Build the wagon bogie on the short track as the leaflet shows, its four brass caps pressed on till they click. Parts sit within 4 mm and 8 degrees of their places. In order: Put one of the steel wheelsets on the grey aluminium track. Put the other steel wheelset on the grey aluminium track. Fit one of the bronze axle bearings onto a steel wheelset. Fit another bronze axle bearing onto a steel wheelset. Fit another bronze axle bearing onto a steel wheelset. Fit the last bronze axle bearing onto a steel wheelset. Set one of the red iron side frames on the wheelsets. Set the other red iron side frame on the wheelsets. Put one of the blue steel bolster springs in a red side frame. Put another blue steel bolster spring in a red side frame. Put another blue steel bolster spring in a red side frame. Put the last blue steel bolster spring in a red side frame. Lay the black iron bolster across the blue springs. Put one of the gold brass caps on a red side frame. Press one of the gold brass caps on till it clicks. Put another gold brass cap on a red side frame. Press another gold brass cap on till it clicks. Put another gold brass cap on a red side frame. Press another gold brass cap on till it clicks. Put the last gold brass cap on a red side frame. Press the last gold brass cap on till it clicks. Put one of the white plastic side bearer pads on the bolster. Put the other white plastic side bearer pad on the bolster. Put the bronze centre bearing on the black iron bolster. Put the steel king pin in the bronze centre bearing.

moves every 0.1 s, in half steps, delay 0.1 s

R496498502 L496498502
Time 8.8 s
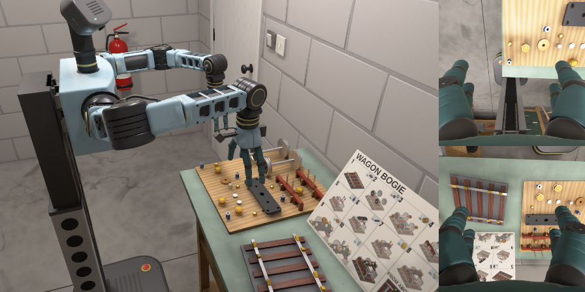C532 R517645450500600500465500594112t519434631i519566631m481566631r481434631e452589409 L494661553500600500535500406112t519566631i519434631m481434631r481566631e439616606

R496492502 L496494502
R496478502e503480501 L496480502e501482497
R496460502e503462501 L498460501e501462497
R496446500e501446502 L498444501e501448497
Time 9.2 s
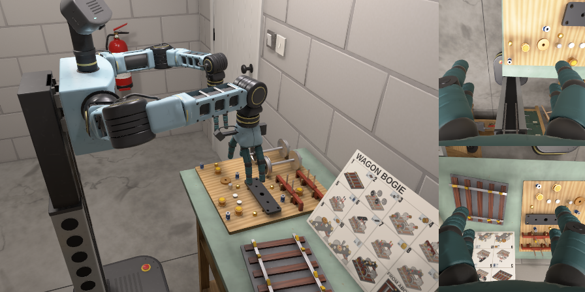C532 R517641450500600500465500594112t519434631i519566631m481566631r481434631e452586409 L495658554500600500535500406112t519566631i519434631m481434631r481566631e439613606

R496440500e502442504 L496440502e501444497
R496440502e502444504 L496440502e501446497
R496450502e503448503 L496450502e501452497
R496468502e503460501 L496468502e501464497
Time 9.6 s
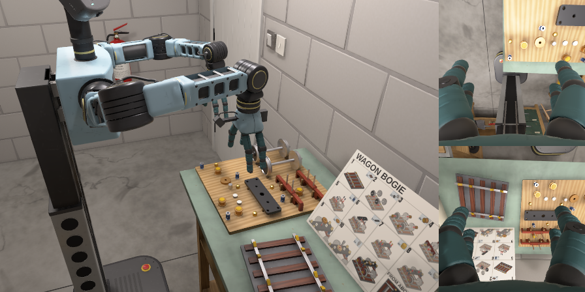C532 R517631450500600500465500594112t519434631i519566631m481566631r481434631e452577409 L494647554500600500535500406112t519566631i519434631m481434631r481566631e439603606

hold
hold
hold
hold
hold
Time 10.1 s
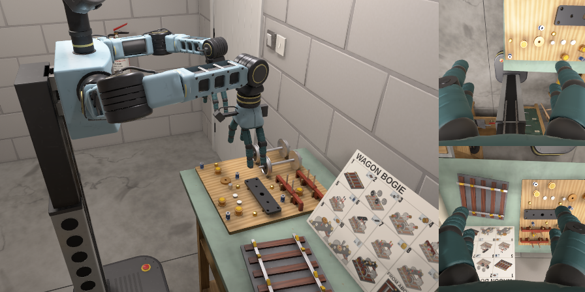C532 R517630450500600500465500594112t519434631i519566631m481566631r481434631e452574409 L494646553500600500535500406112t519566631i519434631m481434631r481566631e439601606

B500499504
B501495514
L498500501 B503489529
L500500500 B504484543
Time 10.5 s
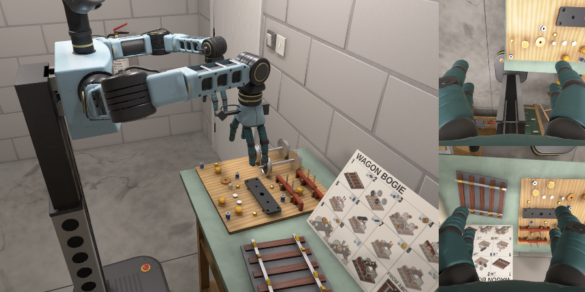C532 R520629454500600500461500592112t519434631i519566631m481566631r481434631e457574410 L493646557500600500539500408112t519566631i519434631m481434631r481566631e436601606

B505480554
B506476563
B507474570
B508473573
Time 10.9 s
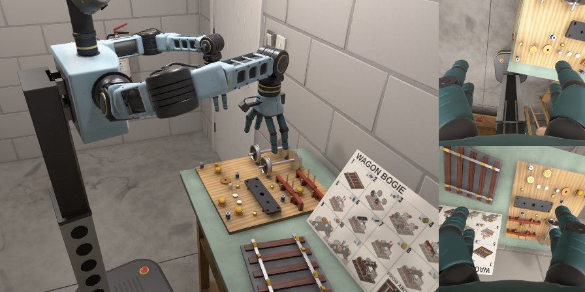C532 R535630472500600500444500583112t519434631i519566631m481566631r481434631e481574418 L490646568500600500556500417112t519566631i519434631m481434631r481566631e424601606

B508473573
B507474570
B507477564
B506480556
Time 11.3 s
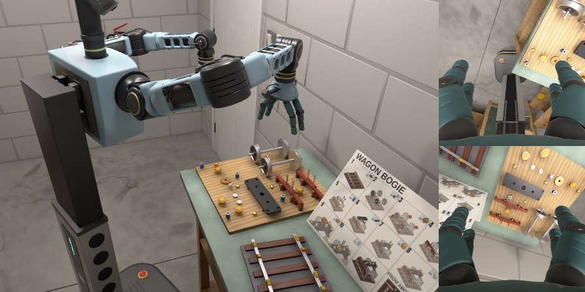C532 R548630496499600500428500569112t519434631i519566631m481566631r481434631e506574432 L484646580500600500572500431112t519566631i519434631m481434631r481566631e411601604

B504484545
B503488532
B502493518
hold
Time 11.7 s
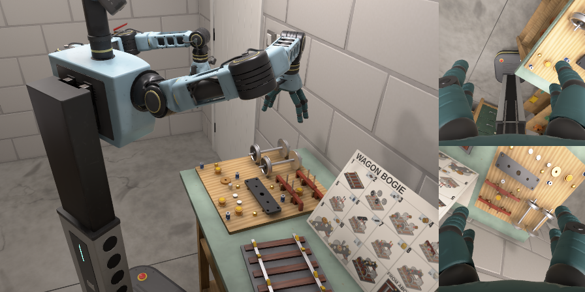C532 R552629509500600500421500562112t519434631i519566631m481566631r481434631e517574440 L479646586500600500579500438112t519566631i519434631m481434631r481566631e404601602

hold
hold
hold
hold
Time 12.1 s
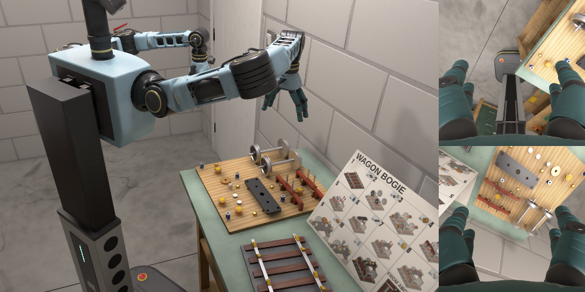C532 R551629509500600500421500562112t519434631i519566631m481566631r481434631e517574440 L479646586500600500579500438112t519566631i519434631m481434631r481566631e404601602

hold
Rt500511500i500490500m500490500r500510500 L474498504
Rt500512500i500488500m500488500r500512500 L445496508
Rt500511500i500489500m500489500r500511500 L407492515
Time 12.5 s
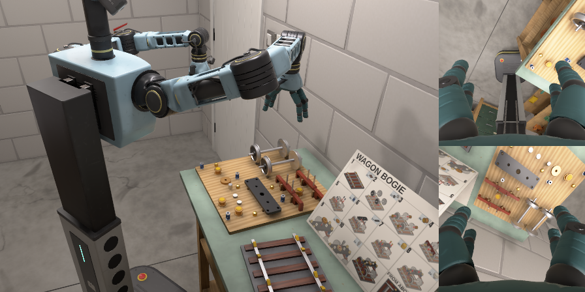C532 R552630509499600500421500562099t519443632i519558632m481558632r481442632e517574440 L476646587500600500579500438112t519566631i519434631m481434631r481566631e401601604

Rt500511499i500490499m500490499r500510499 L379490522
Rt500511500i500490500m500490500r500510500 L361490525
Rt500511500i500489500m500489500r500511500 L353490526
Rt500512500i500489500m500489500r500511500 L350490525
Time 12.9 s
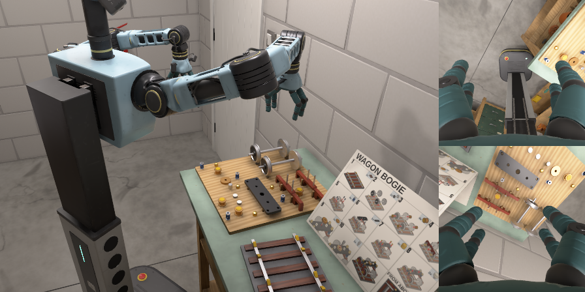C532 R551629509500600500421500562074t519456631i519546631m481546631r481454631e517574440 L454644591501600500579499438112t519566631i519434631m481434631r481566631e380602611

Rt500511500i500489500m500489500r500511500 L348490526
Rt500512500i500489500m500489500r500511500 L348490524
Rt500512500i500489500m500489500r500511500 L348490526
Rt500505500i500488500m500488500r500512500 L352490525
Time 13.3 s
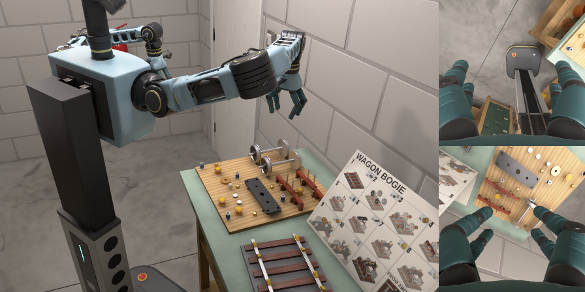C532 R552629509499600500421500562046t519471631i519533632m481533632r481467632e517574440 L428642595501600500579499438112t519566631i519434631m481434631r481566631e353602610

Rt500506500i500490500m500490500r500510500 L362492523
Ri500494500m500494500r500506500 L388492518
Rt500504499i500495499m500495499r500505499 L418494512
Rt500510497i500486496m500486496r500514496 L453496507
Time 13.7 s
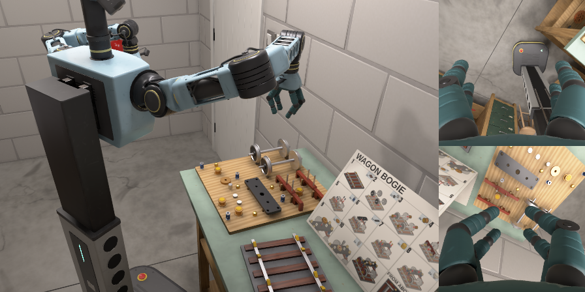C532 R551629509500600500421500562031t519477631i519524631m481524631r481476631e517574441 L407641599501600500579499438112t519566631i519434631m481434631r481566631e332601601

Rt500500499i500499500m500499500r500501500
Rt500497501
hold
Rt500498501
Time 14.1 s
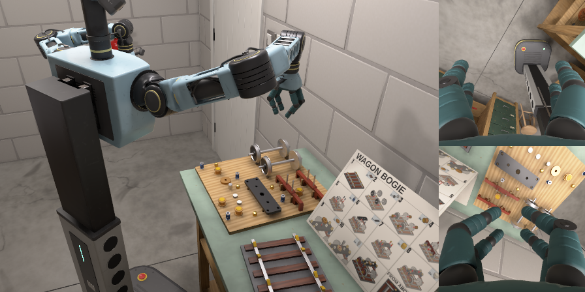C532 R552629509500600500421500562028t519477631i519522631m481522631r481478631e517574441 L405641599500600500579500438112t519566631i519434631m481434631r481566631e330601600

Ri500501500m500501500r500499500
hold
R497498497
R494498496 L495500498
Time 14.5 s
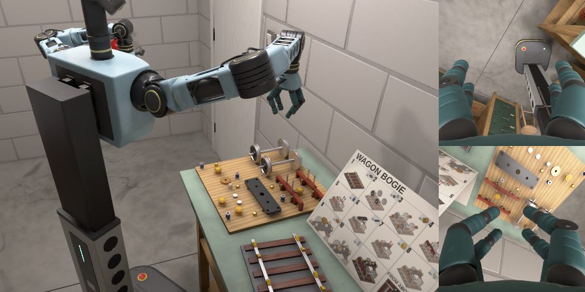C532 R551629509500600500421500562030t519477631i519523631m481523631r481477631e517574441 L405641599500600500579500438112t519566631i519434631m481434631r481566631e330601600

hold
hold
L497498499
hold
hold
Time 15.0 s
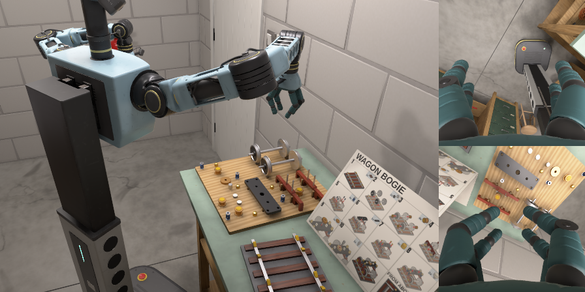C532 R551629509500600500421500562030t519477631i519523631m481523631r481477631e517574440 L404641599500600500579500438112t519566631i519434631m481434631r481566631e329601599

R499498498
R504502494503504501500
R511508485505510502500
R522518474508520503500e499522481
R532530463509530507500e498532475
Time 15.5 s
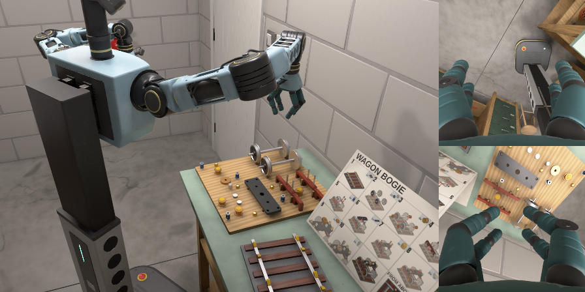C532 R552630508499600502424498564030t519477631i519523631m481523631r481477631e517577438 L404641599500600500579500438112t519566631i519434631m481434631r481566631e329601599

R538546456513538510500e501546471
R541566457515544515500e502564469
R535586464517546519500e508578477
R526606479514544522500e509588485
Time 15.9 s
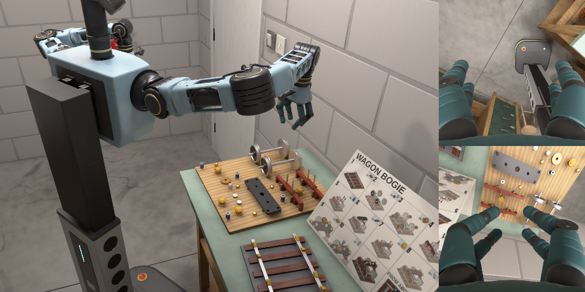C532 R559639501493599511441487580030t519477631i519523631m481523631r481477631e518587433 L404641599500600500579500438112t519566631i519434631m481434631r481566631e329601599

R512620504513542525500e515596500
R498630531509536527500
R483632559504528524500e525598539
R472626585500520522500e528584562
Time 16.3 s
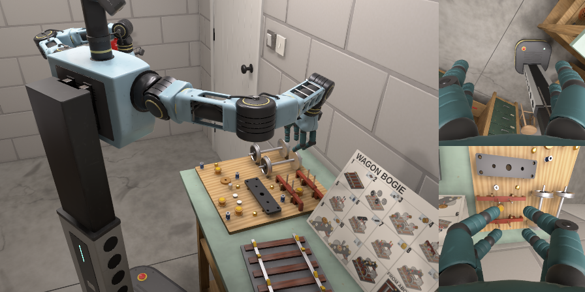C532 R562661503480596522466473590030t519477631i519523631m481523631r481477631e521606435 L405641599500600500579500438112t519566631i519434631m481434631r481566631e329601599

R466610607495512513500e533562584
R462594617490504506500e535546600
R467570618484498498500e532524608
R476548609483496490500e528506610
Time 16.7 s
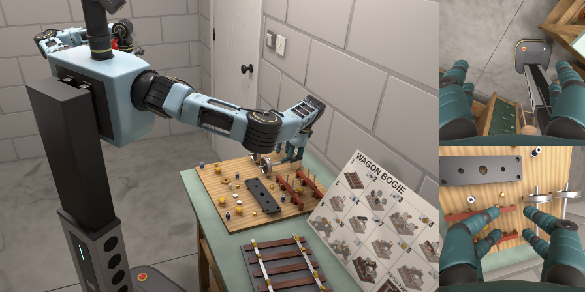C532 R556681521473594520475474593030t519477631i519523631m481523631r481477631e527615452 L405641599500600500579500438112t519566631i519434631m481434631r481566631e329601599

R489526598482494482500e522488606
R501510582483494475500e516476595
R514496566483494470500e511470589
R521486552486494471500e506464571
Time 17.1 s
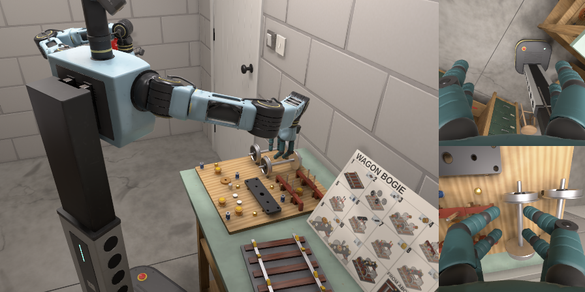C532 R555686538483598508469487594030t519477631i519523631m481523631r481477631e530612469 L404641599500600500579500438112t519566631i519434631m481434631r481566631e329600599

R525480539489496474500e503466559 Le501498502
R524480527491498478500e499472546
R515484515494500485500e499484529
R507492506e499492518
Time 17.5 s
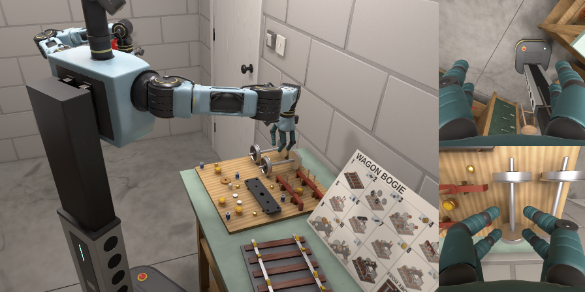C532 R560683545498600500466499594030t519477631i519523631m481523631r481477631e530606478 L404641599500600500579500438112t519566631i519434631m481434631r481566631e329600599

hold
hold
hold
hold
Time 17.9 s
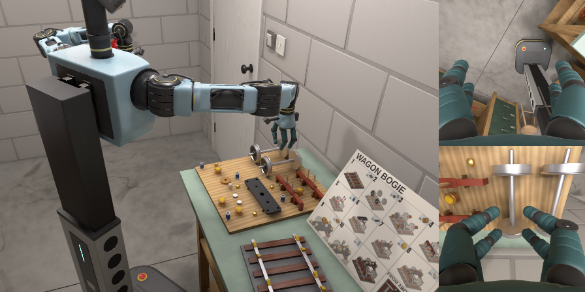C532 R560682545500600500466500594030t519477631i519523631m481523631r481477631e530606478 L404641599500600500579500438112t519566631i519434631m481434631r481566631e329600599

hold
R497520499502498499500
R497540499
R497562499
R498572501
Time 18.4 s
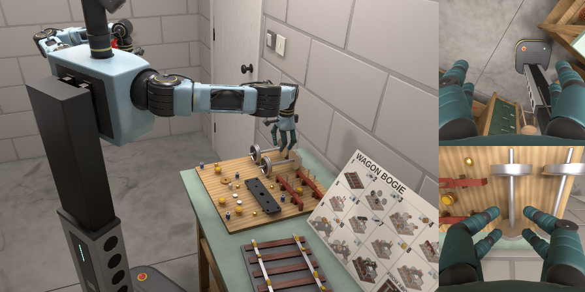C532 R560687546500600500466500594030t519477631i519523631m481523631r481477631e530608479 L404641599500600500579500438112t519566631i519434631m481434631r481566631e329600599

R497576499
R497572499
R497560497
R497544497501500497500
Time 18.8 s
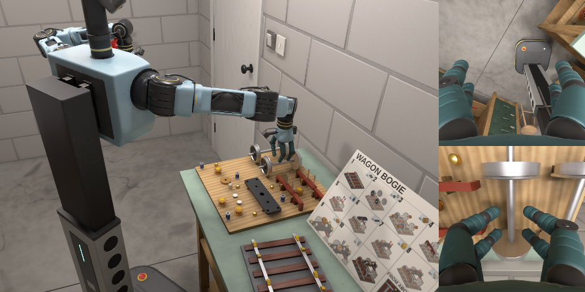C532 R560700546500600500466500594030t519477631i519523631m481523631r481477631e528615483 L404641599500600500579500438112t519566631i519434631m481434631r481566631e329600599

R498524496
hold
hold
hold
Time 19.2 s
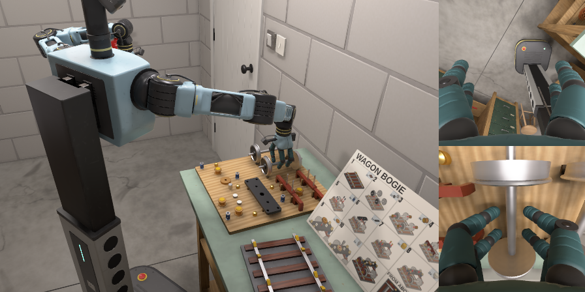C532 R560705546501600500466500594030t519477631i519523631m481523631r481477631e527616484 L404641599500600500579500438112t519566631i519434631m481434631r481566631e329600599

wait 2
R500498500
hold
R500498500
hold
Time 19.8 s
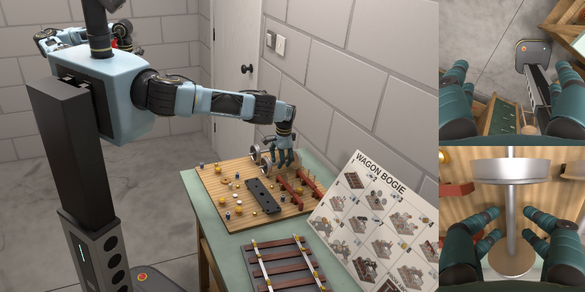C532 R560704546501600500466500594030t519477631i519523631m481523631r481477631e527616484 L404641599500600500579500438112t519566631i519434631m481434631r481566631e329600599

hold
Rt500505500i500495500m500495500r500505500
hold
R498498496t500505500i500495500m500495500r500505500
Rt500505500i500495500m500495500r500505500
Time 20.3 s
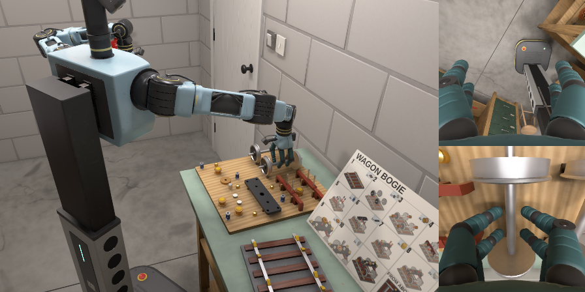C532 R560704546501600500466500594021t519482631i519518631m481519631r481481631e527616484 L404641599500600500579500438112t519566631i519434631m481434631r481566631e329600599

Rt500505500i500495500m500495500r500505500
R499500498t500505500i500495500m500495500r500505500
Rt500505500i500495500m500495500r500505500
Rt500505498i500492497m500492497r500508497
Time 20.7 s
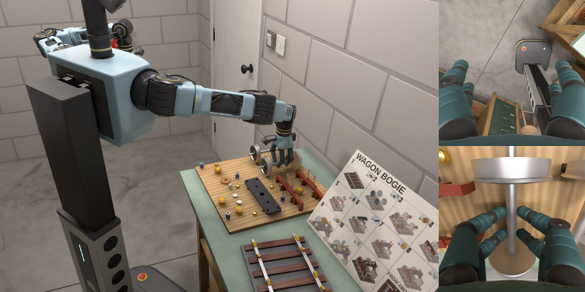C532 R560704546501600501466500594011t519487632i519514632m481514632r481486631e527616484 L404641599500600500579500438112t519566631i519434631m481434631r481566631e329600599

Rt500515492i500476487m500476487r500524487
Rt500524486i500465477m500465477r500535477
Rt500521488i500468479m500468479r500532479
Rt500522488i500467478m500467478r500533478
R499492498t500523487i500465476m500465476r500534476
R497472499t500523486i500464475m500465475r500535475
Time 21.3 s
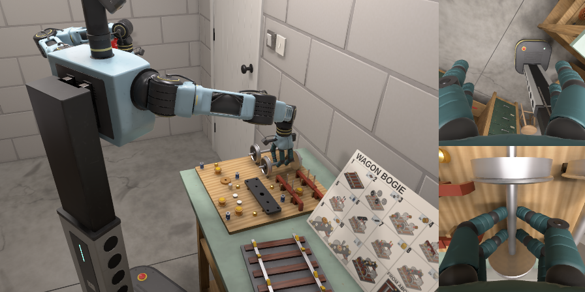C532 R560705546501600500466500594007t519489630i519512630m481512630r481488630e527616484 L404641599500600500579500438112t519566631i519434631m481434631r481566631e329600599

R497446499
R497410499
R496382491i500464474m500464474
R491376473500502500500t500524486r500536474
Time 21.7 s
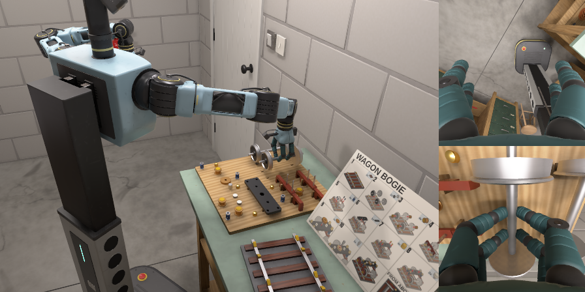C532 R561693545501600500466500594007t519489630i519512630m481512630r481488630e529611480 L405641599500600500579500438112t519566631i519434631m481434631r481566631e329600599

R488386451i500463473m500463473r500537473
R484416414500504500500
R480446383500504500500
R476476358498506501500
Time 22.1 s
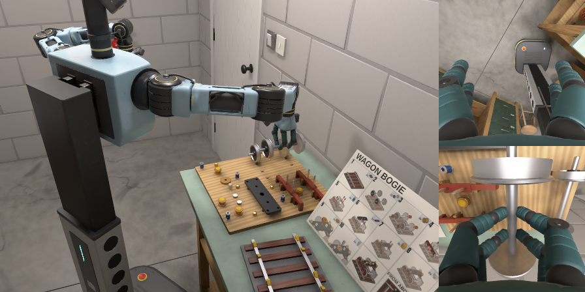C532 R559678533501600501467500595007t519489630i519512630m481512630r481489630e530604463 L405641599500600500579500438112t519566631i519434631m481434631r481566631e329600599

R472494349499506503500
R471506345499508503500
R471508345
R471508345498506501500e431500381
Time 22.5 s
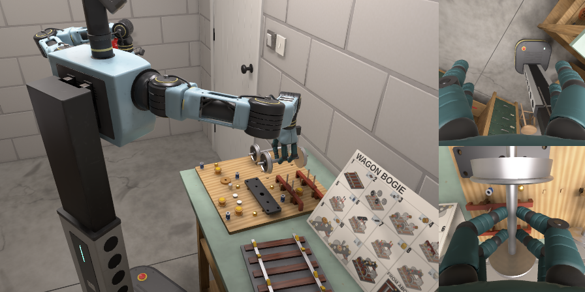C532 R555680506500600501471499596007t519489630i519512630m481512630r481489630e523603439 L405640599500600500579500438112t519566631i519434631m481434631r481566631e329600599

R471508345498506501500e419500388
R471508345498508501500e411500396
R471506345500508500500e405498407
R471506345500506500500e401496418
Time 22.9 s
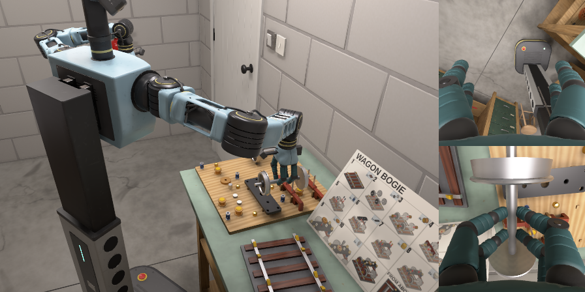C532 R550682479501600501475499597007t519489630i519512630m481512630r481489630e508603419 L405640599500600500579500438112t519566631i519434631m481434631r481566631e329600599

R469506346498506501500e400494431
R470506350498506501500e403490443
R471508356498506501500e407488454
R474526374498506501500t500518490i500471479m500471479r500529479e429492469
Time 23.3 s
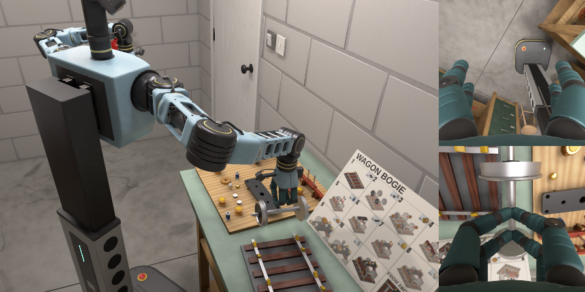C532 R546684452500600501479499598000t519495627i519504627m481505627r481495627e490601408 L404641599500600500579500438112t519566631i519434631m481434631r481566631e329600599

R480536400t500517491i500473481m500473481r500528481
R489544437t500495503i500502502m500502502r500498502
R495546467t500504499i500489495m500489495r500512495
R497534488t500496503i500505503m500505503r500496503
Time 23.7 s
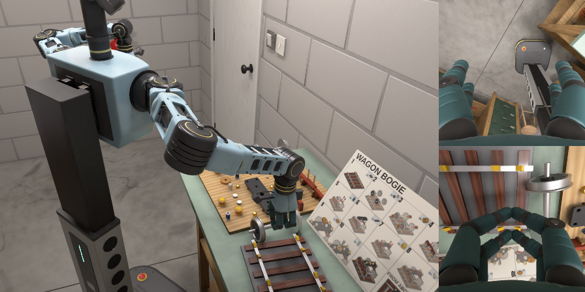C532 R543691439500600501480499598000t519493629i519505628m481506629r481494629e484601405 L404641599500600500579500438112t519566631i519434631m481434631r481566631e329600599

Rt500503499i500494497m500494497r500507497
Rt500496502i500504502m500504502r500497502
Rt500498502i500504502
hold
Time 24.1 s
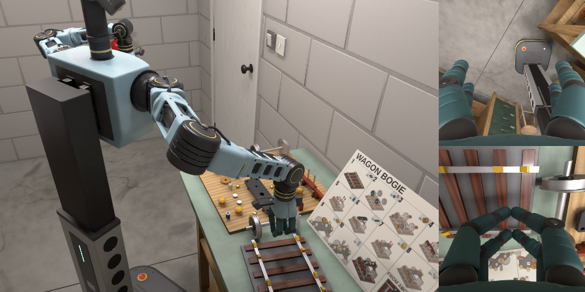C532 R543693439500600500480500598001t519490631i519508630m481509630r481492631e485601406 L404641599500600500579500438112t519566631i519434631m481434631r481566631e330600599

Rt500498500i500504501m500503501r500496500
R499492503t500487499i500514500m500514500r500485500
R499482507t500487500m500513500r500486500
R499480524500498500500t500491500i500510500
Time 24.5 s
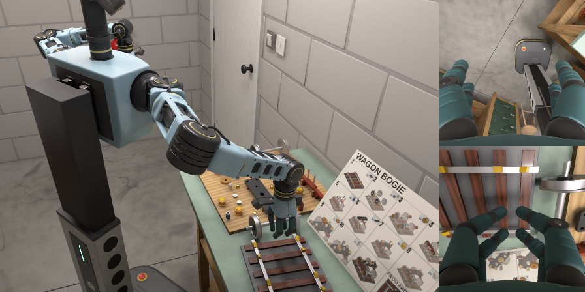C532 R543692439500600500480500598022t519480631i519518631m481519631r481481631e485601406 L405641599500600500579500438112t519566631i519434631m481434631r481566631e330600599

R498488548500494500500
R498498574500492500500
R500504595500490500500e554508521
R500506600500490500500e555514527
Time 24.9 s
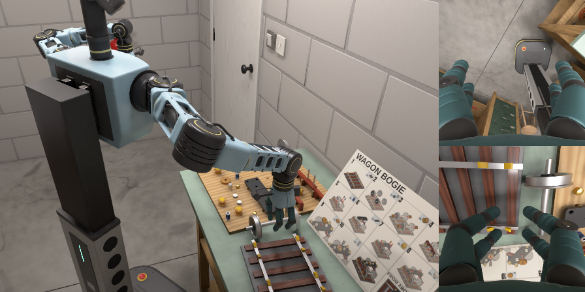C532 R543691450500600500476500597029t519477631i519523631m481523631r481477631e491601408 L404641599500600500579500438112t519566631i519434631m481434631r481566631e330600599

R500504589500490500500
R498510564500492500500
R497518536
R497520514502498499500
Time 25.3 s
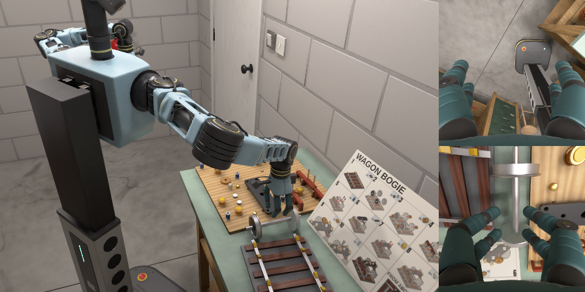C532 R543693463500600499471501596029t519477631i519523631m481523631r481477631e499603413 L405641599500600500579500438112t519566631i519434631m481434631r481566631e330600599

hold
R497504499
hold
hold
R498516501
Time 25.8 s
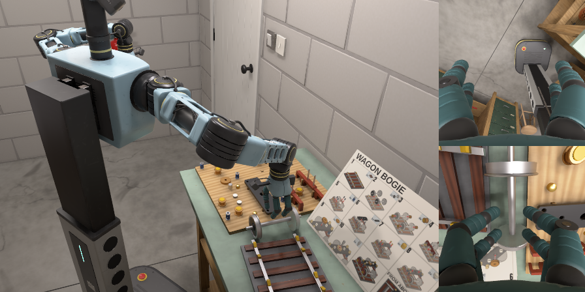C532 R543695464500600500471500596029t519477631i519523631m481523631r481477631e500603413 L404641599500600500579500438112t519566631i519434631m481434631r481566631e329600599

R498534501
R497550499
R497554499
R497548499
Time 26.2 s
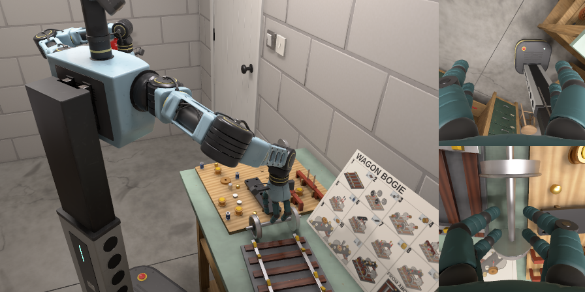C532 R543703464500600500471500596029t519477631i519523631m481523631r481477631e504603416 L405641599500600500579500438112t519566631i519434631m481434631r481566631e329600599

R497536499
R497520499
hold
hold
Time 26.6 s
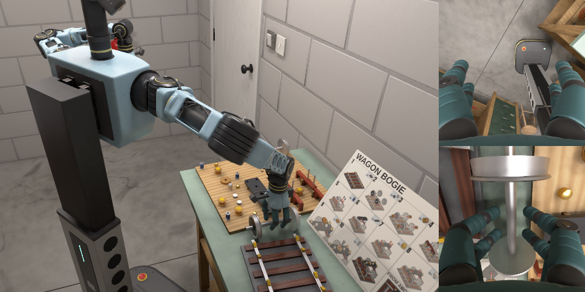C532 R543708464500600500471500596029t519477631i519523631m481523631r481477631e506604418 L405641599500600500579500438112t519566631i519434631m481434631r481566631e329600599

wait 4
R498500501
hold
hold
hold
Rt500505500i500495500m500496500r500505500
R499498498
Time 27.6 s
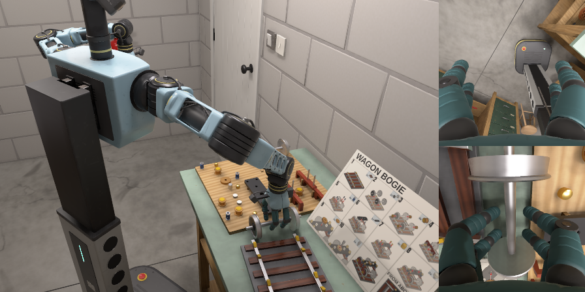C532 R543708464500600500471500596027t519478631i519522631m481522631r481478631e507604418 L404641599500600500579500438112t519566631i519434631m481434631r481566631e329600599

R498498496t500505500i500495500m500496500r500505500
Rt500505500i500495500m500496500r500505500
Rt500505500i500495500m500496500r500505500
Rt500505500i500495500m500496500r500505500
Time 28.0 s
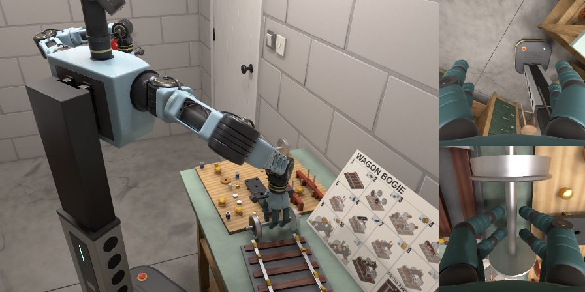C532 R543708464500600500471500596014t519485631i519516631m481517631r481484631e507604418 L404641599500600500579500438112t519566631i519434631m481434631r481566631e329600599

Rt500505500i500495500m500496500r500505500
Rt500499500i500496500m500496500r500505500
Rt500499500i500500499m500496500r500501500
Rt500507497i500491496m500493497r500508496
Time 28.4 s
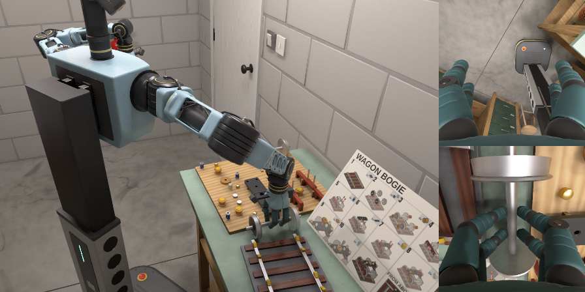C532 R544708464500600500471500596012t519485632i519514632m481514631r481486632e507604418 L405641599500600500579500438112t519566631i519434631m481434631r481566631e330600599

Rt500519492i500477488m500479490r500524488
Rt500526486i500466479m500468480r500535477
Ri500465477m500467478r500534477
Rt500523487i500466478m500468479r500532479
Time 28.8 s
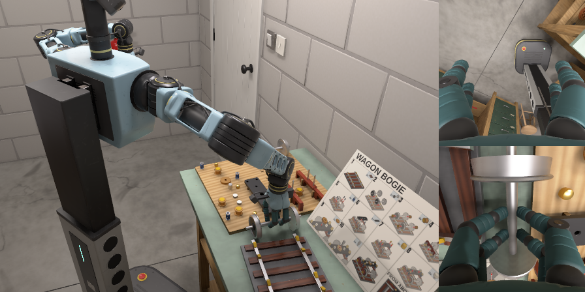C532 R544708464500600500471500596007t519489630i519512631m481513631r481489630e507604418 L405641599500600500579500438112t519566631i519434631m481434631r481566631e329600599

R497484499t500522488i500467479m500469480r500531480
R497462499t500521489i500467480m500469481e477500481
R498436490r500530481e458496467
R496418474499502498500m500470481e445496460
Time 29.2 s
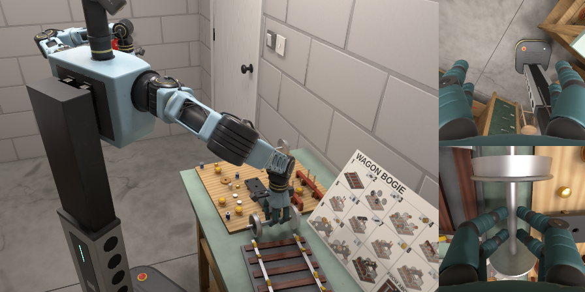C532 R544704463500600500471500596007t519489630i519512631m481513630r481489630e503604416 L405641599499600500579500438112t519566631i519434631m481434631r481566631e329600599

R497410445499506498500i500468480
R496430411500512500500
R499454392500514500500
R499474394500512500500
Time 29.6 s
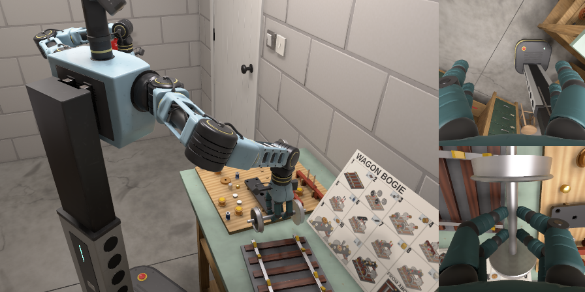C532 R544692450500600500477500597007t519489630i519512631m481513630r481489630e491601408 L404641599500600500579500438112t519566631i519434631m481434631r481566631e329600599

R499488418500510500500
R498504449e479504491
R496510476
hold
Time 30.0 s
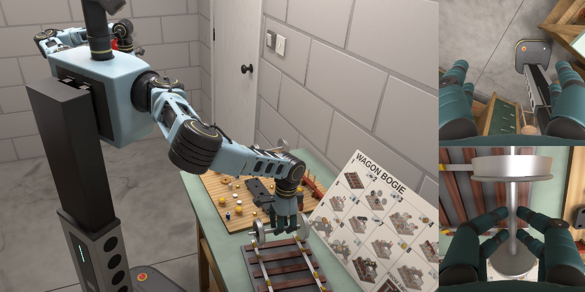C532 R544693439500600501481499598007t519489630i519512631m481513630r481489630e485601406 L405640599500600500579500438112t519566631i519434631m481434631r481566631e329600599

hold
R496494500
hold
R496492500
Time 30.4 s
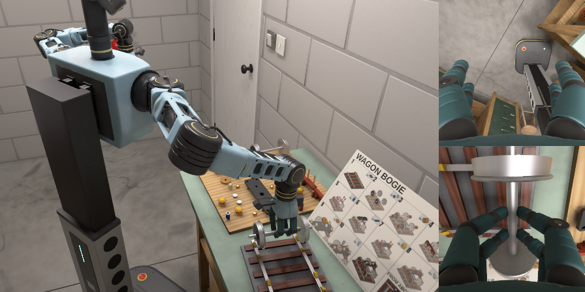C532 R544694439500600500481500598007t519489630i519512631m481513630r481489630e486601406 L405641599500600500579500438112t519566631i519434631m481434631r481566631e329600599

hold
hold
R494490502
hold
hold
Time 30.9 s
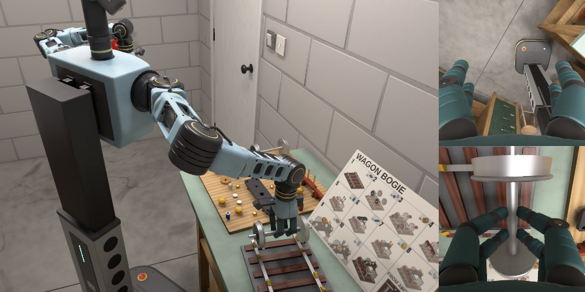C532 R544694439500600500481500598007t519489630i519512631m481513630r481489630e486601406 L405641599500600500579500438112t519566631i519434631m481434631r481566631e329600599

Rt500520490i500468481m500470482r500529482
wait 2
R496504500
R497516497
R497522497
R497518499
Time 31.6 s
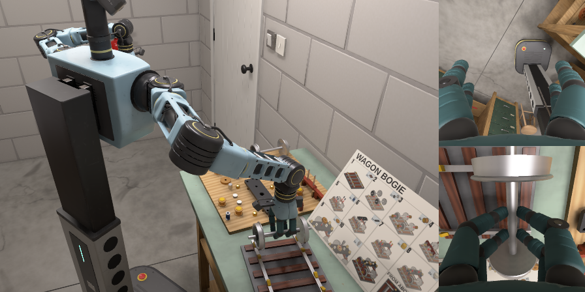C532 R544696439500600500481500598007t519489630i519512631m481513630r481489630e487601406 L405641599500600500579500438112t519566631i519434631m481434631r481566631e329600599

R496516500
R496514500
R496508500
R496500502499500498500
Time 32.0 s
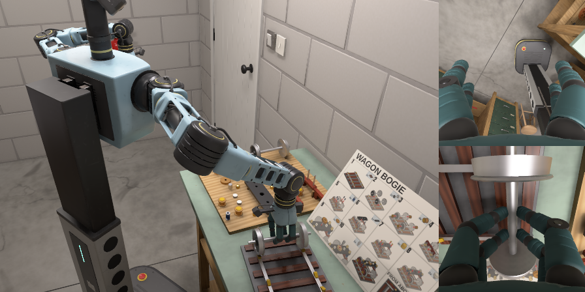C532 R544701438500600500481500598007t519489630i519512631m481513630r481489630e489602407 L405641599500600500579500438112t519566631i519434631m481434631r481566631e329600599

Rt500519490i500469482m500471482
hold
hold
R496500500t500510496i500483493m500484493r500516493
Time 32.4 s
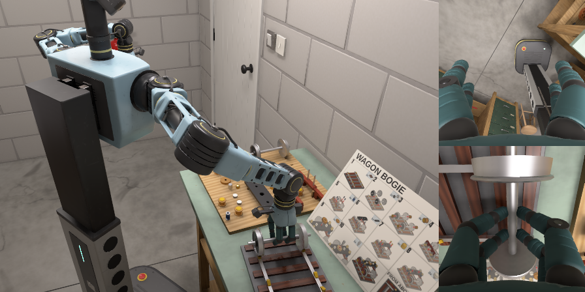C532 R544701438500600500481500598007t519489630i519513631m481513630r481489631e489602407 L405641599500600500579500438112t519566631i519434631m481434631r481566631e330600599

Rt500500501i500499500m500500501r500500501
Rt500498500i500502500m500502500r500498500
Rt500496500i500504500m500504500r500496500
Rt500493499i500507499m500507499r500493499
Rt500492500i500507500m500507500r500492500
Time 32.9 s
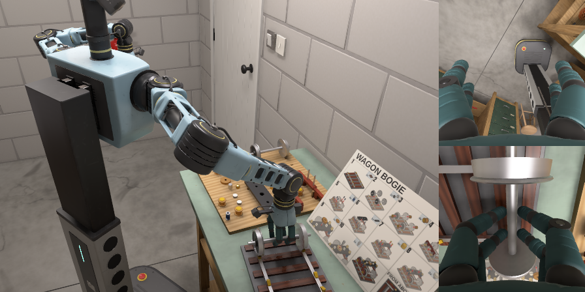C532 R544701438500600500481500598017t519484631i519517631m481517631r481484631e489602407 L404641599500600500579500438112t519566631i519434631m481434631r481566631e329600599

Rt500495500i500504500m500504500r500495500
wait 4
R500500500
hold
R502500499
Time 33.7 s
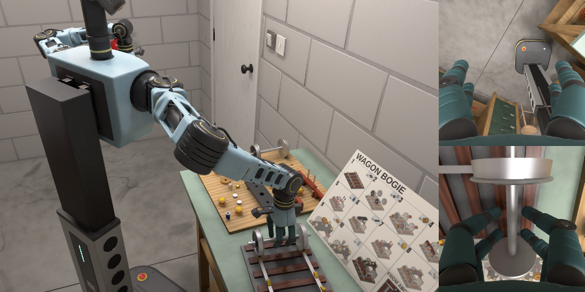C532 R544701438500600500481500598025t519479631i519521631m481521631r481479631e489602407 L404641599500600500579500438112t519566631i519434631m481434631r481566631e329600599

R499500498
hold
hold
hold
R498474501t500498500i500502500m500502500r500498500
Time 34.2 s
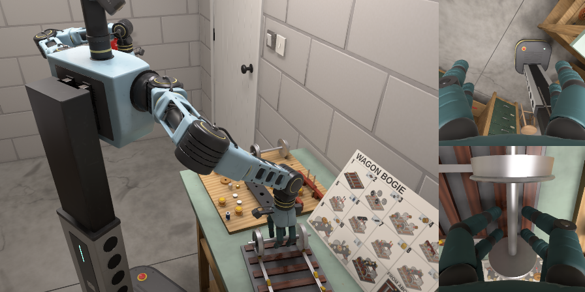C532 R544701438500600500481500598025t519479631i519521631m481521631r481479631e489602407 L404641599500600500579500438112t519566631i519434631m481434631r481566631e329600599

R500448504e478496490
R500436526i500502500r500498500
R503442553m500501500
R504462594500498500500
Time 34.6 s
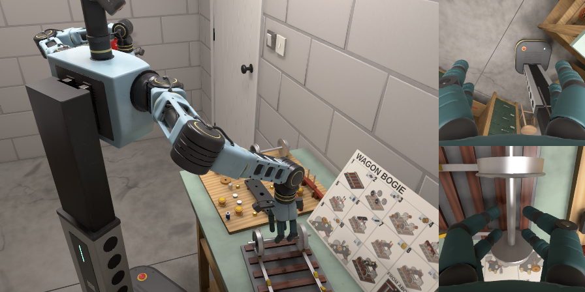C532 R544693441501600500481500598029t519477631i519522631m481522631r481477631e487601406 L404641599500600500579500438112t519566631i519434631m481434631r481566631e330600599

R507482627500496500500
R509494648500494500500e585518547
R509498658503494501500
R509498658502494499500
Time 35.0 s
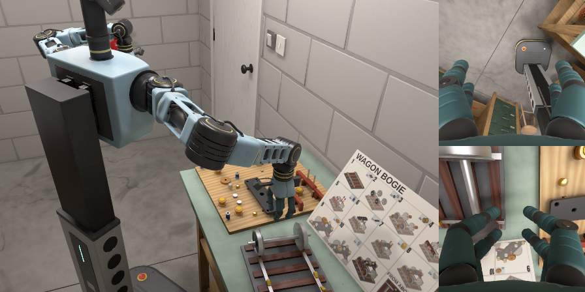C532 R546690463501600499478501598030t519477631i519523631m481523631r481477631e501603414 L404641599500600500579500438112t519566631i519434631m481434631r481566631e330600599

R508496659502494499500
R506496660502494499500
R507496662503494501500
R508498661502494499500
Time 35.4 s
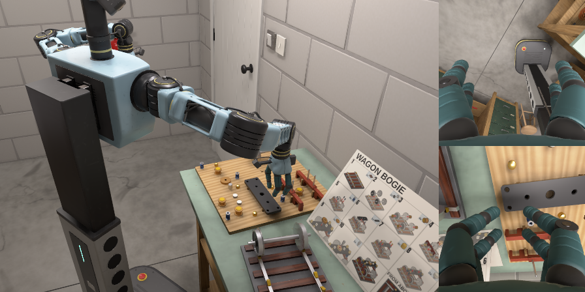C532 R547690492500600499475501597030t519477631i519523631m481523631r481477631e518604431 L405641599500600500579500438112t519566631i519434631m481434631r481566631e329600599

R508498661502494499500
R508496659502494499500e555504644
R508496659502494499500e541502645
R508496661502494499500
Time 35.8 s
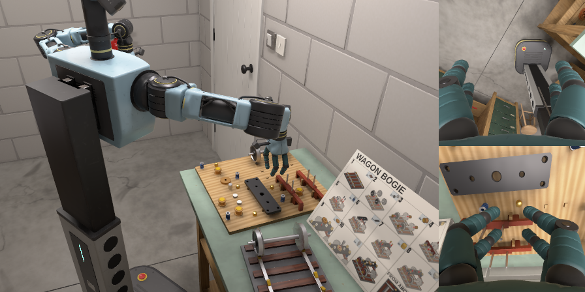C532 R549690520500600499471501596030t519477631i519523631m481523631r481477631e529605456 L405641599500600500579500438112t519566631i519434631m481434631r481566631e329600599

R508496661
R508496659502494499500
R508498655
R509498637502494499500
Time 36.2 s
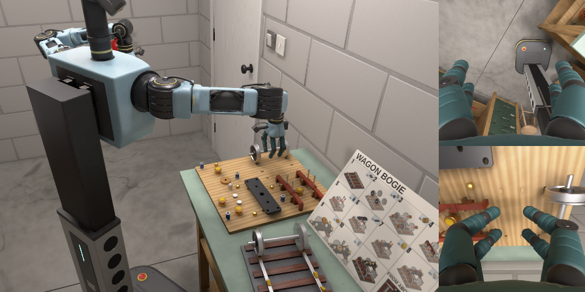C532 R551690549499600499468501595030t519477631i519523631m481523631r481477631e529608484 L404641599500600500579500438112t519566631i519434631m481434631r481566631e329601599

R507500612
R504510572
R503518538503498497500
R503518512
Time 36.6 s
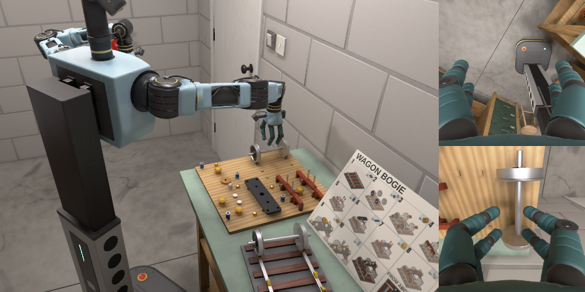C532 R551690568499600499466501594030t519477631i519523631m481523631r481477631e522612502 L404641600500600500579500438112t519566631i519434631m481434631r481566631e329601599

hold
hold
hold
hold
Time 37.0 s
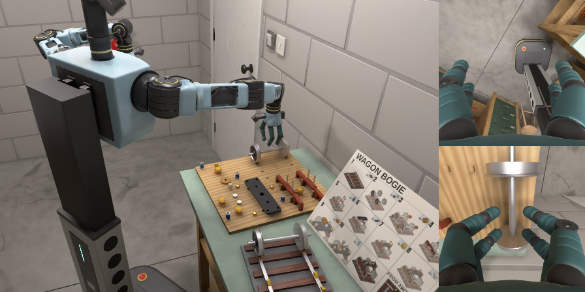C532 R552692569500600500466500594030t519477631i519523631m481523631r481477631e522613503 L404641599500600500579500438112t519566631i519434631m481434631r481566631e329601599

hold
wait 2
R500498496
hold
hold
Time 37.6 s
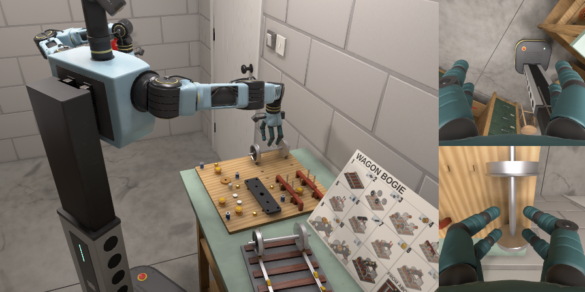C532 R552692569500600500466500594030t519477631i519523631m481523631r481477631e522613502 L404641599500600500579500438112t519566631i519434631m481434631r481566631e329601599

R498498496
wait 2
R499516498
R498532501
R498548501
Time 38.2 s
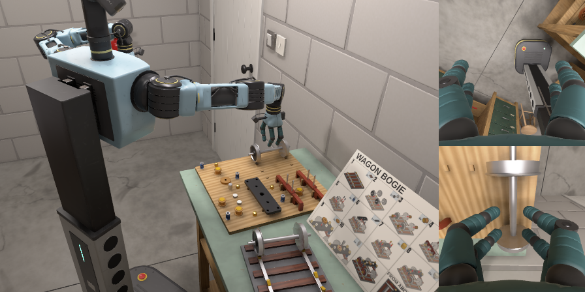C532 R552695569500600500466500594030t519477631i519523631m481523631r481477631e521614503 L404641599500600500579500438112t519566631i519434631m481434631r481566631e329601599

R497552499
R499548498
R498536496
R497520497
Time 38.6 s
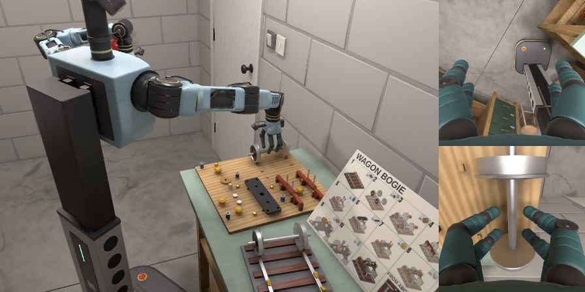C532 R552703569500600500466500594030t519477631i519523631m481523631r481477631e517620507 L404641599500600500579500438112t519566631i519434631m481434631r481566631e329601599

hold
hold
hold
Rt500504500i500495500m500495500r500505500
R499498498
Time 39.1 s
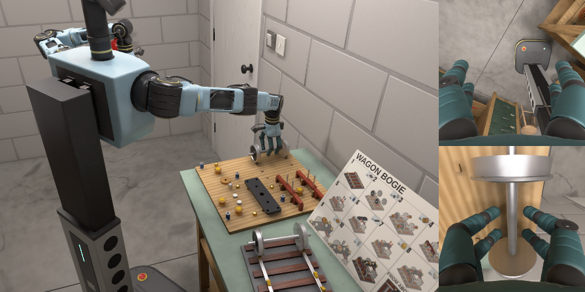C532 R552705569500600500466500594029t519477631i519523631m481523631r481477631e517620507 L404641599500600500579500438112t519566631i519434631m481434631r481566631e329601599

Rt500504500i500495500r500505500
Rt500504500i500495500m500495500r500505500
Rt500504500i500495500m500495500r500505500
Rt500504500i500495500r500505500
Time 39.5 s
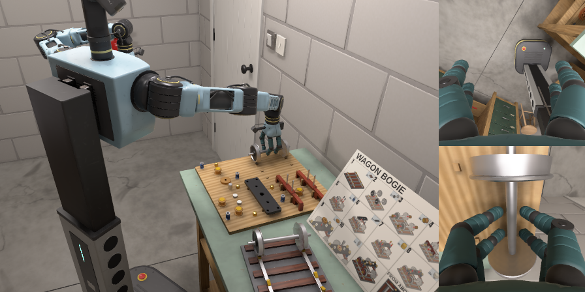C532 R552705569500600500466500594018t519483631i519516631m481517631r481483631e517620507 L404641599500600500579500438112t519566631i519434631m481434631r481566631e329601599

Rt500504500i500495500m500495500r500505500
Rt500504500i500496500m500495500r500500499
Rt500501500i500498499m500499500r500503499
Rt500510495i500482491m500484492r500519491
Rt500520489i500469481m500470482r500533481
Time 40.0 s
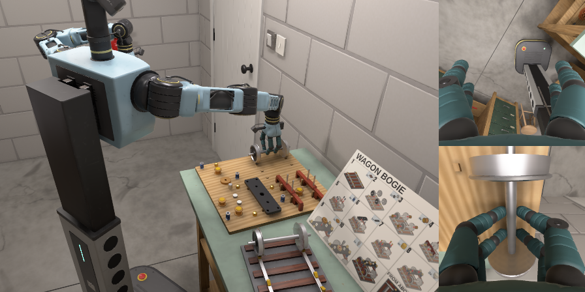C532 R552705569500600500466500594011t519486631i519513631m481513631r481486631e517620507 L404641599500600500579500438112t519566631i519434631m481434631r481566631e329601599

Rt500524486i500464475m500465476r500537475
Rt500524486i500463474m500464474r500538474
Rt500525485i500462472m500462472r500539472
R497492499i500461471r500539471
R497470499m500462471
R498446494
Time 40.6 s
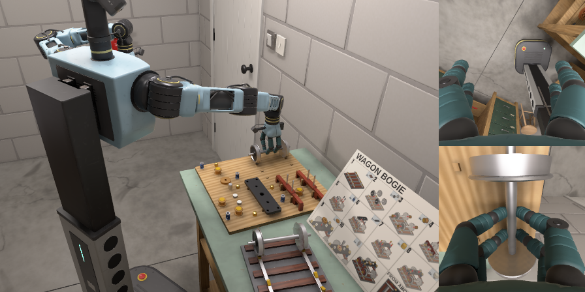C532 R552705569500600500466500594007t519488630i519511630m481511630r481488630e517620507 L404641599500600500579500438112t519566631i519434631m481434631r481566631e329601599

R501422476501502502500
R503408449
R506424409500502500500
R509450375500504500500
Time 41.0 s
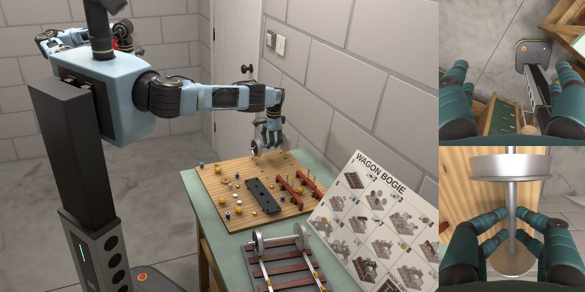C532 R553693565500600500467500594007t519488630i519511630m481511630r481488630e526611495 L405641600500600500579500438112t519566631i519434631m481434631r481566631e329601599

R513472349
R515480342501504502500e521470357
R515482338500504500500
R511482339500506500500
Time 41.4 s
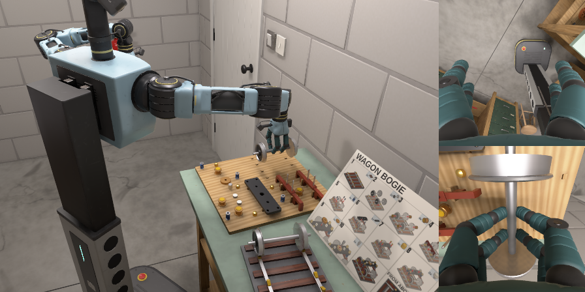C532 R556689540500600501469500595007t519488630i519511630m481511630r481488630e530606468 L405641599500600500579500438112t519566631i519434631m481434631r481566631e329600599

R508484336498506501500
R504482338
R502482337498504501500
R499482336498504501500
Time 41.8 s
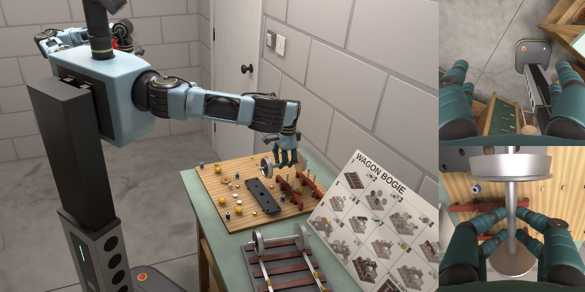C532 R558687511500600501472499596007t519488630i519511630m481511630r481488630e525604443 L405641599500600500579500438112t519566631i519434631m481434631r481566631e329600599

R497482337498506501500
R493482338
R493482338498504501500e417500404
R492482339498504501500e415504416
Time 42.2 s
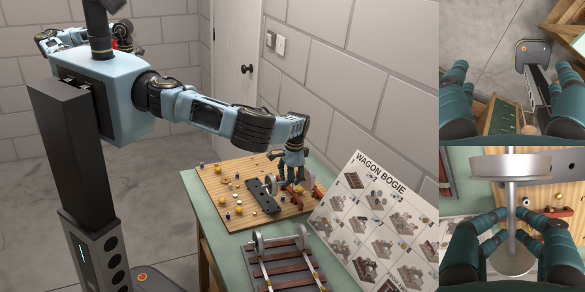C532 R558686483500600501474499597007t519488630i519511630m481511630r481488630e512603423 L405641599500600500579500438112t519566631i519434631m481434631r481566631e329600599

R489482338498504501500
R485482338498504501500
R482482336498504501500
R481482339499506498500e416492455
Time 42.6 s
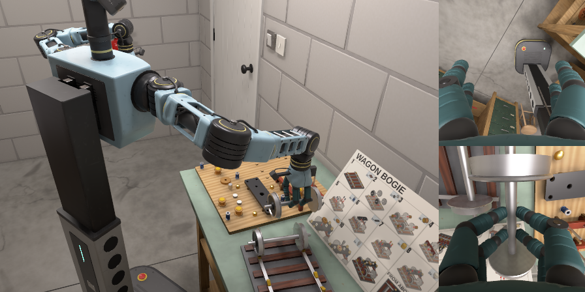C532 R557684454500600501476499597007t519488630i519511630m481511630r481488630e496603411 L405640599500600500579500438112t519566631i519434631m481434631r481566631e329600599

R476482339e422496463
R477482341497504499500e428500472
R476482343498504501500e444500480
R478488353498504501500e455500486
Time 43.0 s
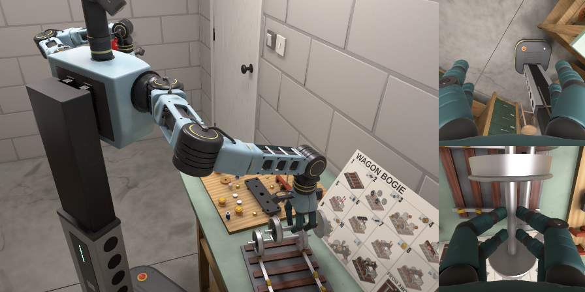C532 R554682426500600501479499598007t519488630i519511630m481511630r481488630e483603405 L405640599500600500579500438112t519566631i519434631m481434631r481566631e329600599

R481512380498504501500
R483536412
R490552450497502499500
R495552478
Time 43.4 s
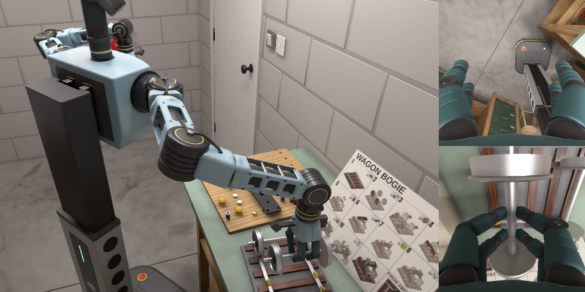C532 R551687405499600501481499598007t519488630i519511630m481511630r481488630e480604404 L405640599500600500579500438112t519566631i519434631m481434631r481566631e329601599

R498534496
hold
hold
hold
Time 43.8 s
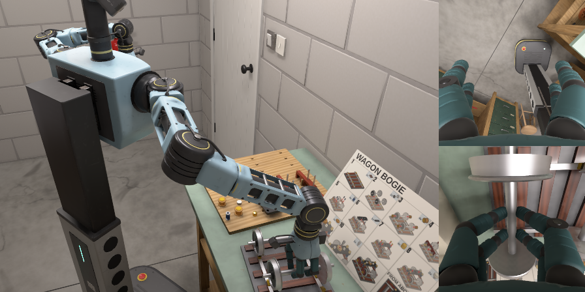C532 R551694404500600500481500598007t519488630i519511630m481511630r481488630e481606405 L405640599500600500579500438112t519566631i519434631m481434631r481566631e329601599

hold
R494504502e498512501
R494518502501502497500e503516501
R494522502
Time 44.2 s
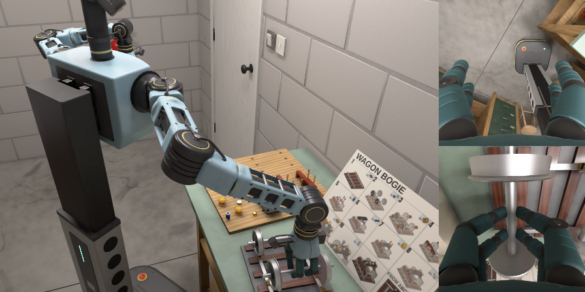C532 R551695404500600500481500598007t519488630i519511630m481511630r481488630e481607405 L405640599500600500579500438112t519566631i519434631m481434631r481566631e329600599

R496516502
R496512502
R496512502
R496508502t500524486i500461470m500461470
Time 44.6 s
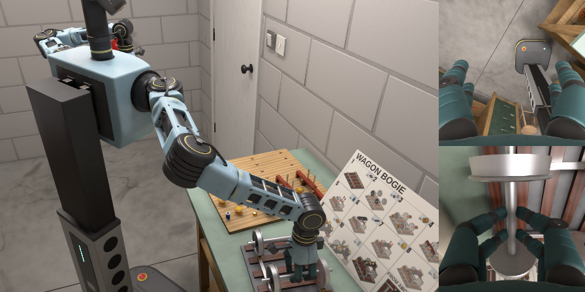C532 R551700404501600501482500598007t519488630i519511630m481511630r481488630e482609405 L405640599500600500579500438112t519566631i519434631m481434631r481566631e329600599

hold
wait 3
R496498502t500519491i500469480m500469480r500531481
Rt500507497i500488495m500488495r500512495
Rt500499500i500501500m500501500r500499500
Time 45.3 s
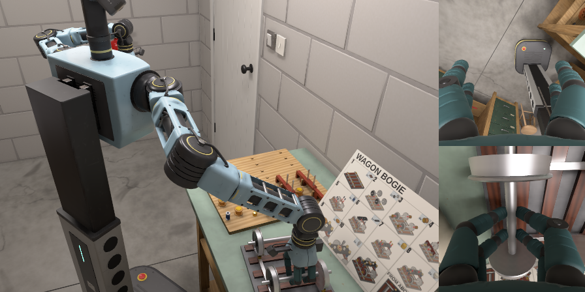C532 R551701404501600500482500598007t519488630i519511630m481512630r481488631e483609405 L405641599500600500579500438112t519566631i519434631m481434631r481566631e329600599

Rt500497500i500503500m500503500r500497500
Rt500496500i500505500m500505500r500496500
Rt500493500i500508500m500508500r500493500
Rt500493501m500506500r500493500
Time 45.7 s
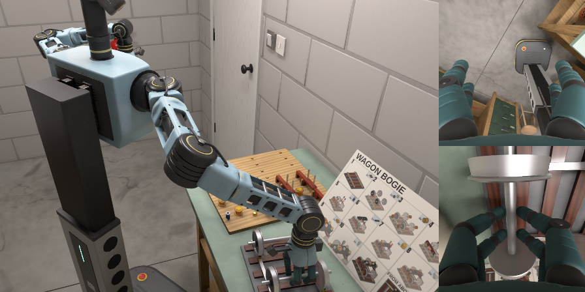C532 R550701405501600500482500598016t519483630i519515631m481516631r481484631e483609405 L405641599500600500579500438112t519566631i519434631m481434631r481566631e330600599

Rt500497501r500496500
hold
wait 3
R496500502
hold
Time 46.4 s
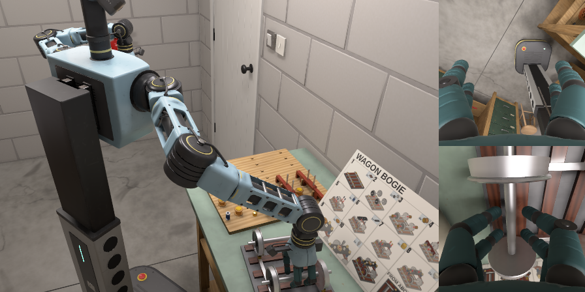C532 R550701405501600500482500598026t519479631i519521631m481521631r481479631e483609405 L404641599500600500579500438112t519566631i519434631m481434631r481566631e329600599

hold
R498498501
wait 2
R498472501t500495500i500505500m500505500r500495500
R498446501500498500500
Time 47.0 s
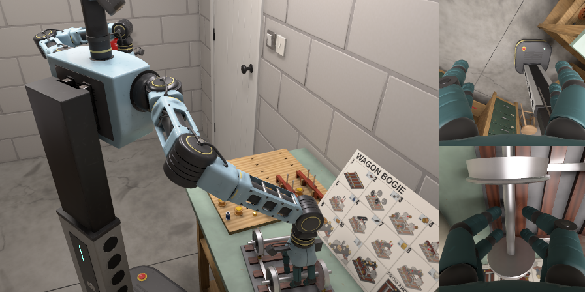C532 R550701405501600500482500598026t519479631i519521631m481521631r481479631e483609405 L404641599500600500579500438112t519566631i519434631m481434631r481566631e329600599

R494422507500492500500e472472490
R487414516500480500500e468472490
R480432534500458500500m500501500e466476490
R469458552500436500500e471480493
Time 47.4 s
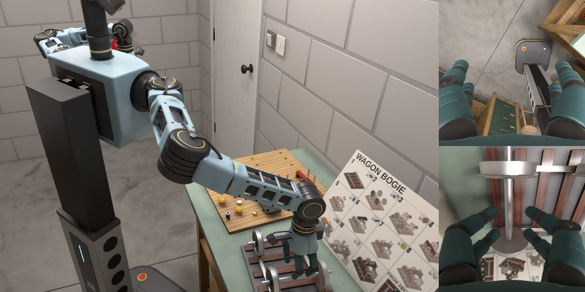C532 R549688407501600500475500597035t519474631i519526631m481525631r481474631e477603403 L404640599500600500579500438112t519566631i519434631m481434631r481566631e330600599

R462482570500412500500e474486494
R457492585501396502500e477486497
R456496596501386502500e488484498
R455496601501384502500e493484499
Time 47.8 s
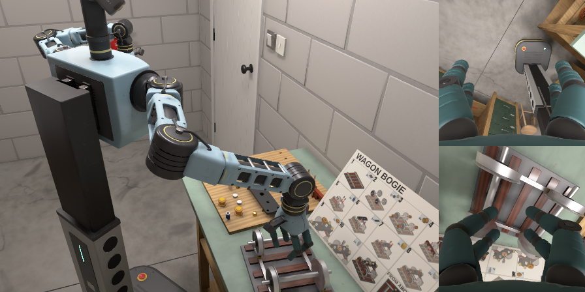C532 R543685419501600500429500570036t519474631i519526631m481526631r481474631e473601403 L404641599500600500579500438112t519566631i519434631m481434631r481566631e330600599

R457496605501382502500e507484501
R458496608500382500500e514486503
R459498610500382500500e526490506
R459498615501382502500e535492507
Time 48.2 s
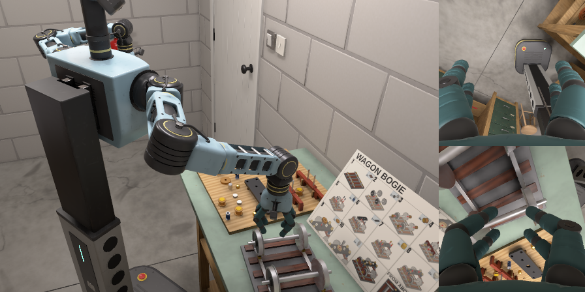C532 R535684438500600500400500505036t519474631i519526631m481526631r481474631e475598403 L404641599500600500579500438112t519566631i519434631m481434631r481566631e329600599

R458496617501382502500e546498511
R458496619501384502500e559500517
R457498622503384501500e571504525
R455500621503386501500e580502532
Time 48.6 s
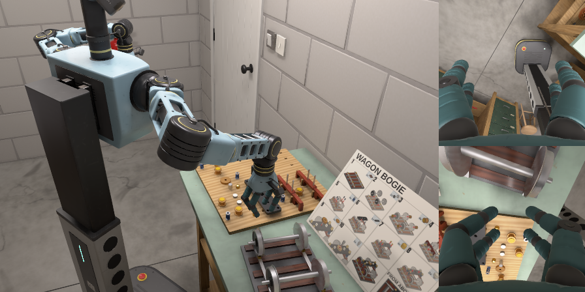C532 R528684459500600499422499437036t519474631i519526631m481526631r481474631e485598406 L404641599500600500579500438112t519566631i519434631m481434631r481566631e330600599

R457508611502398499500e583508537
R461524594502414499500e584512545
R470552569502438499500e578514548
R479576543501460502500e571518546
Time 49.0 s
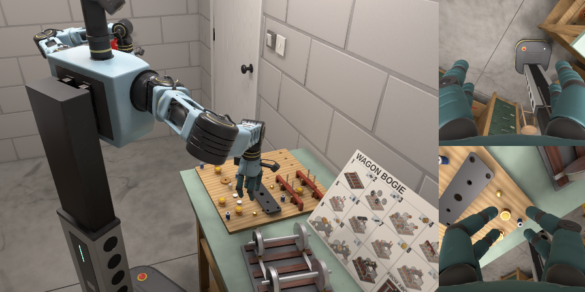C532 R521686478500600499472499404036t519474631i519526631m481526631r481474631e500599414 L404641599500600500579500438112t519566631i519434631m481434631r481566631e329600599

R489582520
R493570505
R497544499502498499500
hold
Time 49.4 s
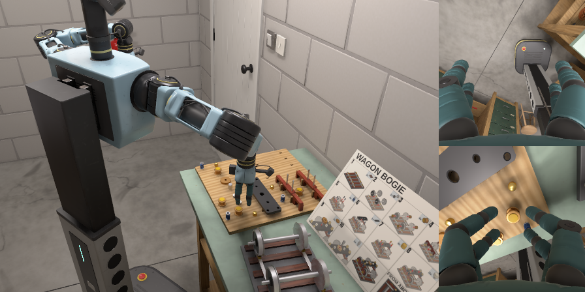C532 R519700482499600499484499401036t519474631i519526631m481526631r481474631e509602420 L405641599500600500579500438112t519566631i519434631m481434631r481566631e329601599

hold
hold
hold
R501524497
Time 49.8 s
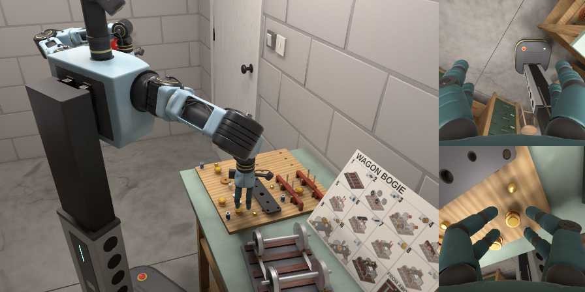C532 R519701482500600500485500401036t519474631i519526631m481526631r481474631e509602420 L404641599500600500579500438112t519566631i519434631m481434631r481566631e329601599

R502548495
R500558496
R500550496
R498530496
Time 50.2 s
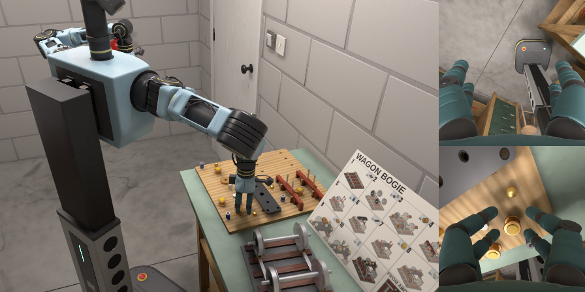C532 R520709481500600500485500401036t519474631i519526631m481526631r481474631e513604425 L405641599500600500579500438112t519566631i519434631m481434631r481566631e330601599

hold
R497502499
hold
hold
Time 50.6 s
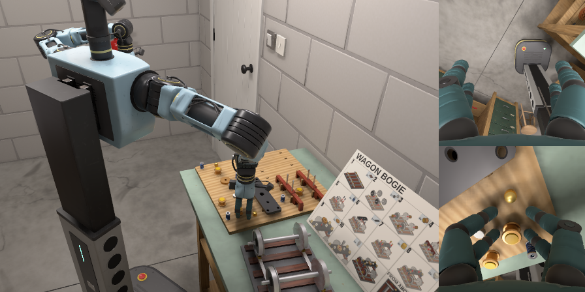C532 R520712481500600500485500401036t519474631i519526631m481526631r481474631e514604426 L404641599500600500579500438112t519566631i519434631m481434631r481566631e329601599

Rt500505500i500494500m500495500r500505500
Ri500490500m500490500
Rt500505500i500495500m500496500r500505500
Rt500505500i500495500m500495500r500505500
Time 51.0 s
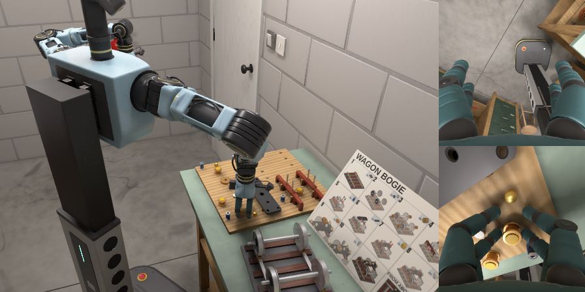C532 R520712481500600500485500401024t519479631i519519631m481519631r481478631e514604426 L404641599500600500579500438112t519566631i519434631m481434631r481566631e329601599

Rt500505500i500497500m500497500r500505500
Rt500501499i500498499r500503499
Rt500505498i500491497m500490497r500510497
Rt500510496i500483493m500482493r500518493
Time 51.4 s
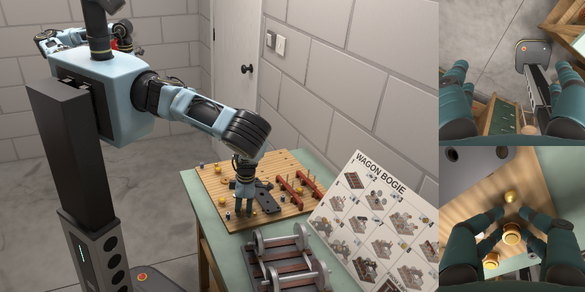C532 R520712481500600500485500401016t519483630i519515630m481518631r481481631e514604426 L404641599500600500579500438112t519566631i519434631m481434631r481566631e329601599

Rt500513494i500479490m500476489r500523489
Rt500509496i500485493m500478490r500522490
Rt500493504i500512506m500500501r500501501
Ri500513506
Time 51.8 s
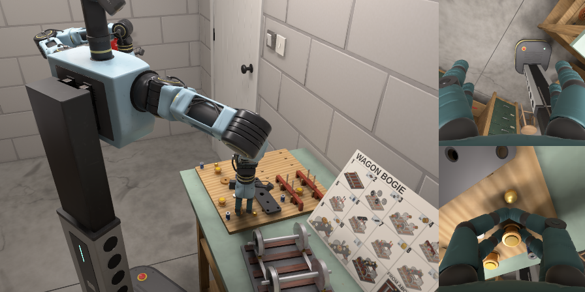C532 R520712481500600500485500401000t519490628i519504626m481516631r481483630e514604426 L404641599500600500579500438112t519566631i519434631m481434631r481566631e329601599

R497496499
R497476499r500503500
R500452500501502497500
R506432510500502494500m500497499r500504499
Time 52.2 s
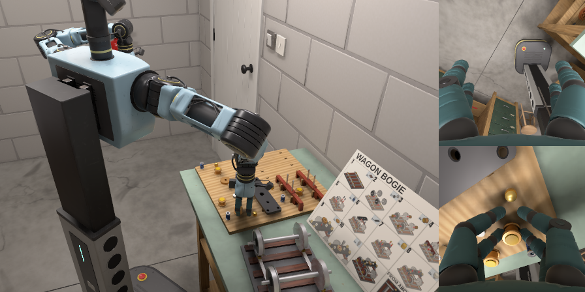C532 R520708481500600500485500401015t519484631i519515631m481518632r481482632e512603424 L405641599500600500579500438112t519566631i519434631m481434631r481566631e329601599

R516428524497504488500
R534444546493504477500m500496499r500505499
R555464570488508466500
R572478591485510454500m500495498
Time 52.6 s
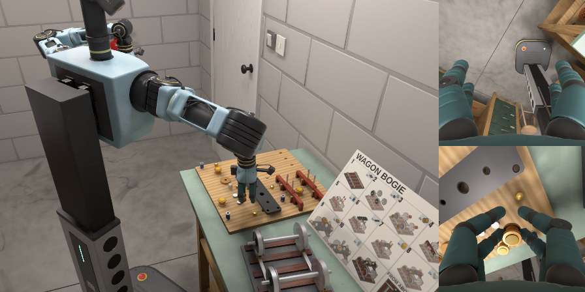C532 R526698488512599496482498402015t519484631i519516631m481518632r481483632e514603425 L404641599500600500579500438112t519566631i519434631m481434631r481566631e330601599

R583484606484512446500r500505498e581534627
R584486614484512442500e575532651
R585486616484512440500m500494498e562528665
R585486616484512440500r500506498
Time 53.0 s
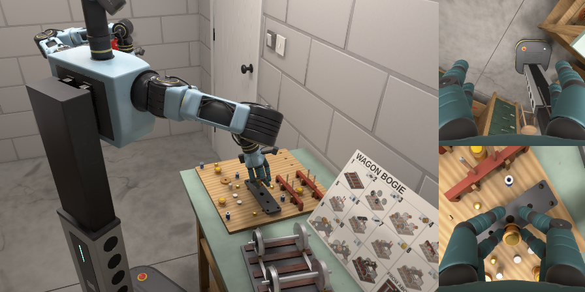C532 R542696507543589484473496404015t519484631i519516631m481518631r481483632e527609450 L405641599500600500579500438112t519566631i519434631m481434631r481566631e329600599

R585488616484512440500
R583490617484512440500m500494498
R582492615484510442500m500493498r500506498
R577494607486510445500
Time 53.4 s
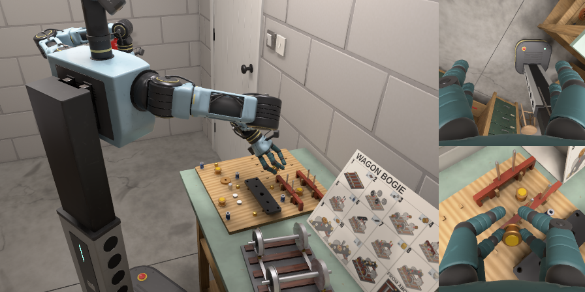C532 R558694527569566471465497407015t519484631i519516631m481517631r481483631e528616479 L404641599500600500579500438112t519566631i519434631m481434631r481566631e329600599

R568498595486508452500
R550514573490506461500m500493498
R534530551493504473500r500507498
R519550525498500484500r500507497
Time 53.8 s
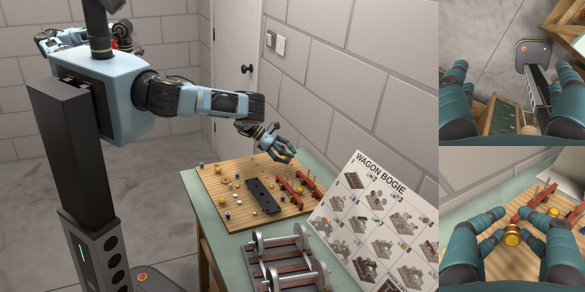C532 R568695542581545463459499409015t519484631i519516631m481517631r481483631e519625500 L404641600500600500579500438112t519566631i519434631m481434631r481566631e329600599

R508560510m500492498
R502558499
R500546496
R498526496
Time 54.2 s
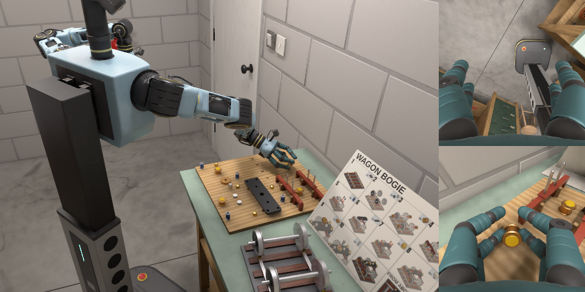C532 R569705543583542463459500409015t519484631i519516631m481517631r481483631e512632506 L404641599500600500579500438112t519566631i519434631m481434631r481566631e329600599

R498512496r500508498
R499502498500500500500
Rm500492497
hold
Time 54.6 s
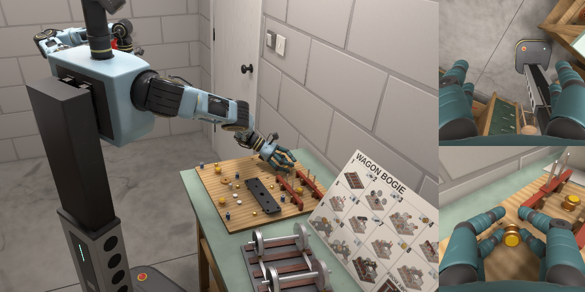C532 R569706543583542463459500409015t519484631i519516631m481517631r481483631e511633507 L404641599500600500579500438112t519566631i519434631m481434631r481566631e329600599

hold
Rr500509497
hold
R500500496m500492497
R502500495
hold
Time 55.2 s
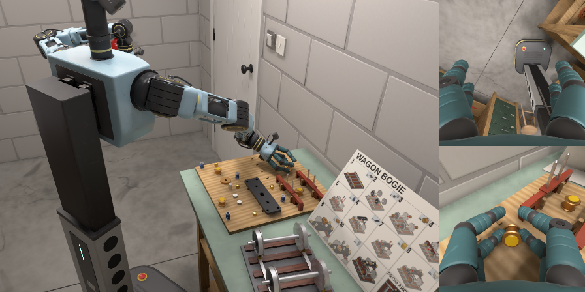C532 R569707543583542463459500409015t519484631i519516631m481516631r481483631e511633506 L404641599500600500579500438112t519566631i519434631m481434631r481566631e329600599

Rr500510497
hold
hold
hold
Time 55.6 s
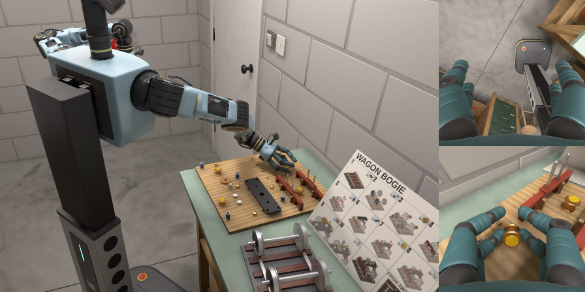C532 R570707543583542463459500409015t519484631i519516631m481517631r481483631e511633506 L404641599500600500579500438112t519566631i519434631m481434631r481566631e329600599

Rt500490500i500510500m500501498r500500498
Rm500503498r500498498
Rm500504499r500496499
Rm500504500r500496500
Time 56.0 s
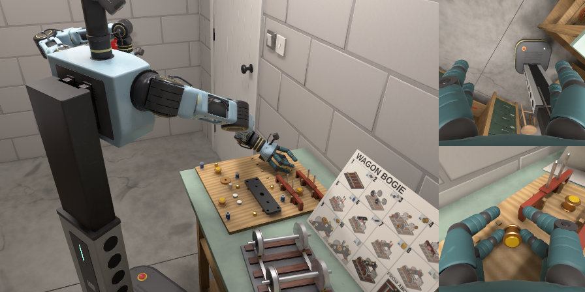C532 R570707543583542463459500409033t519475631i519524631m481519630r481482630e511633506 L404641599500600500579500438112t519566631i519434631m481434631r481566631e329600599

Rm500505501r500494501
Rm500505501r500494501
hold
Rm500502501
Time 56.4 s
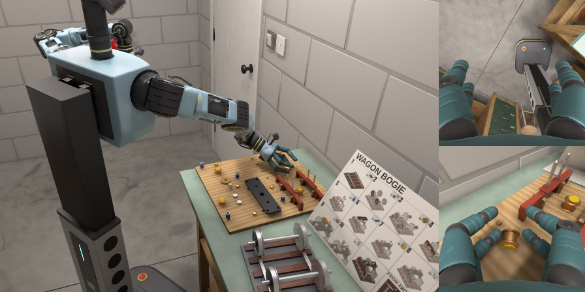C532 R570707543583542463459500409035t519474631i519526631m481525630r481475631e511633506 L404641599500600500579500438112t519566631i519434631m481434631r481566631e329600599

hold
hold
R496500500508502514500
R493502503515504531500
R489504505528506551500
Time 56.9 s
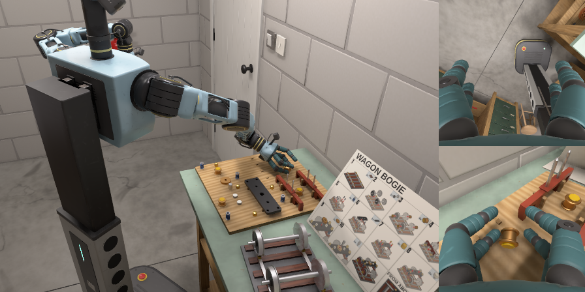C532 R569707543579549464458501409035t519474631i519526631m481526631r481475631e513632505 L404641599500600500579500438112t519566631i519434631m481434631r481566631e329600599

R486506508535506570500
R484506509543508582500
R485506511548510589500
R489506511547510587500
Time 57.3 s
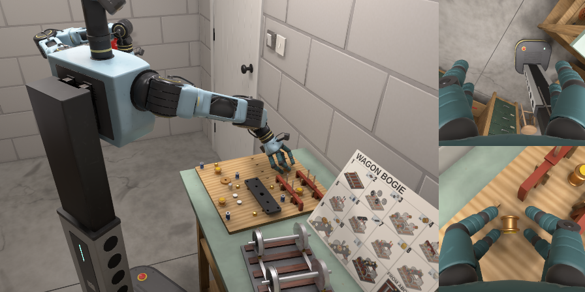C532 R565710545546586476453501412035t519474631i519526631m481526631r481474631e522625494 L404641599500600500579500438112t519566631i519434631m481434631r481566631e329600599

R493504509544510581500
R494504507538506565500
R495504504529506549500
R498502501518504527500
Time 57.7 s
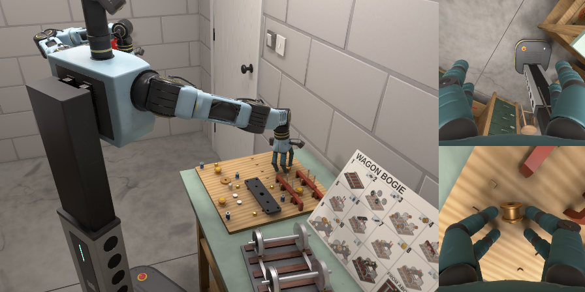C532 R564711547506600497449500414035t519474631i519526631m481526631r481474631e523626489 L404641599500600500579500438112t519566631i519434631m481434631r481566631e329600599

hold
R497498499503500503500
hold
hold
hold
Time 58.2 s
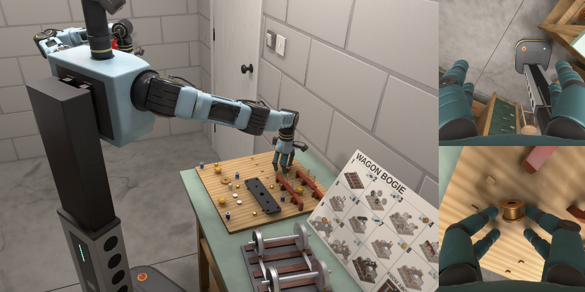C532 R563711548500600500448500414035t519474631i519526631m481526631r481474631e523626489 L404641599500600500579500438112t519566631i519434631m481434631r481566631e329600599

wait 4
R497498497t500511500i500489500m500489500r500511500
Rt500504499i500495499m500495499r500504499
Rt500504500i500496500m500496500r500503500
Rt500505500i500495500m500495500r500504500
Rt500504500r500503500
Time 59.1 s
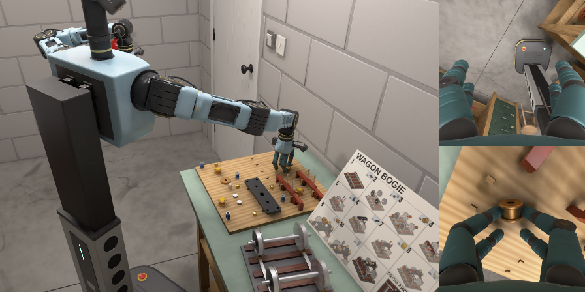C532 R563711548500600500448500414023t519480631i519520631m481520631r481480631e523626489 L404641599500600500579500438112t519566631i519434631m481434631r481566631e329600599

Rt500500499i500495500r500504500
Rt500502499i500498499r500501500
Rt500507498i500492497m500493497r500506498
Rt500512496i500486494m500487494r500512495
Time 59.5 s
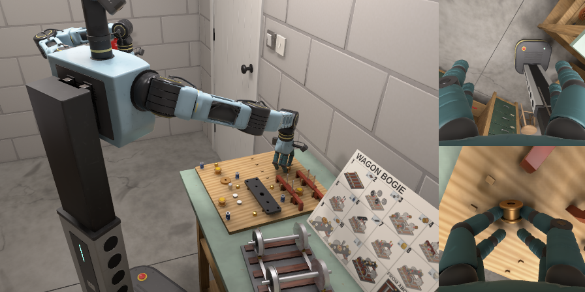C532 R563711548500600500448500414019t519482631i519517631m481515631r481483631e523626489 L404641599500600500579500438112t519566631i519434631m481434631r481566631e329600599

R497498497t500513496i500481493m500484493r500515494
Rt500510497i500484494m500492497r500509497
Rt500505498i500490496m500502501r500499501
R498484496t500504499i500491497m500504502r500497502
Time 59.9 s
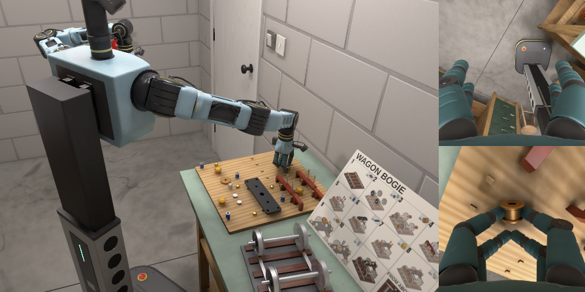C532 R563711548500600500448500414016t519484631i519517631m481505627r481492627e523626488 L404641599500600500579500438112t519566631i519434631m481434631r481566631e329600599

R498460496m500503501r500497501
R498430496500502500500
R499404492500504500500i500492497
R500396480500514500500t500507498i500490496m500498499r500502499
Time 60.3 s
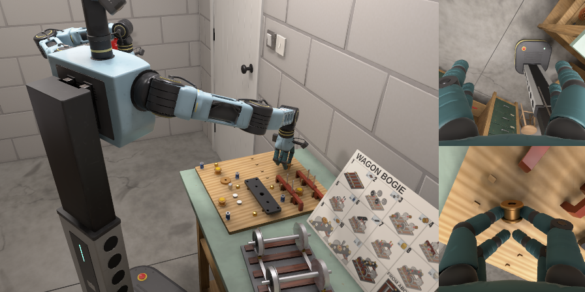C532 R563704547500600500448500415017t519483631i519517631m481508628r481489629e526621484 L404641599500600500579500438112t519566631i519434631m481434631r481566631e329600599

R503404460498528501500t500508497i500488495m500496498r500504498
R508426430498550501500t500509497i500486495m500495498r500505498
R513454401499572503500t500510496i500484494m500495498r500505498
R517476374501590502500t500511496i500483493m500494497r500506497
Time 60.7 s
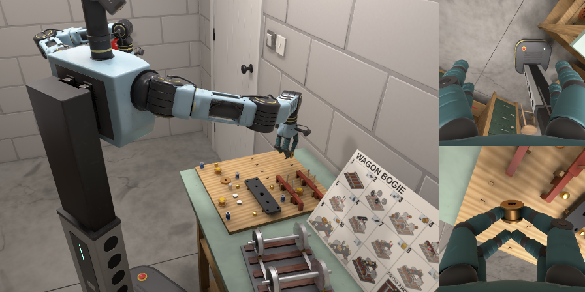C532 R564688539501600500431501427017t519484631i519517631m481506627r481492627e529615470 L404641599500600500579500438112t519566631i519434631m481434631r481566631e329600599

R521488357501600502500i500482493m500494497r500507497
R523492346501608502500t500511496r500506497
R523492341499610503500
R524492339498612501500
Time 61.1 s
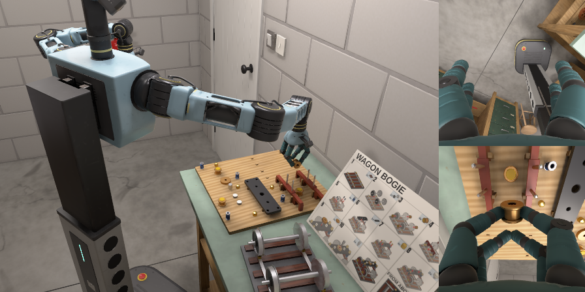C532 R568686515501600501402501480016t519484631i519517631m481505627r481493627e527610450 L405641599500600500579500438112t519566631i519434631m481434631r481566631e329600599

R523492337498610501500
R522492333498610501500
R521490331500610500500
R519490332500608500500
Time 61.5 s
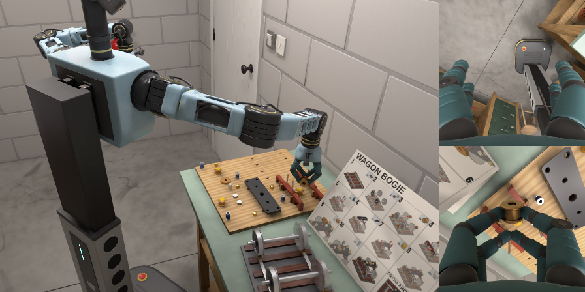C532 R573685486500600500411500546016t519484631i519517631m481505627r481493627e520603433 L405641599500600500579500438112t519566631i519434631m481434631r481566631e329600599

R517492333498606501500e458470441
R515498344499598503500e465480456
R511508365500586500500e474488469
R506532396500566500500e490498487
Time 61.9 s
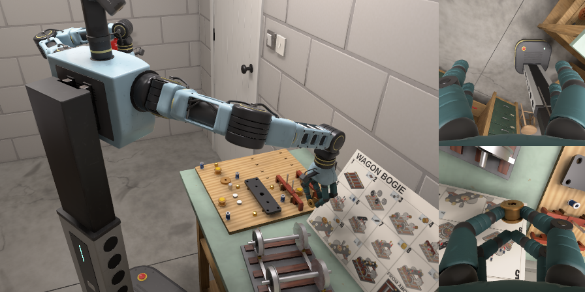C532 R576684457500600500456499590016t519484631i519517631m481505627r481493627e513599425 L404641599500600500579500438112t519566631i519434631m481434631r481566631e329600599

R503562429498544501500
R500578459498524501500
R499574481
R499554492
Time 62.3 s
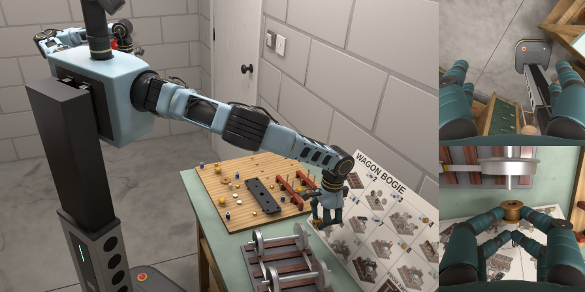C532 R577695445499600500481499598016t519484631i519517631m481505627r481493627e515601427 L405641599500600500579500438112t519566631i519434631m481434631r481566631e329600599

R497528499499500498500
hold
Rt500509497i500484494m500497499r500503499
Rt500510496i500483493m500495498r500505498
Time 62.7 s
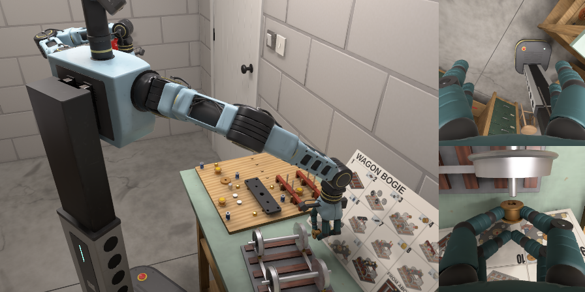C532 R577701445500600500482500598016t519484631i519517631m481505627r481493627e516603428 L405641599500600500579500438112t519566631i519434631m481434631r481566631e329600599

Rt500511496i500482492m500494497r500506497
hold
hold
R496496502
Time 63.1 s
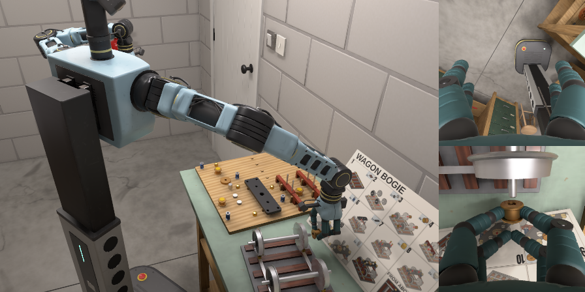C532 R578701445500600500482500598016t519484631i519517631m481505627r481493627e516603428 L405641599500600500579500438112t519566631i519434631m481434631r481566631e329600599

R497496503
hold
R496498502
hold
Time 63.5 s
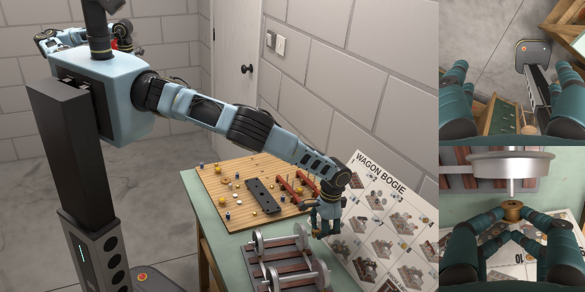C532 R577701445500600500482500598016t519484631i519517631m481505627r481493627e516603428 L405641599500600500579500438112t519566631i519434631m481434631r481566631e329600599

hold
R492498497
R485500495
R481500495500498500500
R481498497
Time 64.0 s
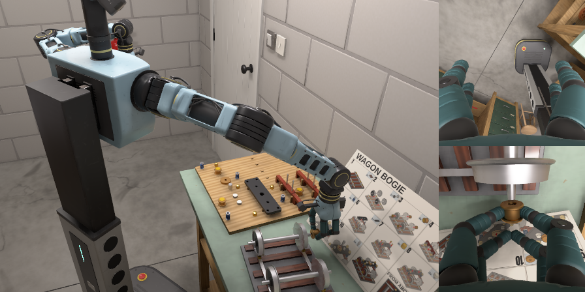C532 R576701445500600500481500598016t519484631i519517631m481505627r481493627e515602427 L405641599500600500579500438112t519566631i519434631m481434631r481566631e329600599

R479496496
R477498497
R474498495
R472498496
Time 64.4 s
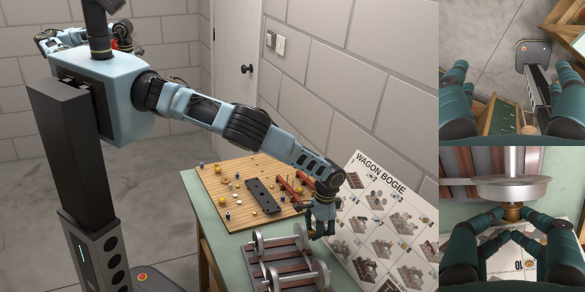C532 R572701444500600500481500598016t519484631i519517631m481505627r481493627e514600425 L405641599500600500579500438112t519566631i519434631m481434631r481566631e329600599

R479498496
hold
hold
hold
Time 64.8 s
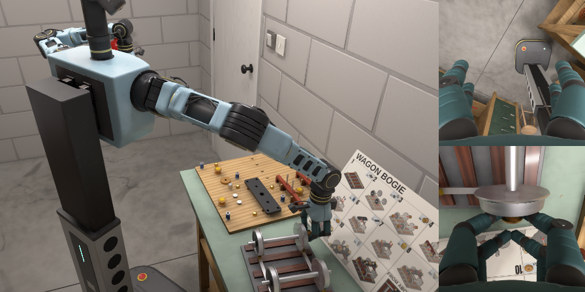C532 R570701444500600500481500598016t519484631i519516631m481505627r481493627e512599424 L405641599500600500579500438112t519566631i519434631m481434631r481566631e329600599

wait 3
R497496499
hold
hold
R497498499t500506498i500491497m500497499r500503499
Rt500499500i500499500m500501500r500501500
Rt500498500i500502500m500502500r500498500
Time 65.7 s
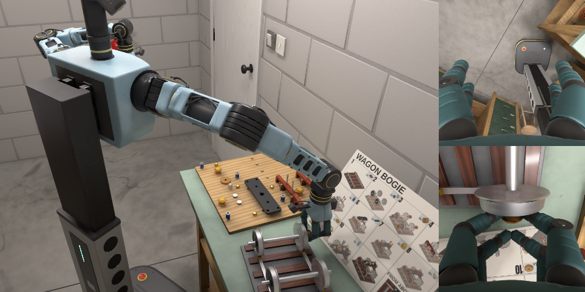C532 R570701443500600500481500598018t519484631i519518631m481506627r481492627e512599424 L405641599500600500579500438112t519566631i519434631m481434631r481566631e329600599

Rt500496500i500504500m500504500r500496500
Rt500496500r500496500
Rt500498500m500503500
Rt500499500m500508502r500494502
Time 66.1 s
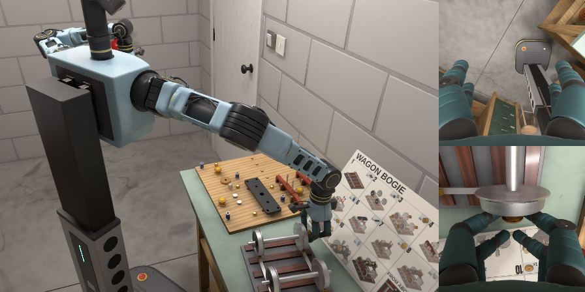C532 R570701443500600500481500598025t519479631i519521631m481509627r481489628e512599424 L405641599500600500579500438112t519566631i519434631m481434631r481566631e329600599

Rm500510503r500493503
Rt500499500m500509503r500492503
Rm500506502
Rm500504501r500496501
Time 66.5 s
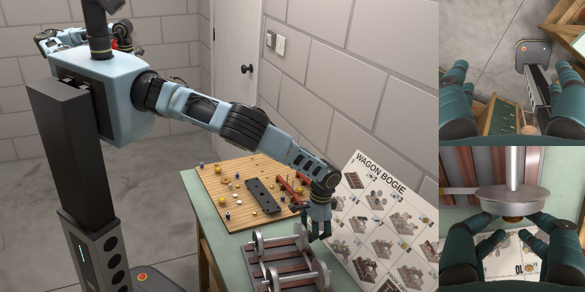C532 R570701443500600500481500598026t519479631i519521631m481519630r481481631e512599424 L405641599500600500579500438112t519566631i519434631m481434631r481566631e329600599

hold
hold
R497472499t500495500i500505500m500506500r500495500
R496444500r500495500
R490414502500496500500
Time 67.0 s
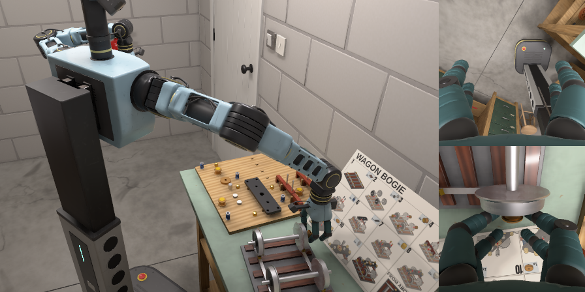C532 R570699443500600500481500598031t519476631i519524631m481523631r481477631e511597422 L405641599500600500579500438112t519566631i519434631m481434631r481566631e329600599

R478404509500488500500t500499500e460468467
R457424522500472500500e455476465
R435456536500456500500e460478471
R409492553501438502500e465476478
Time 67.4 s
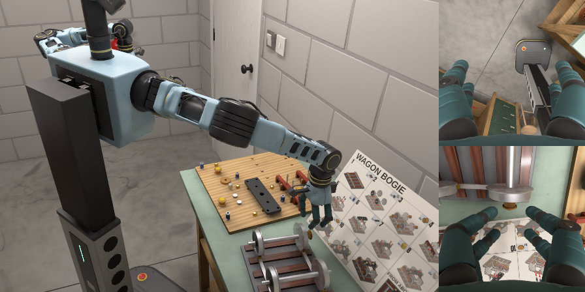C532 R565684446500600500471500596036t519474631i519526631m481526631r481474631e503592416 L404641599500600500579500438112t519566631i519434631m481434631r481566631e329600599

R391514565501424502500e475478487
R380526576501414502500e480486489
R374530578501410502500
R373530581501408502500
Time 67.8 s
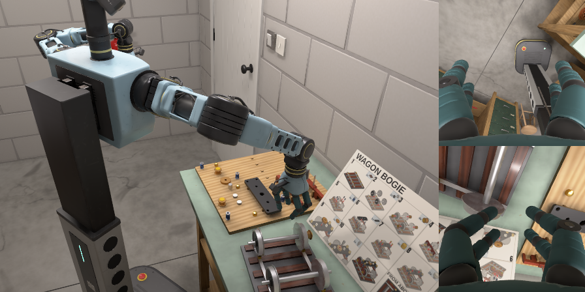C532 R547687457500600499431501573036t519474631i519526631m481526631r481474631e500589414 L405641599500600500579500438112t519566631i519434631m481434631r481566631e330600599

R372530583501408502500
R375532584501408502500
R377532585501408502500
R382530586501412502500
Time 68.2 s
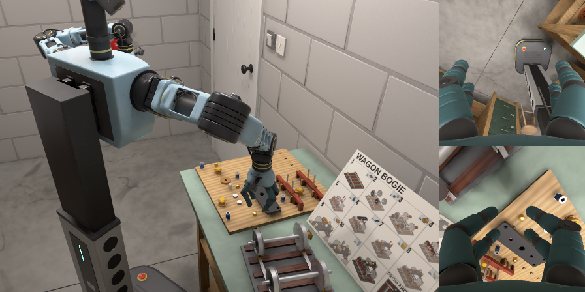C532 R525692472501600499403501525036t519474631i519526631m481526631r481474631e504590417 L404641599500600500579500438112t519566631i519434631m481434631r481566631e330600599

R388526581503418501500
R405522570503430501500
R425520555501444502500
R450524536501464502500
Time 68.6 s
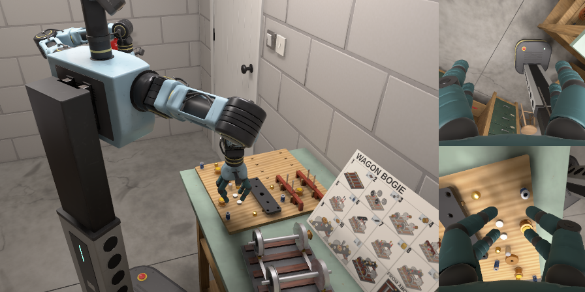C532 R507697486501600500403501476036t519474631i519526631m481526631r481474631e513598425 L404641599500600500579500438112t519566631i519434631m481434631r481566631e329600599

R471528519501480502500
R488520507
R494510502
hold
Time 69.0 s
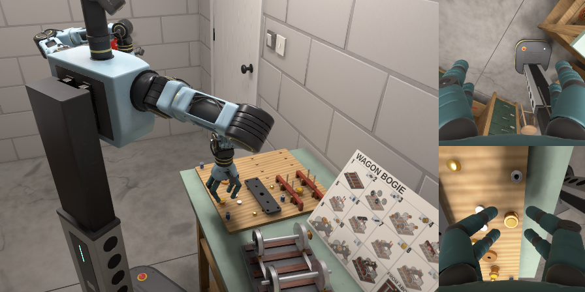C532 R502701489500600500407500464036t519474631i519526631m481526631r481474631e516603428 L404641599500600500579500438112t519566631i519434631m481434631r481566631e329600599

hold
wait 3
R501500497
hold
hold
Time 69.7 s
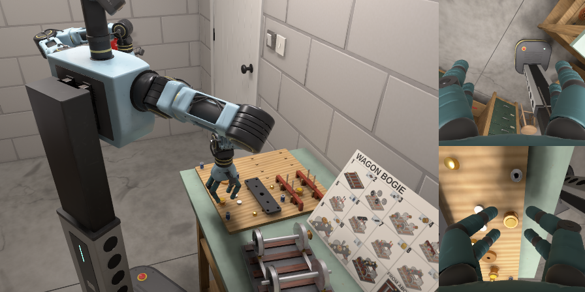C532 R502701489500600500407500464036t519474631i519526631m481526631r481474631e516602428 L404641599500600500579500438112t519566631i519434631m481434631r481566631e329600599

hold
R500524500
R500548500
R500558500
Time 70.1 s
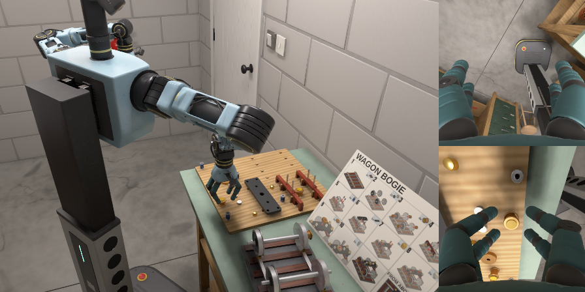C532 R502705490500600500407500464036t519474631i519526631m481526631r481474631e517605430 L404641599500600500579500438112t519566631i519434631m481434631r481566631e329600599

R499550498
R499530498
hold
hold
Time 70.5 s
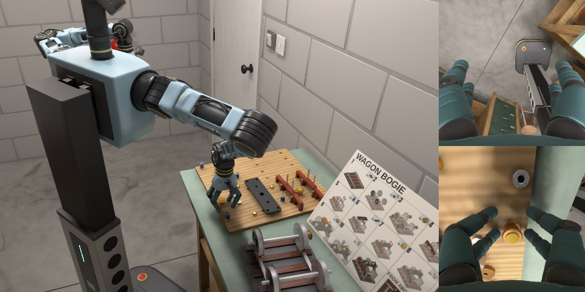C532 R502712490500600500407500464036t519474631i519526631m481526631r481474631e519608433 L405641599500600500579500438112t519566631i519434631m481434631r481566631e329600599

hold
hold
Rt500506500i500494500m500495500r500505500
Rt500510500i500490500m500490500
Rt500505500i500495500r500505500
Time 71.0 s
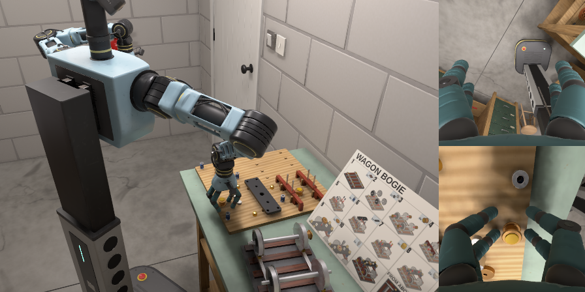C532 R502712490500600500407500464030t519477631i519524631m481524631r481476631e519608433 L404641599500600500579500438112t519566631i519434631m481434631r481566631e329600599

Rt500505500i500495500m500496500r500505500
Ri500497500m500497500r500505500
Rt500501499i500497499r500502499
Rt500505498i500491497m500490497r500509497
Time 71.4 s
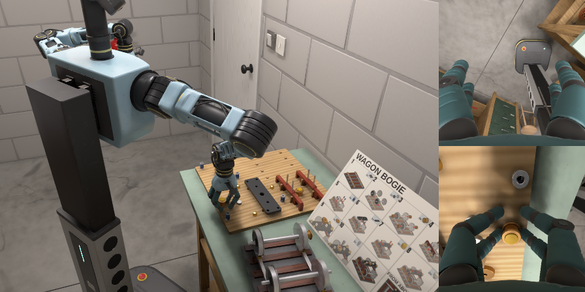C532 R502712490500600500407500464018t519483631i519517631m481518631r481481631e519608433 L404641599500600500579500438112t519566631i519434631m481434631r481566631e329600599

Rt500510496i500483493m500482493r500517493
Rt500513495i500479490m500477489r500523490
Rt500508496i500486493m500480490r500520491
Rt500492504i500512505m500501501r500502501
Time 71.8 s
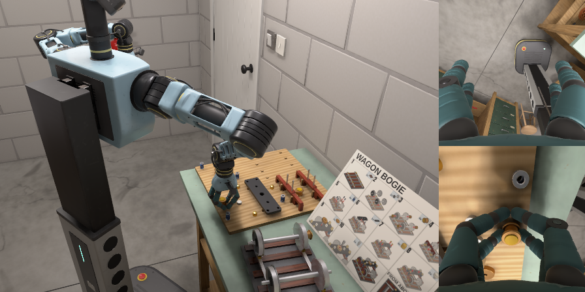C532 R502712490500600500407500464000t519492627i519504626m481515630r481483630e519608433 L404641599500600500579500438112t519566631i519434631m481434631r481566631e329600599

Rt500492504
R500496500
R500474500499498498500r500504500
R504454505498498496500m500498500
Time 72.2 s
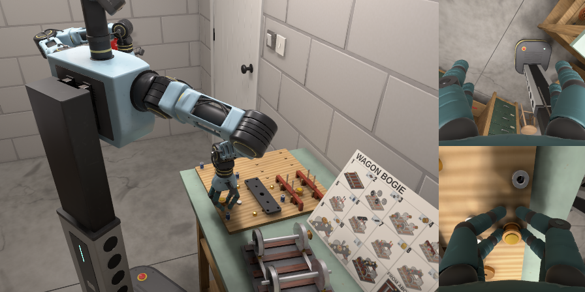C532 R503711490500600500407500464014t519484631i519515631m481518632r481482632e519608432 L404641599500600500579500438112t519566631i519434631m481434631r481566631e329600599

R520446518492492490500m500497500
R543456536485486485500r500504499
R572466559472478475500m500495499r500504499
R596474579464470465500r500505499e545560603
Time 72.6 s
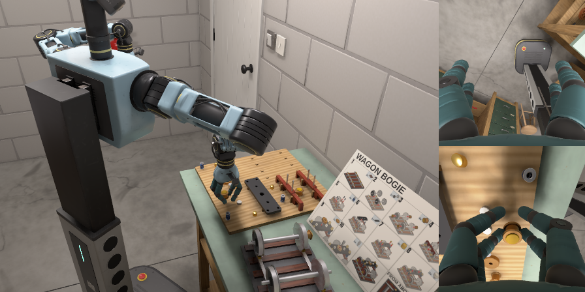C532 R508703493507600494409503458015t519484631i519516631m481519632r481483632e521609436 L404641599500600500579500438112t519566631i519434631m481434631r481566631e329600599

R613476596456464457500m500495498
R621474604453460455500m500494498r500505498
R622474607452460453500
R621476608451460451500m500494498
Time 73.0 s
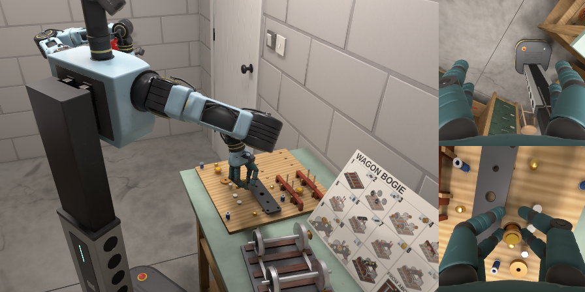C532 R528699510533590473422510438015t519484631i519516631m481518632r481483632e527620459 L405641599500600500579500438112t519566631i519434631m481434631r481566631e329600599

R621478608451460451500r500506498
R619480604451458451500m500493498e483518648
R613482600455460454500m500493497e477498642
R603486592458462457500r500506497e467490635
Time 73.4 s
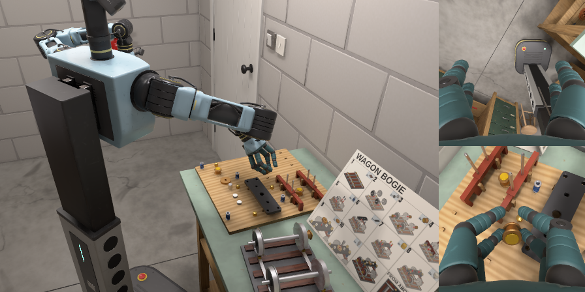C532 R551695528563567461442507419015t519484631i519516631m481518632r481483632e525624485 L404641599500600500579500438112t519566631i519434631m481434631r481566631e329600599

R583496574468468464500m500493497e463498609
R562512555478476472500r500507497
R536538530487484484500m500493498
R516560513
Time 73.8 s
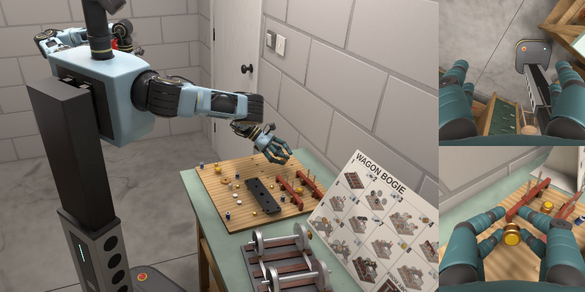C532 R565696541581544462457500410015t519484631i519516631m481517631r481483631e518626501 L404641600500600500579500438112t519566631i519434631m481434631r481566631e329600599

R505562502r500508498
R501550497m500492498
R499530498
R499514498r500508498
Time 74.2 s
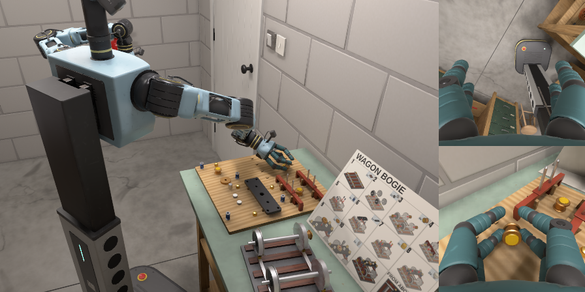C532 R566705542583542463459499409015t519484631i519516631m481517631r481483631e513632505 L404641599500600500579500438112t519566631i519434631m481434631r481566631e329600599

hold
Rr500509497
hold
Rm500491497
hold
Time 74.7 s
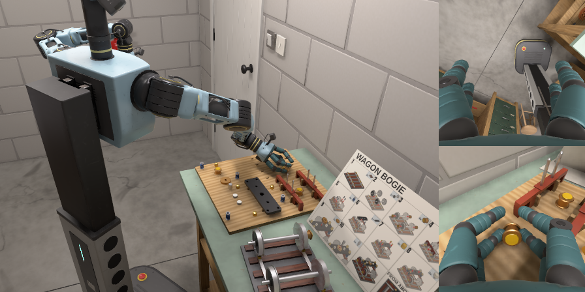C532 R566706542583542463460500408015t519484631i519516631m481517631r481483631e513632505 L404641599500600500579500438112t519566631i519434631m481434631r481566631e329600599

Rt500490500i500510500m500501498r500499498
Rm500503498r500497498
Rm500504498r500496499
Rm500505499r500495500
Ri500501500m500505501r500495501
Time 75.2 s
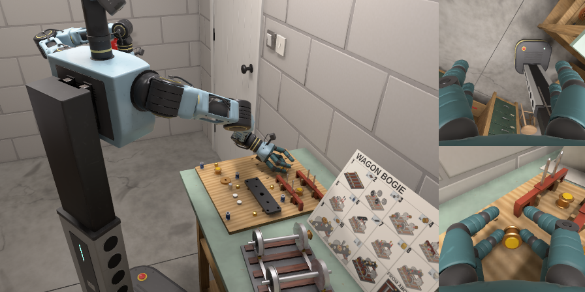C532 R566706542583542464460500408034t519475631i519525631m481520629r481480630e513632505 L404641599500600500579500438112t519566631i519434631m481434631r481566631e329600599

Rm500504502r500496501
Rr500497501
Rm500502501
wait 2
R495500498508500514500
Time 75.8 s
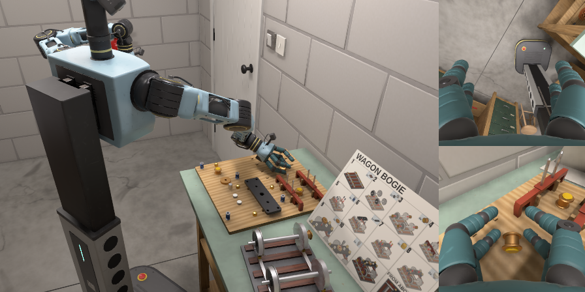C532 R566706542583542464460500408035t519474631i519525631m481525631r481475631e513632505 L404641599500600500579500438112t519566631i519434631m481434631r481566631e329600599

R490502502515500531500
R484506504524502553500
R483506505532502571500
R481508506537502584500
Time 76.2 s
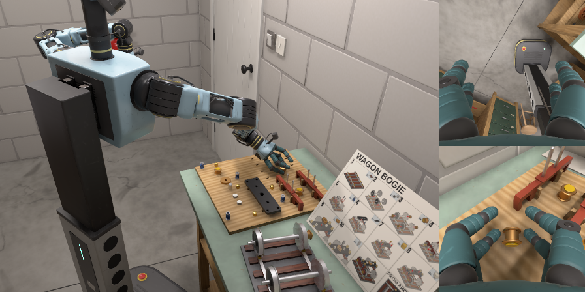C532 R564708543572562468459500409035t519474631i519525631m481525631r481475631e520627498 L404641599500600500579500438112t519566631i519434631m481434631r481566631e329600599

R482506508542500591500
R483506507543500588500
R485504506541500583500
R492502506534502566500
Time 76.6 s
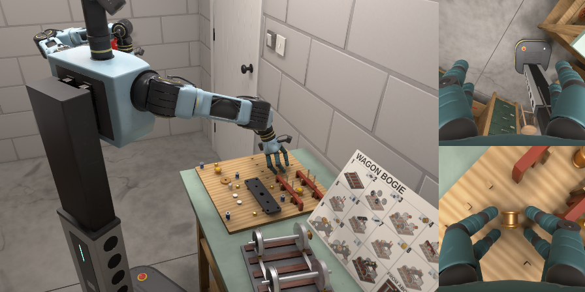C532 R560711545529595486459499409035t519474631i519525631m481525631r481475631e525623485 L404641599500600500579500438112t519566631i519434631m481434631r481566631e329600599

R495502504525502550500
R496502502516500528500
hold
hold
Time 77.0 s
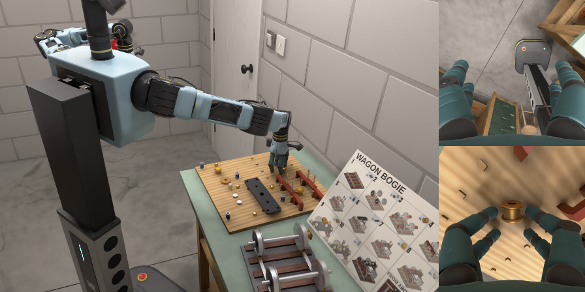C532 R558711546501600500459500409035t519474631i519525631m481525631r481475631e525624484 L404641599500600500579500438112t519566631i519434631m481434631r481566631e329600599

R497498497501500502500
hold
R499498498
hold
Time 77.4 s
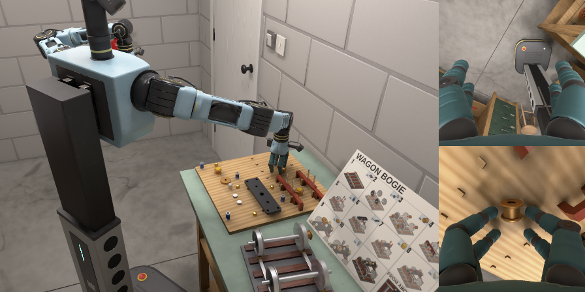C532 R558711546500600501459500409035t519474631i519525631m481525631r481475631e525625483 L404641599500600500579500438112t519566631i519434631m481434631r481566631e329600599

hold
Rt500506500i500494500m500494500r500506500
Rt500503500i500498500m500498500r500502500
Rt500506499i500492498m500491498r500508498
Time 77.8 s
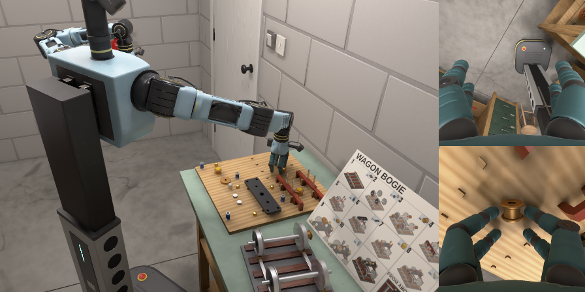C532 R558711546500600500459500409028t519478631i519522631m481523631r481478631e525624484 L404641599500600500579500438112t519566631i519434631m481434631r481566631e329600599

Rt500505500i500495500m500495500r500505500
Rt500505500m500495500
Rt500504501i500497501m500496501r500503501
Rt500501500i500500501m500499500r500501500
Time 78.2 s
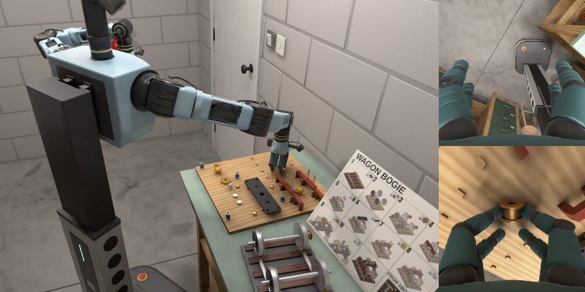C532 R558711546500600500459500409020t519483632i519519631m481516631r481483631e525624484 L404641599500600500579500438112t519566631i519434631m481434631r481566631e329600599

Rt500504498i500494498m500495498r500505498
Rt500506497i500489496m500492497r500508497
Rm500492497r500508497
Rt500505499i500491497m500496499r500504499
hold
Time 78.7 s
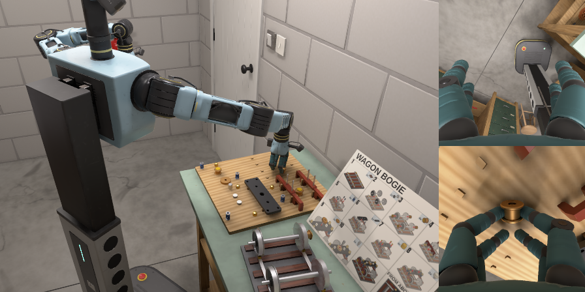C532 R558711546500600500459500409017t519484630i519517631m481509628r481490628e525625484 L404641599500600500579500438112t519566631i519434631m481434631r481566631e329600599

R497494499
R498474496
R498448494
R491428478500498500500
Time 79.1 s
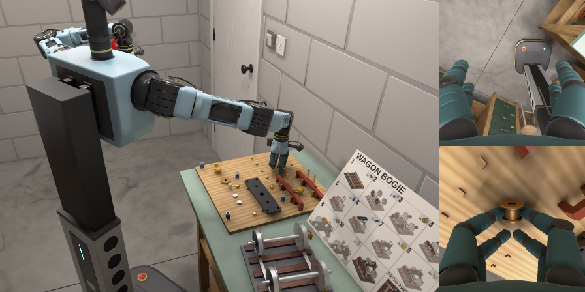C532 R558709546500600500459500409017t519484631i519517631m481509629r481491628e526623482 L404641599500600500579500438112t519566631i519434631m481434631r481566631e329600599

R480420456500494500500i500491497m500499500r500501500
R463436416500488500500t500507498i500489496m500497499r500503499
R449456383498482501500t500508497i500487495m500496498r500504498
R439472359498478501500t500509496i500485494m500495497r500505497
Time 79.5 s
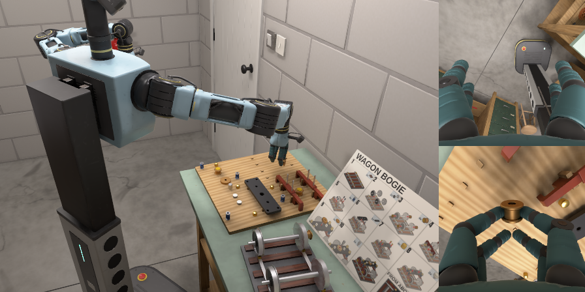C532 R554697537501600501463501407017t519484631i519517631m481507628r481492628e529616464 L404641599500600500579500438112t519566631i519434631m481434631r481566631e329600599

R435478349499476503500t500510496i500484494m500494497r500506497
R434480346499476503500t500511496i500482493m500493497r500507497
R432480346499476503500
R432480346498476501500
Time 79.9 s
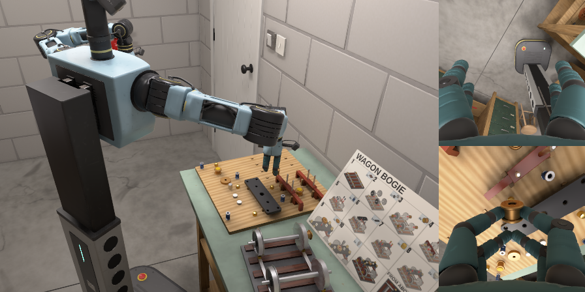C532 R544693510501600501477501403016t519484630i519517631m481506627r481494627e523607439 L405641599500600500579500438112t519566631i519434631m481434631r481566631e329600599

R432480346498476501500
R432480346499476503500e402436389
R432480346499476503500
R433480348499476503500
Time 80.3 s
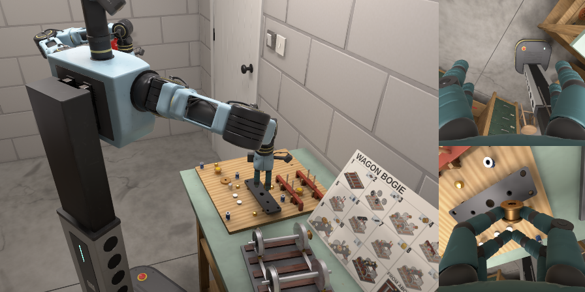C532 R532689484501600501491501400016t519484630i519517631m481506627r481494627e506595418 L404641599500600500579500438112t519566631i519434631m481434631r481566631e329600599

R432480346498476501500
R434478346498476501500e363418453
R435480347498476501500e362422471
R436490356498478501500e387424493
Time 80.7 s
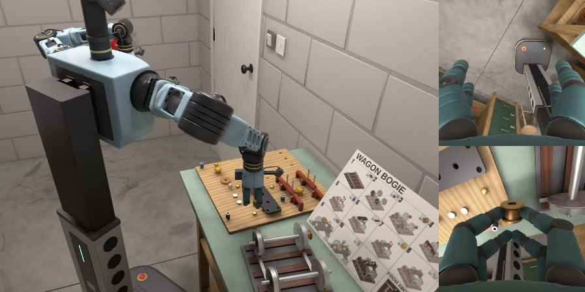C532 R521686457501600501506501400016t519484630i519517631m481506627r481494627e482581408 L405641599500600500579500438112t519566631i519434631m481434631r481566631e330600599

R442508370498480501500e438422517
R458538398498486501500e512442530
R473566431498490501500e560480525
R487576464
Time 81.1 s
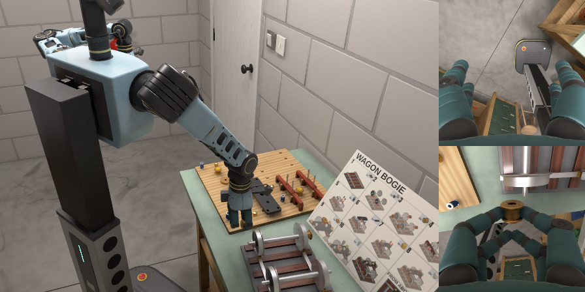C532 R511689435501600501517501401016t519484630i519517631m481506627r481494627e479571411 L404640599500600500579500438112t519566631i519434631m481434631r481566631e329600599

R494568485
R498542494
R497518499
hold
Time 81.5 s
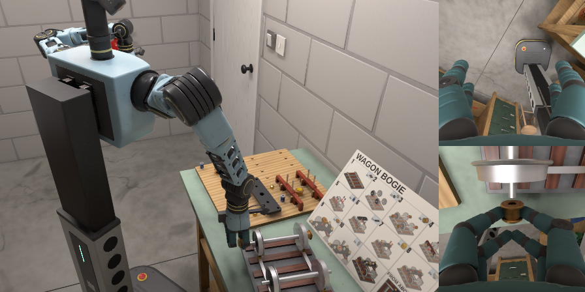C532 R511700432500600501518501402016t519484630i519517631m481506627r481494627e486576411 L405641599500600500579500438112t519566631i519434631m481434631r481566631e329600599

Rt500507498i500487496m500499500r500501500
Rt500504499i500492497m500503501r500497501
Rr500497501
R506502500
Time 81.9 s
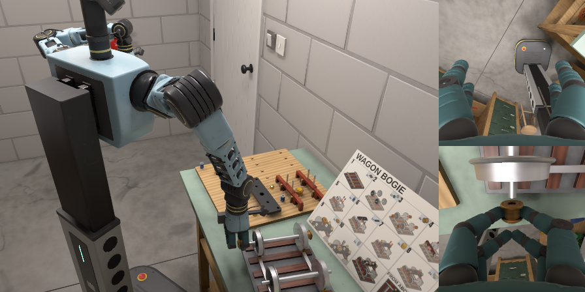C532 R511700433500600500518500402017t519484631i519517631m481507628r481492628e486576411 L404641599500600500579500438112t519566631i519434631m481434631r481566631e329600599

R513502499501498502500
R518502501
R521500504
R526498505
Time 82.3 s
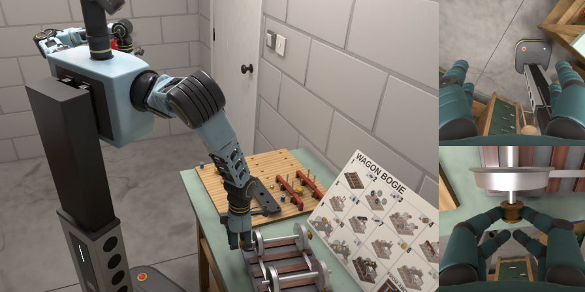C532 R513701433499600501519501402017t519484631i519517631m481509628r481491628e488577412 L404641599500600500579500438112t519566631i519434631m481434631r481566631e329600599

R528498506t500506498i500490496m500498499r500502499
Rt500507498i500488496m500497499r500503499
R509498501t500508497i500486495m500495498r500505498
R502498499499500498500t500510497i500485494m500494498r500506498
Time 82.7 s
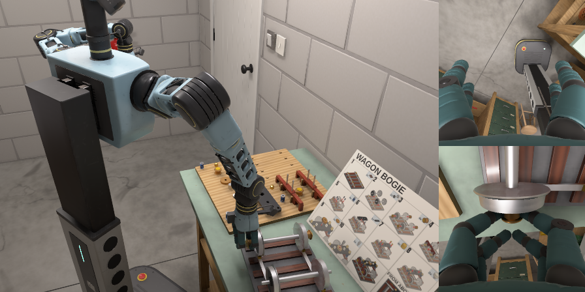C532 R517701433499600501519501402017t519484631i519517631m481507628r481492628e490578412 L404641599500600500579500438112t519566631i519434631m481434631r481566631e329600599

Rt500511496i500483493m500494497r500507497
Rm500493497
hold
Rt500508497i500487495m500495498r500505498
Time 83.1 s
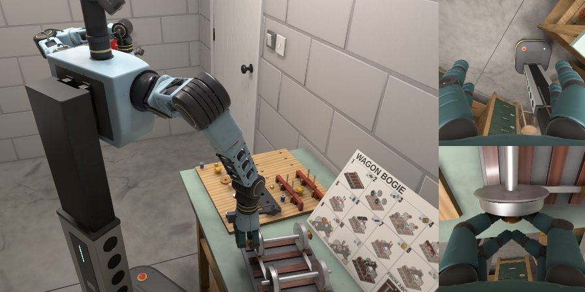C532 R517701433499600500519500402016t519484631i519516630m481506627r481494627e490578412 L404641599500600500579500438112t519566631i519434631m481434631r481566631e329600599

Rt500503499i500496498m500499499r500502499
Rt500499500i500501500m500501500r500499500
Rt500497500i500503500m500503500r500497500
Rt500495500i500504500m500505500r500495500
R498500501m500504500
Rt500498500i500501500m500507501r500493501
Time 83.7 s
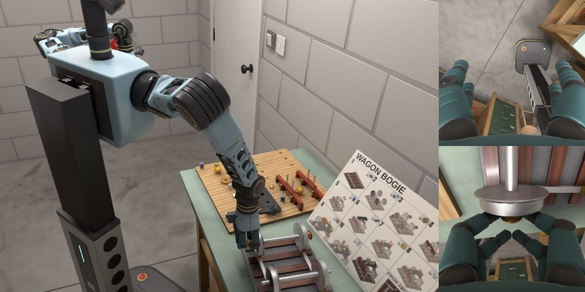C532 R518701433500600500519500402024t519479631i519520631m481510628r481490628e490578412 L404641599500600500579500438112t519566631i519434631m481434631r481566631e329600599

Rm500508502r500492502
Ri500500501m500508503r500492503
Ri500501500m500506502
Ri500501500r500496501
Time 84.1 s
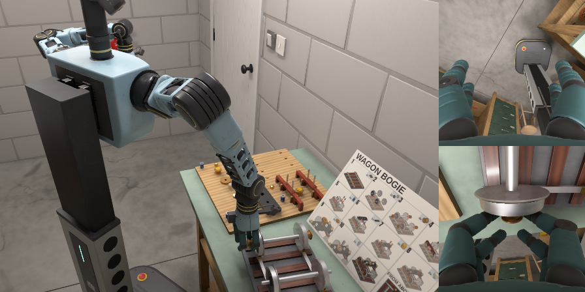C532 R517701434500600500519500402026t519478631i519521631m481518630r481482630e490578412 L404641599500600500579500438112t519566631i519434631m481434631r481566631e329600599

Rm500503501r500498501
Rr500498501
hold
R499494498t500496500i500504500m500505500r500495500
R499472498
R498446501
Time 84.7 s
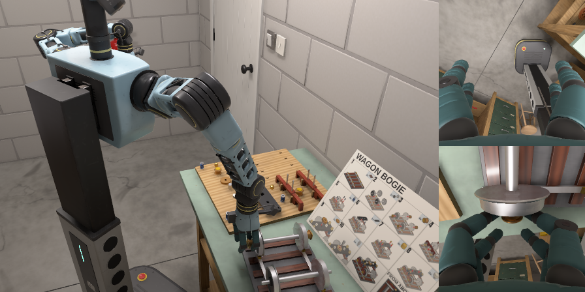C532 R518700434500600500519500402031t519476631i519523631m481523631r481477631e489577412 L404641599500600500579500438112t519566631i519434631m481434631r481566631e329600599

R498420510i500502500e444454500
R498408527t500499500e439452504
R497426562e468468507
R499456598501498502500e512494508
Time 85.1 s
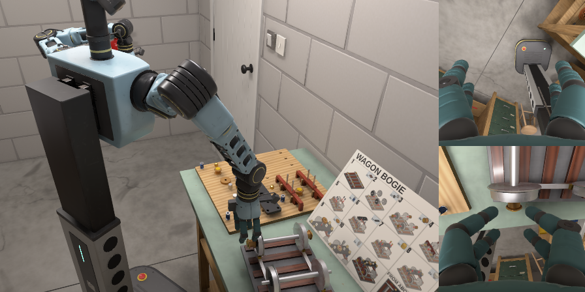C532 R518686436500600500519500402035t519474631i519526631m481526631r481474631e480569413 L404641599500600500579500438112t519566631i519434631m481434631r481566631e330600599

R502490631e560526508
R504512650e591556510
R499522659502498499500e607578518
R493524661
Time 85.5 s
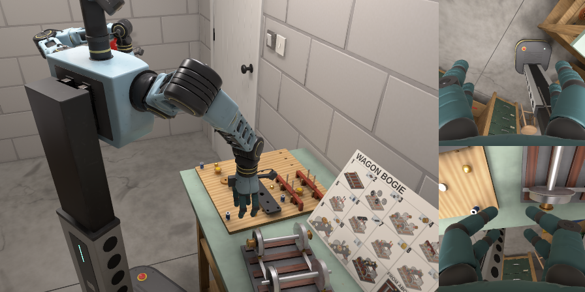C532 R518685459499600500520500402036t519474631i519526631m481526631r481474631e493577415 L404641599500600500579500438112t519566631i519434631m481434631r481566631e329600599

R487524661501498497500
R482524661
R478524661502498499500
R472524661
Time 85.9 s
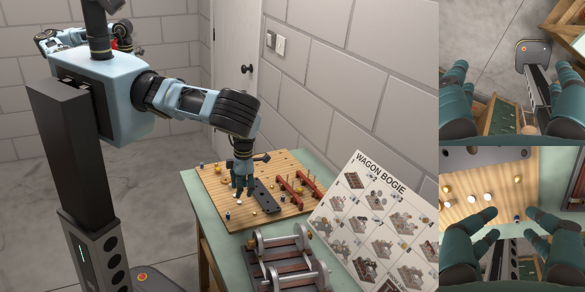C532 R516689488500600499521499402036t519474631i519526631m481526631r481474631e514597426 L404641599500600500579500438112t519566631i519434631m481434631r481566631e329600599

R466524659502498499500
R459524658502498499500
R454524655e537606643
R450524651502498499500e522588647
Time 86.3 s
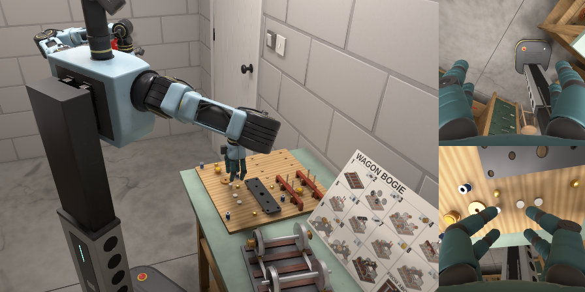C532 R510694516499600499522499402036t519474631i519526631m481526631r481474631e525618448 L405641599500600500579500438112t519566631i519434631m481434631r481566631e329600599

R452522635
R460520612
R473524576502498499500
R485528541
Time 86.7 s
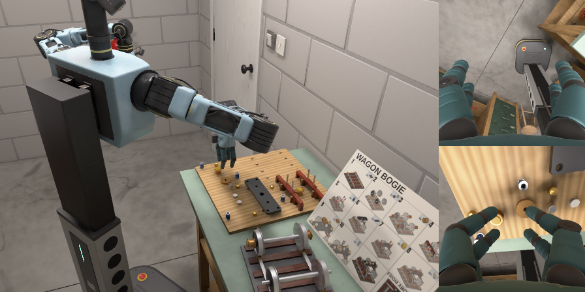C532 R503698540500600499523499403036t519474631i519526631m481526631r481474631e525629470 L404641600500600500579500438112t519566631i519434631m481434631r481566631e329600599

R493522514
hold
hold
hold
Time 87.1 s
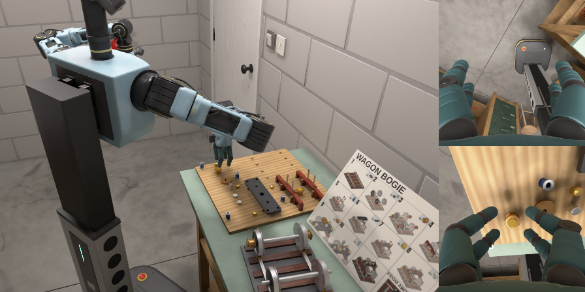C532 R501701543500600499523499403036t519474631i519526631m481526631r481474631e524630472 L404641599500600500579500438112t519566631i519434631m481434631r481566631e329600599

R499500498
R499504498
R498524496
R498546496
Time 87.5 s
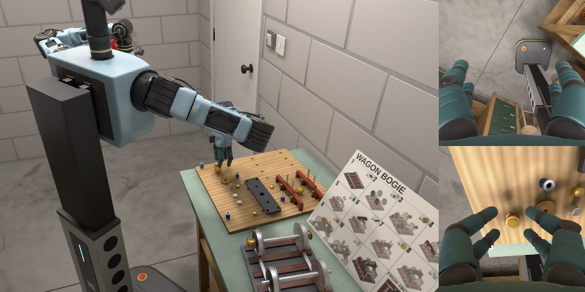C532 R501703543500600499523500403036t519474631i519526631m481526631r481474631e524631472 L404641599500600500579500438112t519566631i519434631m481434631r481566631e329600599

R498556496502498499500
R499550498
R498532496502500499500
hold
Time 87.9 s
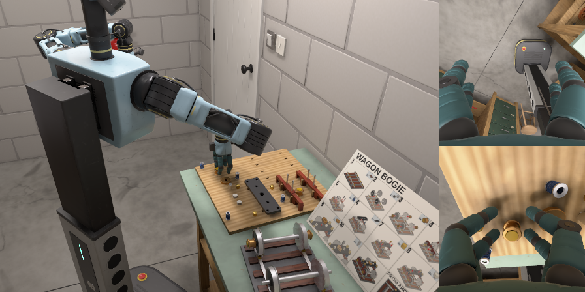C532 R501711543500600500524500403036t519474631i519526631m481526631r481474631e522634473 L404641599500600500579500438112t519566631i519434631m481434631r481566631e329600599

hold
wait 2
Rt500505500i500490500m500495500r500510500
hold
Rt500505500i500495500r500505500
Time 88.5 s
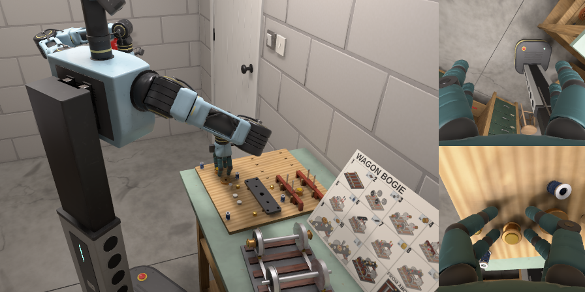C532 R501712543500600500524500403029t519476631i519522631m481524631r481478631e522634473 L404641599500600500579500438112t519566631i519434631m481434631r481566631e329600599

Rt500505500i500496500m500495500r500504500
Rt500505500i500498500m500495500
Rt500504500m500498500
Rt500503499i500494498m500494498r500507498
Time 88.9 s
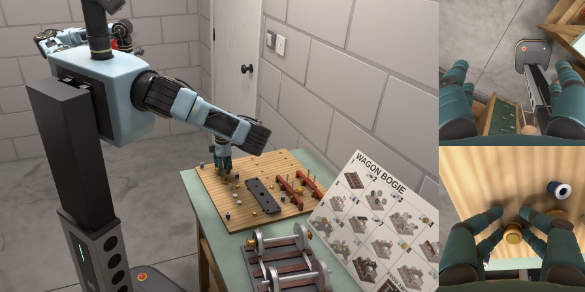C532 R501712543500600500524500403018t519483631i519517631m481520631r481482631e522634473 L404641599500600500579500438112t519566631i519434631m481434631r481566631e329600599

Rt500507497i500487495m500487495r500514494
Rt500500501i500501501m500496500r500501500
Rt500498501i500505502m500496500
R499486498
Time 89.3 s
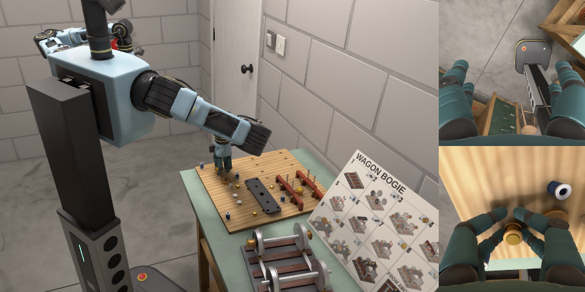C532 R501712543500600500524500403009t519486631i519511630m481519631r481483631e522634473 L404641599500600500579500438112t519566631i519434631m481434631r481566631e329600599

R502462499499500498500i500503501m500495500r500502500
R514448498499504492500r500503499
R536452498499510481500m500495499r500504499
R565464495497518467500
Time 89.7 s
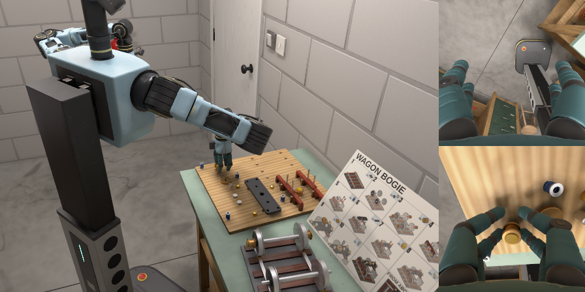C532 R503706543503600500522499403016t519484631i519516631m481517632r481481632e524631472 L404641599500600500579500438112t519566631i519434631m481434631r481566631e329600599

R595476495495524452500r500505498
R620482496494530438500m500495498
R635486496492536430500r500506498
R644484497494540422500
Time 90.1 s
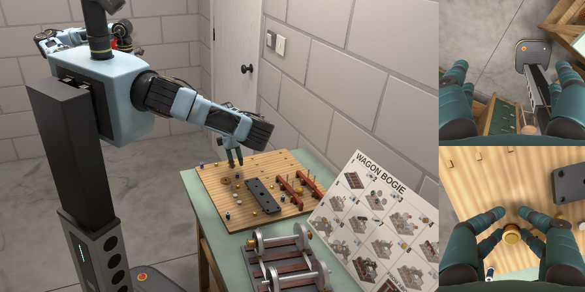C532 R521702542532595494506492401016t519484631i519516631m481517632r481482632e524630475 L404641599500600500579500438112t519566631i519434631m481434631r481566631e329600599

R646486496493540421500m500494498r500506498e492502560
R642488497493538421500r500507498e491490577
R637492497492536423500e484484593
R623490499493532431500e477486596
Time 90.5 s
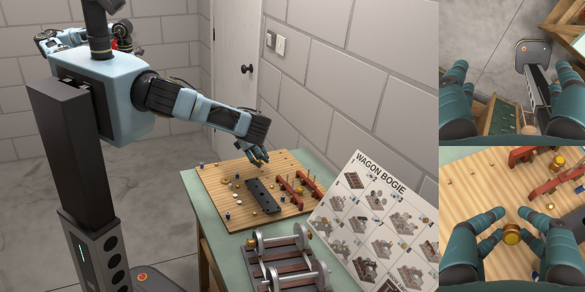C532 R547700542567570478477491403016t519484631i519516631m481517632r481482632e523629487 L404641599500600500579500438112t519566631i519434631m481434631r481566631e329600599

R602492501495526441500m500494497r500508497e470492588
R572504501498518458500e466504575
R543526499500510474500m500493497r500508497e463514561
R519540499r500508498e465520547
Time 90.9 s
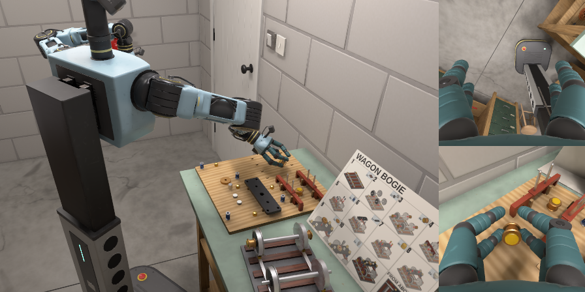C532 R565699542582545464461498408016t519484631i519516631m481517631r481483631e517629501 L404641599500600500579500438112t519566631i519434631m481434631r481566631e329600599

R506544498500502496500e467522535
R502532499r500508498
R500518500m500492498
Rr500509497
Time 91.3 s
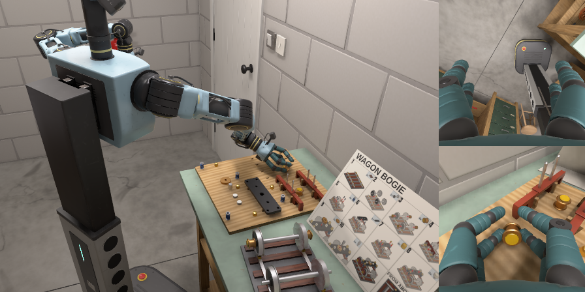C532 R566706542583542463459500409016t519484631i519516631m481517631r481483631e513632505 L404641599500600500579500438112t519566631i519434631m481434631r481566631e329600599

hold
Rm500491498
Rr500509497
hold
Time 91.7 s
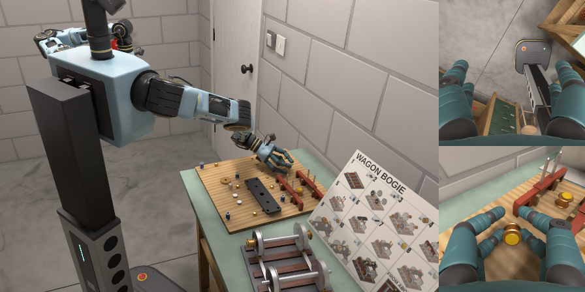C532 R566707542583542463460500409016t519484631i519516631m481517631r481483631e512632505 L404641599500600500579500438112t519566631i519434631m481434631r481566631e329600599

Rt500494500i500506500m500497498r500503498
Rt500491500i500510500m500502498r500498498
Rt500492500m500503498r500497498
Rm500504499r500496499
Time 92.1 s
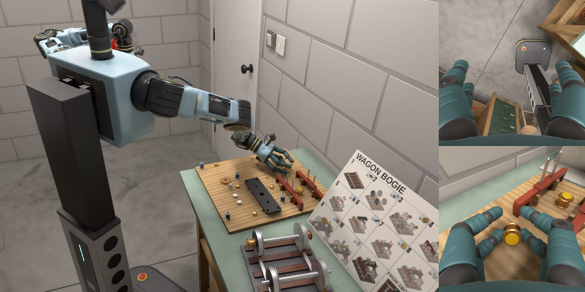C532 R566707542583542463460500409029t519477631i519522631m481519631r481481630e512632505 L404641599500600500579500438112t519566631i519434631m481434631r481566631e329600599

Rm500505500r500495500
Rm500505501r500495501
Rm500504501
Rr500497501
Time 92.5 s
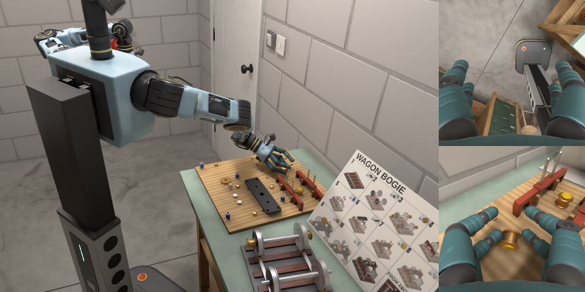C532 R566707542583542463460500409035t519474631i519526631m481524631r481476630e512632505 L404641599500600500579500438112t519566631i519434631m481434631r481566631e329600599

hold
hold
R496500500508502514500
R493502503519506529500
R488504507530510551500
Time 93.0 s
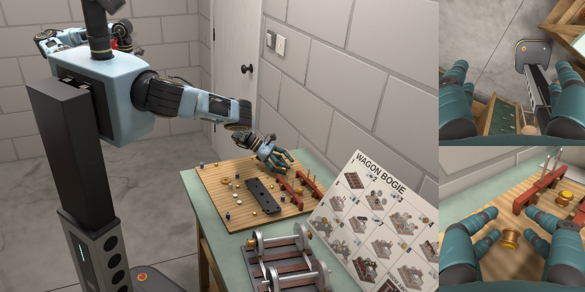C532 R565707542579550464458500409035t519474631i519526631m481525631r481475631e515631503 L404641599500600500579500438112t519566631i519434631m481434631r481566631e329600599

R486506508538514566500
R484506509546516580500
R485504511550516585500
R488504512552516584500
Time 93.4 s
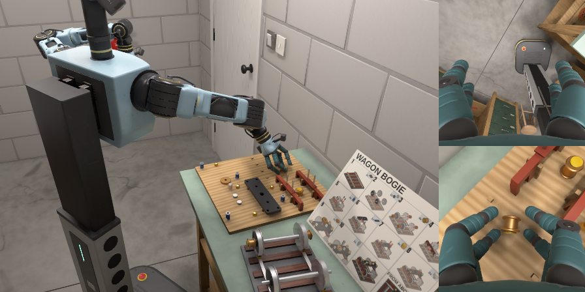C532 R562710544545586475449502414035t519474631i519526631m481525631r481474631e523625492 L404641599500600500579500438112t519566631i519434631m481434631r481566631e329600599

R491504510549516577500
R496504506541512563500
R497502503530510546500
R498502501518506527500
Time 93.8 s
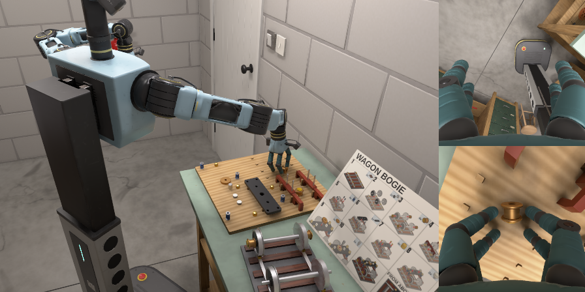C532 R560711546506600497442501419035t519474631i519526631m481525631r481474631e525625485 L404641599500600500579500438112t519566631i519434631m481434631r481566631e329600599

hold
hold
hold
hold
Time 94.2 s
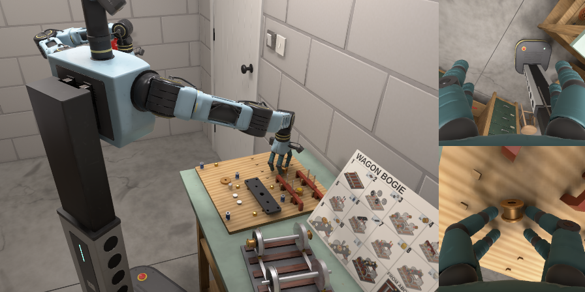C532 R560711547500600500441500419035t519474631i519526631m481525631r481474631e525625485 L404641599500600500579500438112t519566631i519434631m481434631r481566631e329600599

hold
hold
R497498497
hold
hold
R498500496
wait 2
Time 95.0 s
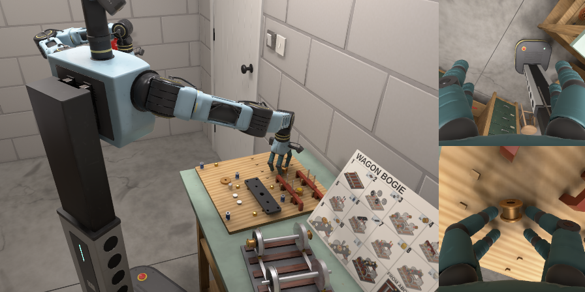C532 R560711546500600500441500419035t519474631i519526631m481525631r481474631e525625485 L404641599500600500579500438112t519566631i519434631m481434631r481566631e329600599

R499498498t500511500i500489500m500489500r500511500
Rt500503499i500495499m500495499r500504499
Rt500503500i500496500m500497500r500503500
Rt500505500i500495500m500495500r500504500
Rt500504500m500496500r500503500
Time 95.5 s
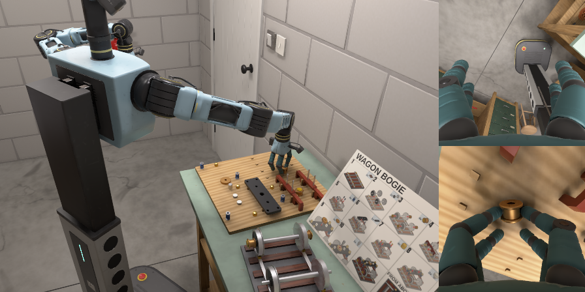C532 R560711546500600500441500419024t519480631i519520631m481520631r481480631e525625485 L404641599500600500579500438112t519566631i519434631m481434631r481566631e329600599

Rt500502500i500495500m500496500r500504500
Rt500502500i500497499m500499500r500501500
Rt500507498i500491497m500493498r500507498
Rt500511496i500484494m500487495r500513495
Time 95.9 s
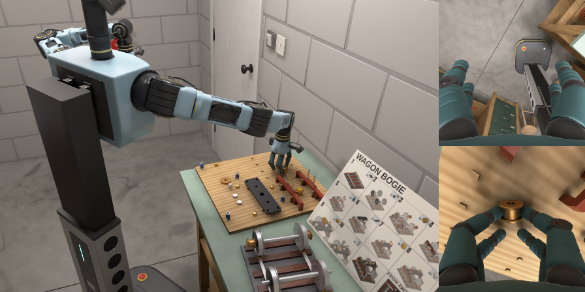C532 R560711546500600500441500419018t519483631i519517632m481515630r481484630e525625485 L404641599500600500579500438112t519566631i519434631m481434631r481566631e329600599

Rt500513495i500481492m500485493r500515494
Rt500510496i500484493m500492496r500508496
Rt500506498i500490496m500502501r500498501
R497484499t500504499i500492497m500504502r500496502
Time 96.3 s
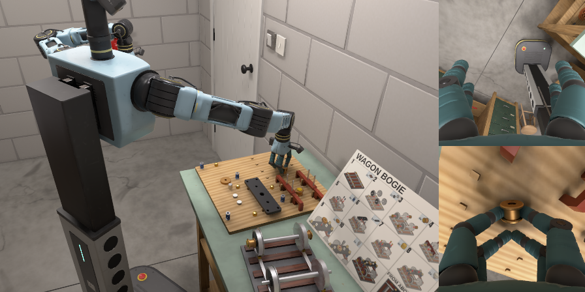C532 R560711546500600500441500419017t519484631i519517631m481506627r481493627e525625485 L404641599500600500579500438112t519566631i519434631m481434631r481566631e329600599

R497460499
R497432493500498500500
R494408481t500505498r500499500
R485406454500492500500t500506498i500489496m500499499r500501499
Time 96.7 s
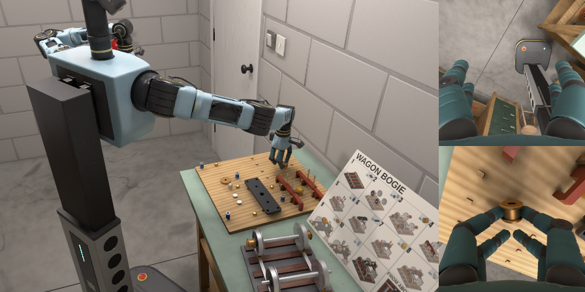C532 R559702545501600500441501419018t519483631i519517631m481509629r481490629e527621480 L404641599500600500579500438112t519566631i519434631m481434631r481566631e329600599

R475424419501488502500t500508497i500488495m500497498r500503498
R465448385499482503500t500509497i500486495m500495498r500505498
R457468360499478503500t500510496i500484494m500494498r500506498
R452478347499476503500t500511496i500483493m500494498r500506498
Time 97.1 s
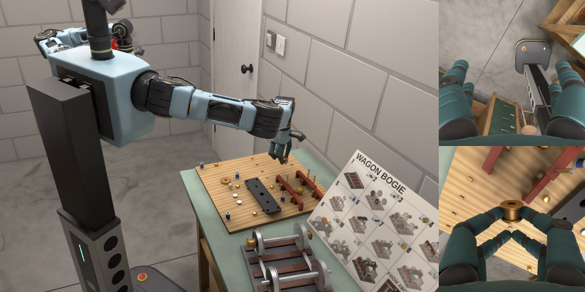C532 R555691528501600501449501414017t519483631i519516631m481506627r481493627e529614459 L404641599500600500579500438112t519566631i519434631m481434631r481566631e329600599

R450482343499474503500i500482492m500494497r500506497
R450484343499474503500
R451484341498474501500t500511496i500482493
R451484341498476501500
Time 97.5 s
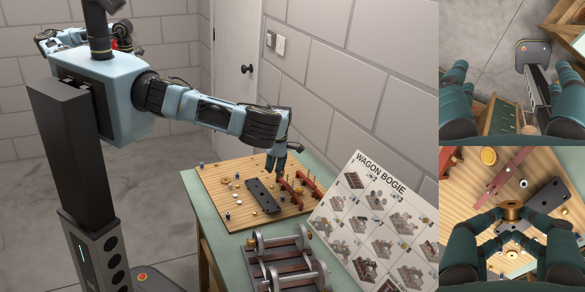C532 R547688501501600501463501407016t519484631i519516631m481505627r481493627e520604434 L405641599500600500579500438112t519566631i519434631m481434631r481566631e329600599

R451484341498476501500e410438392
R450484343499476503500
R450484343499474503500
R450484343499474503500
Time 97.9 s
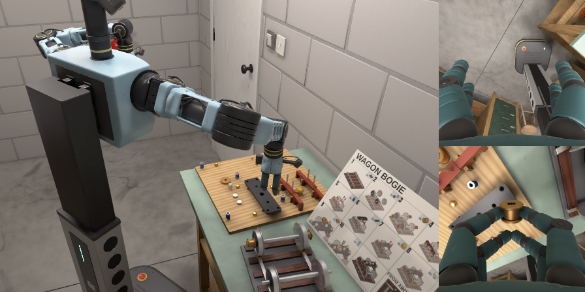C532 R538685473501600501478501403016t519484631i519516631m481505627r481493627e503593416 L404641599500600500579500438112t519566631i519434631m481434631r481566631e329600599

R452484342498474501500e380440446
R452482342498476501500e379446459
R452482342498476501500e379454470
R454482342498476501500e389456483
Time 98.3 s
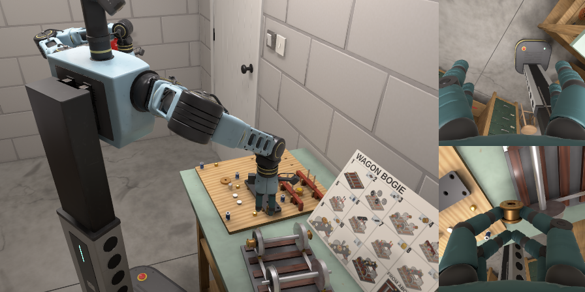C532 R530683445500600501493501400016t519484631i519516631m481505627r481493627e481583407 L404641599500600500579500438112t519566631i519434631m481434631r481566631e330600599

R452486342498476501500e409448499
R453486344498474501500e445430519
R455488345498474501500e490412539
R462502356498476501500e524430538
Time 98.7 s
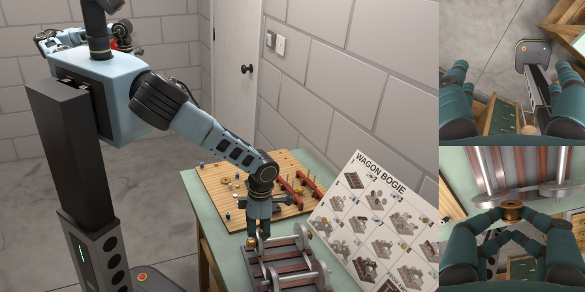C532 R522680418500600501508501400016t519484631i519516631m481505627r481493627e469571409 L404640599500600500579500438112t519566631i519434631m481434631r481566631e330600599

R467528373497480499500e540470523
R475556404497484499500e549510503
R482582436e553540491
R491588467498494501500
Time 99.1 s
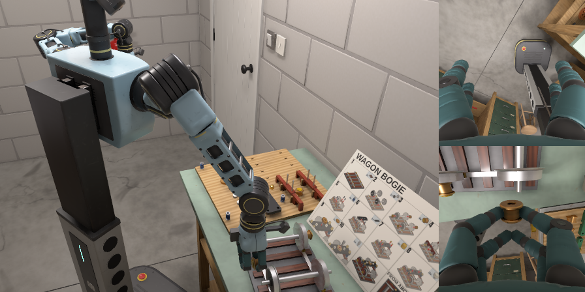C532 R517689399500600501518501402016t519484631i519516631m481505627r481493627e476570411 L404641599500600500579500438112t519566631i519434631m481434631r481566631e329600599

R495580489
R498558501
hold
R499510503
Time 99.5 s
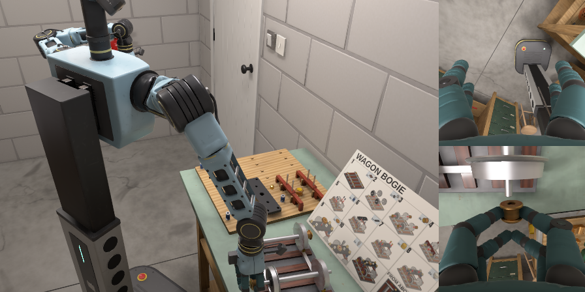C532 R517700397500600500519500402016t519484631i519516631m481505627r481493627e482578409 L405640599500600500579500438112t519566631i519434631m481434631r481566631e329600599

Rt500510497i500485494m500497499r500503499
Rt500511496i500484493m500496498r500504498
Ri500483493m500495498r500505498
hold
R499498503
R498498505
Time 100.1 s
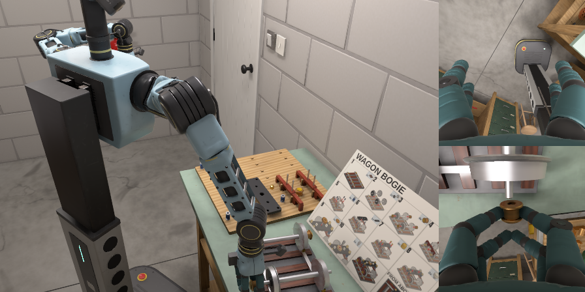C532 R517701397500600500519500402016t519484631i519516631m481506627r481493627e483578409 L404641599500600500579500438112t519566631i519434631m481434631r481566631e330600599

hold
hold
R498500501
hold
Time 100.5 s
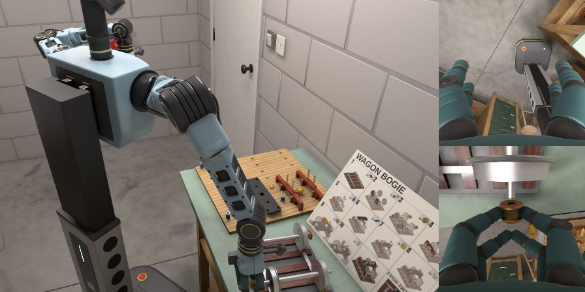C532 R517701398500600500519500402016t519484631i519516631m481506627r481493627e483578409 L404641599500600500579500438112t519566631i519434631m481434631r481566631e330600599

hold
R504500500501502497500
R508500503
R512500504
R513500505
R517498504
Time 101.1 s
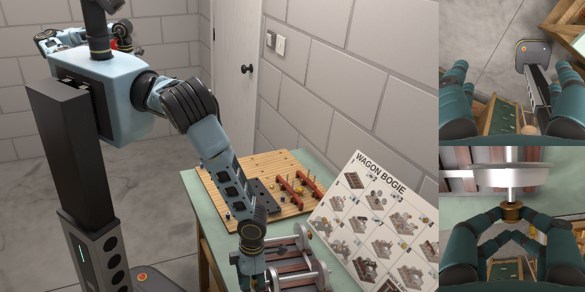C532 R519701398501600501518500402016t519484631i519516631m481506627r481493627e484579409 L404641599500600500579500438112t519566631i519434631m481434631r481566631e330600599

R521498504499500498500
R524498505
R521500504
R514498503
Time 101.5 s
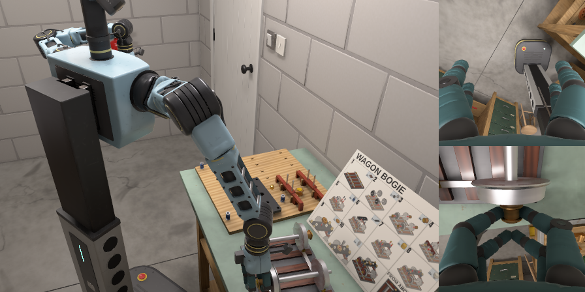C532 R523701399501600500518500402016t519484631i519516631m481506627r481493627e486580410 L404641599500600500579500438112t519566631i519434631m481434631r481566631e329600599

hold
hold
hold
Rt500506498i500491497m500497499r500503499
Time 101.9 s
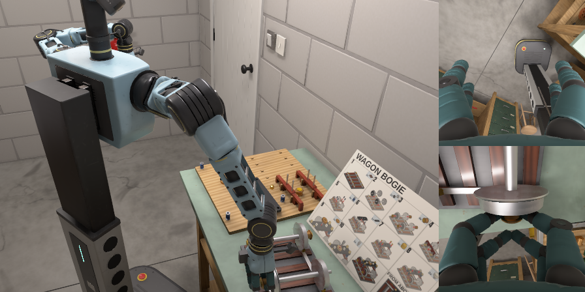C532 R524701399501600500518500402016t519484631i519516631m481506627r481493627e486580410 L404641599500600500579500438112t519566631i519434631m481434631r481566631e330600599

Rt499500500i500499500m500501500r500501500
Rt500498500i500502500m500502500r500498500
Rt500496500i500504500m500504500r500496500
Rt500496500m500504500r500496500
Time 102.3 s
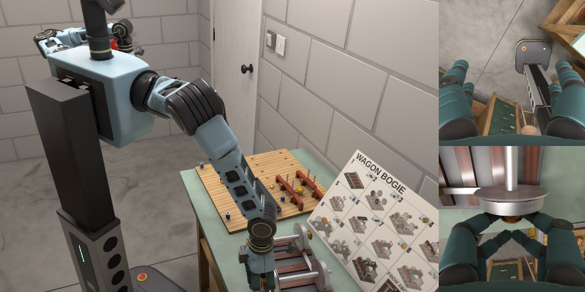C532 R524701399501600500518500402021t518481631i519519631m481508627r481491628e486580410 L404641599500600500579500438112t519566631i519434631m481434631r481566631e330600599

R498500501t500498500m500505501r500495501
Rm500508502r500493502
Ri500501500m500509503r500492503
Rm500508502r500493502
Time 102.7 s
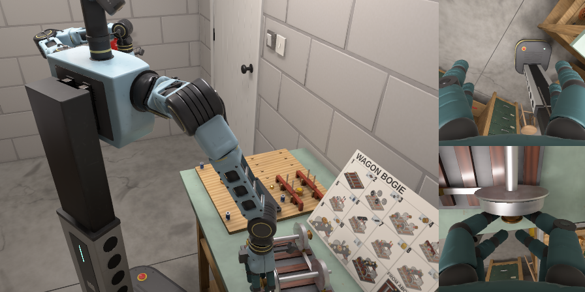C532 R524701399501600500518500402026t518479631i519521631m481515629r481484629e486580410 L404641599500600500579500438112t519566631i519434631m481434631r481566631e330600599

Rm500505502r500495502
Rm500503501
Rr500498501
hold
Rm500501500r500499500
R499488498t500502499i500496499m500497499r500504499
R499468498t500508498i500487496m500488496r500513496
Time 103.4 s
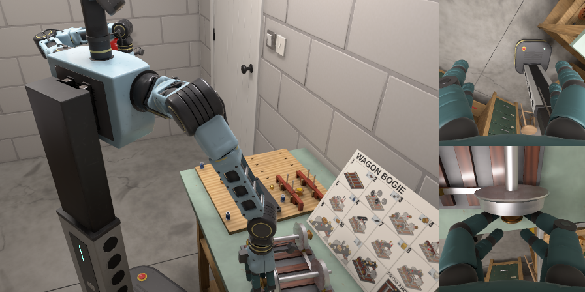C532 R524701399501600500518500402026t518479631i519521631m481521631r481479631e486580410 L404641599500600500579500438112t519566631i519434631m481434631r481566631e330600599

R497440499t500503500i500495499m500495499r500505499
R496414502t500509497i500487495m500487495r500513495
R498396501t500498501i500505502m500505502r500495502
R498390501
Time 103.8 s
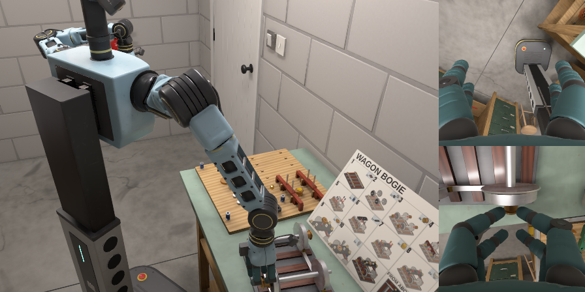C532 R524690399502600500518500402007t518487629i519510628m481510628r481490628e480571412 L405641599500600500579500438112t519566631i519434631m481434631r481566631e330600599

R497400499t500495502
R498420501e480446530
R500446500e507454534
Re515470526
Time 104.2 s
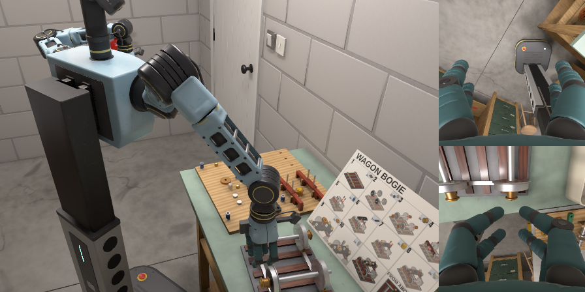C532 R524673399502600500518500402020t518482631i519518631m481518631r481482631e475561416 L404641599500600500579500438112t519566631i519434631m481434631r481566631e330600599

hold
hold
hold
hold
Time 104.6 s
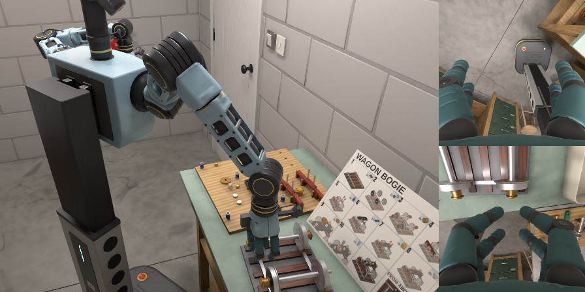C532 R524671399501600500518500402020t518482631i519518631m481518631r481482631e476559418 L405641599500600500579500438112t519566631i519434631m481434631r481566631e330600599

hold
hold
R503504507501498502500
R511516521505492507500e515518489
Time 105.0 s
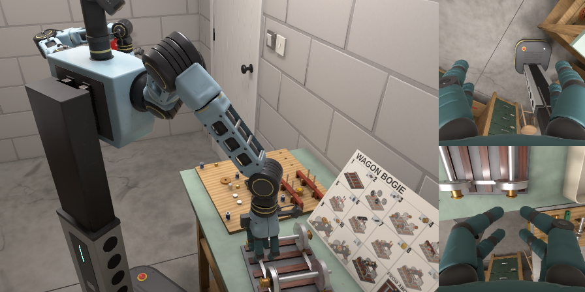C532 R524671399501600500519500402020t518482631i519518631m481518631r481482631e476560418 L404641599500600500579500438112t519566631i519434631m481434631r481566631e330600599

R525530546510484513500e528540480
R544546575515474520500e546564470
R564554603516466524500e564586471
R581552629515458526500e582604479
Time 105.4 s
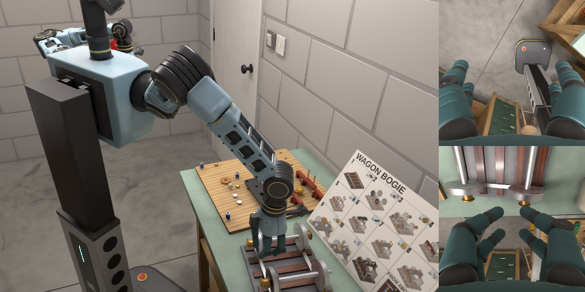C532 R531678411490599507531510406020t518482631i519518631m481518631r481482631e483569414 L404640599500600500579500438112t519566631i519434631m481434631r481566631e329600599

R600540653512452523500e598618496
R613520674506452519500e607620518
R617506694500462511500e611618543
R609500715494484500500e613606568
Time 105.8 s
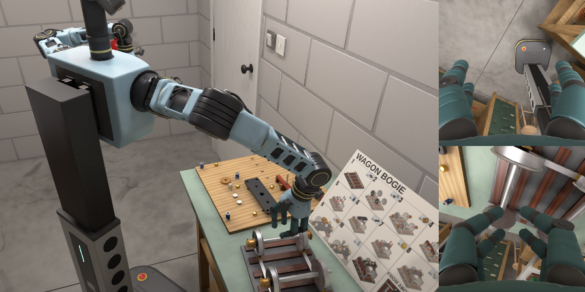C532 R550684440474596507554521418020t518482631i519518631m481518631r481482631e502591416 L405640599500600500579500438112t519566631i519434631m481434631r481566631e329600599

R594498732490506491500e609588591
R581488737488522481500
R568468727487528475500e583542611
R556450704491528469500
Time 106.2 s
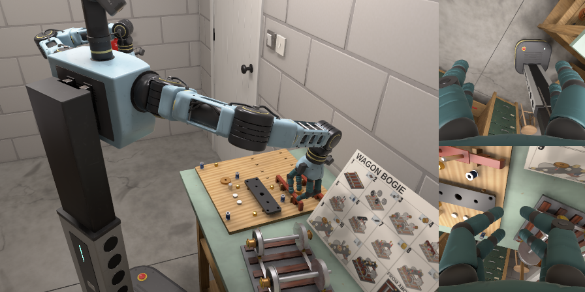C532 R566682481481598501549510413020t518482631i519518631m481518631r481482631e520604434 L405641599500600500579500438112t519566631i519434631m481434631r481566631e329601599

R544440670494526470500e550502594
R530444630497522473500e535484574
R520454585500516478500e523480551
R509474542e511486526
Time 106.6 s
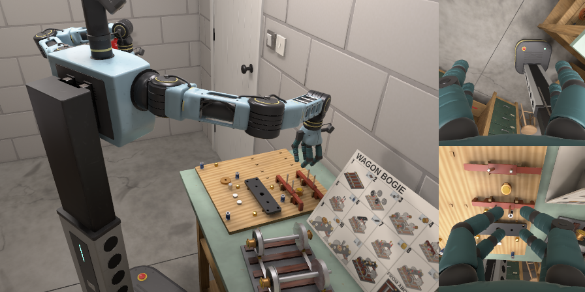C532 R573673507498600499537500407020t518482631i519518631m481518631r481482631e527603448 L404641599500600500579500438112t519566631i519434631m481434631r481566631e329600599

R502490514
hold
hold
hold
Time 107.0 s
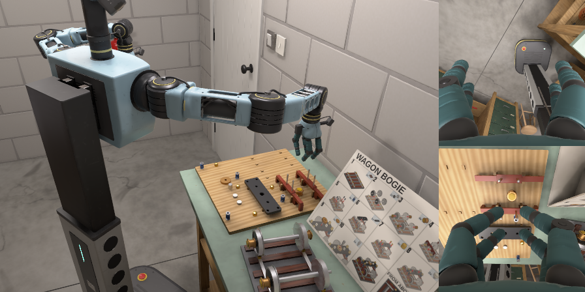C532 R574671509500600500536500407020t518482631i519518631m481518631r481482631e527602449 L405641599500600500579500438112t519566631i519434631m481434631r481566631e329600599

hold
R497498499
hold
R497496497
hold
R497498497
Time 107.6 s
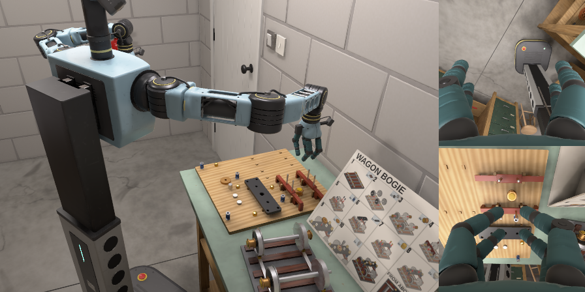C532 R574671509500600500536500407020t518482631i519518631m481518631r481482631e527602449 L404641599500600500579500438112t519566631i519434631m481434631r481566631e329600599

hold
hold
R497520499
R497544499
R497570499
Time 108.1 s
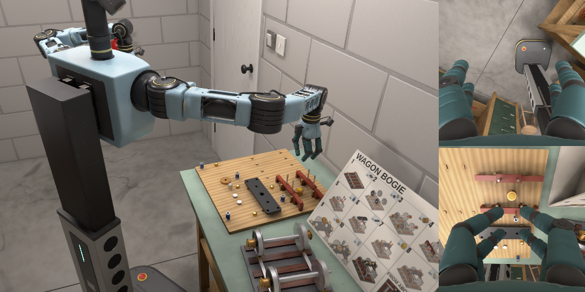C532 R573673508500600500536500407020t518482631i519518631m481518631r481482631e527603449 L404641599500600500579500438112t519566631i519434631m481434631r481566631e329600599

R497586499
R499594498
R499594498
R497582497
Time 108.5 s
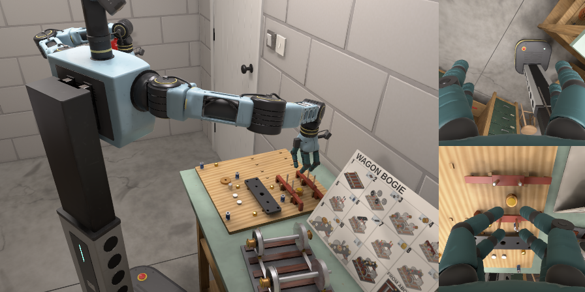C532 R574689508499600500536500407020t518482631i519518631m481518631r481482631e528607454 L405641599500600500579500438112t519566631i519434631m481434631r481566631e329600599

R497564497
R497538499
R497516499
hold
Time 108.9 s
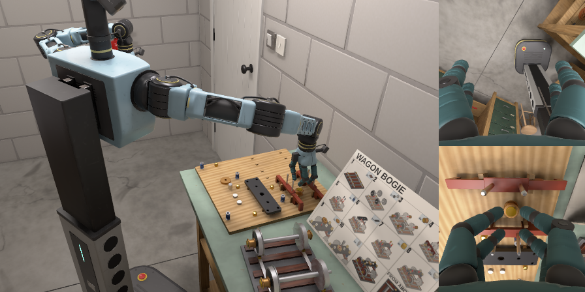C532 R574699508499600500536500407020t518482631i519518631m481518631r481482631e529610456 L405641599500600500579500438112t519566631i519434631m481434631r481566631e329600599

hold
hold
R498514501
R498532501499500498500
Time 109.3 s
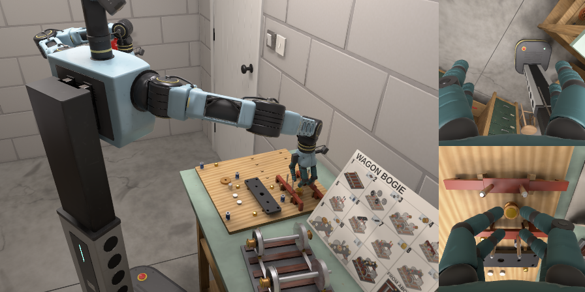C532 R573700508500600500536500407020t518482631i519518631m481518631r481482631e529610457 L404641599500600500579500438112t519566631i519434631m481434631r481566631e329600599

R498548501
R498552501
R497548499
R497536499
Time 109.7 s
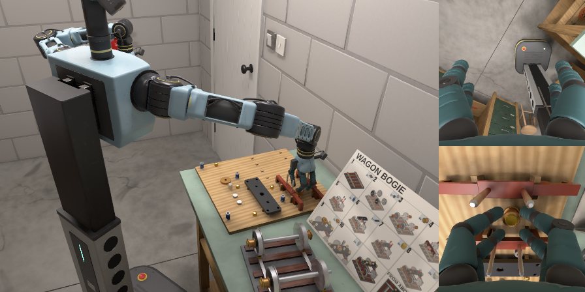C532 R573708509500600499536499407020t518482631i519518631m481518631r481482631e529614461 L405641599500600500579500438112t519566631i519434631m481434631r481566631e329600599

R497520499
hold
hold
hold
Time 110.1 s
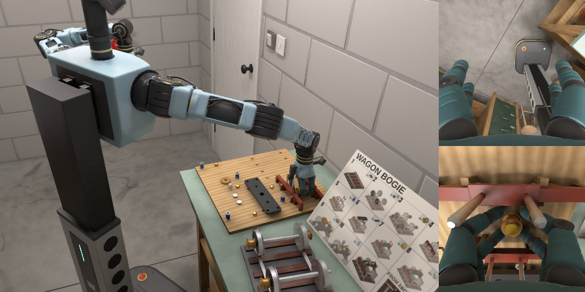C532 R573712508500600500536500407020t518482631i519518631m481518631r481482631e529615462 L404641599500600500579500438112t519566631i519434631m481434631r481566631e329600599

Rt500505500i500495500m500496500r500505500
hold
Rt500505500i500495500m500496500r500505500
Rt500505500i500495500m500496500r500505500
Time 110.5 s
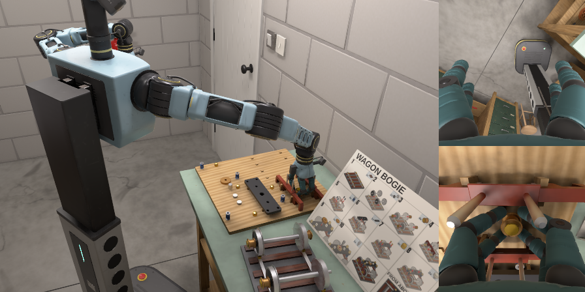C532 R573712509500600500536500407011t518487631i519514631m481515631r481486631e529615462 L404641599500600500579500438112t519566631i519434631m481434631r481566631e329600599

Rt500505500i500495500m500496500r500505500
Rt500505500i500495500m500496500r500505500
Rt500505500i500495500m500496500r500506500
Rt500505500i500495500m500496500r500506500
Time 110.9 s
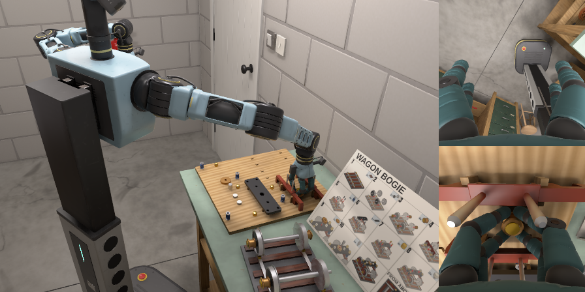C532 R573712509500600500536500407000t518493631i519508631m481511631r481492631e529615462 L404641599500600500579500438112t519566631i519434631m481434631r481566631e329600599

Ri500496500m500495500
Rm500495500
Ri500497499m500497500r500502499
Rt500505498i500493497m500495498r500507497
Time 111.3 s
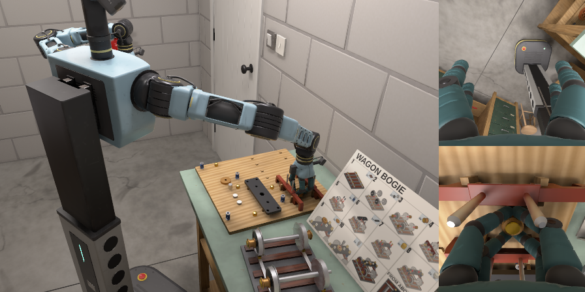C532 R573712509500600500536500407000t518494632i519508632m481508632r481494632e529615462 L404641599500600500579500438112t519566631i519434631m481434631r481566631e329600599

hold
hold
R497494499
R497470499
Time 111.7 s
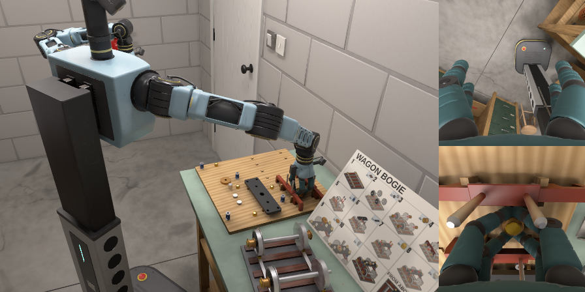C532 R573712509500600500536500407000t518495631i519507632m481508631r481495631e529615462 L405641599500600500579500438112t519566631i519434631m481434631r481566631e329600599

R497444503
R492428518
R484428539e505470502
R470456575
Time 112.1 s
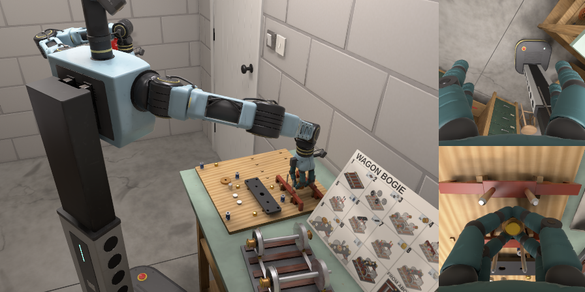C532 R572701511501600500536500407000t518495631i519507632m481508631r481495631e529611459 L404641599500600500579500438112t519566631i519434631m481434631r481566631e329600599

R459486610
R450512635
R448522645
R450530631
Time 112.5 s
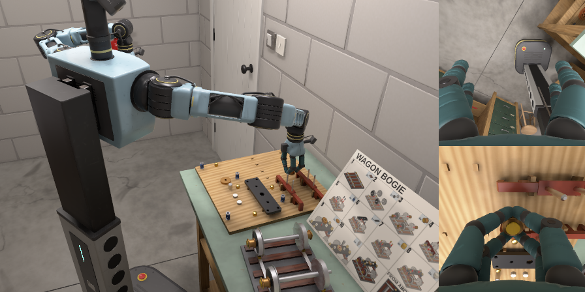C532 R565701533500600499536499407000t518495631i519507632m481508631r481495631e530613474 L405641599500600500579500438112t519566631i519434631m481434631r481566631e329600599

R458536606502502499500
R471546566
R485552532
R494540507
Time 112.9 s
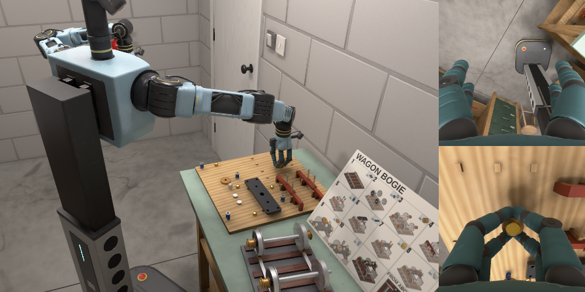C532 R559709548500600499535499407000t518495631i519507632m481508631r481495631e526619488 L404641599500600500579500438112t519566631i519434631m481434631r481566631e329600599

hold
hold
R499498498
hold
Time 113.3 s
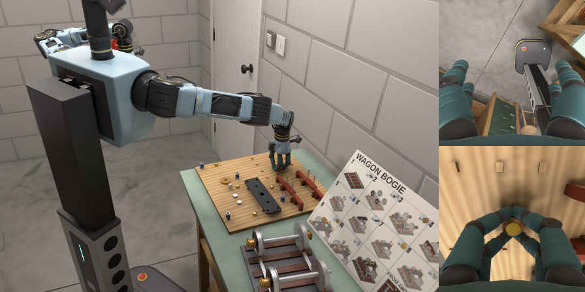C532 R559712548500600500535500407000t518495631i519507632m481508631r481495631e525620489 L404641599500600500579500438112t519566631i519434631m481434631r481566631e329600599

hold
Rt500503499m500496498r500505498
Rt500497500i500500499m500501499r500499499
Rt500487500i500511500m500511500r500487500
Rt500481500i500518500m500517500r500480500
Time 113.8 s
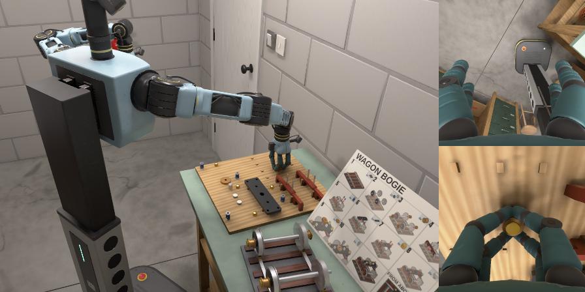C532 R559712548501600500536500407000t518493632i519508632m481509631r481494631e525620489 L404641599500600500579500438112t519566631i519434631m481434631r481566631e329600599

Rt500483500i500517500r500481500
Rm500510500r500488500
Ri500505499
hold
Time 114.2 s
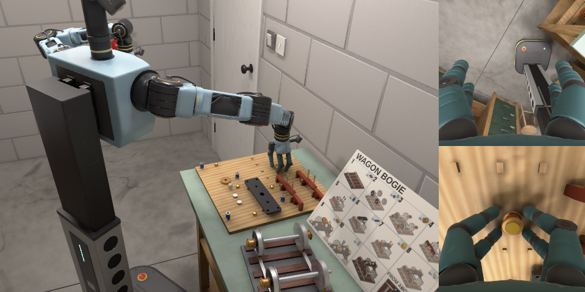C532 R559712548501600500535500407034t518475632i519525632m481525631r481475632e525620489 L404641599500600500579500438112t519566631i519434631m481434631r481566631e329600599

hold
hold
R509498501
R517498504
R522498506501498502500
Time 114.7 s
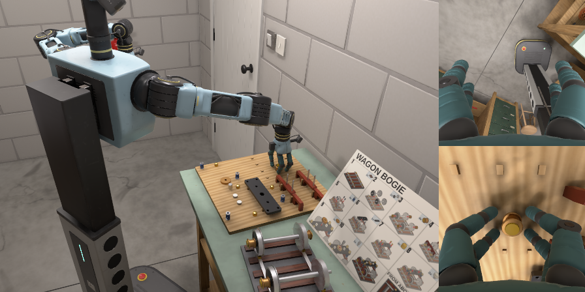C532 R561712549500600500536500407036t518474632i519526631m481526631r481474632e525621491 L404641599500600500579500438112t519566631i519434631m481434631r481566631e329600599

R522500506
hold
hold
hold
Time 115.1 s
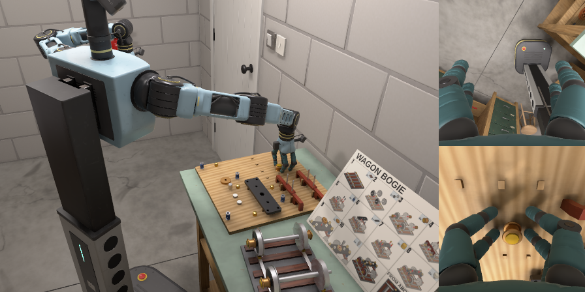C532 R564712550500600500536500407036t518474632i519526631m481526631r481474632e523622494 L404641599500600500579500438112t519566631i519434631m481434631r481566631e329600599

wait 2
R499498498
hold
R499498498
R498498496
hold
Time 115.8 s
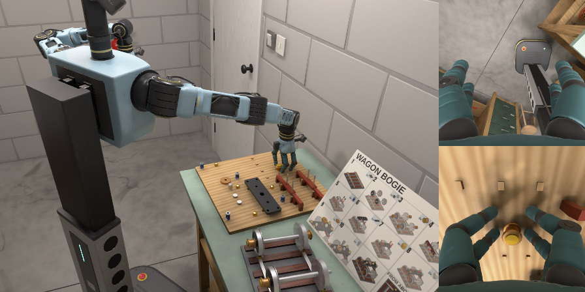C532 R564712550500600500536500407036t518474632i519526631m481526631r481474632e523622494 L404641599500600500579500438112t519566631i519434631m481434631r481566631e329600599

hold
hold
Rt500506500i500494501m500494500r500506500
Ri500490501
R497498499t500506500i500495500m500494500r500506500
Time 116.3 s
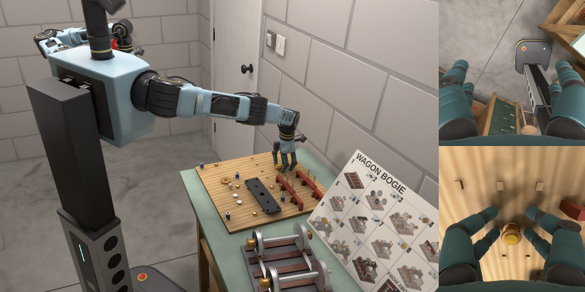C532 R564712550500600500536500407030t518477632i519523631m481524631r481476632e523622494 L404641599500600500579500438112t519566631i519434631m481434631r481566631e329600599

Rt500506500i500495500m500494500r500506500
Rt500503499i500495499m500496499r500505499
Rt500508497i500486496m500488496r500513496
Rt500501500i500499500m500497500r500503500
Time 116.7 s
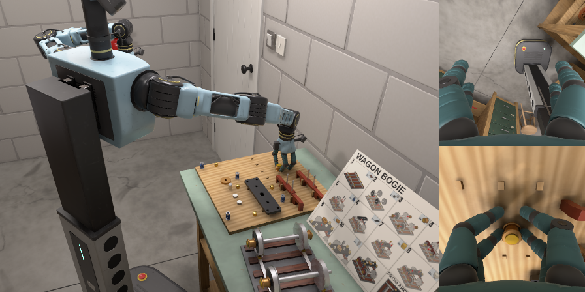C532 R564712550500600500536500407016t518483631i519516631m481518631r481482631e523622494 L404641599500600500579500438112t519566631i519434631m481434631r481566631e329600599

R497498497r500502500
R497494497m500497500
R497476497499502498500r500503499
R498456496500502496500m500496499r500504499
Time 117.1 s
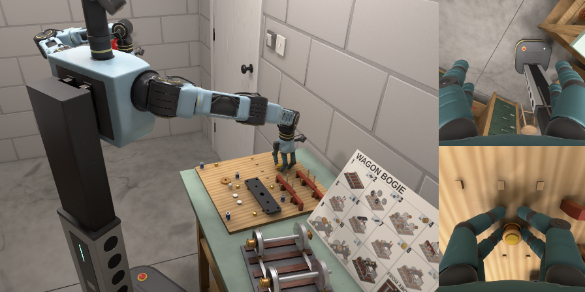C532 R564712550500600500536500407015t518484631i519515631m481518632r481482632e523621494 L404641599500600500579500438112t519566631i519434631m481434631r481566631e329600599

R498450496500508485500
R498458496499518472500m500495499
R496474495498530453500r500505499
R494486496497540436500m500495498r500505498
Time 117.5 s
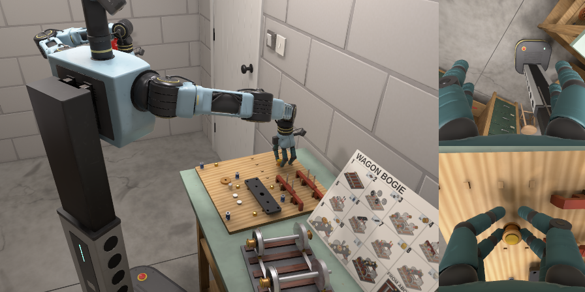C532 R564704549512599499529496404016t518484631i519516631m481518632r481482632e527615487 L404641599500600500579500438112t519566631i519434631m481434631r481566631e329600599

R492494497498548421500m500495498r500506498
R491498499498552412500m500494498e480498560
R492500501498554408500r500506498
R493498505499552409500
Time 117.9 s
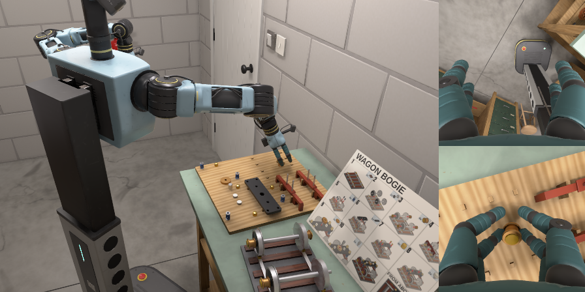C532 R564703548554583488496487401016t518484631i519516631m481518632r481482632e525614495 L404641599500600500579500438112t519566631i519434631m481434631r481566631e329600599

R492500506499548418500
R491502504499540431500m500493498r500507498
R492506501499528451500
R493510499500518468500
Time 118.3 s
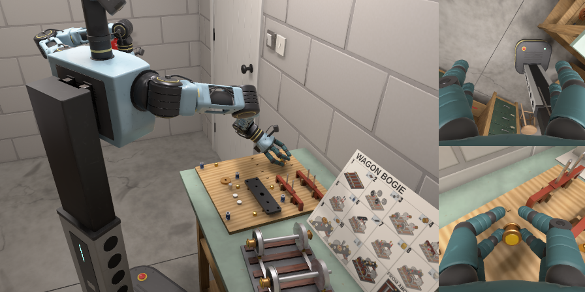C532 R564703549580551469466497406016t518484631i519516631m481517632r481483631e513625510 L404641600500600500579500438112t519566631i519434631m481434631r481566631e329600599

R494518496499510483500
R496524495m500492497r500508497
R497520497
hold
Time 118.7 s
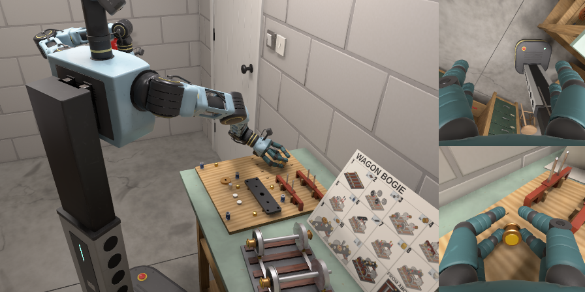C532 R564706549583542463460500409016t518484631i519516631m481517631r481483631e506631514 L404641599500600500579500438112t519566631i519434631m481434631r481566631e329600599

hold
Rm500492497r500508497
hold
R500498496m500491497r500509497
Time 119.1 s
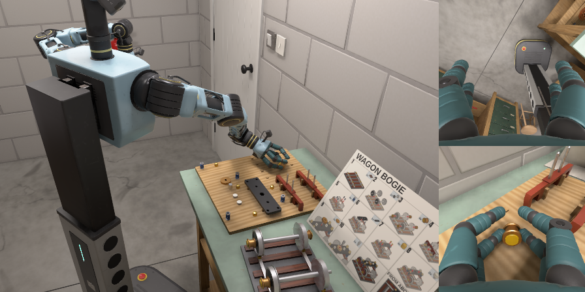C532 R563707549583542463460500408016t518484631i519516631m481517631r481483631e506632514 L404641599500600500579500438112t519566631i519434631m481434631r481566631e329600599

Rt500490500i500510500m500502498r500498498
Rm500503498r500496498
Rm500504499r500495499
Rm500505500r500495500
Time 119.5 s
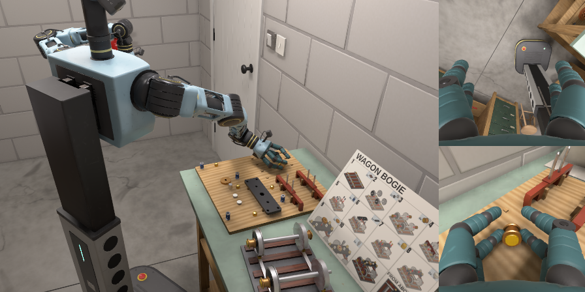C532 R564707549583542464460500408032t518476631i519524631m481519630r481480630e506632514 L404641599500600500579500438112t519566631i519434631m481434631r481566631e329600599

Rm500505501r500495501
Rm500504502
Rm500503501
Rr500499501
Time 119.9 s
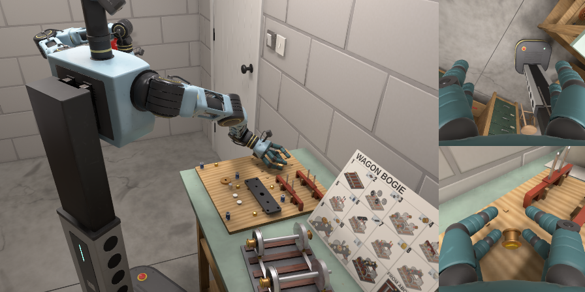C532 R564707549583542463460500408035t518474631i519526631m481525631r481475630e506632514 L404641599500600500579500438112t519566631i519434631m481434631r481566631e329600599

Rr500499501
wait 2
R496500500506500515500
R492502501513500531500
R488504503525500555500
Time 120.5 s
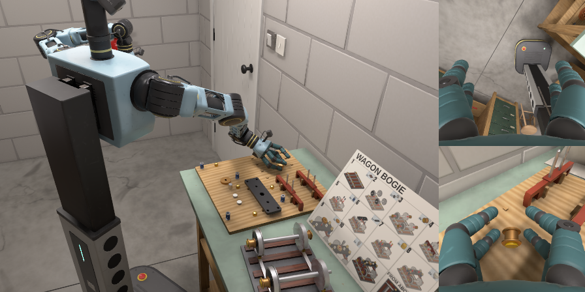C532 R563707549580549465460500408035t518474631i519526631m481525631r481474631e509629512 L404641600500600500579500438112t519566631i519434631m481434631r481566631e329600599

R484506502532502571500
R483506505538502586500
R483506505542502591500
R487504505541500589500
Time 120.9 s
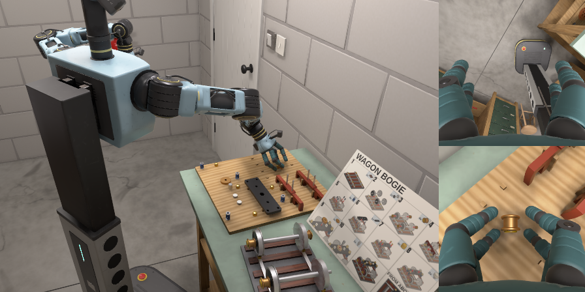C532 R559710550547586478459499409035t518474631i519526631m481525631r481474631e521621499 L404641599500600500579500438112t519566631i519434631m481434631r481566631e329600599

R492504506541500583500
R495502504534500566500
R498504501527500549500
R497502499516500528500
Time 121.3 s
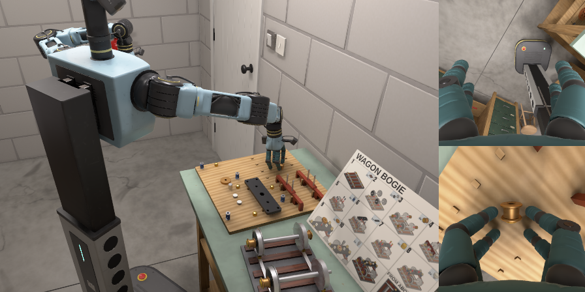C532 R557711552506600497459500409035t518474631i519526631m481525631r481474631e524622491 L404641599500600500579500438112t519566631i519434631m481434631r481566631e329600599

R497500499508500514500
hold
hold
hold
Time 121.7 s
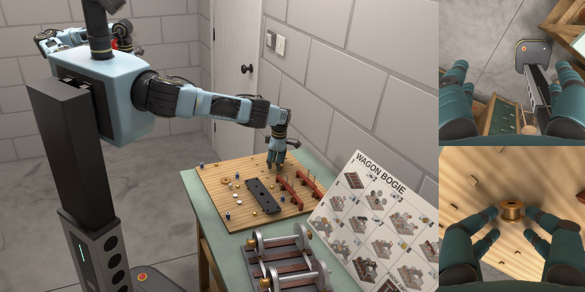C532 R557711552500600500459500409035t518474631i519526631m481525631r481474631e524622491 L404641599500600500579500438112t519566631i519434631m481434631r481566631e329600599

Rt500506500i500493500m500494500r500506500
Rt500503500i500497500m500498500r500503500
Rt500506499i500491498m500492499r500509498
Rt500506500i500494500m500495500r500505500
Rr500505500
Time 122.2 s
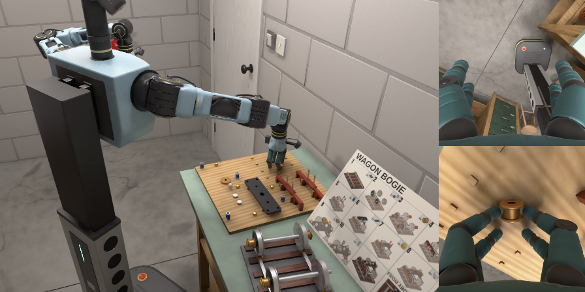C532 R557711552500600500459500409024t518479631i519520631m481520631r481480631e524623491 L404641599500600500579500438112t519566631i519434631m481434631r481566631e329600599

Rt500505500i500499500m500496500r500504500
Rt500502499i500498499m500499500r500501500
Rt500505498i500490497m500493498r500507498
Rt500509496i500483494m500487495r500513495
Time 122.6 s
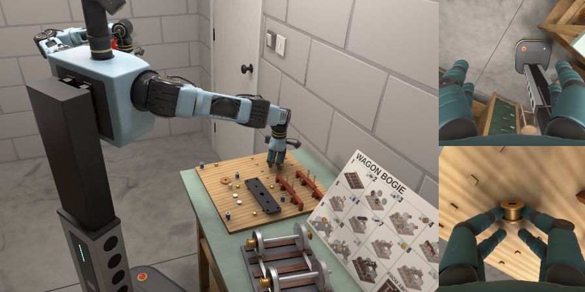C532 R557711552500600500459500409018t518483631i519518631m481516630r481485630e524622491 L404641599500600500579500438112t519566631i519434631m481434631r481566631e329600599

Rt500511495i500481492m500485493r500515493
Rt500507498i500488496m500495498r500505498
Rt500504499i500492497m500504501r500496501
R499494498m500504502r500496502
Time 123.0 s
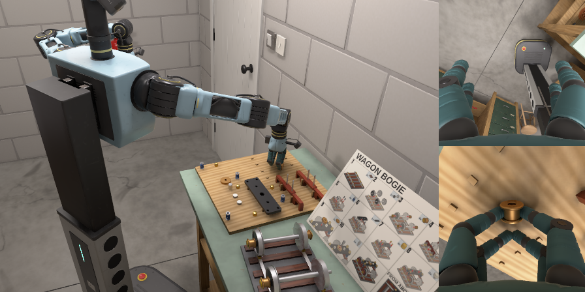C532 R557711552500600500459500409017t518483631i519517631m481508627r481493627e524623491 L404641599500600500579500438112t519566631i519434631m481434631r481566631e329600599

R499472498
R499444498
R500412494500502500500
R500390489498504501500r500500499
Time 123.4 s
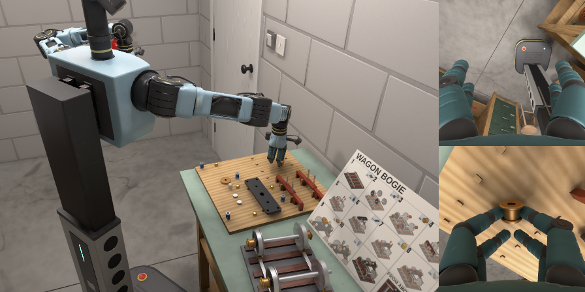C532 R557703552500600501459501409017t518483631i519517631m481510629r481490629e526618488 L404641599500600500579500438112t519566631i519434631m481434631r481566631e329600599

R502386473498514501500t500506498i500490496m500498499r500502499
R505396450498526501500t500508497i500488495m500496498r500504498
R513428417500544500500t500509497i500486495m500494498r500505498
R520462386500562500500t500510496i500485494m500494497r500506497
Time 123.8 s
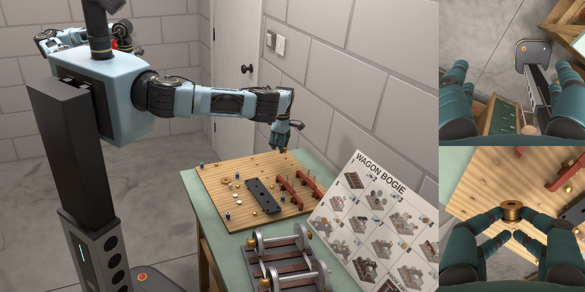C532 R558686545501600500447500415017t518483631i519516631m481507627r481493627e530610476 L404641599500600500579500438112t519566631i519434631m481434631r481566631e329600599

R525490362501574502500t500511496i500483493m500494497r500506497
R528504348499582503500
R531510340499584503500r500505498
R530510338498586501500
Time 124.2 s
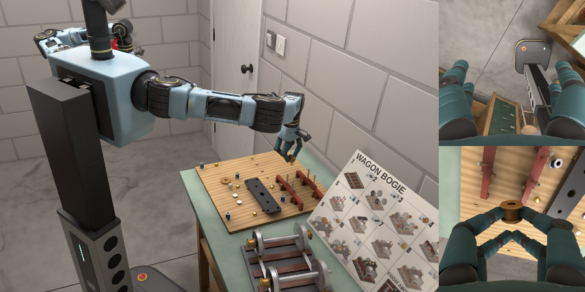C532 R563685520500600501414500449016t518484630i519516630m481506627r481494627e528608454 L405641599500600500579500438112t519566631i519434631m481434631r481566631e329600599

R530512338498586501500
R530510338498586501500
R531510335498584501500
R531510335498584501500
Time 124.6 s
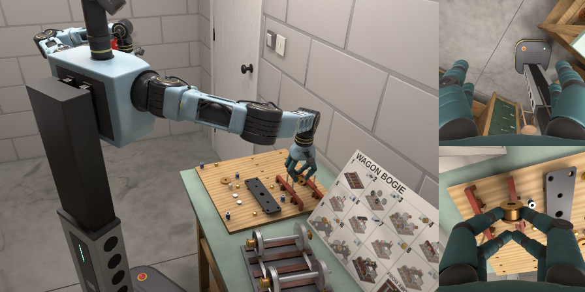C532 R569687491500600500400500500016t518484630i519516630m481506627r481494627e522605437 L404641599500600500579500438112t519566631i519434631m481434631r481566631e329600599

R531510334500584500500
R530510332500584500500
R529510330500584500500e466492455 Le502500504
R529510330498584501500e474496468
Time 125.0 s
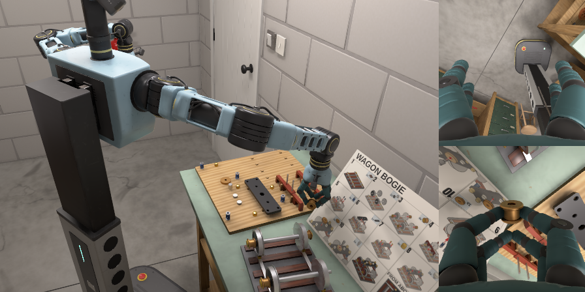C532 R575690461500600501413499550016t518484630i519516630m481506627r481494627e515602427 L405641599500600500579500438112t519566631i519434631m481434631r481566631e329600599

R526510329498584501500e481500480
R526508329497582499500e492500490
R524508332497580499500e502504504
R521510342497576499500e512514519
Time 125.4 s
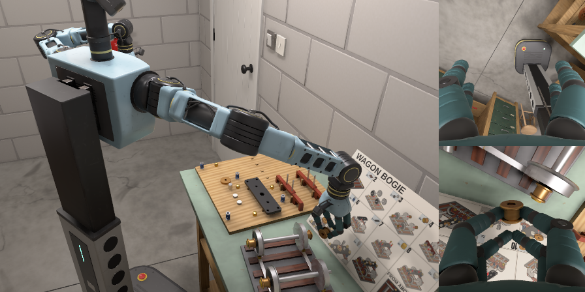C532 R580692431499600501449499586016t518484630i519516630m481506627r481494627e513602424 L405640599500600500579500438112t519566631i519434631m481434631r481566631e329600599

R515516370497564499500
R512520400497548499500
R507534439497528499500
R505542470497514499500
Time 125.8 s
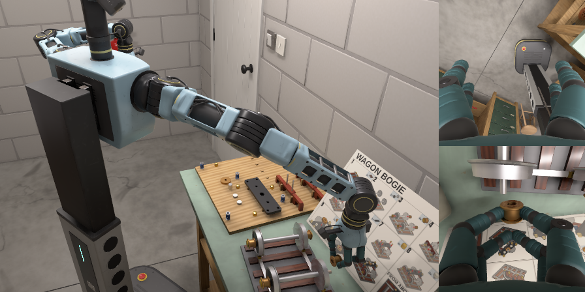C532 R583696411499600501480499598016t518484630i519516630m481506627r481494627e518607431 L405641599500600500579500438112t519566631i519434631m481434631r481566631e329600599

R502534490
hold
hold
hold
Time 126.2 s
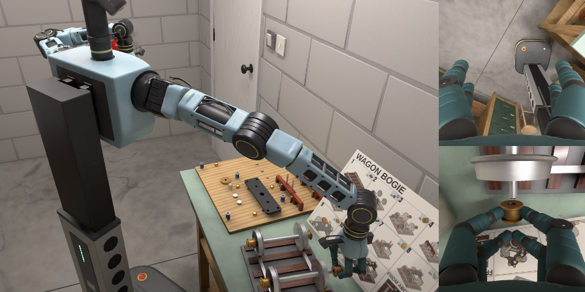C532 R584701410499600500482500598016t518484630i519516630m481506627r481494627e520611435 L405641599500600500579500438112t519566631i519434631m481434631r481566631e329600599

hold
hold
hold
R497498503
hold
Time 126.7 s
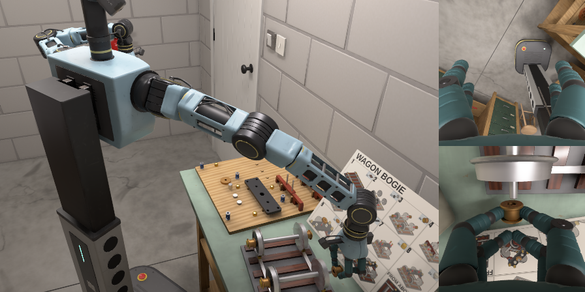C532 R584701410499600500482500598016t518484630i519516630m481506627r481494627e520611435 L405641599500600500579500438112t519566631i519434631m481434631r481566631e329600599

hold
hold
R489498500
R483500501
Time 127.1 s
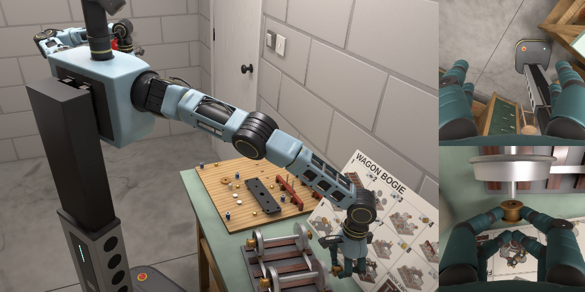C532 R584701410499600500482500598016t518484630i519516630m481506627r481494627e520610435 L405641599500600500579500438112t519566631i519434631m481434631r481566631e329600599

R476500499
R472498496
R469496493
R468496496502500499500
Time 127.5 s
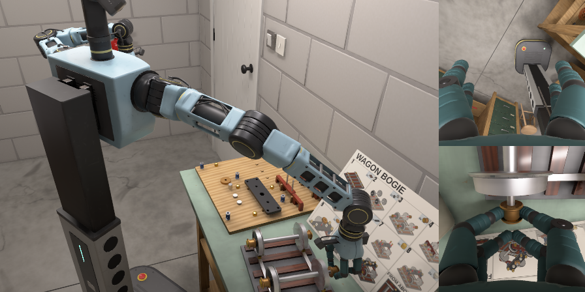C532 R580701410500600500482500598016t518484630i519516630m481506627r481494627e517606429 L405641599500600500579500438112t519566631i519434631m481434631r481566631e329600599

R475496497
hold
R494498500
hold
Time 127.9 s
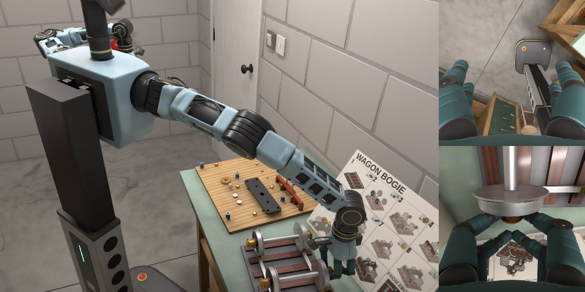C532 R577701409500600500482500598016t518484630i519516630m481506627r481494627e514605426 L405641599500600500579500438112t519566631i519434631m481434631r481566631e330600599

hold
Rt500508497i500487495m500496498r500504498
Rt500503499i500496498m500499499r500501499
Rt500499500i500501500m500501500r500499500
Rt500497500i500503500m500503500r500497500
Rt500497500i500504500m500504500r500496500
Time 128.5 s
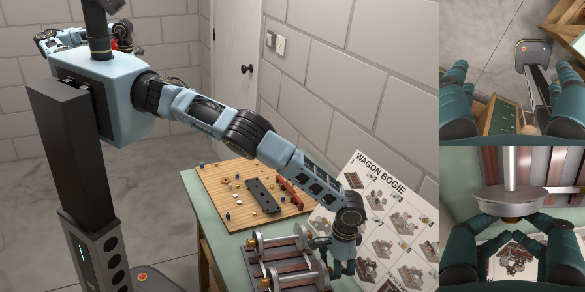C532 R576701410500600501482499598020t518481631i519518631m481508627r481492627e514605426 L405641599500600500579500438112t519566631i519434631m481434631r481566631e329600599

Rm500503500
Rt500499500i500501500
Ri500501500m500505502r500495502
Rm500507503r500492503
Rm500508503r500492503
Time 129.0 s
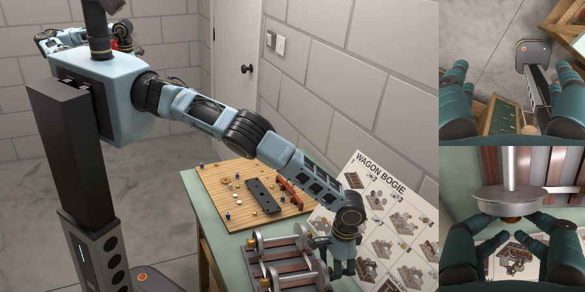C532 R577701410500600501482499598025t518479631i519520631m481513628r481487628e514605426 L405641599500600500579500438112t519566631i519434631m481434631r481566631e329600599

Rt500499500m500507502r500493502
hold
Rm500503501r500497501
hold
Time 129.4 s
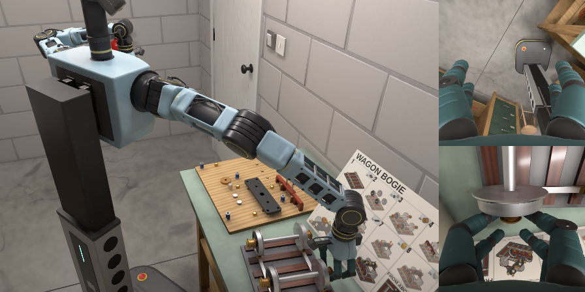C532 R576701410500600501482499598026t518478631i519521631m481521631r481479631e514605426 L405641599500600500579500438112t519566631i519434631m481434631r481566631e329600599

hold
hold
R497498499
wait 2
R497472499t500499500i500502500m500502500r500498500e490480487
R496444502e478470472
R494414507500496500500
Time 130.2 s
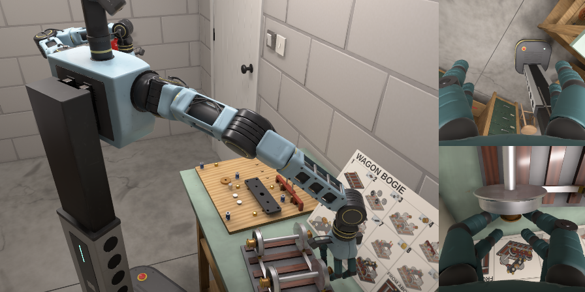C532 R577697410500600500482499598028t518478631i519522631m481522631r481478631e513602424 L405641599500600500579500438112t519566631i519434631m481434631r481566631e329600599

R491402521499488498500
R485416552499474498500
R479444585500460500500
R472476620501446502500
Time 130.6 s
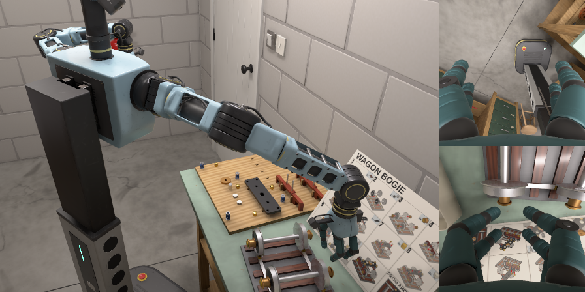C532 R575683417500600500469500595029t518477631i519523631m481523631r481477631e505595418 L404641599500600500579500438112t519566631i519434631m481434631r481566631e329600599

R468496643501434502500
R471506659502428499500
R475510664502424499500
R484510665503422501500
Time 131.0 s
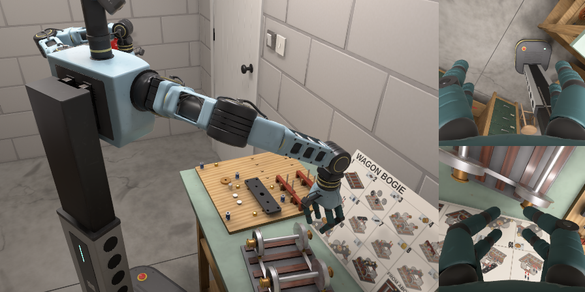C532 R570683444501600500433501574029t518477631i519523631m481523631r481477631e506593419 L405641599500600500579500438112t519566631i519434631m481434631r481566631e329600599

R495510665501422502500
R507510664501422502500
R515510662502424499500
R527510660502424499500
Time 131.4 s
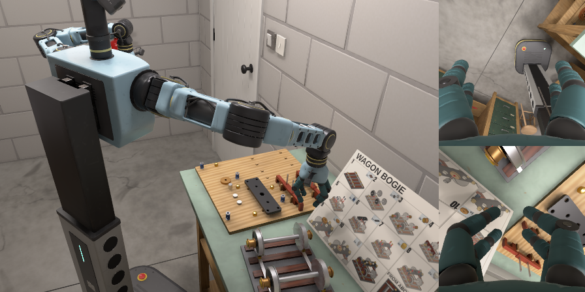C532 R571685473499600499406500534029t518477631i519523631m481523631r481477631e516600429 L405641599500600500579500438112t519566631i519434631m481434631r481566631e329600599

R535510657502424499500
R543508651502426499500
R546508643502430499500
R542506623501442497500
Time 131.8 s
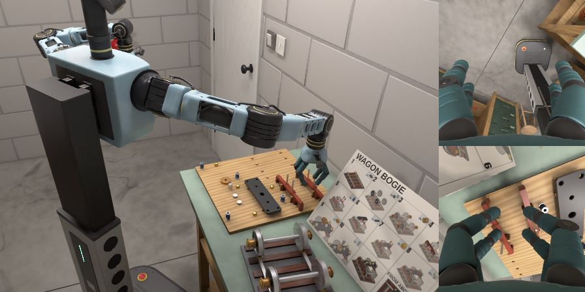C532 R578687500499600500401499489029t518477631i519523631m481523631r481477631e526611448 L405641599500600500579500438112t519566631i519434631m481434631r481566631e329600599

R534508597501454497500
R523514562501470497500
R513520531501482497500
R505518511
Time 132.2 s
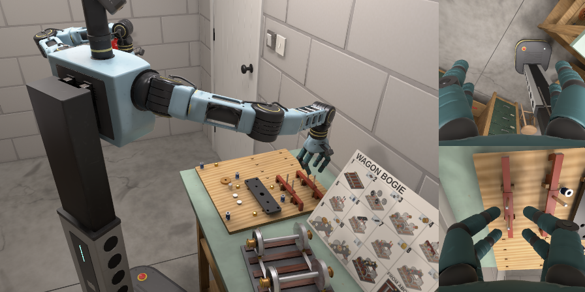C532 R583690514499600500406499467029t518477631i519523631m481523631r481477631e529616463 L404641599500600500579500438112t519566631i519434631m481434631r481566631e329600599

hold
hold
hold
hold
R499520498
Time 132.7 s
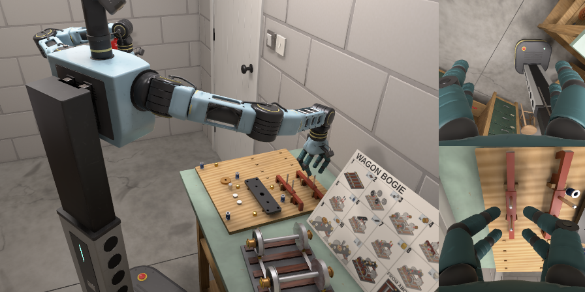C532 R584691514500600500406500466029t518477631i519523631m481523631r481477631e529616464 L404641599500600500579500438112t519566631i519434631m481434631r481566631e329600599

R500544500
R500564500
R498572501
R497562499499500498500
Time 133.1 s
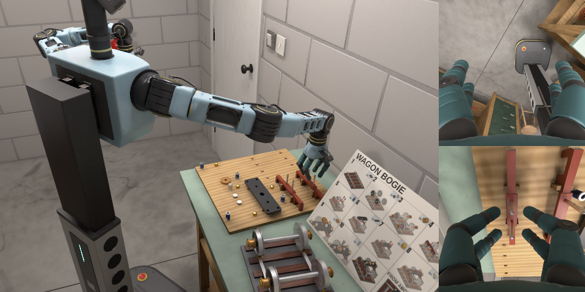C532 R584699515499600500406499466029t518477631i519523631m481523631r481477631e528621469 L404641599500600500579500438112t519566631i519434631m481434631r481566631e329600599

R497548497
R497526499
R497510499
hold
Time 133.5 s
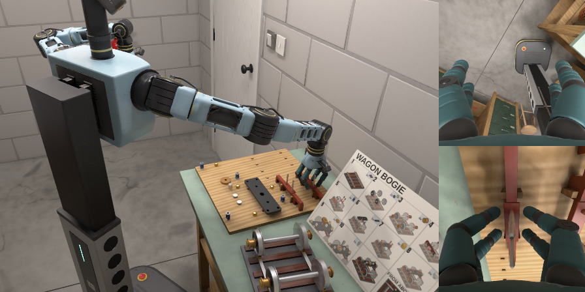C532 R584707515500600500406500466029t518477631i519523631m481523631r481477631e527624472 L404641599500600500579500438112t519566631i519434631m481434631r481566631e329600599

hold
Rt500505500i500495500m500494500r500505500
Rt500511500i500489500m500488500r500511500
Ri500489500r500511500
Rt500507498i500489497m500489497r500511497
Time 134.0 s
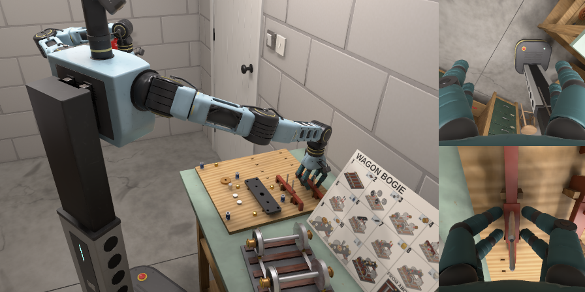C532 R584707515500600500406500466016t518485631i519516631m481516631r481483631e527624472 L404641599500600500579500438112t519566631i519434631m481434631r481566631e329600599

Rt500515492i500476488m500476487r500524488
Rt500524486i500464476m500464475r500535476
Rr500534477
Rt500523487i500465476m500465475r500535476
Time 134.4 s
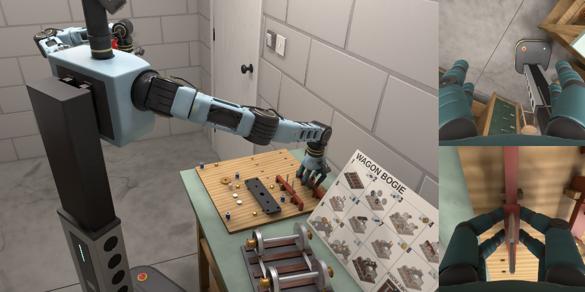C532 R584708515500600500406500466007t518489629i519512629m481512630r481489629e527624472 L405641599500600500579500438112t519566631i519434631m481434631r481566631e329600599

R497490499i500465475m500464474r500535475
R497468499
R497440499
R497410499
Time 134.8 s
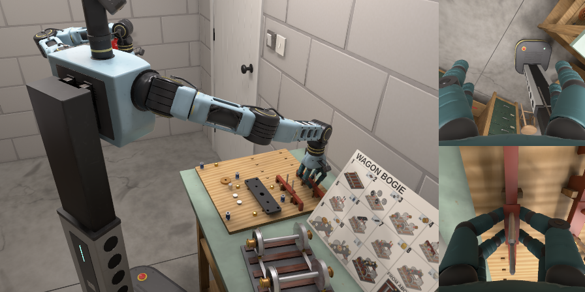C532 R584704515500600500406500466006t518489629i519511629m481511630r481489629e527622469 L405641599500600500579500438112t519566631i519434631m481434631r481566631e329600599

R497388497
R496374495
R493370488
R484382466500502500500
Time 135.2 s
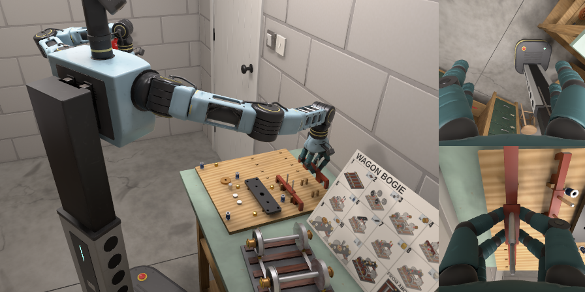C532 R584684514500600500406500466006t518489629i519511629m481511630r481489629e529614461 L405641599500600500579500438112t519566631i519434631m481434631r481566631e329600599

R473404435500504500500
R461440395501506502500
R451474367499506503500
R450498348499508503500
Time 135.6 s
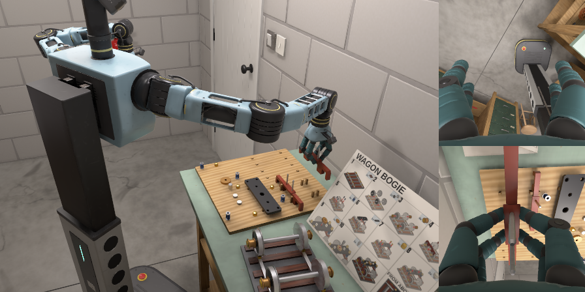C532 R579672499501600500405501469006t518489629i519511629m481511630r481489629e525606443 L405641599500600500579500438112t519566631i519434631m481434631r481566631e329600599

R451510341499508503500
R457514338499508503500e432456398
R461516339498508501500e430462414
R470516339500508500500
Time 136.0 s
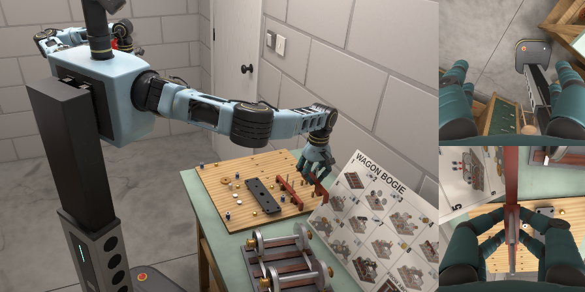C532 R572675470500600500404500474006t518489629i519511629m481511630r481489629e513598425 L405641599500600500579500438112t519566631i519434631m481434631r481566631e329600599

R476516337501508502500
R484514336498508501500
R490514340498510501500
R494518360
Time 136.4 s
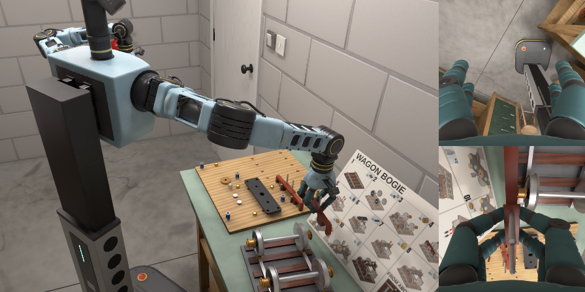C532 R569678442500600500402500479006t518489629i519511629m481511630r481489629e503593416 L405640599500600500579500438112t519566631i519434631m481434631r481566631e329600599

R496526387500506500500e486506488
R499538429
R498544464497502499500
R497532488
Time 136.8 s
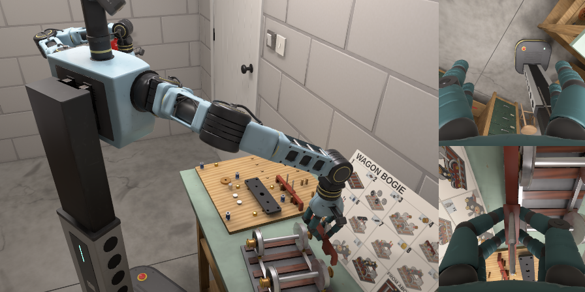C532 R569685426500600501402500481006t518489629i519511629m481511630r481489629e502594415 L405640599500600500579500438112t519566631i519434631m481434631r481566631e329600599

hold
hold
R496496500
hold
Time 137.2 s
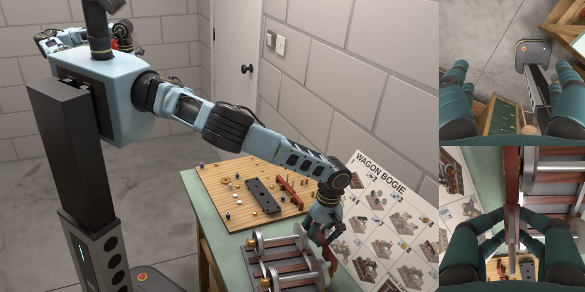C532 R569688426500600500402500481006t518489629i519511629m481511630r481489629e503595416 L405641599500600500579500438112t519566631i519434631m481434631r481566631e329600599

R496498500
R496506502
R494514502
R494516502
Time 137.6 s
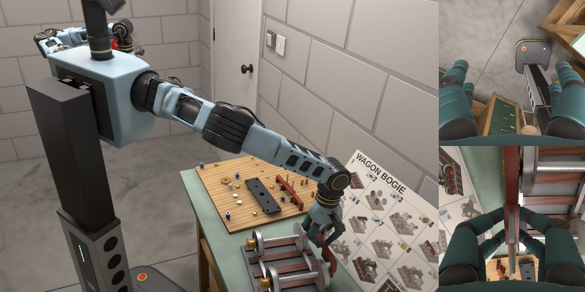C532 R569689426500600499402500481006t518489629i519511629m481511630r481489629e503595416 L405641599500600500579500438112t519566631i519434631m481434631r481566631e329600599

R494516502500500500500
R496520500
R496526500
R497528499
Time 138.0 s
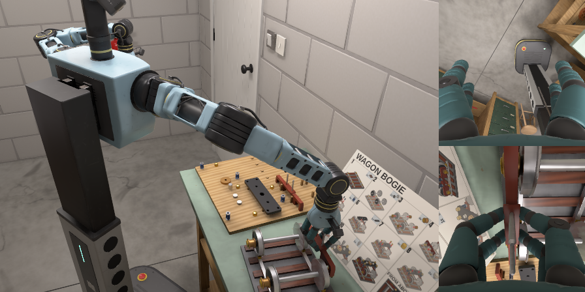C532 R569694426500600500402499481006t518489629i519511629m481511630r481489629e505596417 L405641599500600500579500438112t519566631i519434631m481434631r481566631e329600599

R497524499
R497514499
hold
hold
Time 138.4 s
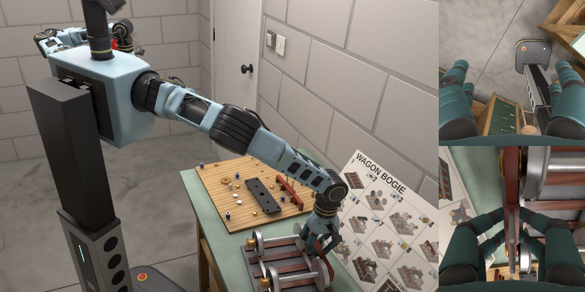C532 R569698426499600500402499481006t518489629i519511629m481511630r481489629e507598419 L405641599500600500579500438112t519566631i519434631m481434631r481566631e329600599

hold
R496498502t500512495i500480490m500480490r500520490
Rt500499500i500500501m500500499r500501500
Rt500498500i500502500m500502500r500498500
R497496499t500497500i500503500m500503500r500496500
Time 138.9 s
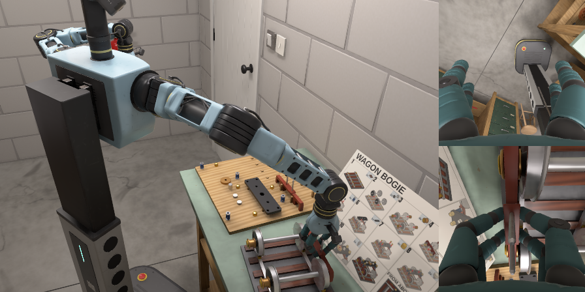C532 R568698426500600500402499481010t518487629i519513630m481513630r481487630e507598419 L405641599500600500579500438112t519566631i519434631m481434631r481566631e329600599

Ri500502499
hold
hold
hold
hold
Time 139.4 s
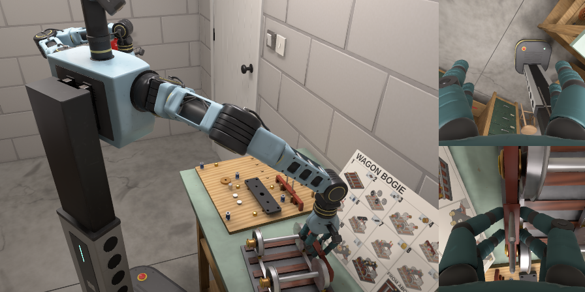C532 R569697426500600499402499481015t518485629i519516630m481515630r481484630e507598419 L405641599500600500579500438112t519566631i519434631m481434631r481566631e329600599

hold
R496472500
R496444502
R497412508e466478475
R494396522500498500500i500499500m500500499
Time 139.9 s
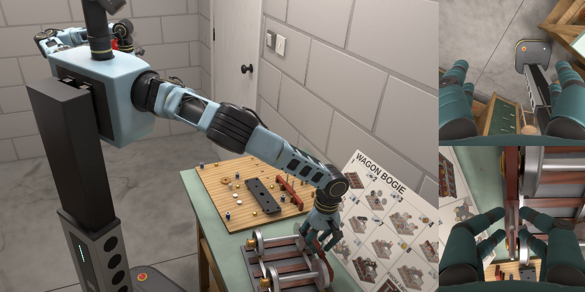C532 R569690426500600499402500481016t518484629i519516630m481516630r481483630e504595416 L405641599500600500579500438112t519566631i519434631m481434631r481566631e329600599

R492410553500496500500t500498501i500502501m500502501r500499501
R491440588501494502500t500497501i500503501m500503501r500498501
R490478623501492502500t500497501i500503501m500503501r500497501
R490506647501492502500t500497501
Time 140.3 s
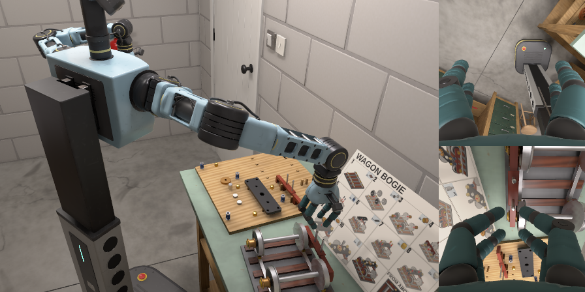C532 R567678440500600499402499478020t518482630i519518631m481518631r481482631e502592415 L404641599500600500579500438112t519566631i519434631m481434631r481566631e329600599

R488520659502492499500
R485524662502490499500i500501500
R483524663502490499500r500499500
R483524663502490499500m500501500
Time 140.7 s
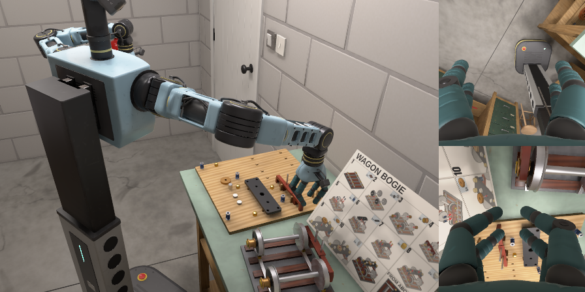C532 R565682468500600499404499473023t518480631i519519631m481519631r481481631e512597423 L405641599500600500579500438112t519566631i519434631m481434631r481566631e329600599

R485524662502492499500
R485524658502492499500
R485522642502492499500
R486520618502492499500
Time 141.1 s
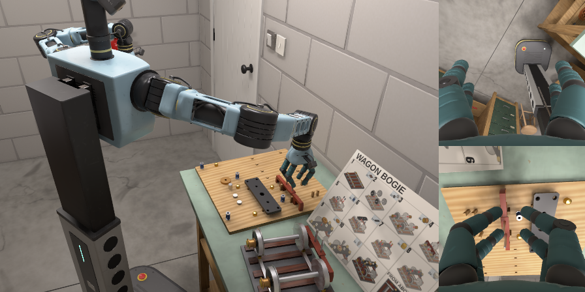C532 R563687496500600499405499468023t518480631i519520631m481520631r481480631e522606437 L405641599500600500579500438112t519566631i519434631m481434631r481566631e329600599

R490522580
R495526545
R497520519
hold
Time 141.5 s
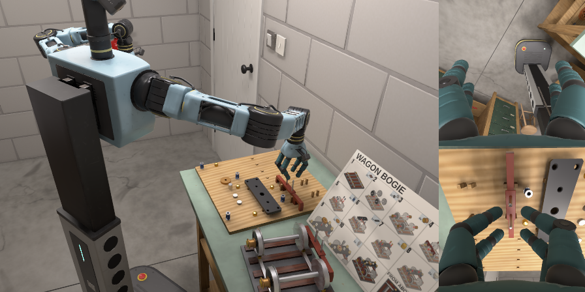C532 R562691507500600500406500466023t518480631i519520631m481520631r481480631e525610445 L404641599500600500579500438112t519566631i519434631m481434631r481566631e329600599

hold
hold
R499514498
R500532500
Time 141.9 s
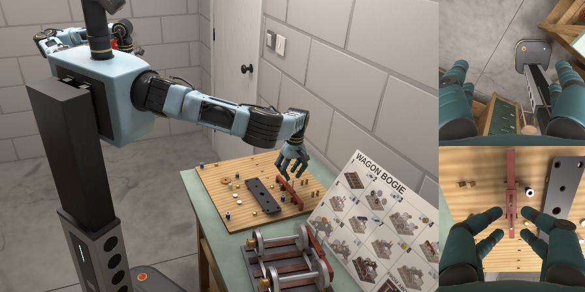C532 R562692507500600500406500466023t518480631i519520631m481520631r481480631e525611445 L404641599500600500579500438112t519566631i519434631m481434631r481566631e329600599

R500544500e504508516
R499548498
R499548498
R497548499
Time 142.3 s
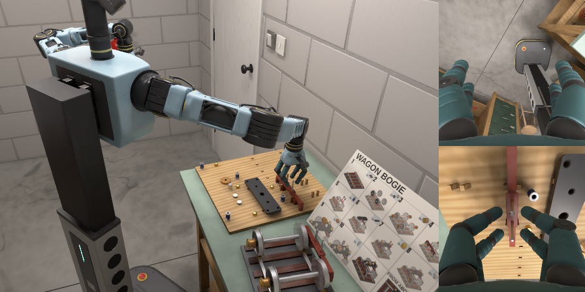C532 R563700508500600500406500466023t518480631i519520631m481520631r481480631e526613448 L405641599500600500579500438112t519566631i519434631m481434631r481566631e329600599

R497542499
R497534497
R497522499
hold
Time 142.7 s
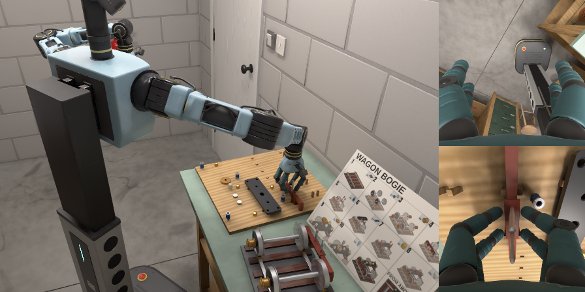C532 R562707507500600500406500466023t518480631i519520631m481520631r481480631e526615451 L404641599500600500579500438112t519566631i519434631m481434631r481566631e329600599

hold
hold
Rt500505500i500496500m500496500r500505500
hold
R499498498t500505500i500496500m500496500
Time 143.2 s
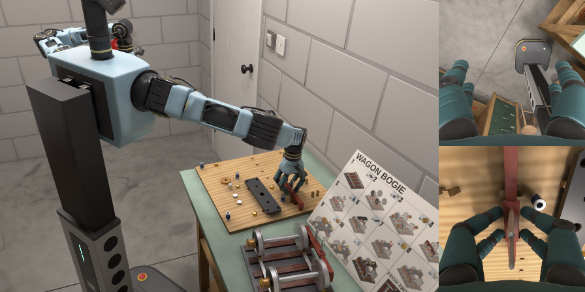C532 R562707508500600500406500466017t518484631i519517631m481518631r481483631e526615451 L404641599500600500579500438112t519566631i519434631m481434631r481566631e329600599

Rt500505500i500496500m500496500r500505500
Rt501500500i500496500m500496500r500505500
Rt500501500i500499500m500500501r500501500
Rt500511495i500484493m500485493r500515493
Rt500522489i500471484m500471484r500529483
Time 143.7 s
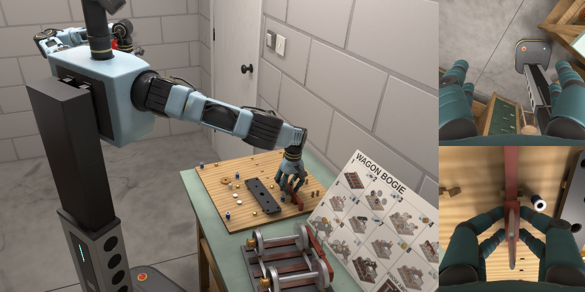C532 R562708507500600500406500466011t518487631i519514631m481514631r481487631e526615451 L404641599500600500579500438112t519566631i519434631m481434631r481566631e329600599

Rt500524486i500466478m500466478r500534478
Rt500521488i500468480m500468480r500531480
R497490499
R497472499t500521488i500466478m500467478r500532479
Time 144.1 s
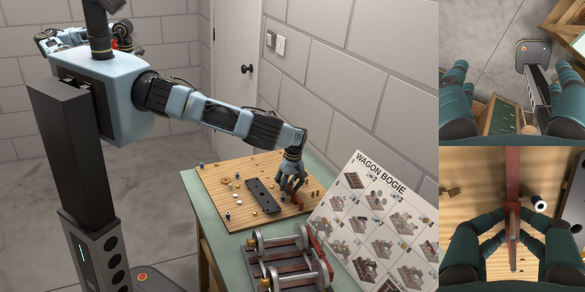C532 R563708507500600500406500466007t518489629i519512630m481512630r481489630e526615451 L405641599500600500579500438112t519566631i519434631m481434631r481566631e329600599

R497446499t500522488
R494420490
R486404476500502500500
R475410445500504500500
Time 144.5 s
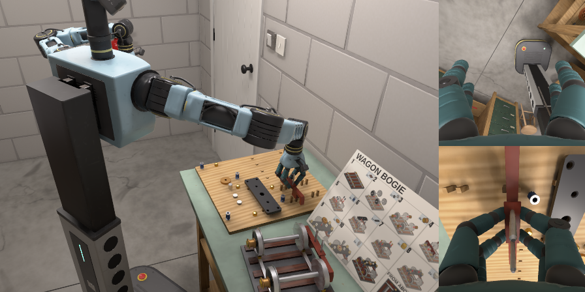C532 R562696506500600500406500466006t518490629i519512630m481512630r481489630e525611445 L405641599500600500579500438112t519566631i519434631m481434631r481566631e329600599

R462428414500506500500
R451450386500506500500
R442464370499506503500
R438472361499506503500e420440406
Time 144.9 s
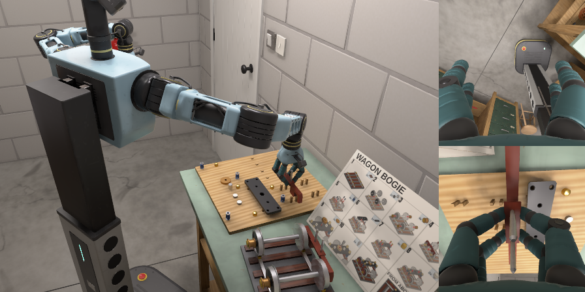C532 R555686488501600501405501469006t518490629i519512630m481512630r481489630e516601428 L405641599500600500579500438112t519566631i519434631m481434631r481566631e329600599

R437476359499508503500e410442414
R437476359498508501500e401442422
R437476359498508501500e394440433
R437474359498508501500e388442445
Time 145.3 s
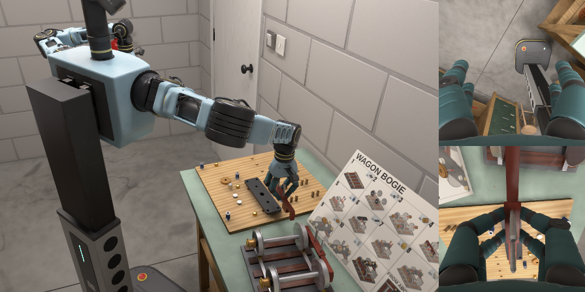C532 R545682464501600500404501473006t518490629i519512630m481512630r481489630e499590414 L405641599500600500579500438112t519566631i519434631m481434631r481566631e329600599

R437474359501508502500t500521489e387448458
R437476359501508502500e385452468
R438476361e387460478
R440478367498506501500e394468485
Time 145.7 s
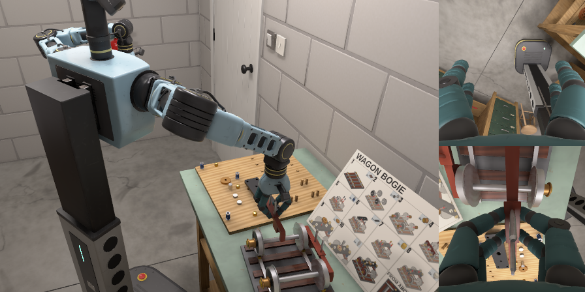C532 R534678439500600501402501478006t518489629i519512630m481512630r481489630e478581407 L405641599500600500579500438112t519566631i519434631m481434631r481566631e329600599

R444486376498506501500e414468497
R455512402498506501500e459468506
R469538431498504501500e507472512
R484552461e540480514
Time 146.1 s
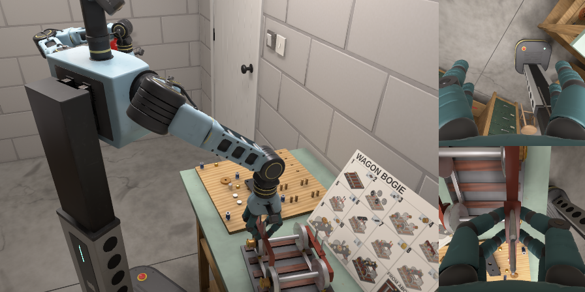C532 R526680421500600501402501481006t518489629i519512630m481512630r481489630e469576407 L404640599500600500579500438112t519566631i519434631m481434631r481566631e329600599

R492552482e551488513
R496534495e539494510
hold
R496500502
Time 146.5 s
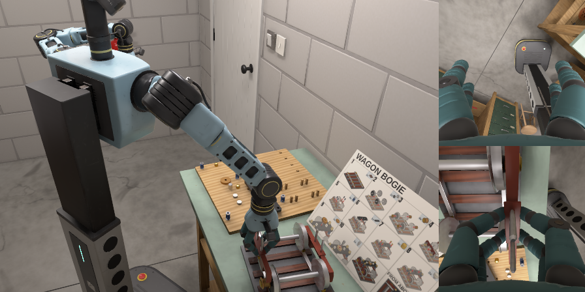C532 R526688418500600500402500481006t518489629i519512630m481512630r481489630e476575409 L405640599500600500579500438112t519566631i519434631m481434631r481566631e329600599

hold
hold
hold
hold
hold
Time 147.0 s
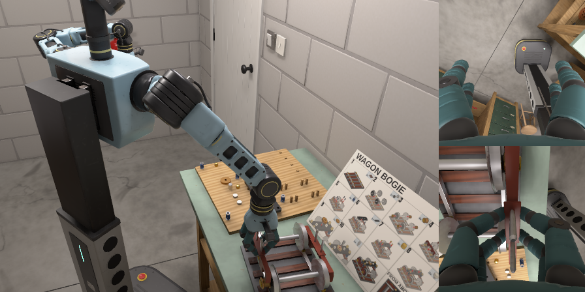C532 R525688418500600500402500481006t518489629i519512630m481512630r481489630e476575409 L404641599500600500579500438112t519566631i519434631m481434631r481566631e329600599

R500498500
hold
hold
R498496501t500520490r500531480
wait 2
R497506499
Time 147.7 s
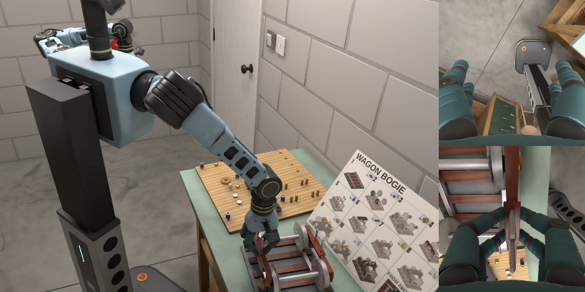C532 R526688418500600500402500481006t518489630i519512630m481512630r481489630e476575409 L405641599500600500579500438112t519566631i519434631m481434631r481566631e329600599

R496514500
R496518500i500467478m500468479
R497518499
R497522499
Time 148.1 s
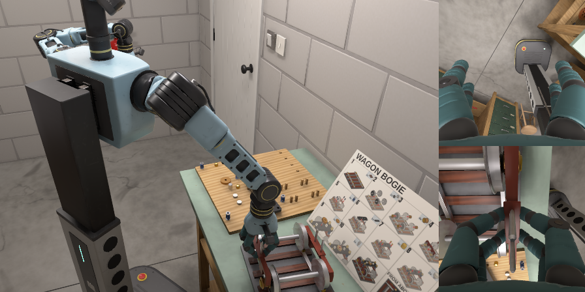C532 R526691418500600500402500481006t518489630i519512630m481512630r481489630e478576409 L405641599500600500579500438112t519566631i519434631m481434631r481566631e329600599

R497526499
R498528501
R498524501t500520490i501468478r501530481
R498516501
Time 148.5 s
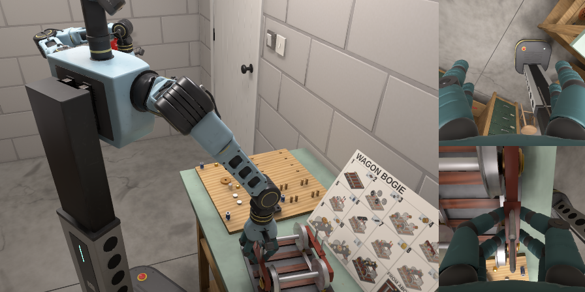C532 R526697418500600500402500481006t518489630i519512630m481512630r481489630e482579409 L405641599500600500579500438112t519566631i519434631m481434631r481566631e329600599

hold
hold
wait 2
R498498501501500502500t500515493i501474485m501474485r501524486
Rt500505498i500491496m500491496r500509496
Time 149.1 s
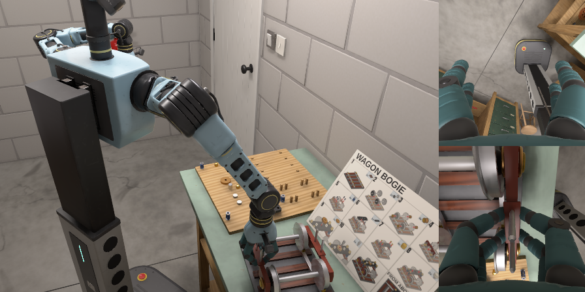C532 R525698418500600500402500481006t518489630i519512630m481512630r481489630e483580409 L404641599500600500579500438112t519566631i519434631m481434631r481566631e329600599

Rt500499500i500501500m500501500r500499500
Rt500497500i500503500m500503500r500497500
Rt500496500i500504500m500504500r500496500
hold
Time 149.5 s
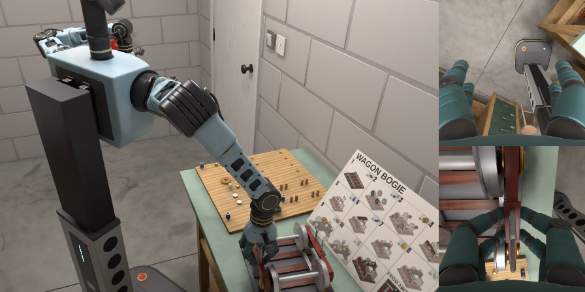C532 R525698418499600500402499481012t518486630i519515630m481515630r481486630e483580409 L404641599500600500579500438112t519566631i519434631m481434631r481566631e329600599

Rt500497500r500497500
Rt500497501i500502501m500502501r500497501
Rt500497501i500502501m500502501r500497501
Ri500502501m500502501r500497501
Rt500498500i500502500
Rt500499500
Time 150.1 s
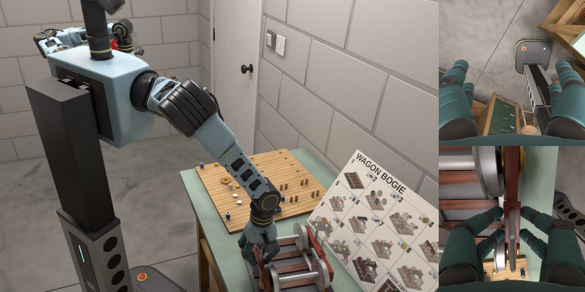C532 R525698418499600500402499481022t518480631i519519631m481519631r481481631e483580409 L404641599500600500579500438112t519566631i519434631m481434631r481566631e329600599

Ri500501500m500501500
hold
R497496499t500499500i500501500m500502500r500498500
R497474499
R498448501e465474499
R500418504500502500500e446462501
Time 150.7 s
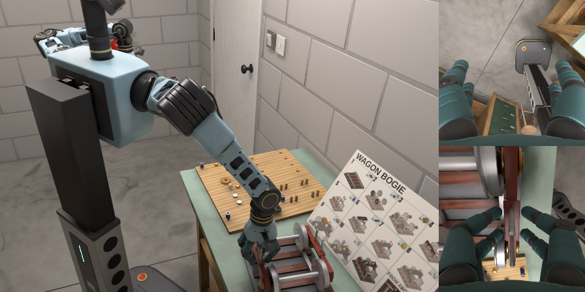C532 R525694418499600500402499481025t518479631i519520631m481521631r481479631e480578409 L405641599500600500579500438112t519566631i519434631m481434631r481566631e329600599

R498404510500506500500
R499416529500516500500
R498442553500528500500
R498482585500544500500
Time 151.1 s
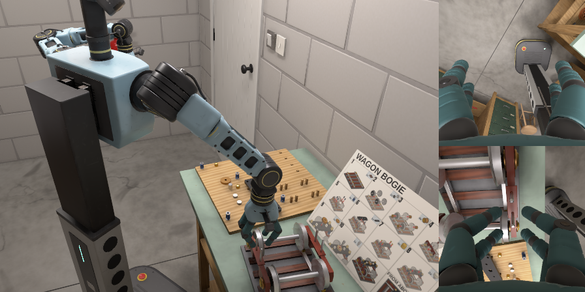C532 R525679423500600500401500490025t518479631i519521631m481521631r481479631e473570410 L404641599500600500579500438112t519566631i519434631m481434631r481566631e330600599

R496516610502556499500e555492518
R486536629502564499500e575506519
R474542636502568499500e580522516
R460542638502568499500e580536515
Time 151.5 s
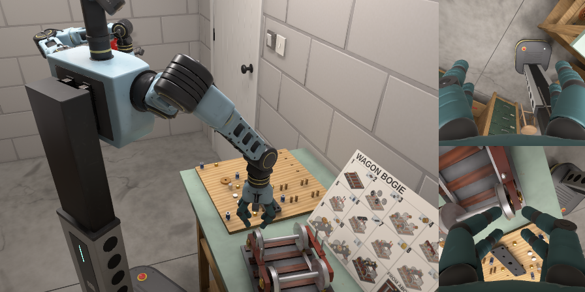C532 R524684444500600499403500526025t518479631i519521631m481521631r481479631e485570414 L405641599500600500579500438112t519566631i519434631m481434631r481566631e329600599

R449540638502566499500e579554513
R442538632502562499500e579570513
R441534624502556499500e579578519
R447536602502546499500e573580524
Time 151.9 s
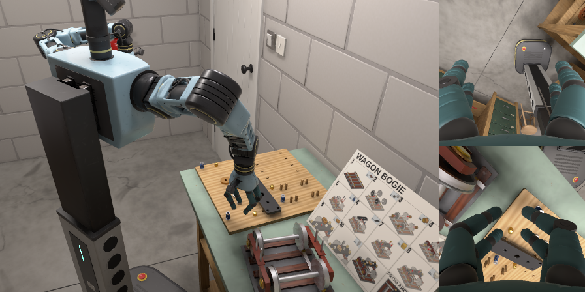C532 R514691467500600499420501560025t518479631i519521631m481521631r481479631e499581416 L404641599500600500579500438112t519566631i519434631m481434631r481566631e329600599

R459542578502536499500
R473550546500522500500
R485552521500512500500
R493538505
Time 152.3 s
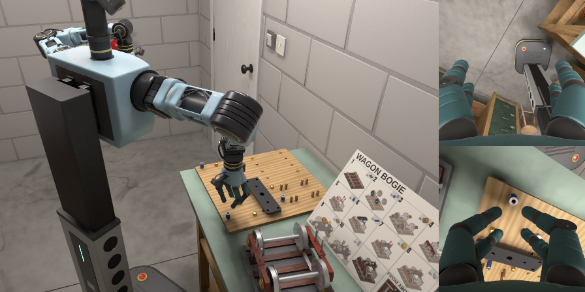C532 R509699478500600499430501572025t518479631i519521631m481521631r481479631e510593422 L405641599500600500579500438112t519566631i519434631m481434631r481566631e329600599

hold
hold
hold
hold
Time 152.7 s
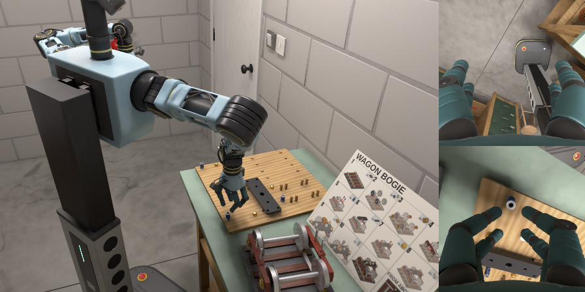C532 R509701478500600499431501572025t518479631i519521631m481521631r481479631e511594423 L404641599500600500579500438112t519566631i519434631m481434631r481566631e329600599

hold
hold
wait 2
R501520497
R502540499503500501500
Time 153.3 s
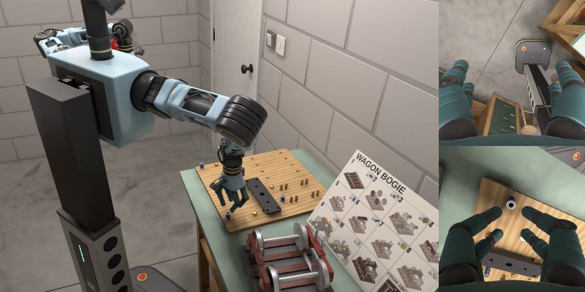C532 R509702478500600499431501572025t518479631i519521631m481521631r481479631e511595423 L404641599500600500579500438112t519566631i519434631m481434631r481566631e329600599

R502550499
R502542499
R499526498
hold
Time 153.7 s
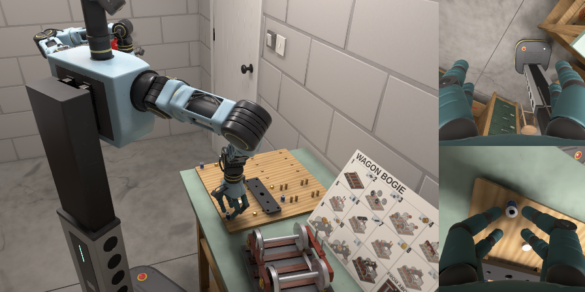C532 R509710478500600500431499572025t518479631i519521631m481521631r481479631e514599426 L405641599500600500579500438112t519566631i519434631m481434631r481566631e329600599

R497502499
hold
hold
Rt500504500i500496500m500495500r500505500
hold
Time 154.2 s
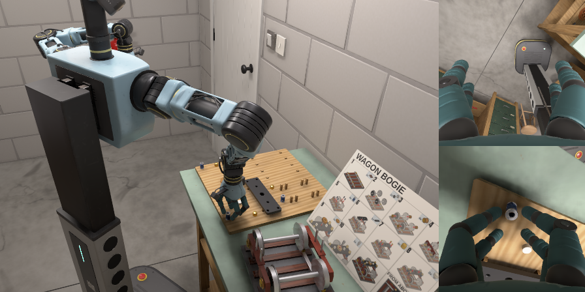C532 R509710478500600500431500572025t518480631i519521631m481521631r481479631e514600426 L404641599500600500579500438112t519566631i519434631m481434631r481566631e329600599

Rt500504500i500496500m500495500r500505500
Rt500504500i500496500m500495500r500505500
Rt500504500i500496500m500495500r500505500
Rt500502500i500498500m500499500r500501500
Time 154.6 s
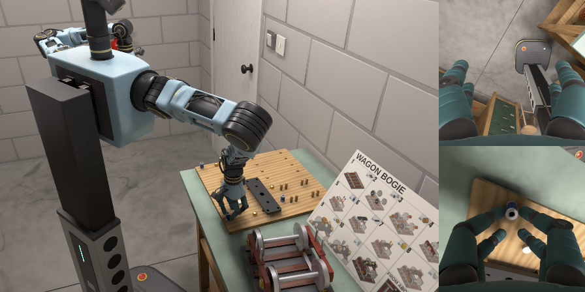C532 R509710478500600500431500572014t518485631i519516631m481515631r481485631e514600426 L404641599500600500579500438112t519566631i519434631m481434631r481566631e329600599

Rt500503499i500495498m500495498r500505498
Rt500506498i500490496m500490496r500509496
R499496498t500508497i500487495m500488495r500512495
R503482497i500489496
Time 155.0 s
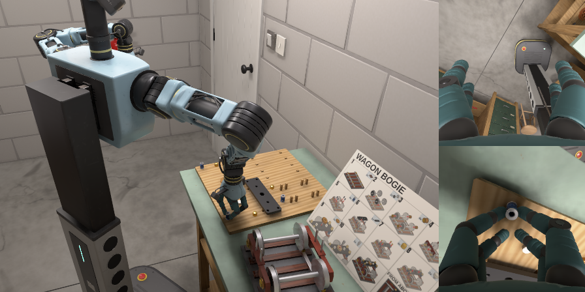C532 R509710478500600500431500572010t518487631i519513630m481508629r481492629e514600426 L404641599500600500579500438112t519566631i519434631m481434631r481566631e329600599

R511466489t500508497i500488496m500494498r500507498
R532458474
R555456455
R581450438m500494497
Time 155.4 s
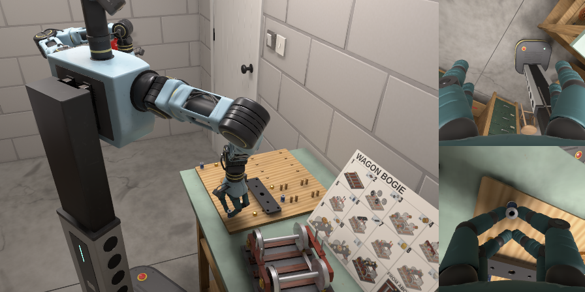C532 R513705476500600500431500572009t518488630i519513631m481506629r481494629e510593422 L404641599500600500579500438112t519566631i519434631m481434631r481566631e329600599

R598446427e454448472
R606442421499500498500e455456475
R608440421e458468476
R607438419
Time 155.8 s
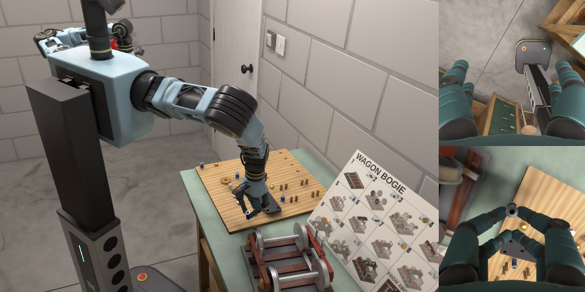C532 R530695463500600500431500572009t518488630i519513631m481506629r481494629e502585417 L404641599500600500579500438112t519566631i519434631m481434631r481566631e329600599

R607438419
R607440419
R606440421
R604442422
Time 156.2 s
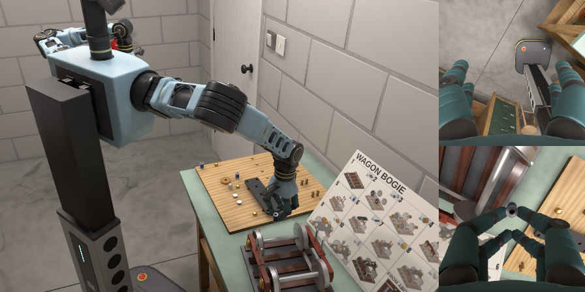C532 R550685449500600500431500572009t518488630i519513631m481506629r481494629e499583416 L404641599500600500579500438112t519566631i519434631m481434631r481566631e329600599

R598444427e512520502
R582452438e517524504
R564464450
R541486468
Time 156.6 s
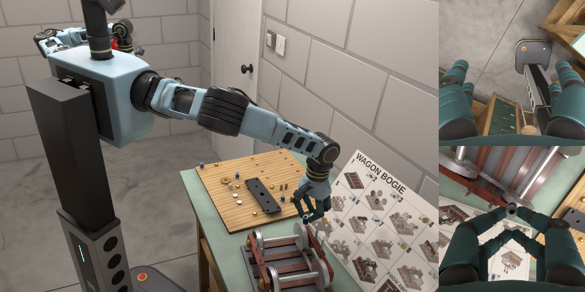C532 R567675437500600501431499572009t518488630i519513631m481506629r481494629e502587416 L405641599500600500579500438112t519566631i519434631m481434631r481566631e329600599

R521504483
R506510493
hold
hold
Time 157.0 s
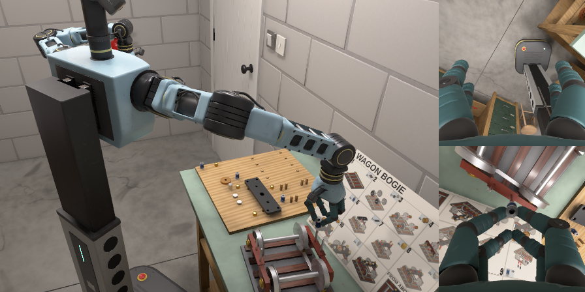C532 R571676434500600500431500572009t518488630i519513631m481506629r481494629e503588417 L405641599500600500579500438112t519566631i519434631m481434631r481566631e329600599

hold
R497498499
hold
R499502503494500507500
R502510504485500517500
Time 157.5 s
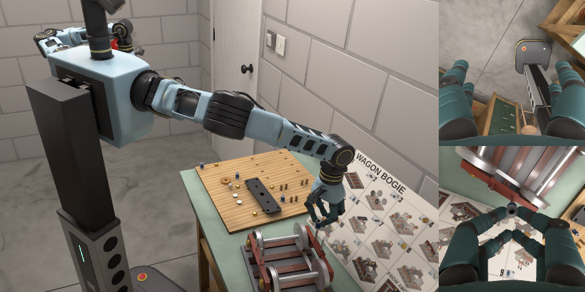C532 R571676434500600500431500572009t518488630i519513631m481506629r481494629e504588418 L405641599500600500579500438112t519566631i519434631m481434631r481566631e329600599

R505518507479500524500
R504520505481500521500
R502522504486500514500
R498522501
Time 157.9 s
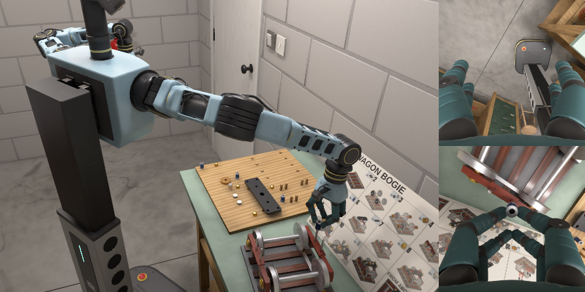C532 R572679434487599489431499572009t518488630i519513631m481506629r481494629e511594423 L405641599500600500579500438112t519566631i519434631m481434631r481566631e329600599

R496532500
R497546499
R498554501
R498550501
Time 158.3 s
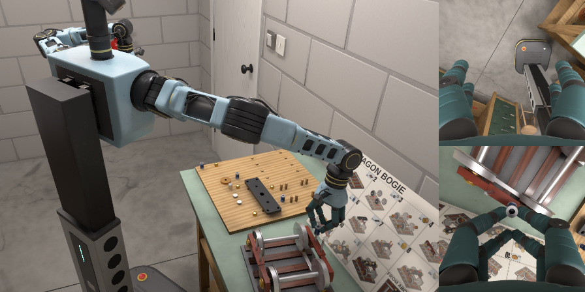C532 R572686434485598488431499572009t518488630i519513631m481506629r481494629e514597426 L404641599500600500579500438112t519566631i519434631m481434631r481566631e329600599

R498536501
hold
hold
hold
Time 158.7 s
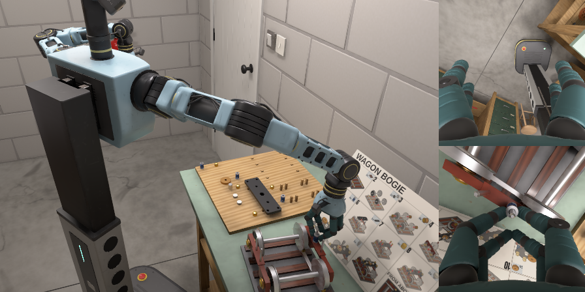C532 R572691434486598487431499572009t518488630i519513631m481506629r481494629e515599427 L404641599500600500579500438112t519566631i519434631m481434631r481566631e329600599

hold
hold
Rt500503499i500494498m500497499r500503499
Rt500499500i500499500m500499500r500499500
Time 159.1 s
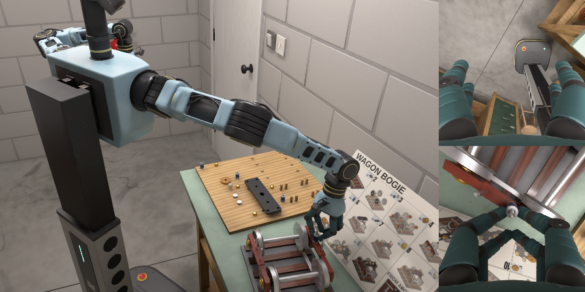C532 R572691434486598487431499572009t519488630i519513631m481506629r481494629e515599427 L404641599500600500579500438112t519566631i519434631m481434631r481566631e329600599

Rt500498500i500502500m500502500r500498500
Rt500496500i500504500m500504500r500496500
Rt500495500i500506500m500508501r500492501
R497498499m500509501r500491501
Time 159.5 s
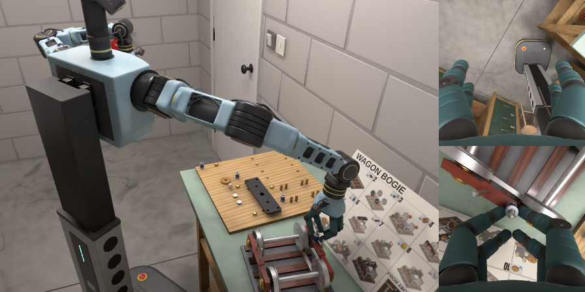C532 R572692434486598487431499572017t519483630i519517631m481510629r481489629e515599427 L405641599500600500579500438112t519566631i519434631m481434631r481566631e329600599

Ri500503500m500508501r500492501
Rt500499501m500506501r500495501
Rr500497501
Rm500502501
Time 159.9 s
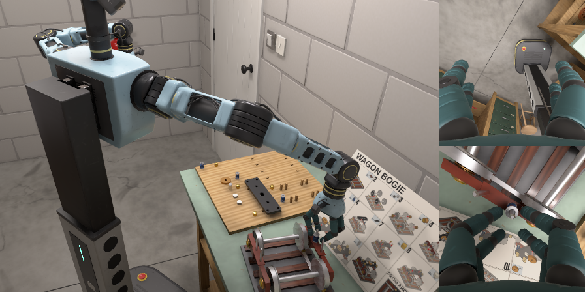C532 R572692434486598487431499572023t519481631i519520631m481519631r481481631e515599427 L405641599500600500579500438112t519566631i519434631m481434631r481566631e329600599

hold
Rr500499500
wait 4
R496498500
hold
hold
hold
R497474499t500498500i500502500m500502500r500498500
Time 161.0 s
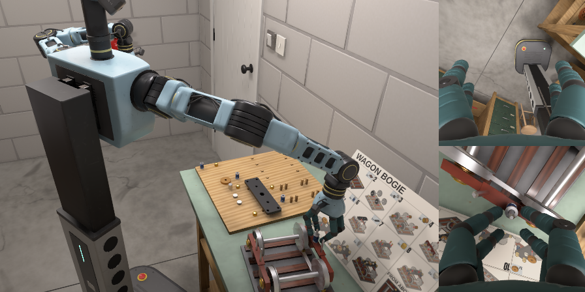C532 R572692434486598488431499572023t519481631i519520631m481519631r481481631e515599427 L405641599500600500579500438112t519566631i519434631m481434631r481566631e329600599

R496448502
R492418508i500501500
R487408516502500499500
R474422541
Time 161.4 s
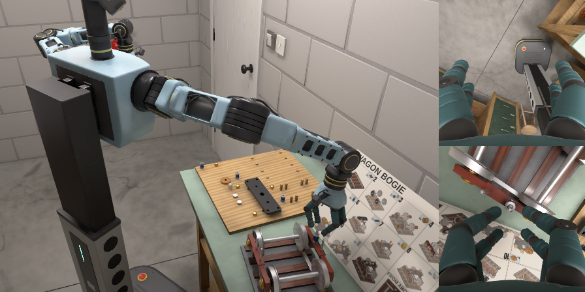C532 R571680436486598488431499572026t519479631i519521631m481521631r481479631e512593424 L405641599500600500579500438112t519566631i519434631m481434631r481566631e329600599

R461452568504500498500e480484482
R448488599503500497500
R437514619505500496500
R431530631505500496500
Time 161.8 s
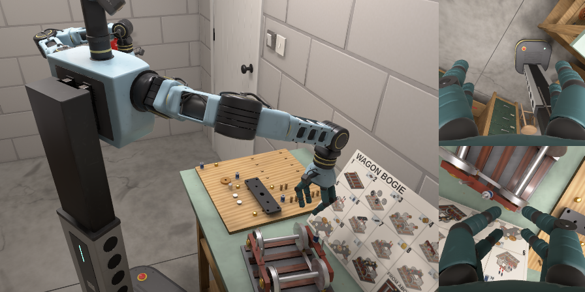C532 R563675451489599489431500572026t519479631i519521631m481521631r481479631e509591421 L405641599500600500579500438112t519566631i519434631m481434631r481566631e329600599

R428536634507500495500
R426536635507500495500
R426536635507500495500
R426536635507500497500
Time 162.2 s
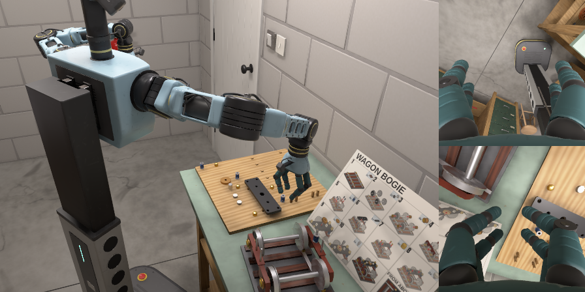C532 R551682475492599492431501572026t519479631i519521631m481521631r481479631e513594425 L404641599500600500579500438112t519566631i519434631m481434631r481566631e329600599

R428536634507500495500
R428536634507500495500
R428536634507502495500
R428534634507502495500
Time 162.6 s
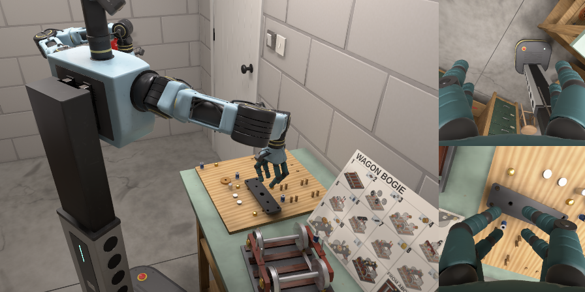C532 R539689499495600495431500572026t519479631i519521631m481521631r481479631e520605434 L405641599500600500579500438112t519566631i519434631m481434631r481566631e329600599

R427534632507500495500
R429534631507500495500e529572596
R430534629507500495500
R437528615507500495500
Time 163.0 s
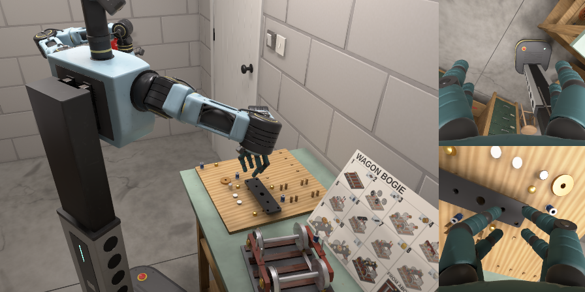C532 R526695522498600498431500573026t519479631i519521631m481521631r481479631e525618450 L404641599500600500579500438112t519566631i519434631m481434631r481566631e329600599

R448526595505500496500
R465528562
R479530533
R489522511
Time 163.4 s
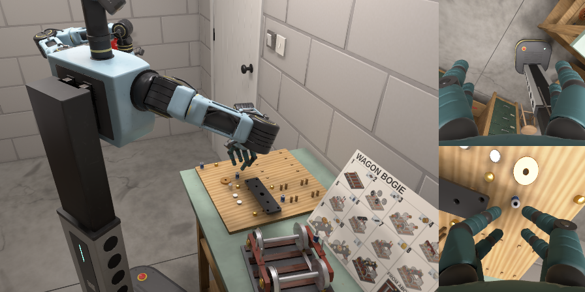C532 R519700536500600499431500573026t519479631i519521631m481521631r481479631e526626462 L404641599500600500579500438112t519566631i519434631m481434631r481566631e329600599

hold
R499502498502500499500
hold
hold
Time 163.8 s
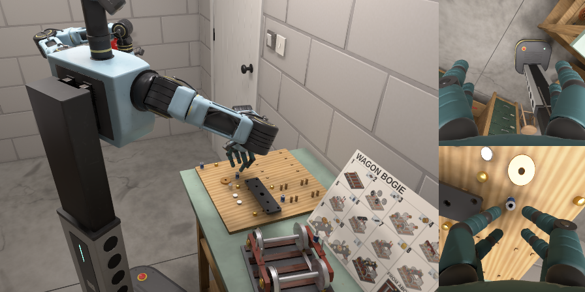C532 R519702536500600500431500573026t519479631i519521631m481521631r481479631e525626463 L404641599500600500579500438112t519566631i519434631m481434631r481566631e329600599

hold
hold
R501500497
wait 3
R498500501500486500500
R498502501500474500500
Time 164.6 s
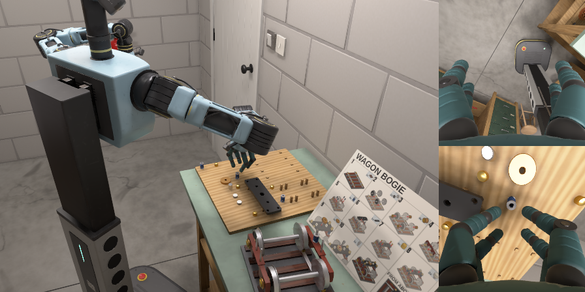C532 R519702536500600500431500572026t519479631i519521631m481521631r481479631e525626463 L404641599500600500579500438112t519566631i519434631m481434631r481566631e329600599

R497504503500464500500
R494510502500462500500
R496522502502470499500
R497536499502482499500
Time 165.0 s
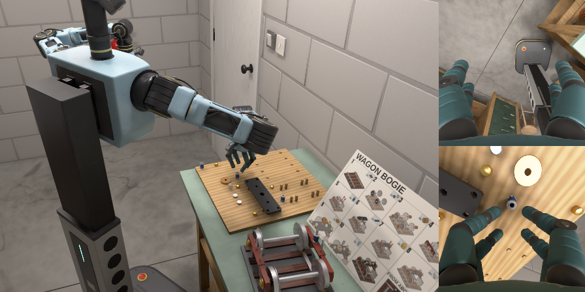C532 R519703537500600500417500556026t519479631i519521631m481521631r481479631e525627464 L404641599500600500579500438112t519566631i519434631m481434631r481566631e329600599

R497540499
R497534499
R499522498
hold
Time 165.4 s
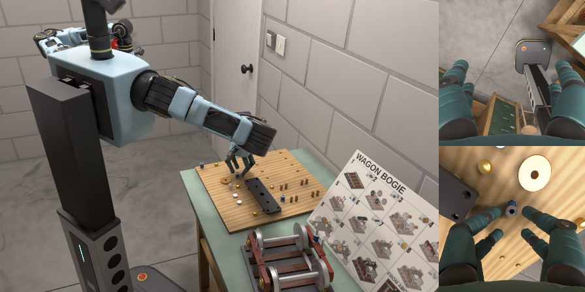C532 R518710537500600500415500552026t519479631i519521631m481521631r481479631e524629465 L404641599500600500579500438112t519566631i519434631m481434631r481566631e329600599

hold
hold
Rt500506500i500495500m500495500r500505500
hold
R497498499t500506500i500495500m500495500r500505500
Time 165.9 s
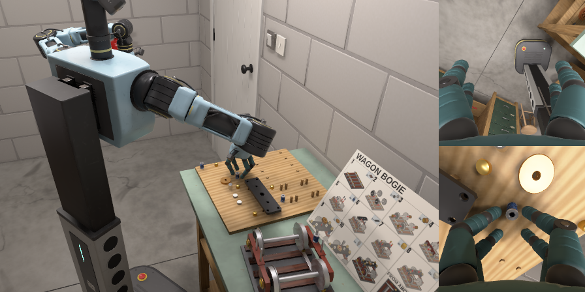C532 R519710537500600500415500552021t519482631i519519631m481519631r481481631e524630465 L404641599500600500579500438112t519566631i519434631m481434631r481566631e329600599

Rt500505500i500495500m500495500r500505500
Ri500495500m500495500r500505500
Rt500504498i500495498m500495498r500505498
Rt500507497i500491496m500492496r500508496
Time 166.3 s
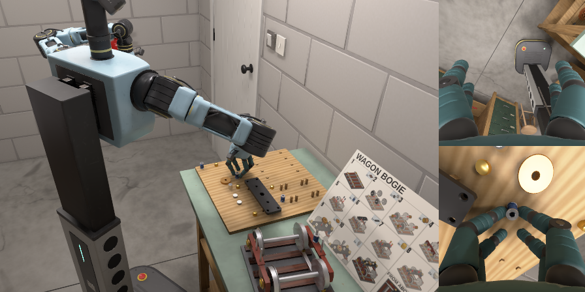C532 R518710537500600500415500552012t519486632i519515631m481514631r481487631e524630465 L404641599500600500579500438112t519566631i519434631m481434631r481566631e329600599

Rt500508497i500488495m500490496r500510496
R499496498t500508497i500488495m500492497r500508497
R499476498t500508497i500487495m500494498r500506498
R501454491t500508497
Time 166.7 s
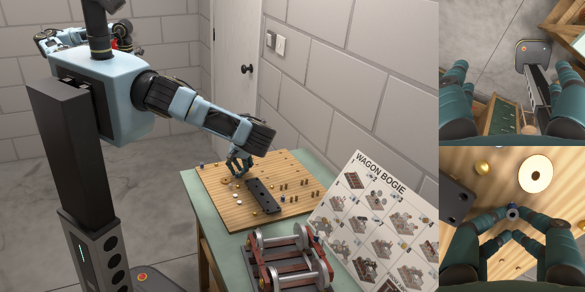C532 R518710537500600500415500552010t518488631i519514631m481507628r481494628e524629465 L404641599500600500579500438112t519566631i519434631m481434631r481566631e329600599

R509442468500502500500
R519444440498506501500
R531452403498510501500
R539460375500512500500
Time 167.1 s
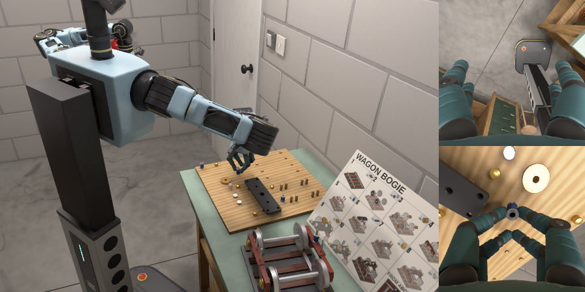C532 R520701531500600500416500554009t518488631i519514631m481506628r481494628e525622455 L404641599500600500579500438112t519566631i519434631m481434631r481566631e329600599

R548464359500514500500
R550464354498514501500
R553464352498514501500
R557462355498514501500
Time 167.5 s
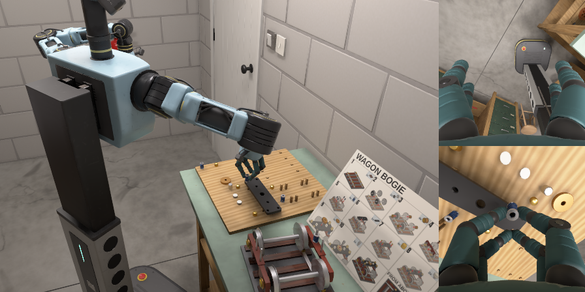C532 R529694507500600501420500561009t518488631i519514631m481506628r481494628e520606434 L404641599500600500579500438112t519566631i519434631m481434631r481566631e329600599

R559462356498514501500e439412421
R562464357500514500500e436426434
R565464358500514500500e436434444
R565464360499514498500e445446460
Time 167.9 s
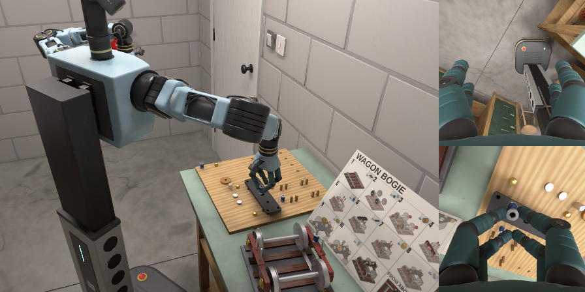C532 R540688481500600501426499567009t518488631i519514631m481506628r481494628e509591422 L404641599500600500579500438112t519566631i519434631m481434631r481566631e329600599

R570464361497514499500e453458470
R573464364497514499500e460470476
R574466365498514501500e472484484
R577466366500514500500e482496488
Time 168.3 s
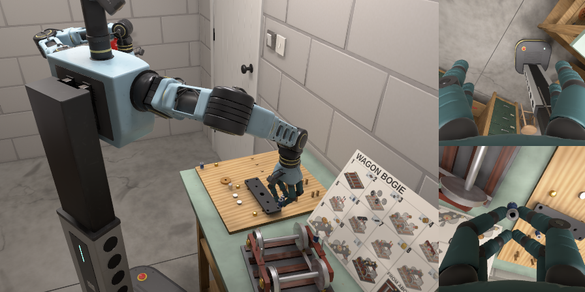C532 R553682457500600500432500573009t518488631i519514631m481506628r481494628e501585417 L404641599500600500579500438112t519566631i519434631m481434631r481566631e329600599

R577466366499512498500e492506492
R575466372499512498500
R564470389497510499500
R552478411497510499500
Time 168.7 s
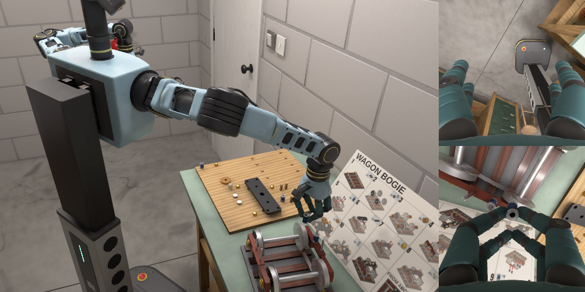C532 R567676434500600501438499578009t518488631i519514631m481506628r481494628e501586416 L405641599500600500579500438112t519566631i519434631m481434631r481566631e329600599

R535494442
R519508468
R505512487
R500506496
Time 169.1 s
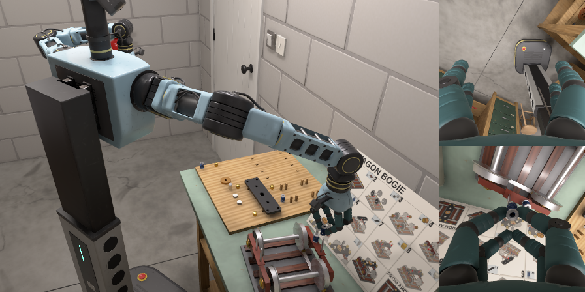C532 R573675424500600500441500581009t518488631i519514631m481506628r481494628e504589417 L405641599500600500579500438112t519566631i519434631m481434631r481566631e329600599

hold
hold
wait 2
R496498502
R494498502
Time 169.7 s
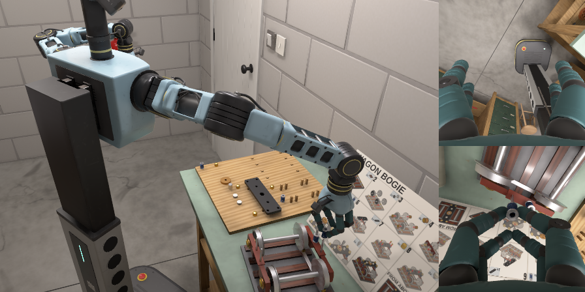C532 R573676423500600500441500581009t518488631i519514631m481506628r481494628e504589417 L405641599500600500579500438112t519566631i519434631m481434631r481566631e329600599

hold
hold
hold
R497508499
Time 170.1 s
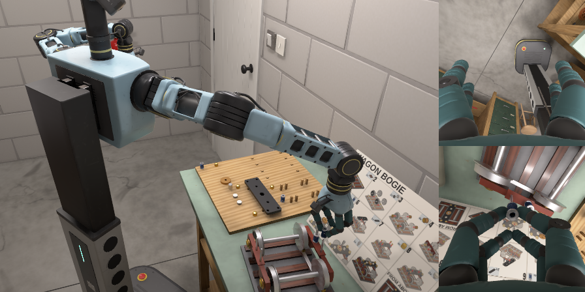C532 R573676424500600500441500581009t518488631i519514631m481506628r481494628e504589417 L405641599500600500579500438112t519566631i519434631m481434631r481566631e329600599

R499516498503500501500
R499520498
R499518498
R497524499
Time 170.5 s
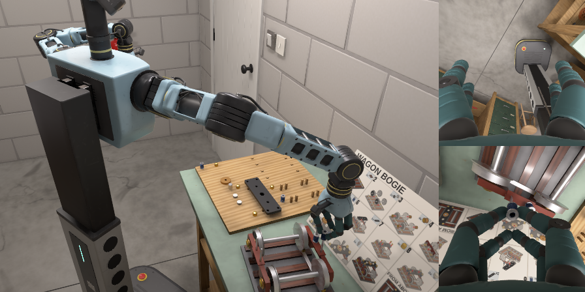C532 R573679424499600501441499581009t518488631i519514631m481506628r481494628e505590418 L405641599500600500579500438112t519566631i519434631m481434631r481566631e329600599

R497532499
R497542499
R497548499
R496544502
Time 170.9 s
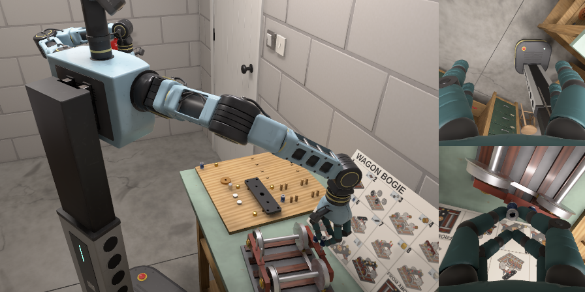C532 R573686423499600501441499581009t518488631i519514630m481506628r481494628e507593420 L405641599500600500579500438112t519566631i519434631m481434631r481566631e329600599

R498532501
R497518499
hold
R496500500
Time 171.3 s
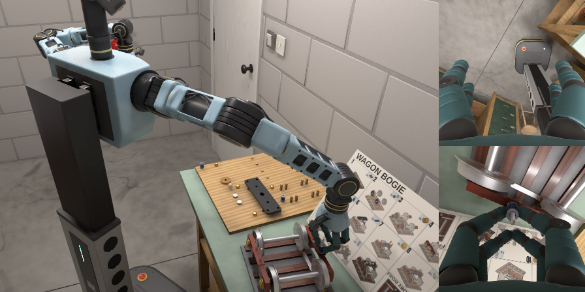C532 R574691423500600501441499581009t518488631i519513630m481506628r481494628e509594421 L405641599500600500579500438112t519566631i519434631m481434631r481566631e329600599

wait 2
Rt500506498i500490496m500496498r500503498
Rt500502500i500497499m500499500r500501500
Rt500499500i500501500m500501500r500499500
Rt500497500i500503500m500503500r500497500
Rt500495499i500505500m500505500r500495500
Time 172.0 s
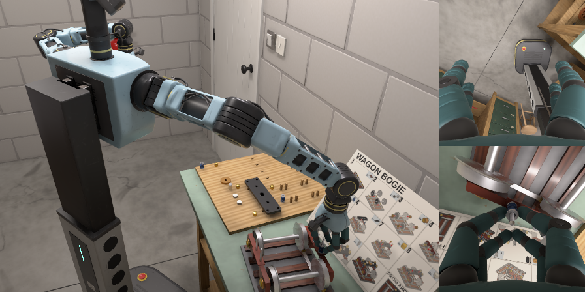C532 R573691424500600501441499581013t518486631i519515631m481508628r481492628e509594421 L405641599500600500579500438112t519566631i519434631m481434631r481566631e329600599

Rt500494499i500506500m500508501r500492501
Rt500496500i500503500m500509502r500492502
Rm500507502r500493502
Rr500495502
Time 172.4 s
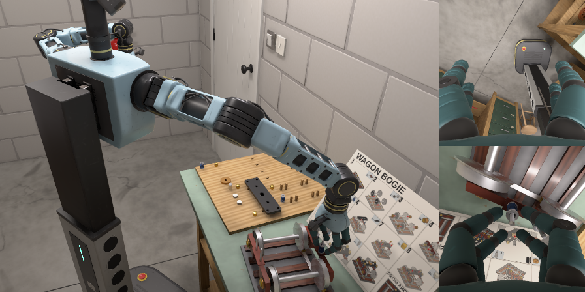C532 R573691424500600501441499581023t518481631i519520631m481516630r481484630e509594421 L405641599500600500579500438112t519566631i519434631m481434631r481566631e329600599

Rm500503501
hold
hold
R497474499t500499500i500501500m500502500r500498500
R496448502
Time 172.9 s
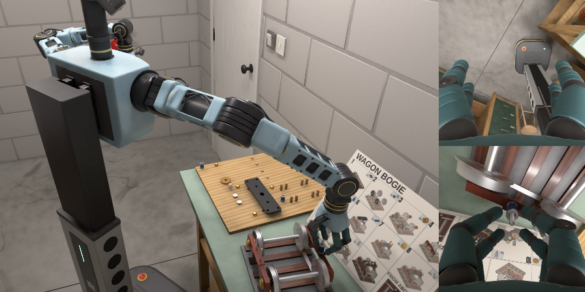C532 R573690424500600501441499581023t518480631i519520631m481519631r481481631e509594421 L405641599500600500579500438112t519566631i519434631m481434631r481566631e329600599

R492418506500498500500r500498500e469472478
R484406518500496500500t500499500m500501500e461468475
R467420542500494500500
R450448568500490500500
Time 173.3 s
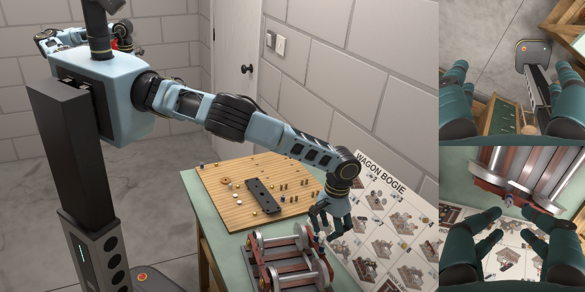C532 R571675427500600501439500579025t518479631i519520631m481521631r481479631e502588416 L405641599500600500579500438112t519566631i519434631m481434631r481566631e329600599

R432482597500484500500
R418508616501480502500
R409522626501478502500e490486498
R407526630503478501500
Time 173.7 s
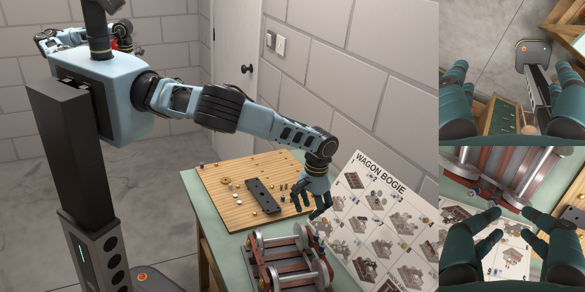C532 R558675445500600499431500572025t518479631i519521631m481521631r481479631e498583415 L405641599500600500579500438112t519566631i519434631m481434631r481566631e330600599

R405526632503478501500
R405528630503478501500
R405528632503478501500
R405528632503478501500
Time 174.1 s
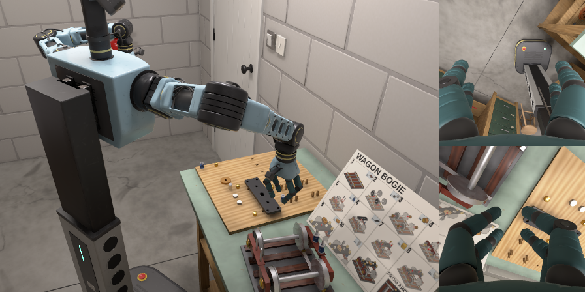C532 R543680468501600500422501563025t518479631i519521631m481521631r481479631e502584418 L404641599500600500579500438112t519566631i519434631m481434631r481566631e329600599

R405528630501478502500e558552535
R407528630501476502500e563568541
R406528628503476501500
R408526627503478501500
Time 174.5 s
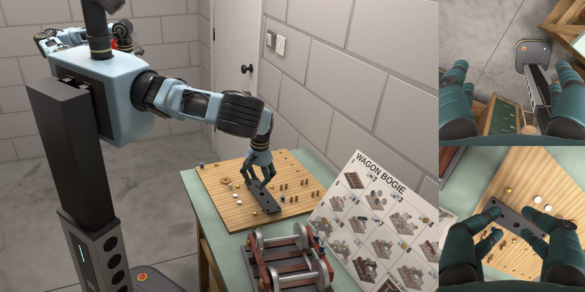C532 R526685491500600499414500551025t518479631i519521631m481521631r481479631e513594425 L404641599500600500579500438112t519566631i519434631m481434631r481566631e329600599

R408526627502478499500
R408526627502478499500
R406526628502478499500e545612618
R407526630503480501500e531606632
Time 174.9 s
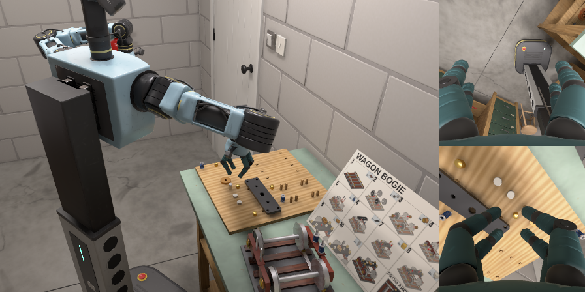C532 R510690514500600500408500539025t518479631i519521631m481521631r481479631e523614442 L404641599500600500579500438112t519566631i519434631m481434631r481566631e329600599

R406526628501478502500e516598643
R408526627500478500500e500588647
R407526625502478499500
R410524622502478499500
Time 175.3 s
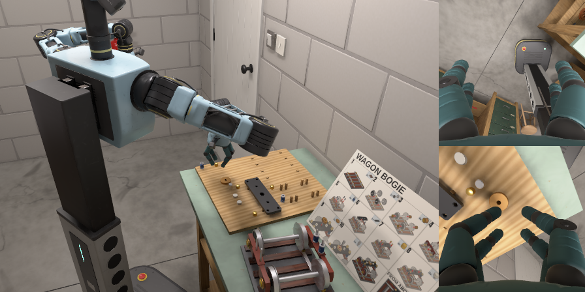C532 R494695537500600499404500527025t518479631i519521631m481521631r481479631e524630468 L404641599500600500579500438112t519566631i519434631m481434631r481566631e329600599

R419522607502480499500
R433520589503484501500
R455524558503490501500
R475526530503494501500
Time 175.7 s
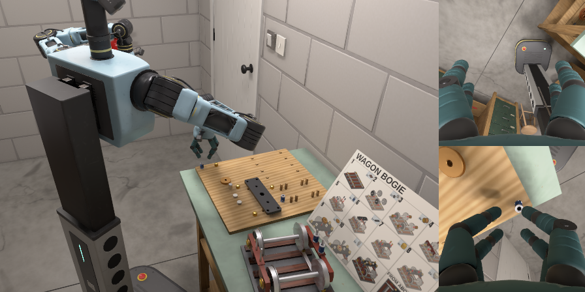C532 R481699554500600499401501517025t518479631i519521631m481521631r481479631e518638487 L404641600500600500579500438112t519566631i519434631m481434631r481566631e329600599

R491522510
hold
hold
hold
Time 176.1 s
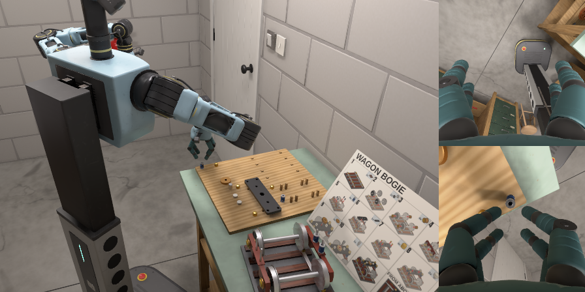C532 R480702556500600500401500515025t518479631i519521631m481521631r481479631e517639489 L404641599500600500579500438112t519566631i519434631m481434631r481566631e329600599

hold
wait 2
R502498495
hold
R502500495
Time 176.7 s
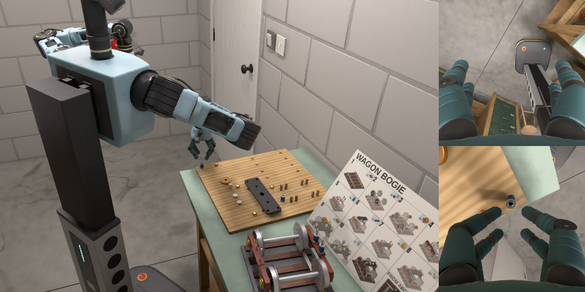C532 R481702555500600500401500515025t518479631i519521631m481521631r481479631e517639488 L404641599500600500579500438112t519566631i519434631m481434631r481566631e329600599

hold
hold
hold
R499520498
R499538498
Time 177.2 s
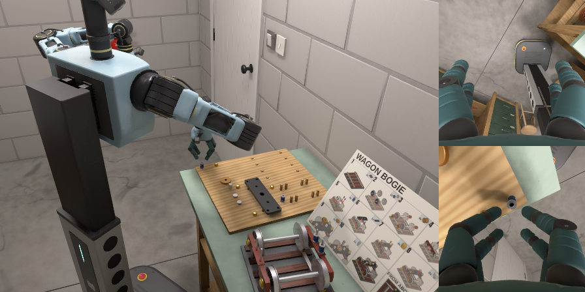C532 R481702555500600500401500515025t518479631i519521631m481521631r481479631e517639488 L404641599500600500579500438112t519566631i519434631m481434631r481566631e329600599

R501546497
R501540497
R501526497
hold
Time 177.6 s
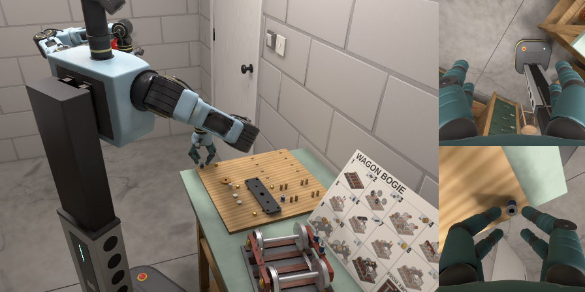C532 R481709555500600500401500515025t518479631i519521631m481521631r481479631e515641488 L404641599500600500579500438112t519566631i519434631m481434631r481566631e329600599

R499502498
hold
hold
Rt500504500i500496500m500496500r500505500
R498500496
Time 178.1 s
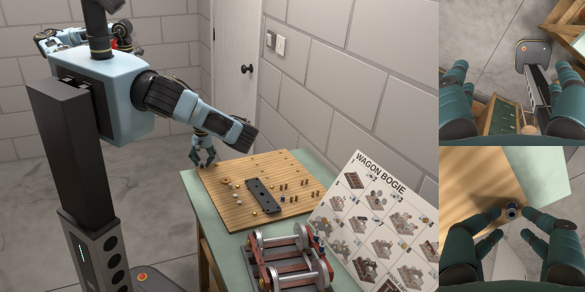C532 R481710555500600500401500515024t518480631i519520631m481520631r481480631e515641488 L404641599500600500579500438112t519566631i519434631m481434631r481566631e329600599

Rt500504500i500496500m500496500r500505500
Rt500505500i500496500m500496500r500505500
R499498498i500496500m500496500r500505500
Rt500504500i500496500m500496500r500503500
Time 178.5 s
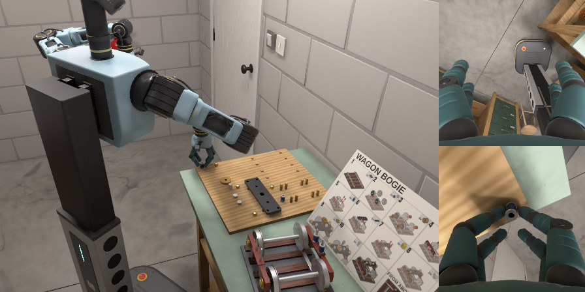C532 R481710555500600500401500515013t518485631i519515631m481515631r481486631e515642488 L404641599500600500579500438112t519566631i519434631m481434631r481566631e329600599

Rt500503499i500495499m500495499r500505498
Rt500505498i500491497m500492497r500509497
Rt500508497i500488495m500489495r500512495
Rt500507497i500488495r500509496
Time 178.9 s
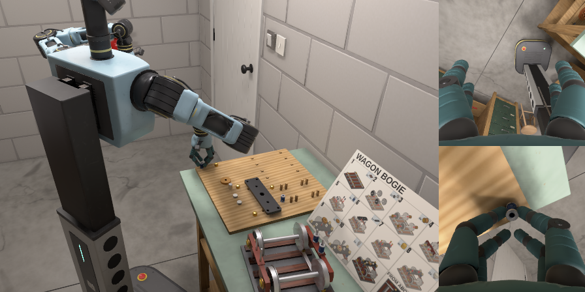C532 R481710555500600500401500515010t518487631i519513631m481508629r481494629e515641488 L404641599500600500579500438112t519566631i519434631m481434631r481566631e329600599

R501486497t500508497i500487495m500493497r500507497
R501462497
R503432492
R510410483500502500500
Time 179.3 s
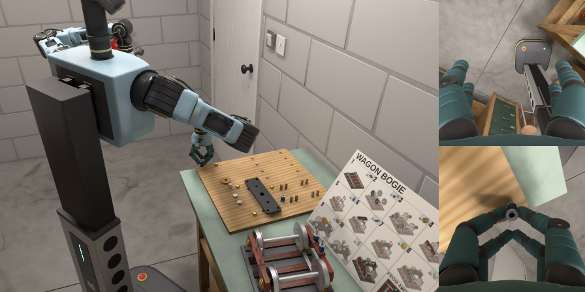C532 R481705555500600500401500515009t518487630i519513631m481507628r481495628e516640488 L404641599500600500579500438112t519566631i519434631m481434631r481566631e329600599

R525408461500506500500
R548424433500512500500e541454433
R570446404500518500500
R585464382498520501500
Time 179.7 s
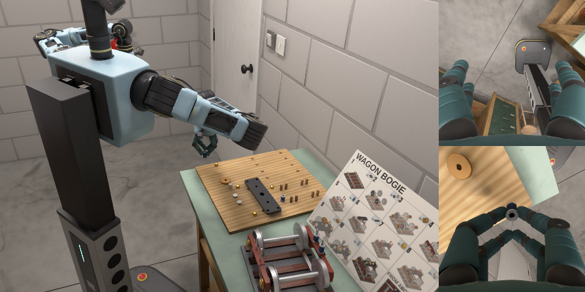C532 R488691545500600501402500522009t518487630i519513631m481507628r481495628e523632477 L404641600500600500579500438112t519566631i519434631m481434631r481566631e329600599

R593476368498522501500
R594480366498522501500
R590482363497524499500
R583482362497524499500
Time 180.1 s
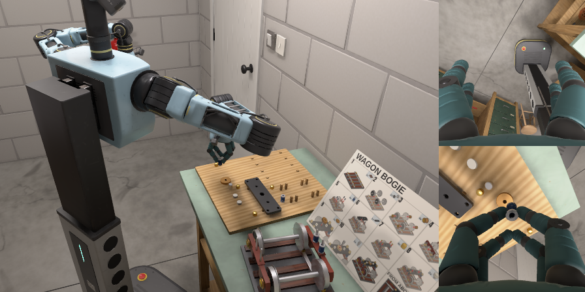C532 R504687523500600501406499535009t518487630i519513631m481507628r481495628e525619450 L404641599500600500579500438112t519566631i519434631m481434631r481566631e329600599

R577480358497524499500
R569480352497524499500
R563478350497524499500
R556478349500524500500e409382410
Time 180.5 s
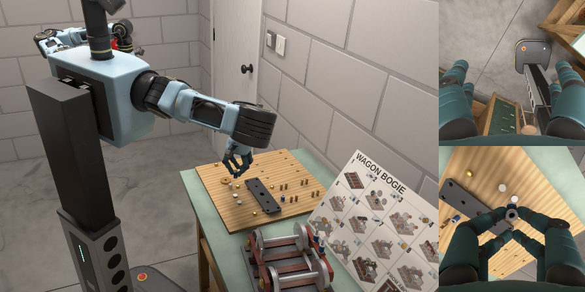C532 R517684497500600500412500548009t518487630i519513631m481507628r481495628e515597427 L404641599500600500579500438112t519566631i519434631m481434631r481566631e329600599

R551478347500524500500
R544478345500526500500
R537478344497526499500
R530478343497526499500
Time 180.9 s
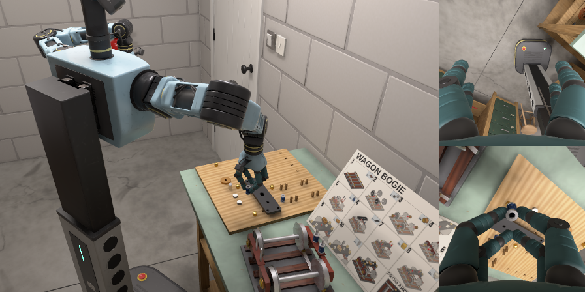C532 R526680470500600501421499561009t518487630i519513631m481507628r481495628e497579416 L404641599500600500579500438112t519566631i519434631m481434631r481566631e329600599

R523478341497524499500e403448475
R515478338498524501500e406462478
R509480338498524501500e414476481
R503480341498524501500e425486486
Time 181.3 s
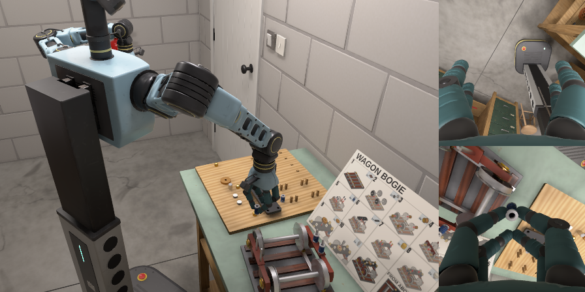C532 R530676442500600501431500572009t518487630i519513631m481507628r481495628e480571412 L404641599500600500579500438112t519566631i519434631m481434631r481566631e329600599

R502482354497520499500e439496489
R501484376498518501500
R501494409498514501500
R500506444
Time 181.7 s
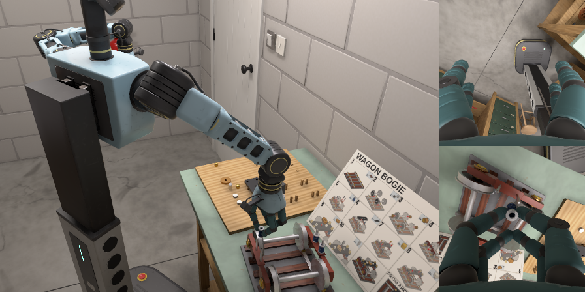C532 R530674419500600501440499580009t518487630i519513631m481507628r481495628e471571409 L404640599500600500579500438112t519566631i519434631m481434631r481566631e329600599

R499514472
R500510489
hold
hold
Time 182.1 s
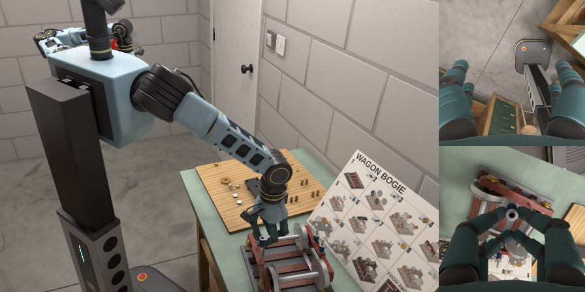C532 R530676415500600500441500581009t518487630i519513631m481507628r481495628e471572409 L404641599500600500579500438112t519566631i519434631m481434631r481566631e329600599

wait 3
R499500503
hold
hold
R498498501
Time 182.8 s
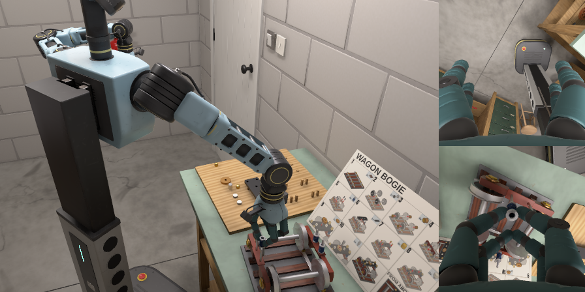C532 R530676415500600500441500581009t518487630i519513631m481507628r481495628e472572409 L404641599500600500579500438112t519566631i519434631m481434631r481566631e329600599

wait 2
R497508499502500499500
R497516499504500498500
R499520498
R499520498
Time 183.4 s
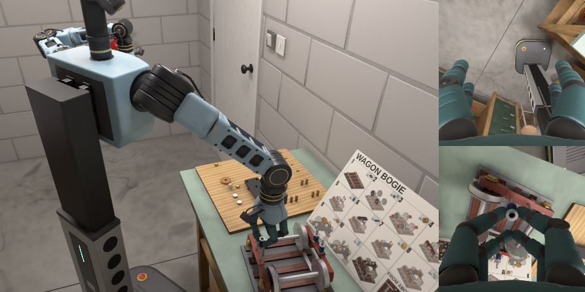C532 R530677415500600501441499581009t518487630i519513631m481507628r481495628e472573409 L404641599500600500579500438112t519566631i519434631m481434631r481566631e329600599

R499526498
R498534501
R498544501e519522494
R498548501
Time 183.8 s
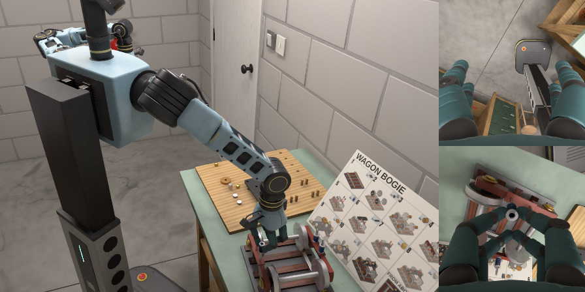C532 R530683415500600502441499580009t518487630i519513631m481507628r481495628e475576408 L404641599500600500579500438112t519566631i519434631m481434631r481566631e329600599

R498544501
R498534501
R498520501
hold
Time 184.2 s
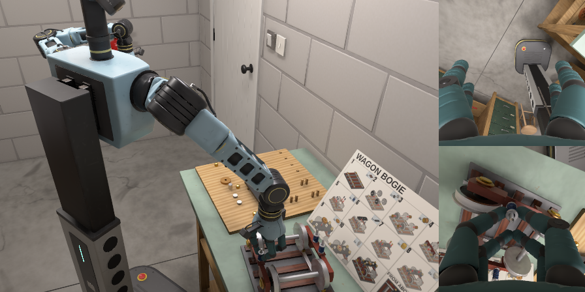C532 R530690415500600502441499581009t518487630i519513631m481507628r481495628e479579408 L404641599500600500579500438112t519566631i519434631m481434631r481566631e329600599

hold
hold
hold
Rt500504499i500493498m500497499r500503499
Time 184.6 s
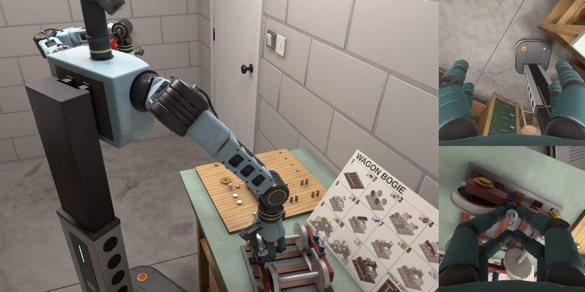C532 R530691415500600501441499581010t518487631i519513631m481507629r481494629e479579408 L404641599500600500579500438112t519566631i519434631m481434631r481566631e329600599

Rt501500500i500501500m500499500r500499500
Rt500498500i500502500m500502500r500498500
Rt500496500i500504500m500504500r500496500
Rt500495500i500505500m500507501r500492501
Rt500495500m500508502r500490502
Rt500498500m500507502r500491502
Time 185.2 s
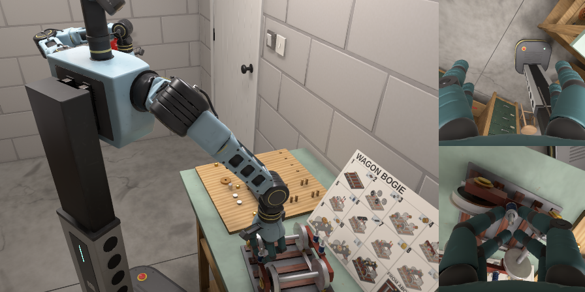C532 R530691415500600501441499581019t519482631i519517631m481512629r481489629e479579408 L404641599500600500579500438112t519566631i519434631m481434631r481566631e329600599

Rm500505501
Ri500501500m500504501
Rr500498500
hold
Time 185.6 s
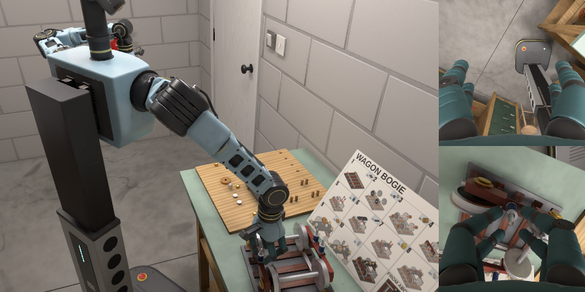C532 R530691415500600501441499581022t519481631i519519631m481519631r481481631e479579408 L404641599500600500579500438112t519566631i519434631m481434631r481566631e329600599

Rr500499500
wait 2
R499474498t500498500i500502500m500502500r500498500
R500446500
R501418508i500501500e456468503
R505408522502498499500e455466506
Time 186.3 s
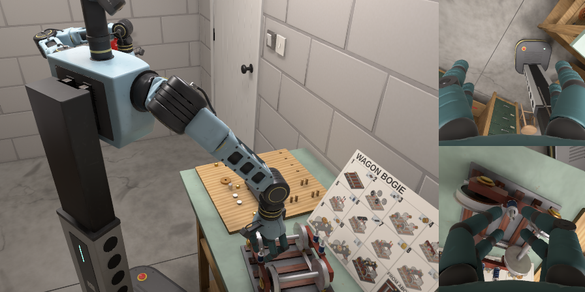C532 R530685415501600501441499581025t519479631i519521631m481521631r481479631e475575408 L405641599500600500579500438112t519566631i519434631m481434631r481566631e329600599

R514428550503496497500
R524462579507494495500
R535502611508490492500
R544528631508488492500e570520508
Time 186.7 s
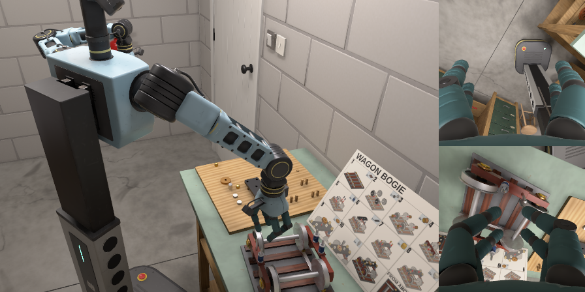C532 R533674425503600503439499579026t519479631i519521631m481521631r481479631e475572410 L404641599500600500579500438112t519566631i519434631m481434631r481566631e329600599

R546542643510488492500e587534512
R547546645510488492500e596544517
R545546646509488490500e599550524
R543544647509488490500e597558531
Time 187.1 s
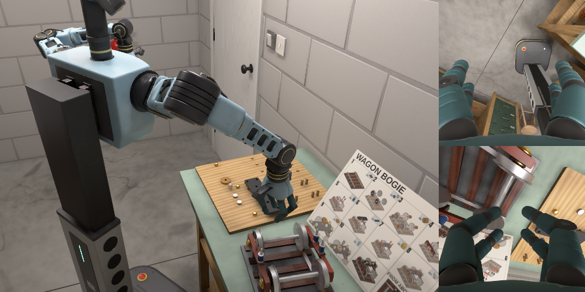C532 R542681450507599508433499574026t519479631i519521631m481521631r481479631e492579413 L405641599500600500579500438112t519566631i519434631m481434631r481566631e329600599

R543544647511488489500
R545544646511488489500
R545546646511488489500
R546544641508488488500
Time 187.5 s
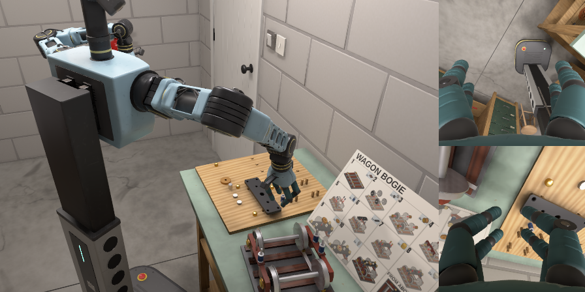C532 R550689476511598514427499569026t519479631i519521631m481521631r481479631e508591421 L404641599500600500579500438112t519566631i519434631m481434631r481566631e329600599

R540540628509488490500
R534534607507490491500
R522532573506494493500
R512532540
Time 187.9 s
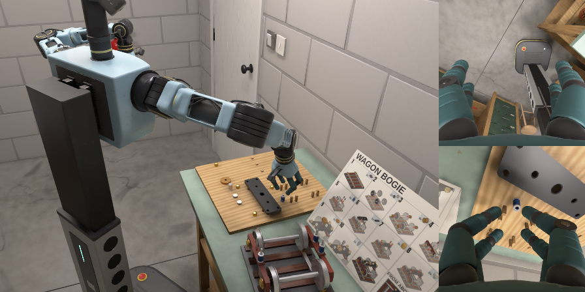C532 R557697498515597519423499564026t519479631i519521631m481521631r481479631e518604431 L405641599500600500579500438112t519566631i519434631m481434631r481566631e329600599

R504524516
hold
hold
hold
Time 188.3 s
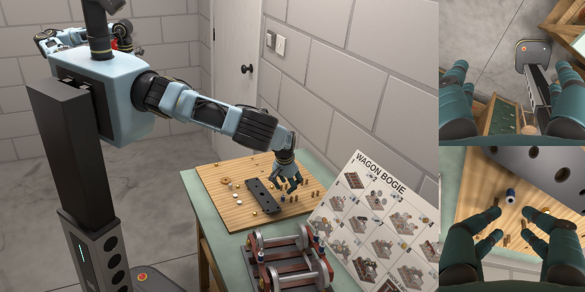C532 R558701502516597520422500563026t519479631i519521631m481521631r481479631e520606433 L404641599500600500579500438112t519566631i519434631m481434631r481566631e329600599

hold
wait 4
R499518498
R499536498499498498500
R498546496
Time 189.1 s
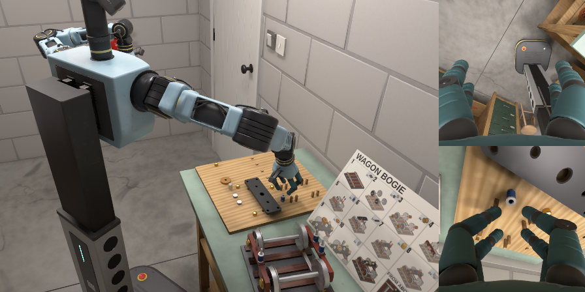C532 R559703502516597520422500563026t519479631i519521631m481521631r481479631e520607434 L404641599500600500579500438112t519566631i519434631m481434631r481566631e329600599

R499542498
R499526498
R497512499
hold
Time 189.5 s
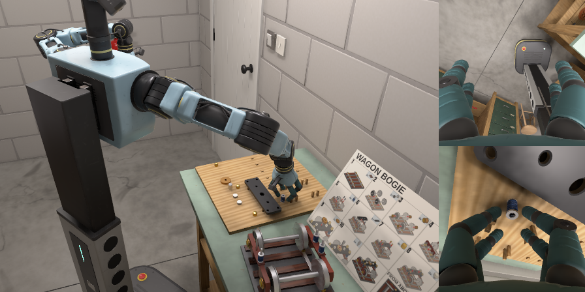C532 R559709501517597520422500562026t519479631i519521631m481521631r481479631e521610436 L405641599500600500579500438112t519566631i519434631m481434631r481566631e329600599

hold
hold
Rt500504500i500495500m500495500r500504500
hold
R497498499t500504500i500495500m500495500r500504500
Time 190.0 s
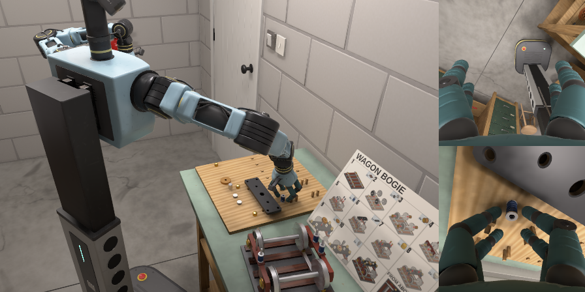C532 R559709501517597520422501562022t519481631i519519631m481519631r481481631e521610436 L404641599500600500579500438112t519566631i519434631m481434631r481566631e329600599

Rt500504500i500495500m500495500r500504500
Rt500504500i500495500m500495500r500504500
Rt500504500i500497500r500504500
Rt500502499i500496498m500497498r500503499
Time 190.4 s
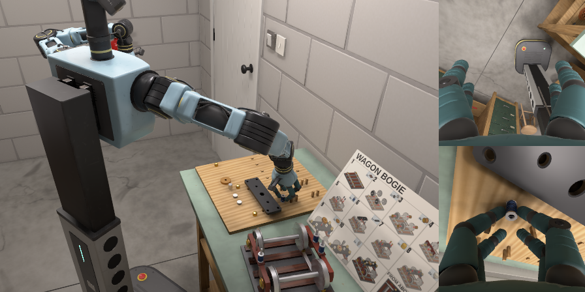C532 R559709501517597520422501563013t519485631i519514631m481513631r481485631e521610436 L404641599500600500579500438112t519566631i519434631m481434631r481566631e329600599

Rt500504498i500491496m500493497r500506497
Rt500507497i500487494m500489495r500510495
Ri500488495
R497494499t500508497r500507497
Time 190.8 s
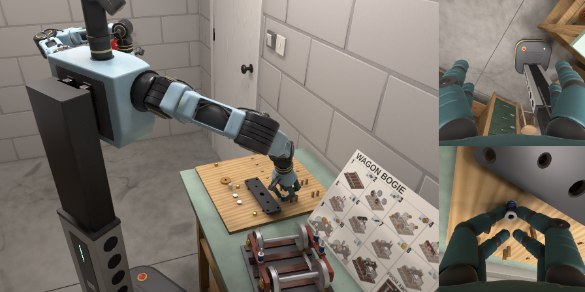C532 R559709501517597520422501562010t519486630i519512630m481506628r481492628e521610436 L404641599500600500579500438112t519566631i519434631m481434631r481566631e329600599

R497474497r500505498
R494452492
R486438471500494500500
R473438444501486502500
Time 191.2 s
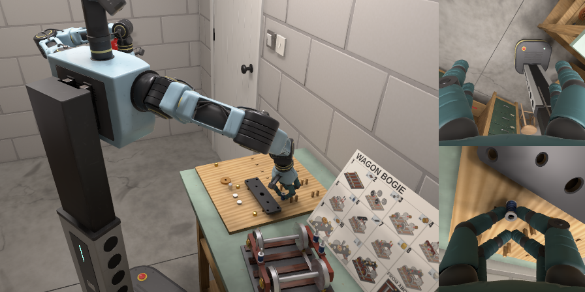C532 R558704501517597520422501562009t519487630i519512630m481505628r481493628e519606433 L405641599500600500579500438112t519566631i519434631m481434631r481566631e329600599

R459442411501476502500
R447446383500470500500e432416429
R439448369500468500500e417412430
R437448364500466500500e404414436
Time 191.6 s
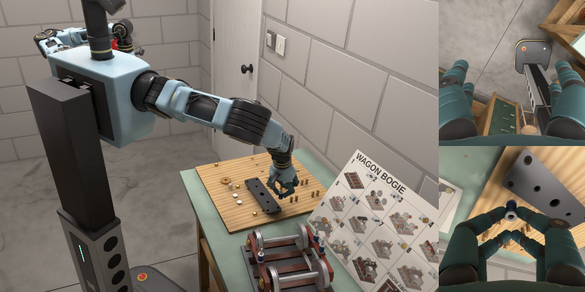C532 R551694485514597522414501551009t519487630i519512630m481505628r481493628e508591421 L405641599500600500579500438112t519566631i519434631m481434631r481566631e329600599

R436448362501466502500e395422444
R436446362501464502500e383438449
R436446362499464503500e374456453
R436448362500464500500e368472459
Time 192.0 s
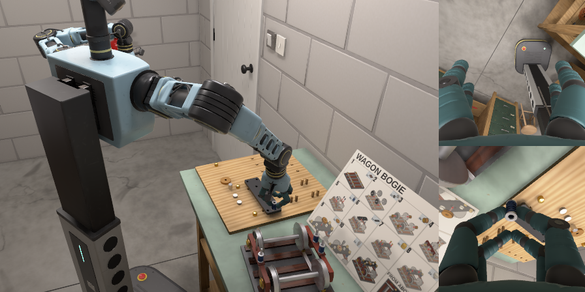C532 R540685461509596525405501532009t519487630i519512630m481505628r481493628e488579411 L404641599500600500579500438112t519566631i519434631m481434631r481566631e329600599

R435450365501466502500e370486467
R437452370501468502500e392476486
R444458387501472502500e453430524
R458468409501476502500e515398557
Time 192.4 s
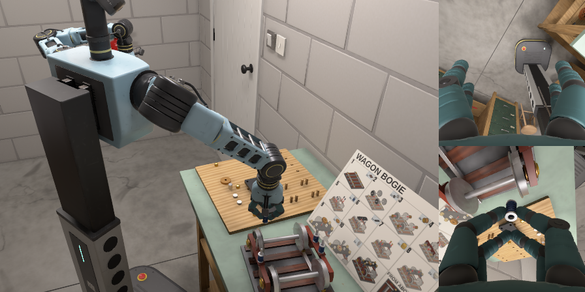C532 R529676437504596526401500512009t519487630i519512630m481505628r481493628e469573408 L404640599500600500579500438112t519566631i519434631m481434631r481566631e329600599

R475486439498484501500e539420551
R490504465e529466527
R496510484e513494505
R497506493500498500500e504502500
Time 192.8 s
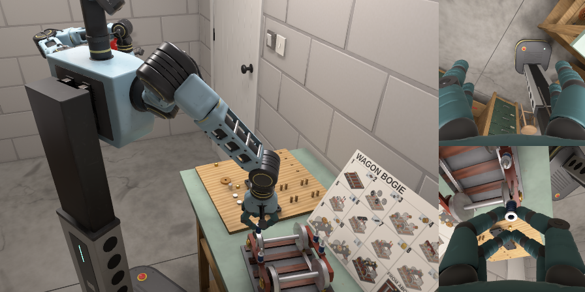C532 R525674427501596526400500503009t519487630i519512630m481505628r481493628e474563414 L404641599500600500579500438112t519566631i519434631m481434631r481566631e329600599

hold
R497500499
hold
hold
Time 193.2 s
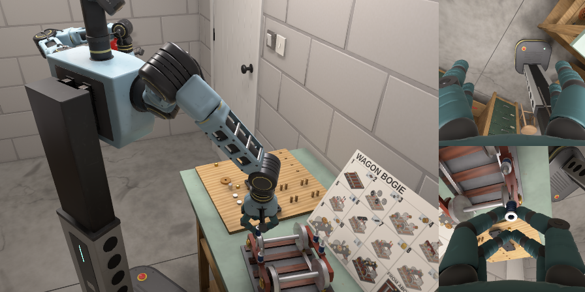C532 R525674426501596526400500502009t519487630i519512630m481505628r481493628e474564414 L404641599500600500579500438112t519566631i519434631m481434631r481566631e329600599

hold
hold
R498500501
hold
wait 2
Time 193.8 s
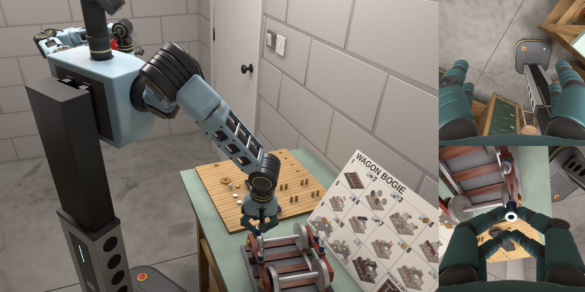C532 R525675427501596526400500502009t519487630i519512630m481505628r481493628e474564414 L404641599500600500579500438112t519566631i519434631m481434631r481566631e329600599

R498508501
R497516499
R497520499501500497500
R499520498
R497524499
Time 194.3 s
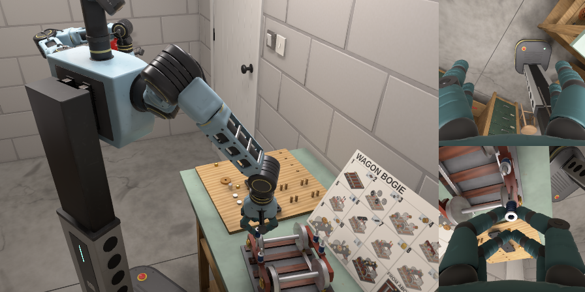C532 R525677427501596527400501502009t519487630i519512630m481505628r481493628e476565414 L404641599500600500579500438112t519566631i519434631m481434631r481566631e329600599

R497532499
R497544499
R500550500
R500546500
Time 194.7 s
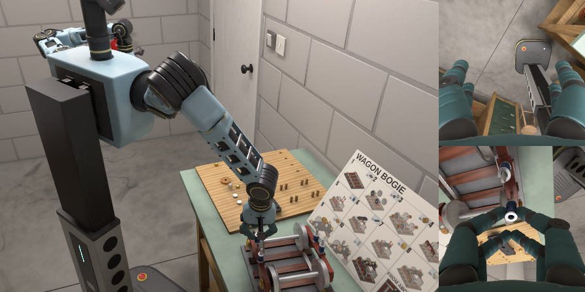C532 R525684427502596527400501502009t519487630i519512630m481505628r481493628e479570412 L404641599500600500579500438112t519566631i519434631m481434631r481566631e329600599

R499534498
R498518501
hold
hold
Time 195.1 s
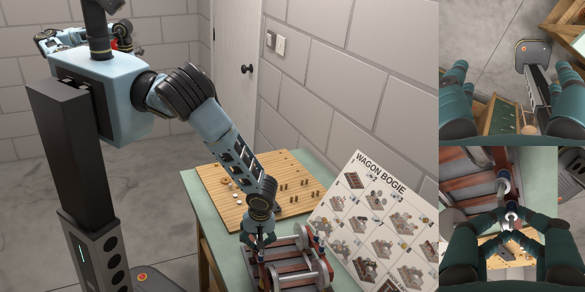C532 R525689427501596527400501502009t519487630i519512630m481505628r481493628e482572411 L404641599500600500579500438112t519566631i519434631m481434631r481566631e329600599

hold
Rt500504499i500494498m500498499r500502499
Rt500500499i500499500m500499500r500499500
Rt500498500i500502500m500502500r500498500
Rt500496500i500504500m500504500r500496500
Rm500504500
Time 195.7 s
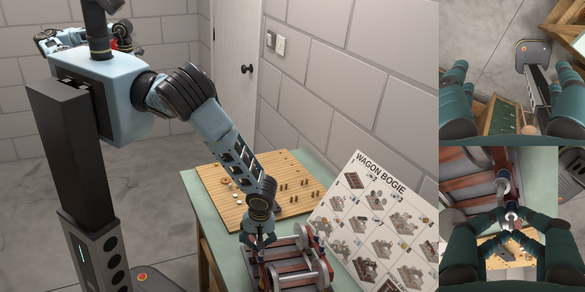C532 R525689427502596527400501502014t519484630i519515631m481507628r481490628e482572411 L404641599500600500579500438112t519566631i519434631m481434631r481566631e329600599

Ri500503500m500505500
Ri500503500m500507502r500495502
Rt500499500m500508502r500494502
Rm500507502r500494502
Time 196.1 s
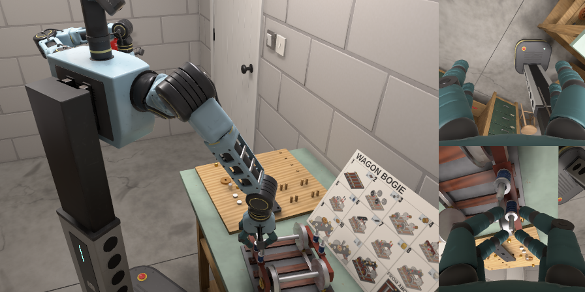C532 R525689427502596527400501502020t519482630i519518631m481514629r481485629e482572411 L404641599500600500579500438112t519566631i519434631m481434631r481566631e329600599

Rt500499501r500496502
Ri500501500m500503501r500497501
Rr500498501
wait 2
R497480499t500488500i500512500m500512500r500488500
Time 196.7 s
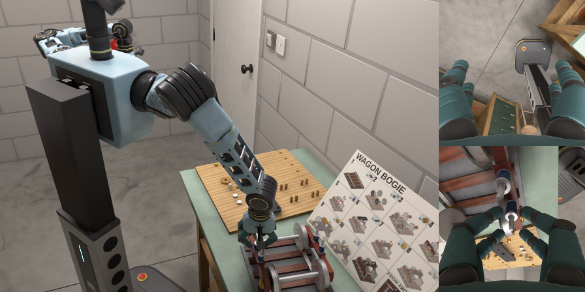C532 R525689427502596527400501502022t519481631i519519631m481519631r481481631e482572411 L404641599500600500579500438112t519566631i519434631m481434631r481566631e329600599

R497456499t500476500i500524500m500524500r500476500
R497430499m500522500
R498416501
R498420501e466452523
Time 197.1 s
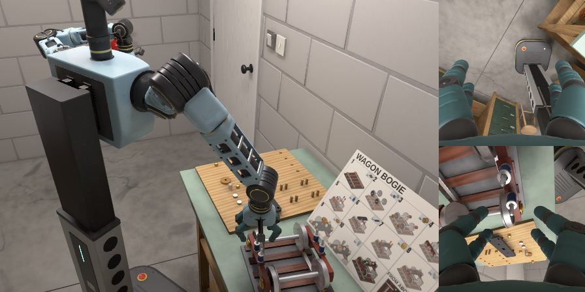C532 R525679427502596526400501502066t519458631i519541631m481541631r481459631e477566414 L404641599500600500579500438112t519566631i519434631m481434631r481566631e330600599

R498436501i500502500e500442541
R500462500e519454540
hold
R502496499
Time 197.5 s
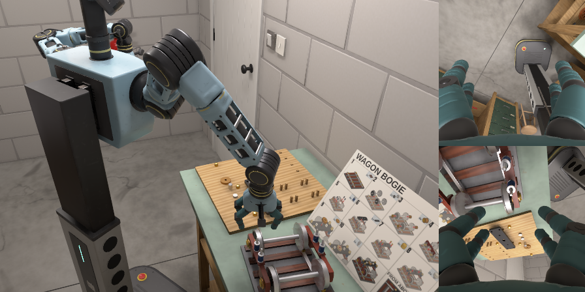C532 R525671427502596526400501502069t519457631i519543631m481543631r481457631e477558420 L404641599500600500579500438112t519566631i519434631m481434631r481566631e329600599

hold
hold
hold
hold
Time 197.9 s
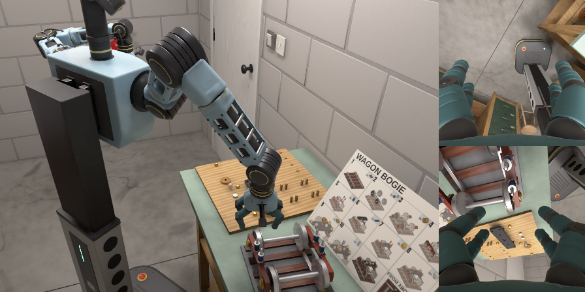C532 R525671427502596527400501502069t519457631i519543631m481543631r481457631e477558420 L404641599500600500579500438112t519566631i519434631m481434631r481566631e329600599

R498498501
hold
Re507496506
hold
R497500499
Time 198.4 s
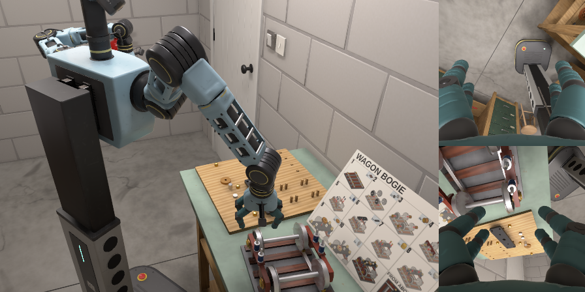C532 R525671427502596527400501502069t519457631i519543631m481543631r481457631e478557420 L404641599500600500579500438112t519566631i519434631m481434631r481566631e329600599

hold
hold
R497502503501496502500
R490514517505480502500
R479538543510446502500e518538475
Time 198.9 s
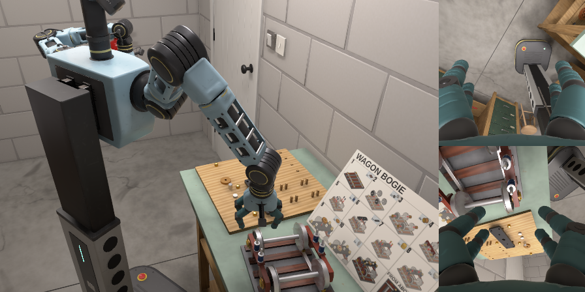C532 R524671428500596528400500499070t519457631i519543631m481543631r481457631e479558420 L404641599500600500579500438112t519566631i519434631m481434631r481566631e329600599

R468564578520406500500e531566461
R459582610529362497500e551596455
R457590637538326488500e572620464
R467586655545294477500e587636479
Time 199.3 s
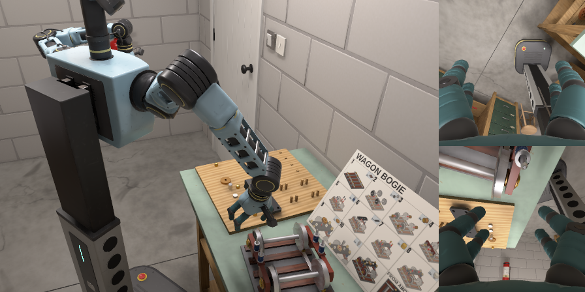C532 R517685445477591534428508431070t519457631i519543631m481543631r481457631e487573413 L404641599500600500579500438112t519566631i519434631m481434631r481566631e329600599

R488574663550274464500e599642504
R519556665549266451500e607630534
R551534665545268442500e610610561
R578508662537282437500e604584583
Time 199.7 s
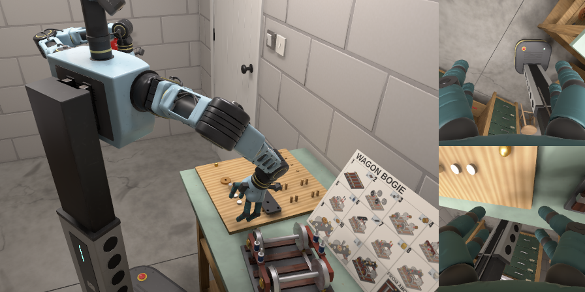C532 R518696474463592514558535426070t519457631i519543631m481543631r481457631e505596417 L405641599500600500579500438112t519566631i519434631m481434631r481566631e329600599

R592484654525308435500e589556589
R589468636514344440500
R570462607507384449500
R545468568503428464500
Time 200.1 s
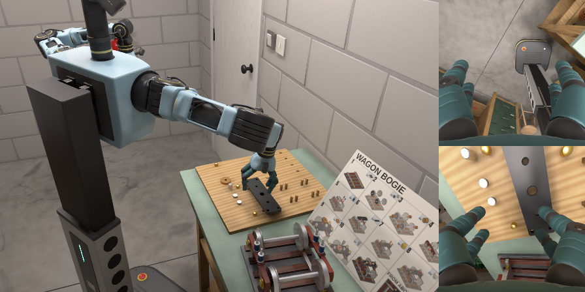C532 R534693498492600500598508519070t519457631i519543631m481543631r481457631e519605432 L405641599500600500579500438112t519566631i519434631m481434631r481566631e329600599

R522482532
R506494508501490493500
hold
hold
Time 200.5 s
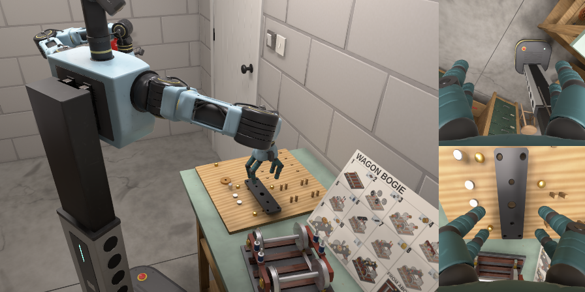C532 R537690503500600500594500534070t519457631i519543631m481543631r481457631e520605434 L404641599500600500579500438112t519566631i519434631m481434631r481566631e329600599

R499498498500500500500
R499502498
R500516496
R500536494
R500554496
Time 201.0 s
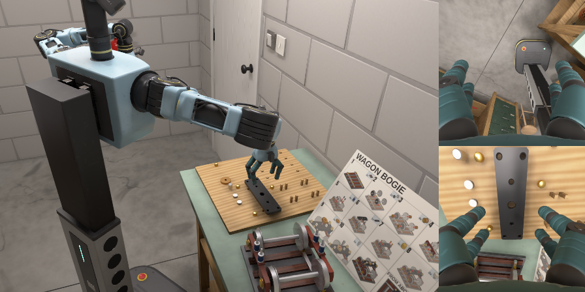C532 R538692502500600500594500534070t519457631i519543631m481543631r481457631e521606435 L404641599500600500579500438112t519566631i519434631m481434631r481566631e329600599

R498566496
R499570498
R497566499
R497552499
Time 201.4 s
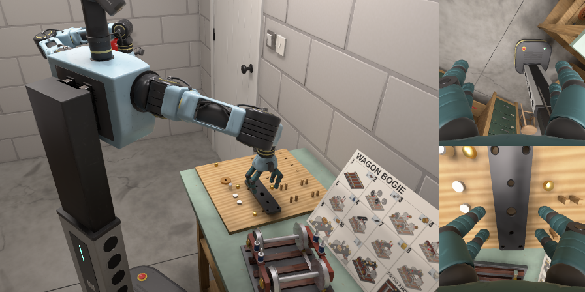C532 R538704502500600499594501534070t519457631i519543631m481543631r481457631e523609439 L404641599500600500579500438112t519566631i519434631m481434631r481566631e329600599

R497538499
R497520499502500499500
R497508499
hold
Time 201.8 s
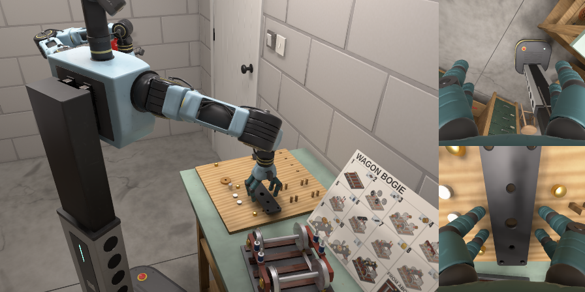C532 R538710502500600500594500534070t519457631i519543631m481543631r481457631e524611441 L404641599500600500579500438112t519566631i519434631m481434631r481566631e329600599

hold
hold
Rt500506500i500494500m500495500r500505500
Rt500510500i500490500
Rt500505500i500495500m500495500r500505500
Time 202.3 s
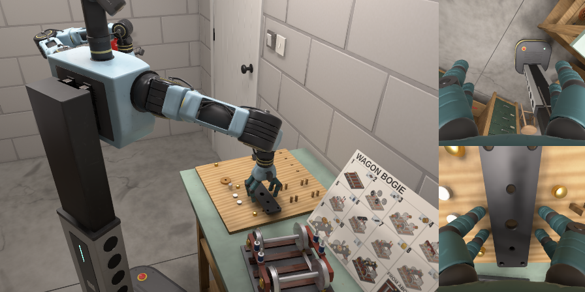C532 R538710502500600500594500534064t519460631i519540631m481541631r481459631e523611441 L404641599500600500579500438112t519566631i519434631m481434631r481566631e329600599

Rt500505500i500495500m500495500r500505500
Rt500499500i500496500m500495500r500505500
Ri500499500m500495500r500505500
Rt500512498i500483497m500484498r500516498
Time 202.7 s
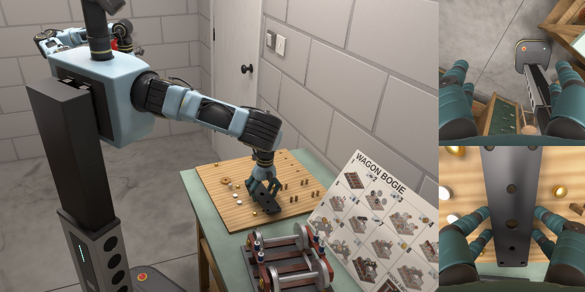C532 R538710502500600500594500534056t519463631i519536631m481536631r481464631e523611441 L404641599500600500579500438112t519566631i519434631m481434631r481566631e329600599

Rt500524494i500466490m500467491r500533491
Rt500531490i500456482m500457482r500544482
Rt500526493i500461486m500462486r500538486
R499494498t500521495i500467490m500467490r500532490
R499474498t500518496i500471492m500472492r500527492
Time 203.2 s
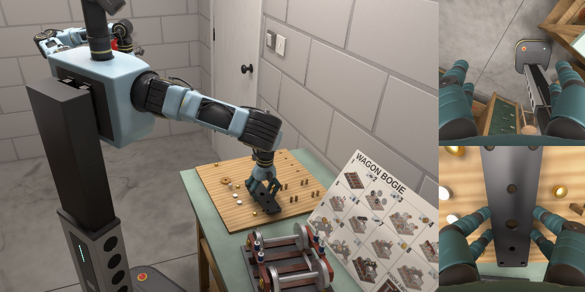C532 R538710502500600500594500534051t519467631i519534631m481534631r481466631e523611441 L404641599500600500579500438112t519566631i519434631m481434631r481566631e329600599

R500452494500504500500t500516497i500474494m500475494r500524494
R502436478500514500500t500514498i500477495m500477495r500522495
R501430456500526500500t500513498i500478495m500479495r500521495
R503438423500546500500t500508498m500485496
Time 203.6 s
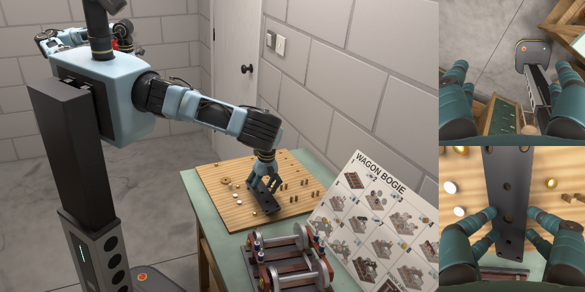C532 R538701499500600500596500527023t519478629i519517628m481517628r481483628e521607435 L405641599500600500579500438112t519566631i519434631m481434631r481566631e329600599

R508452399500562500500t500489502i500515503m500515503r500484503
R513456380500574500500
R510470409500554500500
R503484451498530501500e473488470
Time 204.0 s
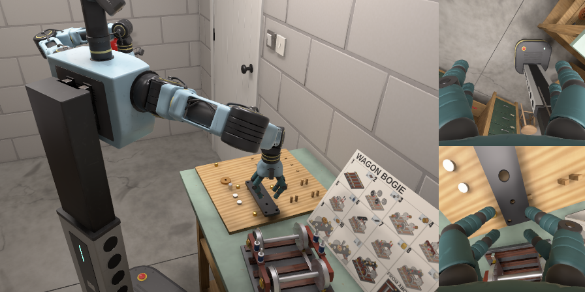C532 R540693481501600501599499489045t519468631i519529631m481530631r481470630e510599422 L404641599500600500579500438112t519566631i519434631m481434631r481566631e329600599

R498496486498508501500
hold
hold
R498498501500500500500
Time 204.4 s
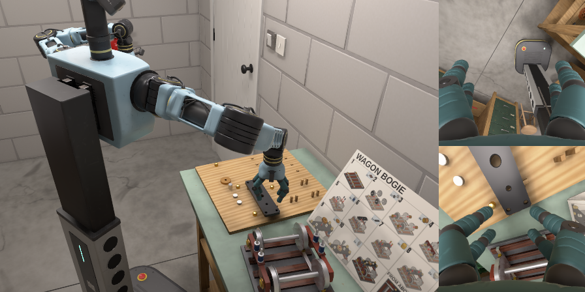C532 R540693479500600500599500486048t519467631i519532631m481532631r481467631e509599421 L405641599500600500579500438112t519566631i519434631m481434631r481566631e329600599

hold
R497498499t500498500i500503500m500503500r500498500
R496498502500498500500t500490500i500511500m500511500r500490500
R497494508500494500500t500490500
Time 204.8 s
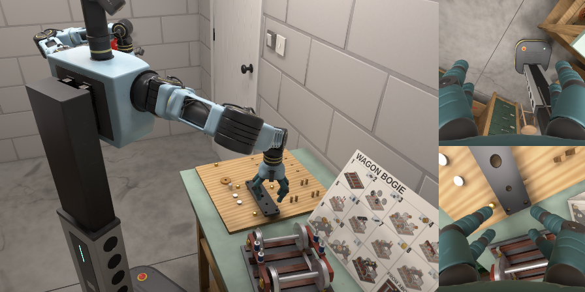C532 R540693479500600500599500486054t519464631i519535631m481535631r481465631e509599421 L404641599500600500579500438112t519566631i519434631m481434631r481566631e329600599

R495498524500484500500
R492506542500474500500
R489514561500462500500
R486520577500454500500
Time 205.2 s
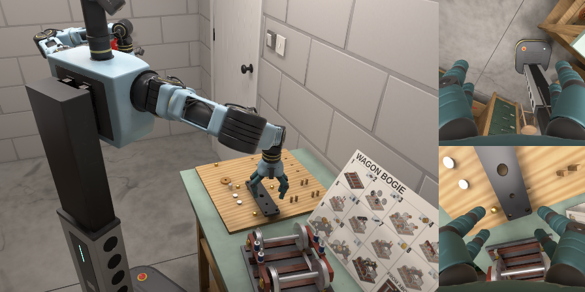C532 R539694486500600500600500500069t519457631i519542631m481542631r481458631e513601425 L404641599500600500579500438112t519566631i519434631m481434631r481566631e329600599

R485520578500454500500
R485520569502458499500
R489520548502470499500
R494524526502482499500
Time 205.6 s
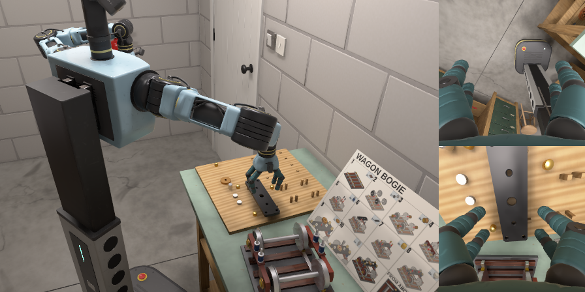C532 R537698498500600500597500525069t519457631i519542631m481543631r481458631e520605434 L405641599500600500579500438112t519566631i519434631m481434631r481566631e329600599

R496522510
hold
hold
hold
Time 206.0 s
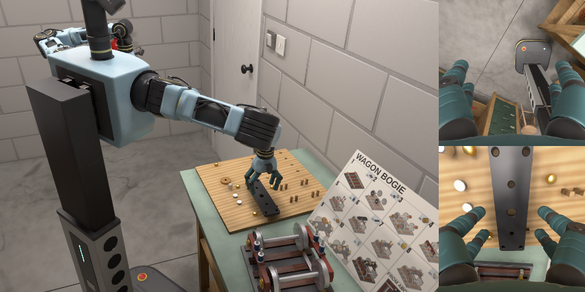C532 R537700500500600500596500529069t519457631i519542631m481543631r481458631e521607436 L404641599500600500579500438112t519566631i519434631m481434631r481566631e329600599

hold
R497522499
R497544499
R497554499
R499548498
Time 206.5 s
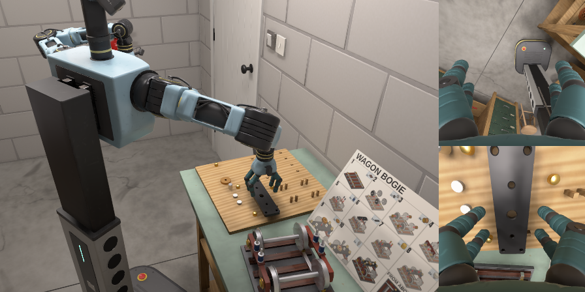C532 R537705500500600500596500529069t519457631i519542631m481543631r481458631e522609438 L404641599500600500579500438112t519566631i519434631m481434631r481566631e329600599

R499530498
hold
hold
hold
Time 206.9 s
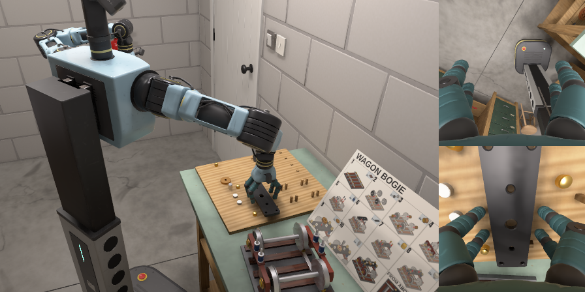C532 R537710500500600500596500528069t519457631i519542631m481543631r481458631e523610440 L405641599500600500579500438112t519566631i519434631m481434631r481566631e329600599

hold
Rt500505500i500495500m500495500r500506500
hold
Rt500505500i500495500m500495500r500506500
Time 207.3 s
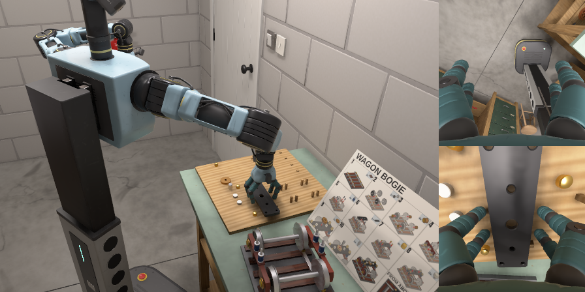C532 R537710500500600500596500528062t519461631i519539631m481540631r481461631e523610440 L404641599500600500579500438112t519566631i519434631m481434631r481566631e329600599

Rt500505500i500495500m500495500r500505500
Rt500505500i500495500m500495500r500505500
Rt500501500i500499500m500499500r500502500
Rt500512498i500482497m500482497r500519497
Rt500523495i500465490m500465490r500535490
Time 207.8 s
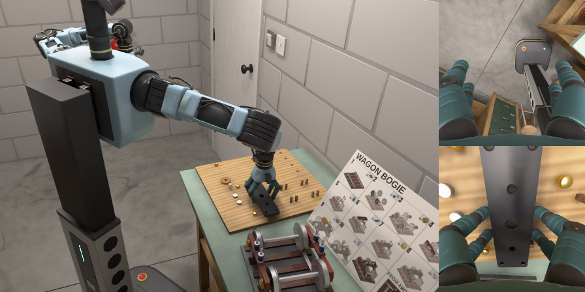C532 R537710500500600500596500528052t519466631i519534631m481534631r481466631e523610440 L404641599500600500579500438112t519566631i519434631m481434631r481566631e329600599

Rt500528492i500458484m500458484r500542484
Rt500524493i500463487m500463487r500537487
R499494498t500520495i500469490m500469490r500532490
R499476498t500517497i500473493m500473493r500528493
R500454494500504500500t500515497i500475494m500476494r500525494
R500436478500514500500t500514498i500477495m500477495r500523495
R502434458500526500500t500513498i500479495m500479495r500522495
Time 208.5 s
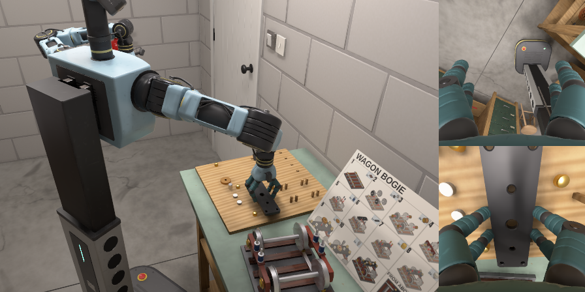C532 R537706499500600500596500527052t519466631i519534631m481534631r481466631e521608436 L405641599500600500579500438112t519566631i519434631m481434631r481566631e329600599

R505432429500544500500i500479496m500480496
R510438403500558500500t500513498i500480496r500521496
R513442380498572501500e430458419
R514444366498580501500e414458417
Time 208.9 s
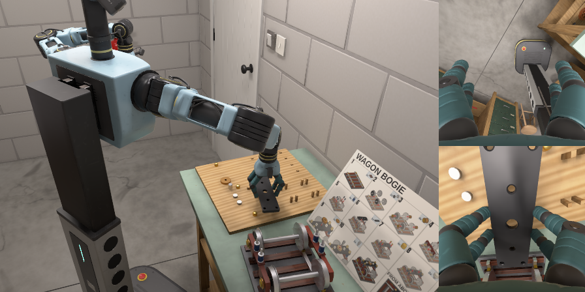C532 R539696486500600500600500500052t519466631i519534631m481534631r481466631e512600423 L405641599500600500579500438112t519566631i519434631m481434631r481566631e329600599

R514442362500586500500e406460424
R513440360500586500500e407462439
R513440360500586500500e407466448
R513440360498586501500e411472457
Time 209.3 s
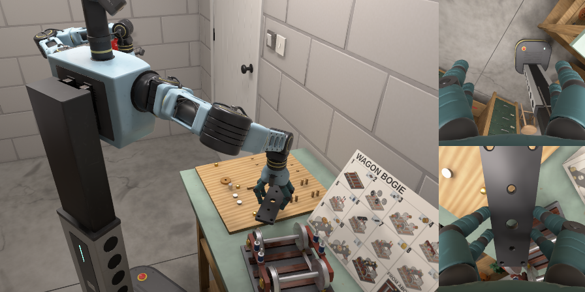C532 R542686462500600501586501450052t519466631i519534631m481535631r481466631e495593411 L405641599500600500579500438112t519566631i519434631m481434631r481566631e329600599

R514440362498586501500e422476469
R513442365497584499500e432478478
R511446376497576499500e444484484
R509454392497566499500
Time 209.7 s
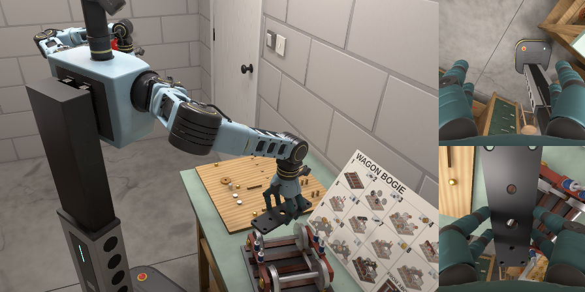C532 R545677437500600501549501413052t519466631i519534631m481535631r481466631e482589406 L405641599500600500579500438112t519566631i519434631m481434631r481566631e330600599

R506472415500550500500
R505490439500536500500
R503514464497522499500
R499530483497512499500
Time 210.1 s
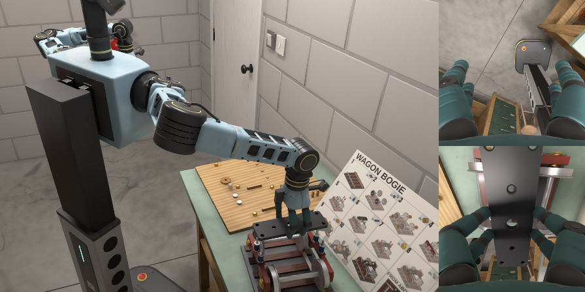C532 R547673423500600501521501402052t519466631i519534631m481535631r481466631e479589405 L405640599500600500579500438112t519566631i519434631m481434631r481566631e329600599

R498526494
R496512500
R496498502
hold
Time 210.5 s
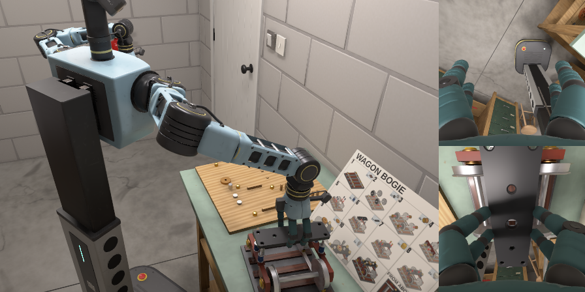C532 R547678421500600500518500402052t519466631i519534631m481535631r481466631e480589405 L405640599500600500579500438112t519566631i519434631m481434631r481566631e329600599

hold
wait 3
R496492502
hold
hold
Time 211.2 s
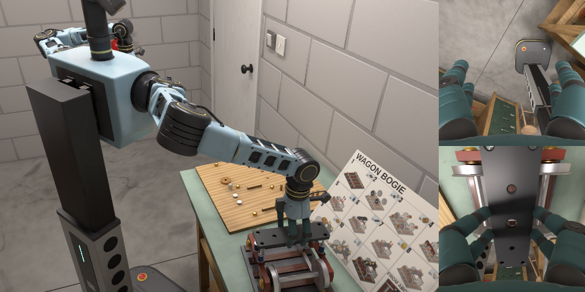C532 R547678421500600500518500402052t519466631i519534631m481535631r481466631e480589405 L405641599500600500579500438112t519566631i519434631m481434631r481566631e329600599

hold
R496504502500498500500
R496512502
R496518502
R498518501498500501500e509510501
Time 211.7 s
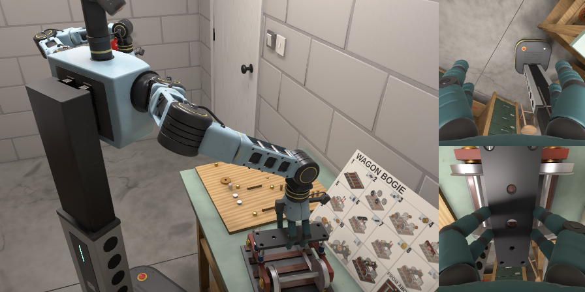C532 R547681422500600500519500402052t519466631i519534631m481535631r481466631e481590406 L405641599500600500579500438112t519566631i519434631m481434631r481566631e329600599

R496522502e509512501
R496524502
R496516500
hold
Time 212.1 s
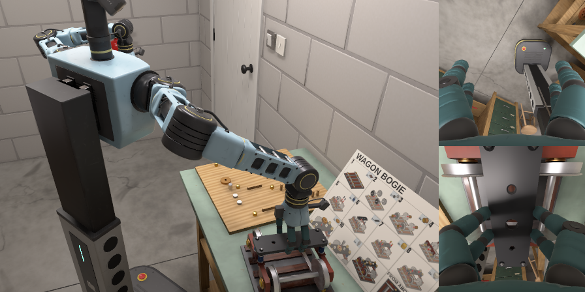C532 R547686422499600499519499402052t519466631i519534631m481535631r481466631e483592406 L405641599500600500579500438112t519566631i519434631m481434631r481566631e329600599

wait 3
R496498502t500506499i500490498m500490498r500511498
Rt500501500i500501500m500499500r500499500
Rt500498500i500502500m500502500r500498500
Rt500496500i500504500m500504500r500496500
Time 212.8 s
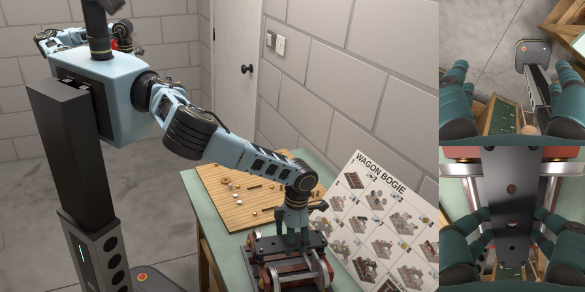C532 R547686422499600499519499402055t519465631i519536631m481536631r481465631e484592406 L405641599500600500579500438112t519566631i519434631m481434631r481566631e329600599

Rt500489500i500509500m500510500r500490500
Ri500510500m500510500r500490500
Ri500507500m500507500
Ri500503500m500502500
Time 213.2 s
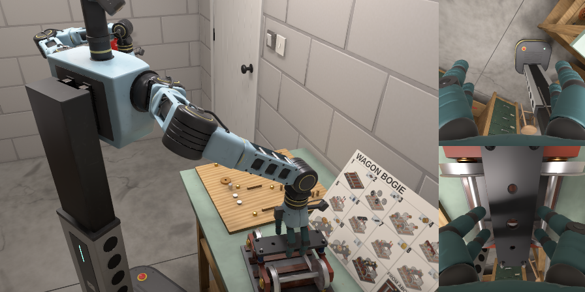C532 R547686422499600499519499402073t519455631i519545631m481545631r481456631e484592406 L404641599500600500579500438112t519566631i519434631m481434631r481566631e329600599

hold
hold
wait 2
R498474501t500513500i500488500m500488500r500512500
R497452503
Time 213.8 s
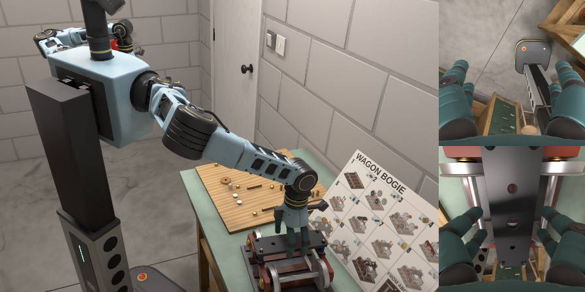C532 R547685422499600499519499402071t519457631i519544631m481544631r481456631e483592406 L405641599500600500579500438112t519566631i519434631m481434631r481566631e329600599

R492442516t500512500i500489500m500489500r500512500
R482452540t500512500i500488500m500488500r500512500
R472480572501498502500t500512500i500488500m500488500r500512500e496492500
R460506601500496504500t500507500i500488500m500488500r500511500e512498504
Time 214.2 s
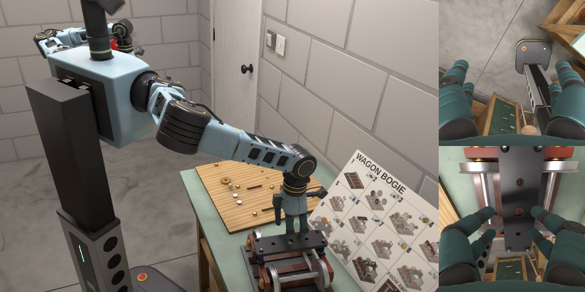C532 R544677428499600499519499402039t519474631i519529631m481529632r481471631e480588406 L404641599500600500579500438112t519566631i519434631m481434631r481566631e330600599

R454526623t500507498i500487497m500487497r500513497e532504509
R447534634500496504500t500502500i500495500m500496500r500504500e547508515
R445534640502496506500t500509498i500487496m500487496r500513496e560512520
R443536640502496506500t500498501i500501501m500501501r500499501e572522528
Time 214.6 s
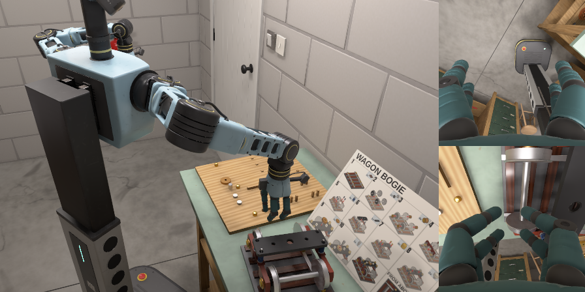C532 R536682451497600498521499402021t519481630i519518630m481518630r481482630e488590408 L404641599500600500579500438112t519566631i519434631m481434631r481566631e329600599

R445536638500496506500t500498501i500503501m500503501r500497501e582530535
R446542631e589538548
R457556605502498504500e581540549
R470572573
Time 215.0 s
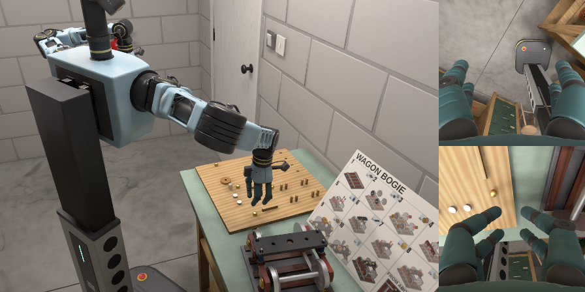C532 R527690474494600498523499403025t519479631i519520631m481520631r481480631e503596416 L404641599500600500579500438112t519566631i519434631m481434631r481566631e329600599

R482574540
R491564515
R494540502
hold
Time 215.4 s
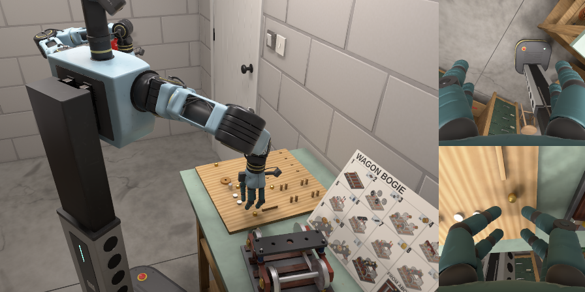C532 R525702479493600498523500403025t519479631i519520631m481521631r481479631e511600422 L405641599500600500579500438112t519566631i519434631m481434631r481566631e329600599

hold
hold
hold
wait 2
R501500497
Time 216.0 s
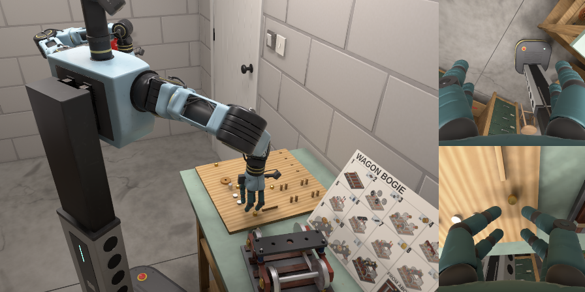C532 R525703479493600499523500403025t519479631i519520631m481521631r481479631e511600422 L404641599500600500579500438112t519566631i519434631m481434631r481566631e329600599

hold
hold
hold
R497522499
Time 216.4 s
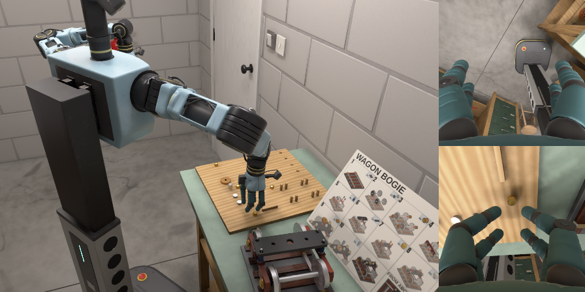C532 R525703479493600499523500403025t519479631i519520631m481521631r481479631e511600422 L404641599500600500579500438112t519566631i519434631m481434631r481566631e329600599

R497542499
R497552499500498500500
R500544500
R499528498
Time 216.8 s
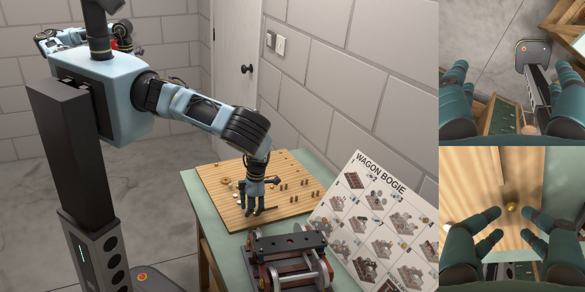C532 R525711479493600498524500403025t519479631i519520631m481521631r481479631e514603426 L405641599500600500579500438112t519566631i519434631m481434631r481566631e329600599

hold
hold
hold
hold
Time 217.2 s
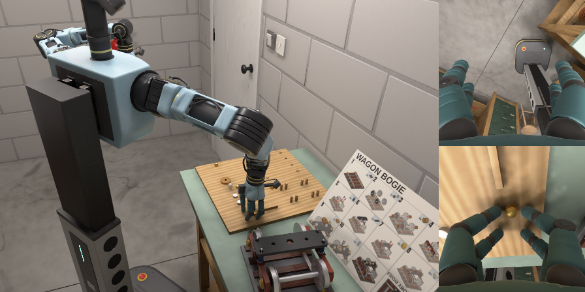C532 R525712479493600498524500403025t519479631i519520631m481521631r481479631e515603427 L404641599500600500579500438112t519566631i519434631m481434631r481566631e329600599

Rt500505500i500495500m500495500r500505500
R497500499
Rt500505500i500495500m500495500r500505500
Rt500505500i500495500m500495500r500505500
Rt500503499i500496499m500495499r500504499
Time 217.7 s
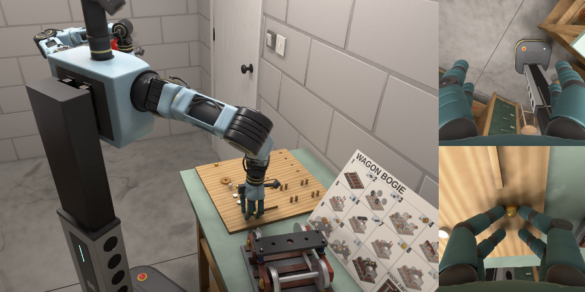C532 R525712479493600498524500403015t519484631i519516631m481516631r481484631e515603427 L404641599500600500579500438112t519566631i519434631m481434631r481566631e329600599

R497498499t500506498i500491497m500491497r500509497
R497494499t500508497i500487495m500488495r500512495
R499476498i500487495
R501454493t500508497i500487495m500493497r500507497
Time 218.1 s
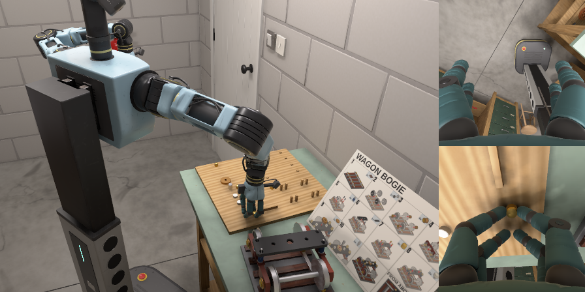C532 R525712479493600498524500403011t519486631i519514631m481507628r481493628e514603426 L404641599500600500579500438112t519566631i519434631m481434631r481566631e329600599

R514438477500502500500
R533432454500504500500
R554432428500506500500t500508497e446470453
R570434408500508500500e442472455
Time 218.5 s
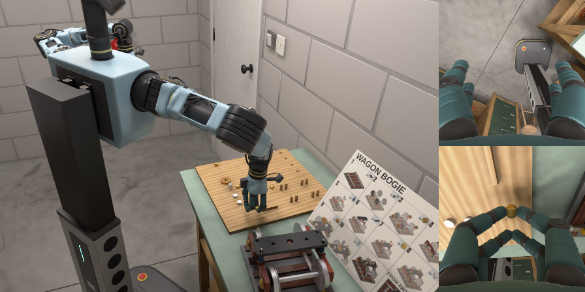C532 R529701474493600499523500403011t519486631i519513631m481506628r481494628e507597419 L404641599500600500579500438112t519566631i519434631m481434631r481566631e329600599

R578436396500508500500e445478460
R583436392498508501500e455482471
R583436392498508501500e462488477
R583436392500508500500e474494485
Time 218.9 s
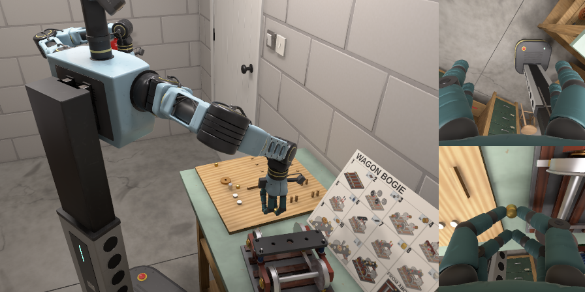C532 R543690456493600499518500402011t519487630i519513631m481506628r481494628e498594413 L404641599500600500579500438112t519566631i519434631m481434631r481566631e329600599

R579436394499508498500e480496489
R575438400499508498500e494502496
R564448415497506499500
R550462434497506499500
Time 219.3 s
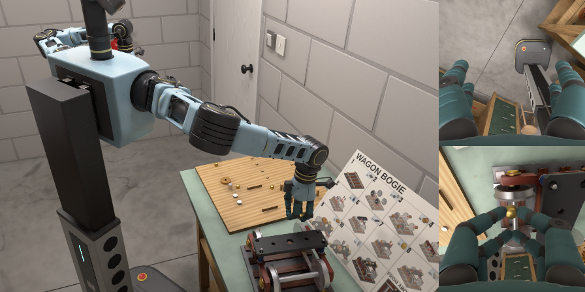C532 R557679438493600500513501401010t519487630i519513631m481506628r481494628e496594411 L404641599500600500579500438112t519566631i519434631m481434631r481566631e329600599

R532484457
R516502476
R506508489t500507498i500489496m500497499r500503499
Rt500504499i500493498m500501501r500499501
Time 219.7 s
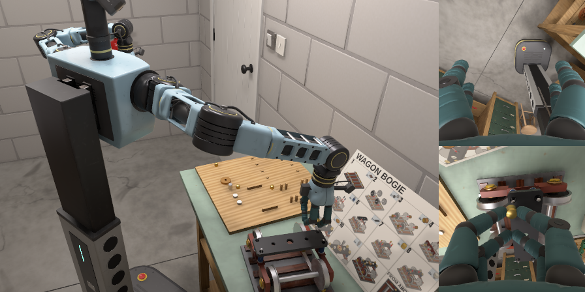C532 R563676430493600499511500401010t519487630i519513631m481506628r481494628e498594412 L405641599500600500579500438112t519566631i519434631m481434631r481566631e329600599

Rt500503499i500494498m500502501r500498501
hold
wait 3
R496498502
hold
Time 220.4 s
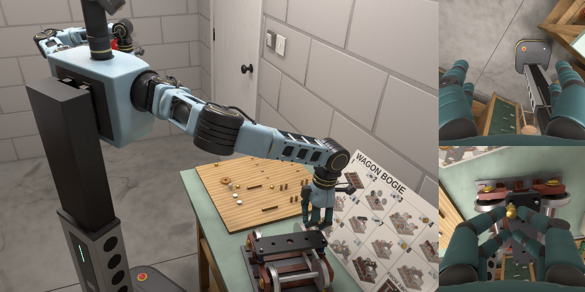C532 R564677430493600499511499401011t519486631i519514631m481508629r481492629e498594412 L405641599500600500579500438112t519566631i519434631m481434631r481566631e329600599

hold
R496498500
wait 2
R498508501496500502500
R500518500492500501500
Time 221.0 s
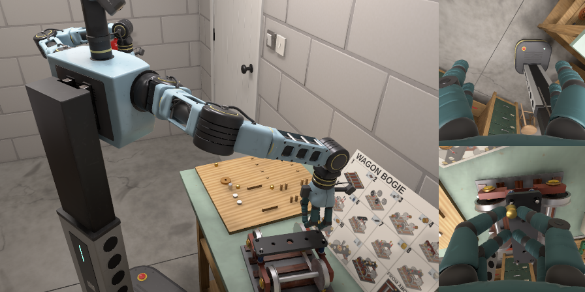C532 R563677430493600499511499401011t519486631i519514631m481508629r481492629e498594412 L405641599500600500579500438112t519566631i519434631m481434631r481566631e329600599

R501522502
R500518500
R498518501
R496516500
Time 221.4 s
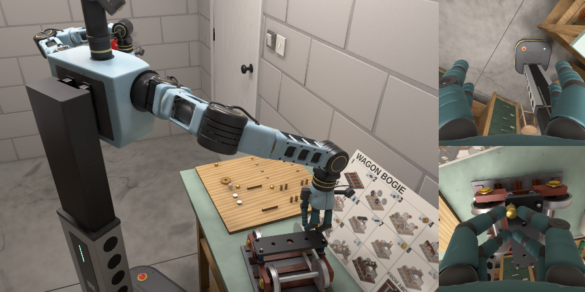C532 R564681430492600495511496401011t519486631i519514631m481508629r481492629e500595414 L405641599500600500579500438112t519566631i519434631m481434631r481566631e329600599

R495512498
hold
hold
hold
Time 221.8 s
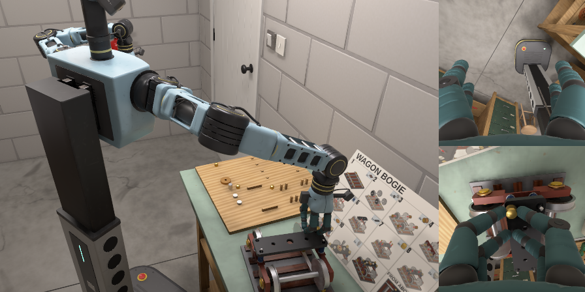C532 R563683430493600495511496401011t519486631i519514631m481508629r481492629e501595414 L405641599500600500579500438112t519566631i519434631m481434631r481566631e329600599

Rt500502500i500497499
Rt500499500i500499500
Rt500498500i500502500m500502500r500498500
Rt500496500i500504500m500505500r500495500
Rt500496500i500505500m500505500r500495500
Rm500506501r500494501
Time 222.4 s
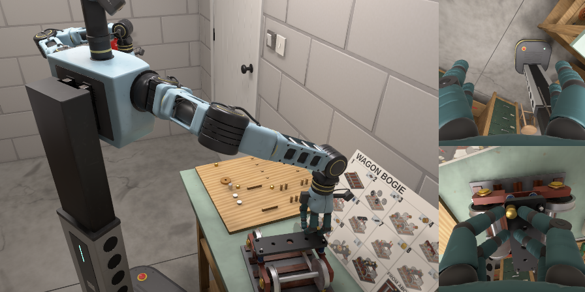C532 R563683430493600495511496401019t519482631i519517631m481512629r481488629e501595414 L405641599500600500579500438112t519566631i519434631m481434631r481566631e329600599

R498498501m500506501r500494501
Rm500505501r500495501
R497492499m500504501r500496501
R496480500502500495500m500503501
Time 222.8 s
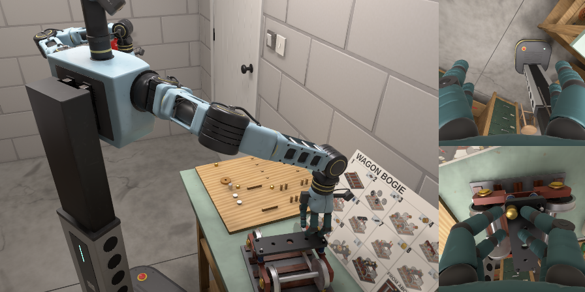C532 R563682430493600495511496401022t519481631i519519631m481517630r481483630e501595414 L405641599500600500579500438112t519566631i519434631m481434631r481566631e329600599

R495470498505500491500r500498501
R492466497508500488500
R490474498508500488500
R493484499
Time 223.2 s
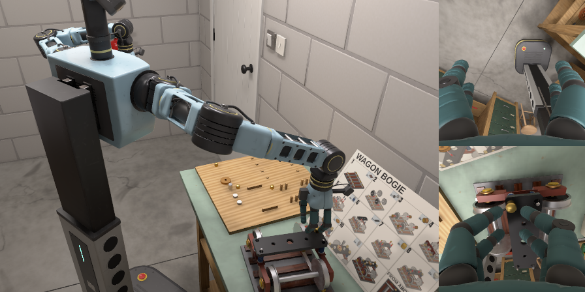C532 R563678430499600499511499401022t519481631i519519631m481519631r481481631e496593411 L405641599500600500579500438112t519566631i519434631m481434631r481566631e329600599

hold
hold
hold
hold
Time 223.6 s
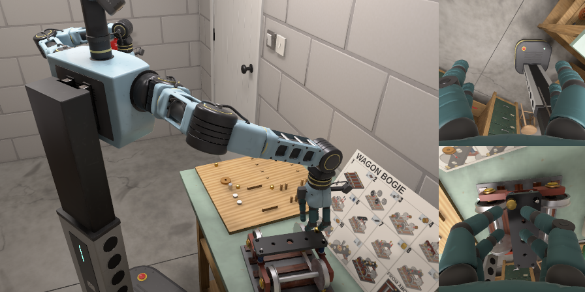C532 R563677430500600500511500401022t519481631i519519631m481519631r481481631e495593411 L405641599500600500579500438112t519566631i519434631m481434631r481566631e329600599

hold
Rt500505500i500495500m500496500r500505500
hold
Rt500505500i500495500m500495500r500505500
Rt500505500i500495500m500495500r500505500
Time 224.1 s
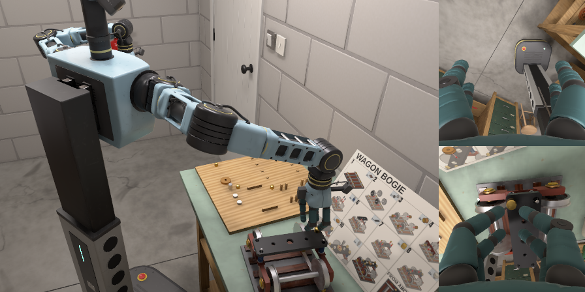C532 R563677430500600500511500401014t519485631i519516631m481516631r481484631e495593411 L404641599500600500579500438112t519566631i519434631m481434631r481566631e329600599

Rt500505500i500495500m500495500r500505500
Rt500505500i500495500m500495500r500505500
Rt500505500i500495500m500495500r500505500
Rt500505500i500495500m500495500r500505500
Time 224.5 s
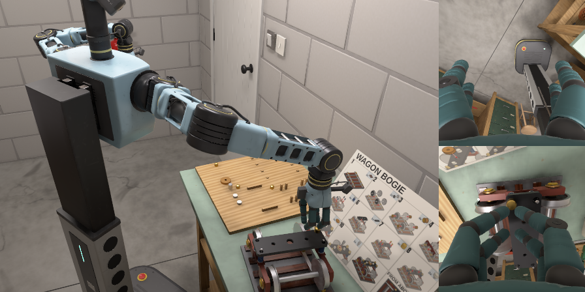C532 R563677430500600500511500401003t519491631i519510631m481510631r481490631e495593411 L405641599500600500579500438112t519566631i519434631m481434631r481566631e329600599

R497500499t500504500i500495500m500495500r500505500
R497508499t500501499i500498499m500499499r500502499
R497516499t500509496i500486493m500488494r500513494
R498518501t500505498i500493497m500494497r500506497
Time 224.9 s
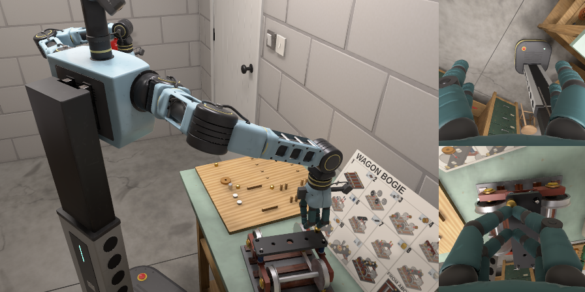C532 R563678430500600500511500401000t519494631i519507631m481507631r481493631e495593411 L405641599500600500579500438112t519566631i519434631m481434631r481566631e329600599

R498516501m500495498r500505498
R497514499
R497516499t500513494i500479489m500480490r500520490
R497520497501498502500t500509497i500485493m500486494r500514494e504514500
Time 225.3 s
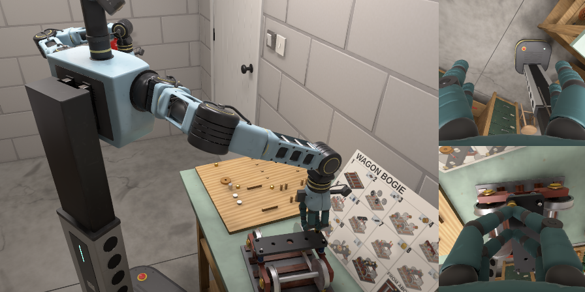C532 R563680430501600500511500401000t519495630i519507631m481506630r481494631e496593411 L404641599500600500579500438112t519566631i519434631m481434631r481566631e329600599

R499524498t500505498i500490496m500492497r500508497e505510502
R499528498e508512503
R498530496r500508496
hold
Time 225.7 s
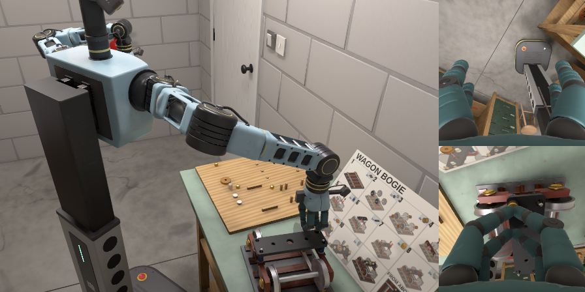C532 R563680431502600500511500401000t519496630i519509632m481506631r481494631e495594411 L403641600500600500579500438112t519566631i519434631m481434631r481566631e329600599

hold
R500528496
hold
hold
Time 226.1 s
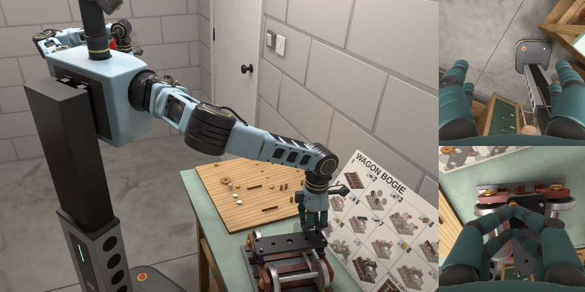C532 R562680431503600500511500401000t519497629i519509632m481506631r481494631e495594411 L403641600500600500579500438112t519566631i519434631m481434631r481566631e330600600

R500530496
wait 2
R500514496r500508496
R500500496t499498501i500494497m500498498r500502498
R500498496t499489502i500504499m500507500r500492500
Rt499484501i500512499m500514500r500486500
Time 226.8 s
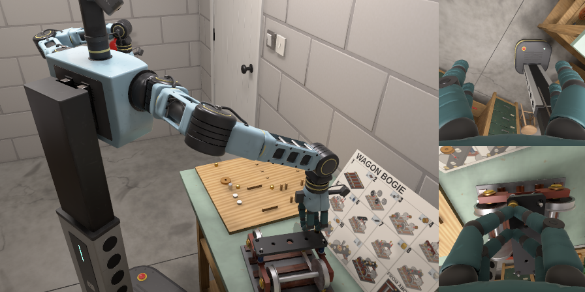C532 R563680430502600500512500401000t519495630i519508631m481507631r481494631e495594411 L404641599500600500579500438112t519566631i519434631m481434631r481566631e330600600

R497498499t500486501i500513501m500513501r500486501
Rr500491500
Ri500504500m500504500
hold
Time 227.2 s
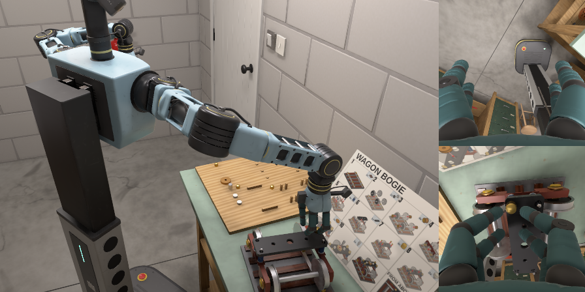C532 R563680430500600500512500401024t519480631i519520631m481520631r481480631e495594411 L405640599500600500579500438112t519566631i519434631m481434631r481566631e329600599

Rr500499500
hold
hold
R496476502
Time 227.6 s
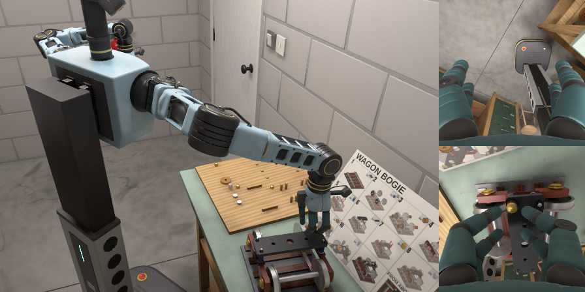C532 R563680430500600500512500401025t519479631i519521631m481521631r481479631e495594411 L405640599500600500579500438112t519566631i519434631m481434631r481566631e329600599

R495456504500498500500
R492454518500490500500
R489472537500478500500
R485500563498462501500
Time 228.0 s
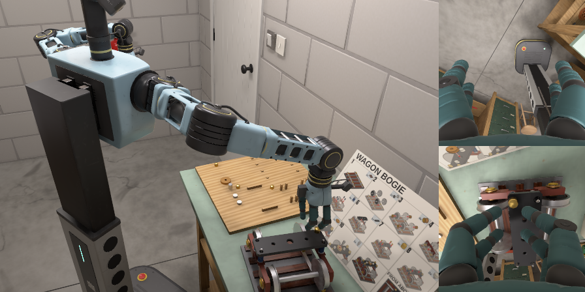C532 R562674432500600500515500401025t519479631i519521631m481521631r481479631e494592410 L404641599500600500579500438112t519566631i519434631m481434631r481566631e329600599

R481520586499448503500
R478536609499434503500e539516521
R476542625499424503500e548522528
R475544634499418503500e559526538
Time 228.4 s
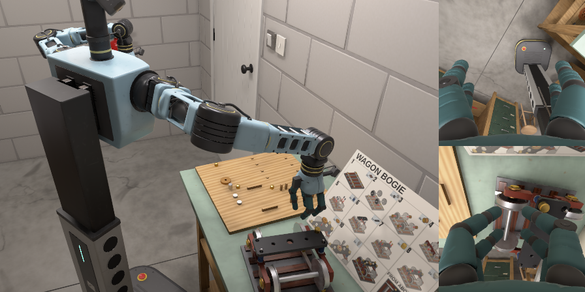C532 R559678448499600499546499411025t519479631i519521631m481521631r481479631e500594414 L405640599500600500579500438112t519566631i519434631m481434631r481566631e329600599

R475546638499418503500e565528547
R476546640499418503500
R478546639499418503500
R478546641499418503500
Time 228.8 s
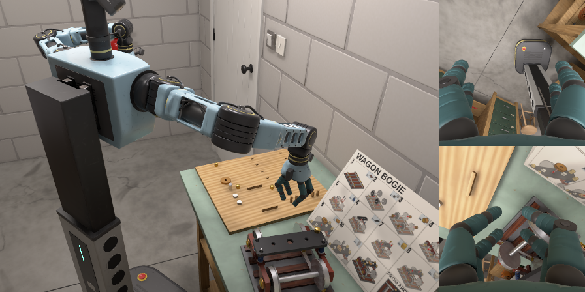C532 R555686472498600496584500446025t519479631i519521631m481521631r481479631e512600424 L405641599500600500579500438112t519566631i519434631m481434631r481566631e329600599

R478546641498418501500
R479544638498420501500
R481540631498426501500
R482534614500436500500
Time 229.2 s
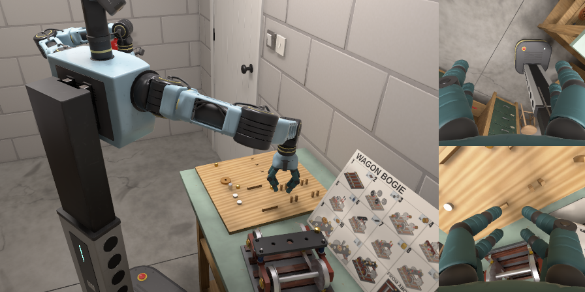C532 R552695497499600493600501493025t519479631i519521631m481521631r481479631e523608441 L405641599500600500579500438112t519566631i519434631m481434631r481566631e329600599

R486528590499450498500
R489528557501466497500
R493530531502482499500
R496522510
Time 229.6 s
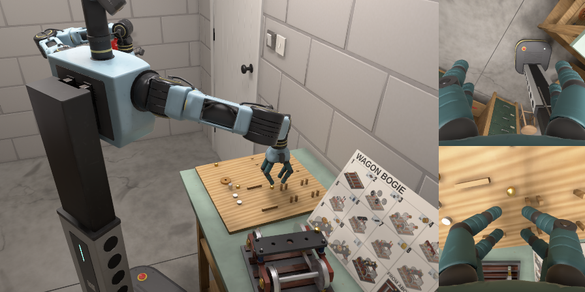C532 R550700512501600493598500522025t519479631i519521631m481521631r481479631e527613451 L404641599500600500579500438112t519566631i519434631m481434631r481566631e329600599

hold
hold
R499500498500500500500
hold
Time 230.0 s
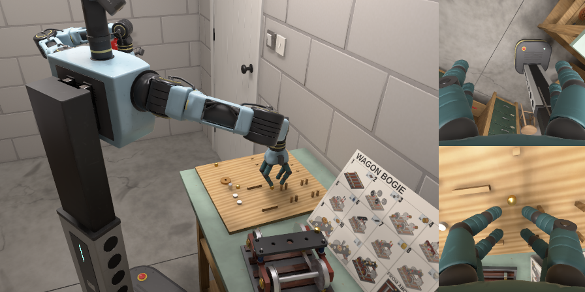C532 R550703513501600493597500524025t519479631i519521631m481521631r481479631e527613452 L404641599500600500579500438112t519566631i519434631m481434631r481566631e329600599

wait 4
R499498498
hold
hold
R499522498
R499542498
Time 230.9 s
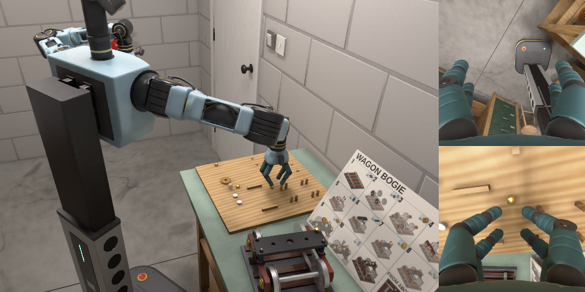C532 R550703513501600493597501524025t519479631i519521631m481521631r481479631e527614452 L404641599500600500579500438112t519566631i519434631m481434631r481566631e329600599

R497552499
R499544498499500498500
R497528499
hold
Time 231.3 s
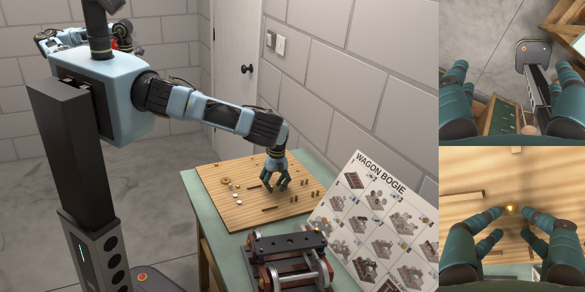C532 R550712513501600493597500524025t519479631i519521631m481521631r481479631e527617455 L405641599500600500579500438112t519566631i519434631m481434631r481566631e329600599

hold
hold
hold
Rt500505500i500496500m500495500r500505500
hold
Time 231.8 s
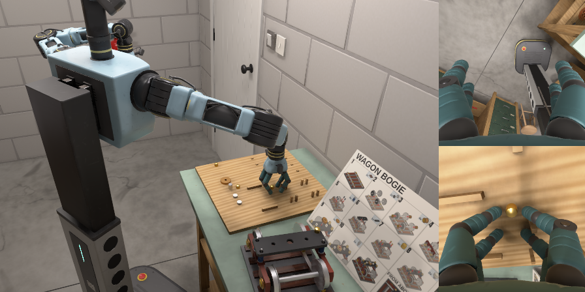C532 R550712513502600493597500524025t519479631i519521631m481521631r481479631e527617455 L404641599500600500579500438112t519566631i519434631m481434631r481566631e329600599

Rt500505500i500496500m500495500r500505500
Rt500505500i500496500m500495500r500505500
Ri500496500
Rt500502499i500497499m500497499r500503499
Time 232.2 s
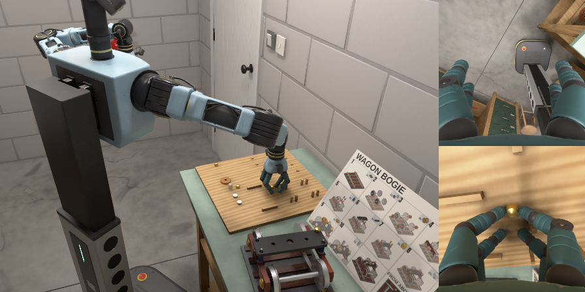C532 R550712513502600493597500524014t519486631i519516631m481514631r481485631e527617455 L404641599500600500579500438112t519566631i519434631m481434631r481566631e329600599

Rt500505497i500493497m500493497r500507497
Rt500508496i500488495m500489495r500511495
R499496498i500488495m500490496r500510496
R499476498i500488495
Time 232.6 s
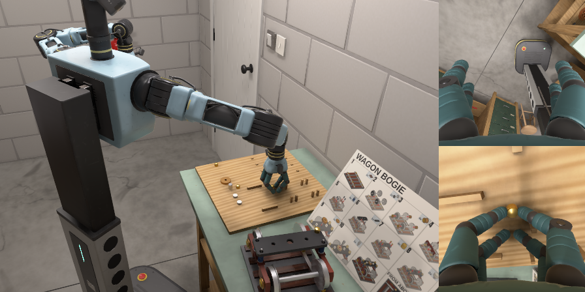C532 R550712513502600493597500524011t519488630i519515630m481507628r481493628e527617455 L404641599500600500579500438112t519566631i519434631m481434631r481566631e329600599

R498452496
R501428482500504500500
R505416461500508500500
R512422426500514500500
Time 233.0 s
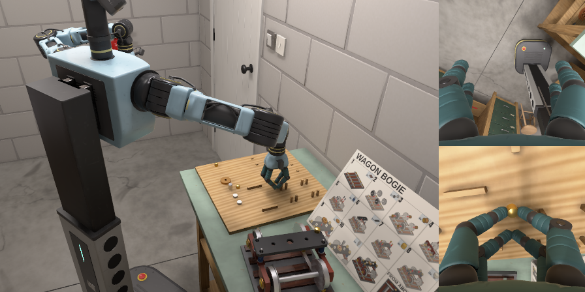C532 R550703511502600493597500522010t519488630i519515630m481506628r481494628e526612449 L404641599500600500579500438112t519566631i519434631m481434631r481566631e329600599

R516438394501520502500
R522450370500524500500
R524456360498528501500
R525456356498528501500
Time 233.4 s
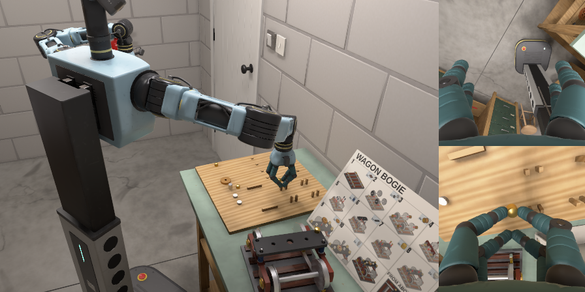C532 R554692493501600493599499510010t519488630i519515630m481506628r481494628e519604433 L404641599500600500579500438112t519566631i519434631m481434631r481566631e329600599

R523456356498528501500e440464423
R523456356498528501500e439470432
R521458357498528501500e439474441
R523456356500528500500e443476450
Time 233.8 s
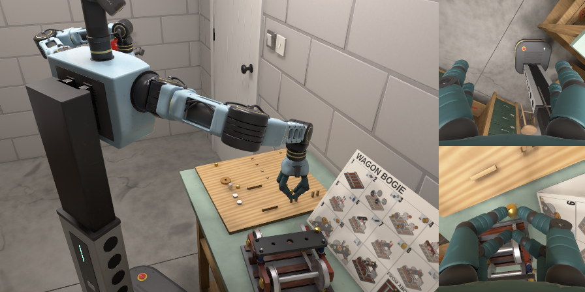C532 R559684468500600493600500493010t519488630i519515630m481506628r481494628e508598420 L405641599500600500579500438112t519566631i519434631m481434631r481566631e329600599

R523456356500528500500e446482458
R523456358500528500500
R523458358498528501500
R524458365498526501500
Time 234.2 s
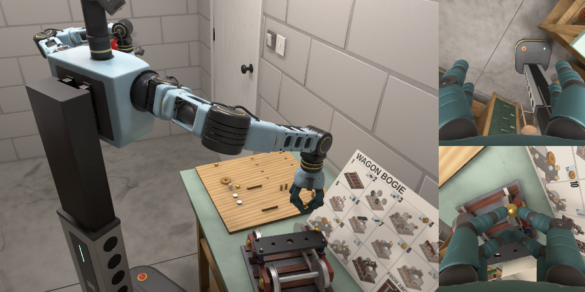C532 R563677442498600494597500476010t519488630i519515630m481506628r481494628e499595413 L404641599500600500579500438112t519566631i519434631m481434631r481566631e329600599

R519462373497524499500
R515476396497520499500
R511494422497516499500
R507520454
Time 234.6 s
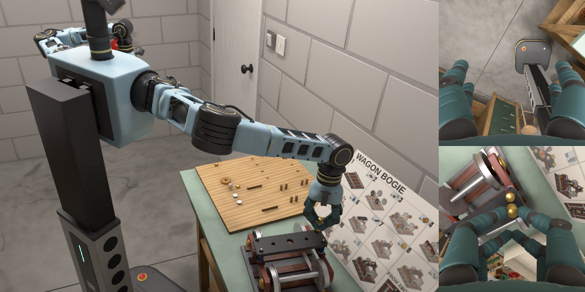C532 R567672421497600494593500462010t519488630i519515630m481506628r481494628e497594412 L405641599500600500579500438112t519566631i519434631m481434631r481566631e329600599

R503536477
R499530492
hold
hold
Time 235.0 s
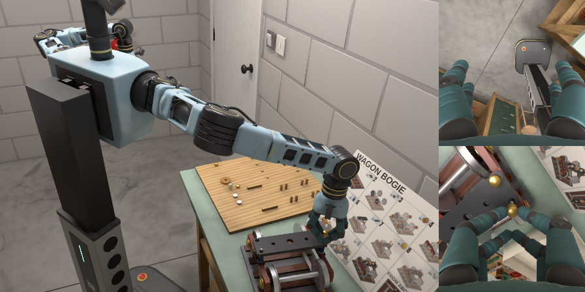C532 R568677417497600493592500460010t519488630i519515630m481506628r481494628e498595413 L405641599500600500579500438112t519566631i519434631m481434631r481566631e329600599

hold
hold
Rt500506498i500487495
R498500501
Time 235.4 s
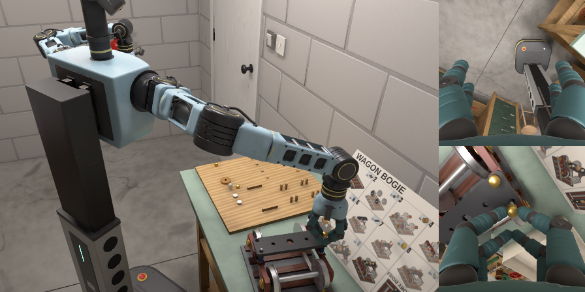C532 R568677417497600493592500460010t519488630i519515630m481506628r481494628e498595412 L405641599500600500579500438112t519566631i519434631m481434631r481566631e329600599

hold
R496498502
hold
hold
hold
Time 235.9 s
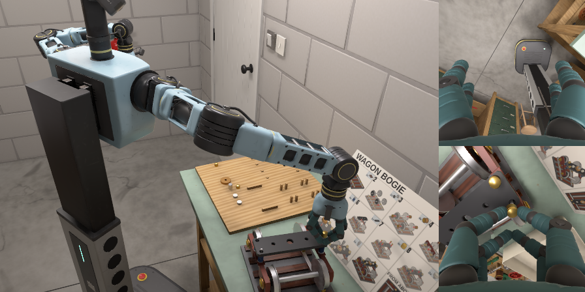C532 R568677417497600493592500460010t519488630i519514630m481506628r481494628e498594412 L405641599500600500579500438112t519566631i519434631m481434631r481566631e329600599

R496506500495500489500e483502490
R494514500491500478500
R494518502491500478500
R494516502494500485500
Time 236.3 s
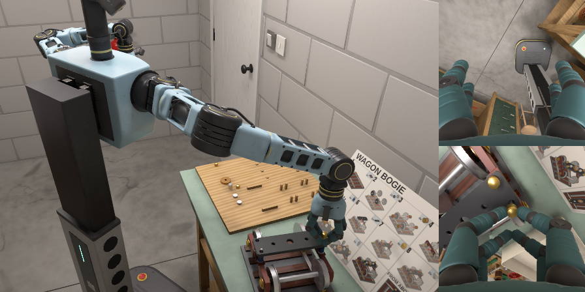C532 R568679417505599489591492460010t519488630i519514630m481506628r481494628e495594411 L405641599500600500579500438112t519566631i519434631m481434631r481566631e330600599

R496518502
R498520501
hold
R497506499
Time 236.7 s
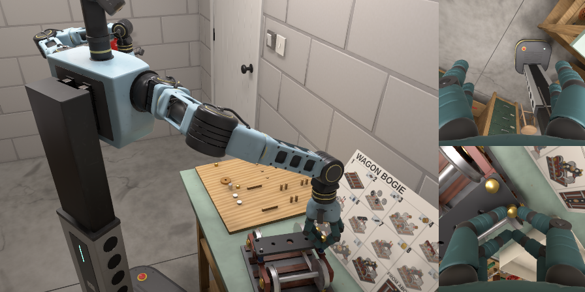C532 R567682417509599488591487460010t519488630i519514630m481506628r481494628e495594411 L404641599500600500579500438112t519566631i519434631m481434631r481566631e329600599

hold
hold
Rt500505499i500490497m500496499r500504499
Rt500502500i500497499m500499500r500501500
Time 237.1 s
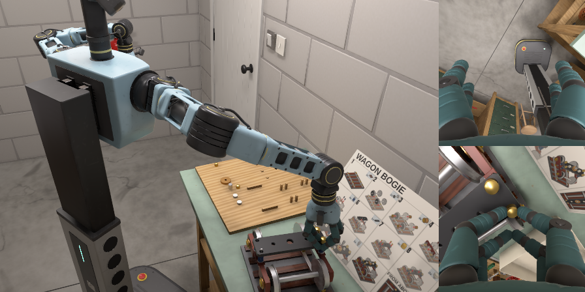C532 R567682417509599488591487460012t519487631i519515631m481507629r481493629e495594411 L404641599500600500579500438112t519566631i519434631m481434631r481566631e329600599

Rt500499500i500501500m500501500r500499500
Rt500497500i500503500m500503500r500497500
Rt500495500i500504500m500504500r500496500
Rt500496500
Ri500501500
Rt500497500i500499500
R497498499
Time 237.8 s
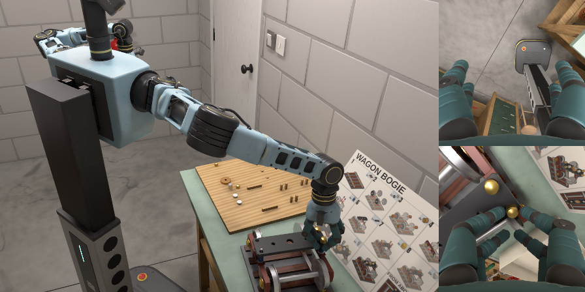C532 R567682417509599488591487460019t519483630i519518631m481511629r481489629e495594411 L405641599500600500579500438112t519566631i519434631m481434631r481566631e329600599

R497486499505500502500
R498474496509500507500t500498501
R500468494516500513500t500500501m500504501r500496501
R500472494521498515500t500500501i500501500m500506501r500494501
R500480496517498510500m500507502r500493502
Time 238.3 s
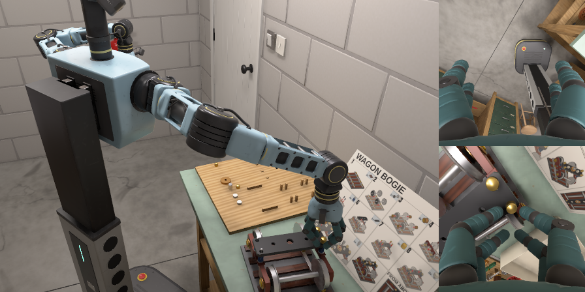C532 R567678416504600494591494460020t519481631i519518631m481513629r481487629e495595411 L404641599500600500579500438112t519566631i519434631m481434631r481566631e329600599

Rt500499500
Ri500501500
Rm500502501r500498501
hold
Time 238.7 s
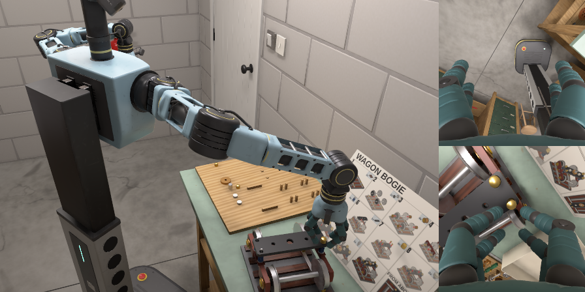C532 R568677416500600500592500460022t519480631i519519631m481518631r481481631e496595411 L405641599500600500579500438112t519566631i519434631m481434631r481566631e329600599

Rt500505500i500496500m500496500r500504500
Rm500495500r500505500
Rt500505500i500496500m500495500r500505500
Rt500505500i500496500m500495500r500505500
Rt500505500i500496500m500495500r500505500
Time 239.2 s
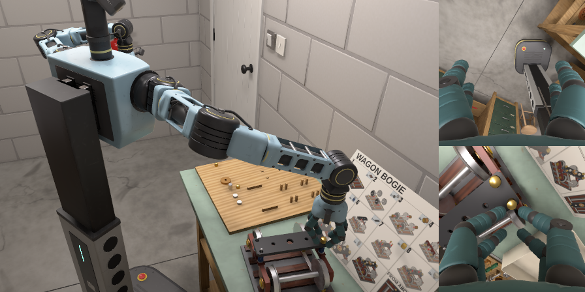C532 R568677416500600500592500460013t519486631i519515631m481514631r481486631e496595411 L405641599500600500579500438112t519566631i519434631m481434631r481566631e329600599

Rt500505500i500496500m500495500r500505500
Rt500505500i500496500m500495500r500505500
Rt500505500i500496500m500495500r500505500
R498500501t500505500i500496500m500495500r500505500
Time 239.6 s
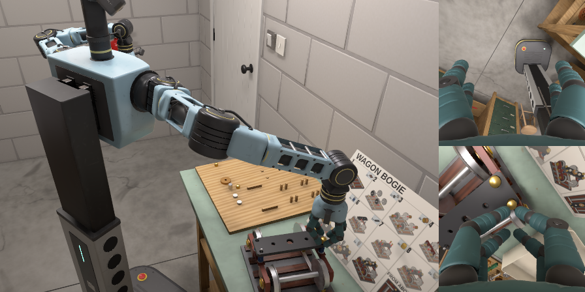C532 R568677416500600500592500460002t519492631i519511631m481508631r481492631e496595411 L405641599500600500579500438112t519566631i519434631m481434631r481566631e329600599

R498508501t500503500i500496500
R498514501i500495500
R498518501t500504498i500495498m500494497r500506497
R498516501500500500500m500493497r500507497
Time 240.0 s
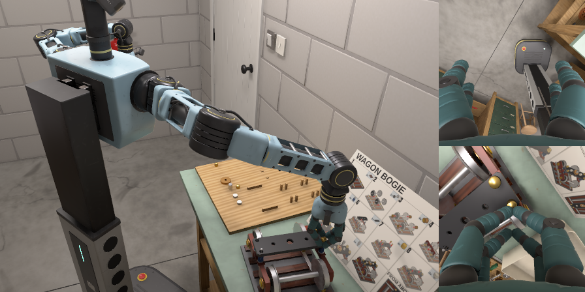C532 R568679416500600500592500460000t519495632i519508632m481507632r481493632e496596411 L405641599500600500579500438112t519566631i519434631m481434631r481566631e329600599

R498514501
R497516499t500513493i500480489m500478488r500521488
R501518497t500522487i500466477m500465475r500535475
R503522497t500521488i500467478m500467477r500533477
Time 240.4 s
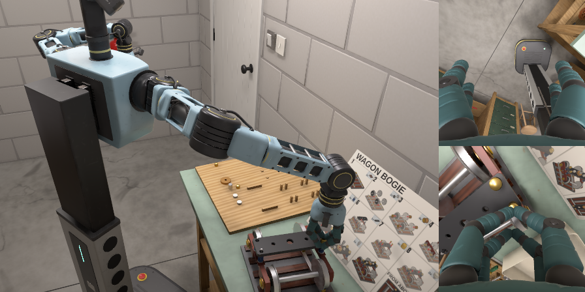C532 R567680417501600501592500460000t518497630i519509631m481505631r481494631e497596411 L404641599500600500579500438112t519566631i519434631m481434631r481566631e329600599

R503526497t500517490i500472483m500473482r500528482
R503528497t500513494i500478488m500478487r500522487
R504530498i500477488
Rt500513494i500475487m500477486r500524486
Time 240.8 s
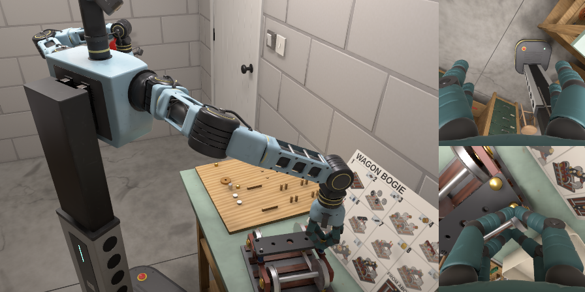C532 R567680417502600501592499460000t518498629i519510631m481505631r481495631e497596412 L403641600500600500579500438112t519566631i519434631m481434631r481566631e329600599

Rt500514493i500474486m500476485r500525485
Ri500473485m500474484r500526484
Rt500515492i500472484m500473483r500527483
Rt500516491i500471483m500472482r500528482
Rt500517491i500470482m500472481r500529481
Rt500518490i500469481m500471480r500530480
R506530498496500506500i500468480m500470479r500531479
Rt500519489i500467479m500469478r500532478
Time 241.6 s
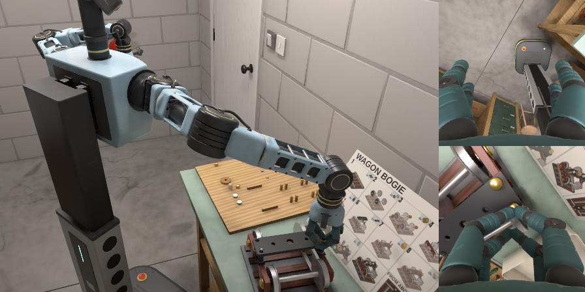C532 R567680417502600502592499460000t518498629i519510631m481505631r481495631e497597412 L403641599500600500579500438112t519566631i519434631m481434631r481566631e330600600

Ri500466478m500468477r500533477
Rt500520488i500465477m500467476r500533476
Rt500521487i500464475m500466474r500534474
R504528498
R504514498t500512493i500473484m500476484r500524484
R504500498t500495499i500494495m500498495r500503495
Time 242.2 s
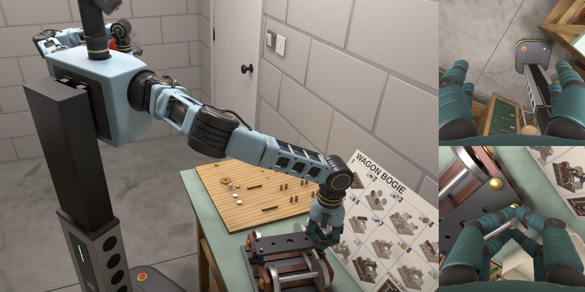C532 R567680417502600501592499460000t518498629i519510631m481505631r481495631e497597412 L403641599500600500579500438112t519566631i519434631m481434631r481566631e330600600

R504498498t500483502i500510500m500514500r500486500
R502496499t500481502i500513500m500516500r500485500
Rt500487502i500513502
Ri500506501r500493501
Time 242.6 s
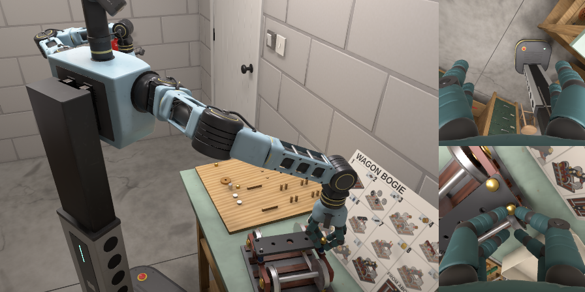C532 R568680417500600500592501460020t518481631i519517630m481517631r481484631e497596412 L405640599500600500579500438112t519566631i519434631m481434631r481566631e330600599

hold
hold
Rr500499500
hold
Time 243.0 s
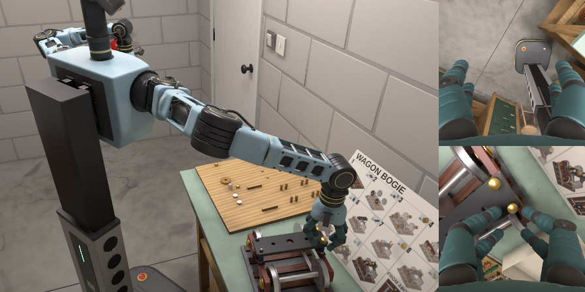C532 R568680417500600500592500460026t518479631i519521631m481521631r481480631e497596412 L404640599500600500579500438112t519566631i519434631m481434631r481566631e329600599

hold
R496476500e489502494
R493454505500504500500
R485452517500516500500
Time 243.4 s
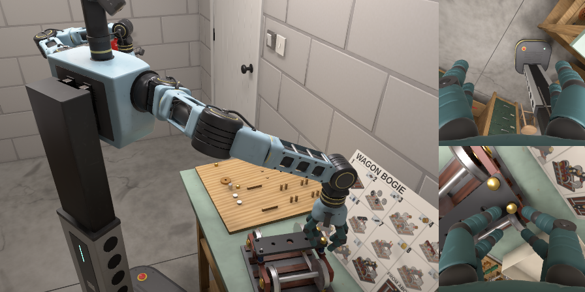C532 R568678417500600500592500460026t518479631i519521631m481521631r481479631e496596411 L405641599500600500579500438112t519566631i519434631m481434631r481566631e330600599

R477470533500532500500
R463494557500552500500
R450512579500572500500
R438522601501590502500e487488495
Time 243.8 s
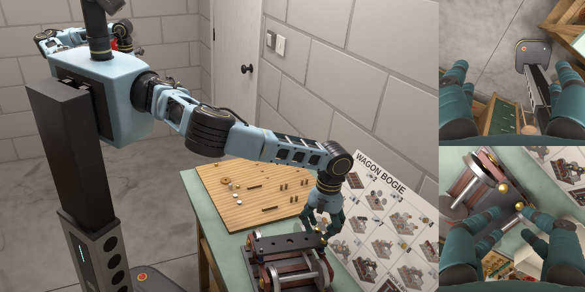C532 R563673424500600500580500441026t518479631i519521631m481521631r481479631e492592410 L405640599500600500579500438112t519566631i519434631m481434631r481566631e330600599

R432528617501604502500e498490501
R429530627502614504500e509494505
R429534631502618504500e522498512
R432534634502618504500e532508515
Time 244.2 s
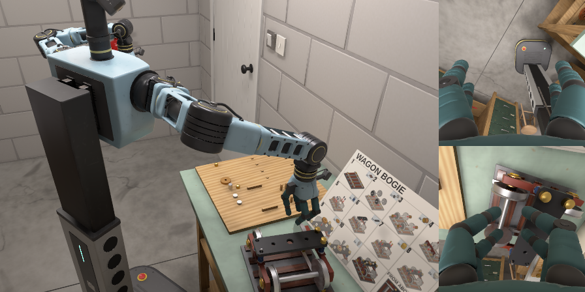C532 R552678444499600499529500404026t518479631i519521631m481521631r481479631e493591410 L404641599500600500579500438112t519566631i519434631m481434631r481566631e330600599

R435534635502618504500
R439532634503618503500
R441532630503618503500
R445532629503618503500
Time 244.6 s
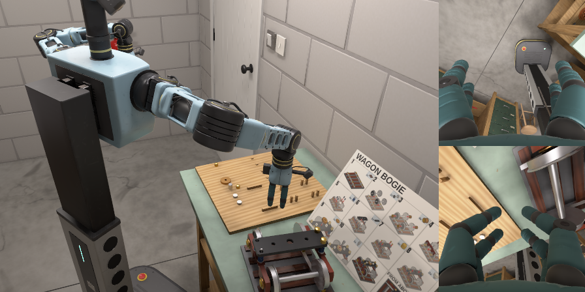C532 R541685468498600501459500409026t518479631i519521631m481521631r481479631e502594415 L405641599500600500579500438112t519566631i519434631m481434631r481566631e329600599

R446532626503618503500
R448532625503618501500
R449532623503618501500
R451532618504618500500
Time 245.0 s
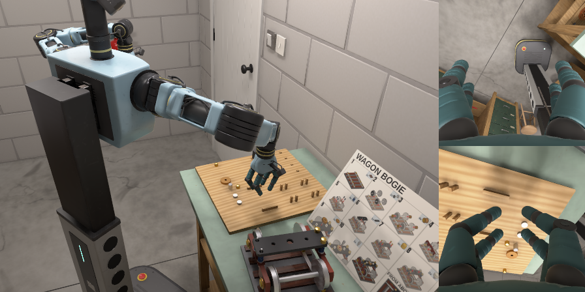C532 R532691491499600504409500458026t518479631i519521631m481521631r481479631e514601426 L405641599500600500579500438112t519566631i519434631m481434631r481566631e329600599

R452532615504618500500
R453530606504612500500
R457526596504604500500
R465522577504586498500
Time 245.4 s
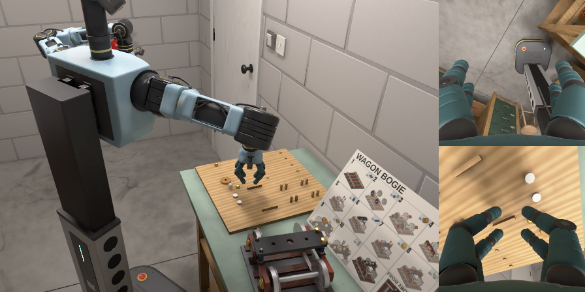C532 R524696511502600505403501526026t518479631i519521631m481521631r481479631e523609441 L404641599500600500579500438112t519566631i519434631m481434631r481566631e329600599

R471520560504568498500e522528564
R480522536502544499500
R489526520503524501500
R494520507501510502500
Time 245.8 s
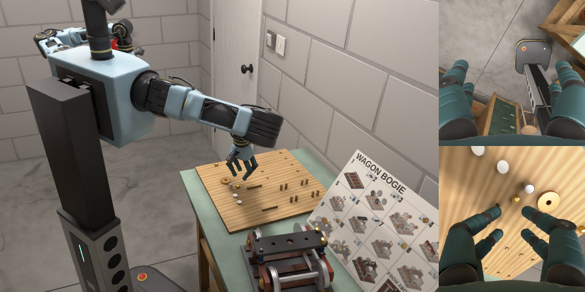C532 R519701521505600505420501561026t518479631i519521631m481521631r481479631e526614450 L404641599500600500579500438112t519566631i519434631m481434631r481566631e329600599

hold
hold
hold
hold
hold
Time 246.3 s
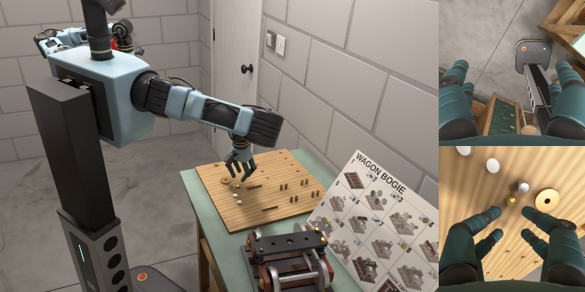C532 R519703522504600505422500563026t518479631i519521631m481521631r481479631e527614451 L404641599500600500579500438112t519566631i519434631m481434631r481566631e329600599

R501500497
hold
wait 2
R497522499
R497542499
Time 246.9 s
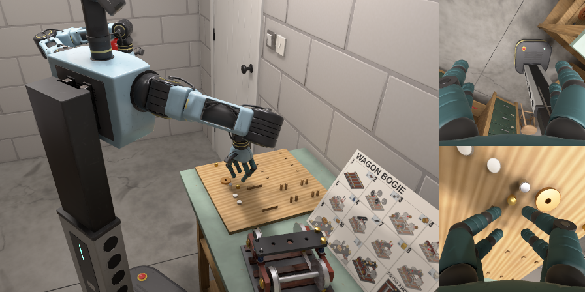C532 R519704522504600505422500563026t518479631i519521631m481521631r481479631e527614451 L404641599500600500579500438112t519566631i519434631m481434631r481566631e329600599

R497552499
R499544498502500499500
R499528498
hold
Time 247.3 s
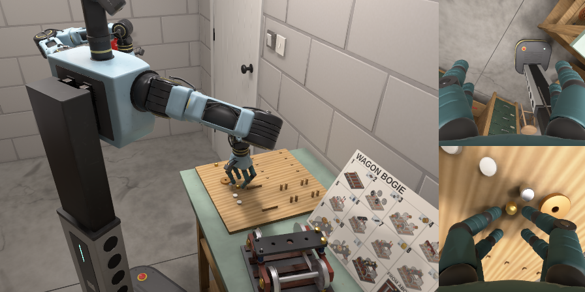C532 R519712522504600505422500563026t518479631i519521631m481521631r481479631e527618453 L404641599500600500579500438112t519566631i519434631m481434631r481566631e329600599

hold
hold
hold
Rt500505500i500495500m500496500r500505500
hold
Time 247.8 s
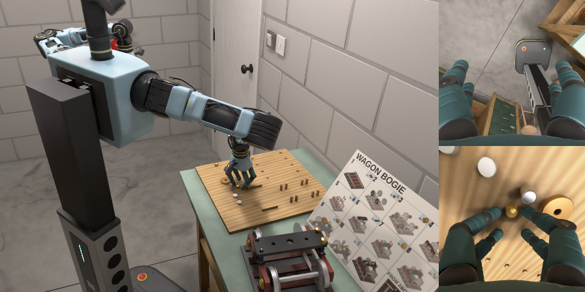C532 R519712522504600506422500563024t518480631i519520631m481521631r481480631e527618454 L404641599500600500579500438112t519566631i519434631m481434631r481566631e329600599

Rt500505500i500495500m500496500r500505500
Rt500505500i500495500m500496500r500505500
Rm500496500r500504500
Rt500501500i500499500m500496500
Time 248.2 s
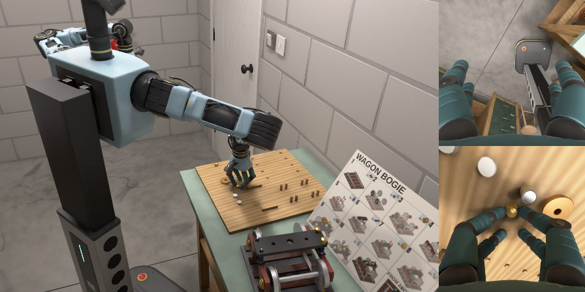C532 R519712522504600506422500563013t518485631i519515631m481516631r481486631e527618453 L404641599500600500579500438112t519566631i519434631m481434631r481566631e329600599

Rt500502499i500496499m500498500r500503499
Rt500506498i500491497m500494498r500507497
Rt500509496i500486494m500490496r500511495
Ri500486494m500491496r500510496
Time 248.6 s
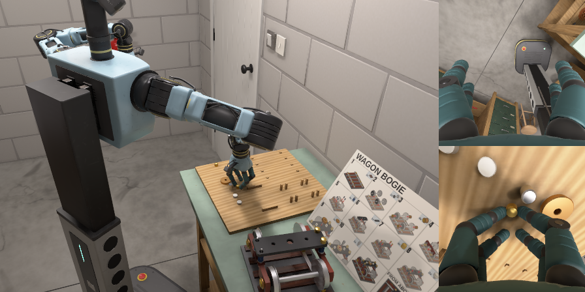C532 R519712522504600506422500563011t518487631i519514631m481510629r481492629e527618454 L404641599500600500579500438112t519566631i519434631m481434631r481566631e329600599

R499496498t500509497i500485494m500493497r500507497
R499474498
R498448494
R500426478500502500500i500486494
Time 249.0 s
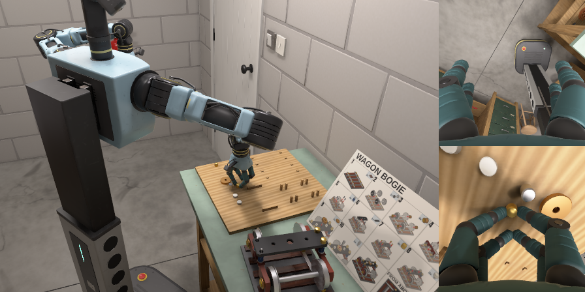C532 R519708521504600506422500563010t518487631i519514631m481507628r481495628e526616452 L404641599500600500579500438112t519566631i519434631m481434631r481566631e329600599

R502416454
R508426414500504500500t500507497i500487495m500497499r500503499
R509442380500504500500i500488495
R511456355500506500500m500498499
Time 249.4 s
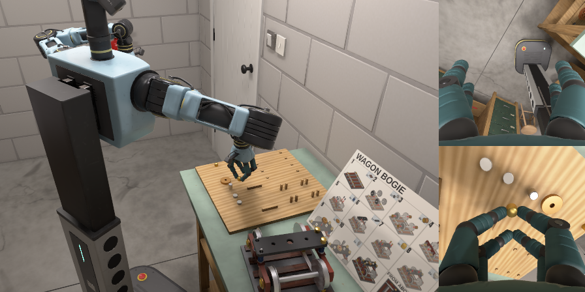C532 R520695509505600506423500564010t518487631i519514631m481508628r481495628e521607436 L404641599500600500579500438112t519566631i519434631m481434631r481566631e329600599

R512460346498506501500t500507498m500497499
R511462344498506501500e389426388
R511460344498506501500t500508497i500487494m500496498r500504498
R511460344498506501500
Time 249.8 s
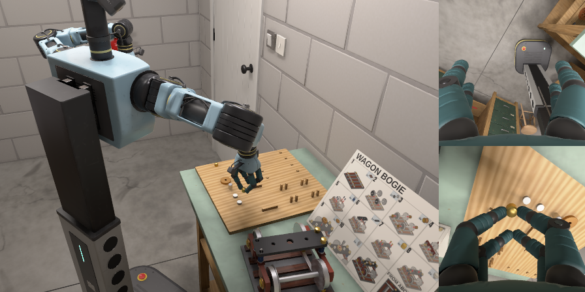C532 R523688482505600506426500567010t518487631i519513631m481508628r481495628e503594416 L404641599500600500579500438112t519566631i519434631m481434631r481566631e329600599

R511460344497506499500t500507498i500488496m500497499r500502499
R511462344497506499500i500489496m500498499e368436457
R511462344499506498500i500488496e375446474
R512462346500506500500i500489496e388460486
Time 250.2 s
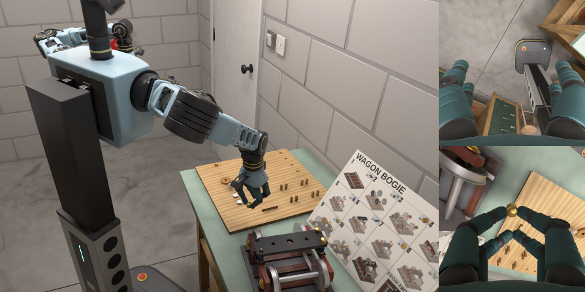C532 R525682454505600506428500570011t518487631i519514631m481508628r481495628e479582407 L404641599500600500579500438112t519566631i519434631m481434631r481566631e329600599

R511462350500506500500t500506498i500490497m500499500r500501500e410464496
R508466369498506501500t500505498i500491497m500501500r500500501e458438519
R508474395t500504498i500492497r500499500e509406544
R508492430i500493497m500502500r500498500e535424542
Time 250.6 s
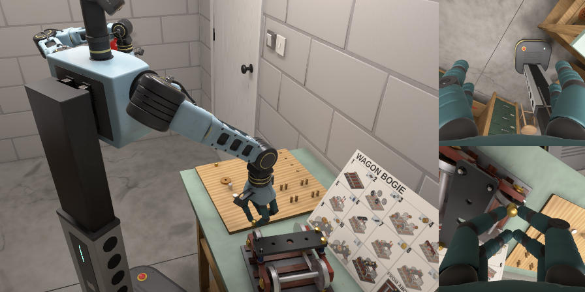C532 R527676431505600506431499572011t518487631i519514631m481509629r481494629e469571409 L404640599500600500579500438112t519566631i519434631m481434631r481566631e329600599

R507506460497502499500t500503499m500502501r500498501e530462525
R503510481t500506498i500490496m500498499r500501499
Rt500508497i500486495m500494498r500506498
Rt500509497i500486494m500493497r500507497
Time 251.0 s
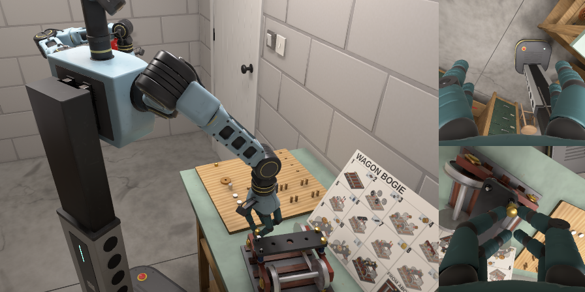C532 R528677425505600505431500573011t518487631i519514631m481508628r481494628e473567412 L405641599500600500579500438112t519566631i519434631m481434631r481566631e329600599

Rm500495498
R498500501t500508497r500504498
Rt500507497i500488495m500497499r500503499
Rm500498499r500502499
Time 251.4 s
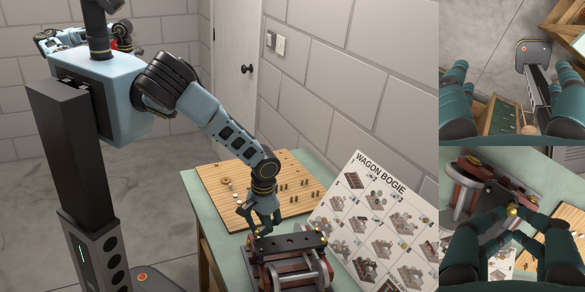C532 R528677425505600505431500573010t518487631i519513631m481508628r481495628e473567412 L404641599500600500579500438112t519566631i519434631m481434631r481566631e329600599

R498500501t500507498i500489496
R499500503
Ri500488496m500497499r500503499
hold
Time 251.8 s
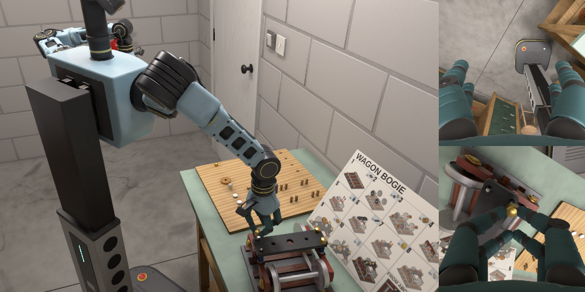C532 R528677426505600505431500573011t518487631i519514631m481508628r481495628e473567412 L404641599500600500579500438112t519566631i519434631m481434631r481566631e329600599

Rt500506498i500489496m500499500r500501500
Rt500505498i500491496m500500501r500499500
Rt500504498i500492497m500501500
R499504498503500501500t500503499i500494498m500502501r500497501
R499512498506500504500
R501520497506500504500t500506498i500491496m500499499r500502499
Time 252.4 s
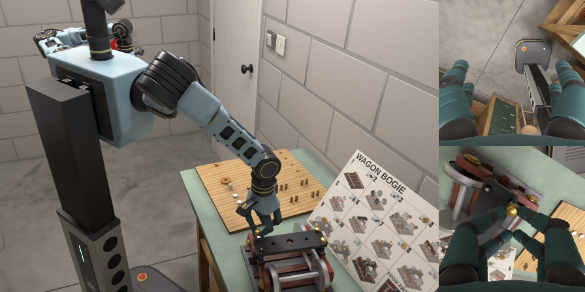C532 R528677426505600506431499573011t518486631i519514631m481510629r481493629e473568412 L404641599500600500579500438112t519566631i519434631m481434631r481566631e329600599

R499520498i500490496m500497499
R499518498m500498499
R498518501
R498514501
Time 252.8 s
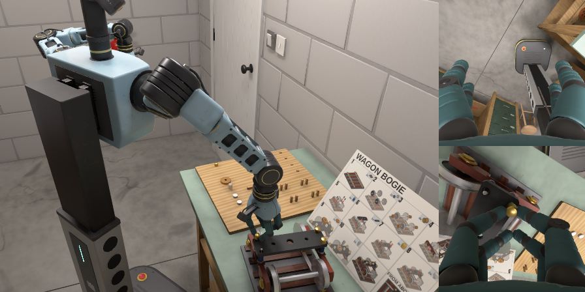C532 R528681425503600508431497573011t518486631i519513631m481508629r481494628e476570411 L404641599500600500579500438112t519566631i519434631m481434631r481566631e329600599

hold
R499502498
hold
hold
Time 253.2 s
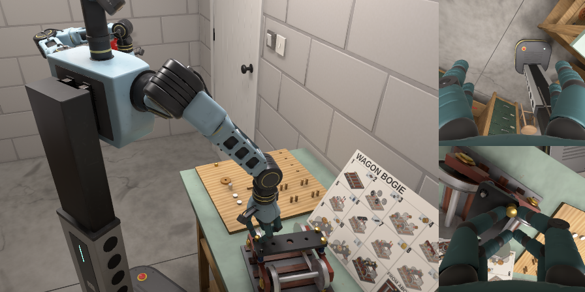C532 R528682426503600508431497573011t518486631i519513631m481508629r481494628e476571411 L404641599500600500579500438112t519566631i519434631m481434631r481566631e329600599

hold
Rt500503499i500495498r500501500
Rt500499500i500499500m500499500r500499500
Rt500498500i500502500m500502500r500498500
Rt500496500i500504500m500505500r500496500
Rt500495500i500505500m500507501r500492501
Rm500507502r500491502
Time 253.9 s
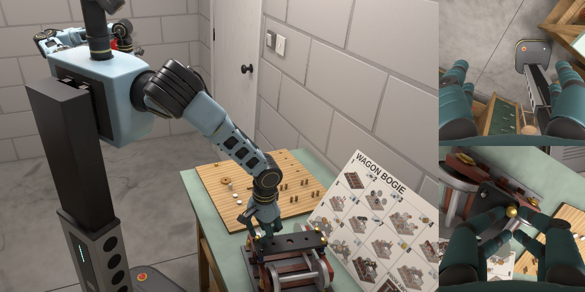C532 R528682426503600508431497573017t518483631i519516631m481511629r481491628e476571411 L404641599500600500579500438112t519566631i519434631m481434631r481566631e329600599

Rm500506502r500492502
Rm500505501r500494502
R498494501498500501500t500499500
R498482501496500502500
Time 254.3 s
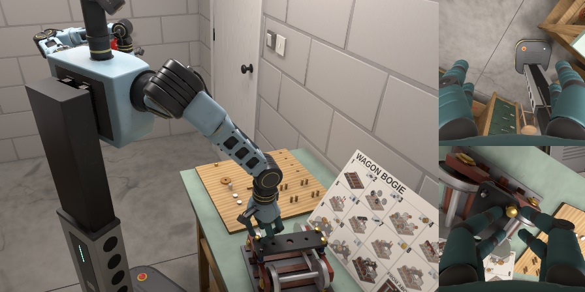C532 R528682426503600508431497573023t518480631i519519631m481518631r481482631e476570411 L404641599500600500579500438112t519566631i519434631m481434631r481566631e329600599

R499472503493500503500
R499470503489500505500t500501500
R499476503489500505500
R501486502493500503500
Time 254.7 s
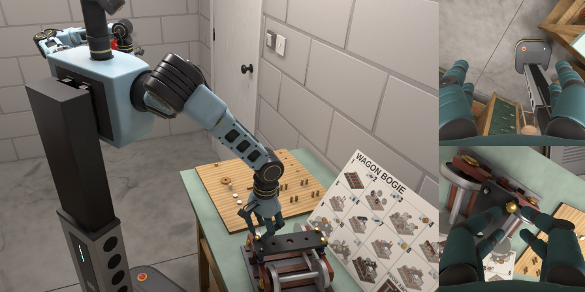C532 R528678426501600502431499573023t518480631i519520631m481519631r481481631e477566413 L404641599500600500579500438112t519566631i519434631m481434631r481566631e329600599

R500494500496500502500
hold
R497500499
hold
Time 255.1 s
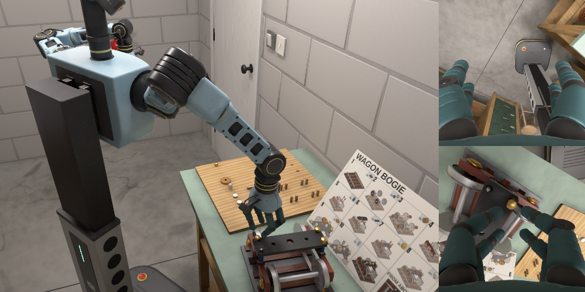C532 R528677426500600500431500573023t518481631i519520631m481519631r481481631e478566414 L404641599500600500579500438112t519566631i519434631m481434631r481566631e329600599

Rt500505500i500494500m500496501r500505500
hold
Rt500505500i500494500m500496500r500505500
Rt500505500i500494500m500494500r500505500
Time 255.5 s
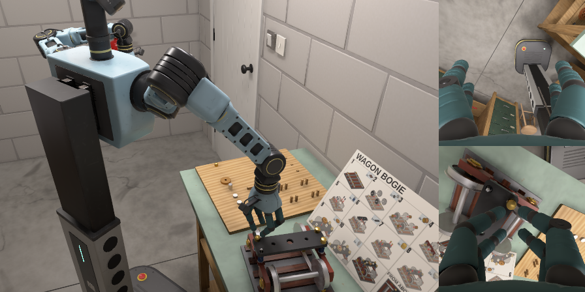C532 R528677426500600500431500573013t518485631i519514632m481516631r481485631e478566414 L404641599500600500579500438112t519566631i519434631m481434631r481566631e329600599

Rt500505500i500494500m500494500r500505500
Rt500505500i500494500m500495500r500505500
Rt500505500i500494500m500494500r500505500
Rt500505500i500495500m500494500r500505500
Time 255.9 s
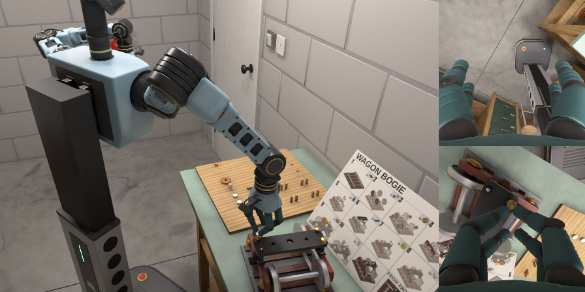C532 R528677426500600500431500573000t518492631i519508632m481510631r481491631e478566414 L404641599500600500579500438112t519566631i519434631m481434631r481566631e329600599

R498504501t500504500m500494500r500505500
R500512500t500508496i500487494m500489495r500511495
R500518500t500505498i500492496m500494497r500507497
R499518498i500493497
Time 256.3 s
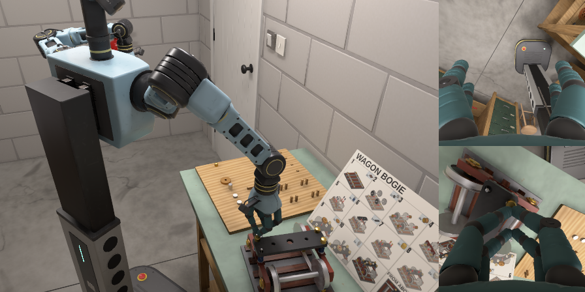C532 R528679426500600500431500573000t518494631i519506632m481506631r481494631e479567414 L404641599500600500579500438112t519566631i519434631m481434631r481566631e329600599

R499516498i500493497
R497516499t500508496i500487493m500488494r500512494
R498518501t500506497i500489495m500491496r500509496
R500520500t500506498i500487495m500491496r500509496
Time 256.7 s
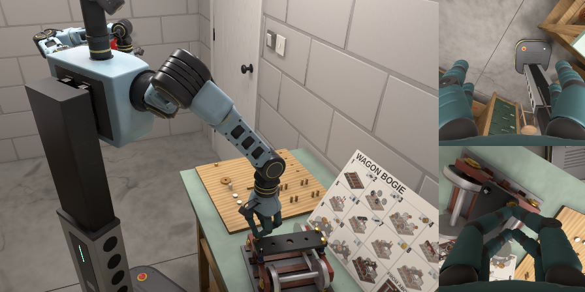C532 R528680426500600499431501573000t518494630i519506632m481506631r481494631e481567414 L404641599500600500579500438112t519566631i519434631m481434631r481566631e329600599

R500524500t500508497i500486494m500489495r500511495
R500530500t500507498i500487495m500490496r500510496
R499532498504500500500i500488495m500491496r500509496e508520492
hold
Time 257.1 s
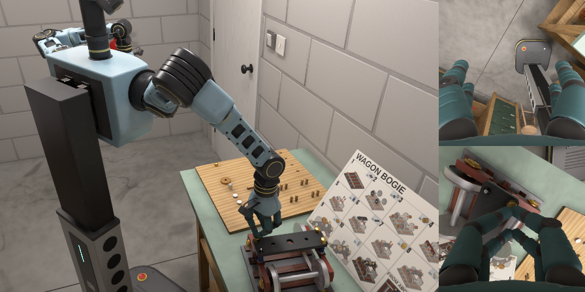C532 R528680426500600498431502573000t518494630i519507632m481506631r481494631e482567414 L403641600500600500579500438112t519566631i519434631m481434631r481566631e329600599

hold
R505504496500500500500 L506498493
hold
hold
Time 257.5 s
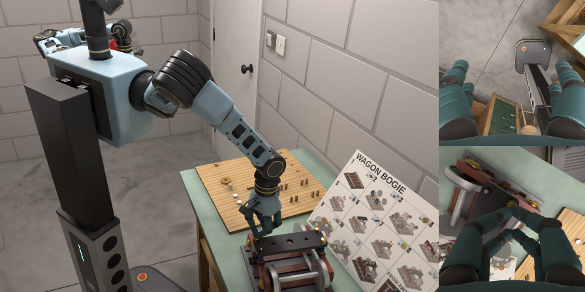C532 R528680426499600497431502573000t518495630i519508632m481506631r481494631e481567414 L404641599500600500579500438112t519566631i519434631m481434631r481566631e330600599

hold
L499498498
R501504497
R501502497
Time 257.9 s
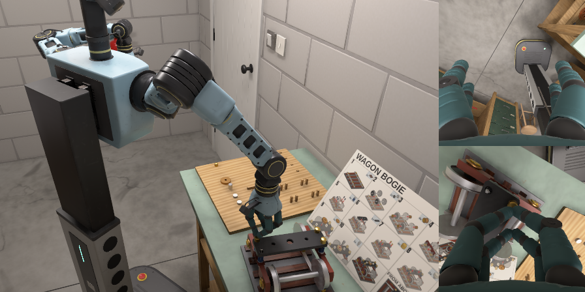C532 R528680426499600497431502573000t518495631i519508632m481506631r481494631e481567414 L404641599500600500579500438112t519566631i519434631m481434631r481566631e329600599

R501500497
R501500497502500499500t500505498i500488495m500492496r500508496
R497500499504500498500t500499499i500494497m500498498r500502498
R496500502506500500500t500490500i500506498m500508499r500491499
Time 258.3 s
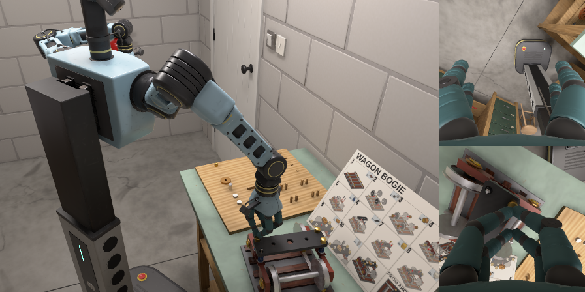C532 R529680426500600498431501573000t518495631i519507632m481507631r481494631e480567414 L404641599500600500579500438112t519566631i519434631m481434631r481566631e329600599

R496498502t500485500i500513499m500514500r500485500
Rt500487501i500514500
hold
Rt500497500m500504500
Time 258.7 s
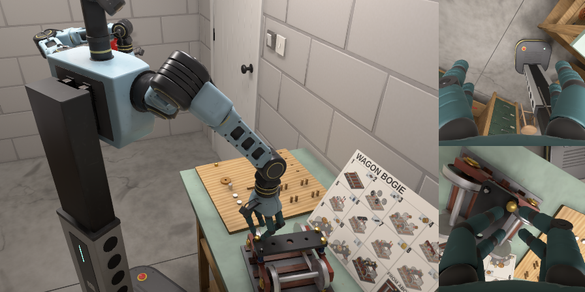C532 R528680426500600501431499573023t518480631i519520631m481519631r481481631e479567413 L404641599500600500579500438112t519566631i519434631m481434631r481566631e329600599

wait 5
R497500499
hold
hold
R499498498
R499492498
R499488498
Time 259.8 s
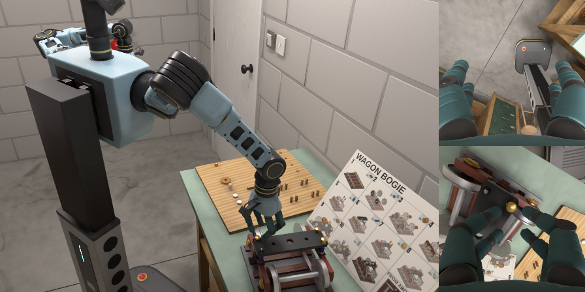C532 R528679426500600500431499573026t518479631i519521631m481521631r481479631e479567413 L404641599500600500579500438112t519566631i519434631m481434631r481566631e329600599

R497488499
hold
hold
hold
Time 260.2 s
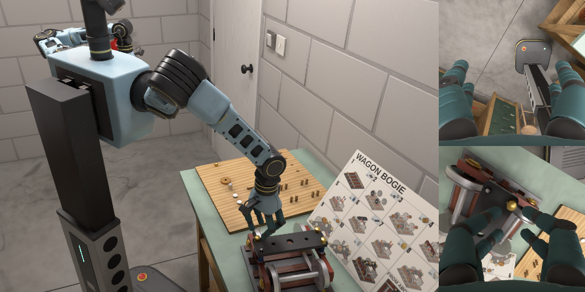C532 R528678426500600501431499573026t518479631i519521631m481521631r481479631e478566414 L404641599500600500579500438112t519566631i519434631m481434631r481566631e329600599

Rt500505500i500494500m500495500r500505500
hold
Rt500505500i500494500m500495500r500505500
Rt500505500i500494500m500495500r500505500
Rt500505500i500494500m500495500r500505500
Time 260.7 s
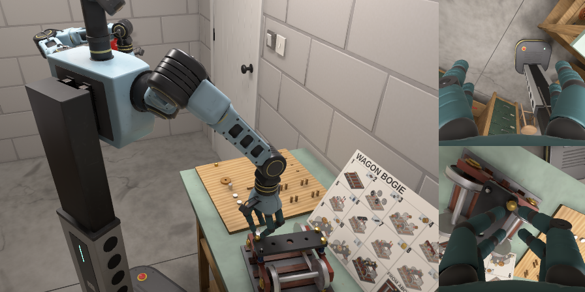C532 R528678426500600501431499573013t518485631i519515631m481515631r481485631e478566414 L404641599500600500579500438112t519566631i519434631m481434631r481566631e329600599

Rt500505500i500494500m500495500r500505500
Rt500505500i500494500m500495500r500505500
Rt500505500i500494500m500495500r500505500
Rt500505500i500495500m500495500r500505500
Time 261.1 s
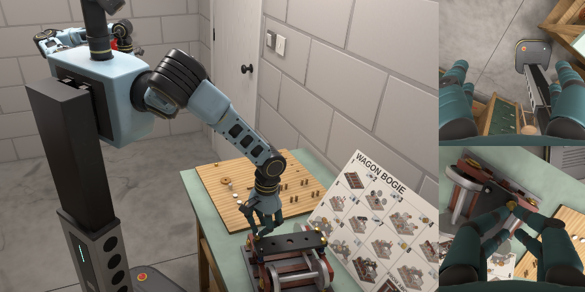C532 R528678426500600501431499573000t518492631i519508631m481509631r481491631e478566414 L404641599500600500579500438112t519566631i519434631m481434631r481566631e329600599

Rt500504500m500495500r500505500
R498500501t500504498i500494497m500495498r500505498
R498508501t500504498i500492497m500495498r500506498
R498514501m500495498
R499516498t500504499m500495498r500505498
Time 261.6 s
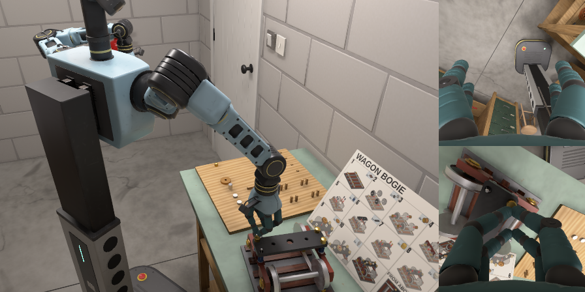C532 R528679426500600501431499573000t518494631i519506632m481507631r481494631e479567414 L404641599500600500579500438112t519566631i519434631m481434631r481566631e329600599

R499514498
R497514499t500508496i500486493m500488494r500512494
R497518499t500519490i500470481m500473483r500527483
R497520499502500499500t500527482i500459466m500462469r500538469
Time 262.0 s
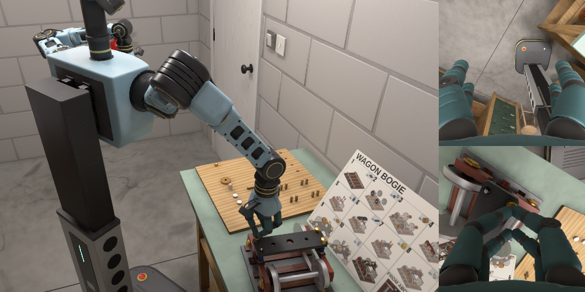C532 R528680426500600500431500573000t518494631i519506632m481506631r481495631e480567414 L404641599500600500579500438112t519566631i519434631m481434631r481566631e329600599

R499524498t500528481i500459465m500462468r500538468
R499528498
R499532498
Rt500526483
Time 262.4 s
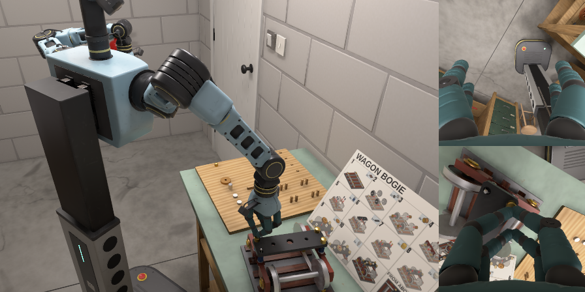C532 R528680426500600499431501573000t518496629i519506632m481505630r481496630e481567414 L403641600500600500579500438112t519566631i519434631m481434631r481566631e329600599

hold
R507504495500500500500
hold
R504504494502500499500
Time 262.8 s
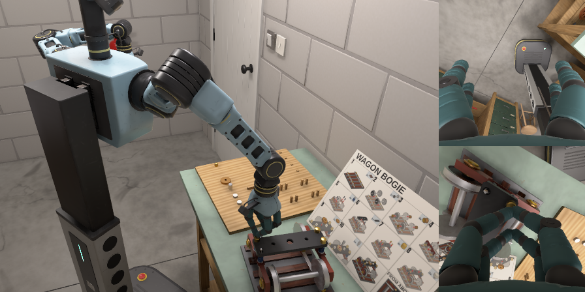C532 R528680426499600498431501573000t518497629i519506632m481505630r481496630e481567414 L404641599500600500579500438112t519566631i519434631m481434631r481566631e330600600

Rt500523485i500461468m500464471r500536471
Rt500520489i500465474m500469477r500531477
Rt500518490i500467477m500471480r500529480
R501502497m500471479r500529479 L501500497
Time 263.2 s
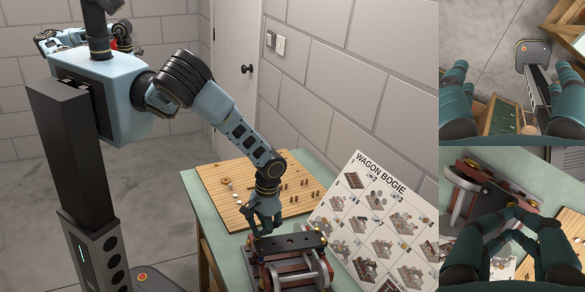C532 R528680426499600499431500573000t518497629i519506632m481505630r481495631e481567414 L404641599500600500579500438112t519566631i519434631m481434631r481566631e329600599

R500500500t500518489i500467475m500471478r500529478
Rt500519488i500466474m500470477r500530477
R497500499t500514491i500471479m500475482r500525482
R497500499503500497500t500500498i500491492m500493494r500507494
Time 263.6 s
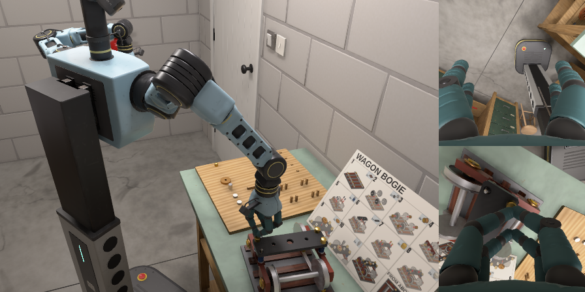C532 R528680426499600499431500573000t518497629i519506632m481505630r481495630e480567414 L404641599500600500579500438112t519566631i519434631m481434631r481566631e329600599

R497498497t500486502i500511499m500512500r500488500
R497498499t500484502i500515500m500516501r500484501
Rm500514502
Ri500509501
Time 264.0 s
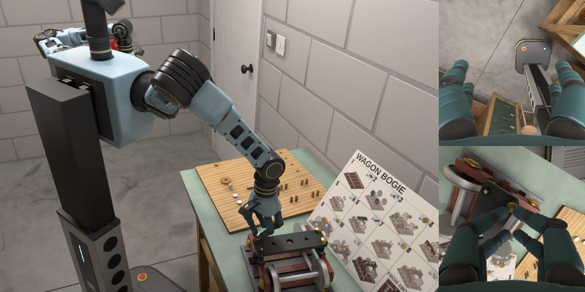C532 R528680426501600500431500573016t518483631i519515630m481516630r481484630e479567414 L404641599500600500579500438112t519566631i519434631m481434631r481566631e329600599

hold
hold
hold
R498488505
R497478514
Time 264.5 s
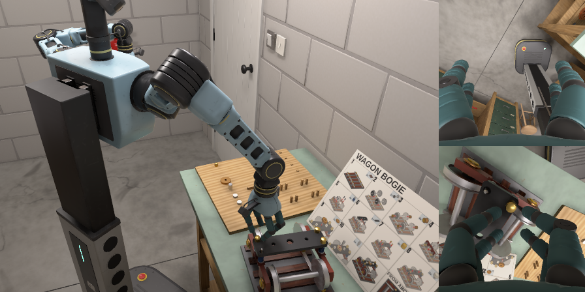C532 R528680426501600500431500573025t518479631i519521631m481521631r481479631e479566414 L404641599500600500579500438112t519566631i519434631m481434631r481566631e329600599

R495482541500498500500 L497500499
R490496571
R489510604502496499500e542496517
R488516628e558506519
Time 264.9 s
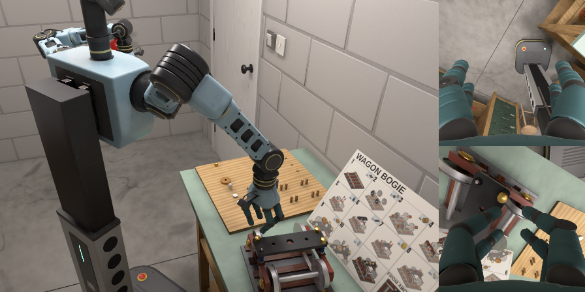C532 R527677434501600500431501572026t518479631i519521631m481521631r481479631e482564417 L404641599500600500579500438112t519566631i519434631m481434631r481566631e329600599

R486518644504496498500e569518519
R484520650504496498500e578532520
R480520649504496498500e583550518
R478520650504496498500e587570516
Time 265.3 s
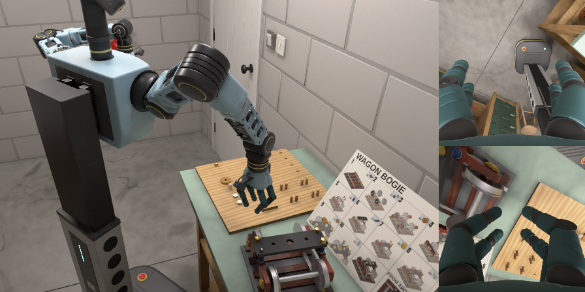C532 R525681459501600501429500570026t518479631i519521631m481521631r481479631e495569420 L404641599500600500579500438112t519566631i519434631m481434631r481566631e329600599

R475520649504496498500
R473520648503496497500
R470520647503496497500
R466518648503496497500
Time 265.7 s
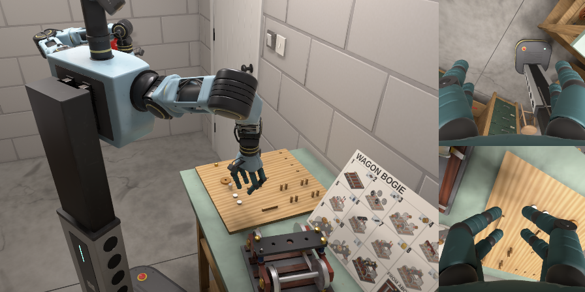C532 R521684486502600501427501568026t518479631i519521631m481521631r481479631e512587425 L404641599500600500579500438112t519566631i519434631m481434631r481566631e329600599

R464518647504496498500
R459518647506496498500
R456520644506496498500
R451520644504496498500
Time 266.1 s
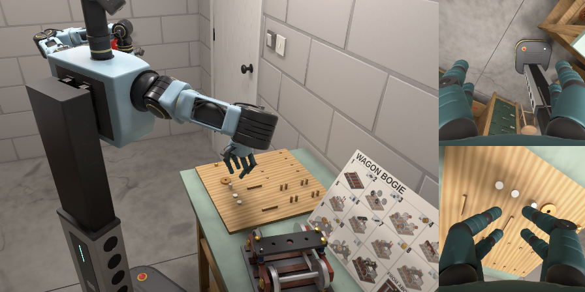C532 R515688512503600503425500567026t518479631i519521631m481521631r481479631e522615440 L404641599500600500579500438112t519566631i519434631m481434631r481566631e329600599

R447520643504496498500e508620635
R444520642503494497500
R445520640503494497500
R445520633504494498500
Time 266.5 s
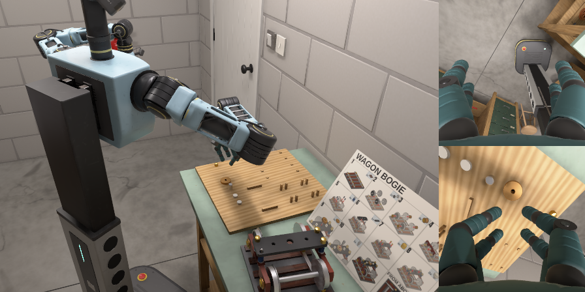C532 R506692538504600504424500565026t518479631i519521631m481521631r481479631e522634465 L404641599500600500579500438112t519566631i519434631m481434631r481566631e329600599

R453528611
R462536585504496498500
R478546550
R490550522
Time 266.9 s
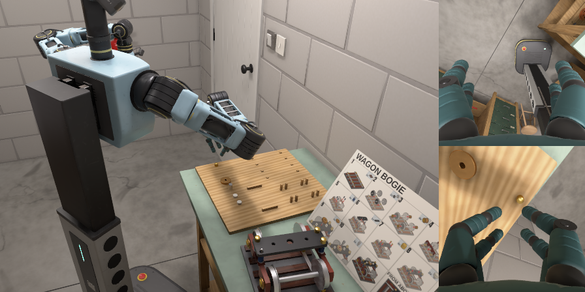C532 R498697557504600505423500563026t518479631i519521631m481521631r481479631e517642482 L404641600500600500579500438112t519566631i519434631m481434631r481566631e329600599

R497538503
hold
hold
hold
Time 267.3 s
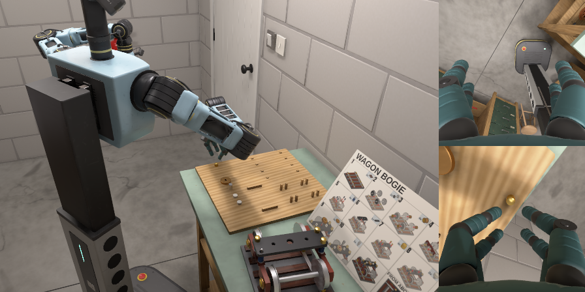C532 R497703559505600506422500563026t518479631i519521631m481521631r481479631e515643482 L404641599500600500579500438112t519566631i519434631m481434631r481566631e329600599

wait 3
R501500497
hold
R501498497
hold
hold
R501522497
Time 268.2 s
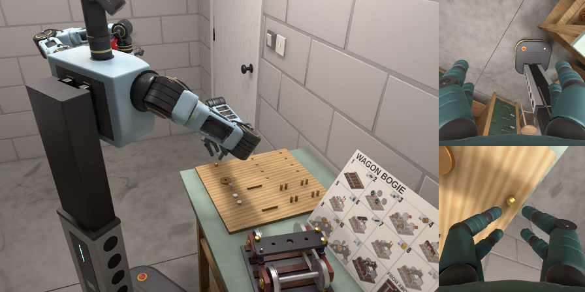C532 R497703559505600506422500563026t518479631i519521631m481521631r481479631e516643482 L404641599500600500579500438112t519566631i519434631m481434631r481566631e329600599

R501544497
R501552497
R499544498
R499528498
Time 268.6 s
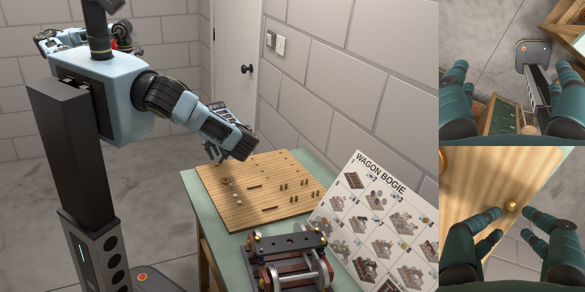C532 R498709559505600506422500563026t518479631i519521631m481521631r481479631e514645482 L404641599500600500579500438112t519566631i519434631m481434631r481566631e329600599

hold
hold
hold
Rt500504500i500495500m500495500r500504500
hold
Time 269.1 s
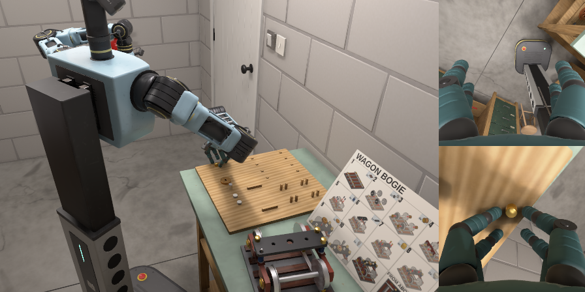C532 R498712559505600506422500563025t518479631i519521631m481521631r481479631e513646482 L404641599500600500579500438112t519566631i519434631m481434631r481566631e329600599

Rt500504500i500495500r500504500
Rt500504500i500495500m500495500r500504500
Rt500504500i500496500r500504500
Rt501500500i500499500m500499500r500501500
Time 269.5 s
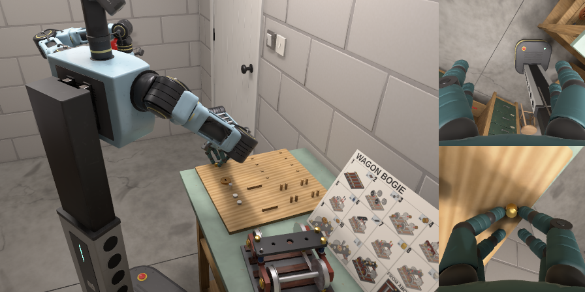C532 R498712559505600506422500563014t518485631i519515631m481515631r481484631e513646482 L404641599500600500579500438112t519566631i519434631m481434631r481566631e329600599

Rt500503499i500494498m500496498r500504498
Rt500506497i500489495m500491496r500509496
R501496497t500508497i500487495m500489496r500511496
R501482497i500489495m500492497
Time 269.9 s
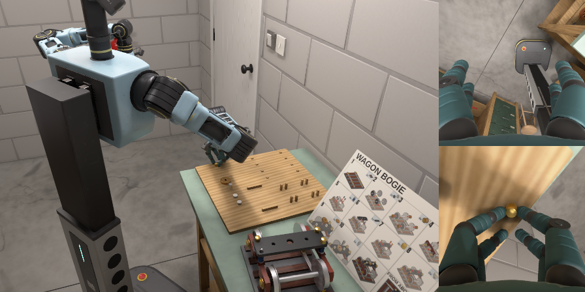C532 R498712559505600506422500563011t518486630i519513630m481509629r481490628e513646482 L404641599500600500579500438112t519566631i519434631m481434631r481566631e329600599

R499468498t500508497i500488495m500495498
R499454498
R499450498
R499450498
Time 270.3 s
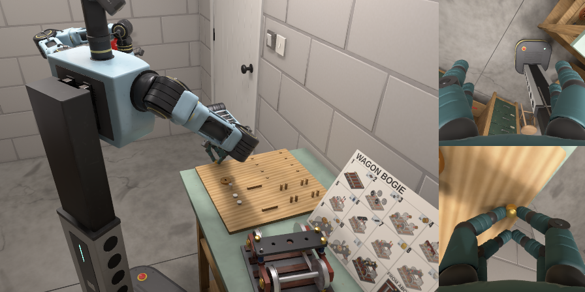C532 R498706559505600506422500563010t518486630i519513630m481506628r481493628e515644482 L404641599500600500579500438112t519566631i519434631m481434631r481566631e329600599

R499458498
R499472498
hold
hold
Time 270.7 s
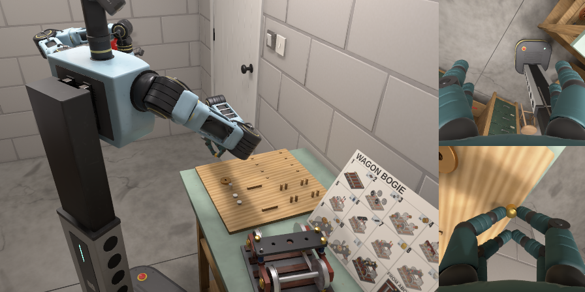C532 R498700559505600506422500563010t518486630i519513630m481506628r481493628e516642482 L404641599500600500579500438112t519566631i519434631m481434631r481566631e329600599

hold
R501474497
R500450496
R504426483
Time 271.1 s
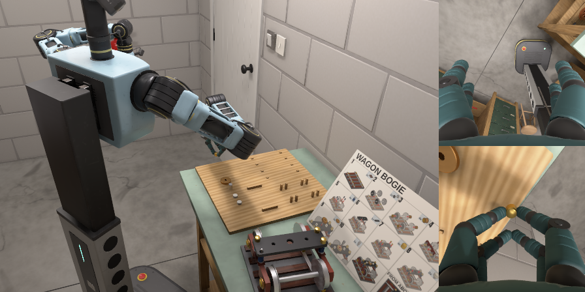C532 R498697559505600506422500563010t518486630i519513630m481506628r481493628e517641482 L404641599500600500579500438112t519566631i519434631m481434631r481566631e329600599

R510418468
R523430434498502501500e531462444
R535454401
R545474373498504501500
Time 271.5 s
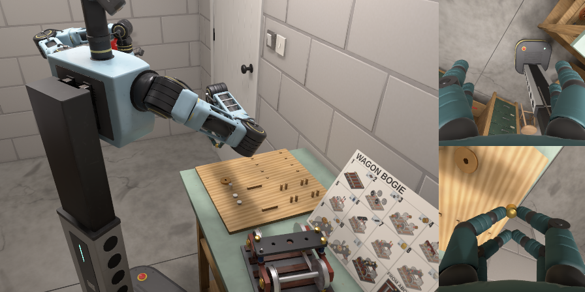C532 R500685552505600506422500563010t518486630i519513630m481506628r481493628e522635473 L404641600500600500579500438112t519566631i519434631m481434631r481566631e329600599

R551484357
R551488351500504500500
R548490350498504501500
R546490349498504501500
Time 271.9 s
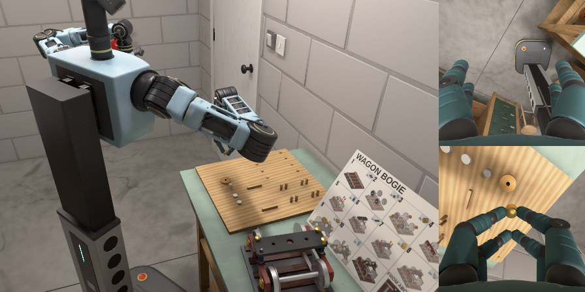C532 R509682528505600507424500565010t518486630i519513630m481506628r481493628e523620446 L404641599500600500579500438112t519566631i519434631m481434631r481566631e329600599

R544490350497504499500
R539490349497504499500
R535488349498504501500e420330421
R532488348498504501500
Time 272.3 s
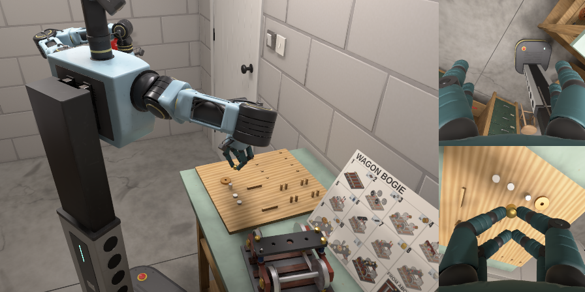C532 R517680501505600506425500566010t518486630i519513630m481506628r481493628e514590427 L404641599500600500579500438112t519566631i519434631m481434631r481566631e329600599

R532488348
R530488347498504501500
R528488348498506501500
R525488347
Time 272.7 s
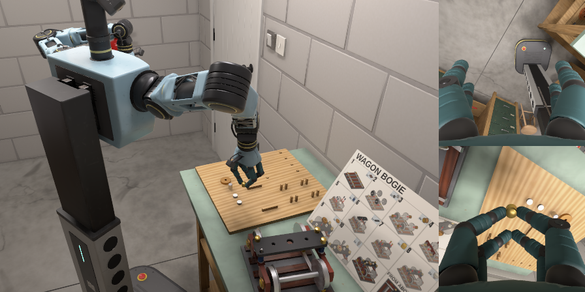C532 R523678475505600506427500568010t518486630i519513630m481506628r481493628e496569421 L404641599500600500579500438112t519566631i519434631m481434631r481566631e329600599

R523488346499504498500e414458481
R518488345499504498500e418478475
R514488345497504499500e423496471
R512490346498504501500
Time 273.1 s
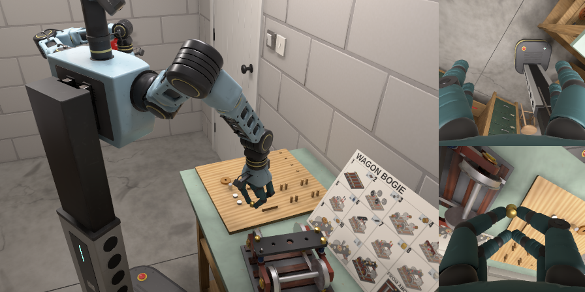C532 R527677448506600506429500570010t518486630i519513630m481506628r481493628e481563417 L404641599500600500579500438112t519566631i519434631m481434631r481566631e329600599

R510490351
R509492371498502501500
R506494396
R504504431
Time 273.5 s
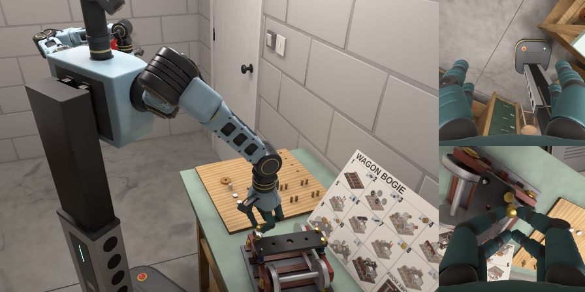C532 R529675423506600506431500572010t518486630i519513630m481506628r481493628e472567412 L404641599500600500579500438112t519566631i519434631m481434631r481566631e329600599

R501514461
R499514483
R500508494
hold
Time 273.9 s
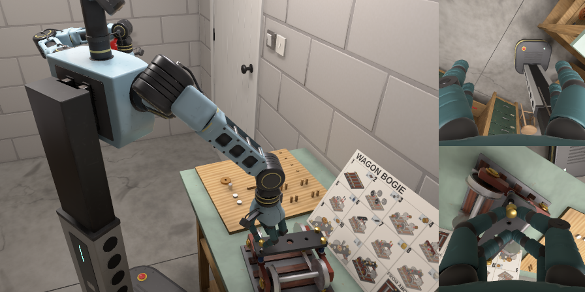C532 R530677415505600505431500572010t518486630i519513630m481506628r481493628e472569411 L404641599500600500579500438112t519566631i519434631m481434631r481566631e329600599

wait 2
Ri501488495
Ri501488495
R499500503500502500500i501488495
Ri501488495
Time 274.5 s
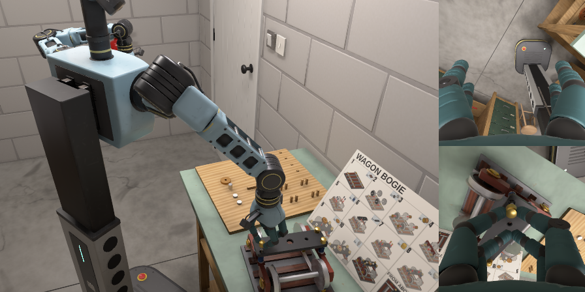C532 R530677415505600505431500572010t518486630i519513630m481506628r481493628e472569411 L404641599500600500579500438112t519566631i519434631m481434631r481566631e329600599

R499498503i501489495
R498498501i501489495
Ri501489495
Ri501489496
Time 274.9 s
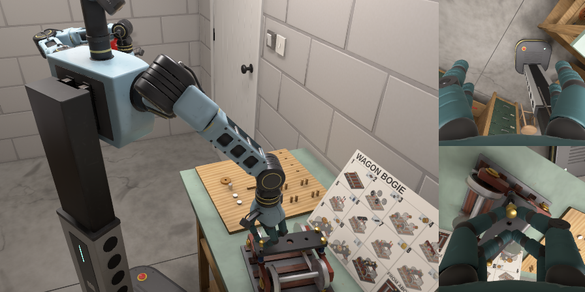C532 R530677416505600505431500572010t518486630i519513630m481506628r481493628e472568411 L404641599500600500579500438112t519566631i519434631m481434631r481566631e329600599

Ri501489496
R497508499i501489496
R497518499501500497500i501488495
R497522499i501488495
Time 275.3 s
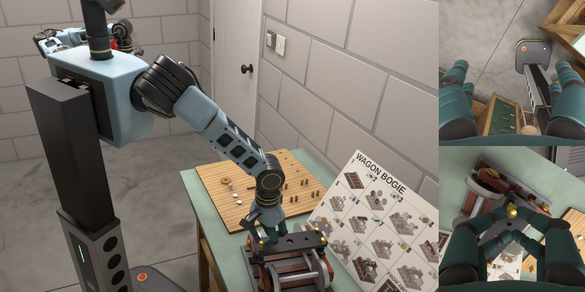C532 R530678416506600505431500572010t518486630i519513630m481506628r481493628e473569411 L404641599500600500579500438112t519566631i519434631m481434631r481566631e329600599

R499520498i501488495
R500518500i501488495
R498518501i501488495
Ri502488495
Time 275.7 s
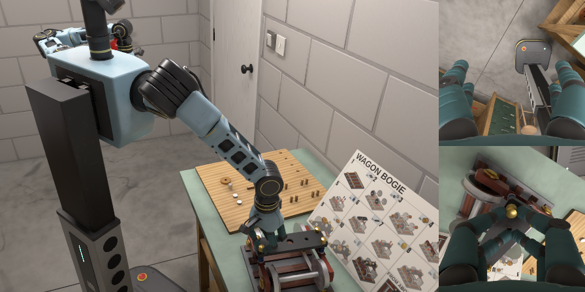C532 R530682416506600505431500572010t518486630i519513630m481506628r481493628e475571410 L404641599500600500579500438112t519566631i519434631m481434631r481566631e329600599

Ri502488495
Ri502488495
Ri502488496
Ri502488496
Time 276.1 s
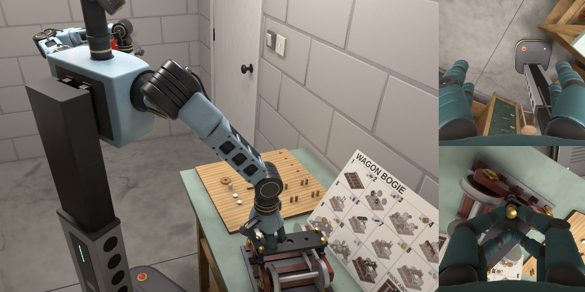C532 R530683416506600505431501572010t518486630i519513630m481506628r481493628e475571410 L404641599500600500579500438112t519566631i519434631m481434631r481566631e329600599

Rt500506498i501491497m500497499r500503499
Rt500502500i500497499m500499500r500501500
Rt500499500i500501500m500501500r500499500
Rt500497500i500503500m500503500r500497500
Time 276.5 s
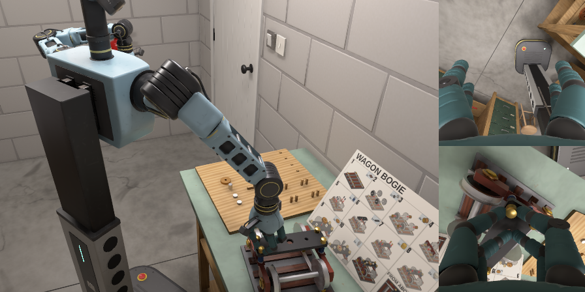C532 R530683416506600505431501572012t518485631i519514631m481507628r481492628e475571410 L404641599500600500579500438112t519566631i519434631m481434631r481566631e329600599

Rt500497500i500504500m500504500r500496500
hold
Rm500505501r500496501
hold
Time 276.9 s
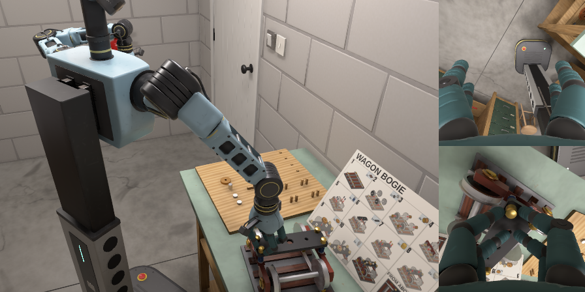C532 R529683416506600505431501572018t518482631i519517631m481511628r481488628e475571410 L404641599500600500579500438112t519566631i519434631m481434631r481566631e329600599

R500498500i500501500m500504501r500497501
R500486500499504503500i500501500m500503501r500497501
R502474499496508506500t500499500i500501500m500504501r500496501
R502468499493514509500i500501500m500504501r500496501
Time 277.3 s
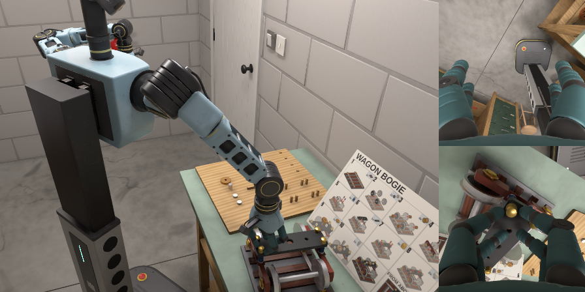C532 R530681416505600504433500574020t518482631i519518631m481515630r481485630e475569411 L404641599500600500579500438112t519566631i519434631m481434631r481566631e329600599

R504472500491516510500t500499500i500501500m500504501r500496501e512482514
R503482501493514509500t500499500i500501500m500503501r500497501
hold
hold
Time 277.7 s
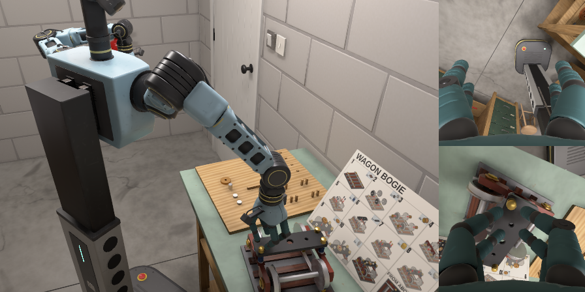C532 R530677416500600500439500579022t518481631i519519631m481518631r481481631e477567413 L404641599500600500579500438112t519566631i519434631m481434631r481566631e329600599

hold
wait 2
Rt500504500i500496500m500496500r500504500
hold
Rt500504500i500496500m500496500r500504500
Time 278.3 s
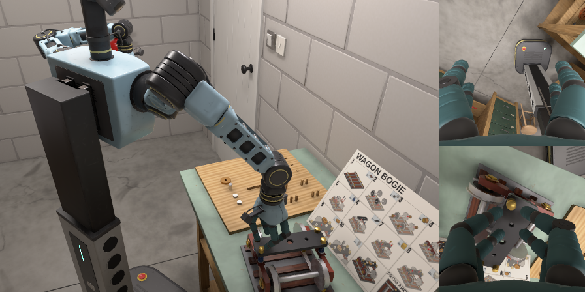C532 R530677416500600500439500579018t518483631i519518631m481517631r481483631e477567413 L404641599500600500579500438112t519566631i519434631m481434631r481566631e329600599

Rt500504500i500496500m500496500r500504500
Rt500504500i500496500m500496500r500504500
Rt500504500i500496500m500496500r500504500
Rt500504500i500496500m500496500r500504500
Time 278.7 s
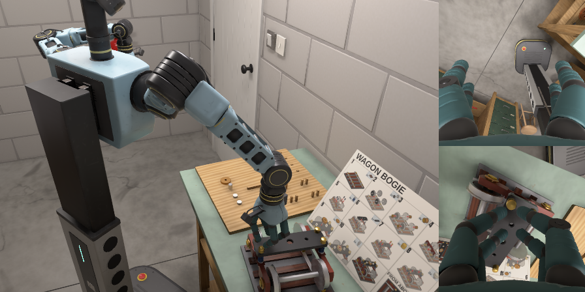C532 R530677416500600500439500579009t518488631i519513631m481513631r481487631e477567413 L404641599500600500579500438112t519566631i519434631m481434631r481566631e329600599

Rt500504500i500496500m500496500r500504500
Rt500504500i500496500m500496500r500504500
Rt500504500i500496500m500496500r500504500
Rt500504500i500496500m500496500r500504500
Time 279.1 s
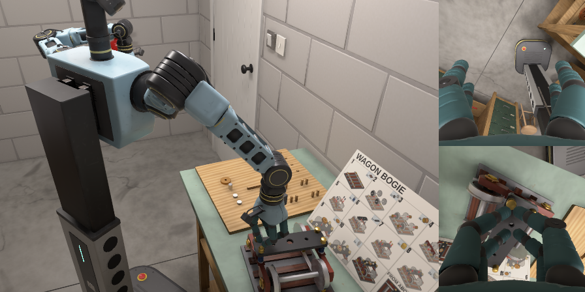C532 R530677416500600500439500579000t518493631i519508631m481508631r481492631e477567413 L404641599500600500579500438112t519566631i519434631m481434631r481566631e329600599

Rt500503499i500495498m500496498r500504498
R497504499t500512494i500481490m500482490r500518490
R497514499t500507497i500488495m500489495r500511495
R499520498t500502499i500495498m500496499r500504499
R500520500i500496498
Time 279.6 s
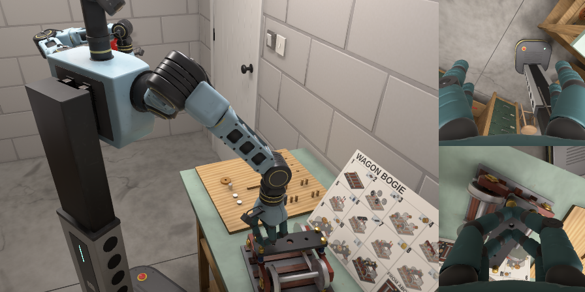C532 R530679416500600500439500579000t518495631i519506631m481506630r481494630e479568413 L404641599500600500579500438112t519566631i519434631m481434631r481566631e329600599

R500516500t500502499i500496498
R498518501t500506497i500488494m500489494r500511494
R498522501t500517491i500472483m500473483r500527483
R498526501502500499500t500515493i500476487m500477487r500523487
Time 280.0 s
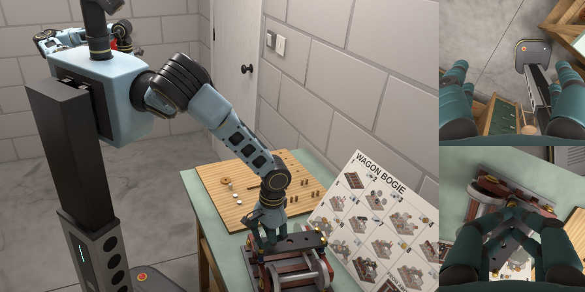C532 R530680415500600499439501579000t518495630i519507631m481506630r481494630e480568413 L404641599500600500579500438112t519566631i519434631m481434631r481566631e329600599

R498528501t500511495i500482491m500484491r500516491
Rt500507498i500488495m500490495r500510495
Rt500504499i500491496m500493497r500507497
R500526500
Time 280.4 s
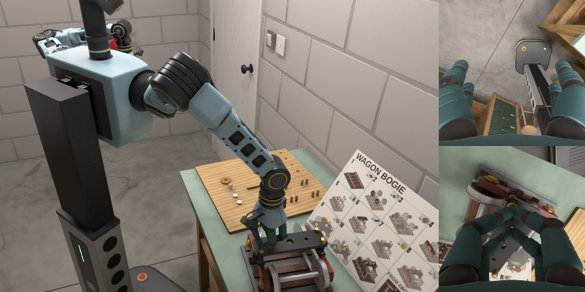C532 R530680415500600498439502579000t518495629i519507631m481506630r481494630e481568413 L403641600500600500579500438112t519566631i519434631m481434631r481566631e329600599

Rt500506499i500489496m500490496r500510496
Rt500507499i500487495m500489495r500511495
Rt500508498i500486494m500488494r500513494
R498530501i500485493m500486493r500514493
Rt500509497i500483492m500485492r500515492
hold
Rt500510496i500481491m500483491r500517491
Rt500511496i500480490m500482490r500518490
Rt500512495i500479489m500481489r500519489
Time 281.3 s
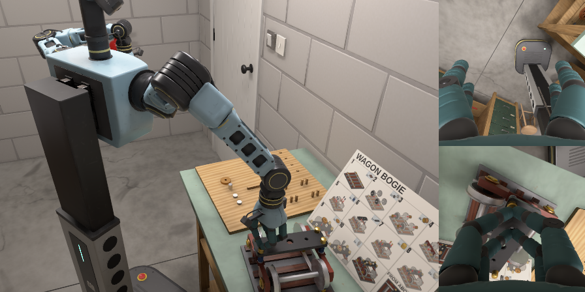C532 R530680415500600498439502579000t518495629i519507631m481505630r481495630e481568413 L403641600500600500579500438112t519566631i519434631m481434631r481566631e329600599

Rt500513494i500478488m500480488r500520488
R500522500t500510496i500481490m500483490r500517490
R500506500t500500499i500493496m500495496r500505496
R500498500t500488502i500508500m500510500r500490500
Rt500484502i500514501m500515501r500485501
R498496501i500514501
Rm500509501r500491501
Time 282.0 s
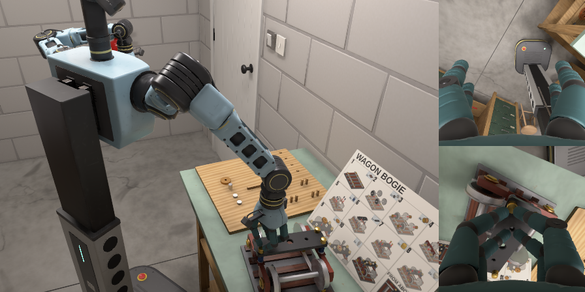C532 R531680415500600500439500579016t518483631i519515631m481515631r481485631e479568413 L405641599500600500579500438112t519566631i519434631m481434631r481566631e329600599

R496496502
hold
hold
hold
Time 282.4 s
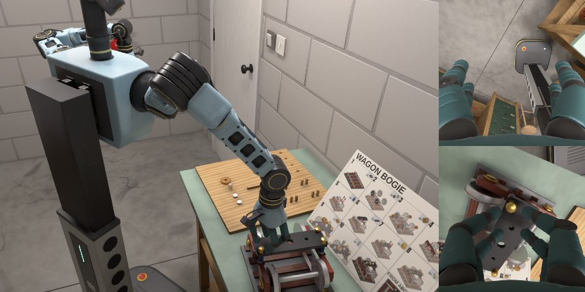C532 R530680416500600500439500579026t518479631i519521631m481521631r481479631e479568413 L404641599500600500579500438112t519566631i519434631m481434631r481566631e329600599

hold
R498482501
R500464506e478488500
R507458523
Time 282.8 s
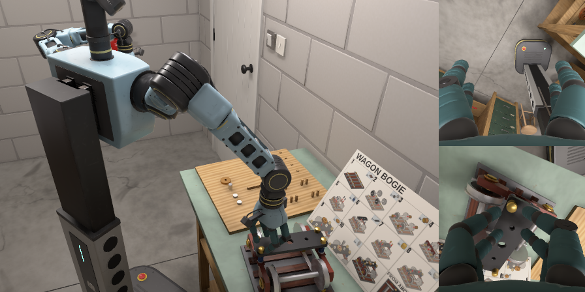C532 R530678416500600500439500579026t518479631i519521631m481521631r481479631e478567413 L404641599500600500579500438112t519566631i519434631m481434631r481566631e329600599

R516466543
R527474565
R534480577
R532486573
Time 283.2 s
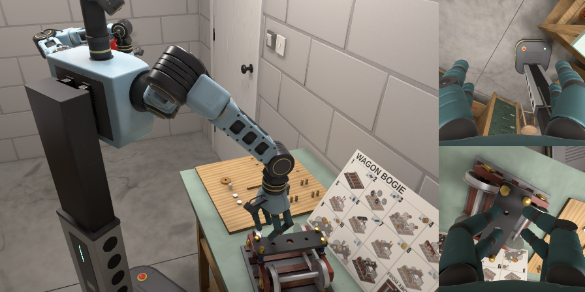C532 R534672424500600500439500579026t518479631i519521631m481521631r481479631e480564416 L404641599500600500579500438112t519566631i519434631m481434631r481566631e329600599

R524490557
R514494533
hold
hold
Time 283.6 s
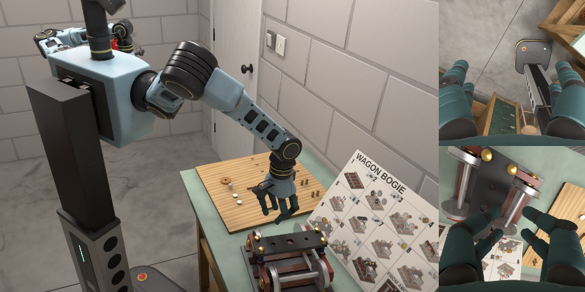C532 R538670433500600500439500579026t518479631i519521631m481521631r481479631e484564417 L404641599500600500579500438112t519566631i519434631m481434631r481566631e329600599

hold
hold
hold
Rt500494502i500506502m500506502r500494502
Rt500479504i500521504m500521504r500479504
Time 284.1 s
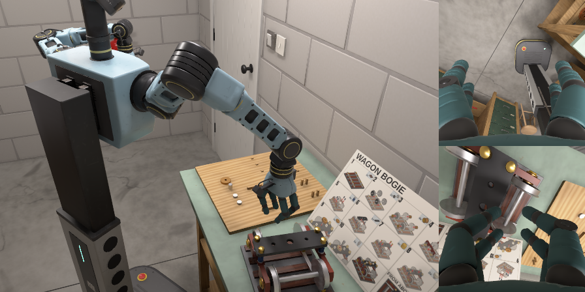C532 R538670433500600500439500579027t518478631i519521631m481521631r481479631e484564417 L404641599500600500579500438112t519566631i519434631m481434631r481566631e329600599

Rt500468502i500535502m500535502r500465502
Rt500467499i500537499m500538498r500462498
Rt500475496i500527496m500527496r500473496
hold
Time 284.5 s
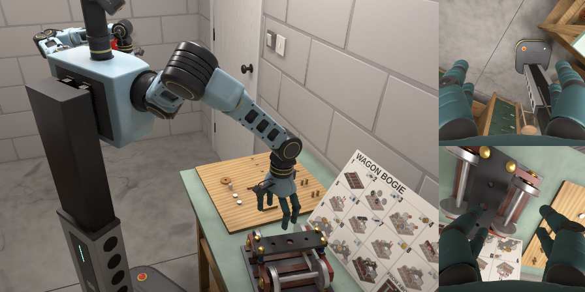C532 R538670433500600500439500579097t518443634i519556634m481557634r481443634e484564417 L404641599500600500579500438112t519566631i519434631m481434631r481566631e329600599

Ri500506498
hold
R497496499t500505500i500494500m500495500r500505500
R497476499t500512500i500488500m500489500r500511500e483496496
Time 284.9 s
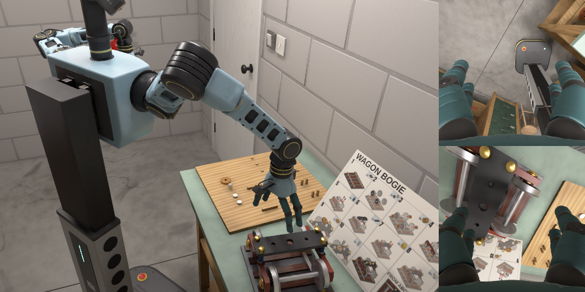C532 R538670433500600500439500579112t518436631i519564631m481564632r481436632e484564417 L404641599500600500579500438112t519566631i519434631m481434631r481566631e329600599

R497454499t500512500i500489500m500489500r500511500e470490495
R497440499t500511499i500489499m500490499r500510499
R497442499t500511499i500489499m500490499r500510499
R498460501t500512493i500489496m500490498r500510498
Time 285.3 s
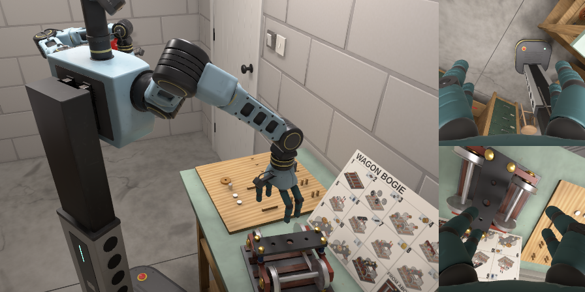C532 R538661433500600500439500579082t518452631i519550631m481551631r481449631e478562417 L404641599500600500579500438112t519566631i519434631m481434631r481566631e329600599

Rt500515486i500487488m500488491r500511491
Rt500516483i500483482m500485485r500514485
Rt500512486i500486484m500484483r500516483
Rt500509491i500489489m500488487r500513487
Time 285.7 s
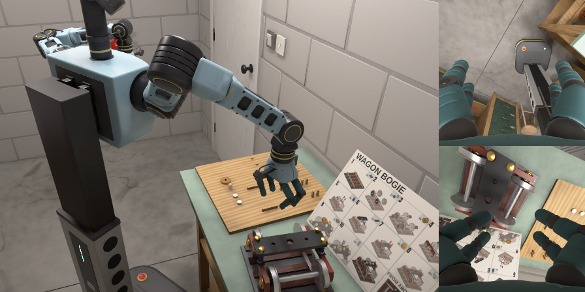C532 R538659433500600500439500579044t519471613i519531616m481533619r481466619e477561417 L404641599500600500579500438112t519566631i519434631m481434631r481566631e329600599

Rt500507496i500491494m500491491r500510491
Rt500503498i500497497m500493494r500508494
Rt500502500i500498498m500498498r500502498
R494506502501492502500t500501500i500498499m500497499r500502499
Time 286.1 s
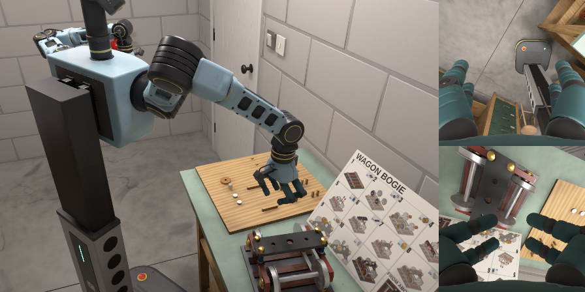C532 R538659433500600500439500579031t518477609i519524610m481524610r481476610e477561417 L404641599500600500579500438112t519566631i519434631m481434631r481566631e329600599

R489522509502476504500t500501499i500500499m500499499r500502499
R482546518503450507500t500504498i500496498m500495497r500507497e520532485
R473570533505424513500t500501500i500498500m500499500r500501500e532550478
R463590548507396517500t500499501i500499500e546568475
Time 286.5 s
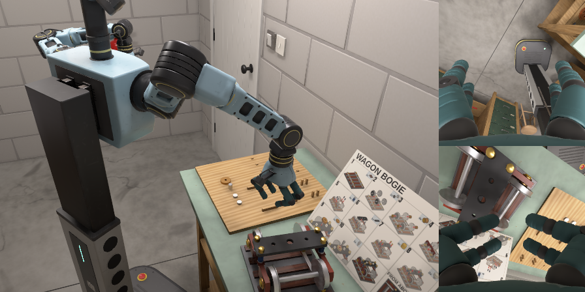C532 R535666436495600501421496561026t518480608i519522609m481521608r481480608e480566415 L404641599500600500579500438112t519566631i519434631m481434631r481566631e329600599

R456604566511370517500r500498501e558580478
R450610583515346515500e567590485
R446608600521328513500e575596497
R445600612524314510500e582598514
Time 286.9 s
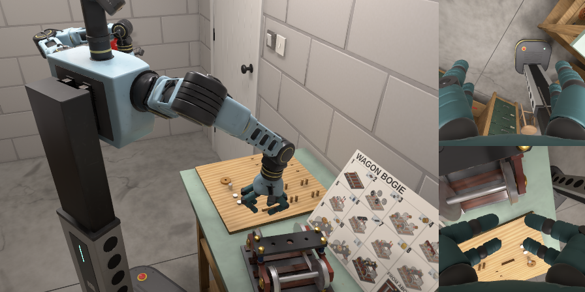C532 R527686450484599500404484476028t518478609i519522609m481522609r481478609e492581412 L404641599500600500579500438112t519566631i519434631m481434631r481566631e329600599

R448588619526304506500e583598528
R453574621527302502500e581588540
R459558621525308498500e580578551
R464544612524318495500e570562560
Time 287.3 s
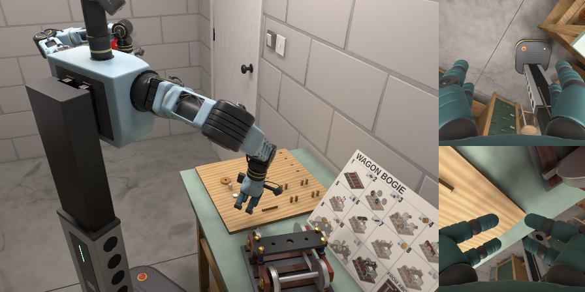C532 R518700471483598495489493401028t518478609i519522609m481522609r481478609e507597419 L404641599500600500579500438112t519566631i519434631m481434631r481566631e329600599

R472530600520336492500e557548559
R477520585518358490500e546536554
R483512568513386490500e537526547
R488506548508418492500e526518537
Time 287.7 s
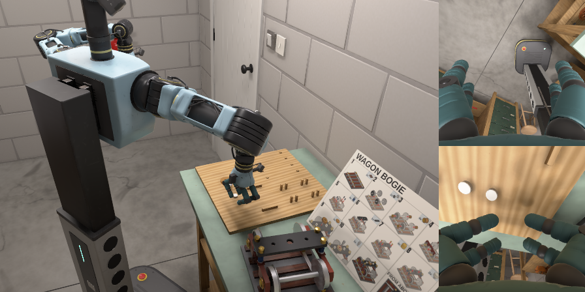C532 R515705488494600495572501431028t518478609i519522609m481522609r481478609e516605429 L404641599500600500579500438112t519566631i519434631m481434631r481566631e329600599

R492504527504452494500
R496500512503478497500
hold
hold
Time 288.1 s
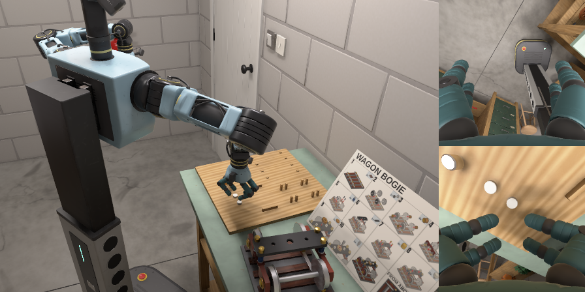C532 R514705491497600495586500448028t518478609i519522609m481522609r481478609e518606431 L404641599500600500579500438112t519566631i519434631m481434631r481566631e329600599

hold
hold
hold
R498500496
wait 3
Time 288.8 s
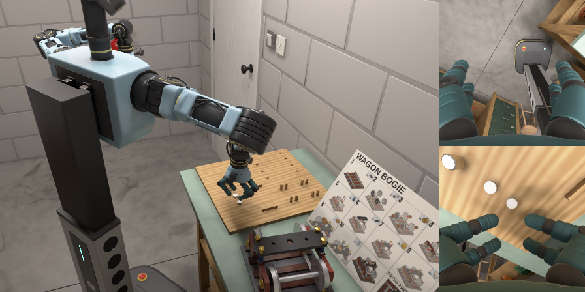C532 R514705491497600496585500448028t518478609i519522609m481522609r481478609e518606431 L404641599500600500579500438112t519566631i519434631m481434631r481566631e329600599

R501502497500484500500
R503504497500468500500
R504512494500460500500
R504520494500462500500
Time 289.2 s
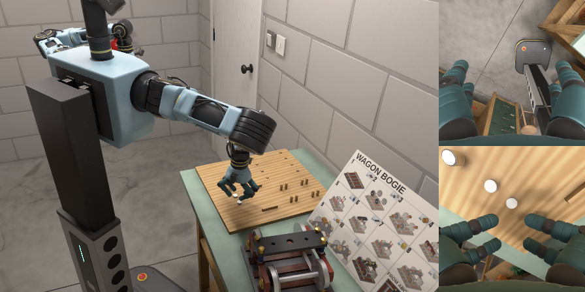C532 R514706491498600495591500458028t518478609i519522609m481522609r481478609e518606431 L404641599500600500579500438112t519566631i519434631m481434631r481566631e329600599

R503540497500474500500
R499558498
R497560499e522518538
R497546499
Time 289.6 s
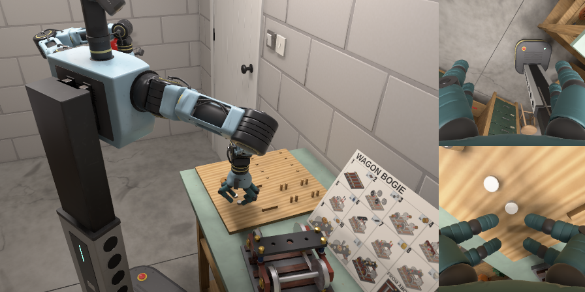C532 R515714490498600495596500472028t518478609i519522609m481522609r481478609e521609436 L404641599500600500579500438112t519566631i519434631m481434631r481566631e329600599

R500526500
hold
hold
hold
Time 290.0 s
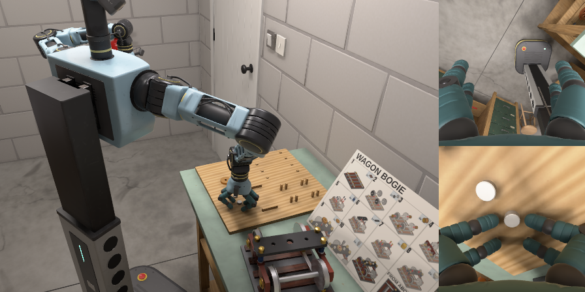C532 R515718490498600495596500472028t518478609i519522608m481522609r481478609e522610439 L404641599500600500579500438112t519566631i519434631m481434631r481566631e329600599

Ri500500501
Rt500504501i500496501m500495500r500505500
hold
R500504496t500505501i500496501m500495500r500505500
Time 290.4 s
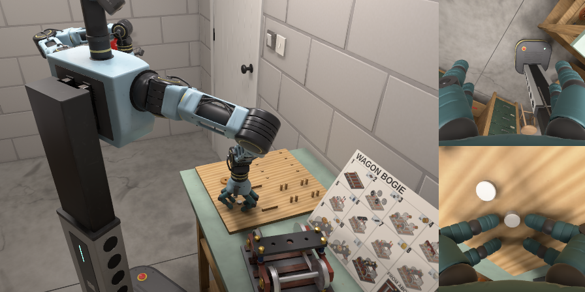C532 R515718491498600496596500472024t518480609i519520609m481520609r481480609e522610438 L404641599500600500579500438112t519566631i519434631m481434631r481566631e329600599

Rt500505501i500496501m500495500r500505500
Rt500505501i500496501m500495500r500505500
Rt500505501i500496501m500495500r500505500
Rt500499500i500501500m500495500r500505500
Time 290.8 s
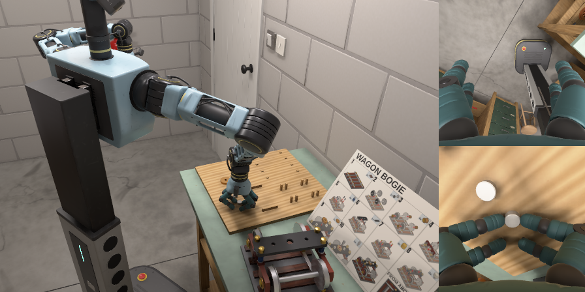C532 R515718490499600496596500472014t518486609i519517609m481514609r481486609e522610438 L404641599500600500579500438112t519566631i519434631m481434631r481566631e329600599

R501504497i500501500m500495500r500505500
Rm500495500r500505500
Rm500495500r500505500
Rm500495500r500505500
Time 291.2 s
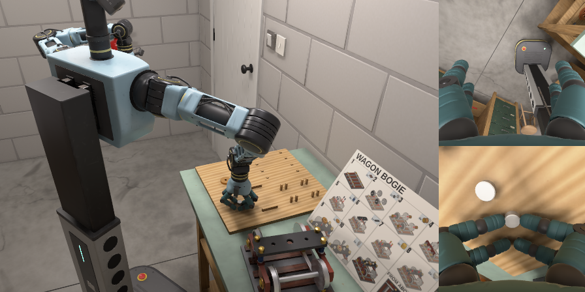C532 R515718490499600495596500472015t518485608i519516608m481509609r481492609e522610438 L404641599500600500579500438112t519566631i519434631m481434631r481566631e329600599

Rt500501500i500499500m500499498r500501498
Rt500502499i500497499m500498497r500502497
hold
Rt500503499i500496499m500497498
R498500496
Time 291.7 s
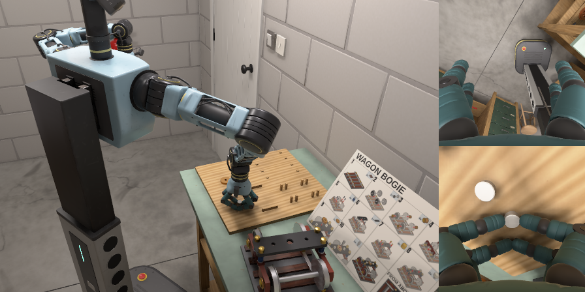C532 R515718490499600495596500472014t518485608i519516608m481507608r481494608e522610439 L404641599500600500579500438112t519566631i519434631m481434631r481566631e329600599

R498496496
R498492496
R499486498
R499482498
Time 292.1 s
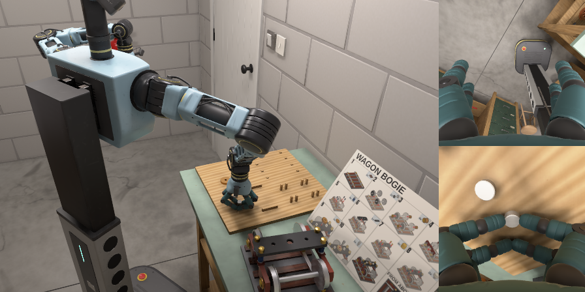C532 R515718490498600495596500472014t518486608i519516609m481506608r481494608e522609438 L404641599500600500579500438112t519566631i519434631m481434631r481566631e329600599

R499478498
R499474498
R500470500
R500460496
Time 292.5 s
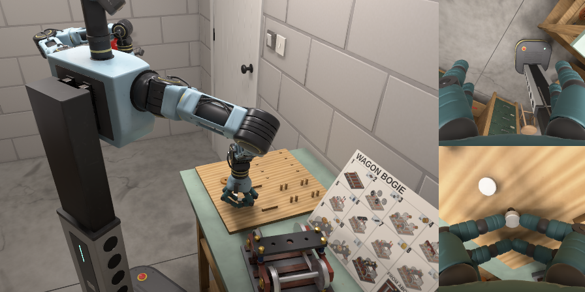C532 R515714490498600495596500472014t518486608i519516609m481506608r481494608e520608435 L404641599500600500579500438112t519566631i519434631m481434631r481566631e329600599

R504450490500504500500
R515448468500510500500
R530452442500518500500
R546456412500528500500e430470421
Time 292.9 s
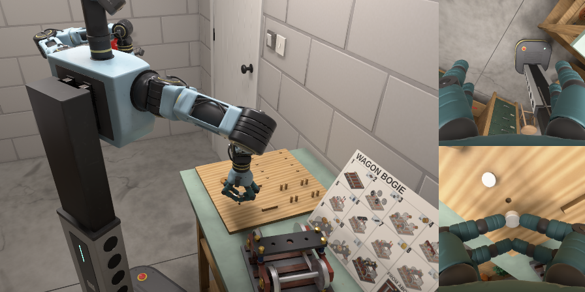C532 R517705487498600495595500468014t518486608i519516609m481506608r481494608e515604426 L404641599500600500579500438112t519566631i519434631m481434631r481566631e329600599

R559454391500536500500e414472417
R564452378500540500500e406474424
R567452375498540501500e411476437
R569452374497540499500e422476452
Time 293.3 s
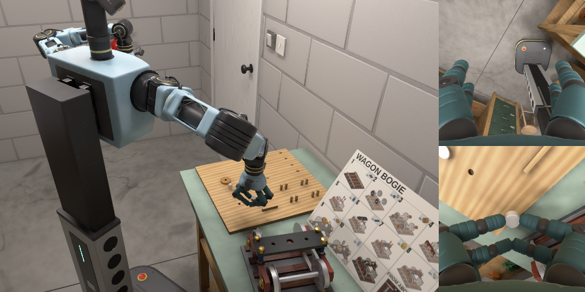C532 R528697468497600496586501449014t518486608i519516609m481506608r481494608e499599412 L404641599500600500579500438112t519566631i519434631m481434631r481566631e329600599

R569452374497540499500e433484465
R569452374499542498500e444488474
R570452376499542498500e461492484
R568452377499540498500e474500489
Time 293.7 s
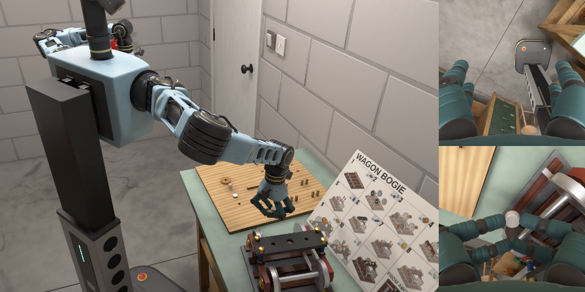C532 R540689446496600497570501429014t518486608i519516609m481506608r481494608e488596407 L404641599500600500579500438112t519566631i519434631m481434631r481566631e329600599

R564452383498538501500
R554460402498532501500t500501500i500496497
R543470421497526499500
R529490449497516499500
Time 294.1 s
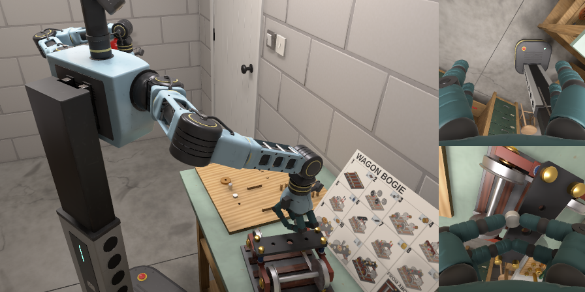C532 R551681427495600498553501415014t518486609i519516608m481506608r481494608e487596407 L404641599500600500579500438112t519566631i519434631m481434631r481566631e329600599

R516506472497510499500
R506510489
hold
hold
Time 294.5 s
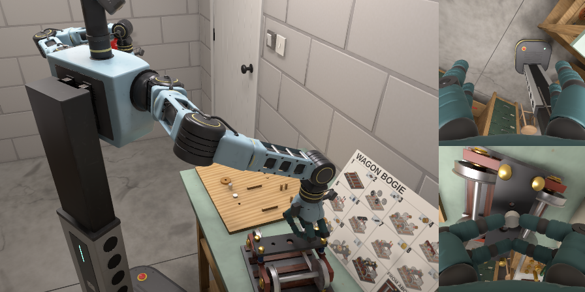C532 R555681421495600498548500412014t518485609i519515608m481506608r481494608e488597407 L404641599500600500579500438112t519566631i519434631m481434631r481566631e329600599

hold
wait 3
R496500502
hold
hold
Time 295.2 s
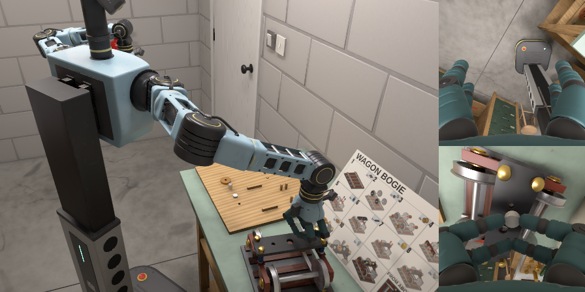C532 R555681422495600497548500412014t518485609i519515608m481506608r481494608e488597407 L404641599500600500579500438112t519566631i519434631m481434631r481566631e329600599

R498498501
Rt500503499i500497499
hold
R498506501502500499500
R498520501503500503500
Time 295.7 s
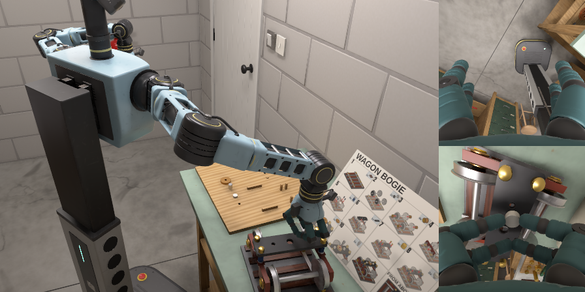C532 R555682422495600498548500412014t518486609i519516608m481506608r481494608e488597407 L404641599500600500579500438112t519566631i519434631m481434631r481566631e329600599

R500526500505500502500e512518504
R500524500
R499520503
R498518501500500500500
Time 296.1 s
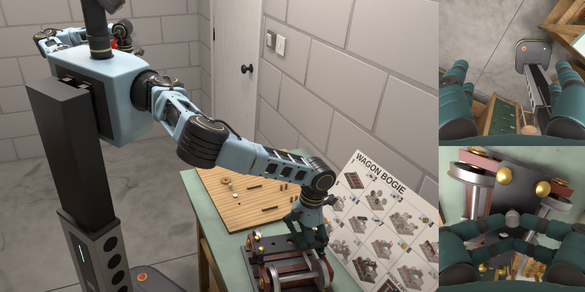C532 R555686422494600500548503412014t518486609i519516608m481506608r481494608e490599408 L404641599500600500579500438112t519566631i519434631m481434631r481566631e329600599

R498514501
hold
hold
R497500499
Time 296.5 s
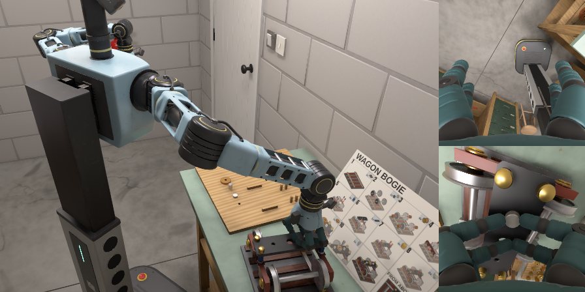C532 R555688422494600500548503412014t518486609i519516608m481506608r481494608e491599408 L404641599500600500579500438112t519566631i519434631m481434631r481566631e329600599

hold
hold
R498496501t500501499i500498499m500499499r500501499
Rt500501500i500500499m500499500r500499500
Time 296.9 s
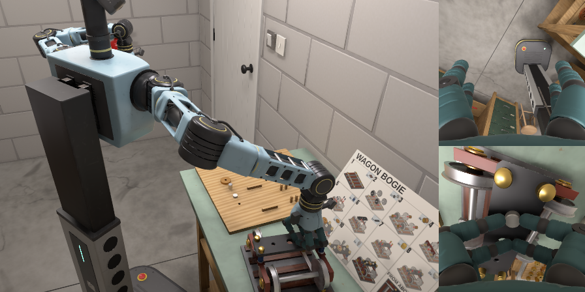C532 R555688422494600500548503412014t518486609i519516609m481506608r481493608e491599408 L404641599500600500579500438112t519566631i519434631m481434631r481566631e329600599

Rt500498500i500502500m500502500r500498500
R497496499t500496500i500504500m500505500r500496500
Rt500492499i500508500m500513500r500488500
R497498499t500494500i500506501
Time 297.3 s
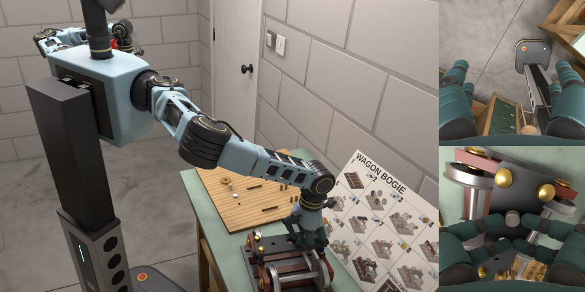C532 R555688422494600500548503412023t518481609i519520609m481512608r481488608e491599408 L404641599500600500579500438112t519566631i519434631m481434631r481566631e329600599

Rt500498500i500501500m500509501r500491501
Ri500498500
hold
R498494501t500499500i500499500m500502500r500498500
R498476501i500501500m500502500r500498500
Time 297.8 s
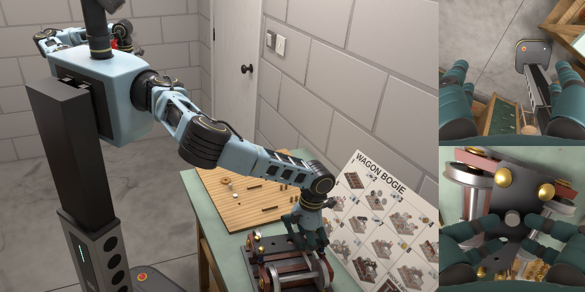C532 R555688422494600500548503412026t518479609i519521609m481520609r481480609e491599408 L404641599500600500579500438112t519566631i519434631m481434631r481566631e329600599

R495456504
R486454519500496500500
R474466537500492500500
R460492564500486500500e485492495
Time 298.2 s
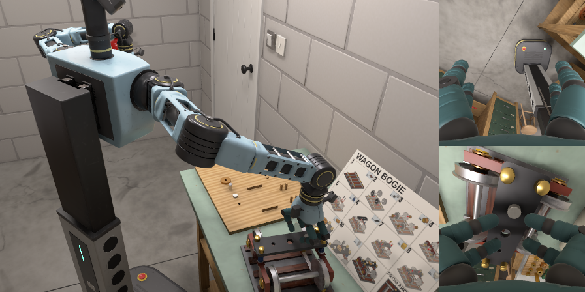C532 R554681424494600500549502413028t518478609i519522609m481522609r481478609e488597407 L404641599500600500579500438112t519566631i519434631m481434631r481566631e329600599

R448516589500482500500e490498496
R438532610500480500500e505502502
R431538622500478500500e518500508
R427542626500476500500e531504513
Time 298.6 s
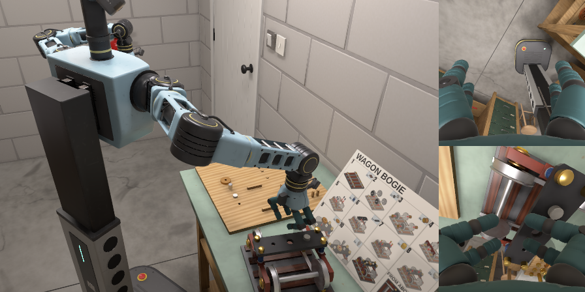C532 R545684440495600498558501419028t518478609i519522609m481522609r481478609e488596407 L404641599500600500579500438112t519566631i519434631m481434631r481566631e329600599

R427542626502476499500e543506519
R427542626502476499500e557510528
R427542626500476500500e569518536
R427540628500476500500e582526551
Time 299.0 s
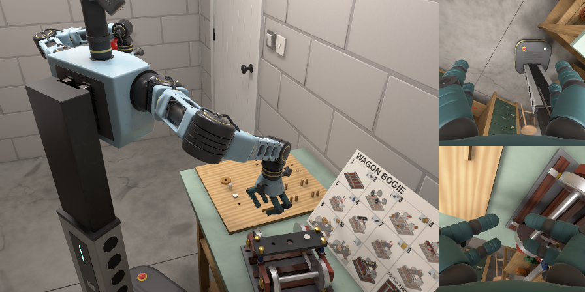C532 R532692462496600497569500428028t518478609i519522609m481522609r481478609e498598412 L404641599500600500579500438112t519566631i519434631m481434631r481566631e329600599

R427540626500476500500
R427540626503476501500
R429538622502476499500
R436534607502478499500
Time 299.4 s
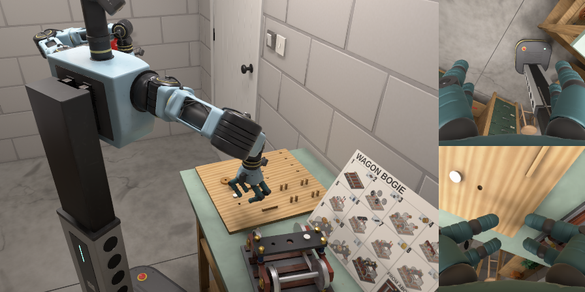C532 R519699485497600495579500439028t518478609i519522609m481522609r481478609e514604426 L404641599500600500579500438112t519566631i519434631m481434631r481566631e329600599

R448530589502482499500
R464530558
R479530533503494501500
R490522513
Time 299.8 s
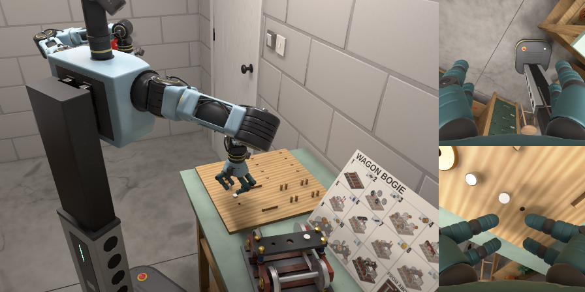C532 R511705499498600495585499447028t518478609i519522609m481522609r481478609e523609439 L404641599500600500579500438112t519566631i519434631m481434631r481566631e329600599

hold
R499502498500500500500
R499500498
hold
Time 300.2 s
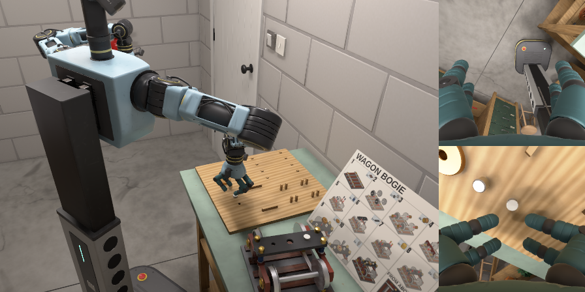C532 R510708500497600495585500448028t518478609i519522609m481522609r481478609e523609441 L404641599500600500579500438112t519566631i519434631m481434631r481566631e329600599

R499500498500498500500
R501504497500486500500
R503512497500476500500
R503530497500478500500
R501548497500486500500
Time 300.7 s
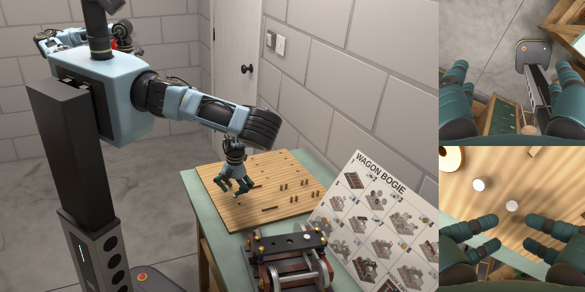C532 R511709500497600495590500456028t518478609i519522609m481522609r481478609e524610442 L404641599500600500579500438112t519566631i519434631m481434631r481566631e329600599

R499552498e511516532
R499544498e510512528
R499526498
hold
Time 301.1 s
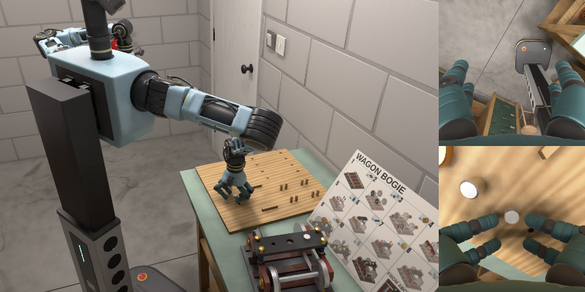C532 R511718500497600495591500460028t518478609i519522609m481522609r481478609e525613447 L404641599500600500579500438112t519566631i519434631m481434631r481566631e329600599

hold
hold
Ri500500501
Rt500504501i500496501m500495500r500505500
hold
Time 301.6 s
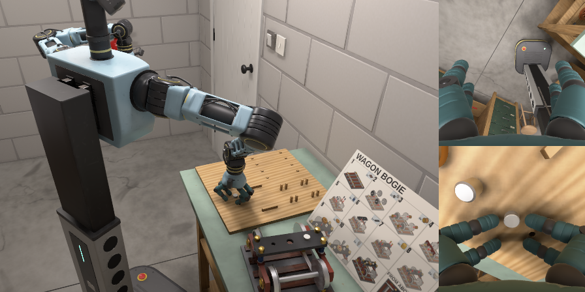C532 R511718500498600495591500459027t518478609i519522608m481522609r481478609e525613447 L404641599500600500579500438112t519566631i519434631m481434631r481566631e329600599

Rt500505501i500496501m500495500r500505500
Rt500505500i500495500m500495500r500505500
Rt500505500i500495500m500495500r500505500
Rt500505500i500495500m500495500r500505500
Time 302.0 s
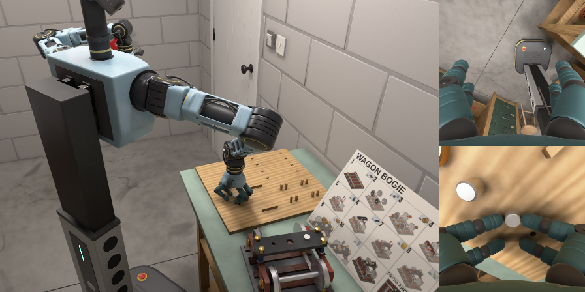C532 R511718500498600495591500460016t518484609i519517609m481516609r481484609e525613447 L404641599500600500579500438112t519566631i519434631m481434631r481566631e329600599

Rt501500500i500501500m500495500r500505500
Rt500499500m500495500r500505500
R501504497m500495500r500505500
Rm500495500r500505500
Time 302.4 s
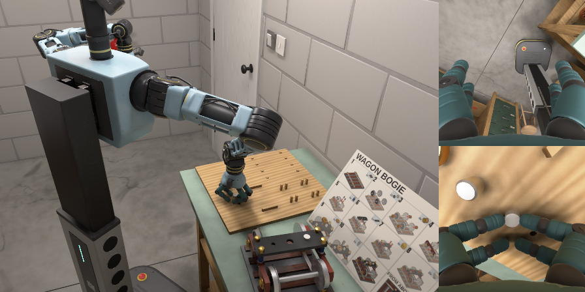C532 R511718500498600495592500460016t519485609i519516608m481510609r481490609e525613447 L404641599500600500579500438112t519566631i519434631m481434631r481566631e329600599

Rm500495500r500505500
Rt500501500i500499500m500499499r500501499
Rt500502499i500496499m500498497r500502497
hold
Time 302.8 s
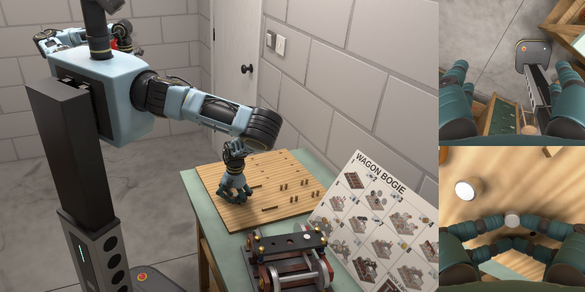C532 R511718500498600495591500460016t518484608i519516608m481507609r481493609e525613447 L404641599500600500579500438112t519566631i519434631m481434631r481566631e329600599

Rt500503499m500497497
Rr500502498
hold
R501498497
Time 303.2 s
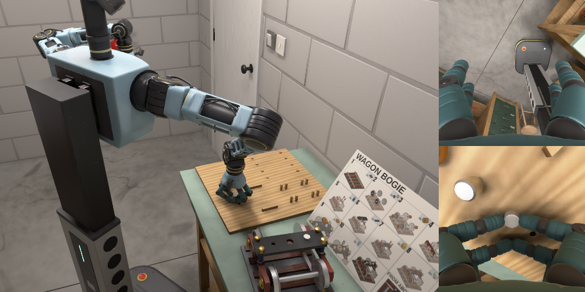C532 R511718500498600495592500460014t518485608i519515608m481506608r481494608e525613447 L404641599500600500579500438112t519566631i519434631m481434631r481566631e329600599

R501496497500500500500
R499492498
R499486498t500501500i500498500m500499500r500501500
R499482498i500498499
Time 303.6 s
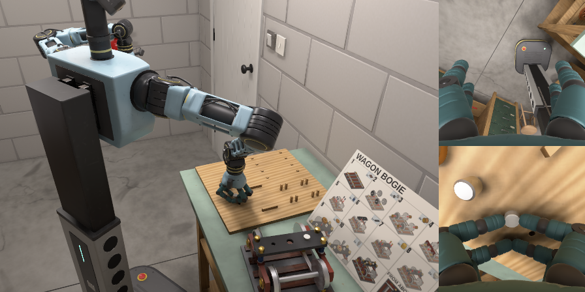C532 R511718500498600495592500460014t518485608i519516609m481506608r481494608e525612446 L404641599500600500579500438112t519566631i519434631m481434631r481566631e329600599

R499478498
R497476499
R499474498500502500500
R500474494500508500500
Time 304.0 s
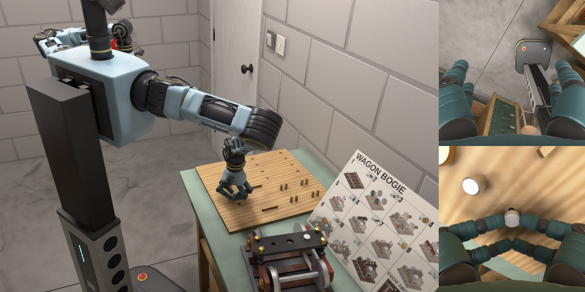C532 R511714500498600495591500460014t518485609i519516609m481507608r481493608e524611443 L404641599500600500579500438112t519566631i519434631m481434631r481566631e329600599

R499476487500518500500
R501478471500538500500
R502478458500560500500
R506474441500584500500
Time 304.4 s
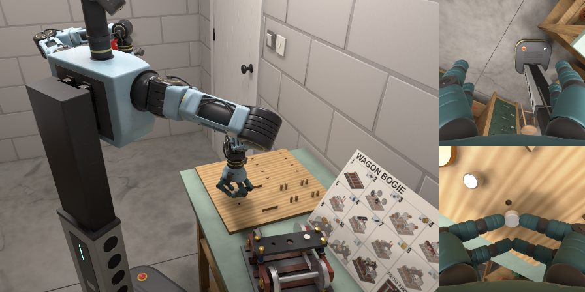C532 R511709497497600496584500446014t518485609i519516609m481507608r481493608e522608437 L404641599500600500579500438112t519566631i519434631m481434631r481566631e329600599

R508470432500602500500
R512466426500612500500
R516466424498618501500t500502499i500497498m500498499r500502499e431468418
R518464423498618501500e422476422
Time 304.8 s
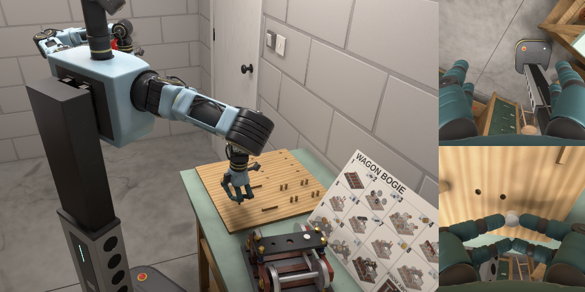C532 R513704485495600499537501407014t518485609i519516609m481507608r481493608e512602423 L404641599500600500579500438112t519566631i519434631m481434631r481566631e329600599

R521464426498620501500i500496498m500497498r500503498
R523464425500620500500t500503499
R529466423500620500500e416480448
R532466422500618500500e414486454
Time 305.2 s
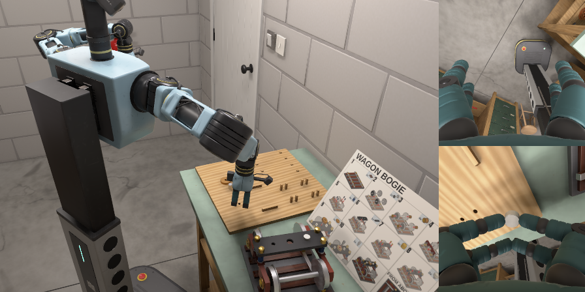C532 R518698472495600502464500407013t518486609i519515609m481506608r481494608e496598411 L404641599500600500579500438112t519566631i519434631m481434631r481566631e329600599

R534466421500618500500i500496497e417492463
R537466417498618501500e419494466
R538466415498618501500e427498476
R539464412498620501500e431502481
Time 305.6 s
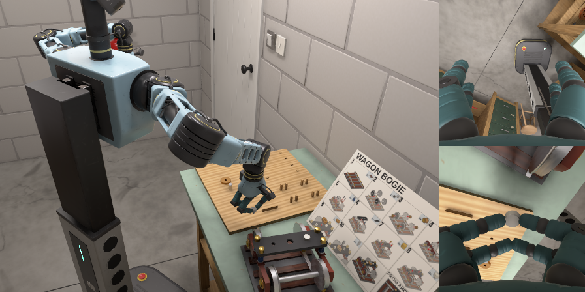C532 R524692458497600505411500455013t518486609i519515608m481506608r481494608e482597405 L404641599500600500579500438112t519566631i519434631m481434631r481566631e329600599

R540464410497620499500e443500487
R541464405499618498500e451496492
R540466403500618500500e468474496
R537466402500614500500e476474499
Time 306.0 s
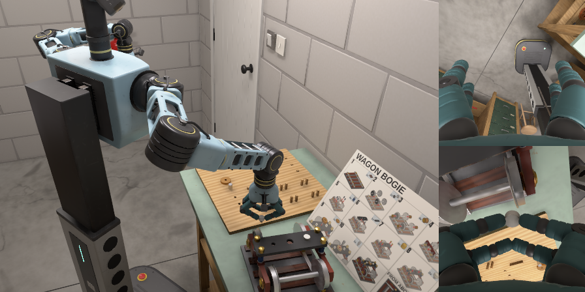C532 R532685442501600505404500526013t518486609i519515608m481506608r481494608e472596403 L404641599500600500579500438112t519566631i519434631m481434631r481566631e329600599

R535468407498608501500e482482499
R529474419497592499500e487494499
R521480435499572498500e487498499
R512496456499546498500
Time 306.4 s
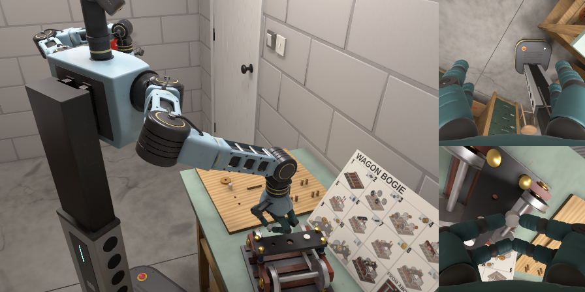C532 R538680426504600503438500578013t518486609i519515608m481506608r481494608e469594403 L404641599500600500579500438112t519566631i519434631m481434631r481566631e329600599

R505508476500526500500
R502510490498512501500t500501499i500497499m500498499r500502499
Ri500498499m500499499r500501499
hold
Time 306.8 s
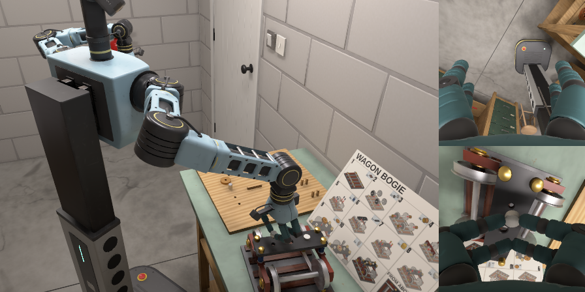C532 R539681422504600503452500588014t518485609i519515609m481506608r481494608e470594403 L404641599500600500579500438112t519566631i519434631m481434631r481566631e329600599

hold
hold
R497514499499500498500e507494501
R497528499500500496500e517486504
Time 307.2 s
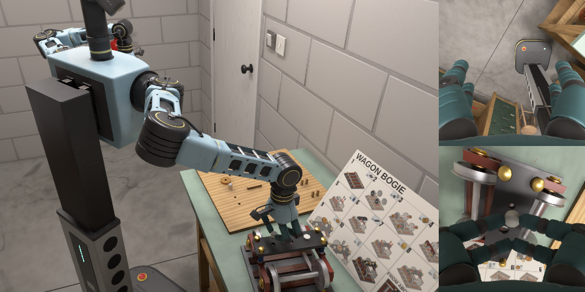C532 R539682421504600502452500588014t518485609i519516609m481507608r481493608e470594403 L404641599500600500579500438112t519566631i519434631m481434631r481566631e329600599

R497532499
R500524500
R500520500499500498500
R498516501
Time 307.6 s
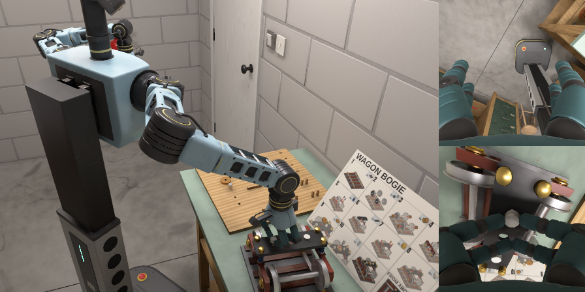C532 R540687421506600502452501588014t518485609i519516609m481507608r481493608e473593403 L404641599500600500579500438112t519566631i519434631m481434631r481566631e329600599

R498512501
hold
hold
hold
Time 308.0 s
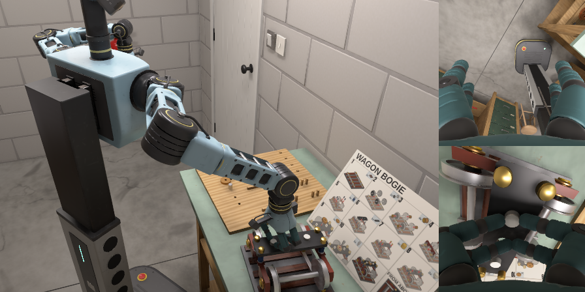C532 R540688421506600502452501588014t518485609i519516609m481507608r481493608e473593403 L404641599500600500579500438112t519566631i519434631m481434631r481566631e329600599

hold
R497498499
R497496499t500501500i500499500m500499500r500501500
Rt500499500i500501500m500501500r500499500
Rt500497500i500503500m500503500r500497500
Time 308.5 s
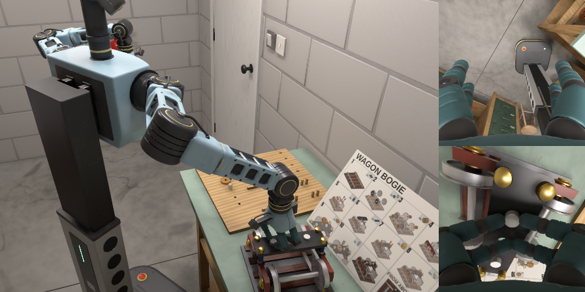C532 R539688421506600502452501588015t518485609i519516609m481507609r481493608e473593403 L404641599500600500579500438112t519566631i519434631m481434631r481566631e329600599

Rt500495500i500505500m500505500r500495500
Rt500493500i500507500m500512500r500488500
Rt500497500i500503500m500511500
Ri500500499m500508500
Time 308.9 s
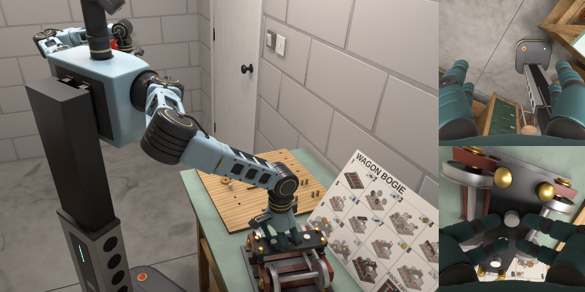C532 R539688421506600502452501588027t518479609i519522609m481517609r481483609e473593403 L404641599500600500579500438112t519566631i519434631m481434631r481566631e329600599

Ri500499500r500496500
R498496501t500496501i500504501m500507501r500493501
R498474501
R496454506500498500500
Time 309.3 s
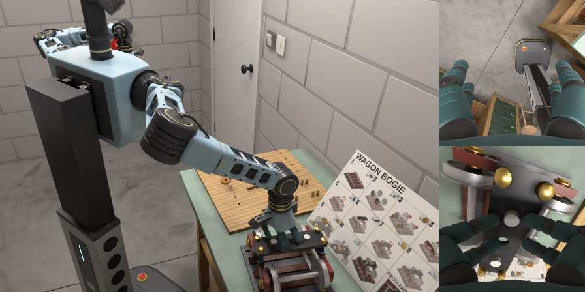C532 R539687421506600502452501588031t518476610i519524610m481523609r481477609e473592403 L404641599500600500579500438112t519566631i519434631m481434631r481566631e329600599

R490452524500492500500
R482468546500484500500e490486502
R473494581499474503500e507496501
R465514608499466503500e528502506
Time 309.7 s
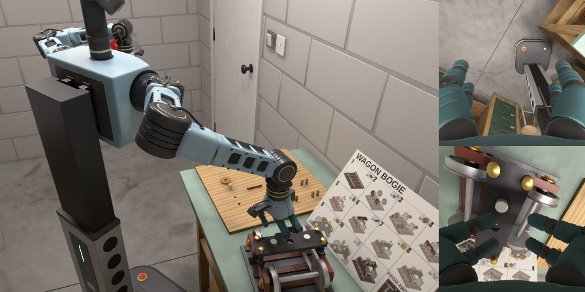C532 R537681429506600502445502583034t518475610i519525610m481525610r481475609e471589403 L404641599500600500579500438112t519566631i519434631m481434631r481566631e329600599

R457528632499460503500e546506507
R453534643499454503500e566512512
R449536649499452503500e584520519
R449536649499452503500e598530528
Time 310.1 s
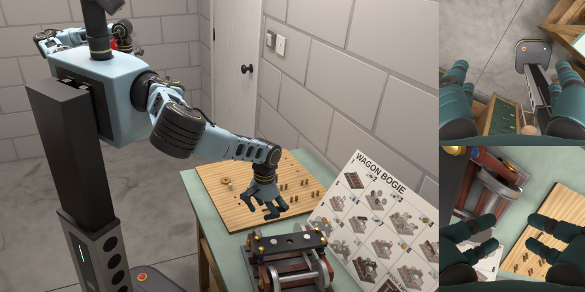C532 R529686453504600501425502566034t518475610i519525610m481525610r481475609e482591405 L404641599500600500579500438112t519566631i519434631m481434631r481566631e329600599

R447536650501452502500
R450536651501452502500
R450536651501452502500
R449536649499452503500
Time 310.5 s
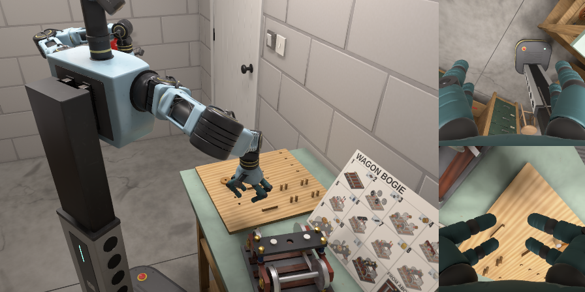C532 R520693480503600501409502541034t518475610i519525610m481525610r481475609e503598416 L404641599500600500579500438112t519566631i519434631m481434631r481566631e329600599

R449534649499454503500
R449534649499454503500
R450534646501454502500
R451534642500454500500
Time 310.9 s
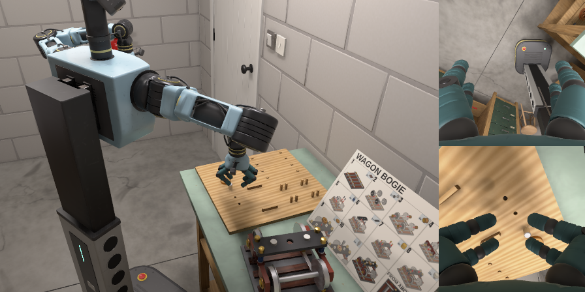C532 R512700506501600500401501513034t518475610i519525610m481525610r481475609e523608440 L404641599500600500579500438112t519566631i519434631m481434631r481566631e329600599

R455530627500458500500e545540644
R463526604501466502500e525530624
R476526568501478502500
R487528538503488501500
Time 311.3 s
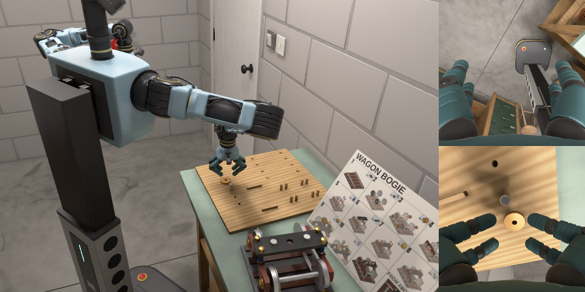C532 R505705526500600499400500492034t518475610i519525610m481525610r481475609e529615462 L404641600500600500579500438112t519566631i519434631m481434631r481566631e329600599

R495520515
R499510503502498499500
hold
hold
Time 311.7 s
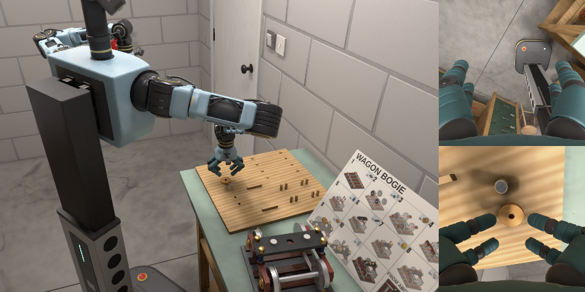C532 R504708528500600500401500489034t518475610i519525610m481525610r481475609e529616465 L404641599500600500579500438112t519566631i519434631m481434631r481566631e329600599

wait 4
R500500496
hold
hold
hold
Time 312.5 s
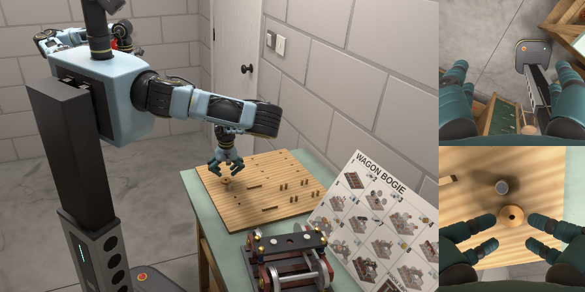C532 R505708528500600500401500489034t518475610i519525610m481525610r481475609e529616465 L404641599500600500579500438112t519566631i519434631m481434631r481566631e329600599

R497514499
R498530501
R498542501
R499544498
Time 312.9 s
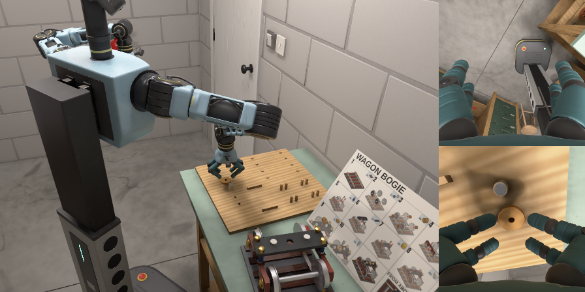C532 R504712528500600500401500489034t518475610i519525610m481525610r481475609e528618467 L404641599500600500579500438112t519566631i519434631m481434631r481566631e329600599

R499538498
R498530496
R499518498
hold
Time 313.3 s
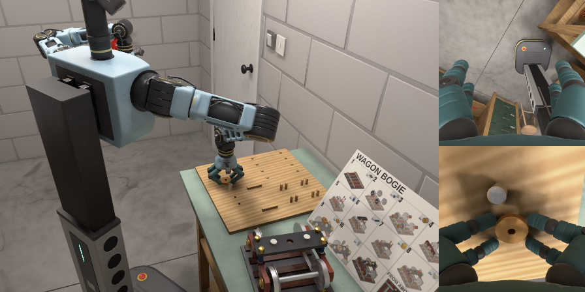C532 R504718528500600500401500489034t518475610i519525610m481525610r481475609e528621468 L404641599500600500579500438112t519566631i519434631m481434631r481566631e329600599

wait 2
Rt500499500
Rt500504500i500496500m500496500r500505500
hold
Rt500505500i500495500m500495500
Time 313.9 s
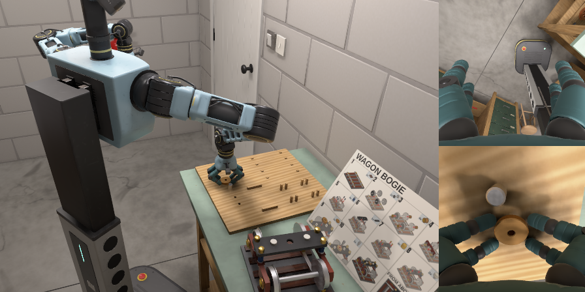C532 R504718528500600500401500489031t518477609i519524609m481524609r481477609e528621468 L404641599500600500579500438112t519566631i519434631m481434631r481566631e329600599

Rt500505500i500495500m500495500r500505500
Rt500500499i500495500m500495500r500505500
Rt500501499i500499499m500499499r500501499
Rt500503498i500496497m500497497r500503497
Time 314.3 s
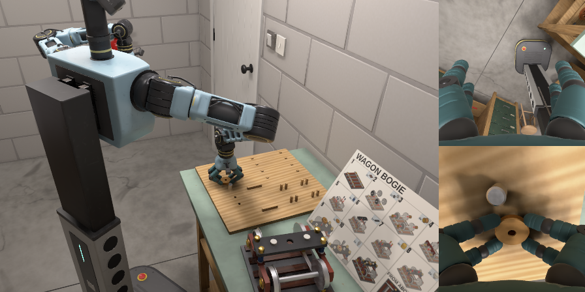C532 R504718528500600500401500489025t518479609i519520610m481520610r481480610e528621468 L404641599500600500579500438112t519566631i519434631m481434631r481566631e329600599

Ri500497498
Rm500497498r500503498
Rt500502499m500498499
hold
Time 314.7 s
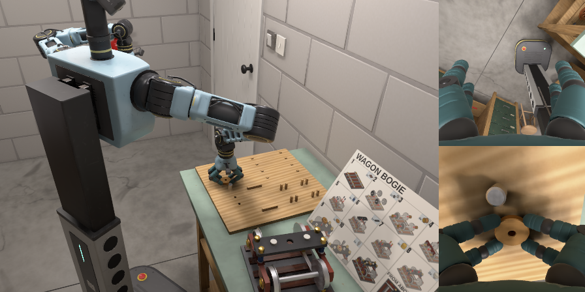C532 R504718528500600500401500489024t518480609i519520609m481520609r481481609e528621468 L404641599500600500579500438112t519566631i519434631m481434631r481566631e329600599

R499498498
R499494498
R499490498
R499484498
R499480498
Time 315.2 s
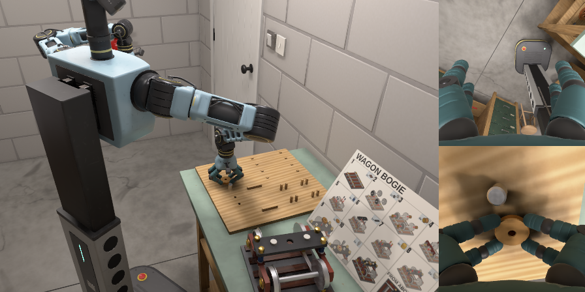C532 R504717528500600500401500489024t518480609i519521609m481520609r481481609e528620468 L404641599500600500579500438112t519566631i519434631m481434631r481566631e329600599

R497478499
R497474499
R499470498
R500458496
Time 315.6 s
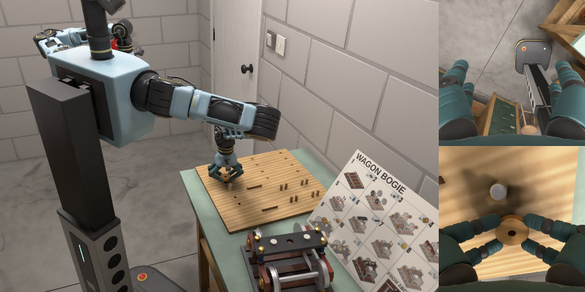C532 R504713528500600500401500489024t518480609i519521609m481520609r481481609e528619466 L404641599500600500579500438112t519566631i519434631m481434631r481566631e329600599

R504448488500504500500
R513448462500512500500
R524454434500524500500
R538460398500536500500
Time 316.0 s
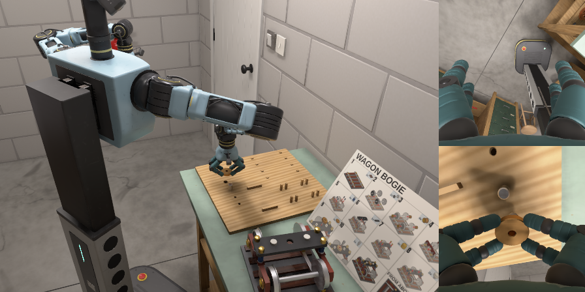C532 R506704522500600500400500496024t518480609i519521609m481520609r481481609e528614457 L404641600500600500579500438112t519566631i519434631m481434631r481566631e329600599

R549458373500544500500
R554458359498548501500
R557456355498550501500
R556456353498552501500e404448367
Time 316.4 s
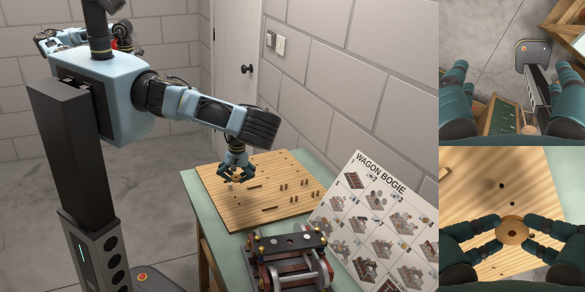C532 R516697499500600501403500524024t518480609i519521609m481520609r481481609e519605432 L404641599500600500579500438112t519566631i519434631m481434631r481566631e329600599

R556456353498552501500e389456379
R556456353498552501500
R556458353500552500500
R555458351497552499500
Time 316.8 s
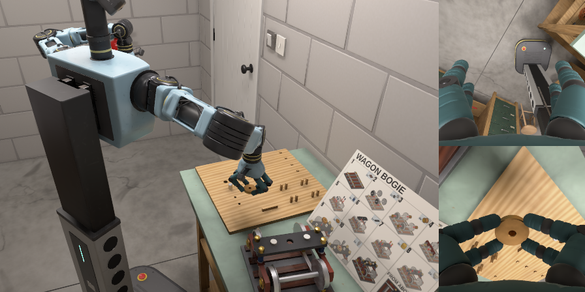C532 R526689474499600501415499553024t518480609i519521609m481520609r481481609e498597412 L404641599500600500579500438112t519566631i519434631m481434631r481566631e329600599

R557456351497552499500e401478454
R558456353497552499500e415484466
R556456353500550500500e430490477
R555456356500550500500i500496497r500502499e449490487
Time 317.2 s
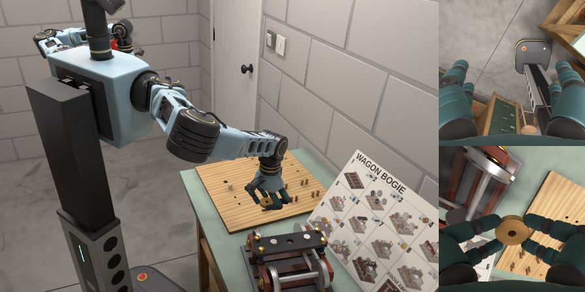C532 R537681448500600501436499577024t518480609i519521609m481520609r481481609e482594405 L404641599500600500579500438112t519566631i519434631m481434631r481566631e329600599

R553458361497548499500e464494491
R546462381497542499500e481502495
R536472405497534499500
R524490438497522499500
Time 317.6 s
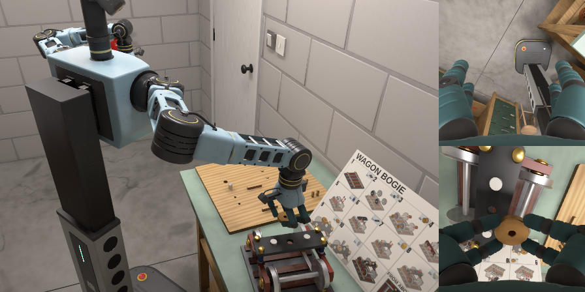C532 R545675426500600501459499591024t518480609i519520608m481520609r481480609e477593404 L404641599500600500579500438112t519566631i519434631m481434631r481566631e329600599

R513506464497512499500
hold
R500506496
hold
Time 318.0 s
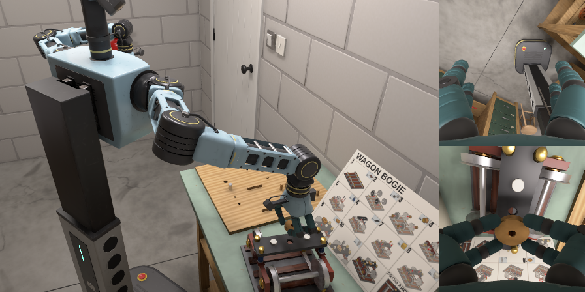C532 R547676421500600500464500593024t518480609i519520608m481520609r481480609e478594404 L404641599500600500579500438112t519566631i519434631m481434631r481566631e329600599

hold
R498498501
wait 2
R497498503
hold
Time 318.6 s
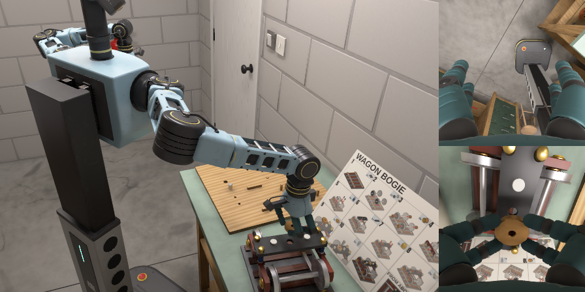C532 R547676421500600500464500593024t518480609i519520608m481520609r481480609e478594404 L404641599500600500579500438112t519566631i519434631m481434631r481566631e329600599

hold
hold
R498516501
R497532499502500499500
R497544499
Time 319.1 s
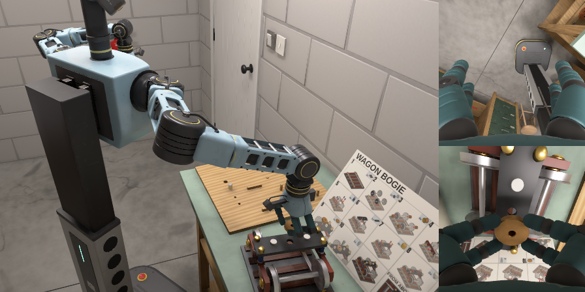C532 R547678422500600500464500593024t518480609i519520608m481520609r481480609e479594404 L404641599500600500579500438112t519566631i519434631m481434631r481566631e329600599

R497544499
R496536500
R497526499e504512500
R497518499
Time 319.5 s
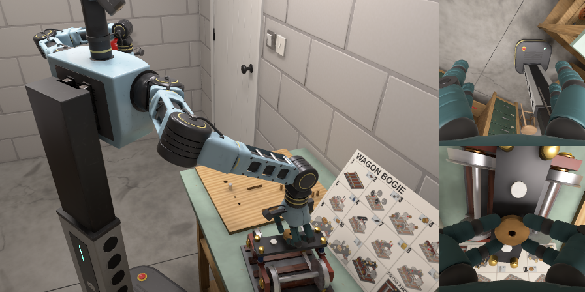C532 R547686422500600501464500593024t518480609i519520608m481520609r481480609e481596405 L404641599500600500579500438112t519566631i519434631m481434631r481566631e329600599

R498516501i500497499
R498510501
hold
hold
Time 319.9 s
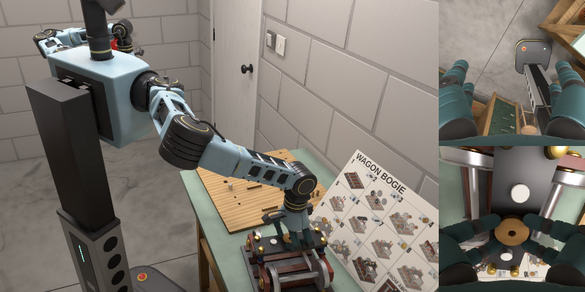C532 R547688422500600500464500593024t518480609i519520609m481520609r481480609e482597405 L404641599500600500579500438112t519566631i519434631m481434631r481566631e329600599

hold
Ri500497499
R496496502t500501500i500499500m500499500r500501500
Rt500499500i500501500m500501500r500499500
R497496499t500497500i500503500m500503500r500497500
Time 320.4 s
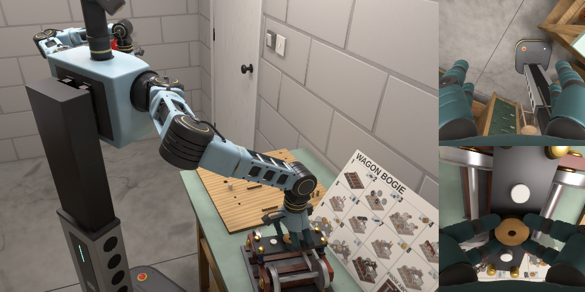C532 R547688422500600500464500593025t518480609i519521609m481520609r481480609e481597405 L404641599500600500579500438112t519566631i519434631m481434631r481566631e329600599

Rt500496500i500504500m500504500r500496500
hold
Rr500497500
Rm500502500
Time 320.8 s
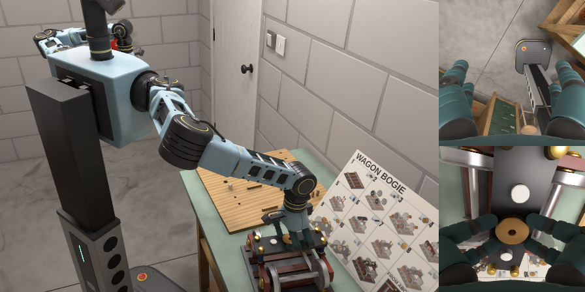C532 R547688421500600500464500593033t518476609i519525609m481524609r481476609e481597405 L404641599500600500579500438112t519566631i519434631m481434631r481566631e329600599

Rt500499500
R498496501t500501500i500499500m500499500r500501500
R498476501t500503499i500496499m500496499r500504499
R496456506t500501500i500499500m500499500r500501500
R491452519501496497500i500499500m500499500r500501500
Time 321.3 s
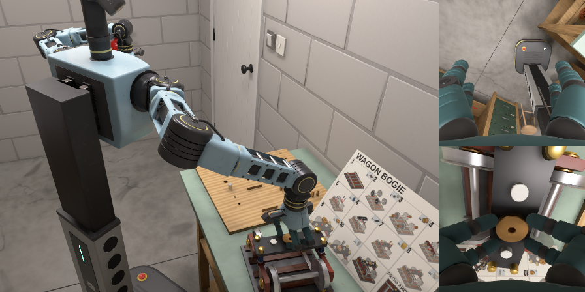C532 R547685422500600500464500593029t518477609i519523609m481523609r481477609e480596404 L404641599500600500579500438112t519566631i519434631m481434631r481566631e329600599

R484464539501490497500
R473488572502484499500e496494500
R463512598500478500500e510502502
R457526622502472499500e521506504
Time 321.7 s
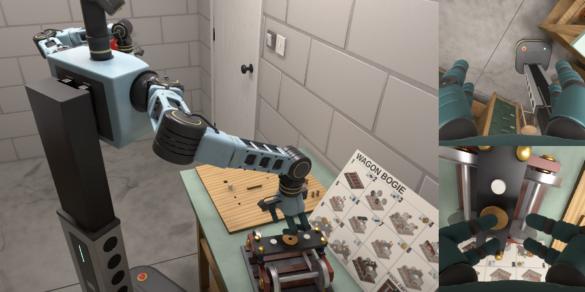C532 R543681433501600501456500590030t518477609i519523609m481523609r481477609e479594404 L404641599500600500579500438112t519566631i519434631m481434631r481566631e329600599

R452534635502470499500e539510510
R448536641502468499500
R446536641502468499500
R446534641504468498500
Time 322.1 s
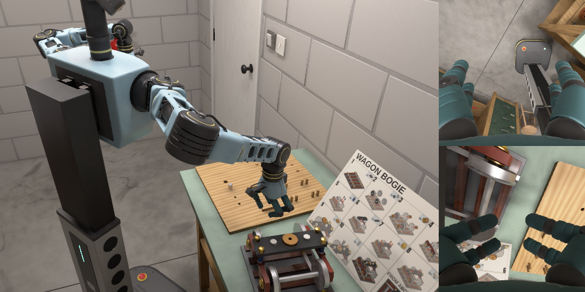C532 R534688457502600501440501580030t518477609i519523609m481523609r481477609e488596407 L404641599500600500579500438112t519566631i519434631m481434631r481566631e329600599

R446534641504468500500
R446536641504468500500
R446536641502468499500
R446536641502468499500
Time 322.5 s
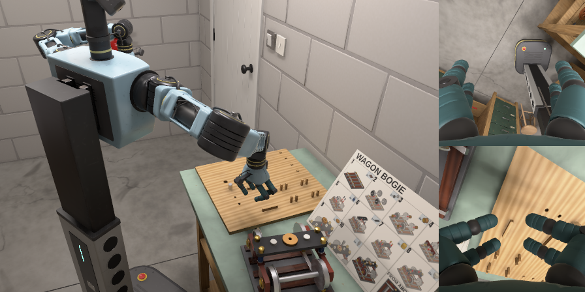C532 R525694482502600503425500566030t518477609i519523609m481523609r481477609e506600418 L404641599500600500579500438112t519566631i519434631m481434631r481566631e329600599

R445534640502468499500
R445534638504468498500
R447532633504470498500e576538631
R452528615504474498500e557530621
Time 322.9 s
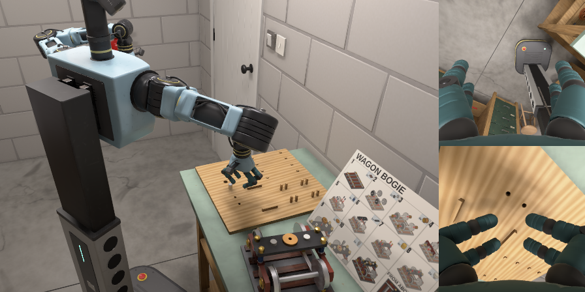C532 R516701507502600503414500551030t518477609i519523609m481523609r481477609e523608439 L404641599500600500579500438112t519566631i519434631m481434631r481566631e329600599

R463524593502478499500
R475526560502484499500
R486528534
R494522511
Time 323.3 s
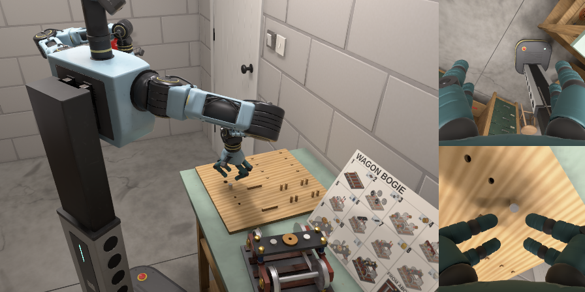C532 R511706520502600504409500541030t518477609i519523609m481523609r481477609e528612455 L404641599500600500579500438112t519566631i519434631m481434631r481566631e329600599

hold
R499502498
hold
hold
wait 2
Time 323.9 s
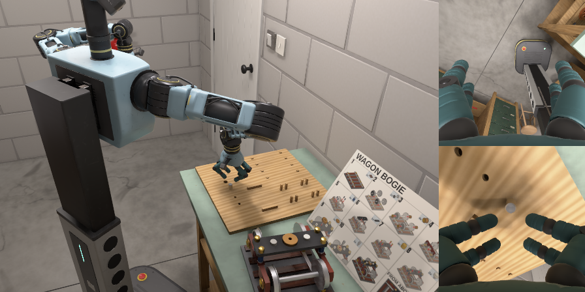C532 R510707521502600505409500541030t518477609i519523609m481523609r481477609e528613456 L404641599500600500579500438112t519566631i519434631m481434631r481566631e329600599

R498500496
hold
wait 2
R501520497
R501540497
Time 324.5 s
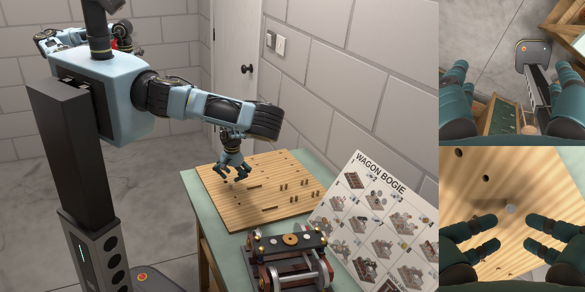C532 R510707521502600505409500541030t518477609i519523609m481523609r481477609e528613456 L404641599500600500579500438112t519566631i519434631m481434631r481566631e329600599

R501548497
R499542498
R499526498
hold
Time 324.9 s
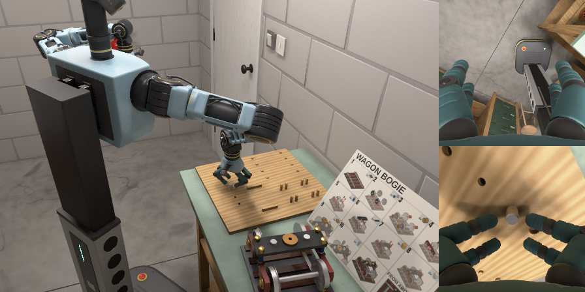C532 R511715520502600505409500541030t518477609i519523609m481523609r481477609e528616459 L404641599500600500579500438112t519566631i519434631m481434631r481566631e329600599

hold
hold
Rt500506500i500494500m500494500r500506500
R498498501t500502500i500499500m500499500r500501500
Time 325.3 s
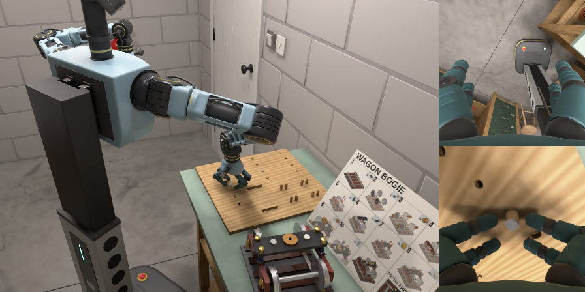C532 R511716520502600505409500541028t518478609i519522609m481522609r481478609e528616459 L404641599500600500579500438112t519566631i519434631m481434631r481566631e329600599

Rt500503499i500496498m500496498r500504498
Rt500505500i500495500m500495500r500505500
Rt500505500
Rt500504501i500496501m500496501r500504501
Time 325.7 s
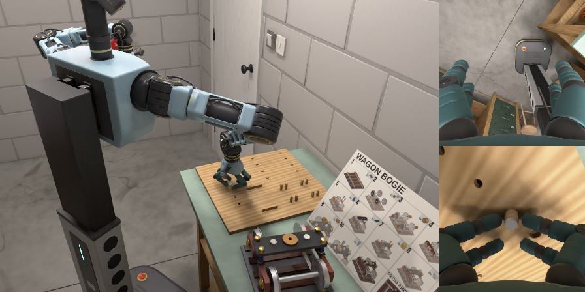C532 R511716521502600505409500541017t518484609i519517609m481516609r481483609e528616459 L404641599500600500579500438112t519566631i519434631m481434631r481566631e329600599

Rt500501500i500499500m500500501r500500501
R500500500t500502499i500497499m500497499r500503499
Rt500504498i500495497m500495497r500505497
Rt500504497i500493496m500493496r500506496
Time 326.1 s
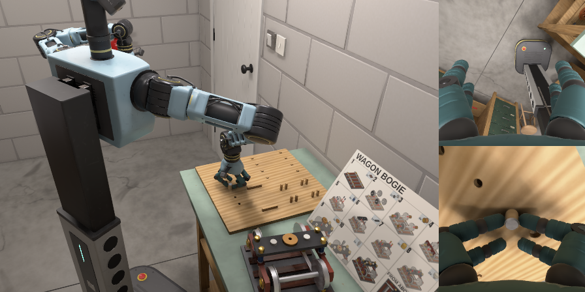C532 R511716521502600505409500541012t518486609i519514609m481513608r481487608e528616459 L404641599500600500579500438112t519566631i519434631m481434631r481566631e329600599

R497498499m500495497
R497492499t500504498r500504498
R497486499i500494497
R499480498m500499500
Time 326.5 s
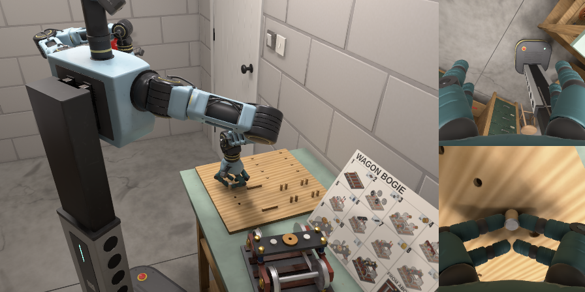C532 R511715521502600505409500541011t518487608i519514608m481509605r481492605e528616459 L404641599500600500579500438112t519566631i519434631m481434631r481566631e329600599

R499478498
R499474498
R498472496r500499501
R504472488t500503499i500495497m500501501
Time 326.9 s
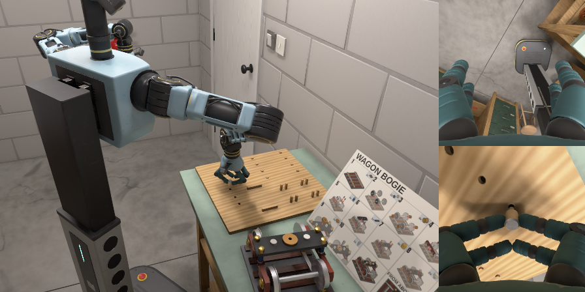C532 R511711521502600505409500541011t518487608i519514609m481508606r481492605e528614457 L404641599500600500579500438112t519566631i519434631m481434631r481566631e329600599

R510472472r500498501
R521470441
R533466413i500496498m500501501
R545460384r500499501
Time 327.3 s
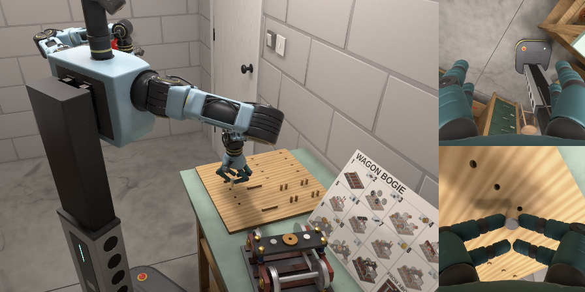C532 R514706512502600505409500541011t518486609i519514609m481509606r481491606e525610445 L404641599500600500579500438112t519566631i519434631m481434631r481566631e329600599

R550454369t500502499
R553452361m500501500e406456368
R555452360e396462381
R555452360i500496498e391464400
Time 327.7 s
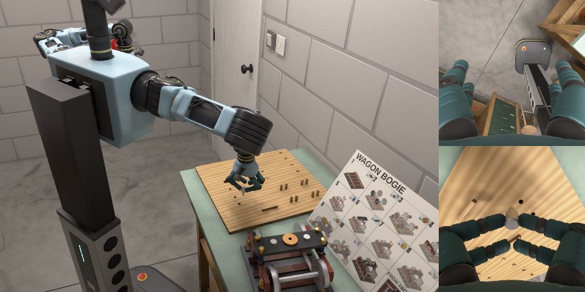C532 R524697489502600506409500541011t518486609i519514609m481510607r481490607e510602422 L404641599500600500579500438112t519566631i519434631m481434631r481566631e329600599

R555452360e389468416
R554452359
R554452359
R554452359e418476465
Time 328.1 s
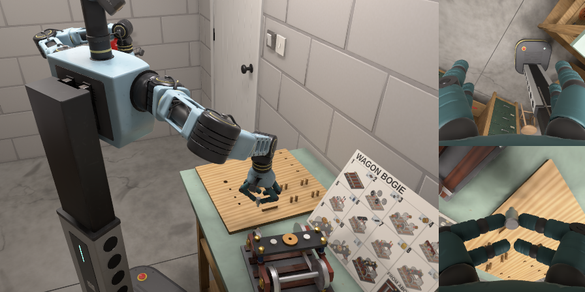C532 R534689464502600505409499541011t518486609i519514609m481510607r481490607e491596409 L404641599500600500579500438112t519566631i519434631m481434631r481566631e329600599

R555452360e431484475
R553452361e442492481
R551452366e460498488
R544458382
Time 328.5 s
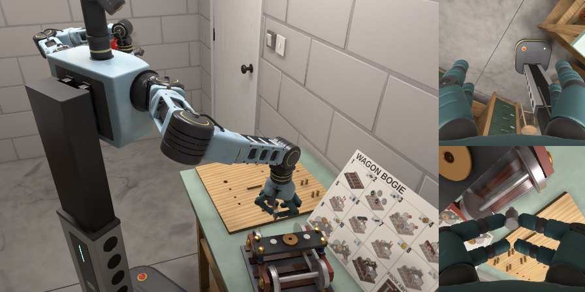C532 R544680439502600506409499541011t518486609i519514609m481510607r481490607e480595405 L404641599500600500579500438112t519566631i519434631m481434631r481566631e329600599

R537468407
R524488438
R514506466
R505510485
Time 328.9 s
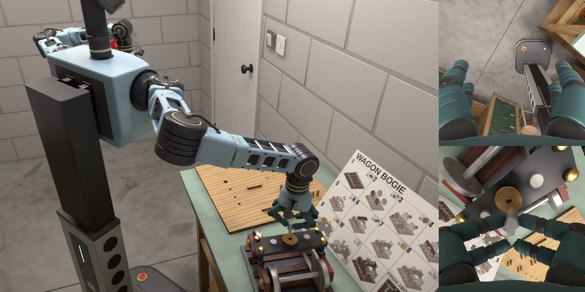C532 R549677426502600506409499541011t518486609i519514609m481510607r481490607e479595404 L404641599500600500579500438112t519566631i519434631m481434631r481566631e329600599

hold
hold
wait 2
R498500501
hold
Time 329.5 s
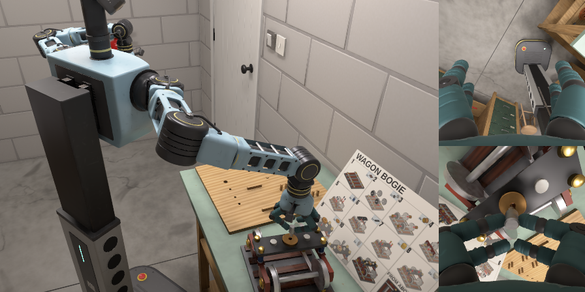C532 R549678426502600505409500541011t518486609i519514609m481510607r481490607e480595404 L404641599500600500579500438112t519566631i519434631m481434631r481566631e329600599

R497500503
hold
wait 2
R497508499
R497518499503500501500
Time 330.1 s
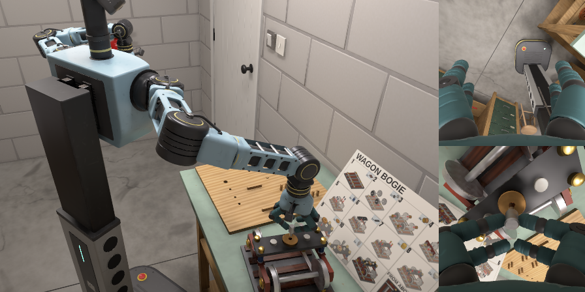C532 R549678426502600505409500541011t518486609i519514609m481510607r481490607e480595404 L404641599500600500579500438112t519566631i519434631m481434631r481566631e329600599

R497522499
R497520499
R498520501
R498520501
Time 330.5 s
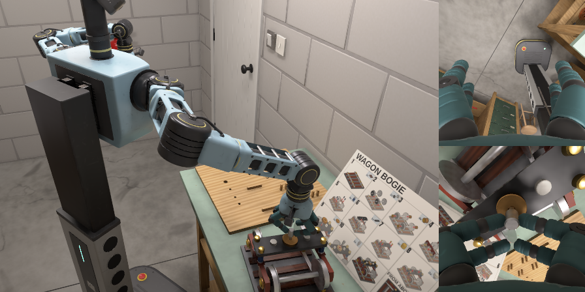C532 R549682426501600506409499541011t518486609i519514609m481510607r481490607e481596405 L404641599500600500579500438112t519566631i519434631m481434631r481566631e329600599

R497514499
hold
hold
hold
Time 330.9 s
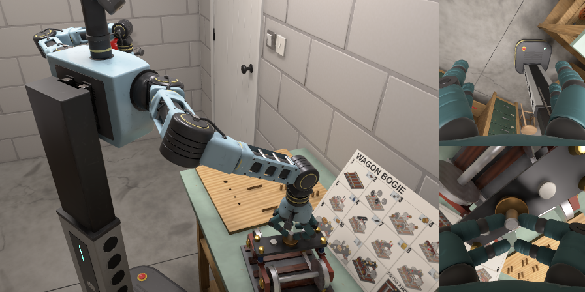C532 R549685426502600506409499541013t518486609i519515609m481510607r481490607e482596405 L404641599500600500579500438112t519566631i519434631m481434631r481566631e329600599

Rt500501499i500498498
Rt500500499i500500499
Rt500498500i500502500m500502500r500498500
R498500501t500496500i500504500m500505500r500495500
Rt500494500i500506500m500507501r500493501
Rt500496500i500504500m500507501r500493501
Ri500502500m500505502r500495502
hold
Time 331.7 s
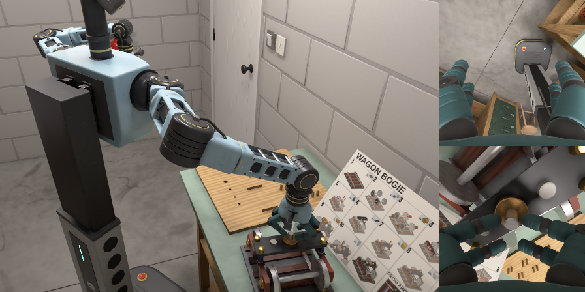C532 R549685426502600506409499541023t518480609i519520609m481517608r481483608e482596405 L404641599500600500579500438112t519566631i519434631m481434631r481566631e329600599

Rr500498501
hold
Rm500501500
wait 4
R499498498
hold
hold
hold
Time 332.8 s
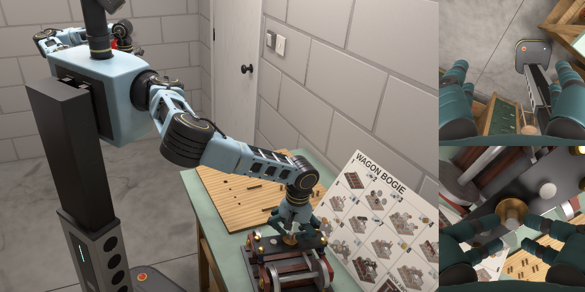C532 R549685426501600506409499541023t518480609i519520609m481520609r481481609e482596405 L404641599500600500579500438112t519566631i519434631m481434631r481566631e329600599

R498476501t500495501i500505501m500506501r500494501e490500498
R496450502t500489505i500510505m500511505r500489505e483494496
R487424505r500490505e472484494
R474410511m500506504e456476492
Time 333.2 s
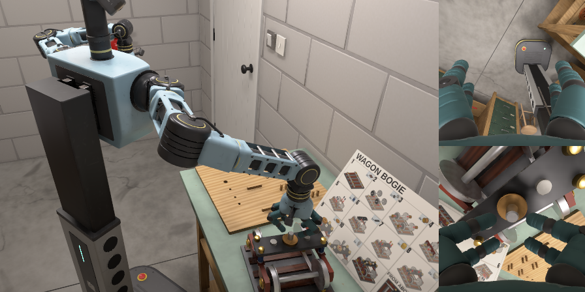C532 R549678426502600506409499541040t519471613i519527613m481528613r481472612e479595404 L404641599500600500579500438112t519566631i519434631m481434631r481566631e329600599

R458402519e448470494
R445404525r500499501e439470495
R447420524e446478496
R456440520i500501500
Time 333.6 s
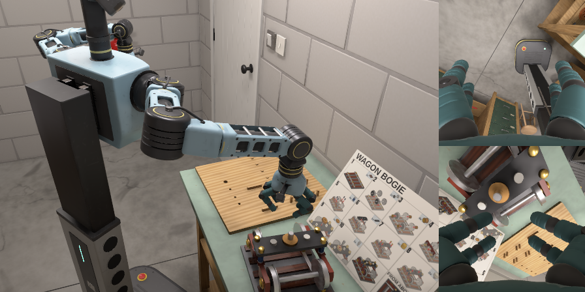C532 R541661430502600506409500541043t519470614i519530614m481530614r481470614e469590403 L404641599500600500579500438112t519566631i519434631m481434631r481566631e329600599

R475466513
hold
hold
hold
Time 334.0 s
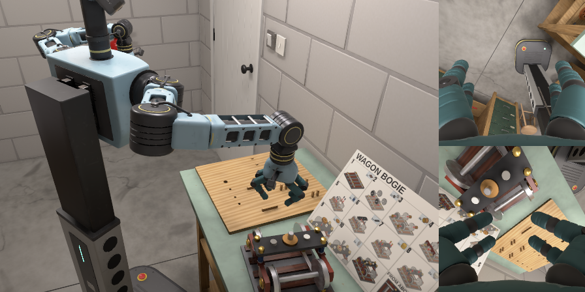C532 R538657432502600506409499541044t519470614i519530614m481530614r481470614e466589403 L404641599500600500579500438112t519566631i519434631m481434631r481566631e329600599

hold
hold
R497498499
hold
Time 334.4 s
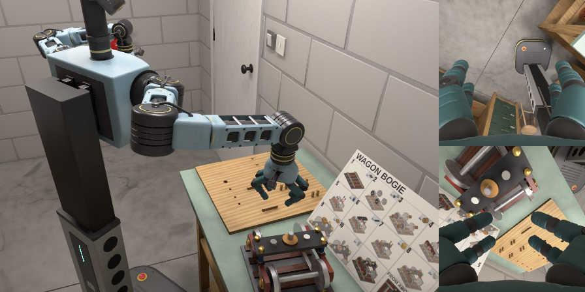C532 R538657432502600506409499541044t519470614i519530614m481530614r481470614e466589403 L404641599500600500579500438112t519566631i519434631m481434631r481566631e329600599

hold
hold
hold
hold
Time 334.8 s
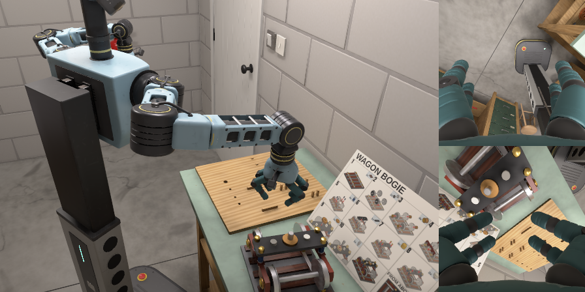C532 R538657431502600506409499541044t519470614i519530614m481530614r481470614e466589403 L404641599500600500579500438112t519566631i519434631m481434631r481566631e329600599

done
